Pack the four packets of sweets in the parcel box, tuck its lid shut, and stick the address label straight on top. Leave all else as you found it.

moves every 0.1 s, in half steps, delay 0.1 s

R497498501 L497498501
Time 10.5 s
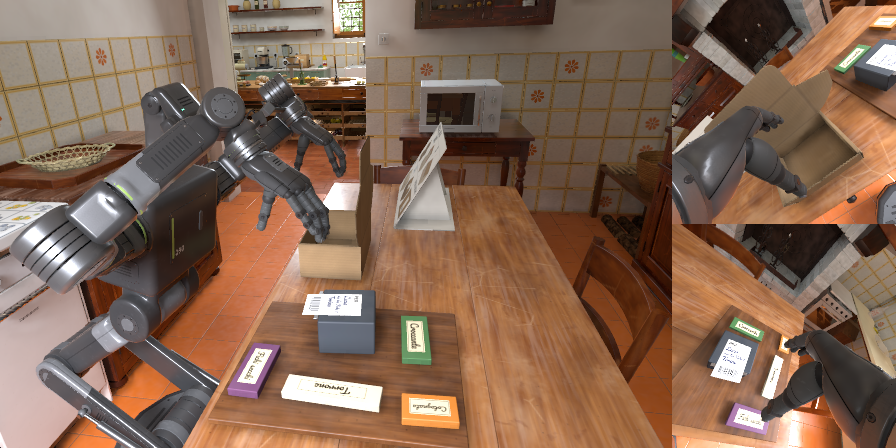C523 R476575433500600500596500471096t515488623i521606624m504606625r487607622l472604602e402562391 L483580535500600500404500529096t515512623i521394624m504394625r487393622l472396602e461559616

R491512497t500506501i500494501m500494500r500494500l500496502 L501498515
R480534489501498498500t500511501i500489501m500488500r500488500l500491504 L508498539500498500500
R469560481503496499500t500511501i500488501m500488500r500488500 L517496567500496500500
R460578476503494499500t500506500m500494500r500494500l500496502 L525496589500494500500
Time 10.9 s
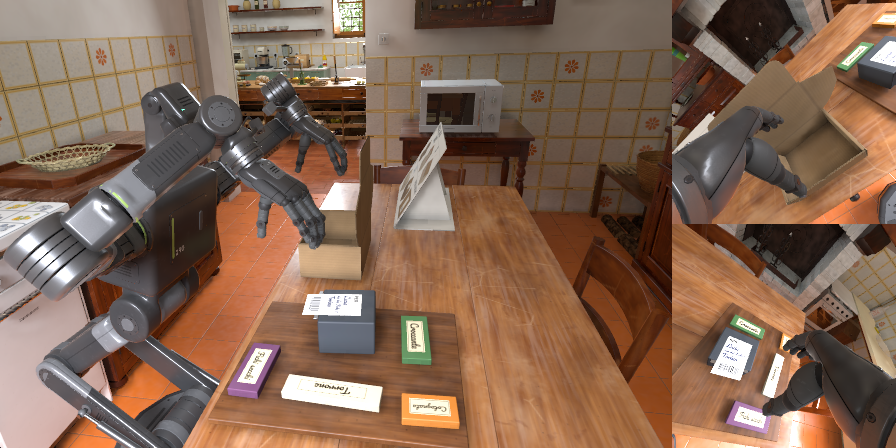C523 R474579432500600500596500471087t515496624i521597626m504598625r488598622l472598605e400564390 L484580539500600500404500528096t515512623i521394624m504394625r487393622l472396602e460560618

R453592471503494499500t500513501i500494501m500498500r500495500l501496502 L528496603500494500500
R452598469503492499500t500502500i500499500m500498500r500498500l501496502 L530496610500494500500
R452598469503492499500t500508500i500497500r500497500 L530496610501494498500
R451598471503492499500t501521499i500489500m500492500r500498500 L529496607501492498500e452544547
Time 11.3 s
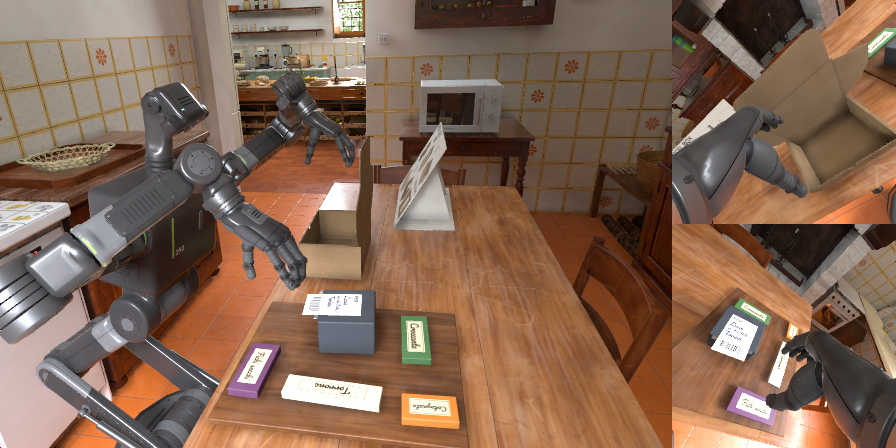C523 R466597426501600502597499476072t515505625i521591626m504593625r488592622l473593608e388576382 L490579559500600500403500525096t515512623i521394624m504394625r487393622l472396602e453570630

R457596472503494499500t500499500i500502500m500499500 L529496607501492498500
R462594476i500502500m500499500 L530494610500494500500
R472588482502496501500i500505499m500501500 L531496608500494500500
R480580489 L530498603502494501500
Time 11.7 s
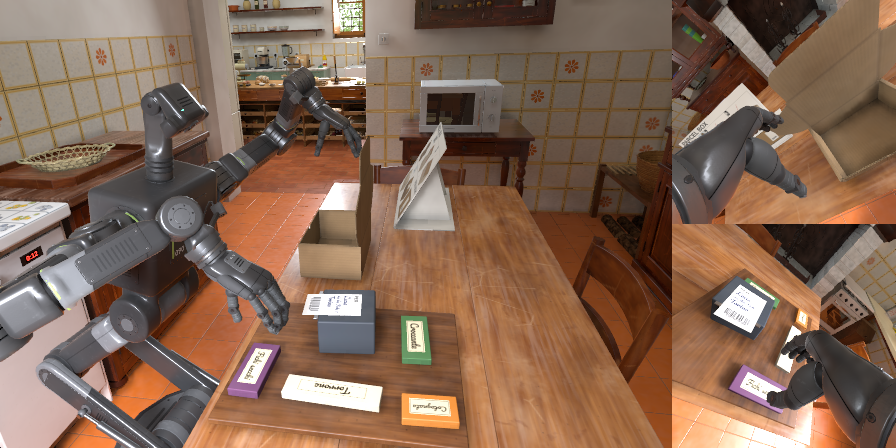C523 R458615421502600503598499479068t515507625i521590626m504590625r488590622l473592608e373587379 L496578579500600499402500521096t515512623i521394624m504394625r487393622l472396602e445579638

R490570492 L525498589502494501500
R495562496501500498500 L518496570
R497544497 L512496540501498498500
R498522499 L505498516501498498500
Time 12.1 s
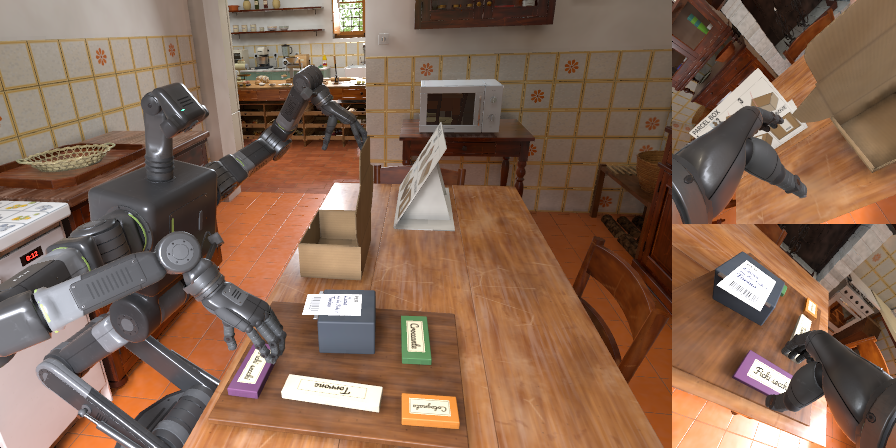C523 R456629420502600504598499481071t515504625i521590625m504590625r488590622l473592608e366592379 L500578595499600500402499518096t515512623i521394624m504394625r487393622l472396602e440584641

hold
hold
L498498499
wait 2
R498496499 L496496499
hold
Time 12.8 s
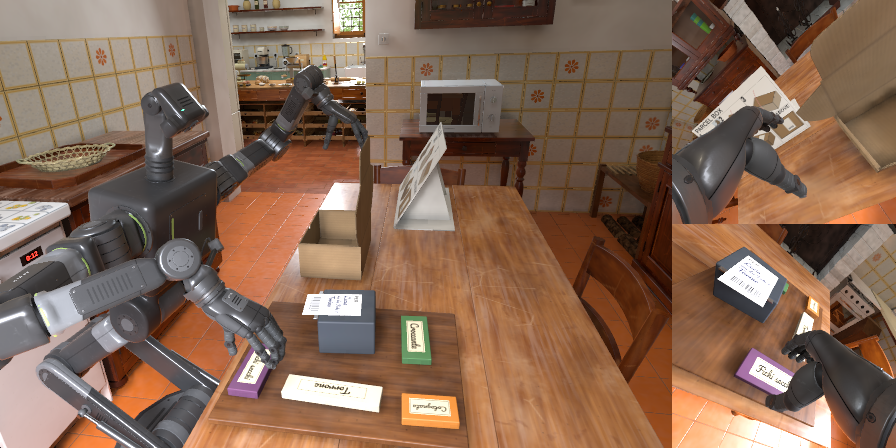C523 R456631420502600504598499481071t515504625i521590625m504590625r488590622l473592608e365592379 L501578596500600500401500517096t515512623i521394624m504394625r487393622l472396602e439585642

hold
hold
R500500500
R500504500
R498510499
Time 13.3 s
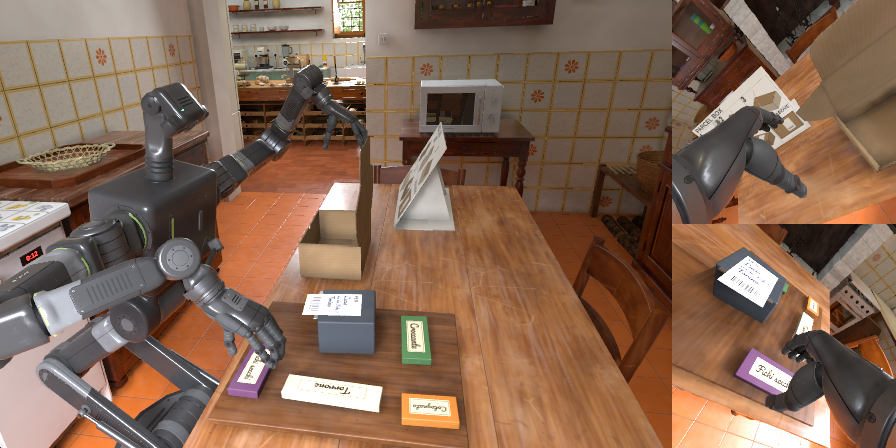C523 R456630420502600504598499480071t515504625i521590625m504590625r488590622l473592608e365592379 L500578596500600500401500517096t515512623i521394624m504394625r487393622l472396602e439585642

R498512499
R498512499
R500512500
R498512499
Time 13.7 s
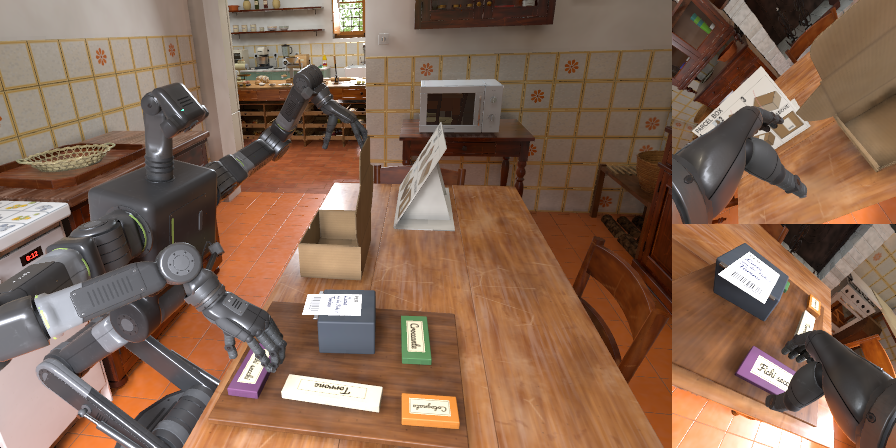C523 R456633420502600504598499480071t515504625i521590625m504590625r488590622l473592608e365593379 L500578596500600500401500517096t515512623i521394624m504394625r487393622l472396602e439585642

R498512499
R498512499
R500512500
R500510500
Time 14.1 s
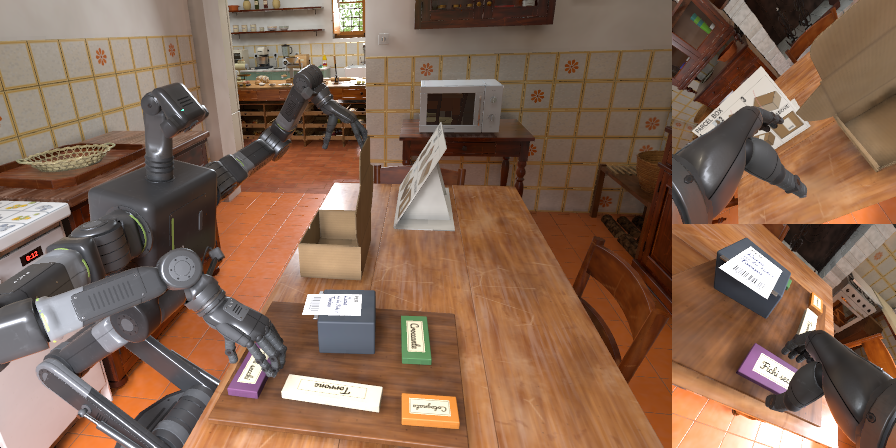C523 R456635420502600504598499480071t515504625i521590625m504590625r488590622l473592608e365593379 L500578596500600500401500517096t515512623i521394624m504394625r487393622l472396602e439585642

R500510500
R500512500
R498512499
R498512499
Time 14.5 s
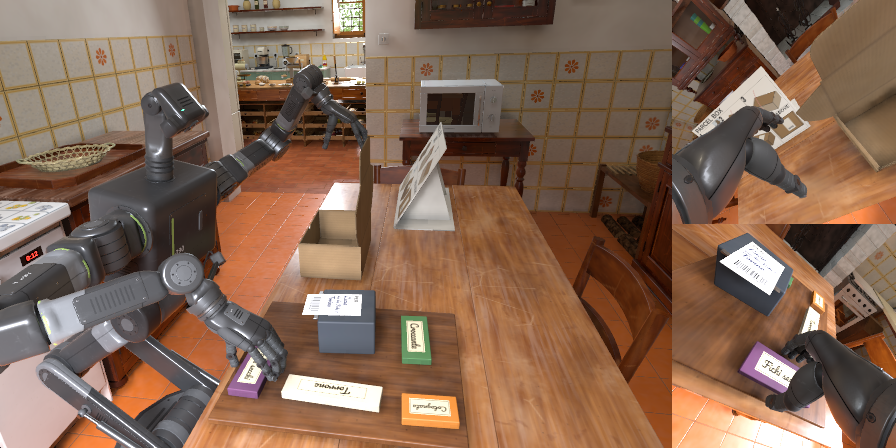C523 R456638420502600504598499481071t515504625i521590625m504590625r488590622l473592608e365594379 L500578596500600500401500517096t515512623i521394624m504394625r487393622l472396602e439585642

R498510499
R498498499
hold
hold
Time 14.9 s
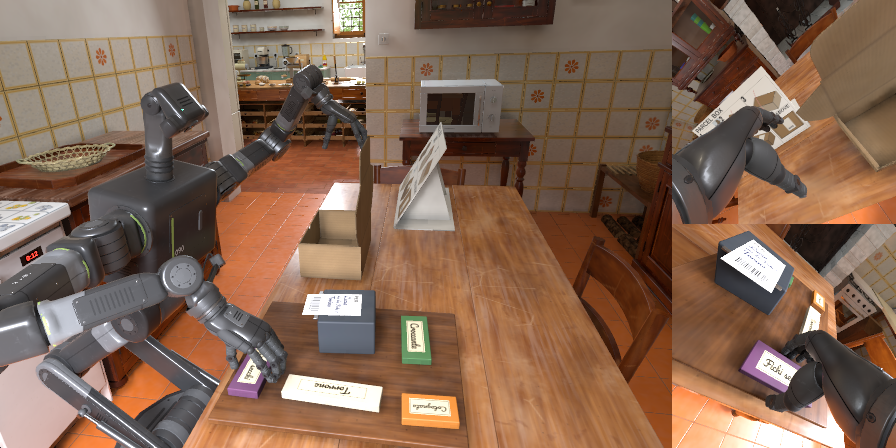C523 R456638420503600504598498481071t515504625i521590625m504590625r488590622l473592608e364594379 L500578596500600500401500517096t515512623i521394624m504394625r487393622l472396602e439585642

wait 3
R500502500i500498500m500499500r500499500l500497501
R503504499501500503500t500505500i500493500m500493500r500493500l500491501
Rt500510500i500487500m500488500r500488500l500486501
Ri500488500m500488500r500488500
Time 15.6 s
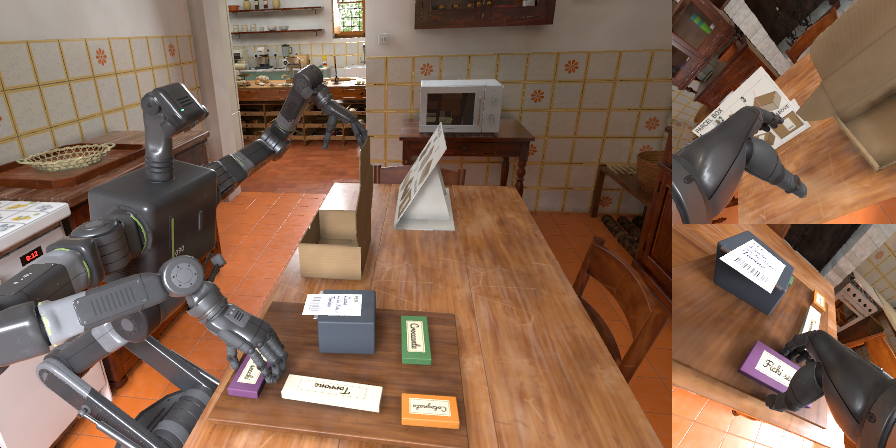C523 R456638420502600504598499481066t515506625i521585625m504588625r488587622l473585609e365594379 L500578596500600500401500517096t515512623i521394624m504394625r487393622l472396602e439585642

Rt500510500i500495500m500489500r500495500l500496500
Rt500498500i500501500m500495500r500496500l500499500
Rt500502500i500498500m500501500r500499500l500498500
Rt501510499i500493499m500499500r500498500
Rt501520498i500489499m500497500r500498500
R498500499500500500500t501521497m500496499
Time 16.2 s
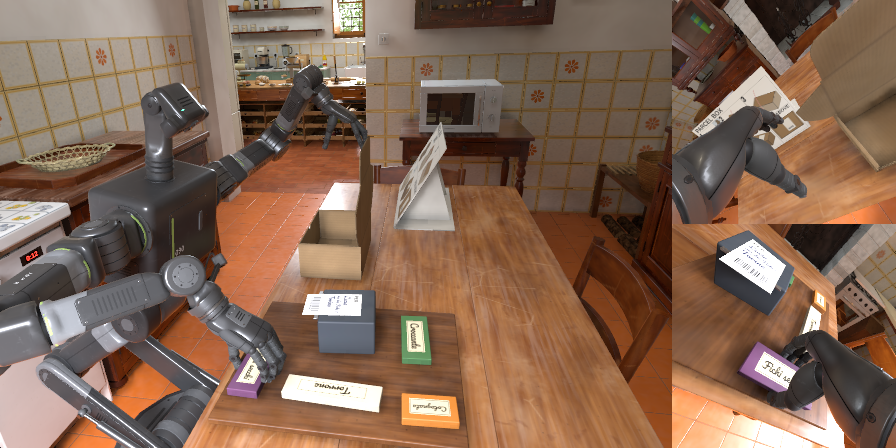C523 R456638420501600504598499481053t515511625i521578625m504579625r488578622l473576609e365594379 L500578596500600500401500517096t515512623i521394624m504394625r487393622l472396602e439585642

R498482499t501522497i499488498m500493499r500497499l500498500
R498460499i499486498l500497500
R498426499m500493499
R499404502
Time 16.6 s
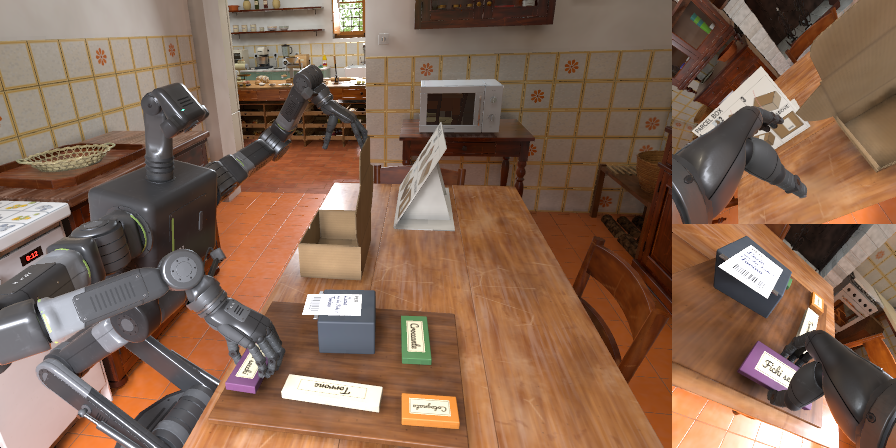C523 R456634420501600504598499481051t516512625i521578625m504578625r487578621l473574609e365594379 L500578596500600500401500517096t515512623i521394624m504394625r487393622l472396602e439585642

R506396521
R512406544
R520436579e588460503
R526466602
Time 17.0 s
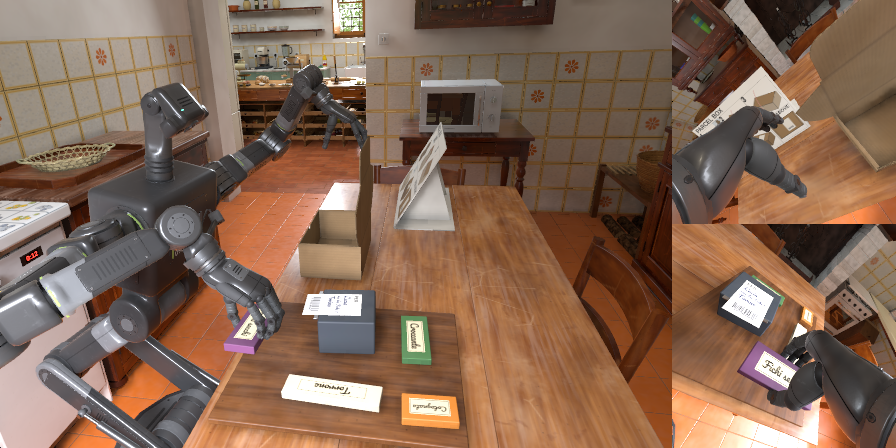C523 R458616425502600504598499481051t516512625i521577625m504578625r487578621l473573609e372590379 L500578596500600500401500517096t515512623i521394624m504394625r487393622l472396602e439585642

R530488616
R531496620t499521497i500487498
R529498618
R529496620e627458556
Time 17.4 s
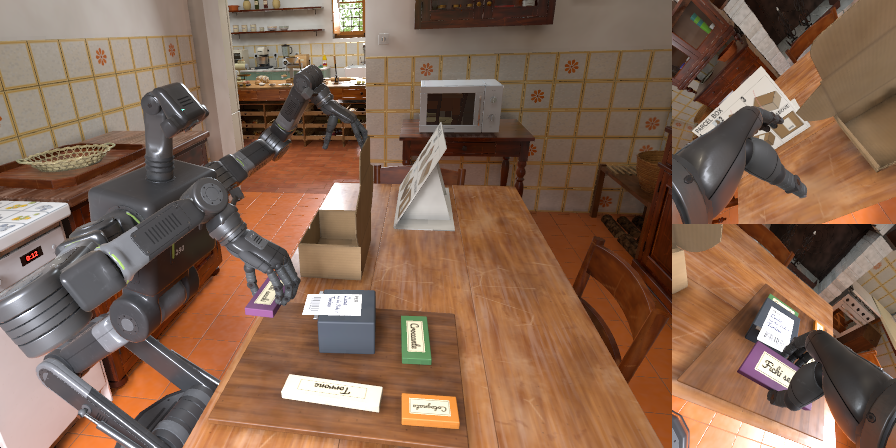C523 R463614447501600504598500481051t515512625i521577625m504578625r487578621l473573609e394582383 L501578596500600500401500517096t515512623i521394624m504394625r487393622l472396602e439585642

R528496617
R527496619
R528496617
R528496617
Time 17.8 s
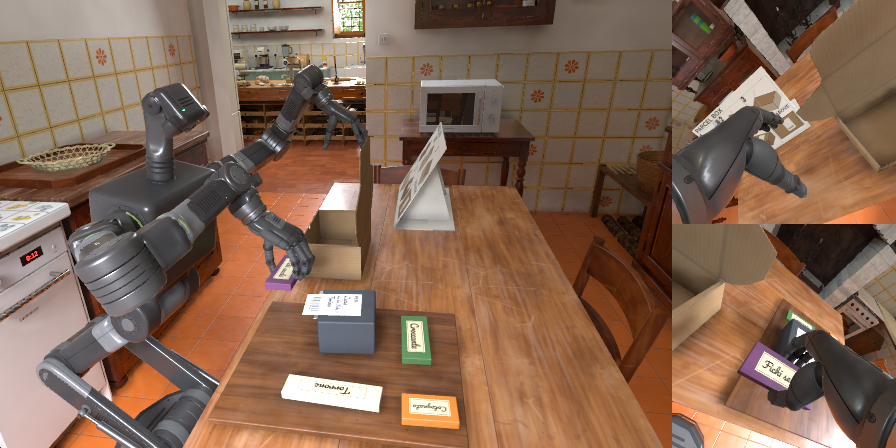C523 R469613470501600504598500481051t515512625i521577625m504578625r487578621l473573609e418575395 L501578597500600500401500517096t515512623i521394624m504394625r487393622l472396602e440585642

R528496617
R528496617
R528496617
R528496615
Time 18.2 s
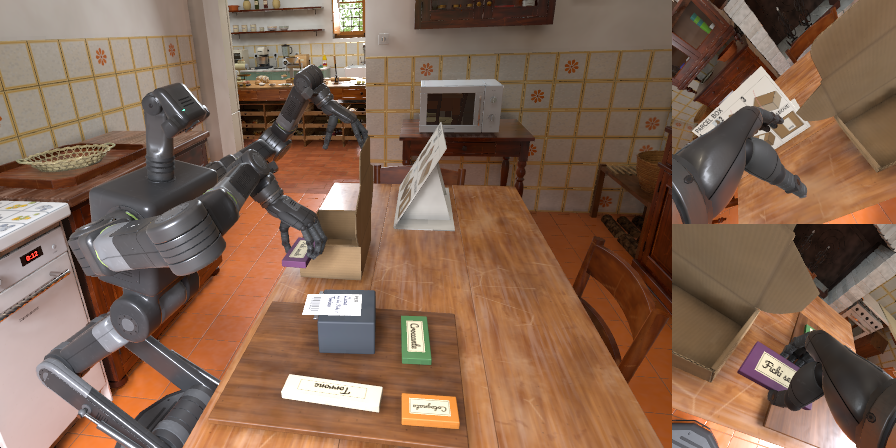C523 R475613493501600504598500481051t515512625i521577625m504578625r487578621l473573609e436570414 L501578597500600500401500517096t515512623i521394624m504394625r487393622l472396602e440585642

R528496617
R526496615
R525496612e531482614
R524496603e512466608
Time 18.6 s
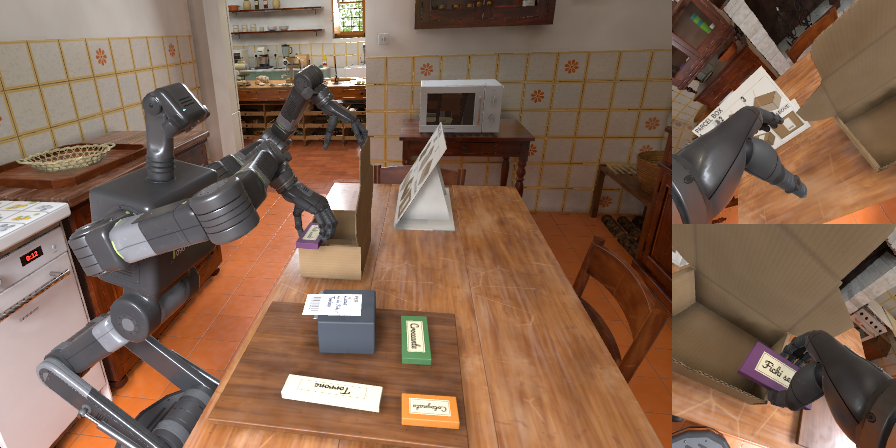C523 R481613515501600504598500481051t515512625i521577625m504578625r487578621l473573609e446567436 L501578597500600500401500517096t515512623i521394624m504394625r487393622l472396602e440585642

R518494582e502466592
R512496557
R505494527503502499500
hold
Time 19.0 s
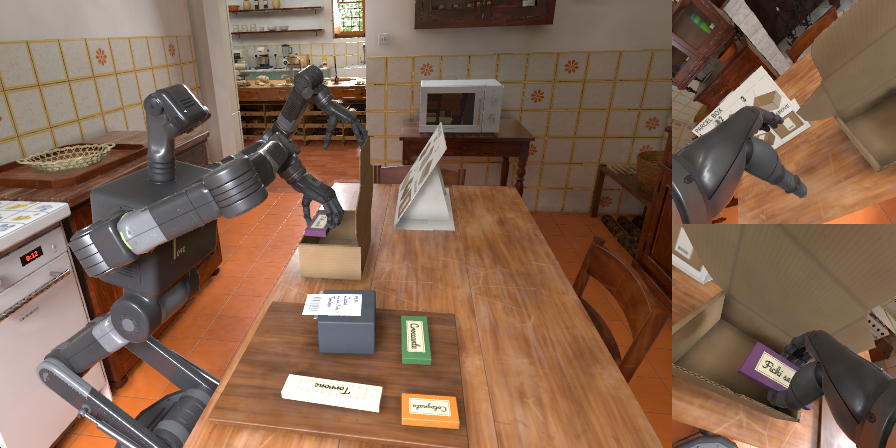C523 R485613531501600504598500480051t515512625i521577625m504578625r487578621l473573609e448562453 L501578597500600500401500517096t515512623i521394624m504394625r487393622l472396602e440585641

hold
hold
R498498499
B504503503
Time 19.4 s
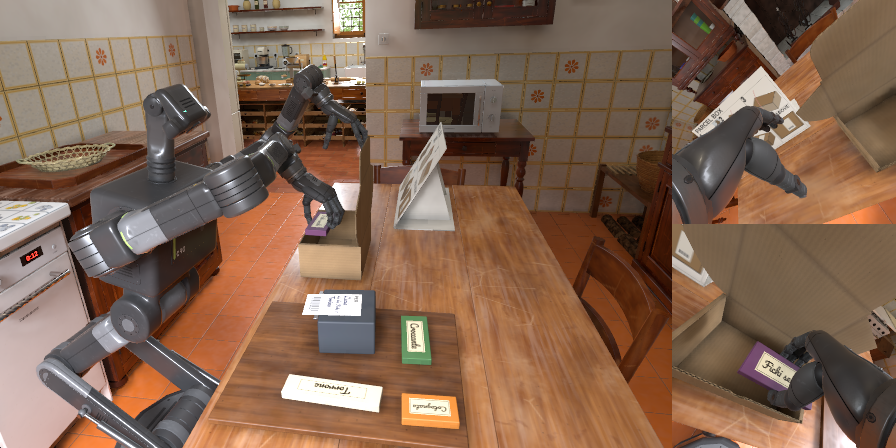C523 R485613531501600505598500480051t515512625i521577625m504578625r487578621l473573609e448562455 L501578596500600500401500517096t515512623i521394624m504394625r487393622l472396602e440585641

B513510510
B523517518
B526520521
B520515516
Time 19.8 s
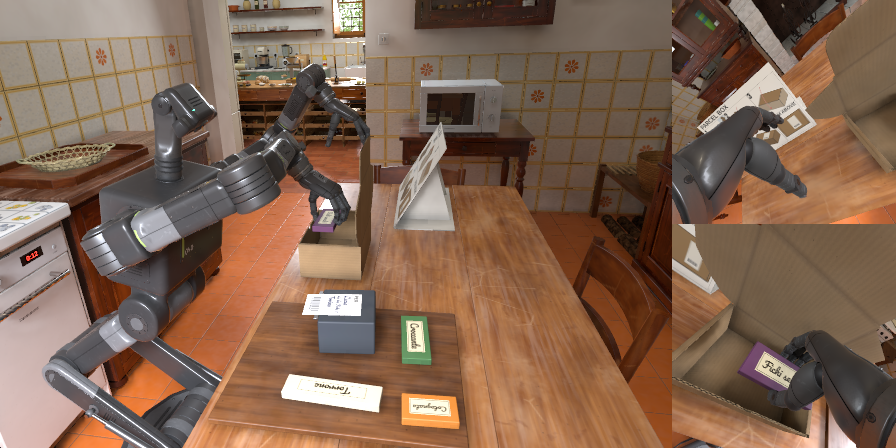C523 R491612537502600505599499483051t515512625i521577625m504578625r487578621l473573609e455562459 L504578603501600500401501514096t515512623i521394624m504394625r487393622l472396602e442585645

hold
hold
R482488490501500498500
hold
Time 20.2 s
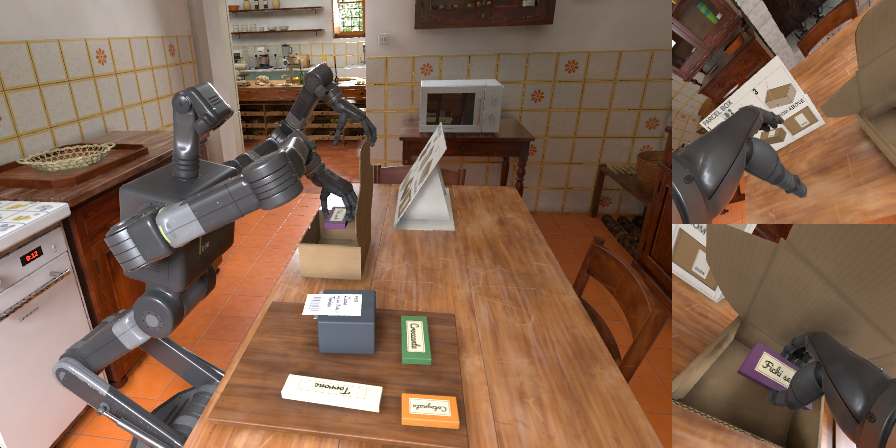C523 R495612541501600505599499485051t515512625i521577625m504578625r487578621l473573609e463562462 L507578607500600500401500512096t515512623i521394624m504394625r487393622l472396602e445585649

hold
hold
hold
hold
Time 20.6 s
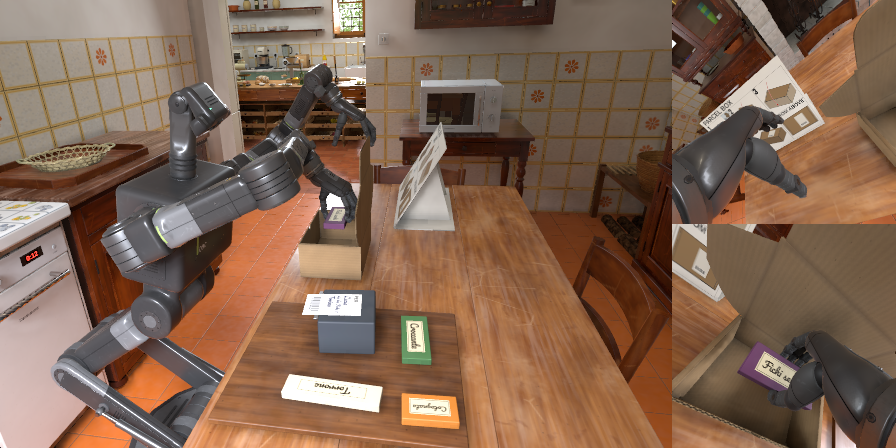C523 R496613541501600504599500485051t515512625i521577625m504578625r487578621l473573609e463563463 L508579608500600500401500512096t515512623i521394624m504394625r487393622l472396602e444585649

hold
hold
hold
R498524499
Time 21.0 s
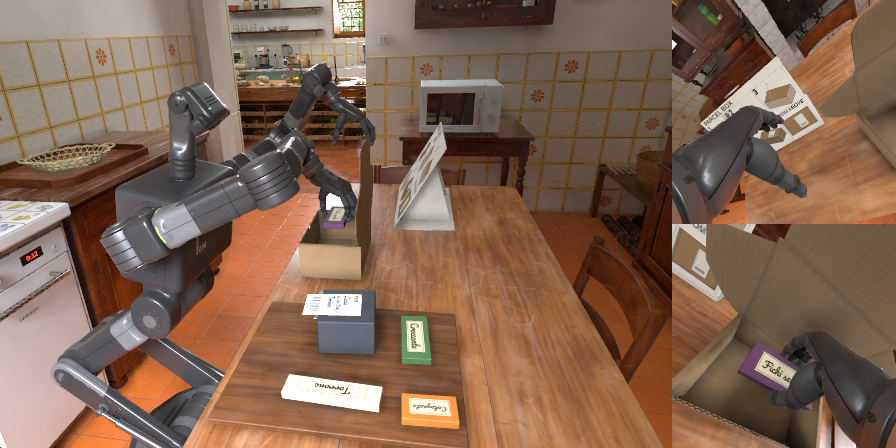C523 R495613541501600504599500485051t515512625i521577625m504578625r487578621l473573609e463562463 L507578607500600500401500512096t515512623i521394624m504394625r487393622l472396602e445585649

R496552499
R496582499
R497594497e521558507
R496592499e524576504
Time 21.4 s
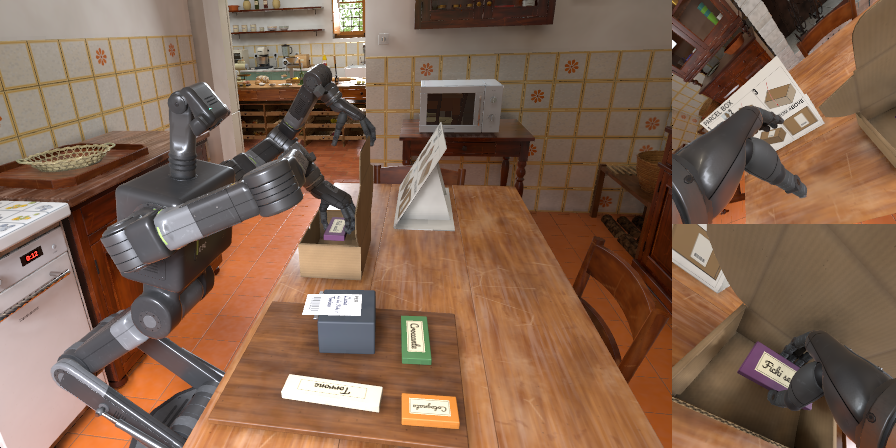C523 R495624541501600504599500485051t515512625i521577625m504578625r487578621l473573609e464566463 L507578607500600500401500512096t515512623i521394624m504394625r487393622l472396602e445585649

R496580499e522582503
R498556499501500498500e516572503
R496542499t499516498i500490499m500495499r500498500e509550503
R496524499t500505500i500497500m500498500r500499500e505526504
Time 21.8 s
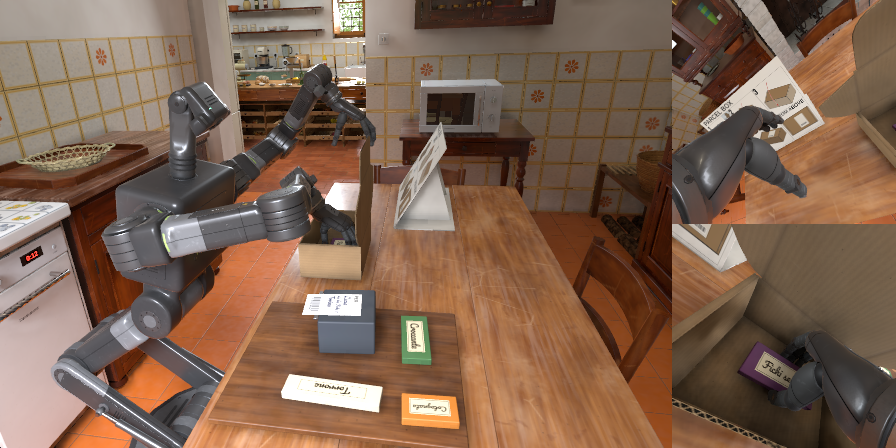C523 R495638541501600504599499485051t515512625i521577626m504578625r487578621l473573609e468581463 L508578607500600500401500512096t515512623i521394624m504394625r487393622l472396602e445585649

R496514499t500499500i500501500m500501500r500501500l500501500e502510507
Rt500499500i500501500r500501500l500502500e501504504
Rt500499500i500502500m500503500r500502500l500503500
Rt500498500i500503500m500503500r500503500l500503500
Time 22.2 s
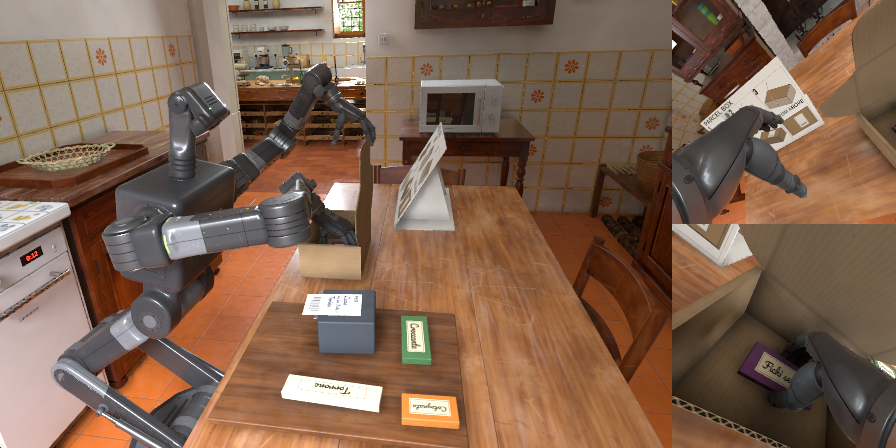C523 R495641541502600505599499485054t515510625i521579626m504579625r487579621l473575609e469584463 L507578607500600500401500512096t515512623i521394624m504394625r487393622l472396602e445585649

Rt500495500i500507500m500507501r500507500l500507500
Rt500492500i500509500m500511501r500509500l500512500
R499500497t501492500m500512501
R499482497m501512500
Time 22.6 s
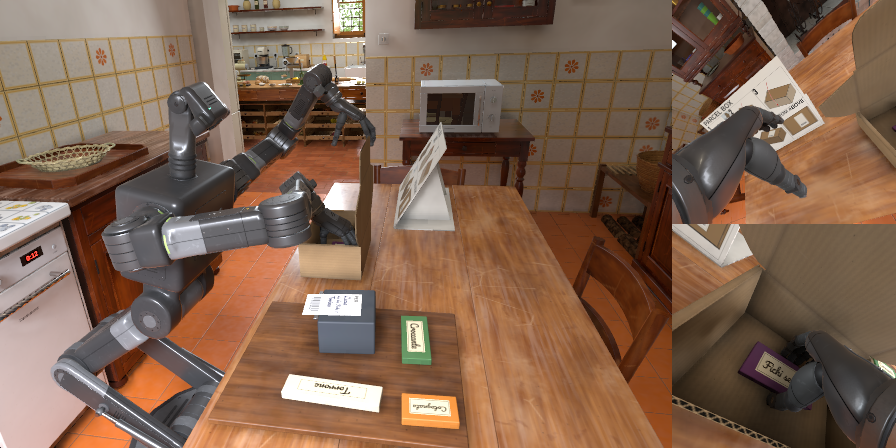C523 R495641541502600505599499485066t515505625i521587626m504583625r487587622l472585610e469584463 L507578607500600500401500512096t515512623i521394624m504394625r487393622l472396602e445585649

R499454497t500501500m501510500
R496418499t500503500m500502500l500502500
R490392499t499500500i500501500m500501500r500501500l500503499e484428503
R485384488t500504500i500498500m500497500e475406493
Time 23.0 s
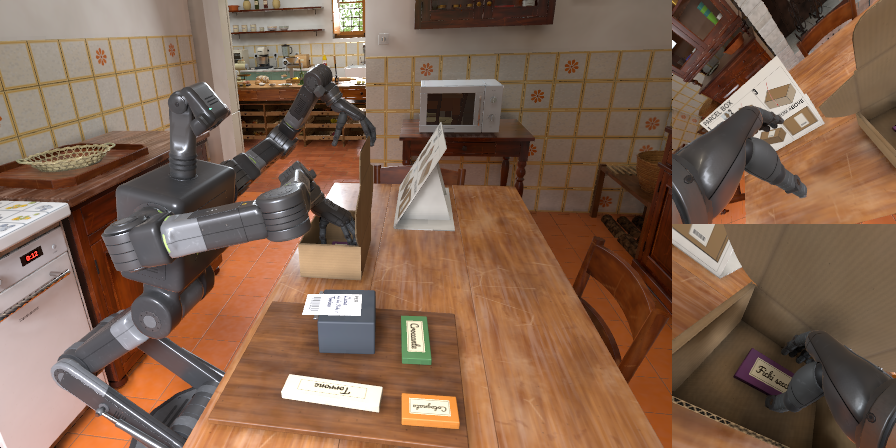C523 R495631541502600505599499485072t515504625i521589626m504593625r487589621l472590609e468580463 L508578607500600500401500512096t515512623i521394624m504394625r487393622l472396602e445585649

R483386471t500501500i500501500e462390476
R478410440500498500500t500504500i500499500m500499500e452394448
R475438411t500512500i500494500m500496500e456428417
R472466389t500499500i500501500m500498500e462464396
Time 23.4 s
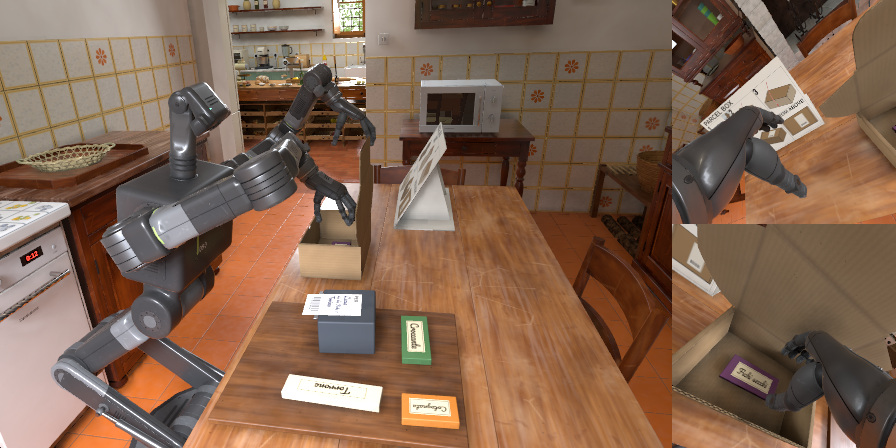C523 R492612534502600504599499485069t515506625i521588626m504591625r487590621l473588609e462561458 L507578607500600500401500512096t515512623i521394624m504394625r487393622l472396602e445585649

R473480381e466494389
R474482379
R473484381
R478486380499498502500
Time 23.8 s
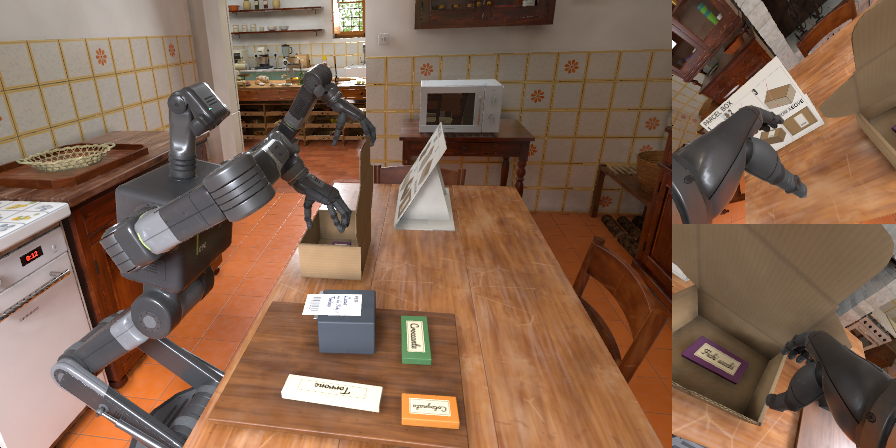C523 R487608512502600505599499486069t515505625i521589626m504589625r487590621l473588609e454557436 L508578607500600500401500512096t515512623i521394624m504394625r487393622l472396602e445585649

R486488379
R505492381e444542398
R521498383498498499500e443546408
R542506390
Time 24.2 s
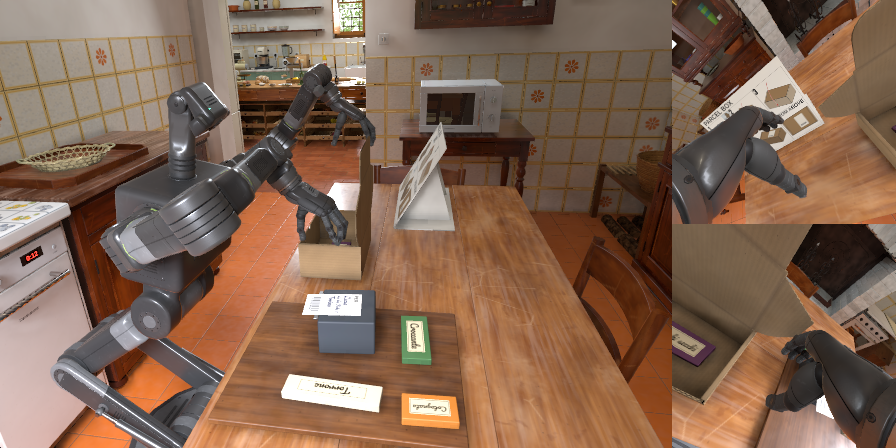C523 R486606489501600505599499487070t515505625i521590626m504589625r487590621l473588609e443562415 L507578607500600500401500512096t515512623i521394624m504394625r487393622l472396602e444585649

R558512397
R573516409
R582520414500500500500
R586520422
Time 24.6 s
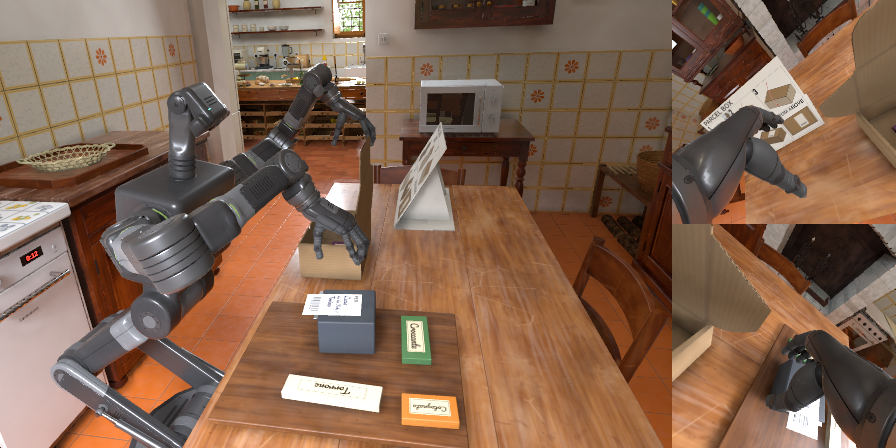C523 R498609470501600504599499488070t515505625i521590626m504589625r487590621l473588609e435571402 L507578607500600500401500512096t515512623i521394624m504394625r487393622l472396602e444585649

R588522422
R588520422
R589522420501498498500
R585524424e513520505
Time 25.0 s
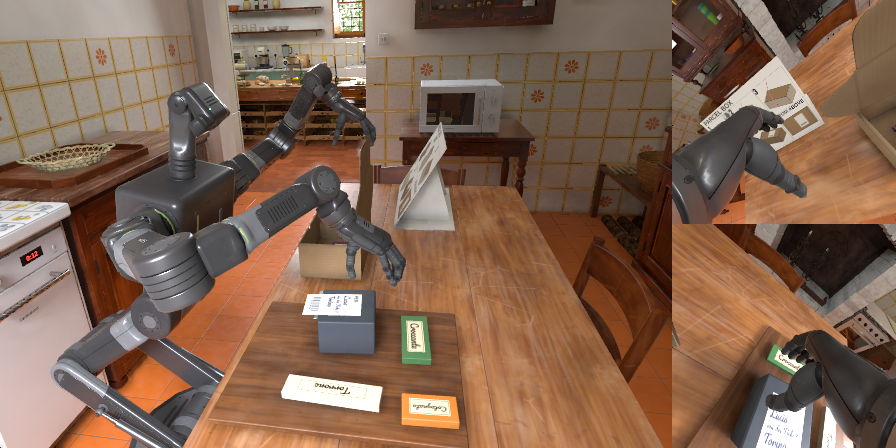C523 R515613455501600504599500488070t515505625i521590626m504589625r487590621l473588609e435577400 L508578607500600500401500512096t515512623i521394624m504394625r487393622l472396602e444585649

R585530425e521518512
R571542440
R550554458499500497500
R527562476
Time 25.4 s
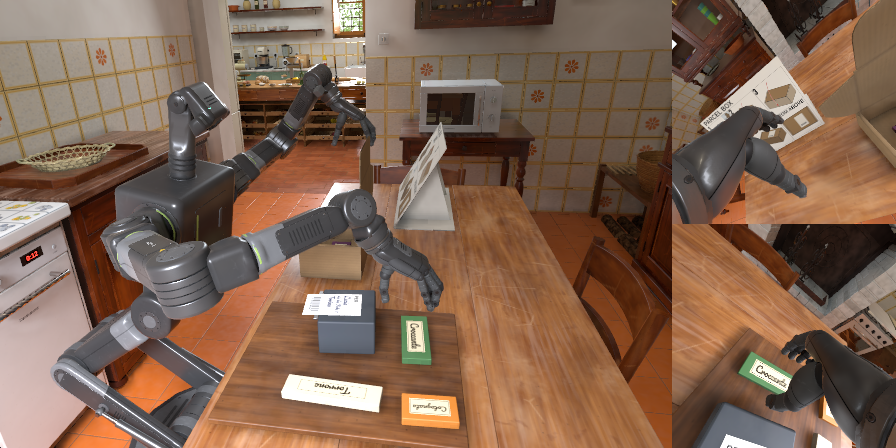C523 R530620442500600505599500489070t515505625i521590626m504589625r487590621l473588609e438581402 L507578607500600500401500512096t515512623i521394624m504394625r487393622l472396602e444585649

R512560489
R503544497
R498522499
hold
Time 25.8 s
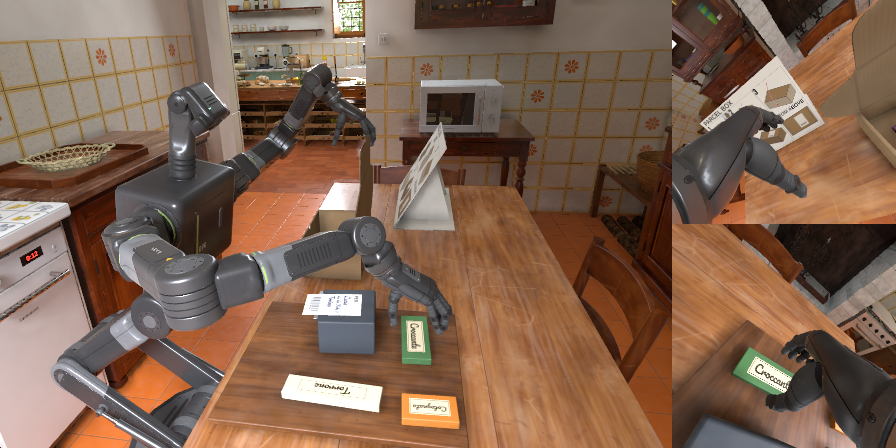C523 R533631440501600504599499489070t515505625i521590626m504589625r487590621l473588609e439587402 L507578607500600500401500512096t515512623i521394624m504394625r487393622l472396602e444585649

hold
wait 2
R498514499
R498528499
R498534499
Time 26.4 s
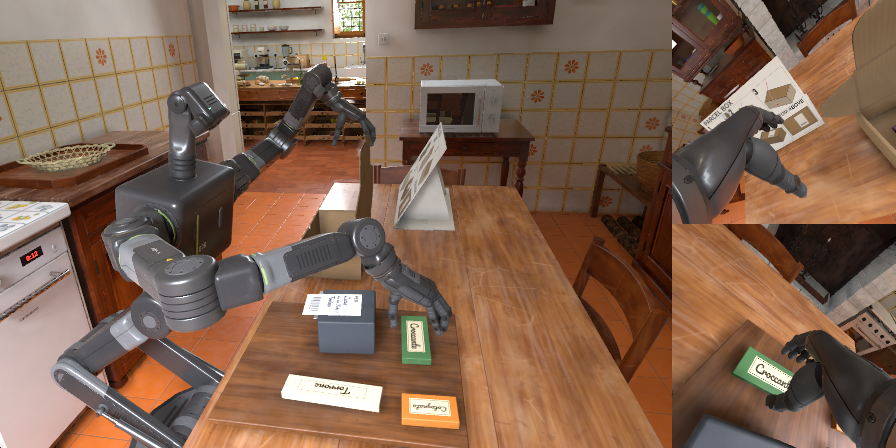C523 R533631440502600504599499489070t515505625i521590626m504589625r487590621l473588609e439588402 L507578607500600500401500512096t515512623i521394624m504394625r487393622l472396602e444585649

R498524499t500502500i500499500m500497500r500497500l499500500
R498520499t500507500i500493500m500492500r500491500l499494500
R496518499t500511500i500490500m500488500r500488500l499491500
Rt500510500i500490500m500489500r500489500l500492499
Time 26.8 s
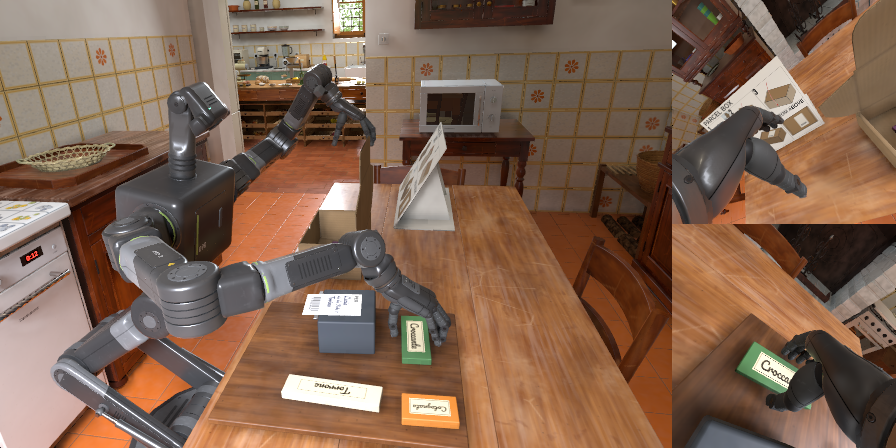C523 R533637440501600504599499489066t515507625i521588626m504586625r487586621l473586610e439590401 L507578607500600500401500512096t515512623i521394624m504394625r487393622l472396602e444585649

Rt500508500i500495500m500495500r500495500l500499499
R499504497t500498500i500495500m500501500r501500500l500498500
Rt500503500i500498500m500499500r500499500l500497500
Rt500512499i500494499m500497500
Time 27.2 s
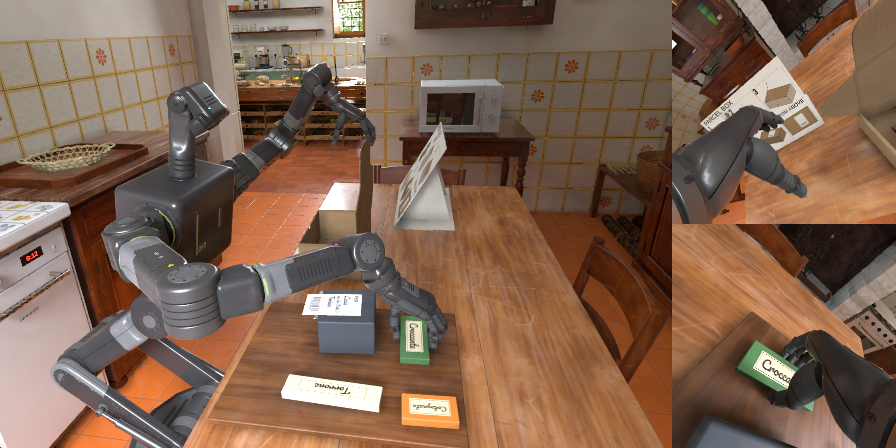C523 R533638440501600504599499489053t515511625i521579626m504579625r487578622l472580609e439591401 L507578607500600500401500512096t515512623i521394624m504394625r487393622l472396602e444585649

Rt501520497i500492498m500495499r500497500
Rt501521497i500491499
R498500499t501522497i500489499m500492499l500497500
R498480499i499488499r500497499
R498456499
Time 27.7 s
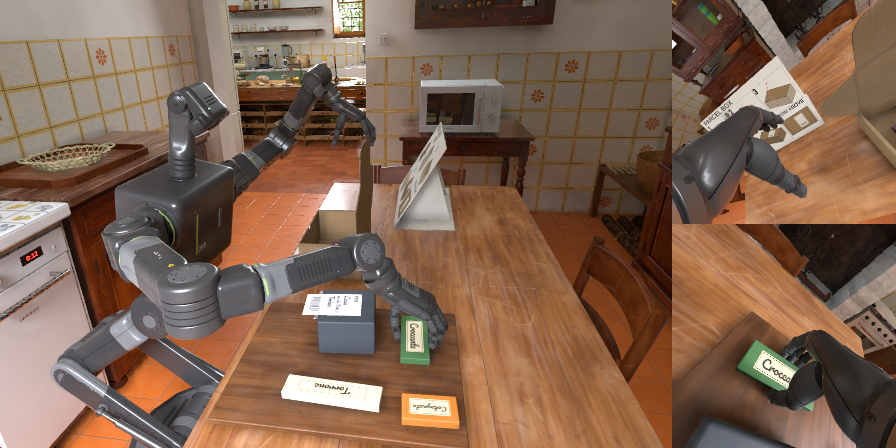C523 R533638440501600504599499489050t515513625i521578626m504578625r487578622l472576609e439591401 L507578607500600500401500512096t515512623i521394624m504394625r487393622l472396602e444585649

R498418499
R493394502
R475392517
R454406535
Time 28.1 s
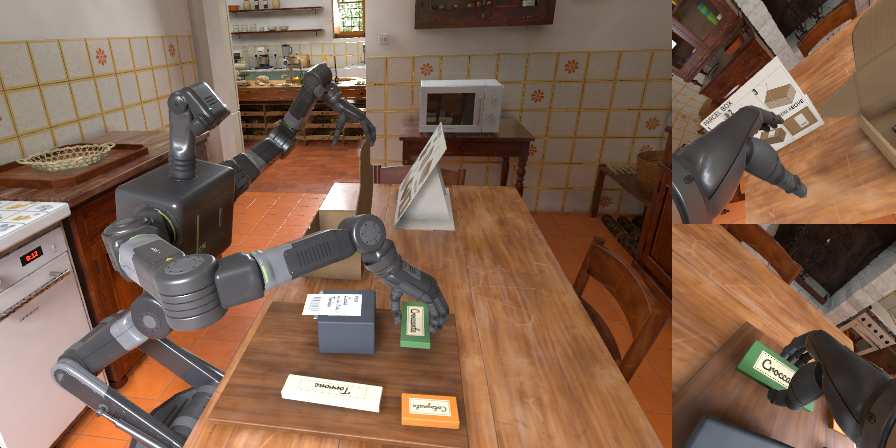C523 R533626440501600504599499489050t516513625i520578626m504577625r487577621l472573609e439586402 L508578607500600500401500512096t515512623i521394624m504394625r487393622l472396602e444585649

R430440556e481462494
R412466571e478470490
R401486578e480478491
R398490581502502501500t499522496e488480498
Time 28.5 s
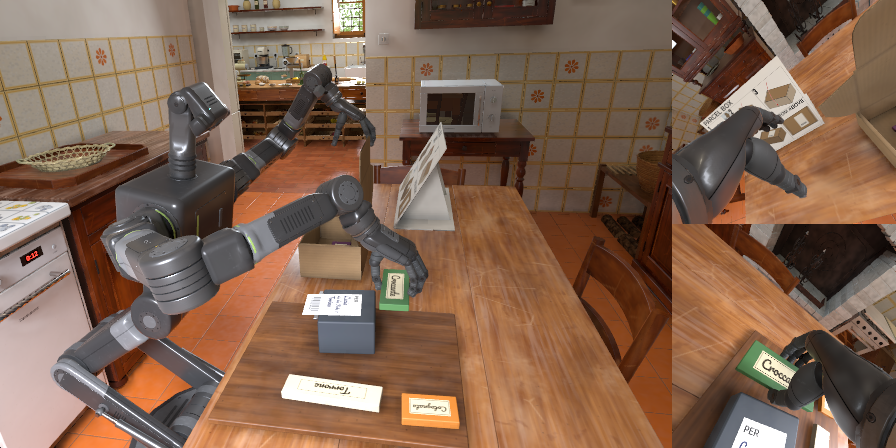C523 R522613450502600504599499489050t516513625i520578626m504577625r487577621l472573609e436578401 L507578607500600500401500512096t515512623i521394624m504394625r487393622l472396602e444585649

R400492582
R400494582
R403492585499500502500
R408492589
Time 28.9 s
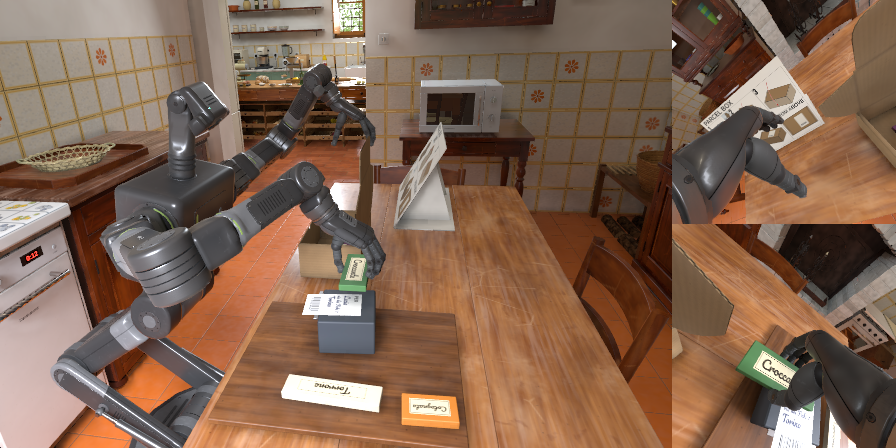C523 R503612466502600504599498488050t515513625i520578626m504578626r487578621l472573609e434575400 L507578607500600500401500512096t515512623i521394624m504394625r487393622l472396602e444585649

R422492598
R435496609502502501500e553456567
R459496619
R479498624
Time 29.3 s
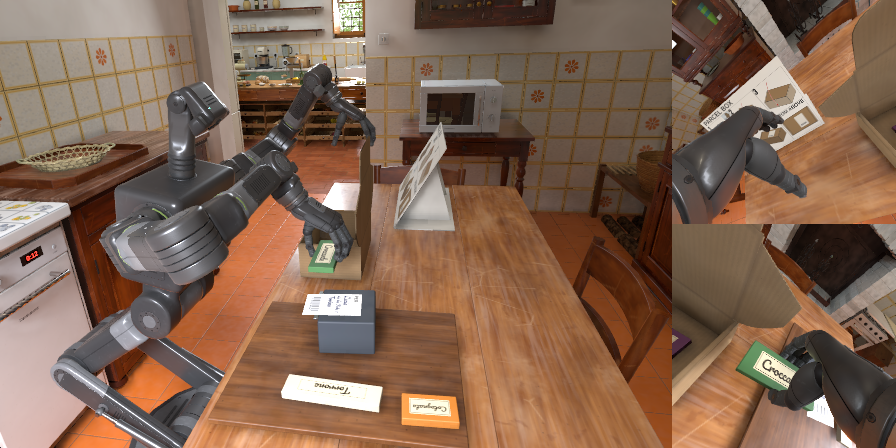C523 R488611484502600504599499487050t515513625i520578626m504578626r487578621l472573609e441568409 L507578607500600500401500512096t515512623i521394624m504394625r487393622l472396602e444585649

R502500625
R517502624
R526502623500502500500
R527502624
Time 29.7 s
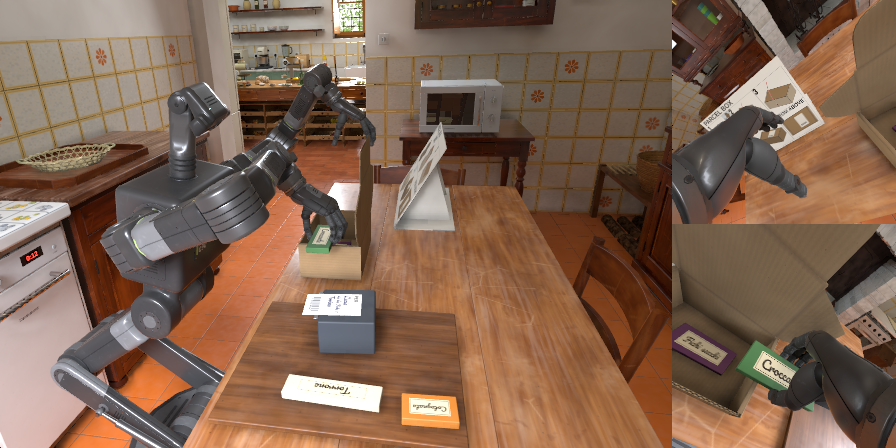C523 R487611508501600504599499486050t515513625i520578626m504578626r487578621l472573609e454562430 L508578607500600500401500512096t515512623i521394624m504394625r487393622l472396602e445585649

R527502619
R527500613
R521500592
R515500568
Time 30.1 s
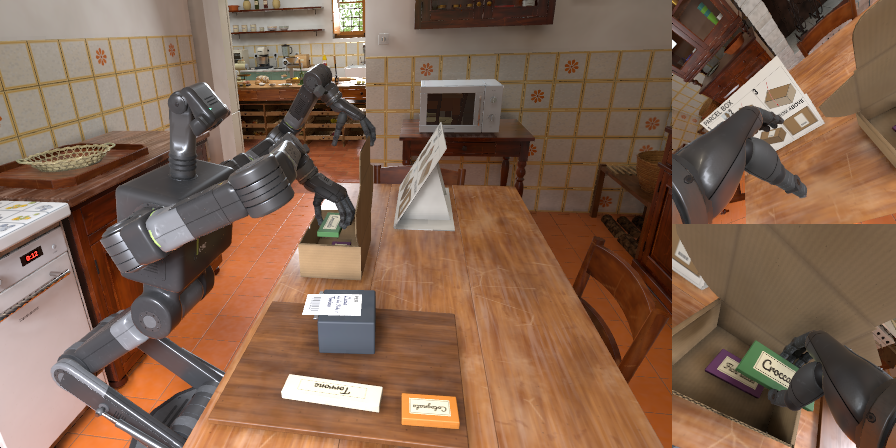C523 R493612532501600504599499486050t515513625i520578626m504578626r487578621l472573609e461561454 L507578607500600500401500512096t515512623i521394624m504394625r487393622l472396602e445585649

R507498534
R502496511
hold
hold
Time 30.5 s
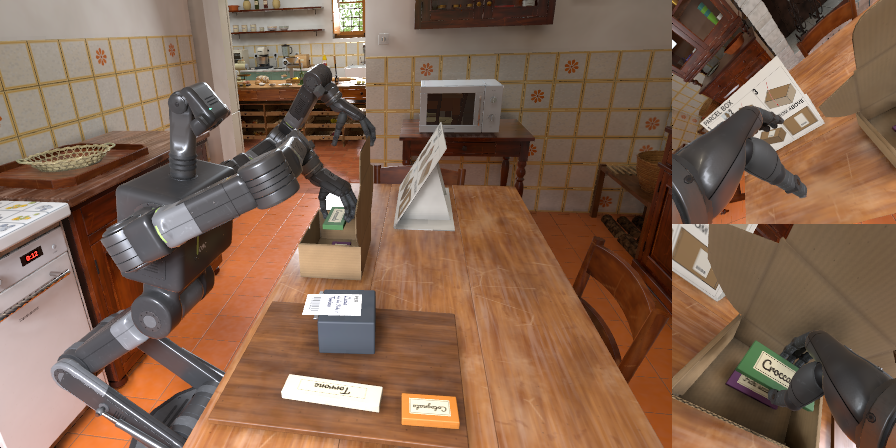C523 R495613541501600504599499486050t515513625i520578626m504578626r487578621l472573609e462562463 L507578607500600500401500512096t515512623i521394624m504394625r487393622l472396602e445585649

R498498499
R498510499500502500500
R498532499
R496558499
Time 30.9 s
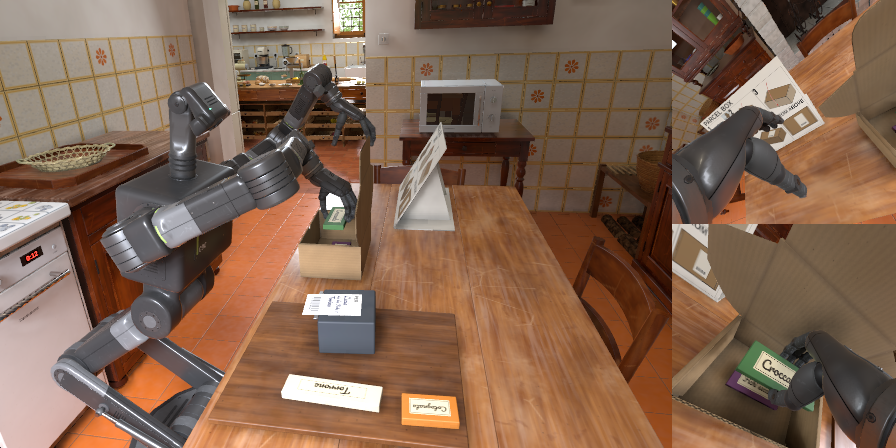C523 R495613541502600504599499485050t515513625i520578626m504578626r487578621l472573609e463562463 L507578607500600500401500512096t515512623i521394624m504394625r487393622l472396602e445585649

R497578497
R497580497
R498572499e518552504
R498556499e519562500
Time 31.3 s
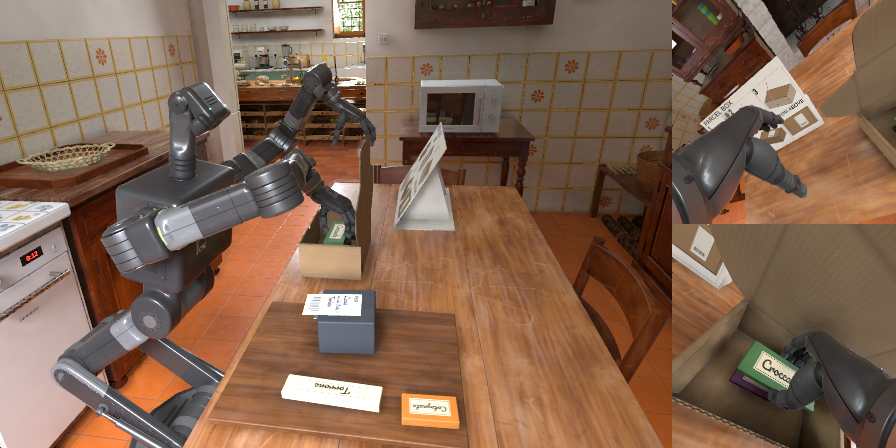C523 R495626541501600504599499485050t515513625i520578626m504578626r487578621l472573609e465568463 L508578607500600500401500512096t515512623i521394624m504394625r487393622l472396602e445585649

R496542499e518570502
R496528499t500511499i500494499m500496499r500499500e512552502
R498516499t501500500i500499500m500499500r500499500
Rt500499500i500501500m500501500r500501500l500501500
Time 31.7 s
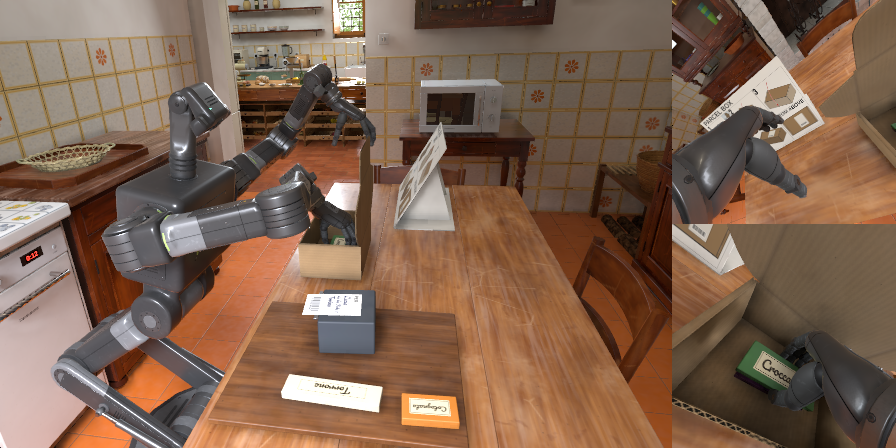C523 R495636541501600504599499485050t515513625i520578626m504578626r487578621l472573609e468580463 L508578607500600500401500512096t515512623i521394624m504394625r487393622l472396602e445585649

Rt500499500i500502500m500502500r500502500l500502500
Rt500499500i500503500m500503500r500503500l500503500
Rt500498500i500503500m500503500r500504500l500504500
Rt500493500i500508500m500508500r500508500l500513500
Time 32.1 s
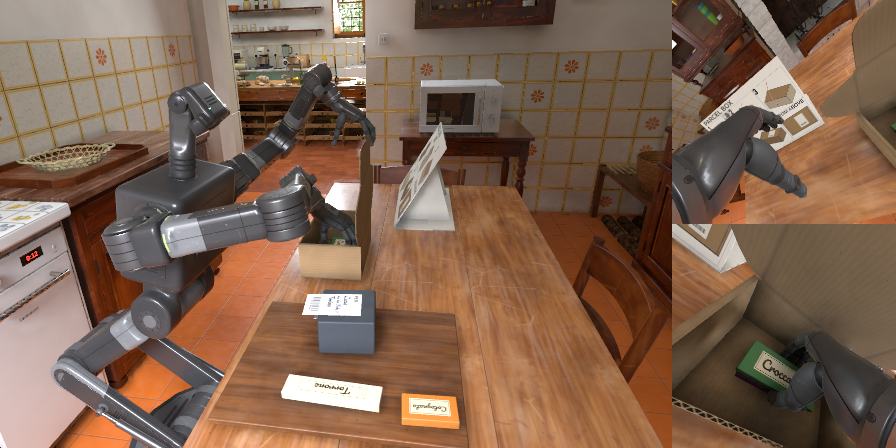C523 R495637541501600504599499485055t515510625i521580626m504580626r487579621l472575609e468581463 L507578607500600500401500512096t515512623i521394624m504394625r487393622l472396602e445585649

Rt500494500r500508500l501511500
Rt500497500
R496498499l501501500
Rt500501500l500501500
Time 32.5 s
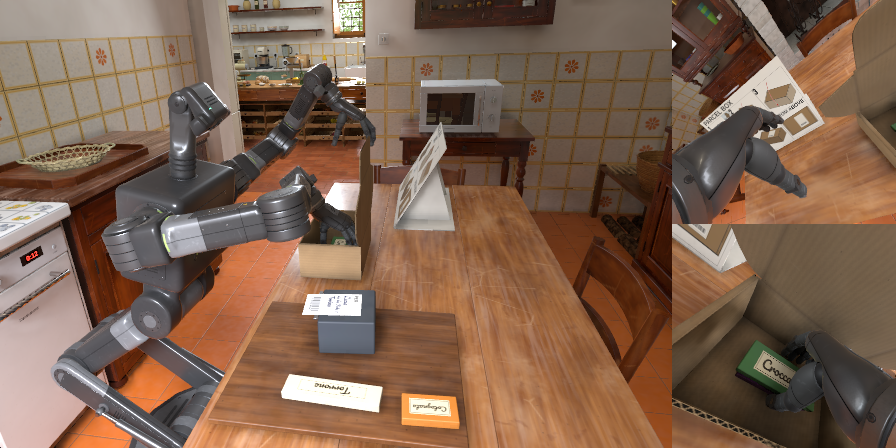C523 R495637541501600504599499485068t515505625i521588626m504587626r487588621l473587609e468581463 L507578607500600500401500512096t515512623i521394624m504394625r487393622l472396602e445585649

hold
Rl499502500
Rl500502500
hold
R497492497
R494466498
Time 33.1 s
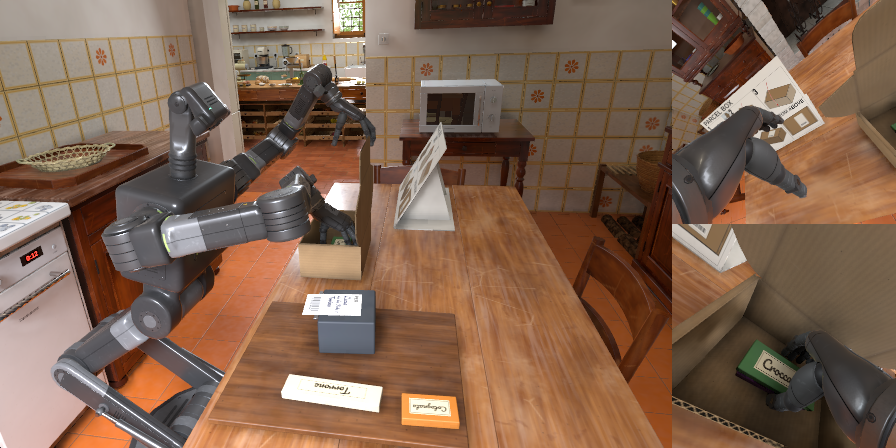C523 R495637541501600504599499485067t515505625i521588626m504587626r487588621l473589609e468581463 L507578607500600500401500512096t515512623i521394624m504394625r487393622l472396602e445585649

R494432498
R491398497e484434499
R488386485500504500500t500502500i500499500m500497500r501497500l499500500e470404494 Le502504501
R486398455500514500500t500504500i500497500l499499500e460394474
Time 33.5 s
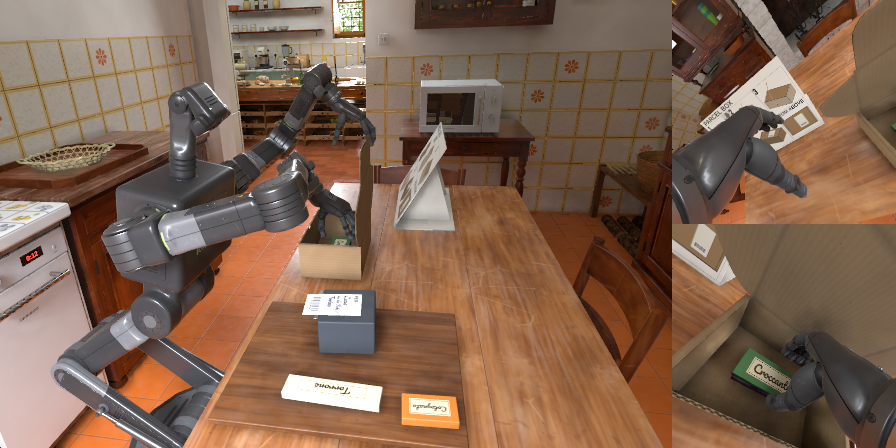C523 R494624541502600504599499485067t515505625i521588626m504587626r487588621l473588609e467575463 L507578607500600500401500512096t515512623i521394624m504394625r487393622l472396602e445585649

R485426419500528500500r500497500e458410450
R485460389500538500500i501500500e466446431
R486482375500542500500t500509500i500497500m500497500
R487496371499542502500t500501500i500501500m500499500
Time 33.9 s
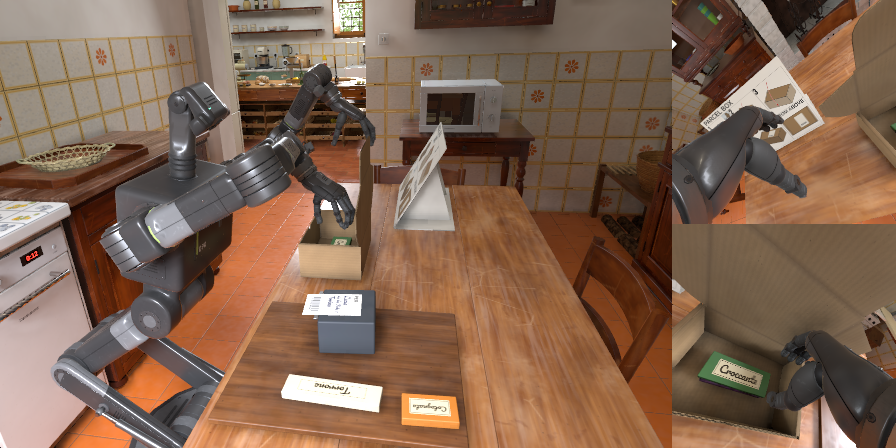C523 R492611525503600504594499467061t515509625i521586626m504585626r487585621l473584611e459557454 L507578607500600500401500512096t515512623i521394624m504394625r487393622l472396602e445585649

R487496371499544502500t500508499i500496499m500498499
R487496371498544499500t500496500i500500499m500501500e456470426
R487498371498544499500e448464429
R489498372498544499500i500502500e440460435
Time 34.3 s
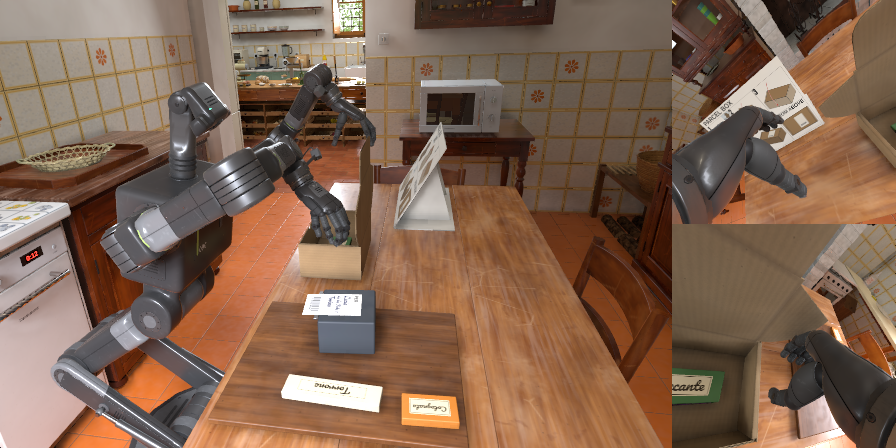C523 R490611501504600503581499441055t515513624i521583625m504583625r487585621l473584611e454555438 L508578607500600500401500512096t515512623i521394624m504394625r487393622l472396602e445585649

R489500372499544502500m500501500e445478433
R492500370499544502500e449494432
R496500370499544502500e448494436
R497504372497544501500e447492446
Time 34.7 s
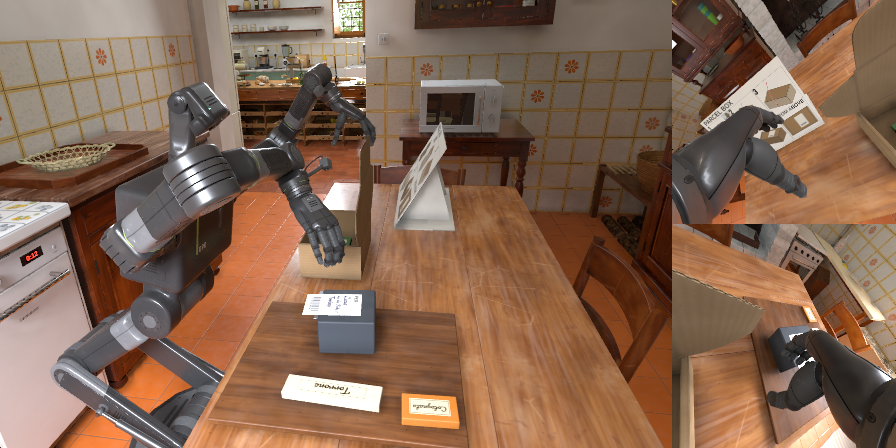C523 R488611476504600503561500421060t515510625i521585625m504584625r487585621l473584611e442550424 L507578607500600500401500512096t515512623i521394624m504394625r487393622l472396602e445585649

R501504374498544499500e449498446
R503508374498542499500e459514448
R506510371500544500500e463524447
R507514369500544500500e466526452
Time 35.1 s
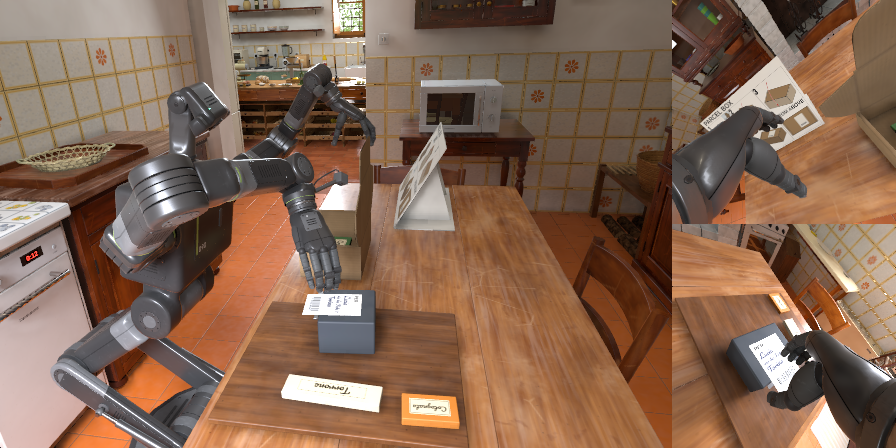C523 R489612452504600501536499407060t515510625i521585625m504584625r487585621l473584611e433551413 L507578607500600500401500512096t515512623i521394624m504394625r487393622l472396602e445585649

R508514372498544499500
R508510372498544499500
R508512372498544499500
R507516374500542500500
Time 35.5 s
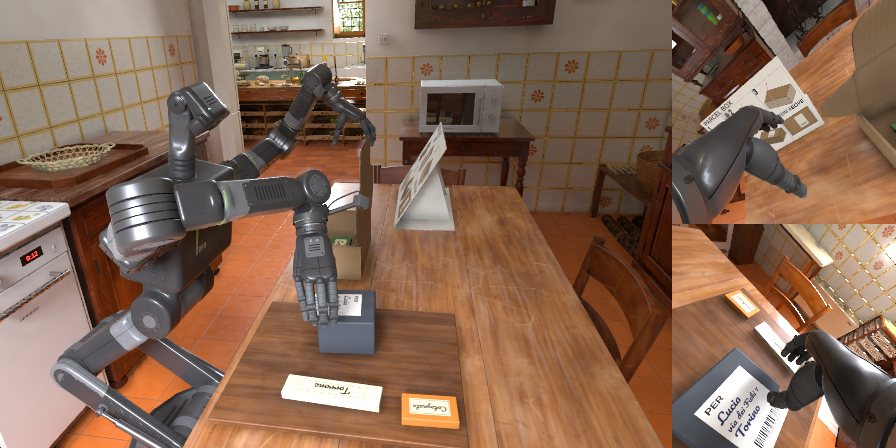C523 R491615428504600500507500400060t515510625i521585625m504584625r487585621l473584611e427556405 L507578607500600500401500512096t515512623i521394624m504394625r487393622l472396602e445585649

R508522378498540499500
R505538400498534499500
R502554431498524499500e503522491
R502564463e509526492
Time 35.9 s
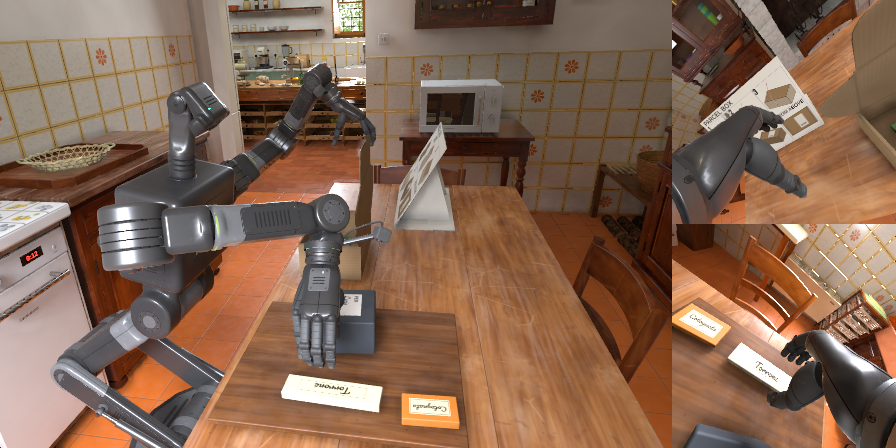C523 R492621406504600499482500402060t515510625i521585625m504584625r487585621l473584611e424562399 L507578607500600500401500512096t515512623i521394624m504394625r487393622l472396602e445586649

R501558485498506499500e511528493
R497538497500502500500e505526491
R498516499
hold
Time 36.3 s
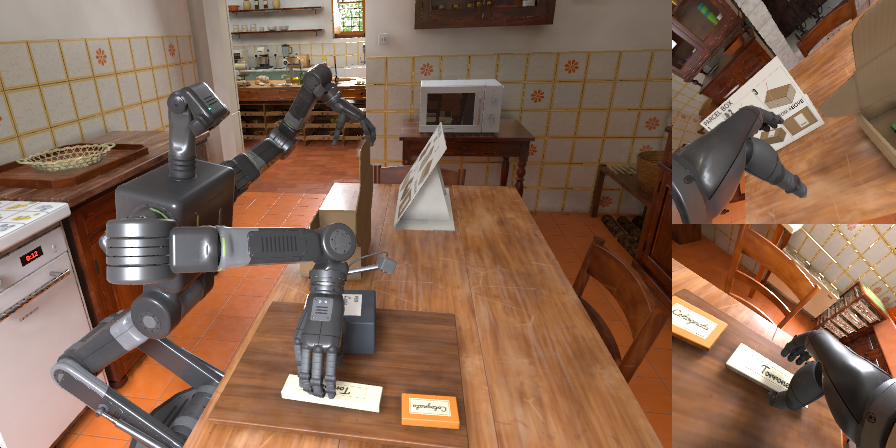C523 R493631403504600498478499402060t515510625i521585625m504584625r487585621l473584611e425567398 L508578607500600500401500512096t515512623i521394624m504394625r487393622l472396602e445586649

hold
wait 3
R498500499
hold
hold
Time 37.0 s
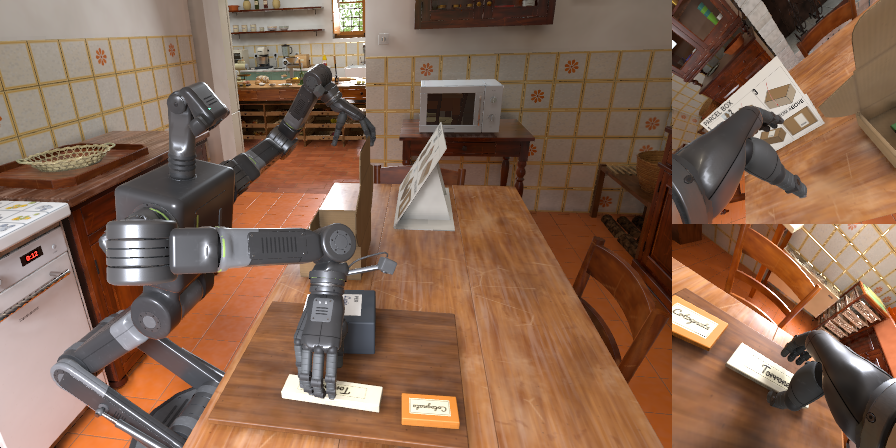C523 R493631403504600498479499402060t515510625i521585625m504584625r487585621l473584611e426567398 L507578607500600500401500512096t515512623i521394624m504394625r487393622l472396602e445586649

hold
R496512499
R497526497
R495532496
R497526497t500502500i500497501m500497500r500497500l499504499
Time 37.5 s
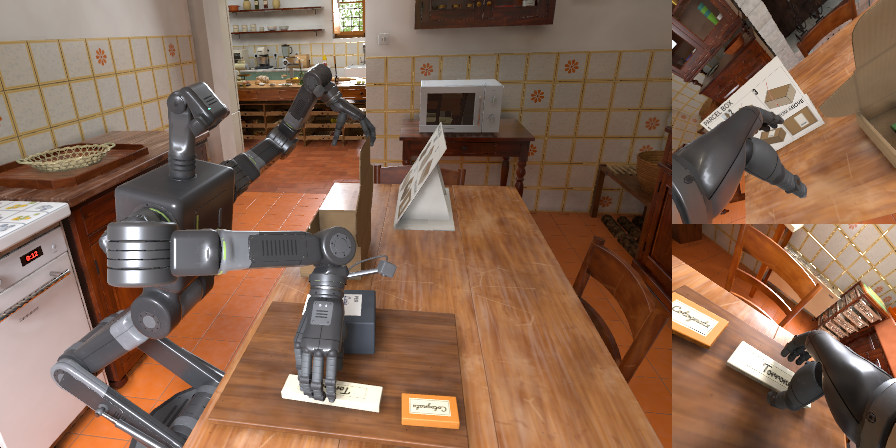C523 R493633403504600498479499402060t515510625i521585625m504584625r487585621l473584611e426568398 L507578607500600500401500512096t515512623i521394624m504394625r487393622l472396602e445586649

R496522499t500507500i500491501m500491500r500491500l499499499
R498518499t500511500i500488500m500488500r500488500l499495499
R498510499t500511500i500489500m500489500r500488500
R498504499t500505500m500495500r500495500l500497498
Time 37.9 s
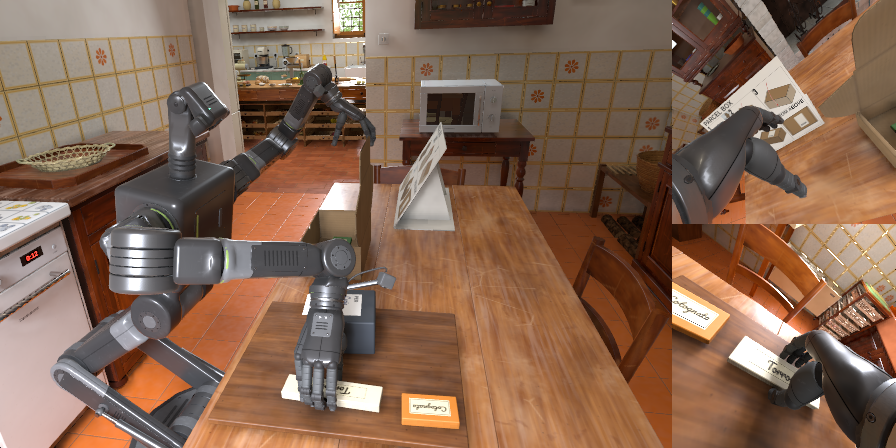C523 R492638403504600498479499402047t515515625i521577626m504577626r487577621l473582611e426571397 L507578607500600500401500512096t515512623i521394624m504394625r487393622l472396602e445586649

Rt500502499i500498499m500499499r501500500l500495499
Rt500511498i500495499m500498499r500499500l500492499
Rt501518496i500491498m500496499r500498500
Rt501521496i500489498m500495499
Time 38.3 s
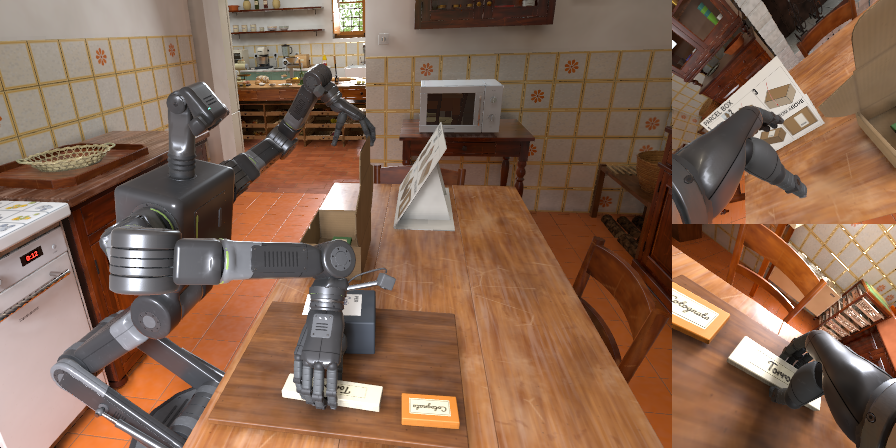C523 R492638403504600498479499402042t515517624i521574625m504574625r488574622l472574609e427571397 L507578607500600500401500512096t515512623i521394624m504394625r487393622l472396602e445586649

Rt501521496i500488498m500494499r500497499l500498500
R496500499m500493499
R496482499
R498458499m500494499
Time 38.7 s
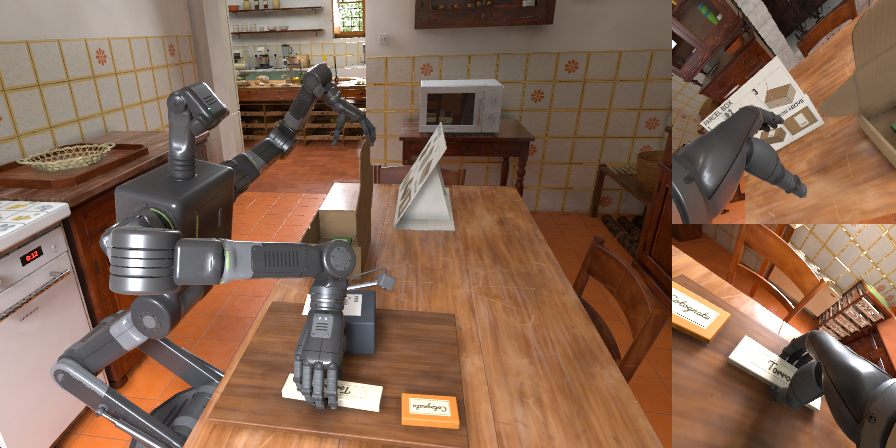C523 R492638403504600498479499402040t515518624i521573626m504573625r487573621l472570609e427571397 L507578607500600500401500512096t515512623i521394624m504394625r487393622l472396602e445586649

R498424499
R497400503
R495394521500492500500
R493404546500484500500e490456516
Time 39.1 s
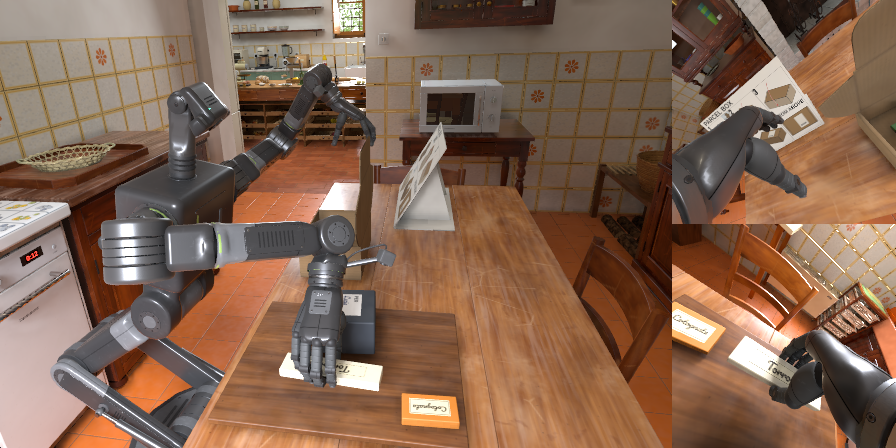C523 R492624403504600499479499402040t515518624i521573626m504573625r487573621l472570609e424567398 L507578607500600500401500512096t515512623i521394624m504394625r487393622l472396602e445586649

R488436578500472500500e494460517
R482464602500466500500e502466520
R480484620500460500500e511472523
R479490622500458500500e514458534
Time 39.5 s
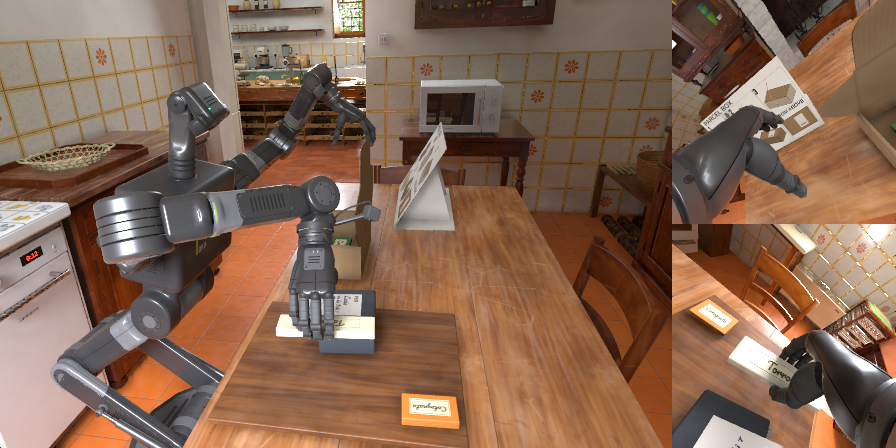C523 R490613419504600499497499400040t515518624i521573626m504573625r487573621l472570609e423559401 L507578607500600500401500512096t515512623i521394624m504394625r487393622l472396602e445586649

R480492620500458500500e516456539
R480494620500458500500e520460541
R480494620502460501500e528472541
R480492620502460501500e531474545
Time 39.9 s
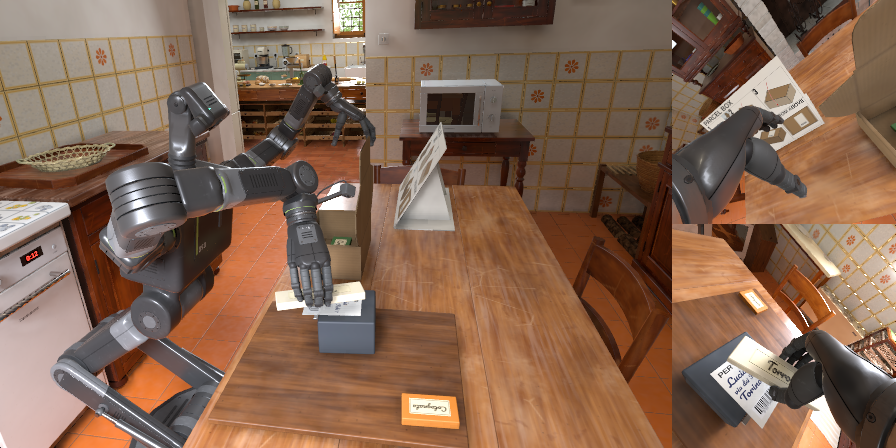C523 R487612442505600499525498403040t515518624i521573626m504573625r487573621l472570609e426552408 L507578607500600500401500512096t515512623i521394624m504394625r487393622l472396602e445586649

R480492620502458501500e534476550
R480492620502458501500e534476554
R485494619502458501500e537478559
R489494619502460501500e539480566
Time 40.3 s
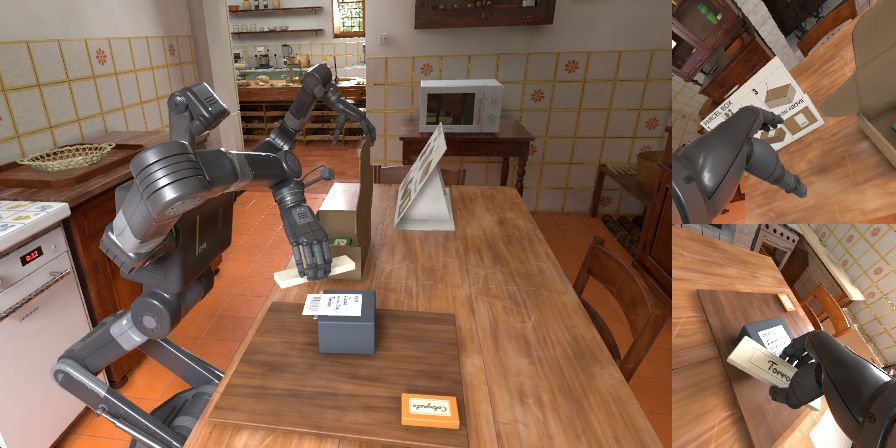C523 R483611466504600501550499413040t515518624i521573626m504573625r487573621l472570609e433547417 L507578607500600500401500512096t515512623i521394624m504394625r487393622l472396602e445586649

R497496621502458501500e541484571
R503496621503458499500
R509498622501458498500
R514500619501458498500e551512573
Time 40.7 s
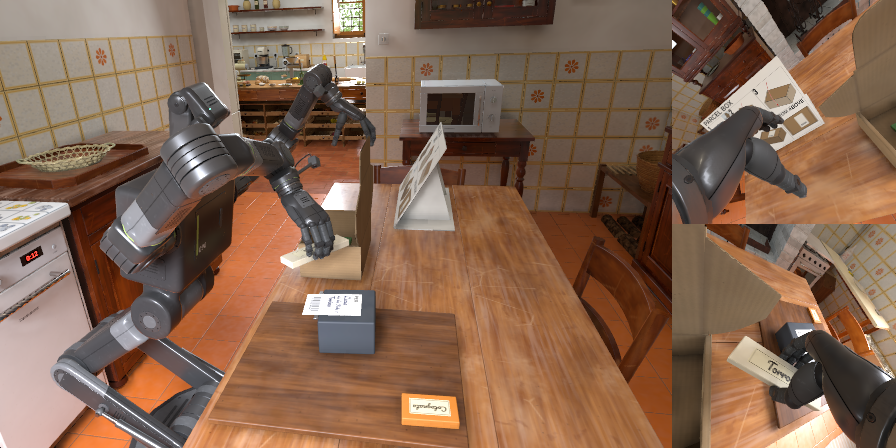C523 R483611489504600502572499430040t515518624i521573626m504573625r487573621l472570609e440543430 L507578607500600500401500512096t515512623i521394624m504394625r487393622l472396602e445586649

R521500619502458501500
R526500617502458501500
R528502617502458501500
R528502617501458498500
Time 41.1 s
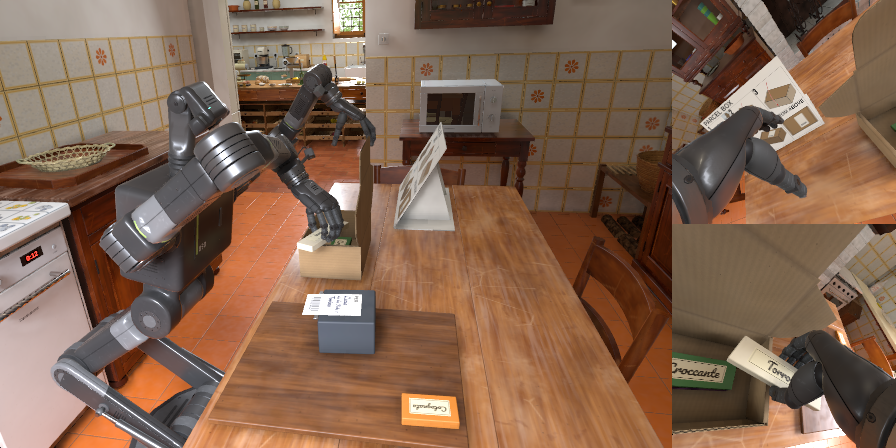C523 R488612512502600503588499453040t515518624i521573626m504573625r487573621l472570609e450546444 L508578607500600500401500512096t515512623i521394624m504394625r487393622l472396602e445585649

R528500615501460498500e536532574
R526500608503462499500e542552567
R523500588503470499500e536550550
R516500565503476499500e522534539
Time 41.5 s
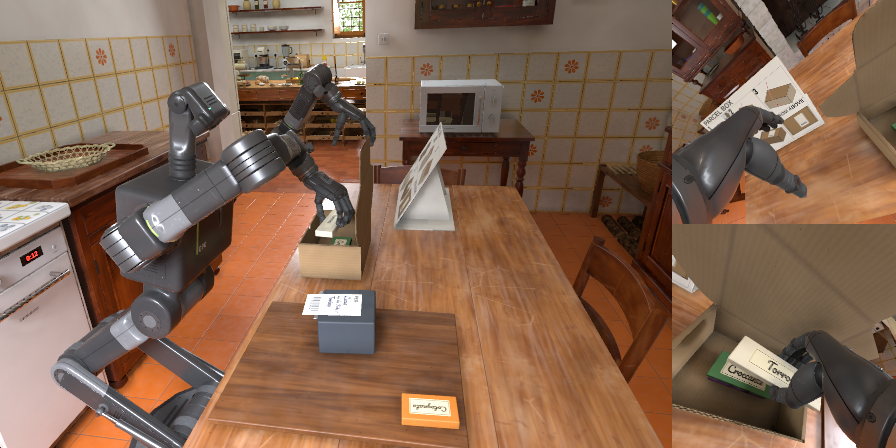C523 R493612534501600503597500477040t515518624i521573626m504573625r487573621l472570609e457552458 L507578607500600500401500512096t515512623i521394624m504394625r487393622l472396602e445585649

R508498532
R502496511
hold
hold
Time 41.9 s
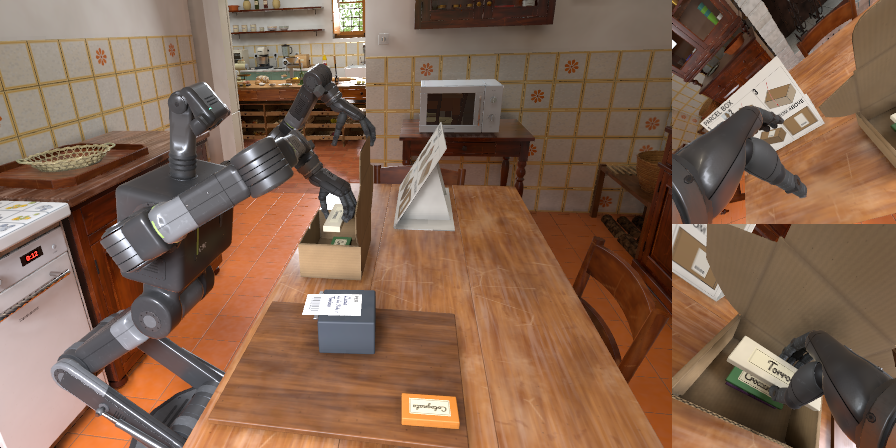C523 R495612541501600504599499485040t515518624i521573626m504573625r487573621l472570609e459556463 L507578607500600500401500512096t515512623i521394624m504394625r487393622l472396602e445585649

hold
hold
R497526497
R497558497500498500500e520540503
R496582499e535574503
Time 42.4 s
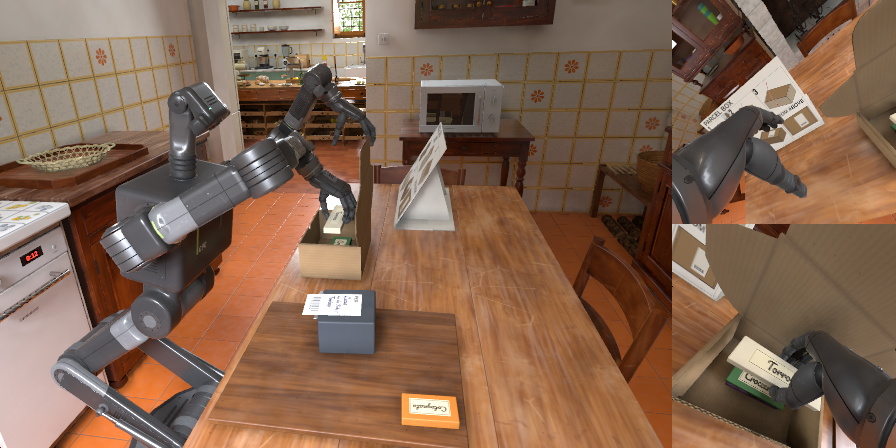C523 R495616541501600504599499485040t515518624i521573626m504573625r487573621l472570609e460556463 L507578607500600500401500512096t515512623i521394624m504394625r487393622l472396602e445585649

R498582499e537590504
R498568499e528578503
R497550497t500516497i499491498m501496499r501498500e518558502
R496528499t500505500i500497500m500499500r500499500
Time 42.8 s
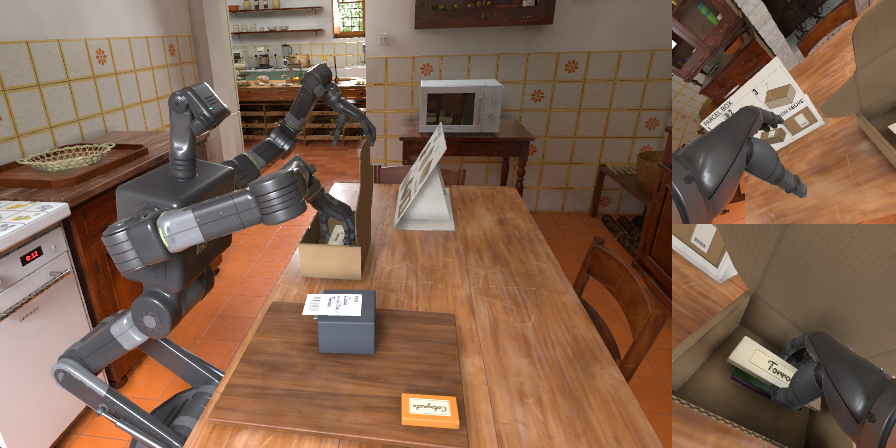C523 R495631541501600504599500485040t515518624i521573626m504573625r487573621l472570609e466571463 L508578607500600500401500512096t515512623i521394624m504394625r487393622l472396602e445585649

R496514499t500499500i500501500m500501500r500501500l500501500
Rt500499500r500501500l500502500
Rt500499500i500502500m500503500r500502500l500503500
Rt500498500i500503500m500503500r500503500l500503500
Rt500495500i500507500m500507501r500506500l500507500
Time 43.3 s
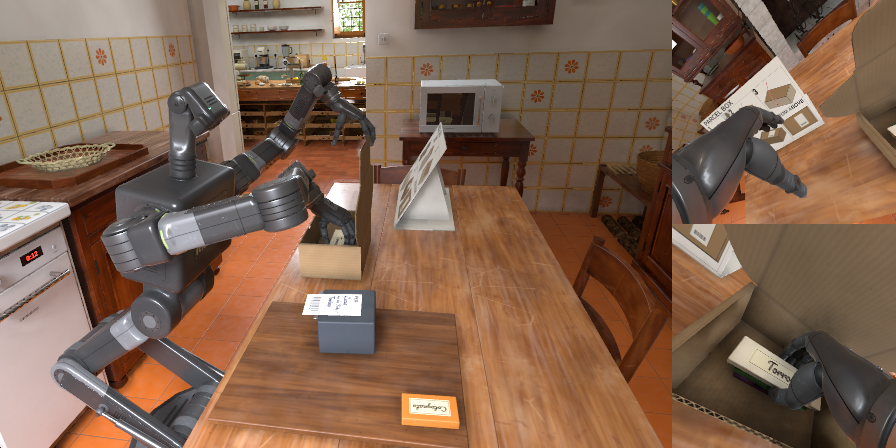C523 R495633541502600504599499485044t515516625i521575626m504574625r487574622l472571609e467575463 L507578607500600500401500512096t515512623i521394624m504394625r487393622l472396602e445585649

Rt500493500i500508500m500511501r500508500l501511500
R499496497t500496500m500512501
R496472499m500507500
R494438498t500501500m500500499l500504500
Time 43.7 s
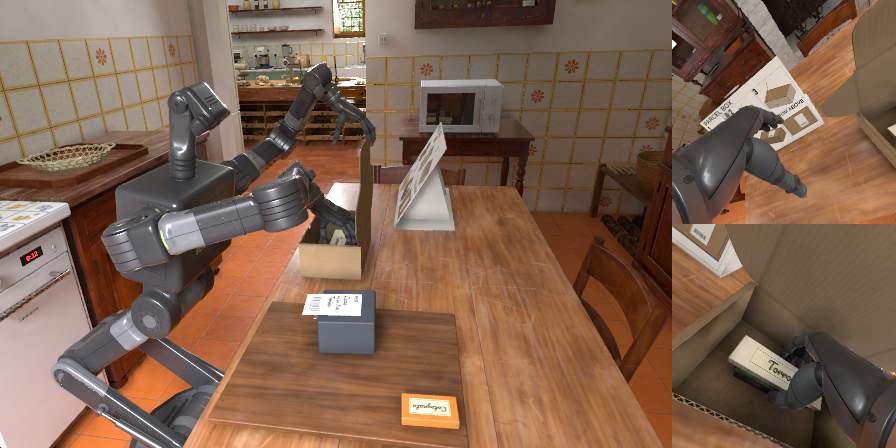C523 R495633541501600504599499485058t515510625i521582626m504584626r487582622l473582609e467575463 L507578607500600500401500512096t515512623i521394624m504394625r487393622l472396602e445585649

R490404492501502498500m500497500
R484392480500506500500t500497500i500503500m500501500r500504500l499505500e471422492
R476410447500516500500t500493500i500507500m500506501r500507500l500507499e467422467
R473440413500524500500m500506500e459422441
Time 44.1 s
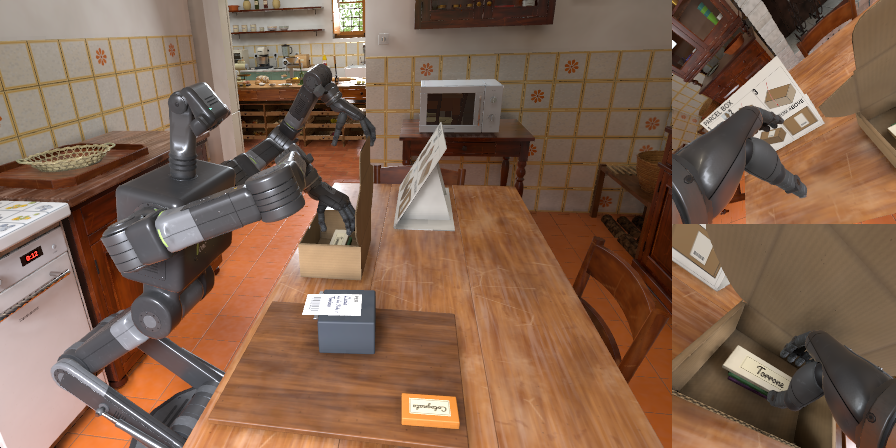C523 R493619540502600504599499484059t515510625i521584626m504584625r487584622l473587609e464566461 L507578607500600500401500512096t515512623i521394624m504394625r487393622l472396602e445585649

R471472387500530500500e462446426
R472486378500532500500
R470496378499534502500
R471498374499536502500
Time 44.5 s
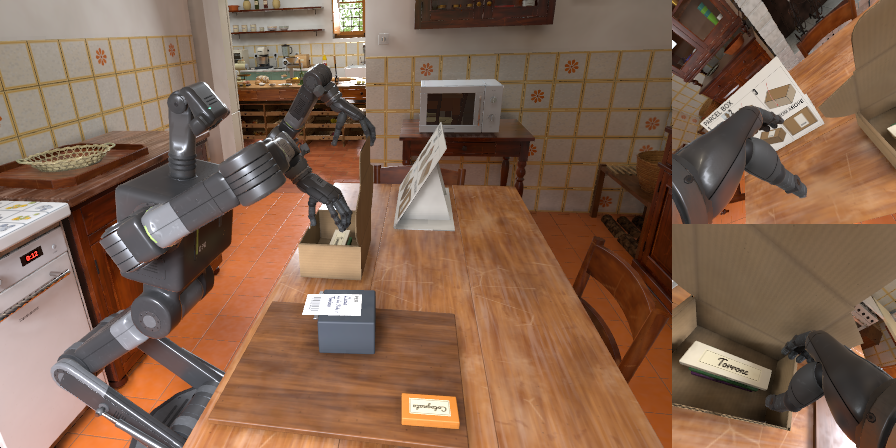C523 R488611521503600504594499467071t515504625i521590626m504590625r487590622l473592608e457555448 L507578607500600500401500512096t515512623i521394624m504394625r487393622l472396602e445585649

R477498376499536502500
R482498373497534501500e458498418
R495500373497534501500e444484422
R505502375498536499500e442486427
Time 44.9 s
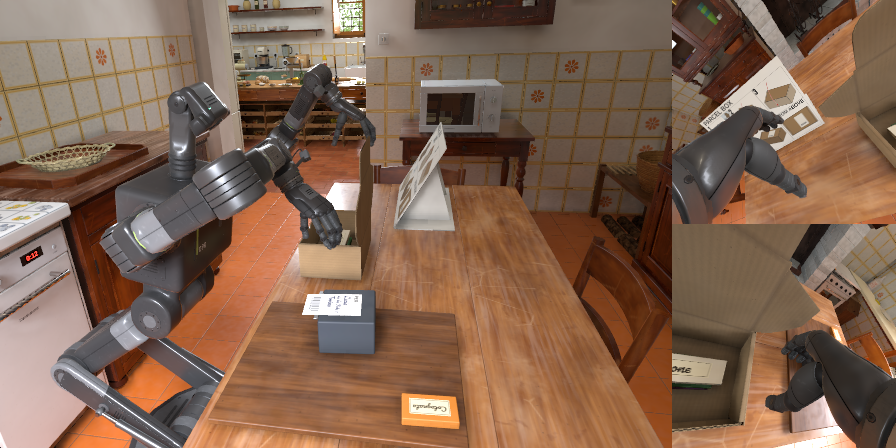C523 R484611497503600504584499446071t515504625i521590626m504590625r487590622l473592608e450554431 L507578607500600500401500512096t515512623i521394624m504394625r487393622l472396602e445585649

R519502377500538500500e451500434
R531504379500536500500e462518438
R545506382499536502500e471524448
R552508385498534499500e478524459
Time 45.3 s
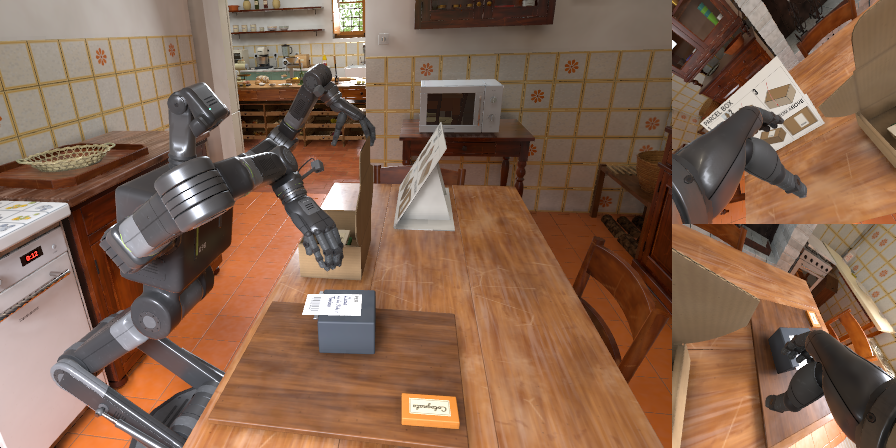C523 R487611474504600503569500428071t515504625i521590626m504590625r487590622l473592608e440554417 L507578607500600500401500512096t515512623i521394624m504394625r487393622l472396602e445586649

R557506389498534499500
R557506390498534499500
R558506391500534500500
R558508391498534499500
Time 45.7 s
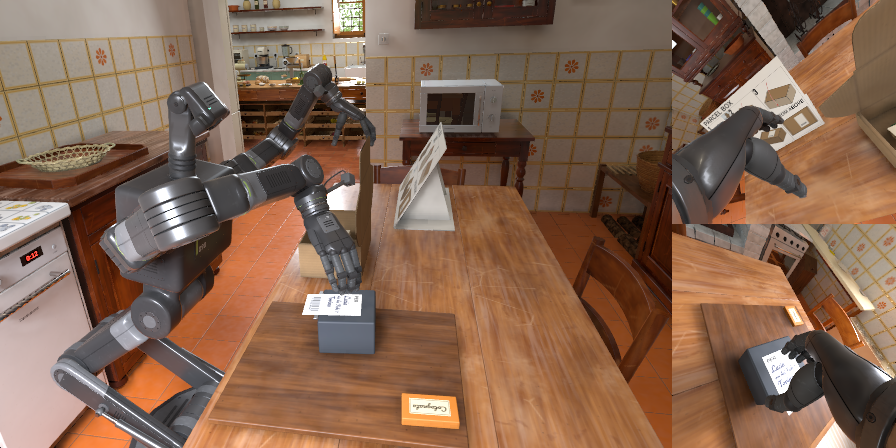C523 R498613453504600502551500414071t515504625i521590626m504590625r487590622l473592608e436559410 L507578607500600500401500512096t515512623i521394624m504394625r487393622l472396602e445585649

R558506391499534497500
R559508389499534497500
R559506389501534498500
R560506392498532499500
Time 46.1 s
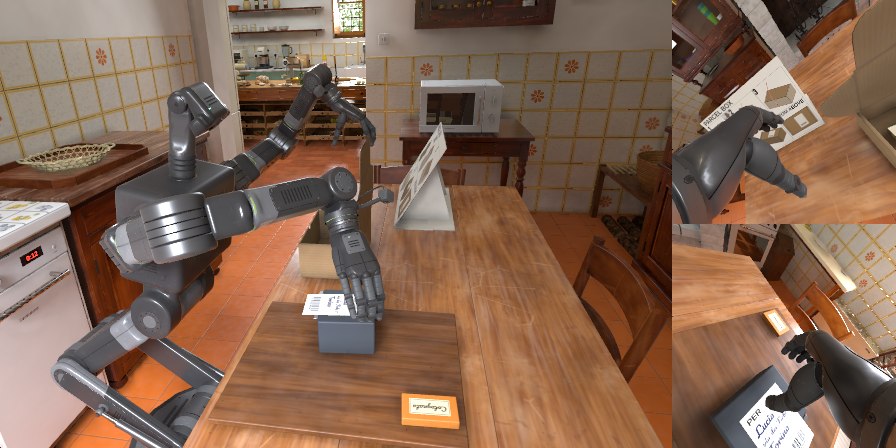C523 R510615431504600501530500405071t515504625i521590626m504590625r487590622l473592608e437563408 L508578607500600500401500512096t515512623i521394624m504394625r487393622l472396602e445586649

R560506392498534499500
R560508392498534499500
R560510394499534497500
R556516397499532497500
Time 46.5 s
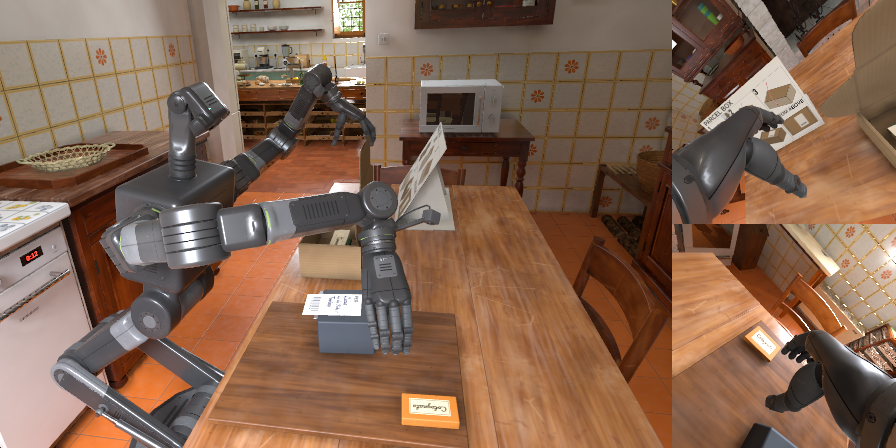C523 R522616411503600500508500400071t515504625i521590626m504590625r487590622l473592608e442568411 L507578607500600500401500512096t515512623i521394624m504394625r487393622l472396602e445586649

R546534414499526497500
R533550441499518497500
R519560469499510497500
R509558486
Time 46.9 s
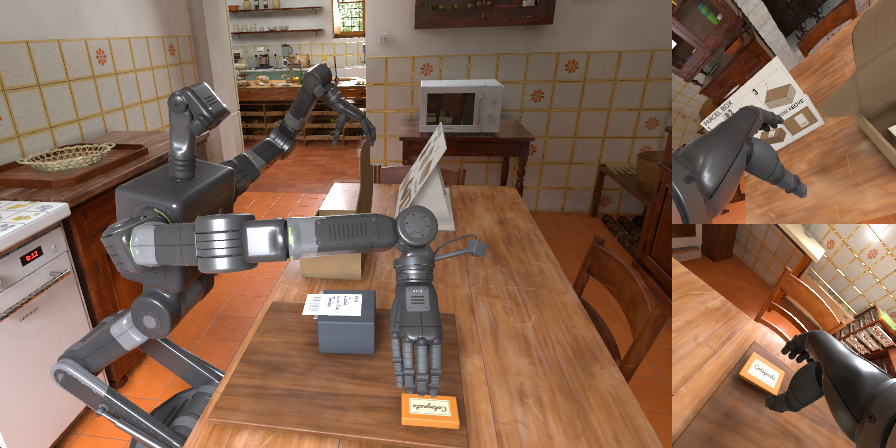C523 R531622394504600499490500400071t515504625i521590626m504590625r487590622l473592608e452575418 L508578607500600500401500512096t515512623i521394624m504394625r487393622l472396602e445586649

R501540496
R498518499
hold
hold
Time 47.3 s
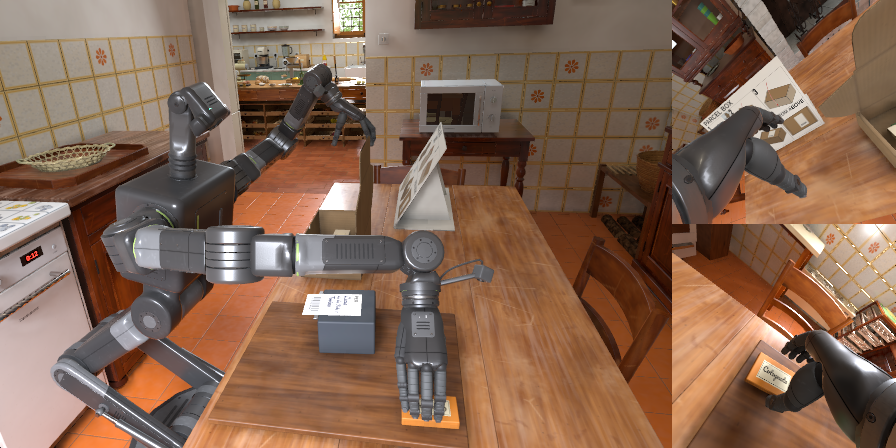C523 R532631392504600499488499401071t515504625i521590626m504590625r487590622l473592608e453579418 L507578607500600500401500512096t515512623i521394624m504394625r487393622l472396602e445586649

hold
R499514497
R499528497
R497532497
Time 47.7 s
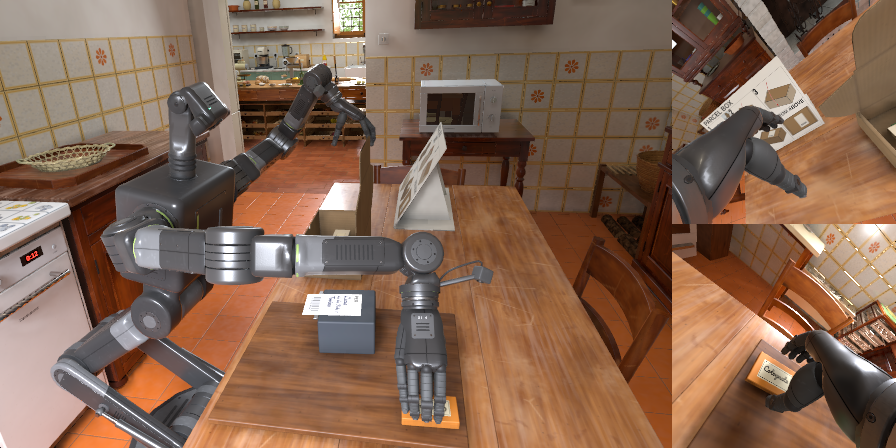C523 R532632392504600499488499401071t515504625i521590626m504590625r487590622l473592608e453580418 L507578607500600500401500512096t515512623i521394624m504394625r487393622l472396602e445586649

R496526499t500502500m500497500r500497500l500498501
R496520499t500507500i500494500m500492500r500492500l500493501
R498518499t500511500i500491500m500488500r500488500l500489501
R498510499t500511500i500490500m500489500r500489500l500488500
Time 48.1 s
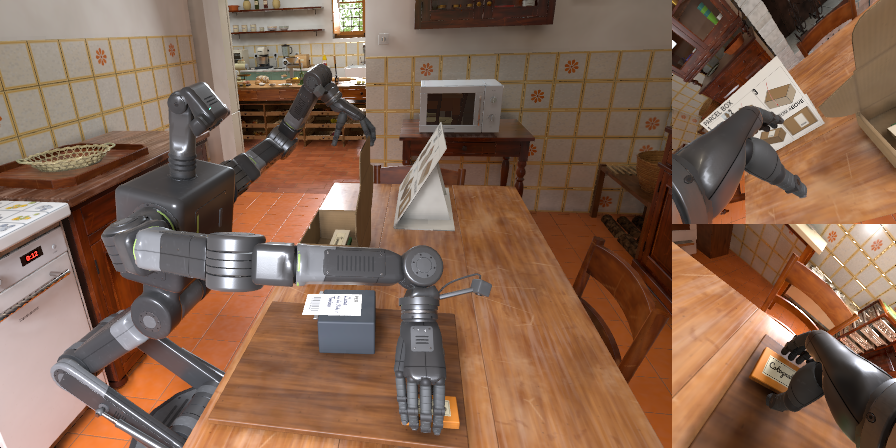C523 R532638392505600499488499401064t515507625i521587626m504585625r487585622l473587609e453582418 L507578607500600500401500512096t515512623i521394624m504394625r487393622l472396602e445586649

R498504499t500509500i500490500m500495500r500495500l500496500
Rt500497500i500496500m501500500r500501500l500497500
Rt500502500i500499500m500499500r500499500l500498500
Rt500510499i500496499m500497500
Rt501519497i500492498m500495499r500497500
Rt501521497i499491498m500494499
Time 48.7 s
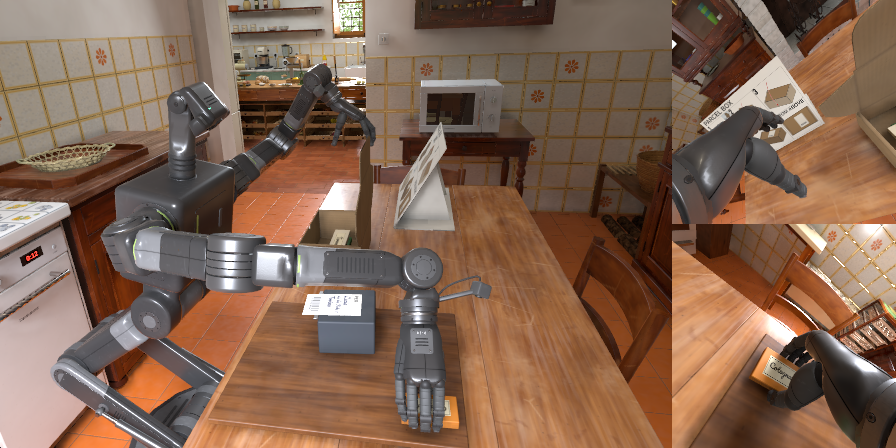C523 R532638392505600498488499401054t515511625i521580626m504580625r487579622l473578609e454583418 L507578607500600500401500512096t515512623i521394624m504394625r487393622l472396602e445586649

R497500501t501521497i499488499m500492499r501497499l500498500
R498482499m500491499r501496499l500497500
R498460499i500488499
R498424499m501492499r500497500
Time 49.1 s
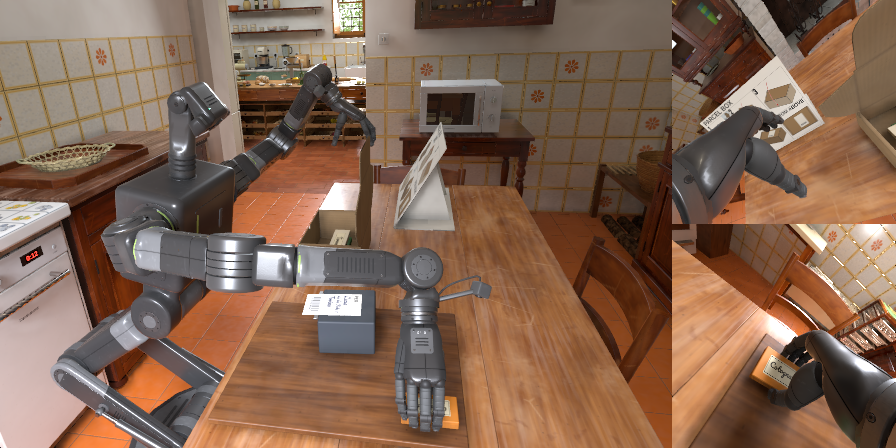C523 R532638392504600499488499401051t516513625i521579626m504579625r487579621l473576609e454583418 L508578607500600500401500512096t515512623i521394624m504394625r487393622l472396602e445586649

R494402504
R487394519500496500500
R476404538500488500500
R460434567500478500500
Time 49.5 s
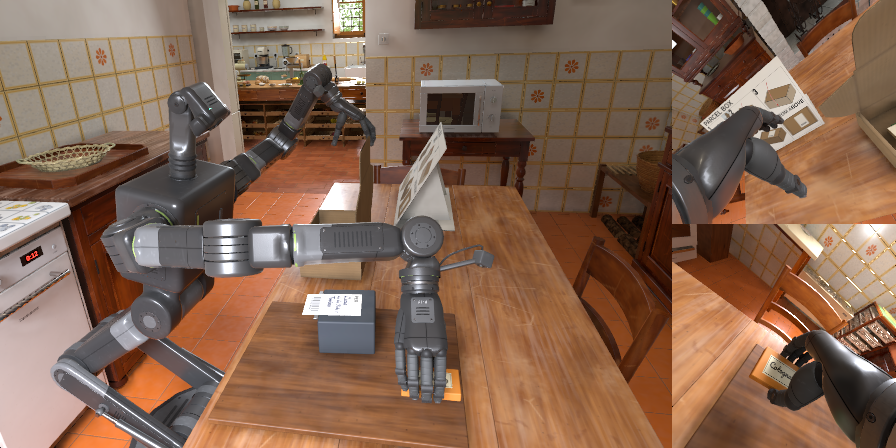C523 R532622393504600499489499401051t516513625i521579626m504579626r487578622l473575609e452575419 L507578607500600500401500512096t515512623i521394624m504394625r487393622l472396602e445586649

R445464587500472500500
R438486601500468500500
R437492603502468501500t499521496
R438496606502468501500
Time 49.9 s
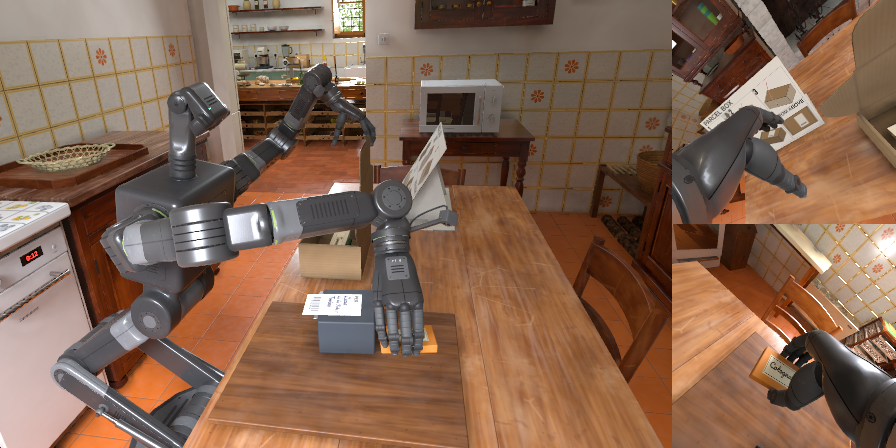C523 R523613408505600499506498400051t516513625i521579626m504579626r487578622l473575609e443567411 L507578607500600500401500512096t515512623i521394624m504394625r487393622l472396602e445586649

R438496606501466503500
R438496608501466503500
R438494606502466501500
R438494606502466501500
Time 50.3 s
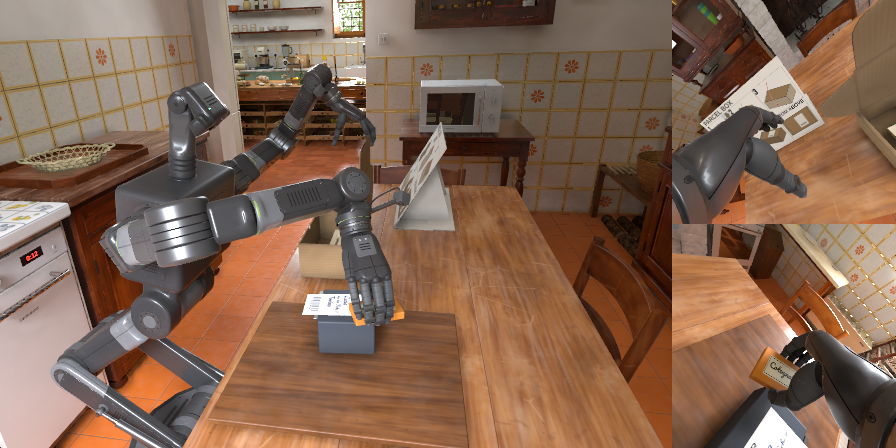C523 R512612429505600500527498404051t515513624i521579626m504579626r487579622l473575609e437564408 L507578607500600500401500512096t515512623i521394624m504394625r487393622l472396602e445586649

R438494606502468501500
R438496608501468503500
R438496608502466501500e509476524
R438494606502466501500e509470529
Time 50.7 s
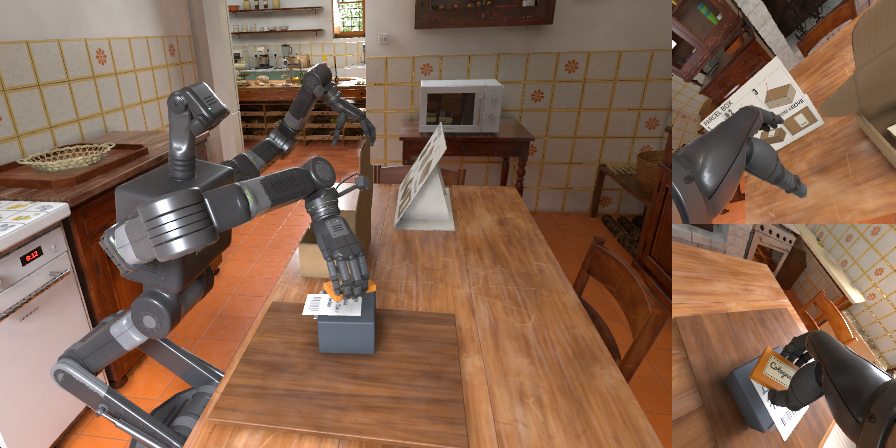C523 R500612449505600501547498412051t515513624i521579626m504579626r487579622l473575609e437561409 L507578607500600500401500512096t515512623i521394624m504394625r487393622l472396602e445586649

R440494608502466501500e507454541
R445494610502466501500e514454551
R453496613501466503500e524462559
R465496615501464503500e535476565
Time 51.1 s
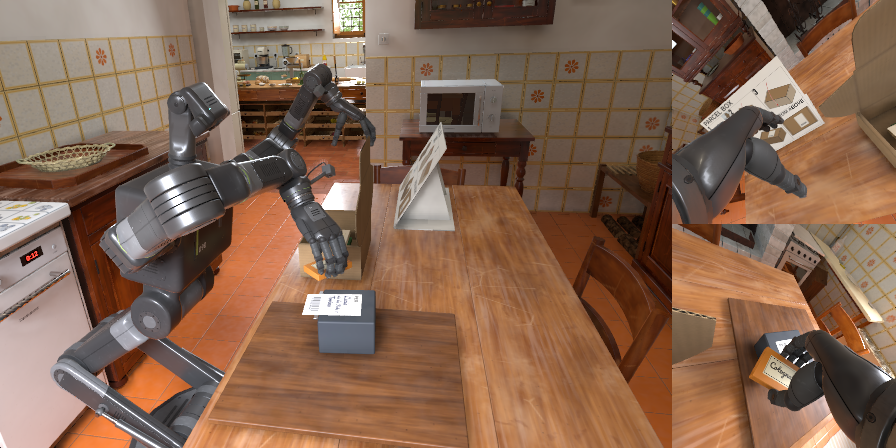C523 R489611470505600502566498425051t515513624i521579626m504579626r487579622l473575609e438553416 L507578607500600500401500512096t515512623i521394624m504394625r487393622l472396602e445586649

R477498617502464501500e541484573
R491500618500464500500e544490576
R504500618500466500500e544494583
R514500619502466501500e543500584
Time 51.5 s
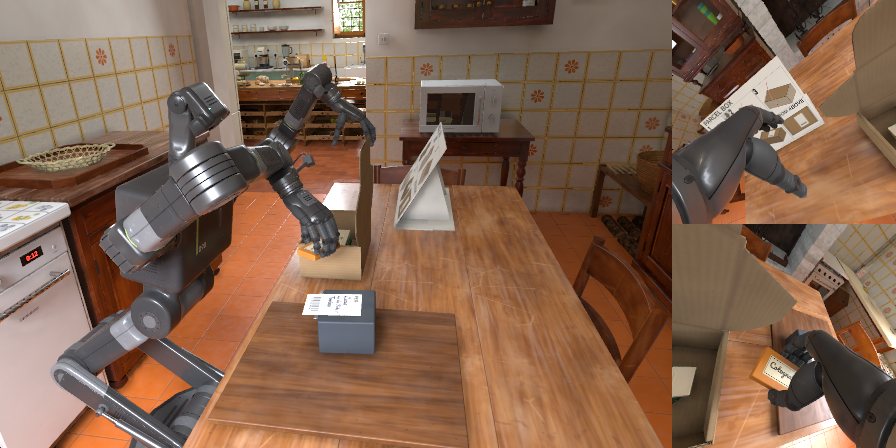C523 R484611492503600503581499442051t515513624i521579626m504579626r487579622l473575609e445550429 L507578607500600500401500512096t515512623i521394624m504394625r487393622l472396602e445586649

R521502617502466501500e539504585
R526502617503468499500e539514583
R528502615501468498500e540526581
R528500615503468499500
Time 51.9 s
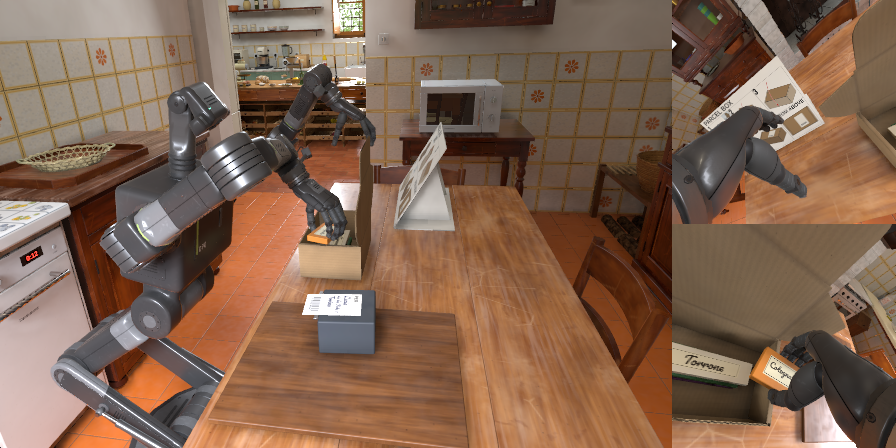C523 R488612515502600503592499461051t515513624i521579626m504579626r487579622l473575609e453550446 L507578607500600500401500512096t515512623i521394624m504394625r487393622l472396602e445585649

R527502606503468499500
R523498588503474499500
R514500564501482498500
R507498534501490498500
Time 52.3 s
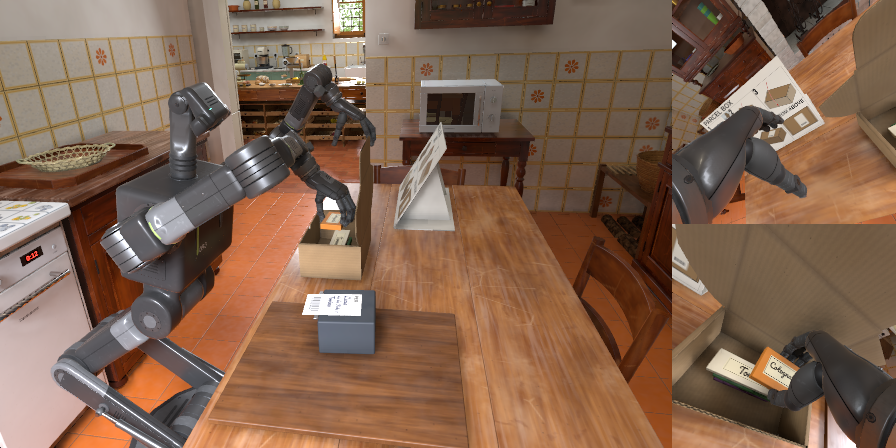C523 R493613536501600504598500481051t515513624i521579626m504579626r487579622l473575609e459555460 L508578607500600500401500512096t515512623i521394624m504394625r487393622l472396602e445585649

hold
hold
hold
hold
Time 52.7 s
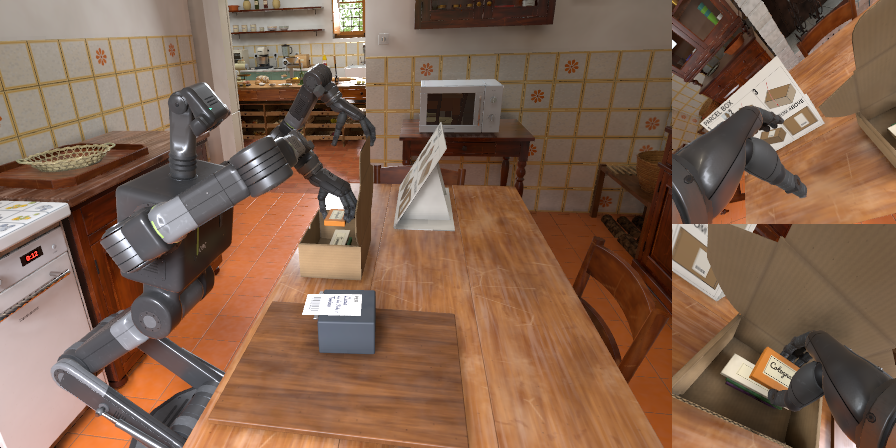C523 R495613541501600504599499485051t515513624i521579626m504579626r487579622l473575609e459556463 L507578607500600500401500512096t515512623i521394624m504394625r487393622l472396602e445585649

hold
R498522499
R499546497e519536506
R497566497e528558503
R499562497e532568500
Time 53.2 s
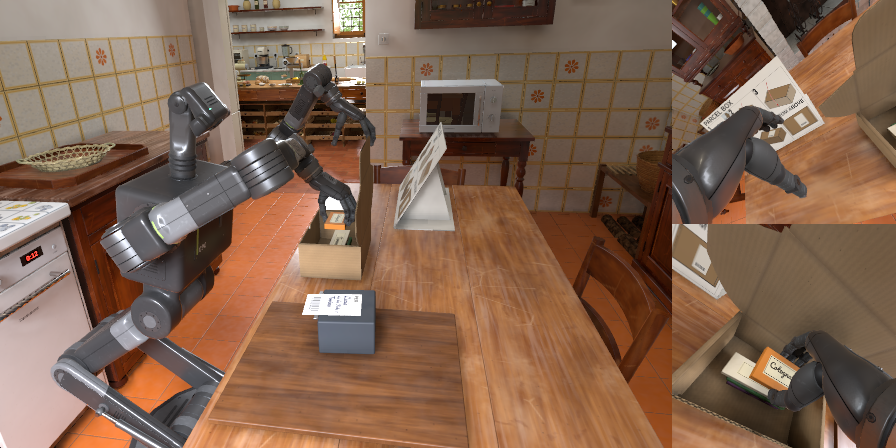C523 R495617541502600504599499485051t515513624i521579626m504579626r487579622l473575609e461558463 L507578607500600500401500512096t515512623i521394624m504394625r487393622l472396602e445585649

R496554499e525562502
R498540499t500516498i500492499m500494499e518548504
R496524499t500505500i500497500m500498500r500499500e508524507
R498512499t500499500i500501500m500501500r500501500l500501500
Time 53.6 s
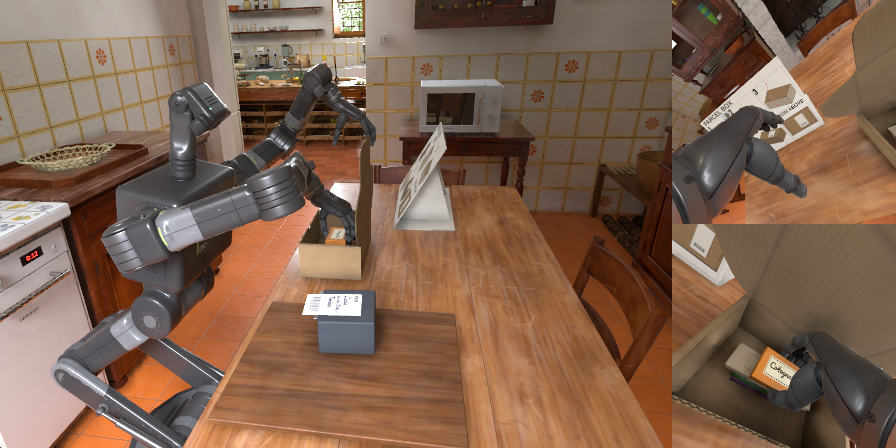C523 R495628541501600504599499485051t515513624i521579626m504579626r487579622l473575609e465570463 L508578607500600500401500512096t515512623i521394624m504394625r487393622l472396602e445585649

Rt500499500r500502500l500502500
Rt500499500i500502500m500502500r500503500l500503500
Rt500498500i500503500m500503500r500503500l500503500
Rt500495500i500506500m500506500r500506500l500507500
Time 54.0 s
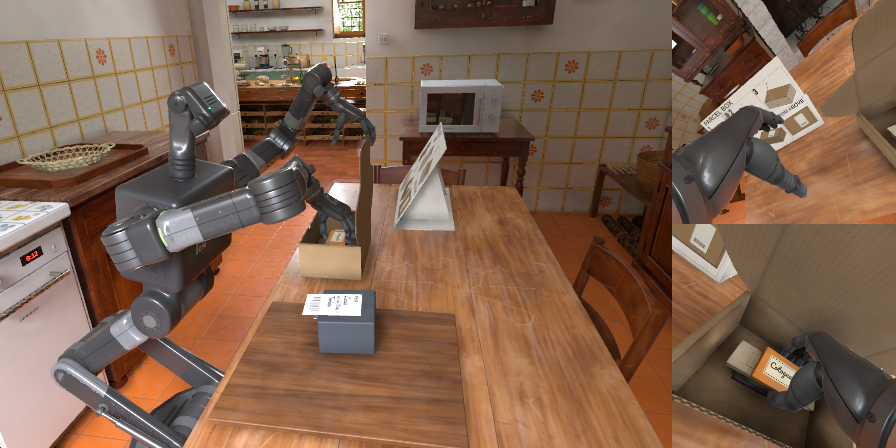C523 R495629541502600504599499485055t515511624i521581626m504580626r487580622l473576609e466571463 L507578607500600500401500512096t515512623i521394624m504394625r487393622l472396602e445585649

R497498497t500493500i500508500m500508500r500508500l501510500
Rt500496500i500505500r500506500
hold
R498484499l500501500
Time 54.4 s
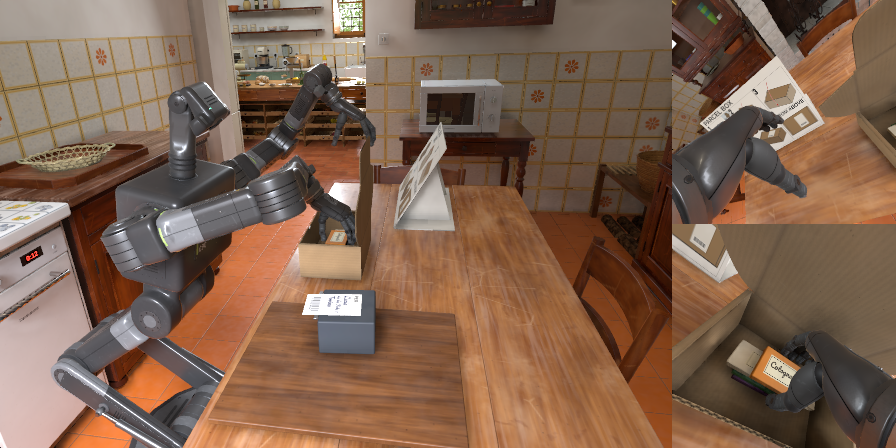C523 R495630541502600504599499485068t515505624i521588626m504588626r487588622l473587609e466571463 L507578607500600500401500512096t515512623i521394624m504394625r487393622l472396602e445585649

R496462499
R494436500
R488418498
R485418495t500494500i500506500m500506500r500507500l500506498
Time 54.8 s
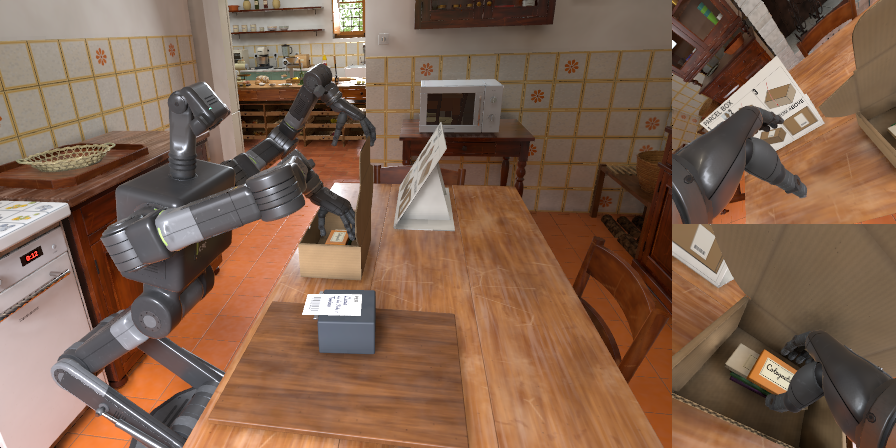C523 R494624541502600504599499485069t515505624i521588626m504589626r487589622l473588609e465568463 L508578607500600500401500512096t515512623i521394624m504394625r487393622l472396602e445585649

R482434490t500489500i500512500m500512500r500512500l499510496e477448494
R485458488t500484499i500513500m500516500r500513500l499512495e479456493
Ri500509499m500512499r500509500l499510496e485470499
R495492496i500506498r500507500
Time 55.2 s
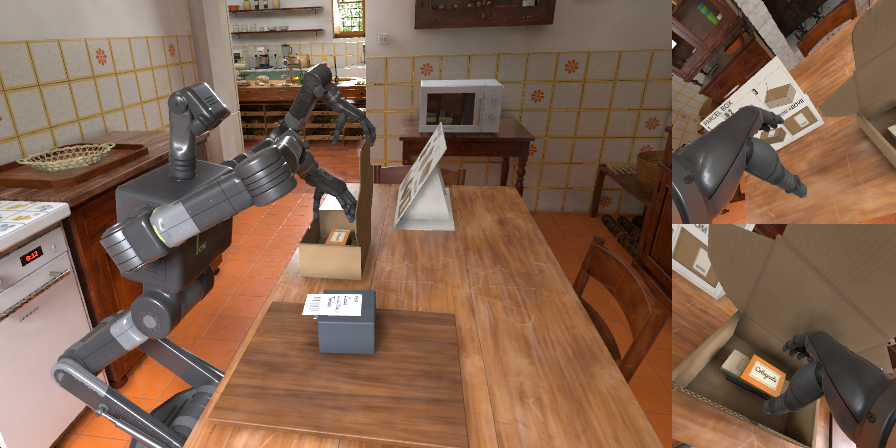C523 R492611540502600504599499485091t515494624i521600626m504600626r487600622l473597606e461559461 L507578607500600500401500512096t515512623i521394624m504394625r487393622l472396602e445585649

Rl500503498
Rl500502499
Rl500502499
Rl500501500 B497504499
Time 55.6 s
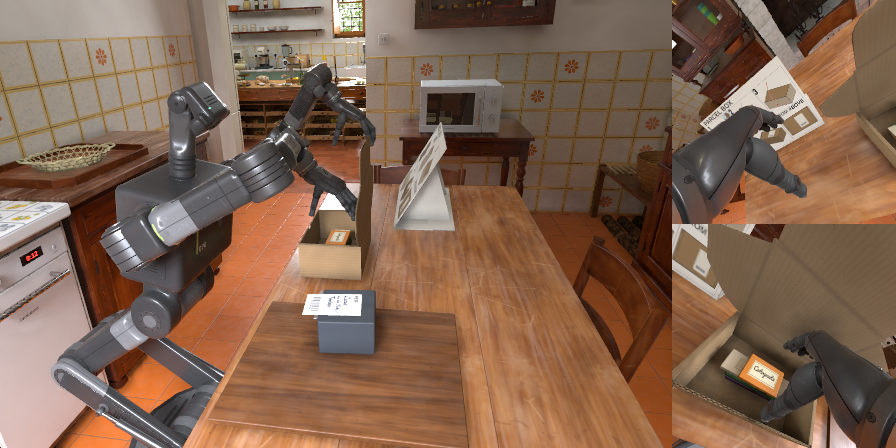C523 R492611539502600504599499485096t515488623i521602625m504606625r487607622l472603603e460558461 L508578607500600500401500512096t515512623i521394624m504394625r487393622l472396602e445585649

B491512497
B484524495
Rl500501500 B476535493
B470544492
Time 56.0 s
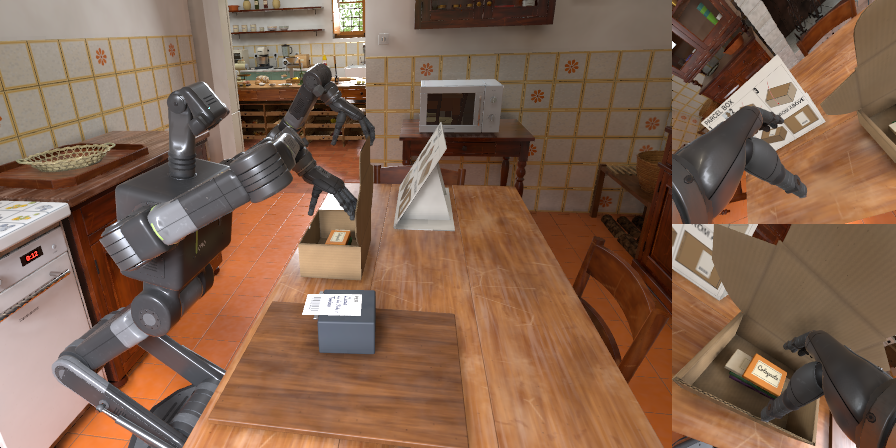C523 R490611543501600505599499484096t515488623i521602625m504606625r487607622l472604603e458558466 L506578610500600500401500512096t515512623i521394624m504394625r487393622l472396602e444586654

B465549490
B463554489
B463553489
B464552490
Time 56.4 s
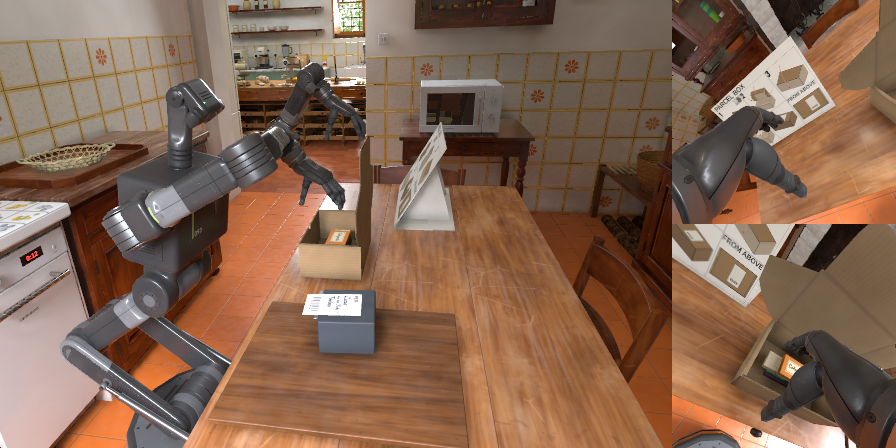C523 R482610563502600504598499482096t515488623i521602625m504606625r487607622l472603603e448558486 L500578631500600500401500515096t515512623i521394624m504394625r487393622l472396602e439586674

B468546490
B474538492
B480528494
B488517497
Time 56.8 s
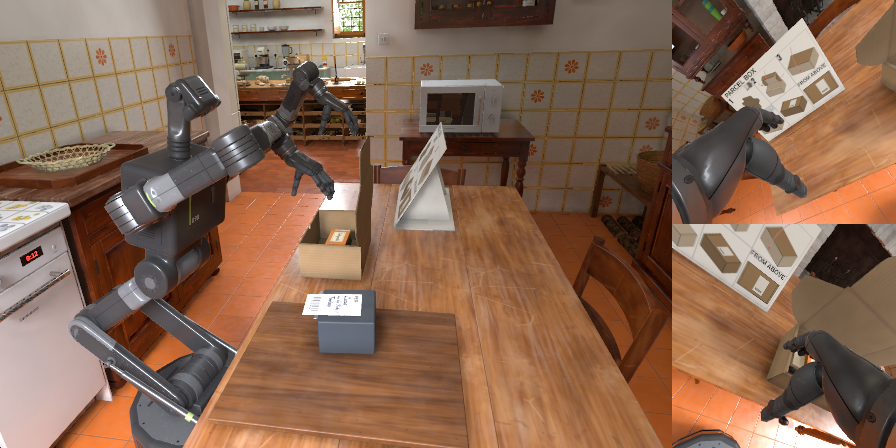C523 R474610583502600504598499479096t515488623i521602625m504606625r487607622l472603603e439558506 L495578650500600499402500518096t515512623i521394624m504394625r487393622l472396602e435585694

hold
hold
hold
hold
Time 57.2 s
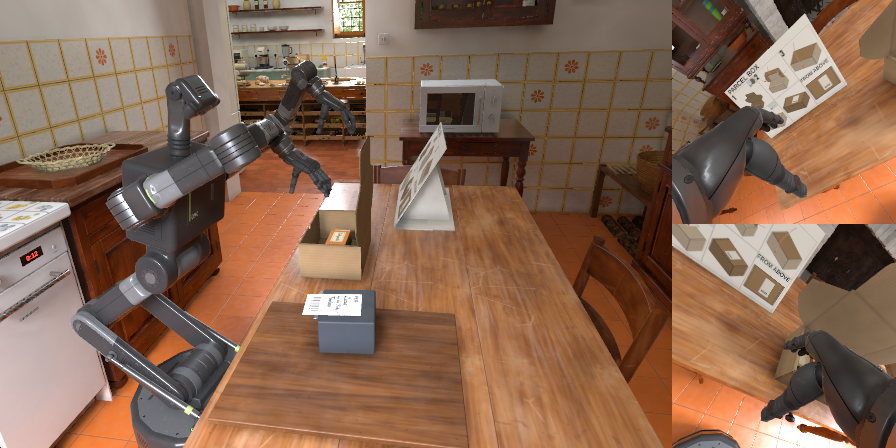C523 R473610587502600504598499478096t515488623i521602625m504606625r487607622l472603603e437558510 L493578653500600500402500518096t515512623i521394624m504394625r487393622l472396602e434585699

hold
hold
hold
hold
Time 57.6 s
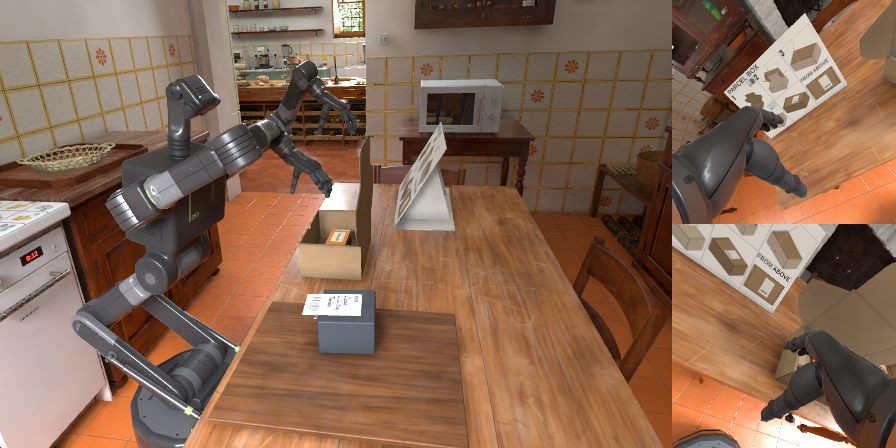C523 R473611587502600504598499478096t515488623i521602625m504606625r487607622l472603603e437558511 L494578654500600500402500518096t515512623i521394624m504394625r487393622l472396602e434585699

hold
R497494472501498498500 L507490475501500498500
R499488442502498494500 L516484446499500496500
R498480406503496491500 L528476412500500494500
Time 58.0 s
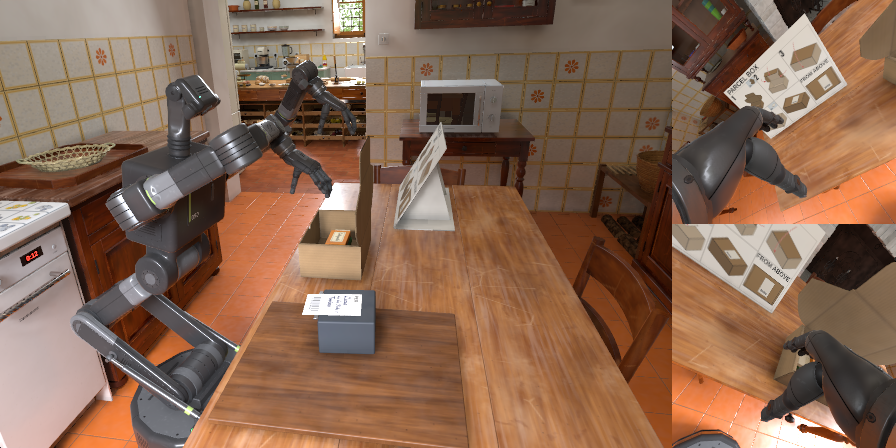C523 R473610586502600504598499479096t515488623i521602625m504606625r487607622l472603603e437558510 L494578653500600500402500518096t515512623i521394624m504394625r487393622l472396602e435585699

R499478386506496489500 L536470394498500493500
R498476375504494489500 L541468387498500493500
R499476373504494489500 L541468387498498493500
R498474375504494489500 L539470386499498491500e556448435
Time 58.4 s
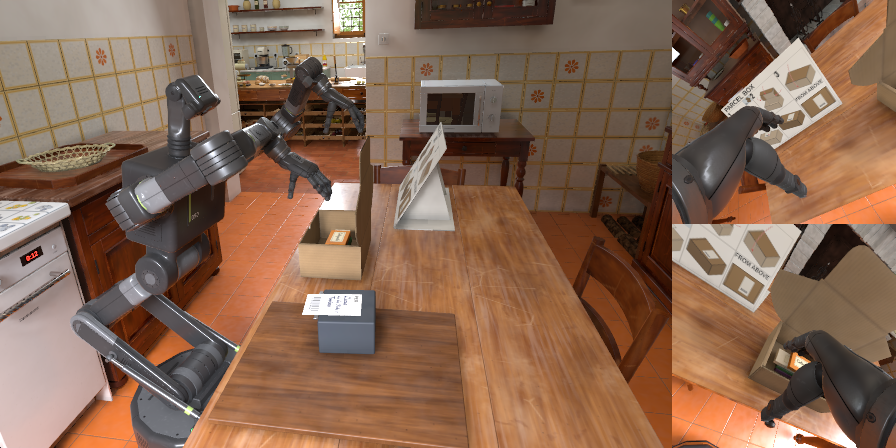C523 R474607566509599507598493481096t515488623i521602625m504606625r487607622l472603603e431558488 L501573634504600499402504518096t515512623i521394624m504394625r487393622l472396602e445577691

R500474377504494489500 L539470386499500491500e550450433
R498474375504494489500 L537470386499500491500e549452426
R498476375504494489500 L537472386499500491500e548460421
R499478373504496489500 L534478383497500490500e543462417
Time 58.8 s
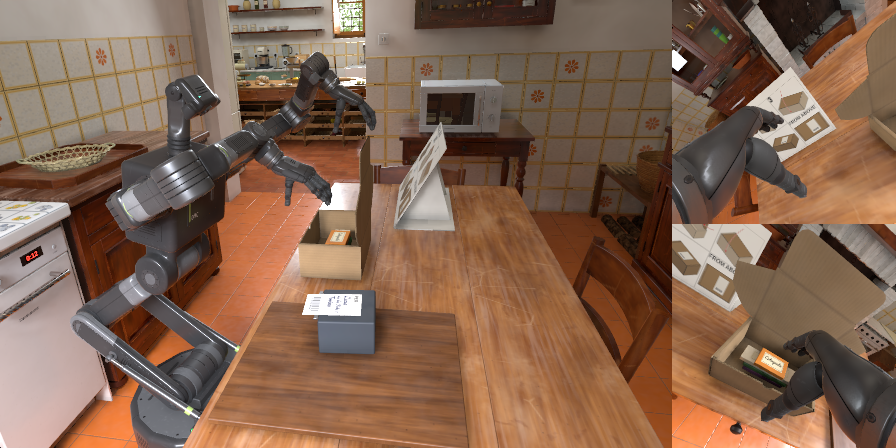C523 R474602542516598510598486485096t515488623i521602625m504606625r487607622l472603603e417563465 L509568613509600499402509518096t515512623i521394624m504394625r487393622l472396602e456567677

R501476374505496487500 L530482381497500490500
R500476375505496487500 L522490381499500491500
R503476374505494487500e396548439 L518496379499498491500
R509480374504494489500e404544452 L513506376499498491500
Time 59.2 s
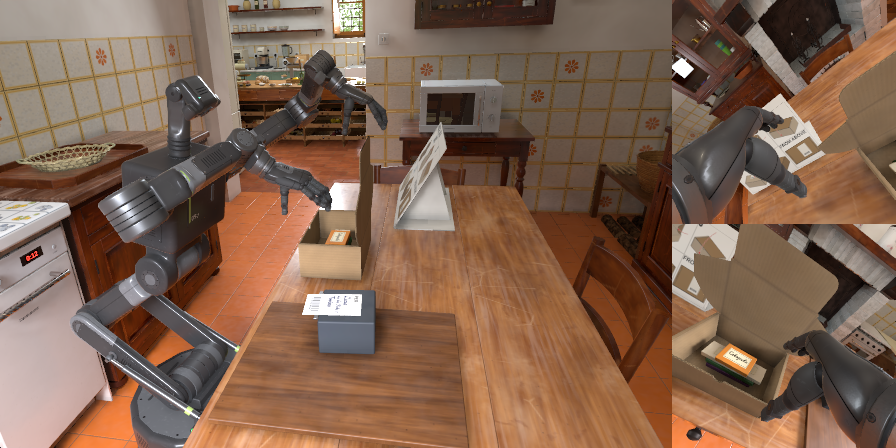C523 R475598518524596514597478488096t515488623i521602625m504606625r487607622l472603603e398572448 L516565590514599498403514517096t515512623i521394624m504394625r487393622l472396602e464560661

R519482377504494489500e419540466 L508512378497500490500
R538490384505494487500e444540479 L503520379499500491500
R556500397505494487500e474530489 L503522380499500491500
R570514418504496489500 L500522382499500491500
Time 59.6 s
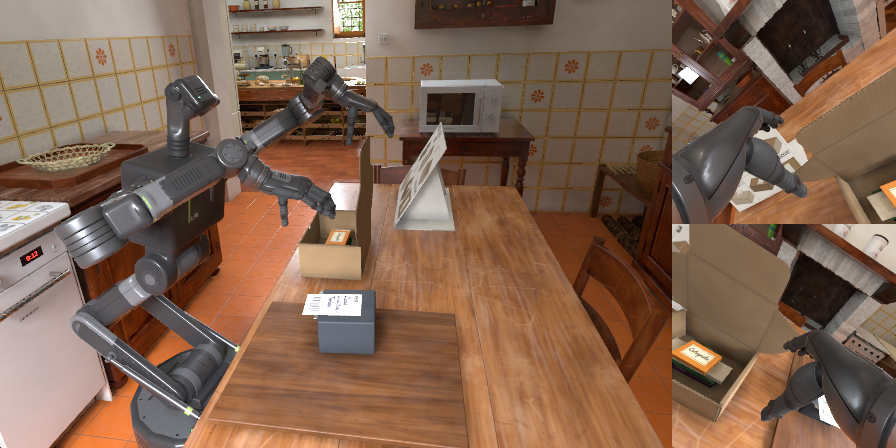C523 R479595494530594518595471491096t515488623i521602625m504606625r487607622l472603603e382580441 L518567566519598497403520517096t515512623i521394624m504394625r487393622l472396602e469556643

R572528444503498491500 L500520388496500492500
R558540478502498494500 L499518409498500493500
R541542503 L499512434498500495500
R520530515 L499506466
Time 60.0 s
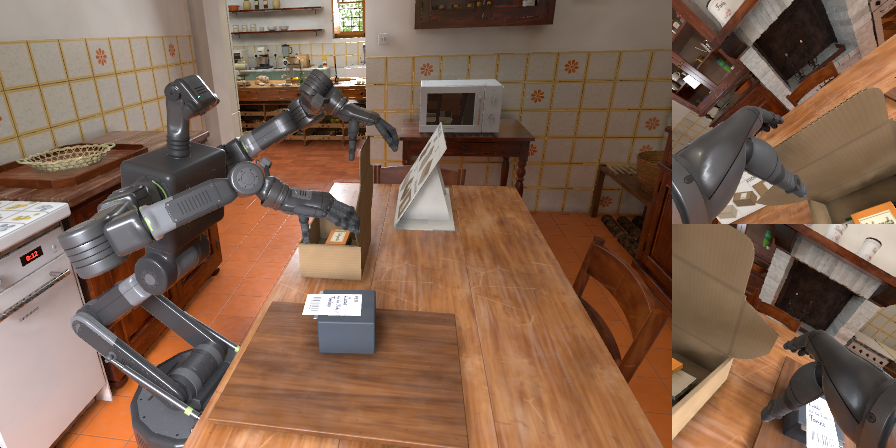C523 R493600482535591521594466493096t515488623i521602625m504606625r487607622l472603603e384584441 L519571544524597497404524516096t515512623i521394624m504394625r487393622l472396602e471556625

hold
hold
hold
hold
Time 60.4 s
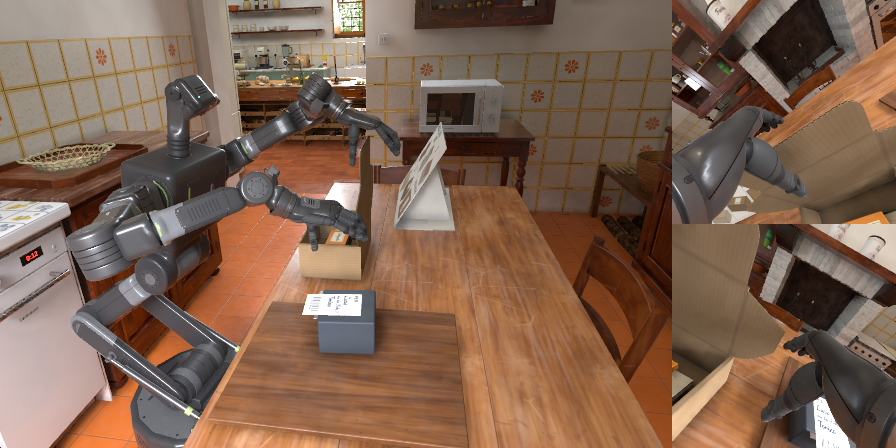C523 R495604483536591521593465493096t515488623i521602625m504606625r487607622l472603603e386586441 L519572539525597496405525516096t515512623i521394624m504394625r487393622l472396602e471556620

hold
hold
R501496504 L498498506
hold
L500496506
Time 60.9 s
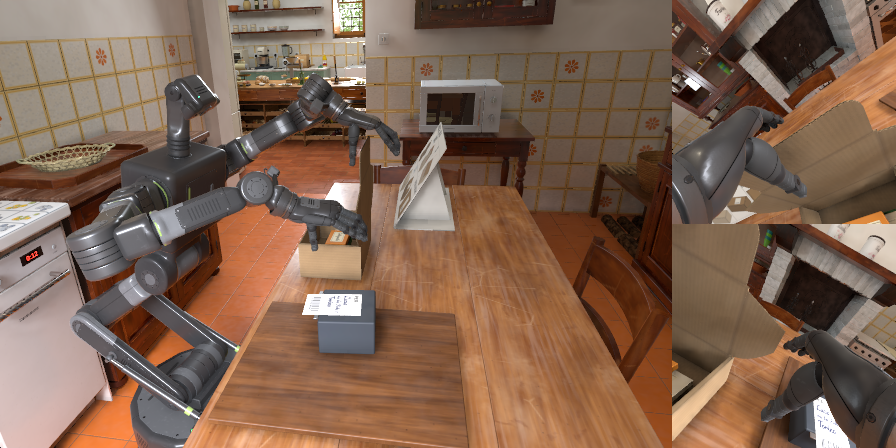C523 R495604483536591521593465493096t515488623i521602625m504606625r487607622l472603603e386586441 L519572539525597496405526516096t515512623i521394624m504394625r487393622l472396602e471556621

hold
hold
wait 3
L501516503e501502504
L506536502
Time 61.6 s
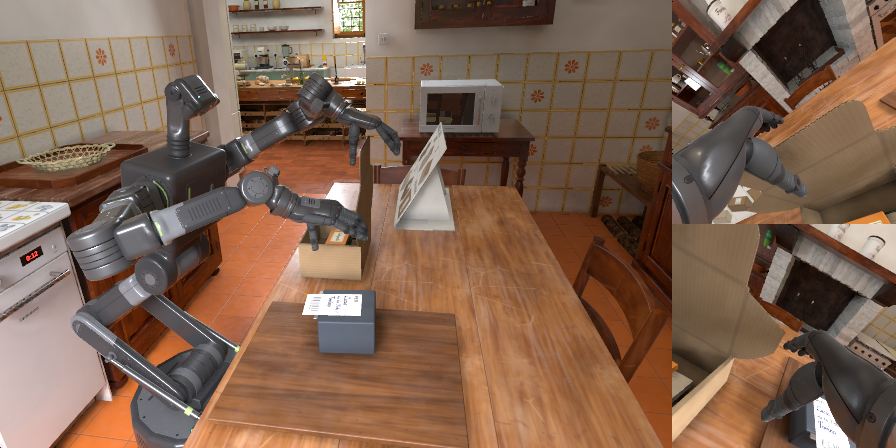C523 R496604484536591521593465493096t515488623i521602625m504606625r487607622l472603603e386586441 L520572540525597496405526516096t515512623i521394624m504394625r487393622l472396602e471556621

L510548501
L506546500499500497500
L485534506498500493500
L461522508497500484500
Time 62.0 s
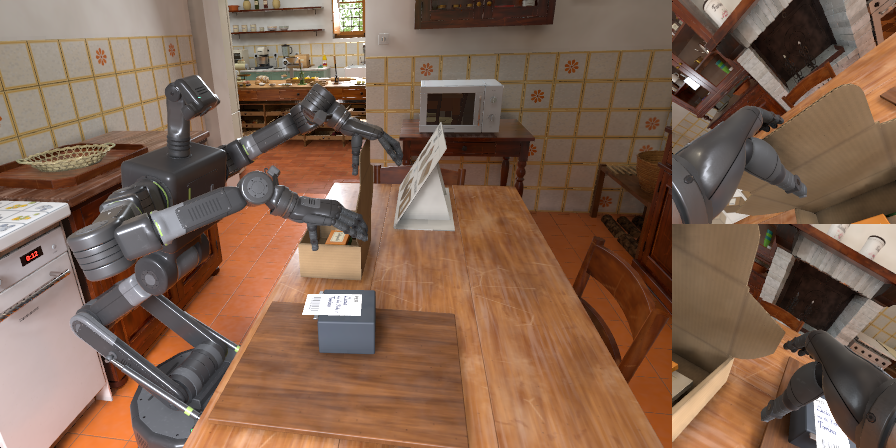C523 R496604484536591521593465493096t515488623i521602625m504606625r487607622l472603603e386586441 L521580539526597496405526516096t515512623i521394624m504394625r487393622l472396602e472559622

L452512511496500475500
L454518510495500466500
L465526509494500462500
L475534506493500459500e504508514
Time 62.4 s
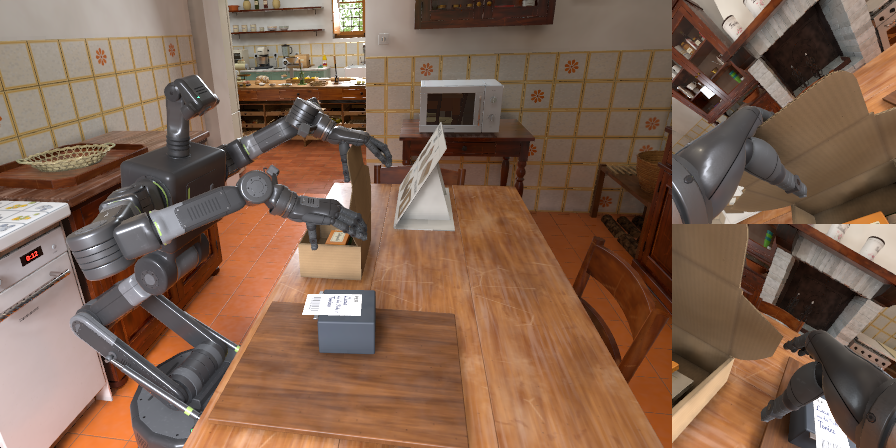C523 R495603484536591521593465493096t515488623i521602625m504606625r487607622l472603603e386586441 L514582541540591494410540516096t515512623i521394624m504394625r487393622l472396602e472560627

L484542505491500459500
L492548504491500459500
L499546502490500456500
L499536502490500456500
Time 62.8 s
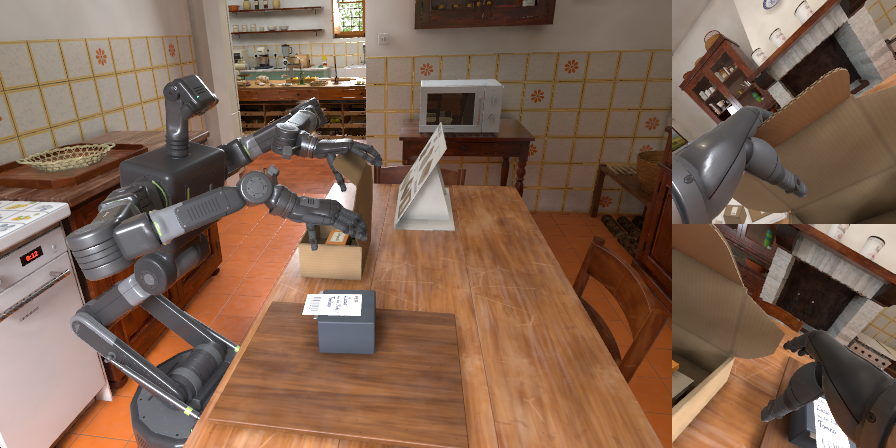C523 R495604484536591521593465493096t515488623i521602625m504606625r487607622l472603603e386586441 L510586541563577491424563514096t515512623i521394624m504394625r487393622l472396602e473561628

L502532501490502456500e510524482
L503528503491502459500
L490516518493508470500
L469498534498514489500
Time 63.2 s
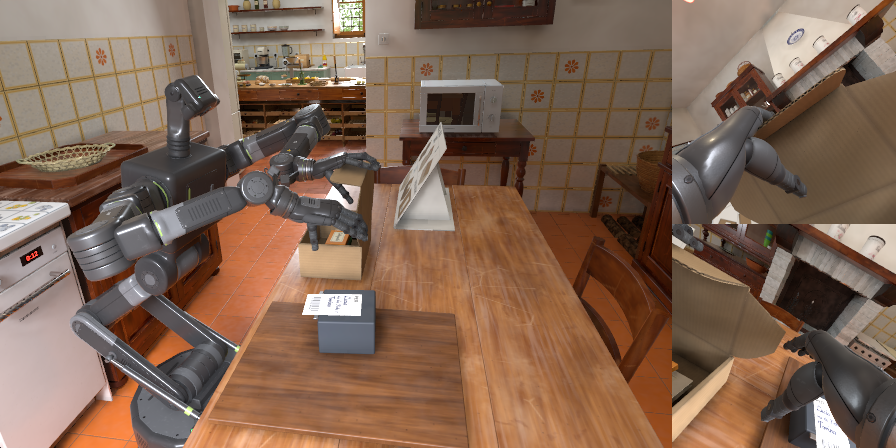C523 R495604484536591521593465493096t515488623i521602625m504606625r487607622l472603603e386586441 L512592541581556486444583510096t515512623i521394624m504394625r487393622l472396602e475565625

L450474555501520509500e485478581
L442460565505524523500e471466609
L457460570508524532500e462472624
L482466570509520537500e459488627
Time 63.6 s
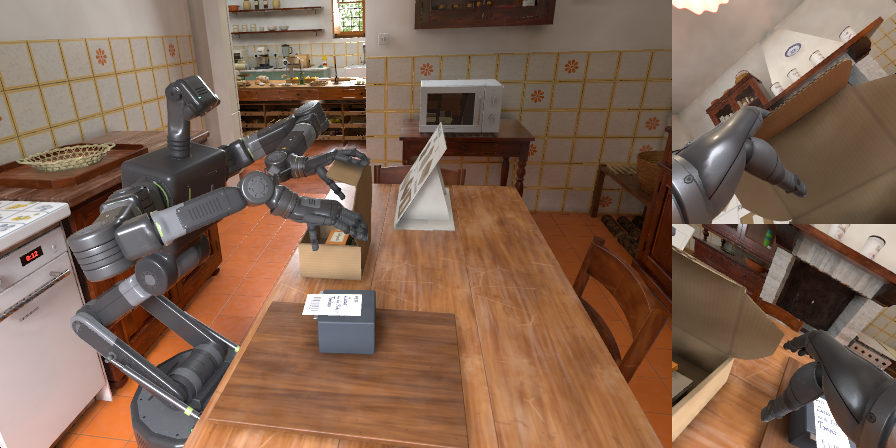C523 R496604484536591521593465493096t515488623i521602625m504606625r487607622l472603603e386586441 L504589549579558478445582517096t515512623i521394624m504394625r487393622l472396602e473563638

L508474568510516539500e457502619
L522478565510516539500e456508603
L529478565510516539500e457512589
L531478563510514539500e461510571
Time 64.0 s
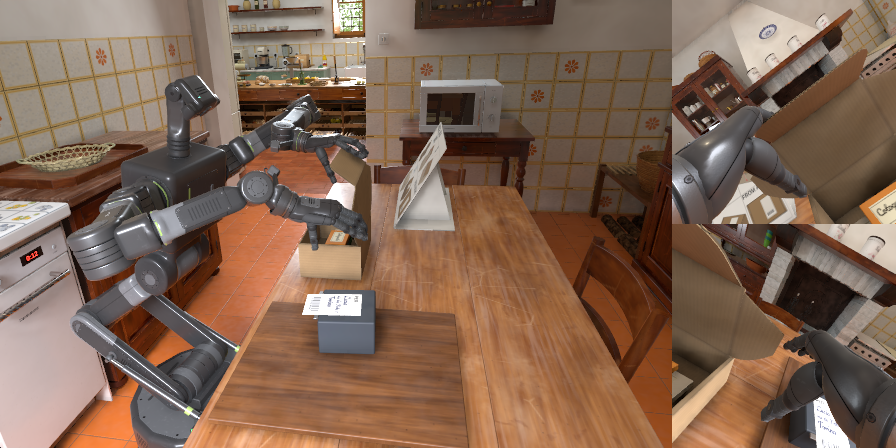C523 R496604484536591521593465493096t515488623i521602625m504606625r487607622l472603603e386586441 L503585561559577474429564529096t515512623i521394624m504394625r487393622l472396602e465562661

L533480564510514539500e467510554
L532480562510514539500
L532482560510514539500
L534486554512514540500
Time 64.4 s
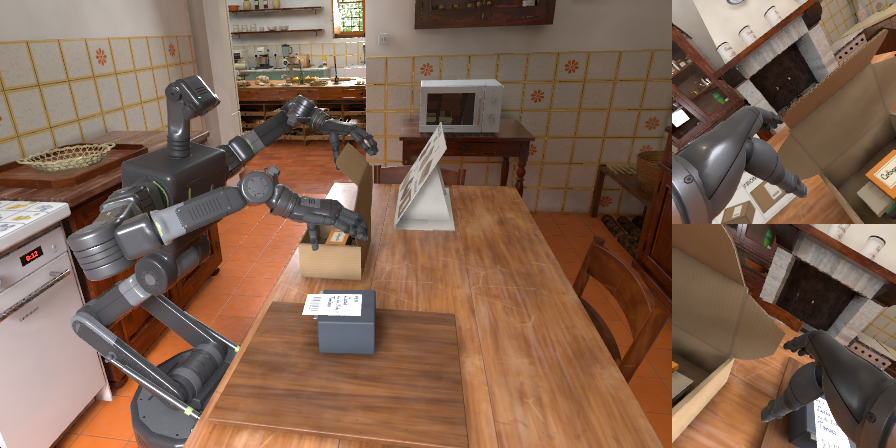C523 R496604484536591521593465493096t515488623i521602625m504606625r487607622l472603603e386586441 L508582573534590475419542540096t515512623i521394624m504394625r487393622l472396602e458563673

L537494546512516540500
L538500536512518538500
L541504529512518538500
R497498501 L543506523515518537500
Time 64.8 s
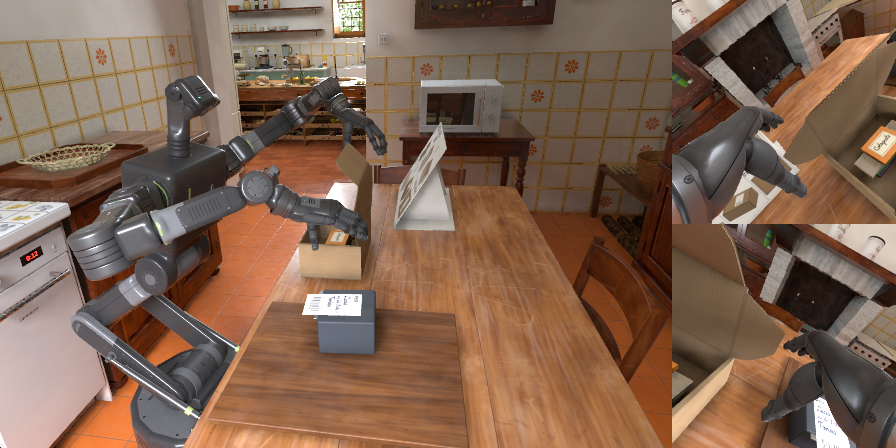C523 R496604484536591521593465493096t515488623i521602625m504606625r487607622l472603603e386586441 L515581583507598480415516551096t515512623i521394624m504394625r487393622l472396602e459565672

L545512517515520537500
L547516512516520535500
L547522505514520534500
L549528500514520534500
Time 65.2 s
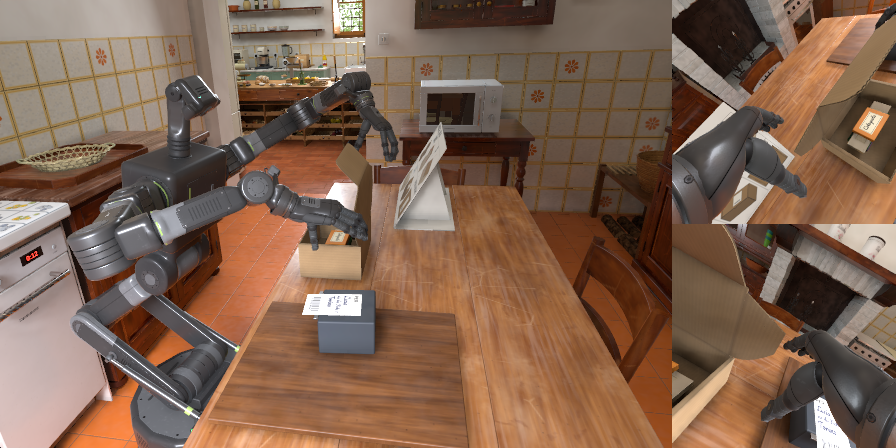C523 R496604484536591521593465493096t515488623i521602625m504606625r487607622l472603603e386586441 L522583587480598490422491562096t515512623i521394624m504394625r487393622l472396602e466564662

L543540491512518532500
L537554485510516527500
L525564477507510515500e522522429
L513568473
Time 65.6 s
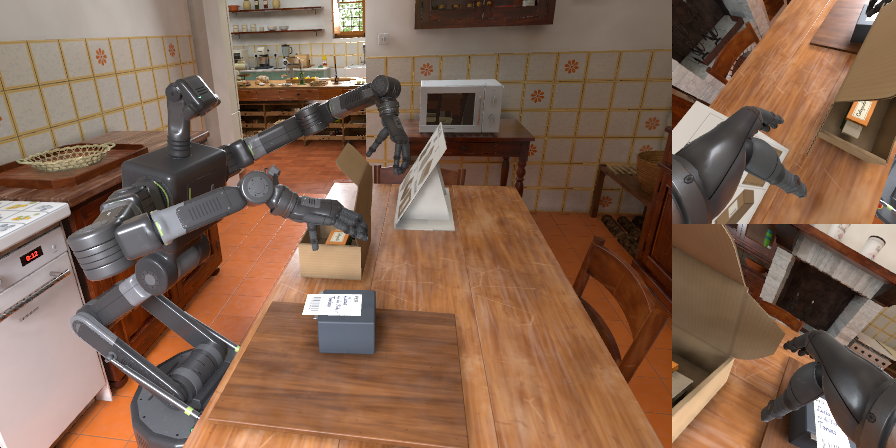C523 R496604484536591521593465493096t515488623i521602625m504606625r487607622l472603603e386586441 L530590585459591501434470569096t515512623i521394624m504394625r487393622l472396602e474566642

L505562472502500501500
L502556475
L501534484
hold
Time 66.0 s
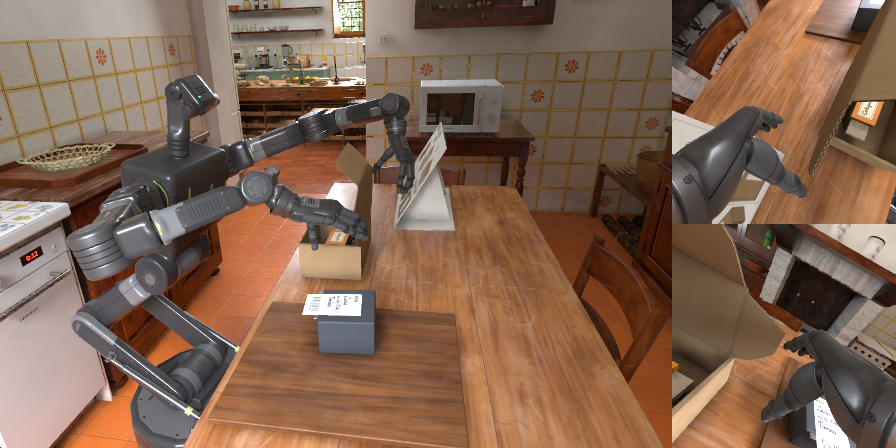C523 R495604484536591521593465493096t515488623i521602625m504606625r487607622l472603603e386586441 L532603580456590504437466570096t515512623i521394624m504394625r487393622l472396602e476571637

hold
hold
hold
hold
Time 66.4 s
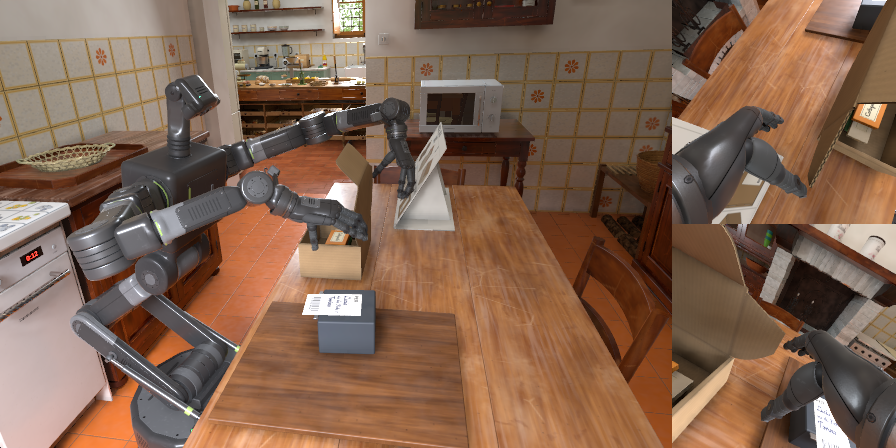C523 R495604484536591521593465493096t515488623i521602625m504606625r487607622l472603603e386586441 L532605579456590504437467570096t515512623i521394624m504394625r487393622l472396602e476572637

hold
L498500499
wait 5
R497498503 L496498501
R492498510 L489498496
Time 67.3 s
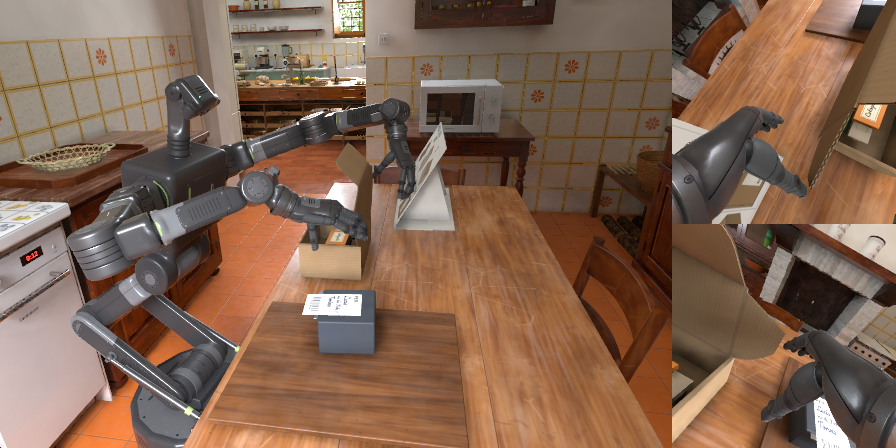C523 R495604484536591521593465493096t515488623i521602625m504606625r487607622l472603603e386586441 L532605579456590504437467570096t515512623i521394624m504394625r487393622l472396602e476572637

R485498518 L477496492
R479496525 L472496488
R476496526500500500500 L468498487
R473496524501500503500 L463498490496502501500
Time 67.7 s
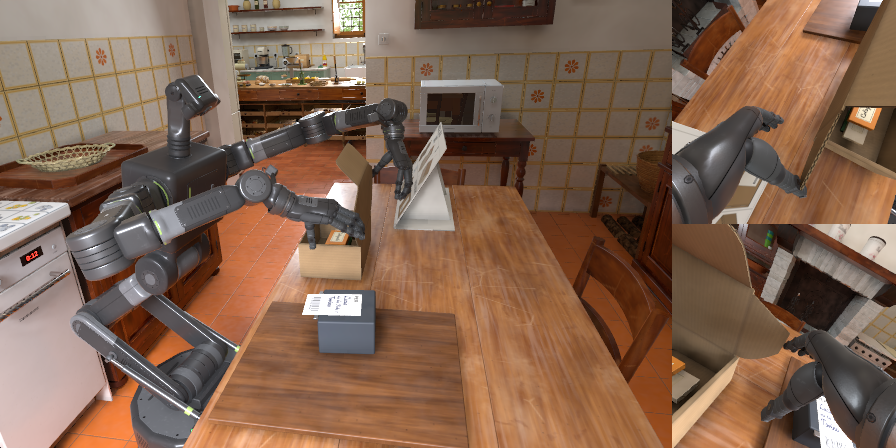C523 R493604486536591521593465493096t515488623i521602625m504606625r487607622l472603603e385586441 L530605577457590504437467570096t514512623i521394624m504394625r487393622l472396602e476572640

R467498523i501504499 L457496490494504500500
R463496523502498505500i502505498 L455496491494506500500t505497501e494498530
R461496527502496505500 L455496489494506500500t507496502e490494528
R462494531502496507500i504503499 L457494483489504501500t508495502e490500528
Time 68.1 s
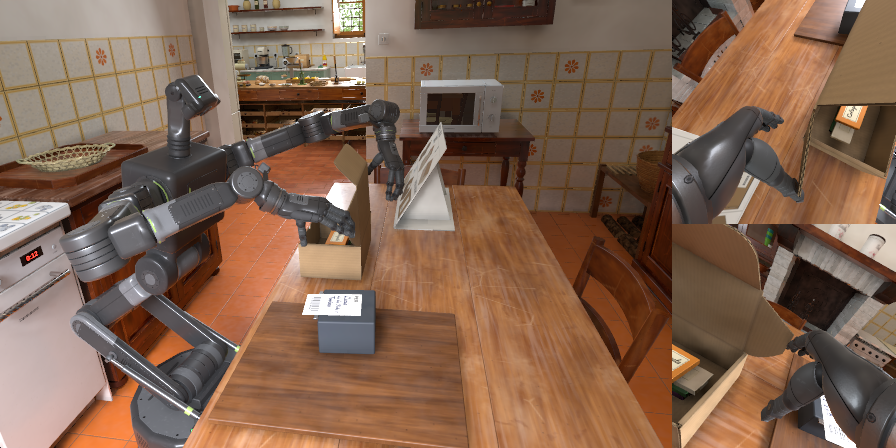C523 R488604489534591522594467492096t515488623i518605624m504606625r487607622l472603603e382586440 L523605576457590502439469572096t510515621i521394624m504394625r487393622l472396602e475572646

R461494535501496511500 L458490479484504499500t508495502
R464492536498498512500i505502500 L464486475478506497500t507494502
R471492535497498514500i505501500e511476506 L473484474472508495500t506495502
R478492535497498514500i504500500e518476508 L481480470467510491500
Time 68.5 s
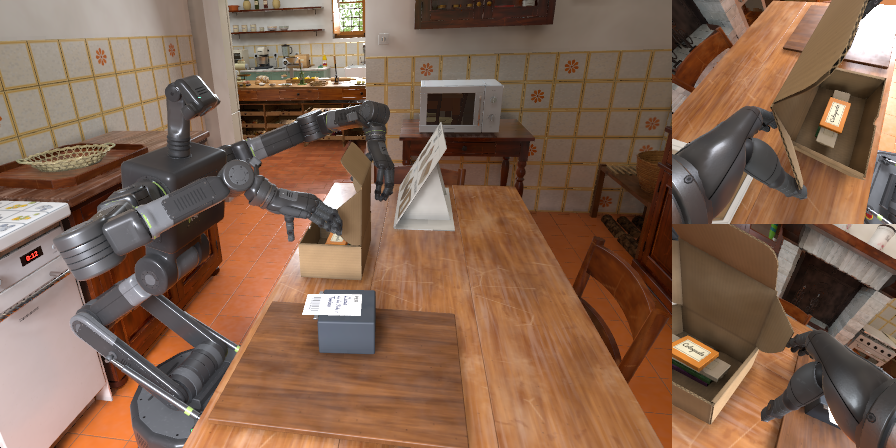C523 R481603495529593523596473492096t515488623i520608623m504606625r487607622l472603603e381585440 L515604572458590495441477577096t516513622i521394624m504394625r487393622l472396602e473573652

R481492531497498514500 L485478470464512488500t503495502
R483494530497498514500i502499500 L489480471462512487500
R486492529498498512500i502500500 L489478471460514486500t501495501
R488492530499500510500i501500500 L490480473462516487500t500497501
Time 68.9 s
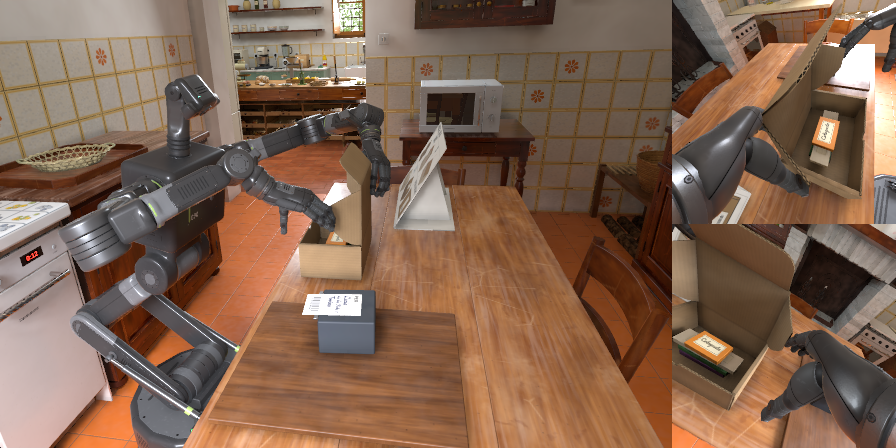C523 R477602500520596522598481492096t515488623i523606624m504606625r487607622l472603603e384581441 L513600565463590478447499585096t518512623i521394624m504394625r487393622l472396602e473577657

R490492528497500509500i500499500 L489482475463516485500
R493492527497500509500 L488486479467514480500t499498501
R497492527497500509500i500498500 L487488483466514476500
R500492525497500508500i500496501 L486488485469512473500
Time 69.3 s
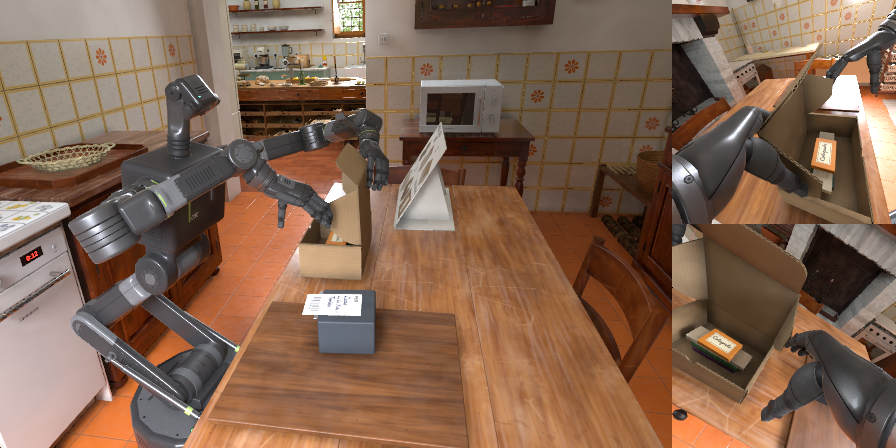C523 R475602505514597520599488492096t515488623i522605624m504606625r487607622l472603603e389577443 L511597560469586460457525587096t517512623i521394624m504394625r487393622l472396602e472585660

R500490523497498508500i500494502 L487490487469512473500t499497501
R501490522496498507500i500494502 L487490487470512471500t499496501i501500500e495534515
R502490520496500507500i500495502 L487492489473512474500
R501494515 L490494492481508481500t498495501
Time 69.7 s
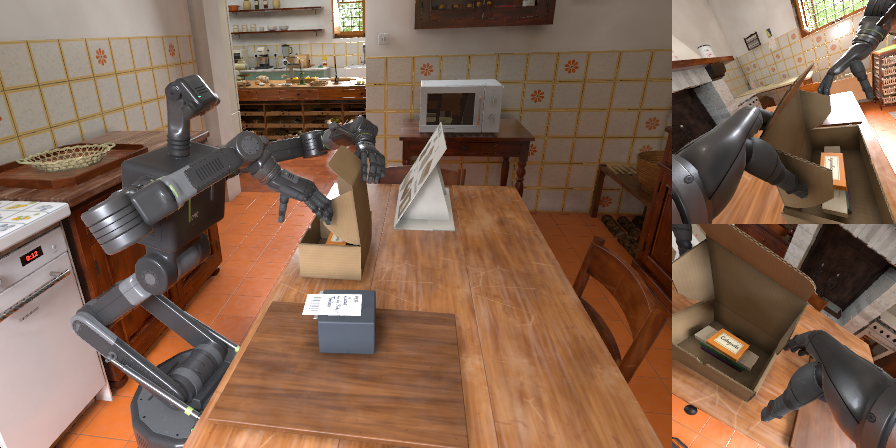C523 R475600510508598518599493493096t515488623i521598626m504606625r487607622l472603603e394574446 L510595557480581445471549582096t517513623i520394624m504394625r487393622l472396602e472592663

R500496506499500502500
Ri501502499
Ri501503499
Ri501504499 Lt497495501i502501500
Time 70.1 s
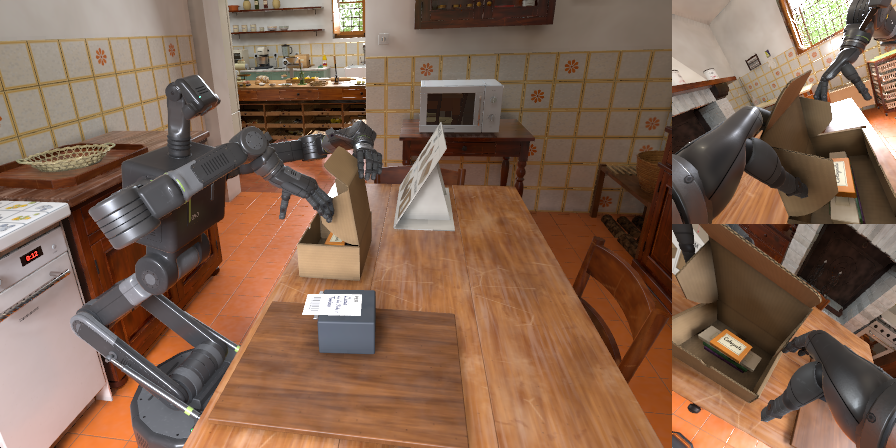C523 R475600511506598517600495493096t515488623i521594627m504606625r487607622l472603603e396573447 L509594556485578439478557579096t516513623i520394624m504394625r487393622l472396602e471595664

Ri501504499
Ri501504499 Lt498494501i502500500
Li502500500
R496498499 Lt499494501i502500500
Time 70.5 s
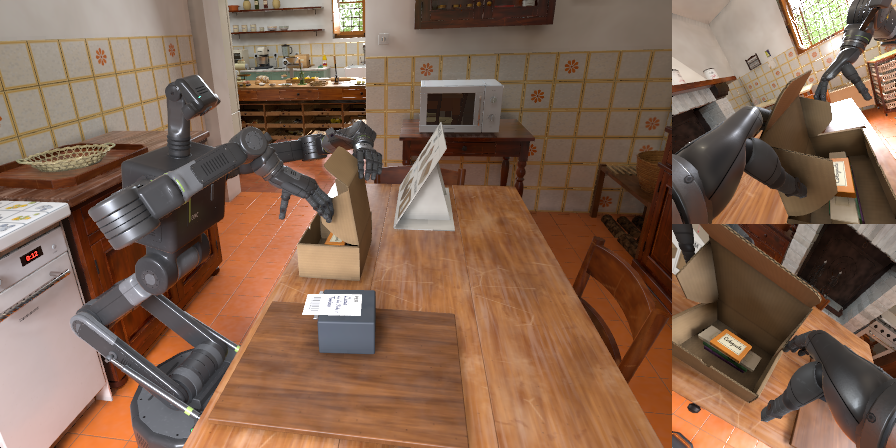C523 R475600511506598517600495493096t515488623i521597626m504606625r487607622l472603603e396573447 L509594556484578439477557579096t515512623i521395624m504394625r487393622l472396602e471595664

Ri501502500 L496496499t498496500
Ri500501500 Li502501501
Lt499498500i501502501
Ri500499500 Lt499497501i501501500
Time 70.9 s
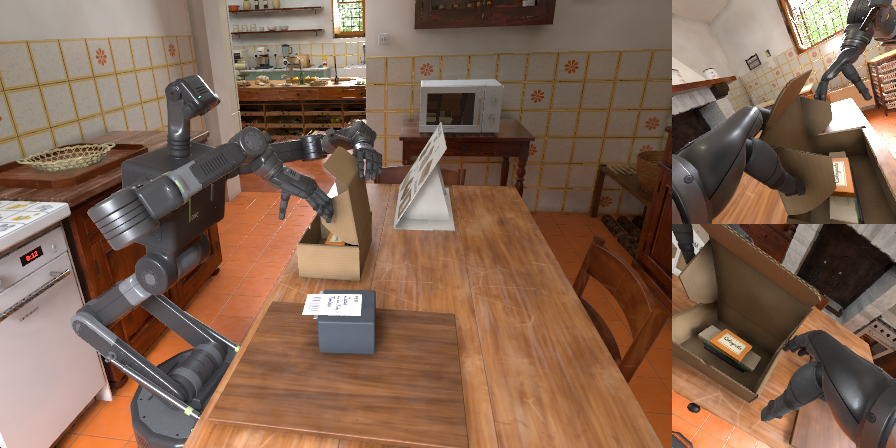C523 R475600511506598517600495493096t515488623i521598626m504606625r487607622l472603603e396573447 L509594556484578439477557579096t514509623i521394624m504394625r487393622l472396602e471595664

Lt500497501i501502500
Lt501496501i501502500
R495500502 L492500499499500496500i501505502
R484508503501502504500 L480504497498504489500i501506502
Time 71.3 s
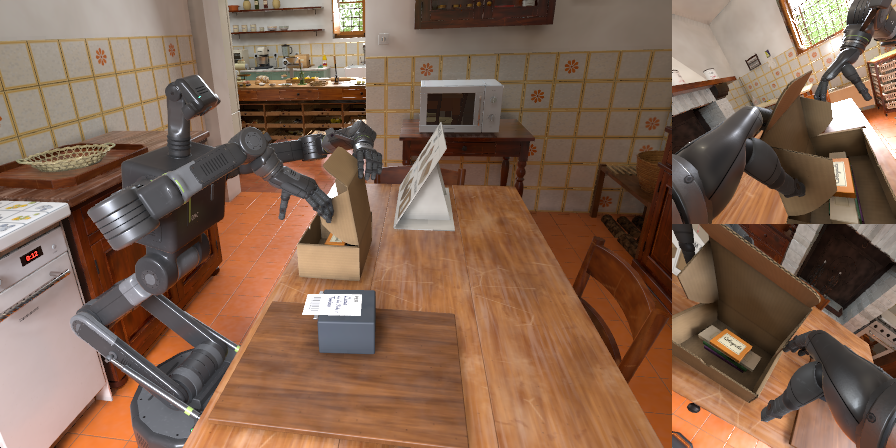C523 R475600511506598517600495493096t515488623i520597626m504606625r487607622l472603603e396573447 L509594555484578439478557579096t514510623i521396624m504394625r487393622l472396602e471595664

R472518503501504509500 L466512499496506482500t501497501i500507502
R467526504501502511500i501500500 L454522503496504475500t502497501i500506501
R469532504502498513500 L447530507496502469500i500506502
R471538505502496513500e494504498 L444538508495500466500i500506502
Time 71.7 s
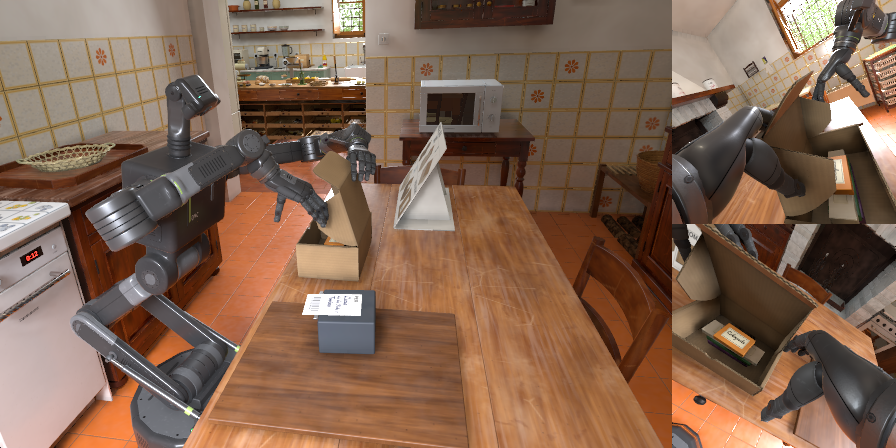C523 R471603512502598517600499491096t515488623i520597626m504606625r487607622l472603603e395574446 L505596556491578438485561578096t514510623i521400625m504394625r487393622l472396602e469597668

R473536497502498511500e489508494 L444540508497502465500t503497501i501507502
R475512479499500502500i501499500 L451536508509500467500i501504501
R477484463500502494500 L457530509522500472500i501503500
R479454455499502489500i501501500 L463520509532496479500i501502500e493450508
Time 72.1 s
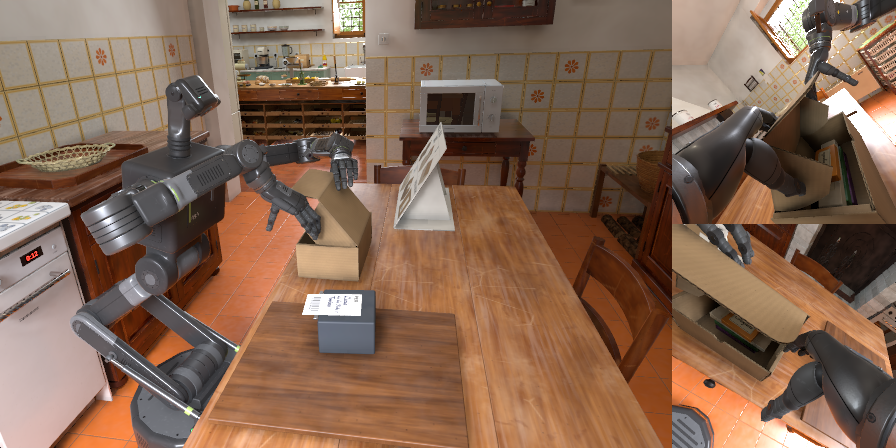C523 R466610511495598518599506492096t515488623i521596626m504606625r487607622l472603603e392576445 L496603557508578437499563578096t515510623i521401626m504394625r487393622l472396602e464599675

R482438460499502489500i500507499 L465520509538496488500t502497501e499442497
R489420475i500509498 L468516508542494495500i500505502e506444487
R496414492t500508501i499497499m500495500r500496500l500497502 L479512506540494501500t501500500
R502416505t500514501i500488500m500490500r500491500l500492504 L508490501528496505500t499504500i500504501
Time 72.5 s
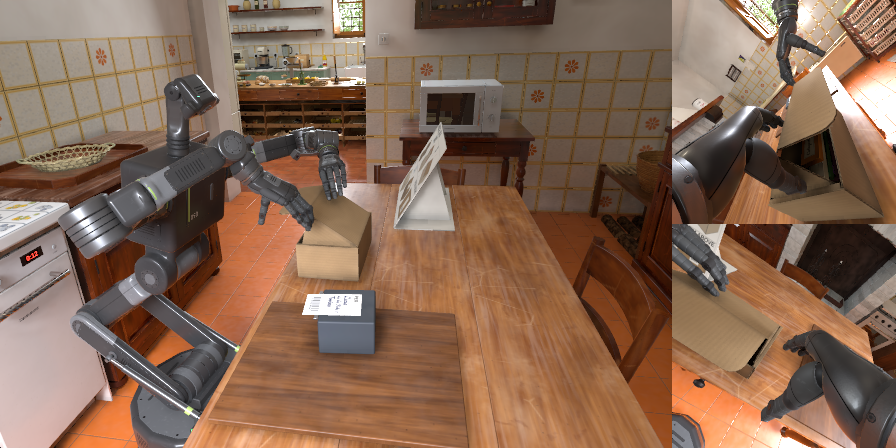C523 R463599503502598518600500491096t515488623i521602625m504606625r487607622l472603603e384574443 L490608560518588457503543590095t517508624i521401626m504394625r487393622l472396602e463590676

R506416513t500515501i500487500m500487500r500489500l500490505 L538470494518498508500t498505499i501502500
R513410524498500499500t500513500i500489500m500487500r500489499l500490504 L562464492514500513500i501498499
R524410540496502499500t500506500i500494500m500487500r500489500l500495502 L575474490516504516500i501493498
R543432565492504497500t500506500i500496500m500495500r500490500l500496501e565436556 L592500491521508520500i500490497
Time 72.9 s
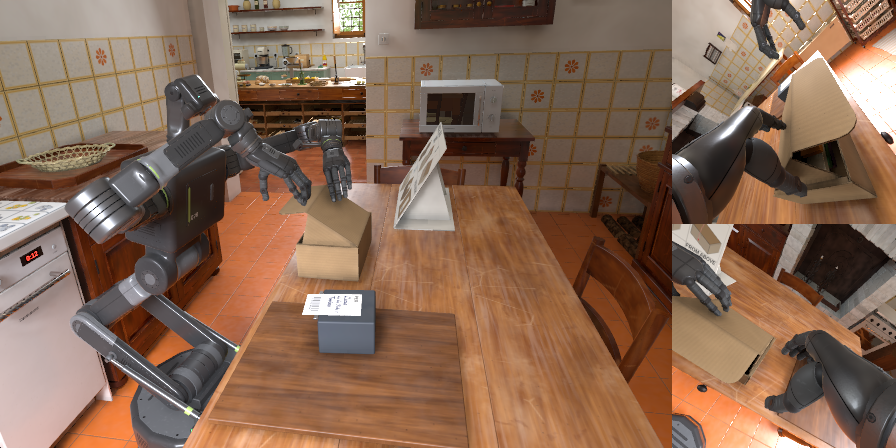C523 R465583505502598518600500491072t515504624i521588625m504593625r487595622l472593608e389567446 L495605560514595471499529596096t516512623i521407628m504394625r487393622l472396602e468585668

R558466585489508496500m500495500r500495500l500496500e574440568 L597526493525512521500i500489497e541494406
R565490594487510494500t500506500i500497500m500501500r500497500l500497500e580448576 L597542493526512522500
R566500599488510492500t499500500i500500501m500499500e577456579 L587548494524510517500i500493498
R562504595490510492500t499500500i500501500m500499500 L558560497516506510500
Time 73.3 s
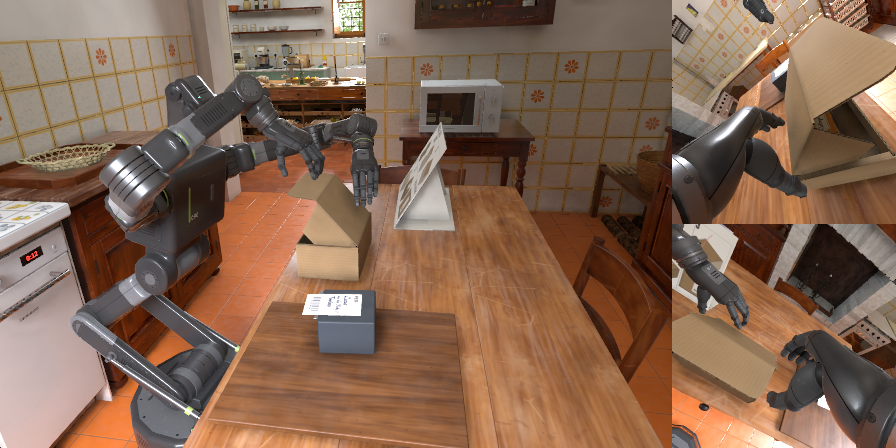C523 R475574519504599511599497487060t515510624i521584625m504586625r487586622l472587609e403556459 L512608558498599486503514599096t515512623i521397625m504394625r487393622l472396602e476583651

R558502590489508494500t500498500i500501500 L530566500509502505500
R547502573491506495500 L512566502
R533502551495504496500 L504552501
R515500524 L501530498
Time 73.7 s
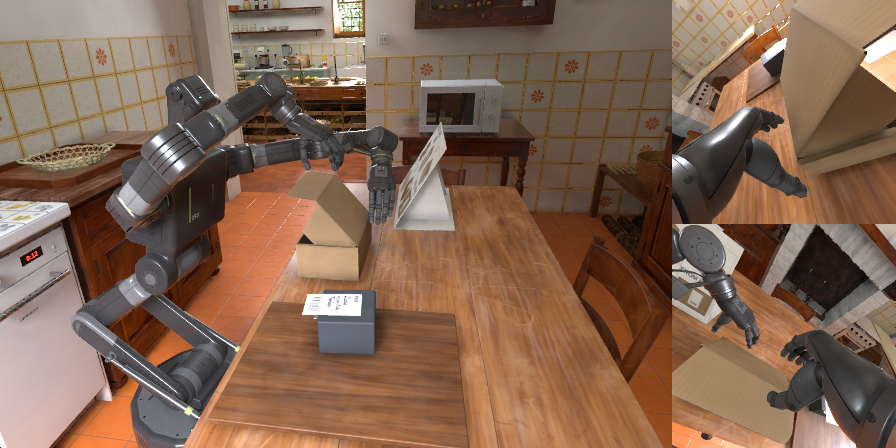C523 R487575536508600504598493482061t515509624i521584625m504585625r487585622l472587609e415549475 L521621558492599494505507600096t515512623i521394624m504394625r487393622l472396602e479588642

R502500505499502497500
R497498497
hold
hold
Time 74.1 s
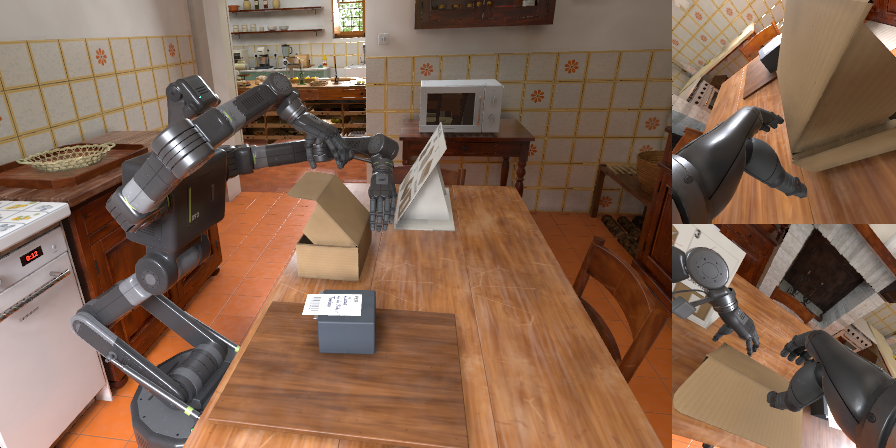C523 R489575539510600502598491480061t515509624i521584625m504585625r487585622l472587609e418549478 L521625558492599494505507600096t515512623i521394624m504394625r487393622l472396602e479590643

hold
R487514502 L489502501
R473530504 L482504502
R467544504 L483504500
R467544504
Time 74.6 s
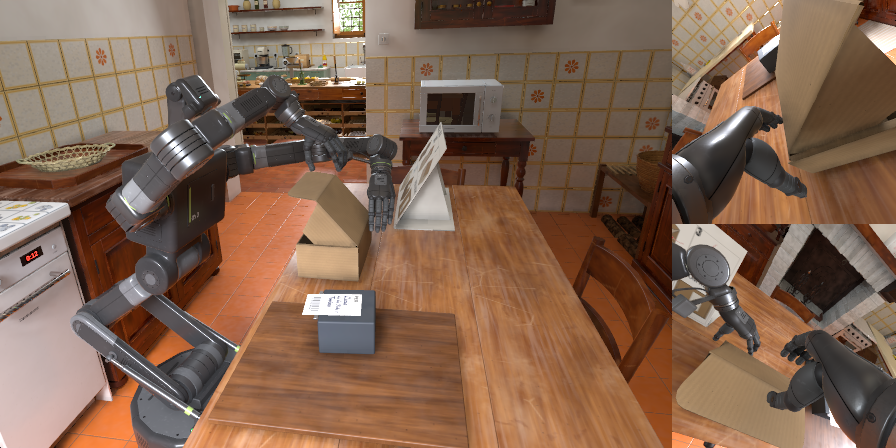C523 R487578539510600502598491480061t515509624i521584625m504585625r487585622l472587609e417549477 L520626558492600494505507600096t515512623i521394624m504394625r487393622l472396602e479590644

R471544505 L496498499
R475544504 L498498499500502500500
R482546502501500498500
R491548501499500496500
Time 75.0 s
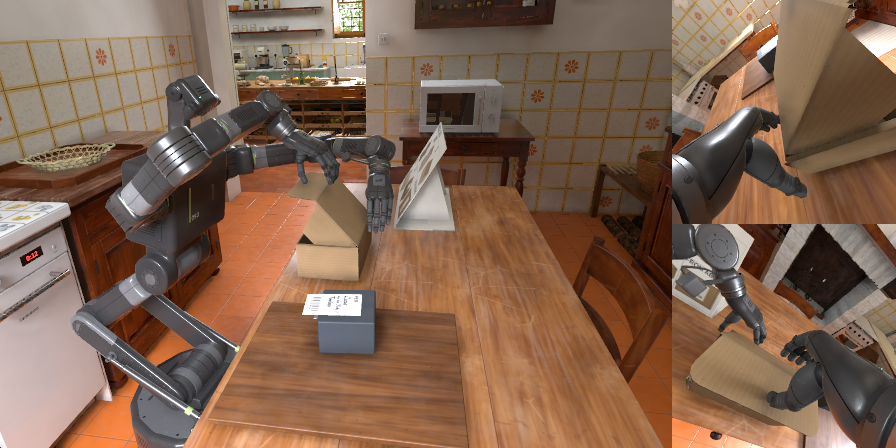C523 R482587540510599502598491480061t515509624i521584625m504585625r487585622l472587609e417552474 L519626558492600494505507600096t515512623i521394624m504394625r487393622l472396602e478591645

R498548499498500493500e504514493
R507546498498500493500t500501500
R514542496499500491500
R519538494499502491500t500503500
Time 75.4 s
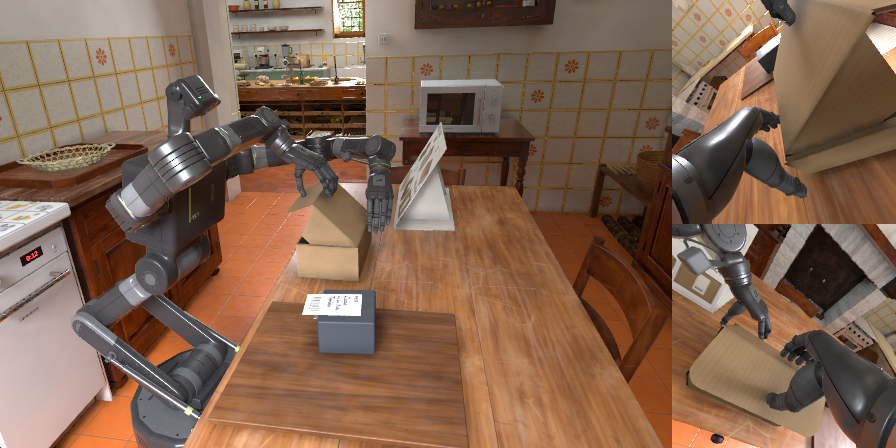C523 R482596540513599502597487480063t515507624i521584625m504585625r487585622l472587609e418555472 L519626558492599494505507600096t515512623i521394624m504394625r487393622l472396602e479591644

R522536493499502489500t500504500
R521534494498502489500t500505500
R510536495496500482500t500506500
R496536499494500475500t500507500
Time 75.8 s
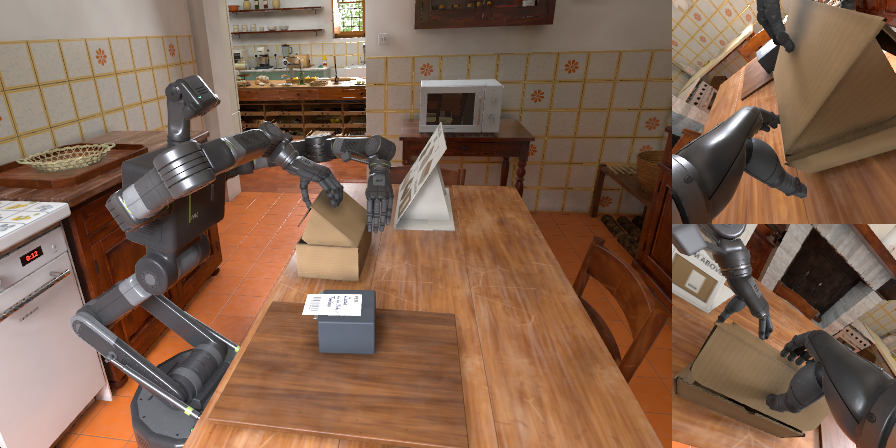C523 R486603540519598501596482480064t515506624i521584625m504585625r487585622l472587609e420558471 L519626558492599494505507600096t515512623i521394624m504394625r487393622l472396602e479591644

R485540501494502468500t500507501 Li501500500
R480540502493502464500t500507501
R478536503493502470500
R480530504496500482500
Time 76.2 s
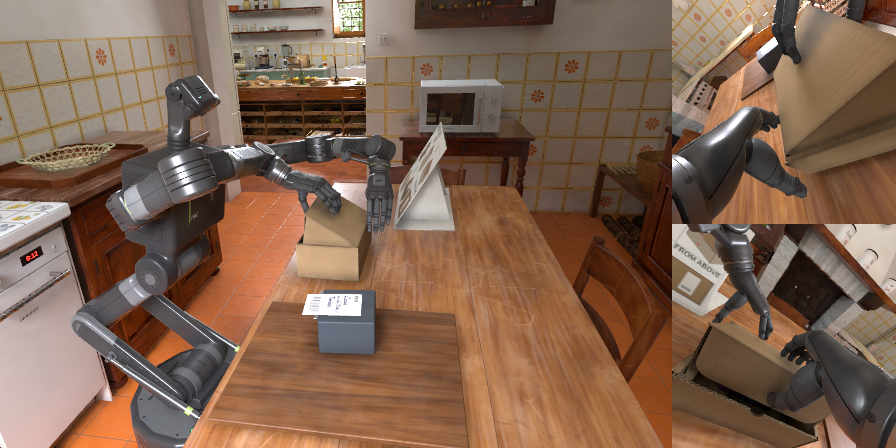C523 R485610540537593497591464480061t515509625i521584625m504585625r487585622l472587609e421561471 L519626558492599494505507600096t515512623i521395624m504394625r487393622l472396602e479591644

R482520504501500503500t500505500m500499500
R482512504504500520500i500496500r500495500l500496500
R484508505507498534500t500507499i500494500m500495500r500499500l500495500
R486506504507498541500 L497494501
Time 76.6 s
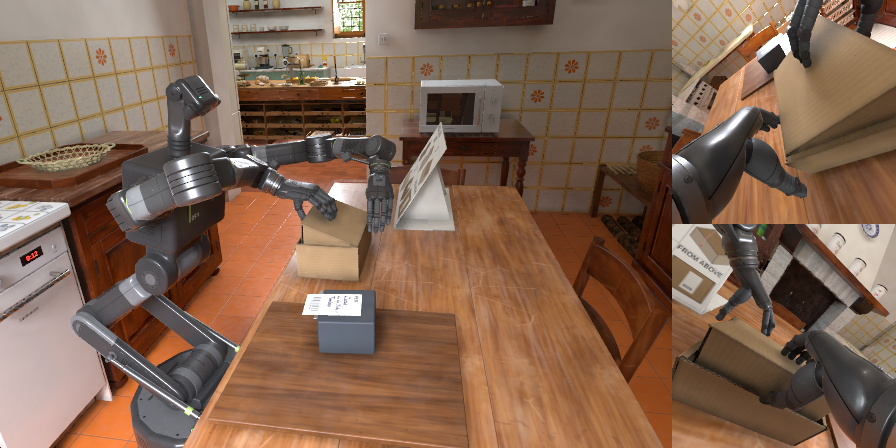C523 R482615540539592496590461480064t515509625i521587625m504589625r487586622l472586609e422563471 L519626558492599494505507600096t515512623i521395624m504394625r487393622l472396602e479591644

R491506501510498544500t500504500m500494500r500499500 L503468503501500498500e500480494
R494506500509498543500t500504500i500497500r501500500l500502500 L506440508502500494500e498464493
R496508499509498541500t500494500i500503500m500497500r500501500l501502500 L492424510508500484500e491450508
R499508497508498539500 L471430509513498473500
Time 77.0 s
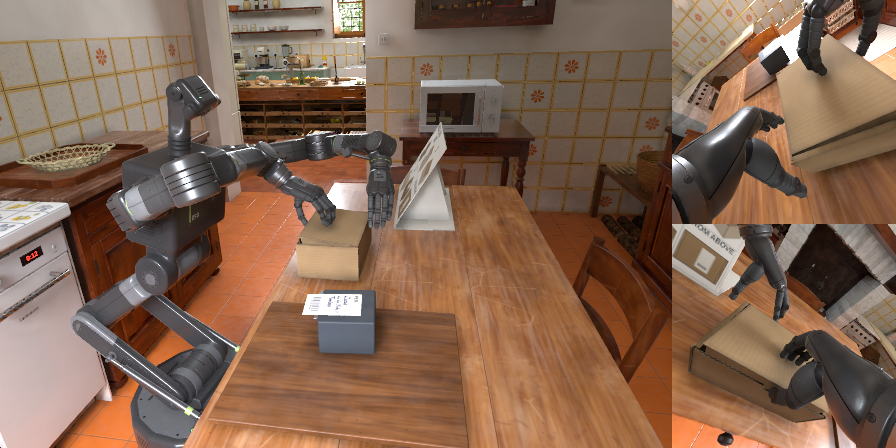C523 R479616541513599502597488480053t515516624i521581625m504586625r487584622l472582609e422563470 L520621559494600494505506600096t515512623i522395625m504394625r487393622l472396602e478587644

R501510498507498534500i500503500l500502500 L457442509516498465500i499499499
R503502499505500527500t500504500i500496500m500497500r500497500l499497500 L455452508517498463500
R503482497503500516500t500511500i500490500m500492500r500491500l499491500 L462464506515498467500
R503462491501500509500t500513500i500488500m500488501r500488500l500487500 L471474505512498477500
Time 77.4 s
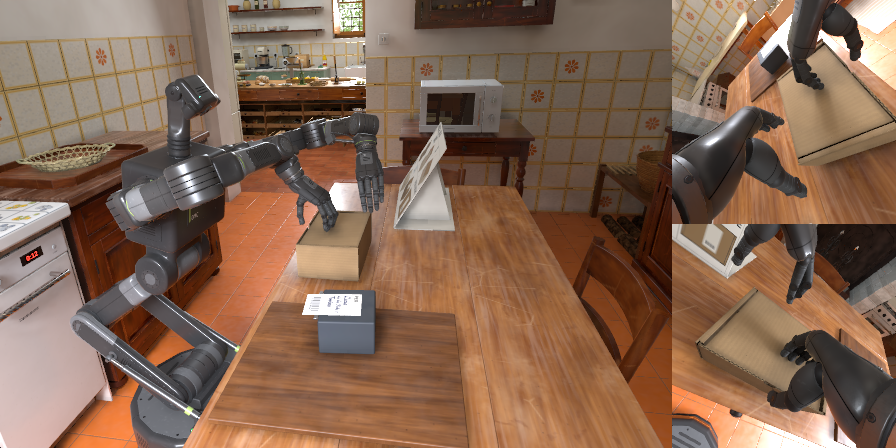C523 R479617541490599506598511481059t515511624i521583625m504585625r487585622l473584609e423564471 L515609561514599503504496600096t515512623i521398625m504394625r487393622l472396602e475578649

R505446466499500508500t500511500i500488500m500488500r500488500l500494500 L482486502506500487500
R504446444497500514500t500503500i500495500m500493500r500494500l500495500
R504456440497500516500t500502500i500496500m500495500r500495500
R502468450497500514500m500499500r500498500e483490488
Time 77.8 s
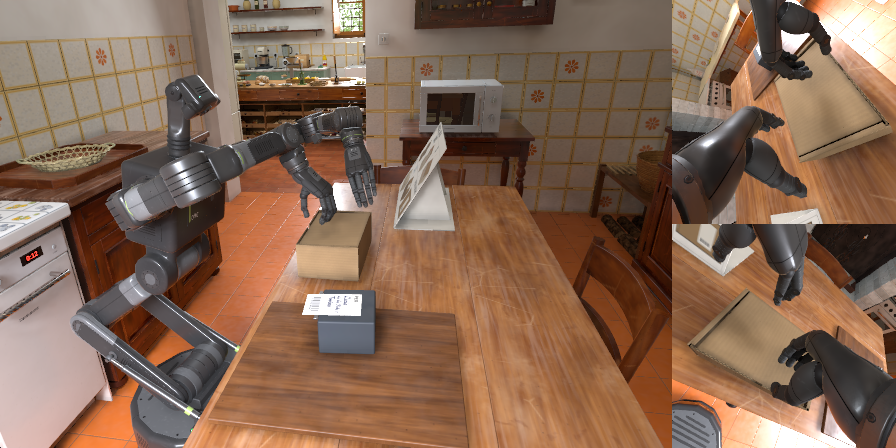C523 R480610536482598506596519481032t515524624i521570625m504572625r487571622l472573609e421563470 L511606562525596509503490599096t515512623i520399626m504394625r487393622l472396602e474574651

R499482472t501508498i500495499m500498499
Rt500501500i500499500m500499500
Rt500507499i500496499m500497500
Rt499497501i500502500m500499500
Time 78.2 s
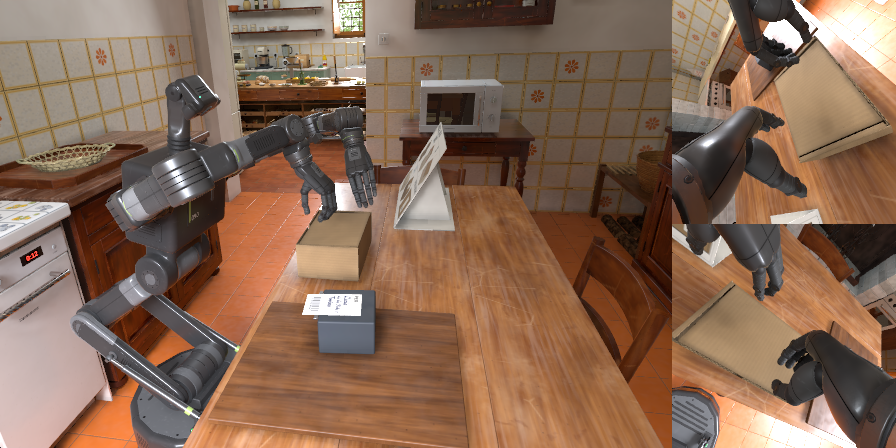C523 R480606529476597505595524481025t516528623i521566625m504569625r487569622l472571609e419561469 L511606562525597509503490599096t515512623i520399626m504394625r487393622l472396602e474574651

hold
Ri500503501
hold
L496498499
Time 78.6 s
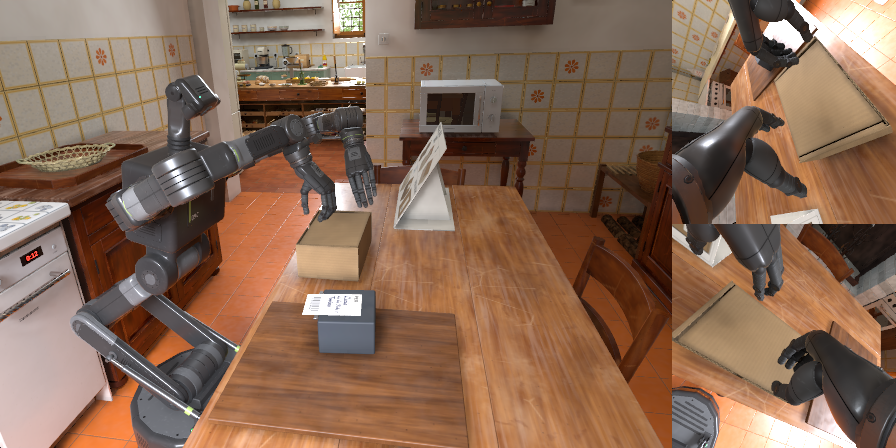C523 R480606529476597505595524481028t515525624i521568626m504568625r487569622l472571609e419561469 L511606562524597509503490599096t515512623i520399626m504394625r487393622l472396602e474574651

hold
R498498499
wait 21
R497498484503516503500 L496510499
R497498465506532508500 L496522499
R496500444511552512500 L496522499
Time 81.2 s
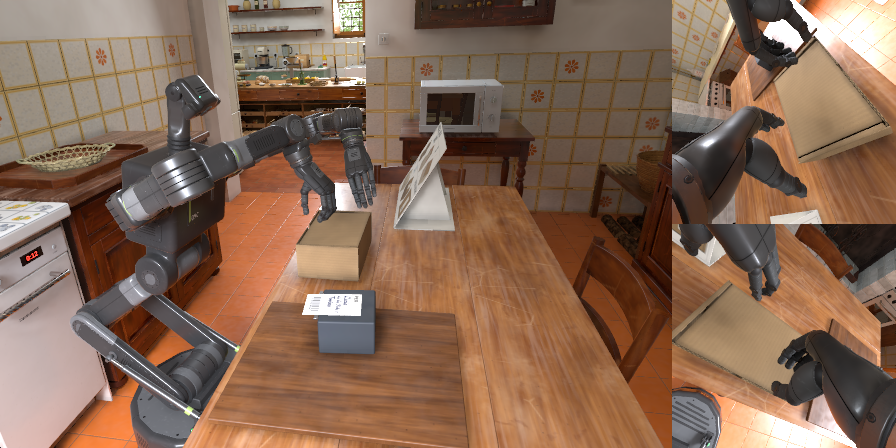C523 R480606528475597507594526476028t515525624i521568626m504568625r487569622l472571609e419561468 L511608562525597509503490599096t515512623i520398626m504394625r487393622l472396602e474574651

R495500435514562515500
R493500428516568516500
R493500428516570516500
R491500427516570514500
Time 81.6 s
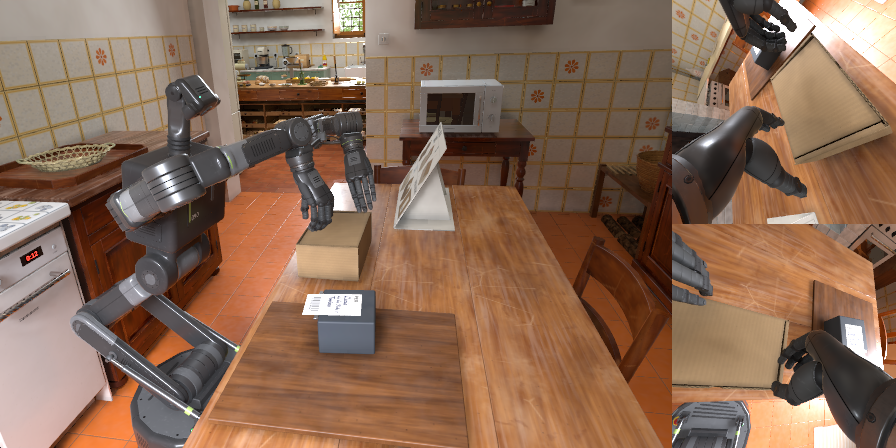C523 R479606516473592527574538444028t515525624i521568626m504568625r487569622l472571609e415562464 L511610562524597509503490599096t515512623i520398625m504394625r487393622l472396602e474576652

R490500429517570512500e475508475
R490500429517570512500e469508473
R490500429518570510500e469508473 Le501494496
R489500428520570509500e464514469
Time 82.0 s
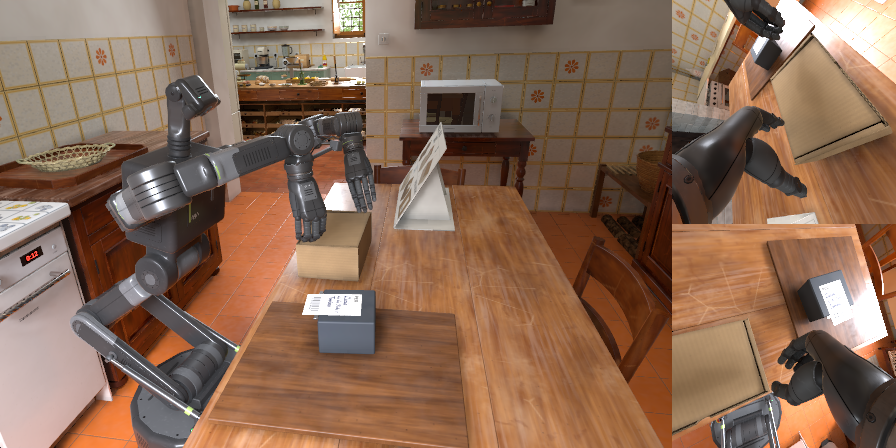C523 R478606503484586548537551422028t515525624i521568626m504568625r487569622l472571609e410564459 L511610562524597509503490599096t515512623i520398625m504394625r487393622l472396602e474576652

R488500430521570505500e460514467
R486500430520570503500
R486500430521570501500
R485502432520570498500
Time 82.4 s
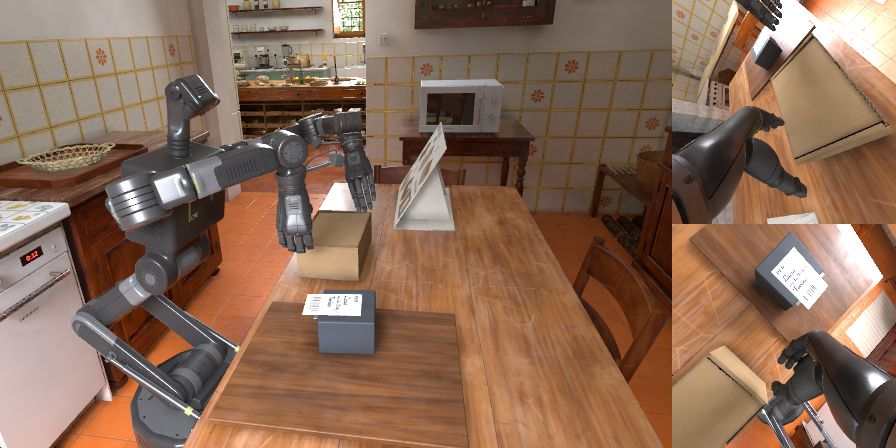C523 R477606490507578562498563422028t515525624i521568626m504568625r487569622l472571609e402567453 L511610562525597509503490599096t515512623i520398625m504394625r487393622l472396602e474575652

R487502434521570494500
R486502436520570492500
R485500438518570489500
R485500438517570489500
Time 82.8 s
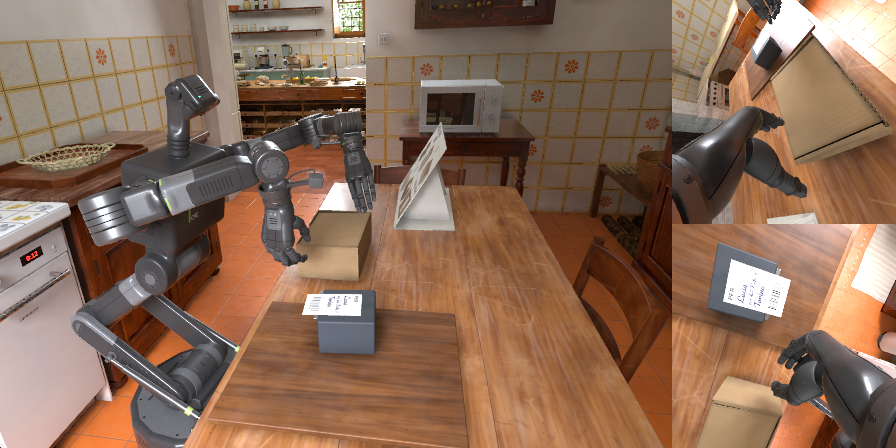C523 R476606477539568562468573440028t515525624i521568626m504568625r487569622l472571609e392571446 L511610562524597509503490599096t515512623i520398625m504394625r487393622l472396602e474575652

R487500439515570486500e439516479
R487500440514570484500
R487500440512570483500
R488502443510570482500
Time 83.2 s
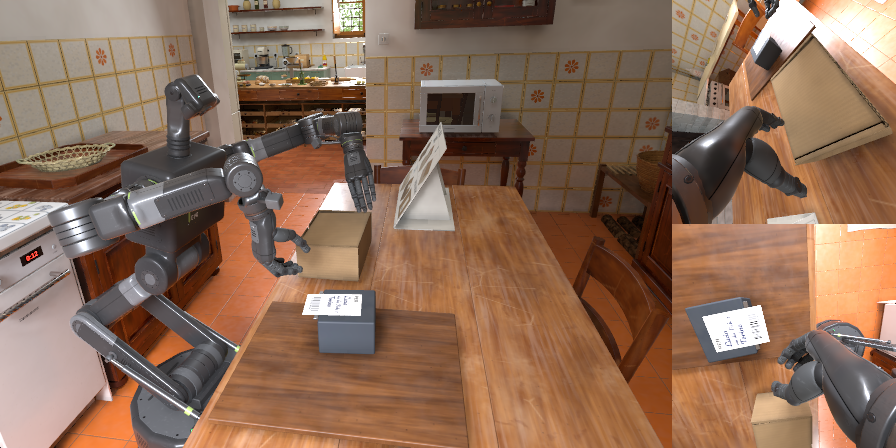C523 R475607464571557542453582467028t515525624i521568626m504568625r487569622l472571609e380575442 L511610562525597509503490599096t515512623i520398625m504394625r487393622l472396602e474575652

R490504444509570480500
R490512448509568480500
R489524452508562482500
R491542465506548487500
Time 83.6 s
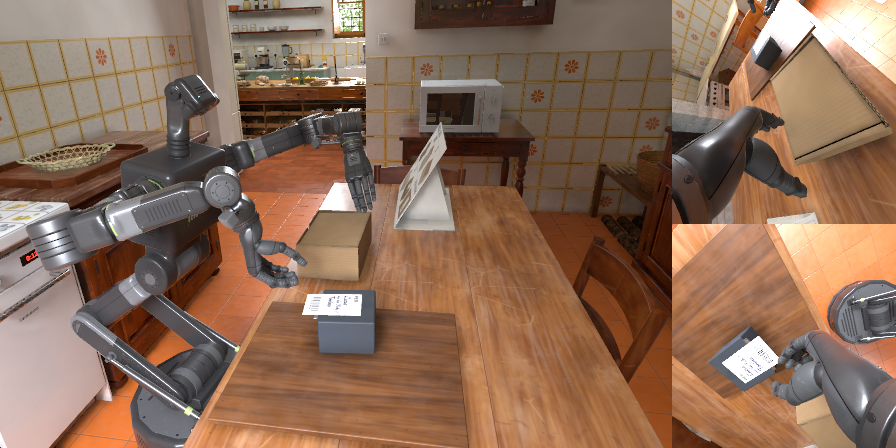C523 R474608452589545508455589494028t515525624i521568626m504568625r487569622l472571609e370580439 L511610562525597509503490599096t515512623i520398625m504394625r487393622l472396602e474575652

R492554480503530492500
R494560492501514496500
R494554498
R495534502
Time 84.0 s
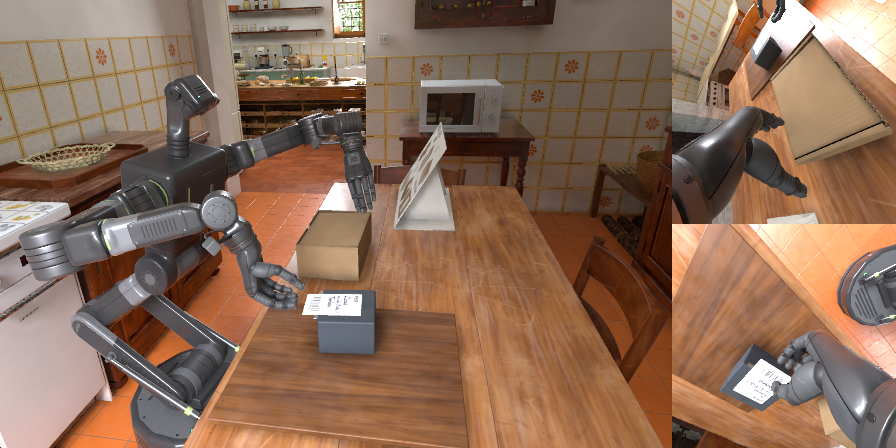C523 R473619447591541492460591504028t515525624i521568626m504568625r487569622l472571609e366584438 L511610562524597509503490599096t515512623i520398625m504394625r487393622l472396602e474575652

hold
hold
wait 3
R501496504 L501498504
L500498506
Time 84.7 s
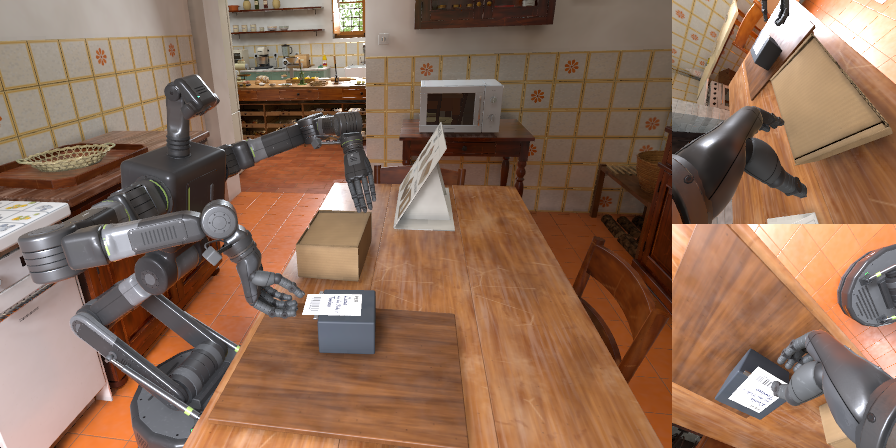C523 R472622447591541493460591504028t515525624i521568626m504568625r487569622l472571609e365586438 L511610562525597509503490599096t515512623i520398625m504394625r487393622l472396602e474575652

hold
R499496502
hold
hold
hold
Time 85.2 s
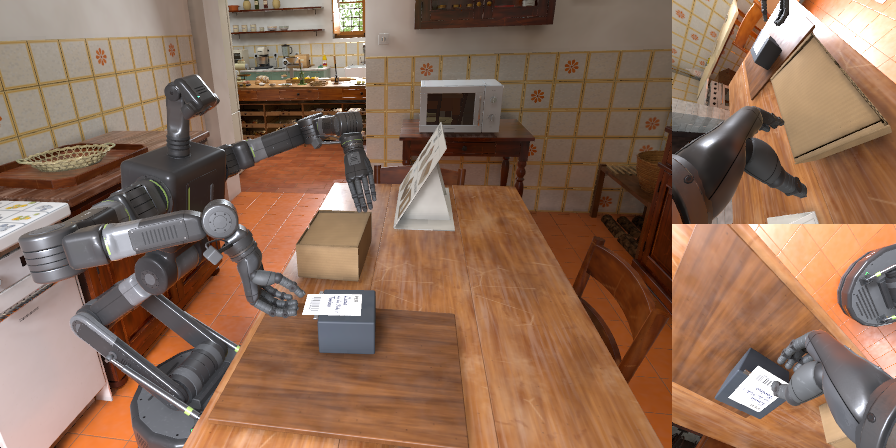C523 R473621447591541493460591504028t515525624i521568626m504568625r487569622l472571609e365586438 L511610562525597509503490599096t515512623i520398625m504394625r487393622l472396602e474575652

hold
R508500503e510490501 Le501498498
R518502502
R525504500
R523504500
R519502500
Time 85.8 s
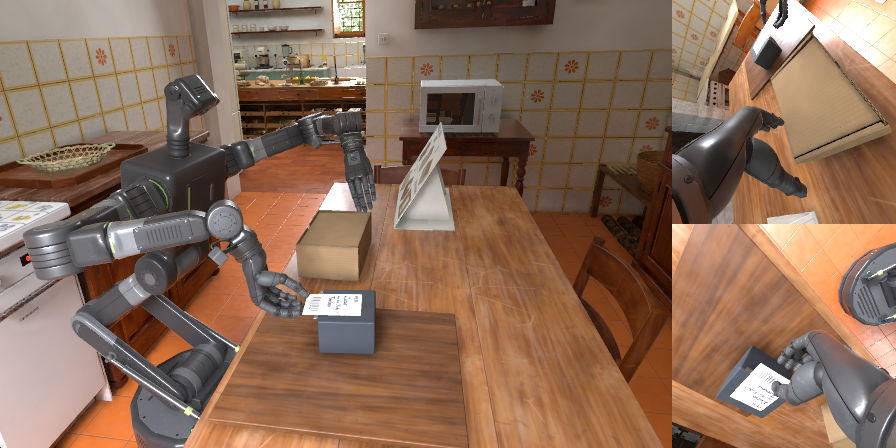C523 R476622447591541493460591504028t515525624i521568626m504568625r487569622l472571609e368584438 L511610562525597509503490599096t515512623i520397625m504394625r487393622l472396602e474575652

R515500501
R508498501
R504498501
hold
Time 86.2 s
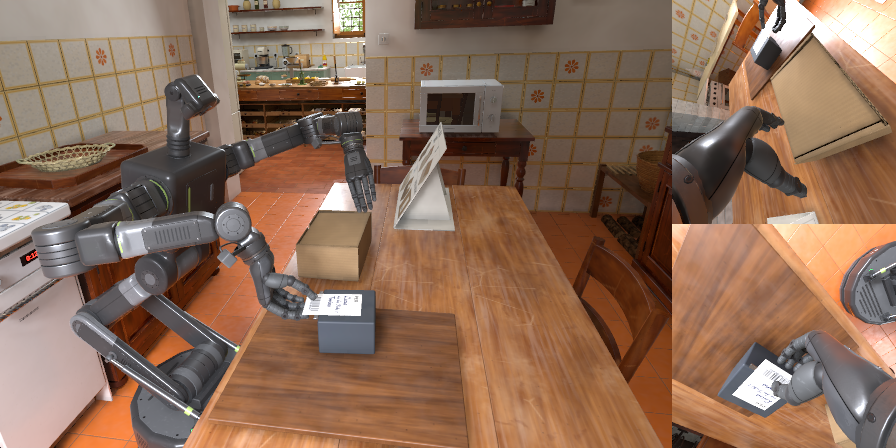C523 R479623447591541493459591504028t515525624i521568626m504568625r487569622l472571609e371584439 L511610562525597509503490599096t515512623i521397625m504394625r487393622l472396602e474575652

Rt500503500i500496500m500498501r500497500l500497500
Rt500505500i500494500m500496501r500494500l500495500
Ri500494500m500496500l500495500
Rt500505500i500494500m500494500r500494500l500495500
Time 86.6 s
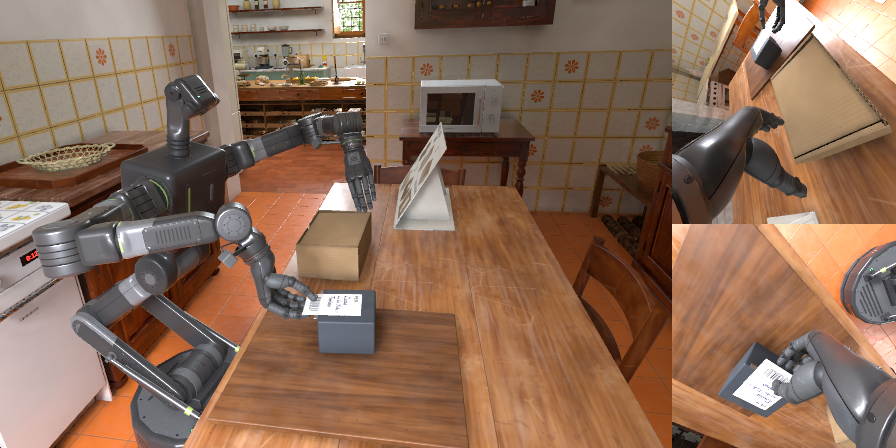C523 R479623447591541493460591504022t515528624i521564626m504566626r487565622l472568609e371584439 L511610562525597509503490599096t515512623i521397625m504394625r487393622l472396602e474575652

Rt500504500i500494500m500494500r500494500l500495500
Rt500504500i500494500m500495500r500494500l500495500
Rt500504500i500493500m500494500r500494500l501495500
Rt500504500i500493500m500494500r500494500l501495500
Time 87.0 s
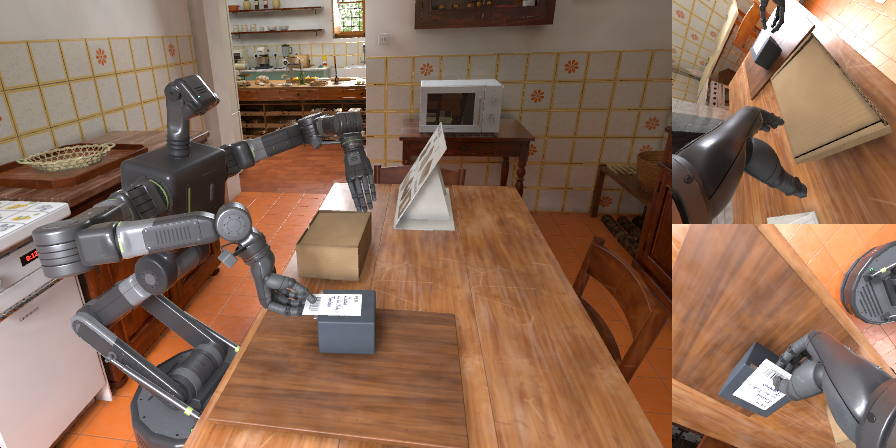C523 R479623447591541493460591504010t515533624i521557626m504559626r487558622l472561609e371584439 L511610562525597509503490599096t515512623i521397625m504394625r487393622l472396602e474575652

Rt500504500i500494499m500494500r500494500l500495500
Rt500505500m500494499l500495500
Rt500505500l500495500
Rt500503499i500497499m500499499r500495499l500493500
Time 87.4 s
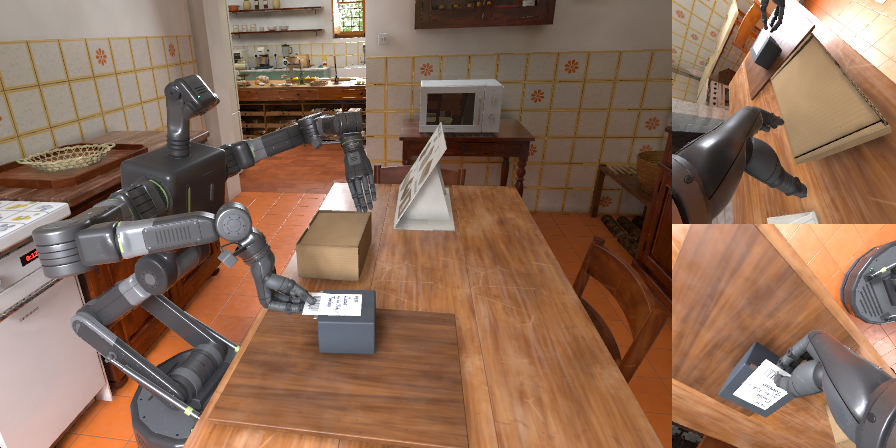C523 R479623447591541493460591504000t515537625i521551625m504552625r487552622l472555609e371584439 L511610562525597509503490599096t515512623i521397625m504394625r487393622l472396602e474575652

Rt501508497i499493498m500499499
Rt502513494i499490496m500497498
Ri499491497
Rt501514495i499491497m500497499
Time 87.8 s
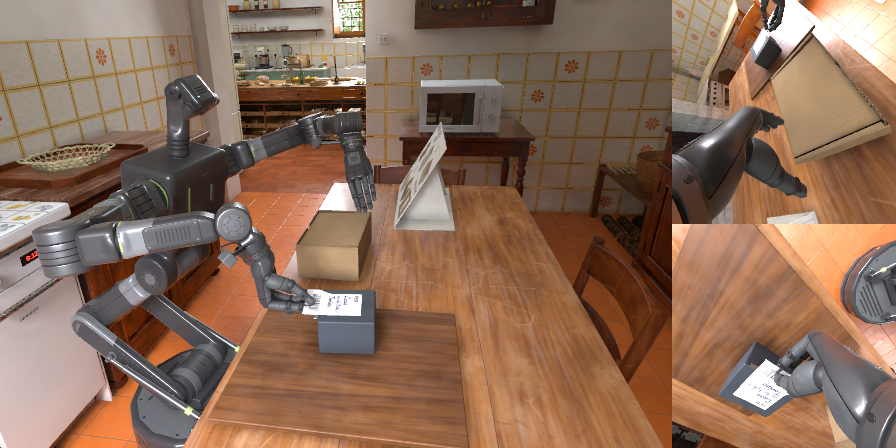C523 R479623447591540493460591504000t515538624i521550625m504551624r487547621l472549609e371584439 L511610562525597509503490599096t515512623i521397625m504394625r487393622l472396602e474575652

hold
R499496502
hold
hold
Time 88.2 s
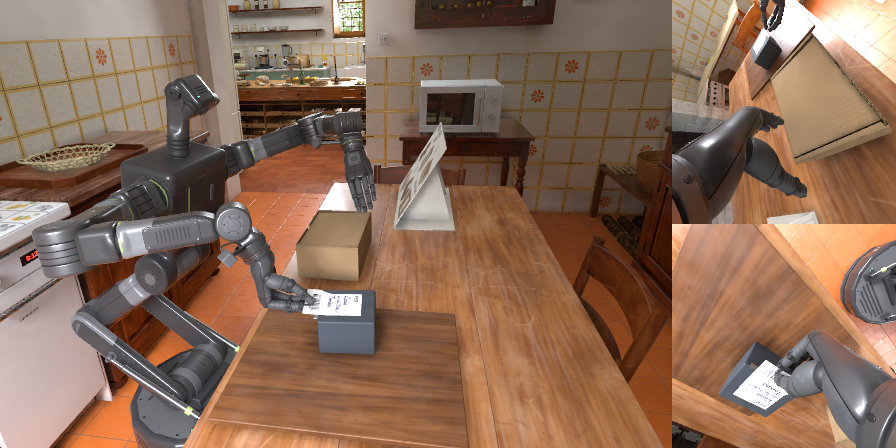C523 R479623447591540493460591504000t515538624i521549625m504550625r487547621l472549609e371584439 L511610562525597509503490599096t515512623i521397625m504394625r487393622l472396602e474575652

R499494502
R499482502
R499470502
R497458501
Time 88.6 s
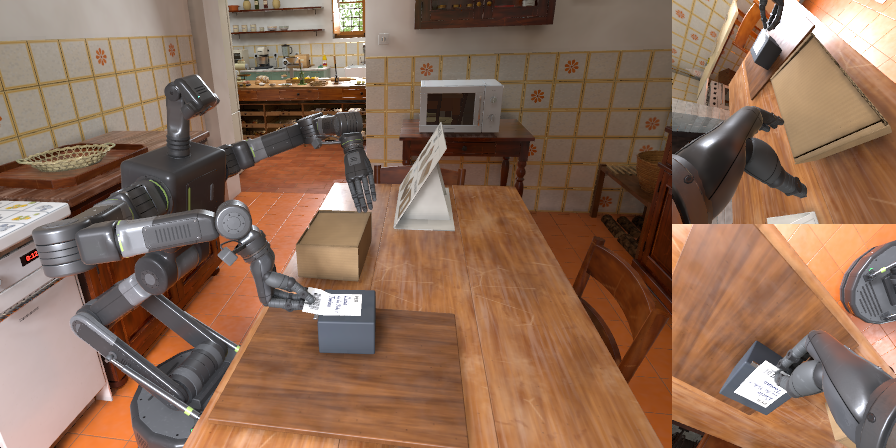C523 R479621447591541493460591504000t515539624i521549625m504550625r487547621l472549609e371583439 L511610562524597509503490599096t515512623i521396625m504394625r487393622l472396602e474575652

R497450503
R496428505
R500410513e514464509
R505410546499502502500
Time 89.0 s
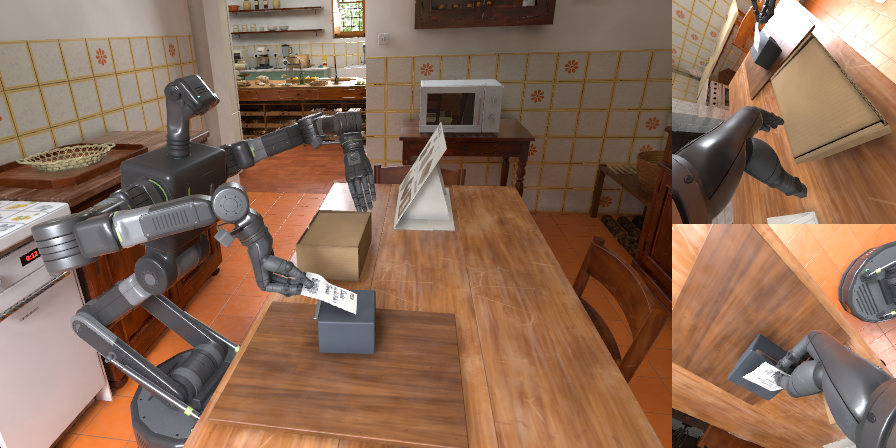C523 R479611447591541493460591504000t515539624i521549625m504551625r487547621l472549609e372581439 L511610562525597509503490599096t515512623i521396625m504394625r487393622l472396602e474575652

R507430585499504504500
R509456615498504506500 L499496502500500500500
R510474626496504505500 L499498502
R511484628496506505500
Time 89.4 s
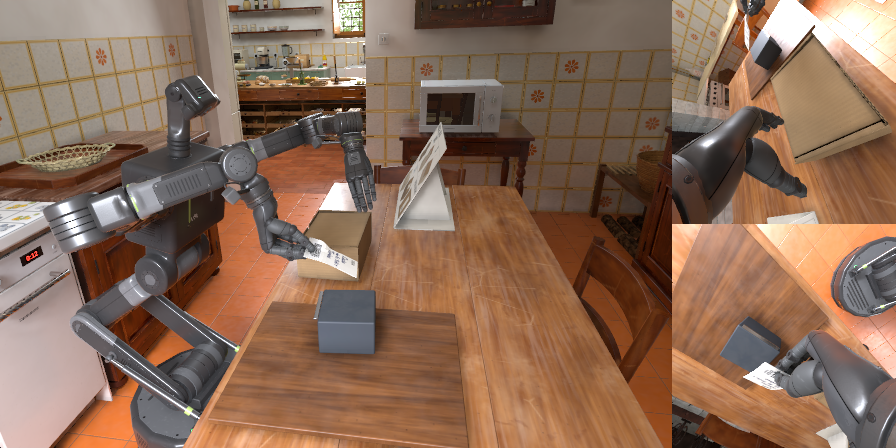C523 R480599463590543490457590504000t515539624i521549625m504551625r487547621l472549609e378573442 L511610562524597509503490599096t515512623i521396625m504394625r487393622l472396602e474575652

R510486630498506506500e569448538
R510486632498506506500e574444549
R508490630498504506500e574446555
R510498630497504508500
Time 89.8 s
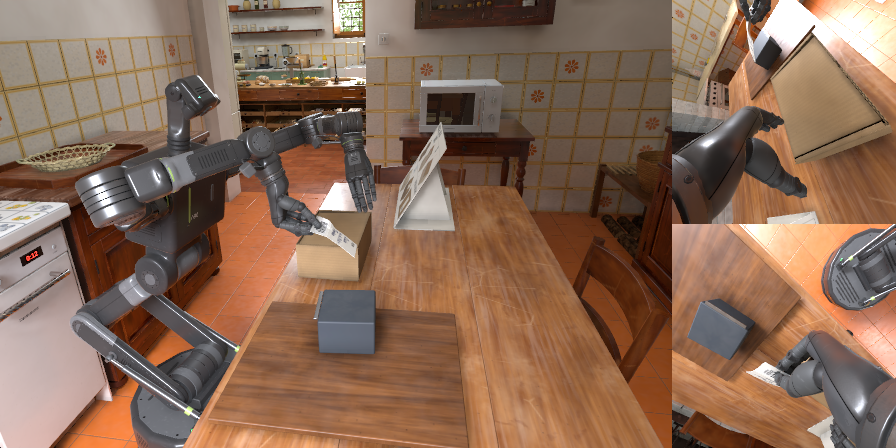C523 R483597487588546486454589504000t515539624i521549625m504551625r487547621l472549609e391563449 L511610562524597509503490599096t515512623i521396625m504394625r487393622l472396602e474575652

R510504630500506506500
R510508630500506506500
R509508628498506506500
R509508623498504506500e572468592
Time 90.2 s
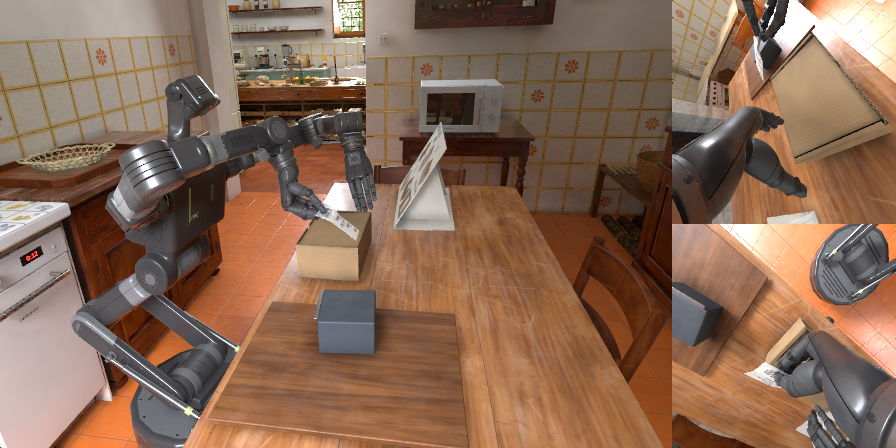C523 R485598511585550482450587505000t515539624i521549625m504551625r487547621l472549609e407555462 L511610562524597509503490599096t515512623i521396625m504394625r487393622l472396602e474575652

R507510621498504506500
R504514594
R498518567501502503500
R492526535
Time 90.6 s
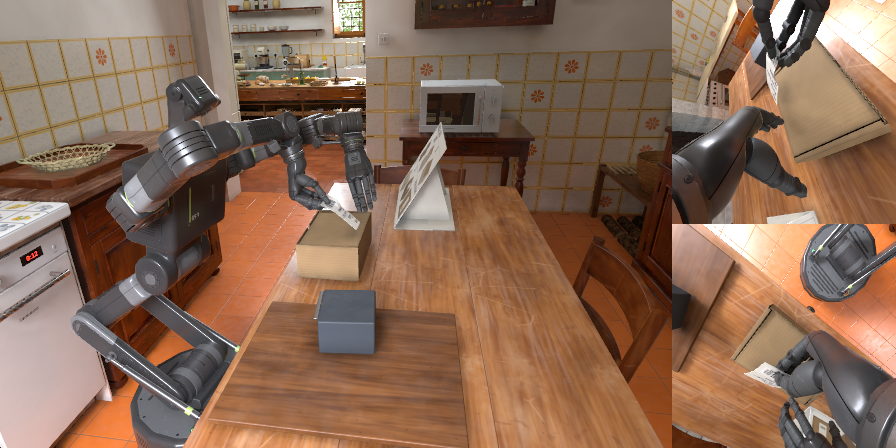C523 R486601532582552478447585505000t515539624i521549625m504551625r487547621l472549609e420550479 L511610563524597509503490599096t515512623i521396625m504394625r487393622l472396602e474575652

R487530519
R485534507500500500500
R486534504
R487536502
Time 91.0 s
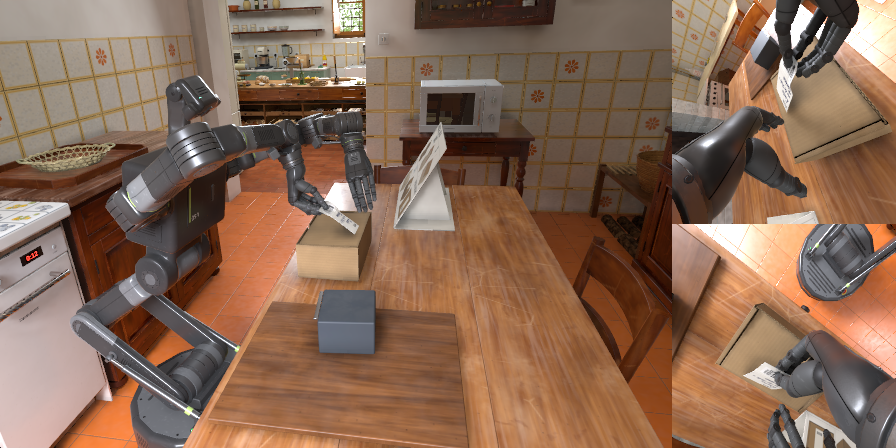C523 R484607536582553478447585506000t515539624i521549625m504551625r487547621l472549609e423551482 L511610562524597509503490599096t515512623i521396625m504394625r487393622l472396602e474575652

R487534500
R490520499
hold
hold
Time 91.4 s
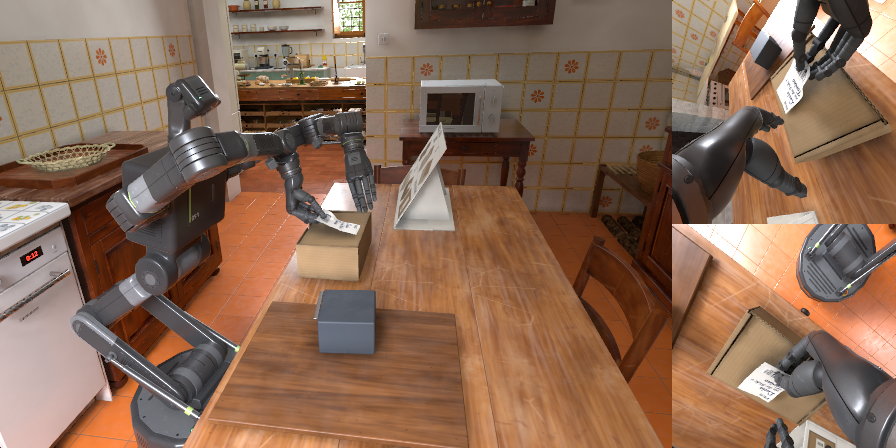C523 R483613536582553478447585506000t515539624i521549625m504551625r487547621l472549609e424553482 L511610562524597509503490599096t515512623i521396625m504394625r487393622l472396602e474575652

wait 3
R497500497
hold
hold
R496498499
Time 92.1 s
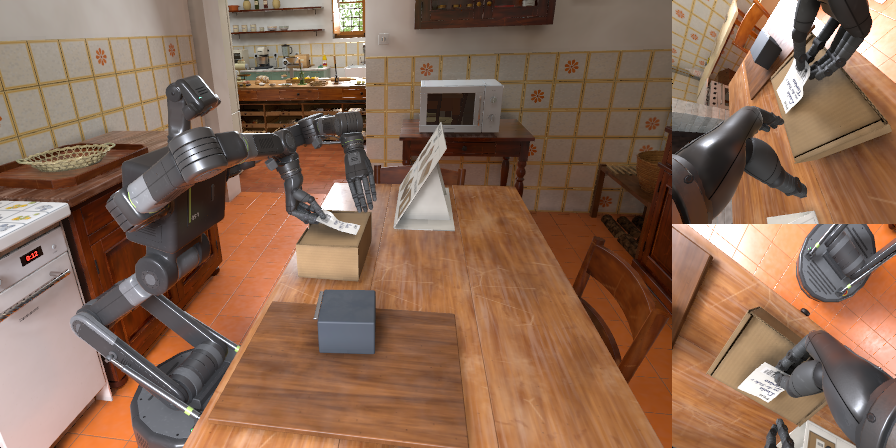C523 R483613536582553478447585506000t515539624i521549625m504551625r487547621l472549609e424553482 L511610562524597509503490599096t515512623i521396625m504394625r487393622l472396602e474575652

hold
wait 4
Rt502513496i499491497
hold
hold
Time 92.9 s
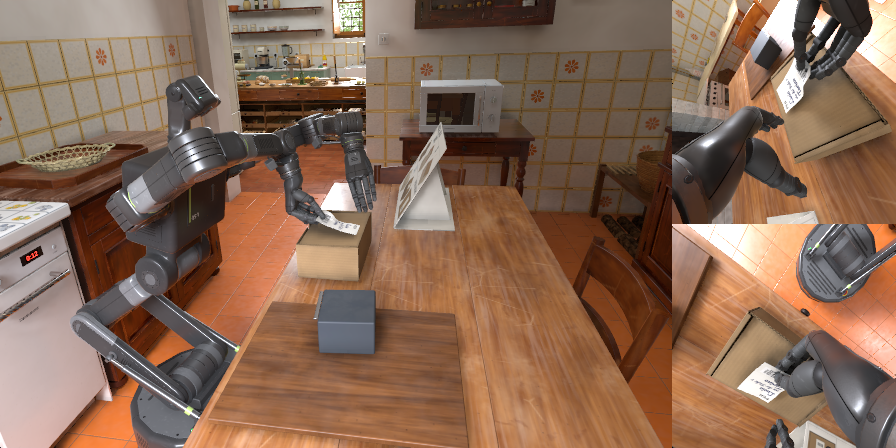C523 R482613536582553478447585506000t515538624i521549625m504551625r487547621l472549609e424553482 L511610562524597509503490599096t515512623i521396625m504394625r487393622l472396602e474575652

hold
hold
hold
hold
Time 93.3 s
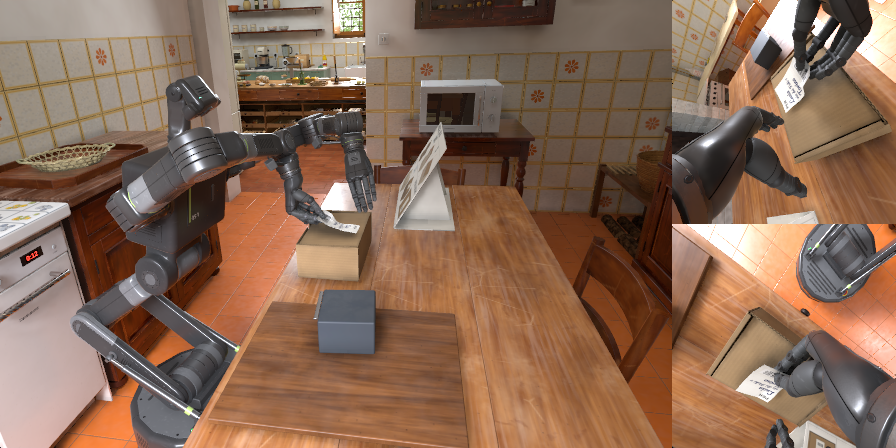C523 R482613536582553478447585506000t515538624i522547625m504551625r487547621l472549609e424553482 L511610562524597509503490599096t515512623i521396625m504394625r487393622l472396602e474575652

hold
hold
L482504477
R497498501500502500500 L467510453
L455516434
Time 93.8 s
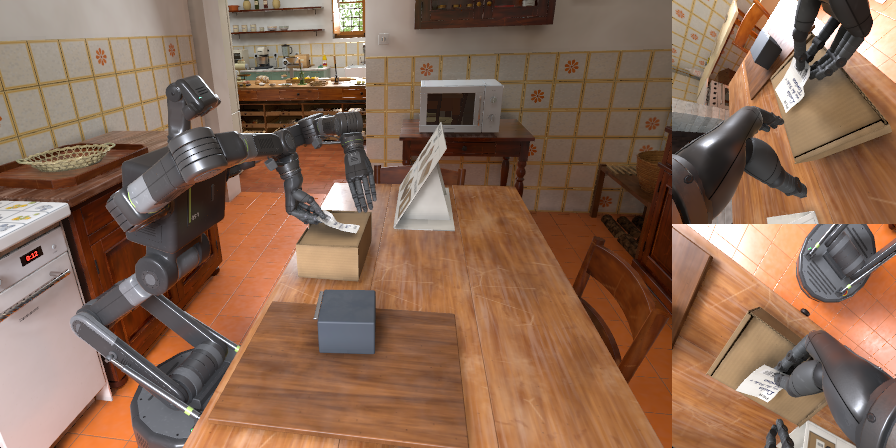C523 R482613536582553478447585506000t515538624i522547625m504551625r487547621l472549609e424553482 L511610562524597509503490599096t515512623i521396625m504394625r487393622l472396602e474575651

R498498499 L459518433
R498502499 L469522447
R498504499t503515494i498494497m501497498 L483526464e506502477
R498504499 L493524483
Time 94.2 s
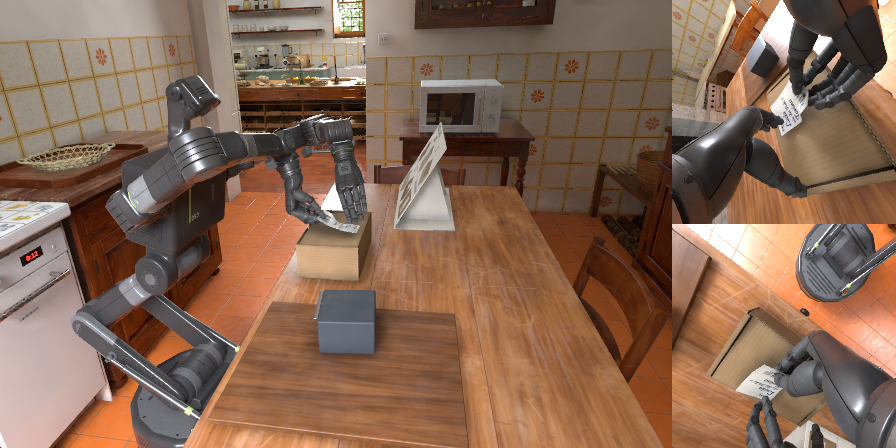C523 R483613536582553478447585506000t515538624i522547625m504551625r487547621l472549609e424553482 L504614550524597509503490599096t515512623i521396625m504394625r487393622l472396602e476575643

L496518494
Li501498499
Rt502511497i500495499m500499500 Li501497499
Rt501504499i500499500m500500501
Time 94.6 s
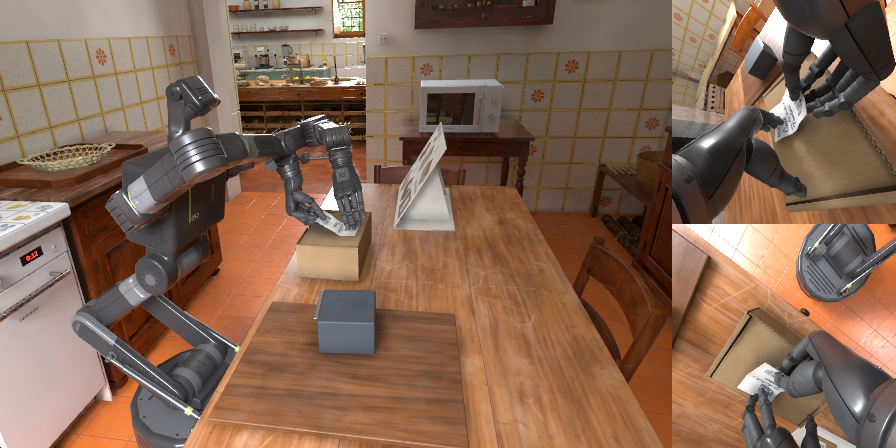C523 R483614536582553478447585506000t515538624i520548625m505550624r487547621l472549609e424554482 L503617547525597508503491600096t515512623i520397625m504394625r487393622l472396602e477575642

Rt500499500i500501500m500501500r500501500 Li501496498
Rt500498500m500501500r500502500l500502500
Rt500497500i500501500m500502499r500503500l500503500 Li501496498
Rt500498500i500503501m500503500r500503500l500504500 Li502495498
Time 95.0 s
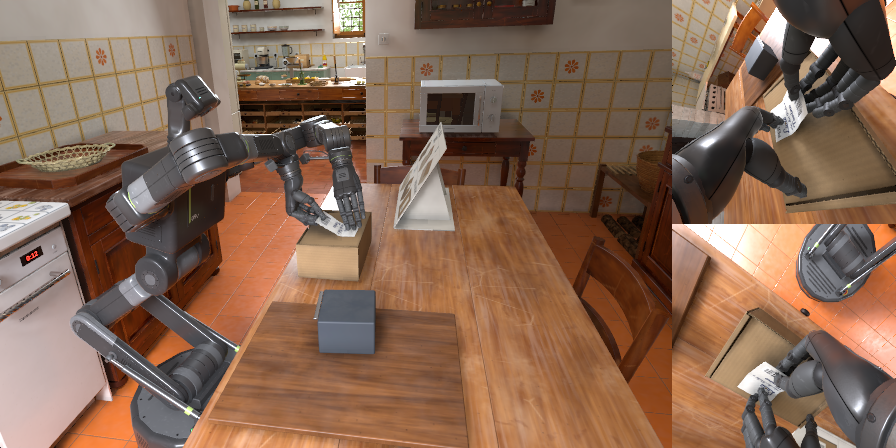C523 R482614536582553478447584506000t515535625i520548625m504551624r487548621l472549609e424554482 L503617547525597508503491600096t515512623i521397625m504394625r487393622l472396602e477576642

Rt500496499i500510501m500507500r500507500l500506500 Li502494498
Rt500489499i500521500m500513501r500513501l500517500
Rt500488500i500527499m500515501r500517501 Li501494498
Rt500493501i500524497r500513500
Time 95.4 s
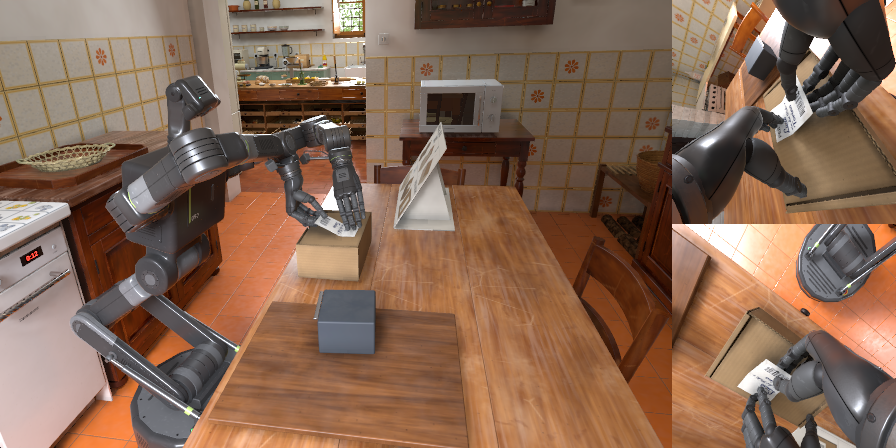C523 R483614536582553478447585506012t515531624i520557626m504558624r487556621l472558609e424554482 L503617547525597508503491600096t515512623i522393624m504394625r487393622l472396602e477576642

Rt500499501i501511499m500508501r500508500l500507500
Ri501497500m499507500 Li500501500
Ri501492502m499507501
Ri500493501m499507500 Li500502500m500500501
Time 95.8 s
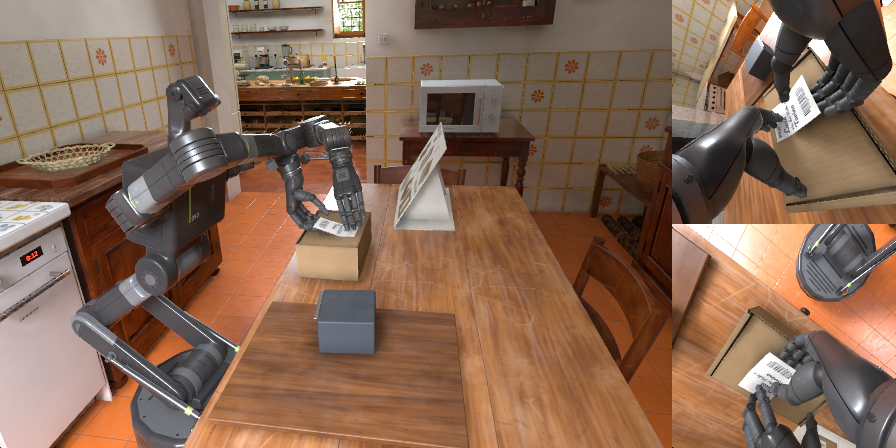C523 R483613536582553478447585506032t515524625i521576624m504566625r487569622l472571609e424554482 L503617547525597508503491600096t515512623i522391623m504394625r487393622l472396602e477576642

Rm499508501
Li500499499
Lm501499501
Rm500508500 Li499497499
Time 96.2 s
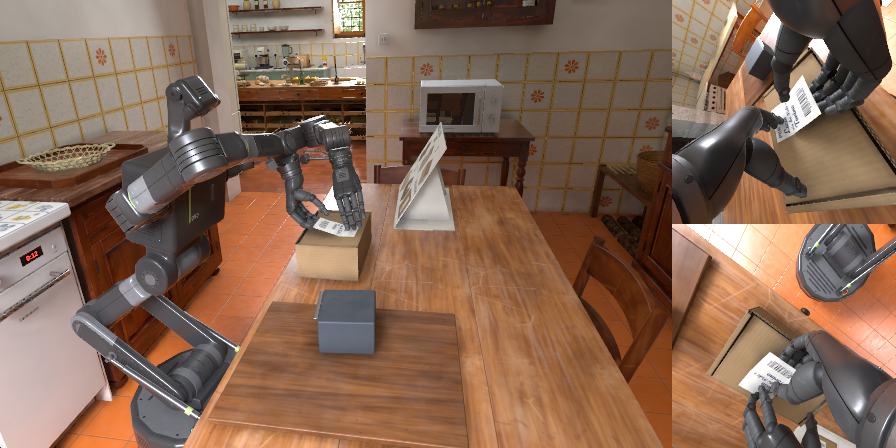C523 R483613536582553478447585506030t515524625i521570625m504568625r487569622l472572609e424554482 L503617547525597507503492600096t515512623i522396625m504394625r487393622l472396602e477576642

R493504502t500498499i500502500m500510500r500502500l500502500
R475502506t500492499i500507500m500516499r500508500l500507500 Lm501498500
R455500508t500490500i500509500m499521500r500510500l501509500
R440502509500498500500m499522500e485484495 Li500501500
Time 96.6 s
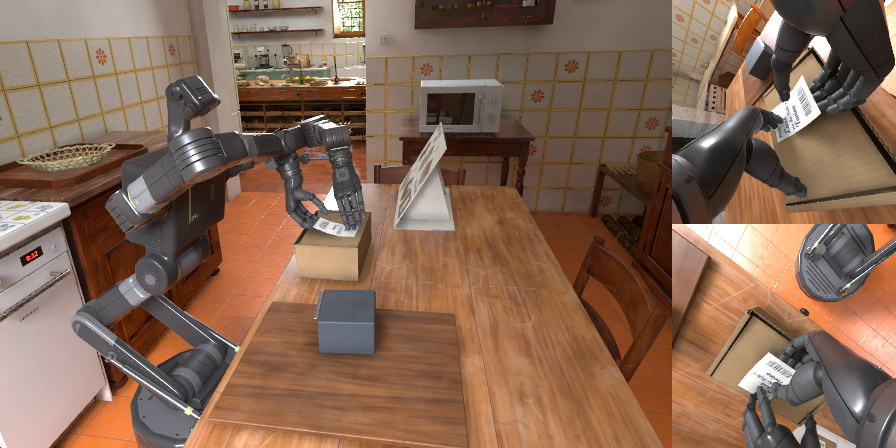C523 R482613537582553478447584506033t515522624i521572625m504569624r487572622l472574609e424553482 L503617547525597507503492600096t515512623i521393624m504394626r487393622l472396602e477576643

R437506506499494502500m500522501l500504500e484486490 L498506499
R441518499498482506500m501520501r500504500e486498480
R449524493500472506500m502508501r500504500
R458532492503464510500m501493501r500501500
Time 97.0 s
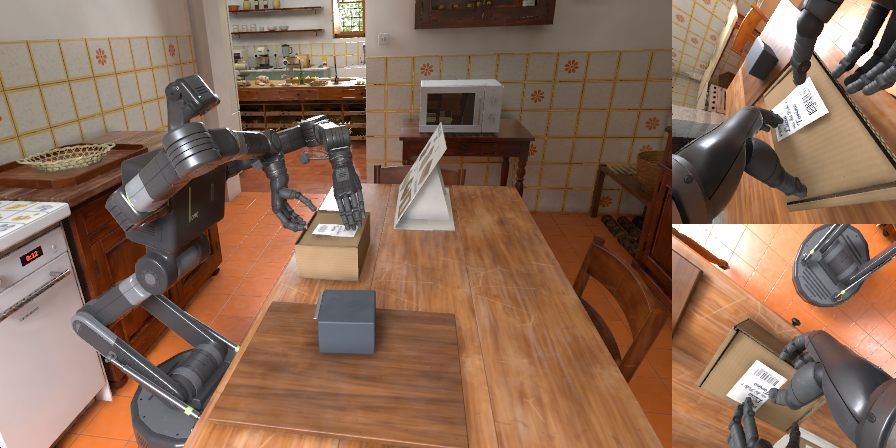C523 R471613539582554482446584504055t514514625i521578625m503591624r487579622l472582609e421551480 L503617547525597507503492600096t515512623i521394624m505393626r487393622l472396602e476575642

R462534493503462510500m500488501 Lm500499500
R464538494503460510500m500489500
R468544493503462510500m500494500
R483554494502472507500m500497500
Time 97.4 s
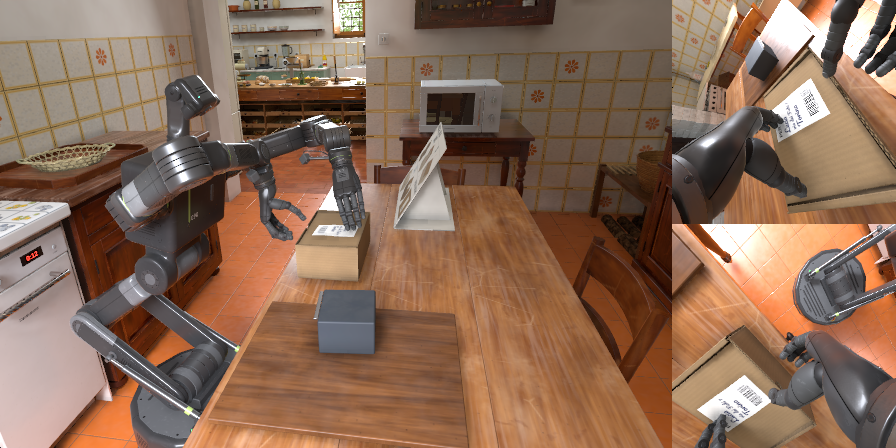C523 R464621538581559503442581492052t515514625i521579625m504582625r487580622l472582609e418557471 L503617547525597507503492600096t515512623i521394624m505394625r487393622l472396602e476575642

R498564495501484504500
R512552496
R516532495 Lm499498499
R514510496
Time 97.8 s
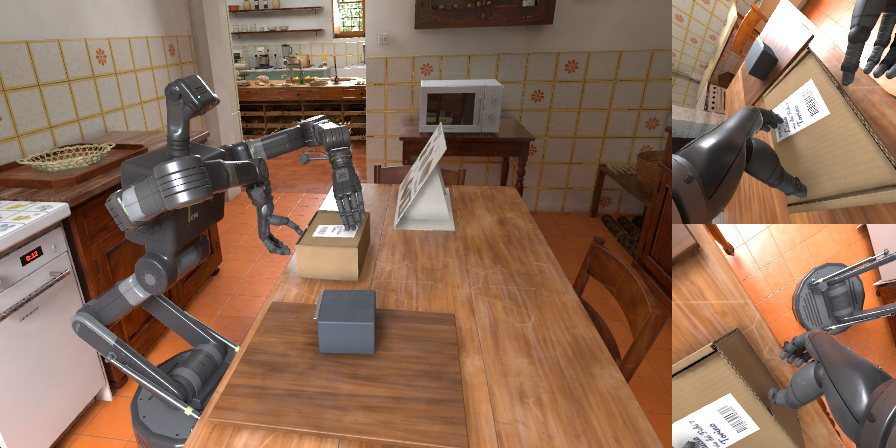C523 R463632538578561514440579485050t515514625i521579625m504579625r487580622l472582609e420564468 L503617547525597507503491600096t515512623i521394624m504394625r487393622l472396602e477575642

Li500501501m499498500
Rt502498500 Lm500499500
Li501501501m500500501
Rt503497500
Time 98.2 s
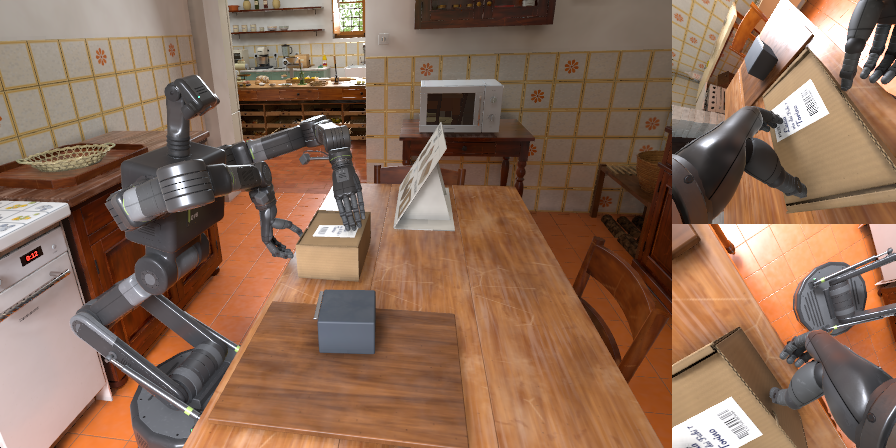C523 R464633537578561514441579484048t513516624i521579625m504579625r487580622l472582609e420565467 L503617547525597508503491600096t515512623i520394624m503393625r487393622l472396602e477575642

L497504501i502500500
Rt504497500 L481506506m501500501
L458506511
Rt504496500 L438506515
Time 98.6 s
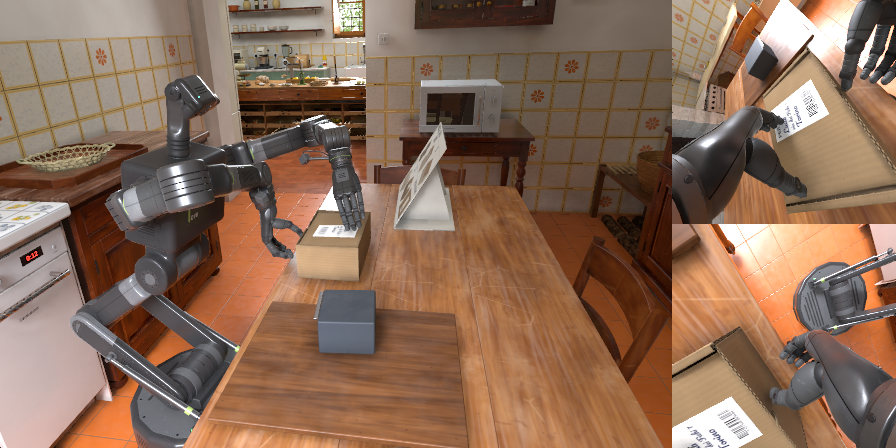C523 R464633537578561514441579484049t513516624i521579625m504579625r487580622l472582609e420565467 L502617547525597508503491600096t515512623i521396625m502393625r487393622l472396602e476575643

Rt505496501 L430506514m502502500
L429506516i501498499m502502500
L432504515i501497499m502502500
L452494509m502502500e494484506
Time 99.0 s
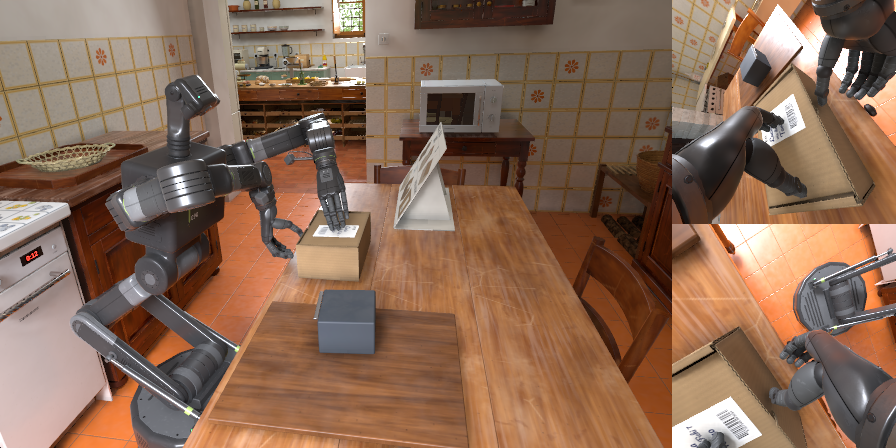C523 R464633537578561514441579484049t514515624i521579625m504579625r487580622l472582609e420565467 L490618550525597508503491600096t515512623i521396625m503393625r487393622l472396602e475574647

Rt505496500e499494502 L480482497e498480493
L531476479e503486472
Rt501497500 L572480463i499500500m499499500
L595490456i499501500m499499500
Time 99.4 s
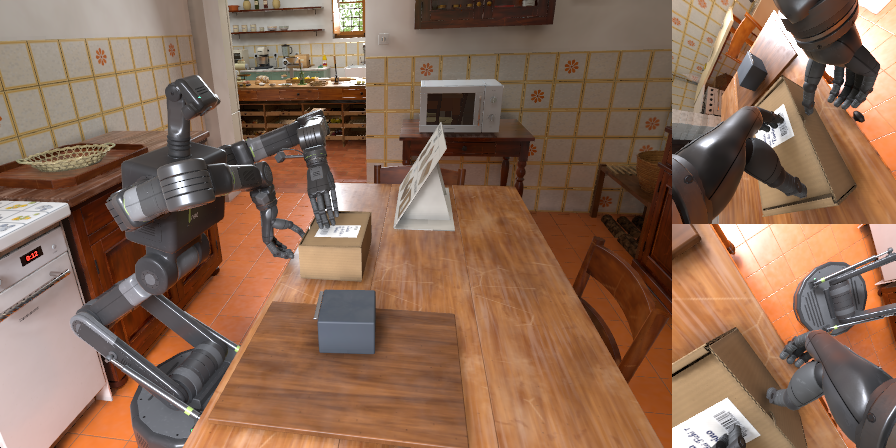C523 R465633537578561514441579484051t518514624i521579625m504579625r487580622l472582609e420565468 L486615549525597509503490599096t515512623i522393624m505395625r487393622l472396602e474571646

Rt499498500 L591496457
Rt499499500 L563506469
Rt499499500 L525518483
Rt499499500 L485520499
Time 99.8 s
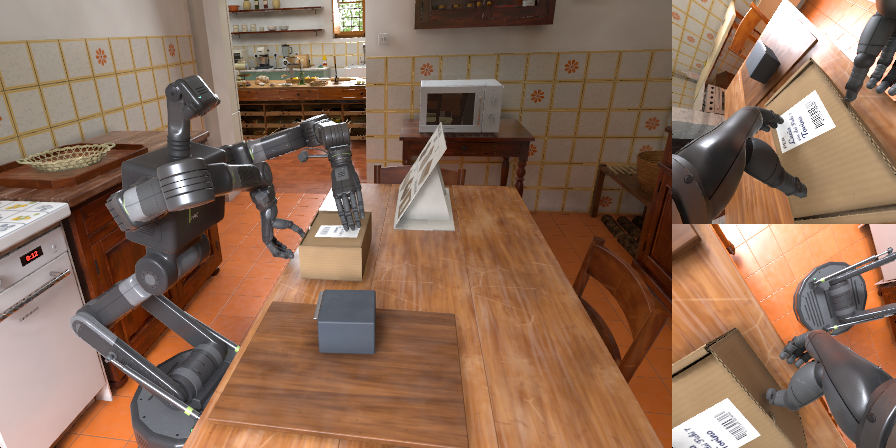C523 R465633537578561514440579485052t517513624i521579625m504579625r487580622l472582609e420564468 L503615541524597509503490599096t515512623i521394624m504394625r487393622l472396602e477574636

Rt498500500 L457512509e496494518
L440508513
Rt499501500 L433506515
L430506514i501501501
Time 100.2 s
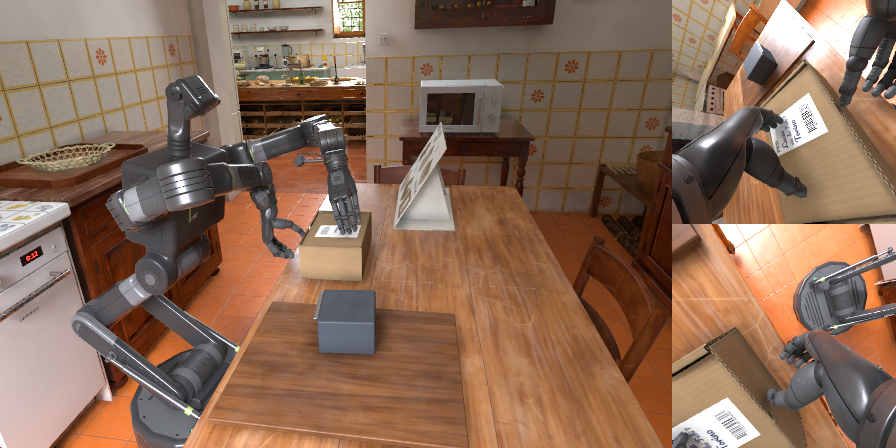C523 R465633537578561514441579485052t516513624i521579625m504579625r487580622l472582609e420564468 L498617542525597508503491600096t515512623i521394624m503393625r487393622l472396602e477574638

Rt500501500 L429504516
L433496515
L444484515i502503501e491478508
L492480516
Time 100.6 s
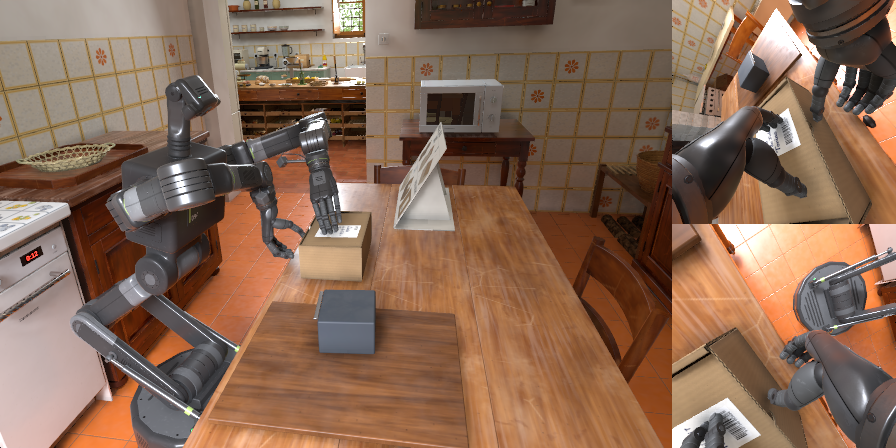C523 R465633537578561514440579485051t515513624i521579625m504579625r487580622l472582609e420565468 L485618544525597508503491600096t515512623i521393624m504393625r487393622l472396602e476572642

L547480523i500501500
L594490528i499499499
L612492532
L598498527i500498500
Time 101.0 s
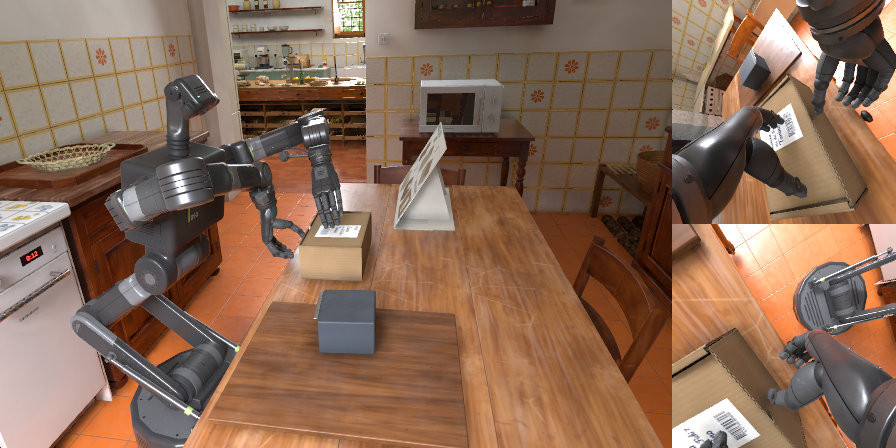C523 R465633537578561514440579485051t515513624i521579625m504579625r487580622l472582609e420564468 L491615548525597509503490599096t515512623i521396624m504393625r487393622l472396602e475572645

L573502523i500500501e503514503
L529512514i500500501e501506504
L496518511
L461514508
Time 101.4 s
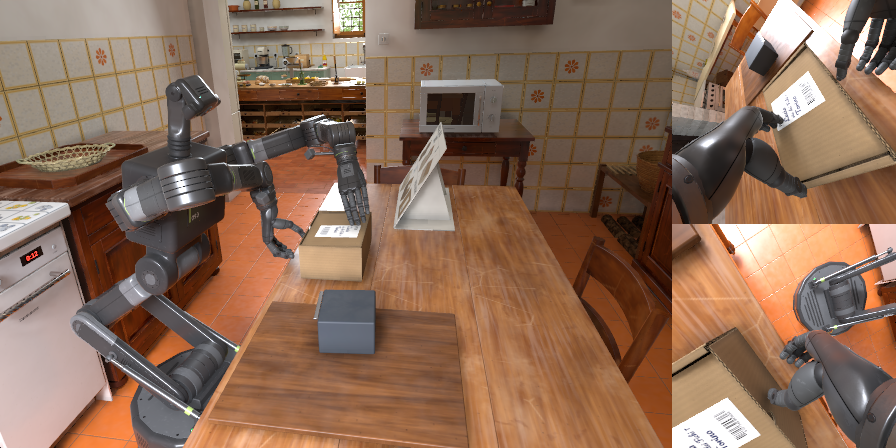C523 R465633537578561514440579485051t515513624i521579625m504579625r487580622l472582609e420565468 L506616553524597509503490599096t515512623i521395624m504393625r487393622l472396602e476576646

L443510512i500499500
L432506513
L430506514
L430504514
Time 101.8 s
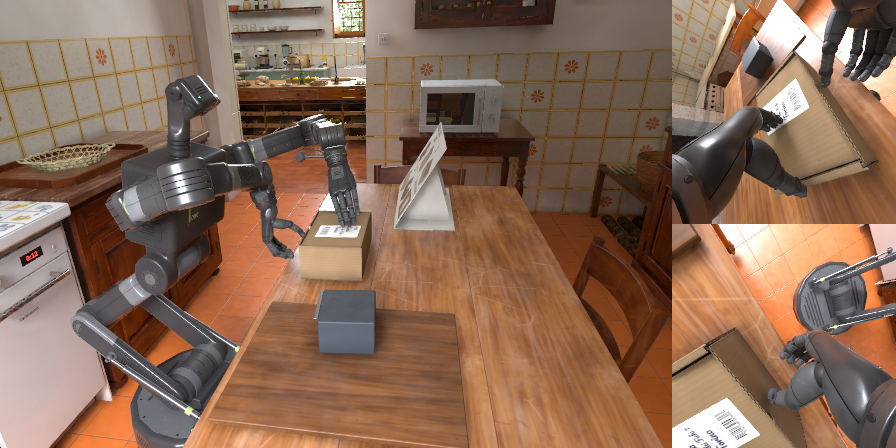C523 R465633537578561514440579485051t515513624i521579625m504579625r487580622l472582609e420564468 L498617555525597508503491600096t515512623i520393624m503393625r487393622l472396602e474576650

L430502514e490486518
L445490519503500503500i502500500m502501501
Rt500499500i500502500m500502500r500502500l500502500 L468470527500498506500
R481486500t500493500i500508500m500508500r500507500l500507500 L502452549495494513500
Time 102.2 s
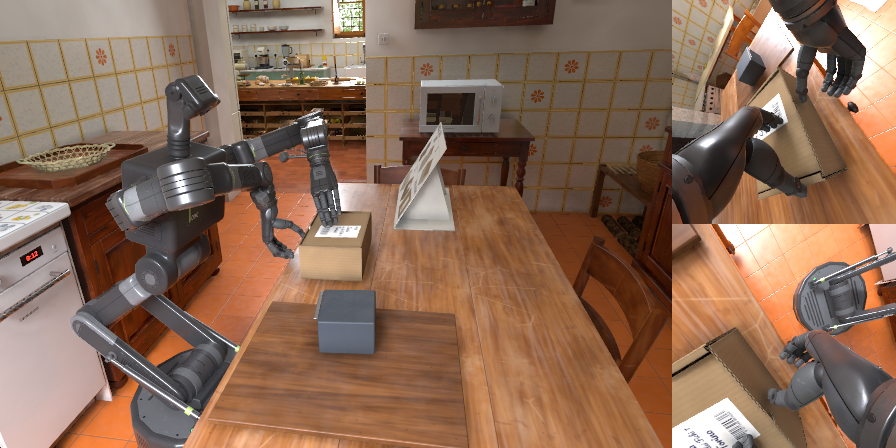C523 R465633537578561514440579485051t515513624i521579625m504579625r487580622l472582609e420564468 L486617558524597509503491600096t515512623i521395624m504393625r487393622l472396602e472574655

R460468501t500488500i500513500m500513500r500513500l500511498 L530442574493492521500i500498499m499500499
R448440486t500484500i500516500m500516500r500515500l500513496 L550438593490490524500
R452418467500500500500t500482499i500516500m500517500r500514500l501510496 L554438597489488526500i499497499m499500500e470514562
R462406451t500485499i500512500m500515500r500512500l500513494 L548448582490490522500e476508545
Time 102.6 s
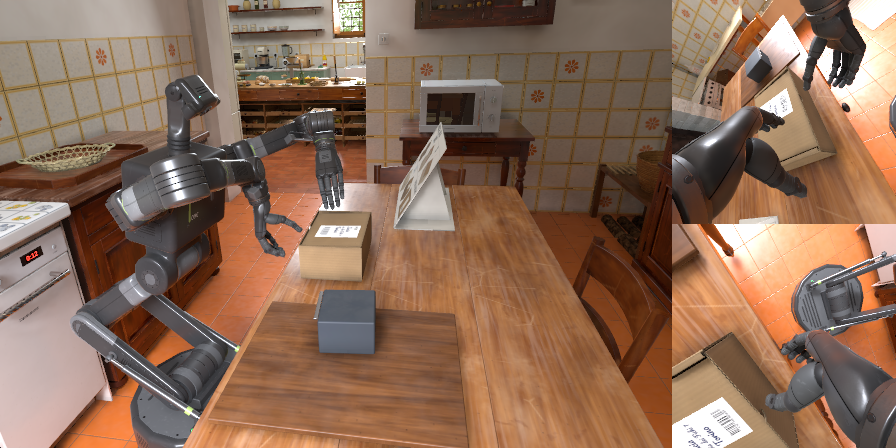C523 R459628537578561514440579485074t515503625i521592625m504592626r487592622l472592608e416561466 L489608570513599505499495600096t515512623i522398625m504394625r487393622l472396602e468575665

R466402446r500508500l500508496 L537458564494492519500
R470418452i500504499r500506500l499505497 L519476536496496511500
R477436463 L507488515
R486460478
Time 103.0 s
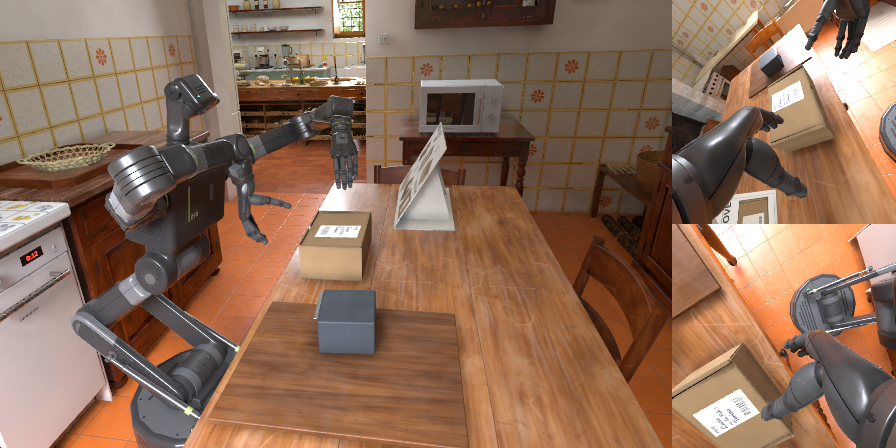C523 R452611528578561514440579485096t515488623i521604625m504606626r487605622l472603603e402557458 L496600583500600500494500600096t515512623i521394624m504394626r487393622l472396602e464577672

hold
hold
hold
hold
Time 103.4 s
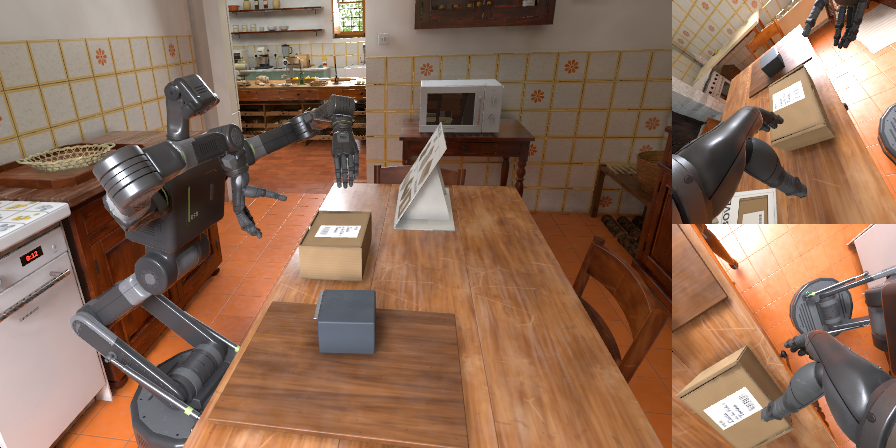C523 R451606525578562514440579485096t515488623i521606624m504607626r487607622l472602604e398556456 L497600583500600500494500600096t515512623i521394624m504394626r487393622l472396602e464577672

hold
L497498497
hold
L497498497
hold
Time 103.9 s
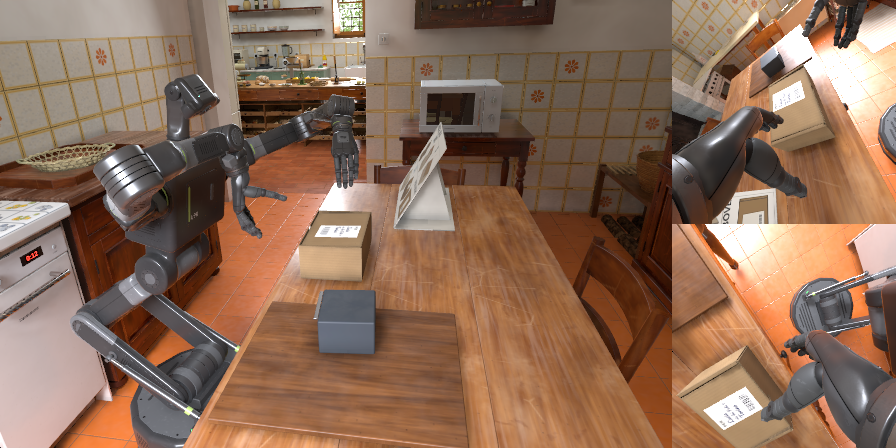C523 R451606525578562514440579485096t515488623i521606624m504607626r487607622l472602604e398556456 L497600583500600500494500600096t515512623i521394624m504394626r487393622l472396602e464577672

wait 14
Rl500502499
hold
hold
hold
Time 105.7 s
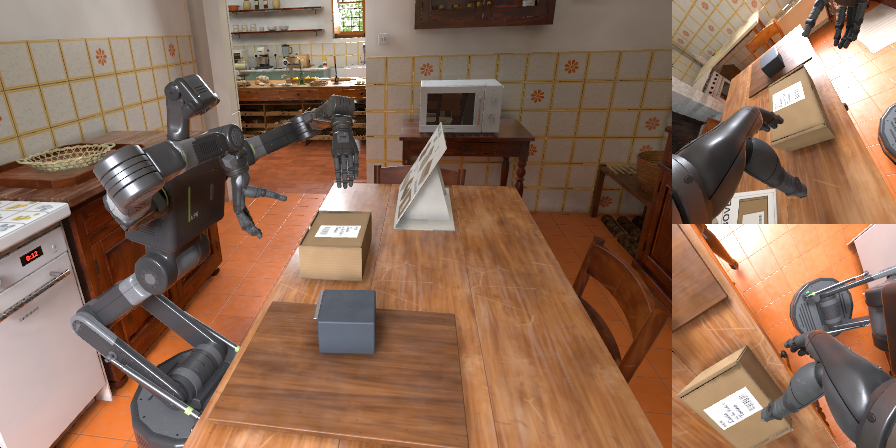C523 R451606525578562514440579485096t515488623i521606624m504607626r487607622l472604603e398556456 L497600583500600500494500600096t515512623i521394624m504394626r487393622l472396602e464577672

hold
hold
hold
hold
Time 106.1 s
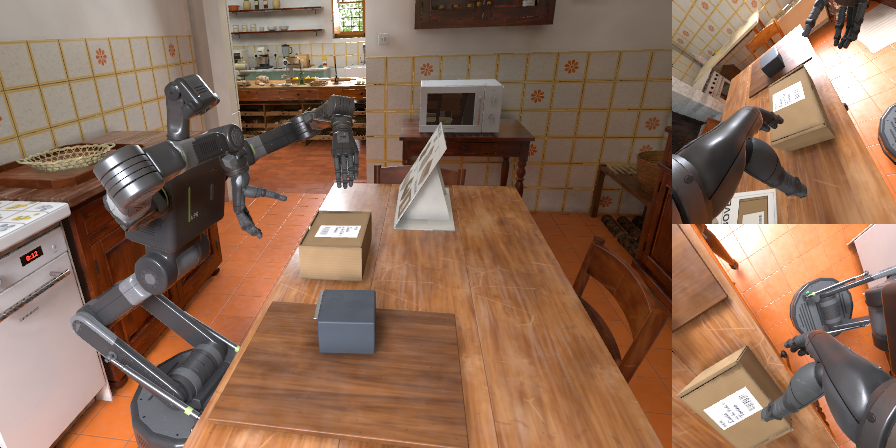C523 R451606525578562514440579485096t515488623i521606624m504607626r487607622l472604602e398556456 L497600583500600500494500600096t515512623i521394624m504394626r487393622l472396602e464577672

hold
hold
hold
hold
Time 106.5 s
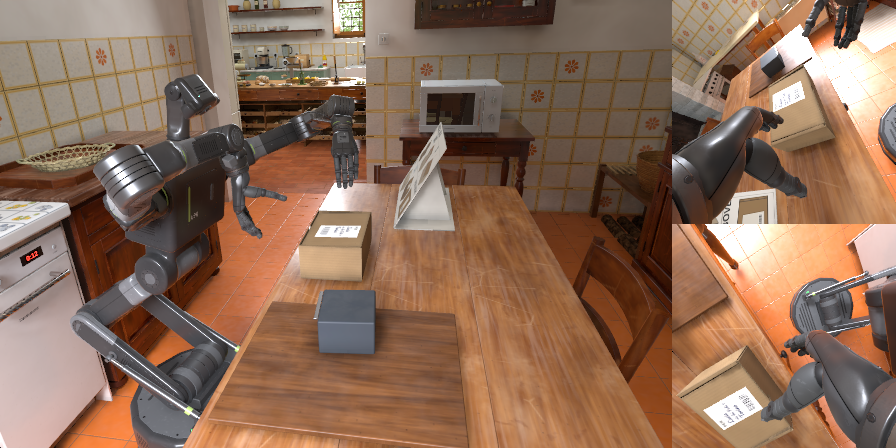C523 R451606525578562514440579485096t515488623i521606624m504607626r487607622l472604602e398556456 L497600583500600500494500600096t515512623i521394624m504394626r487393622l472396602e464577672

done
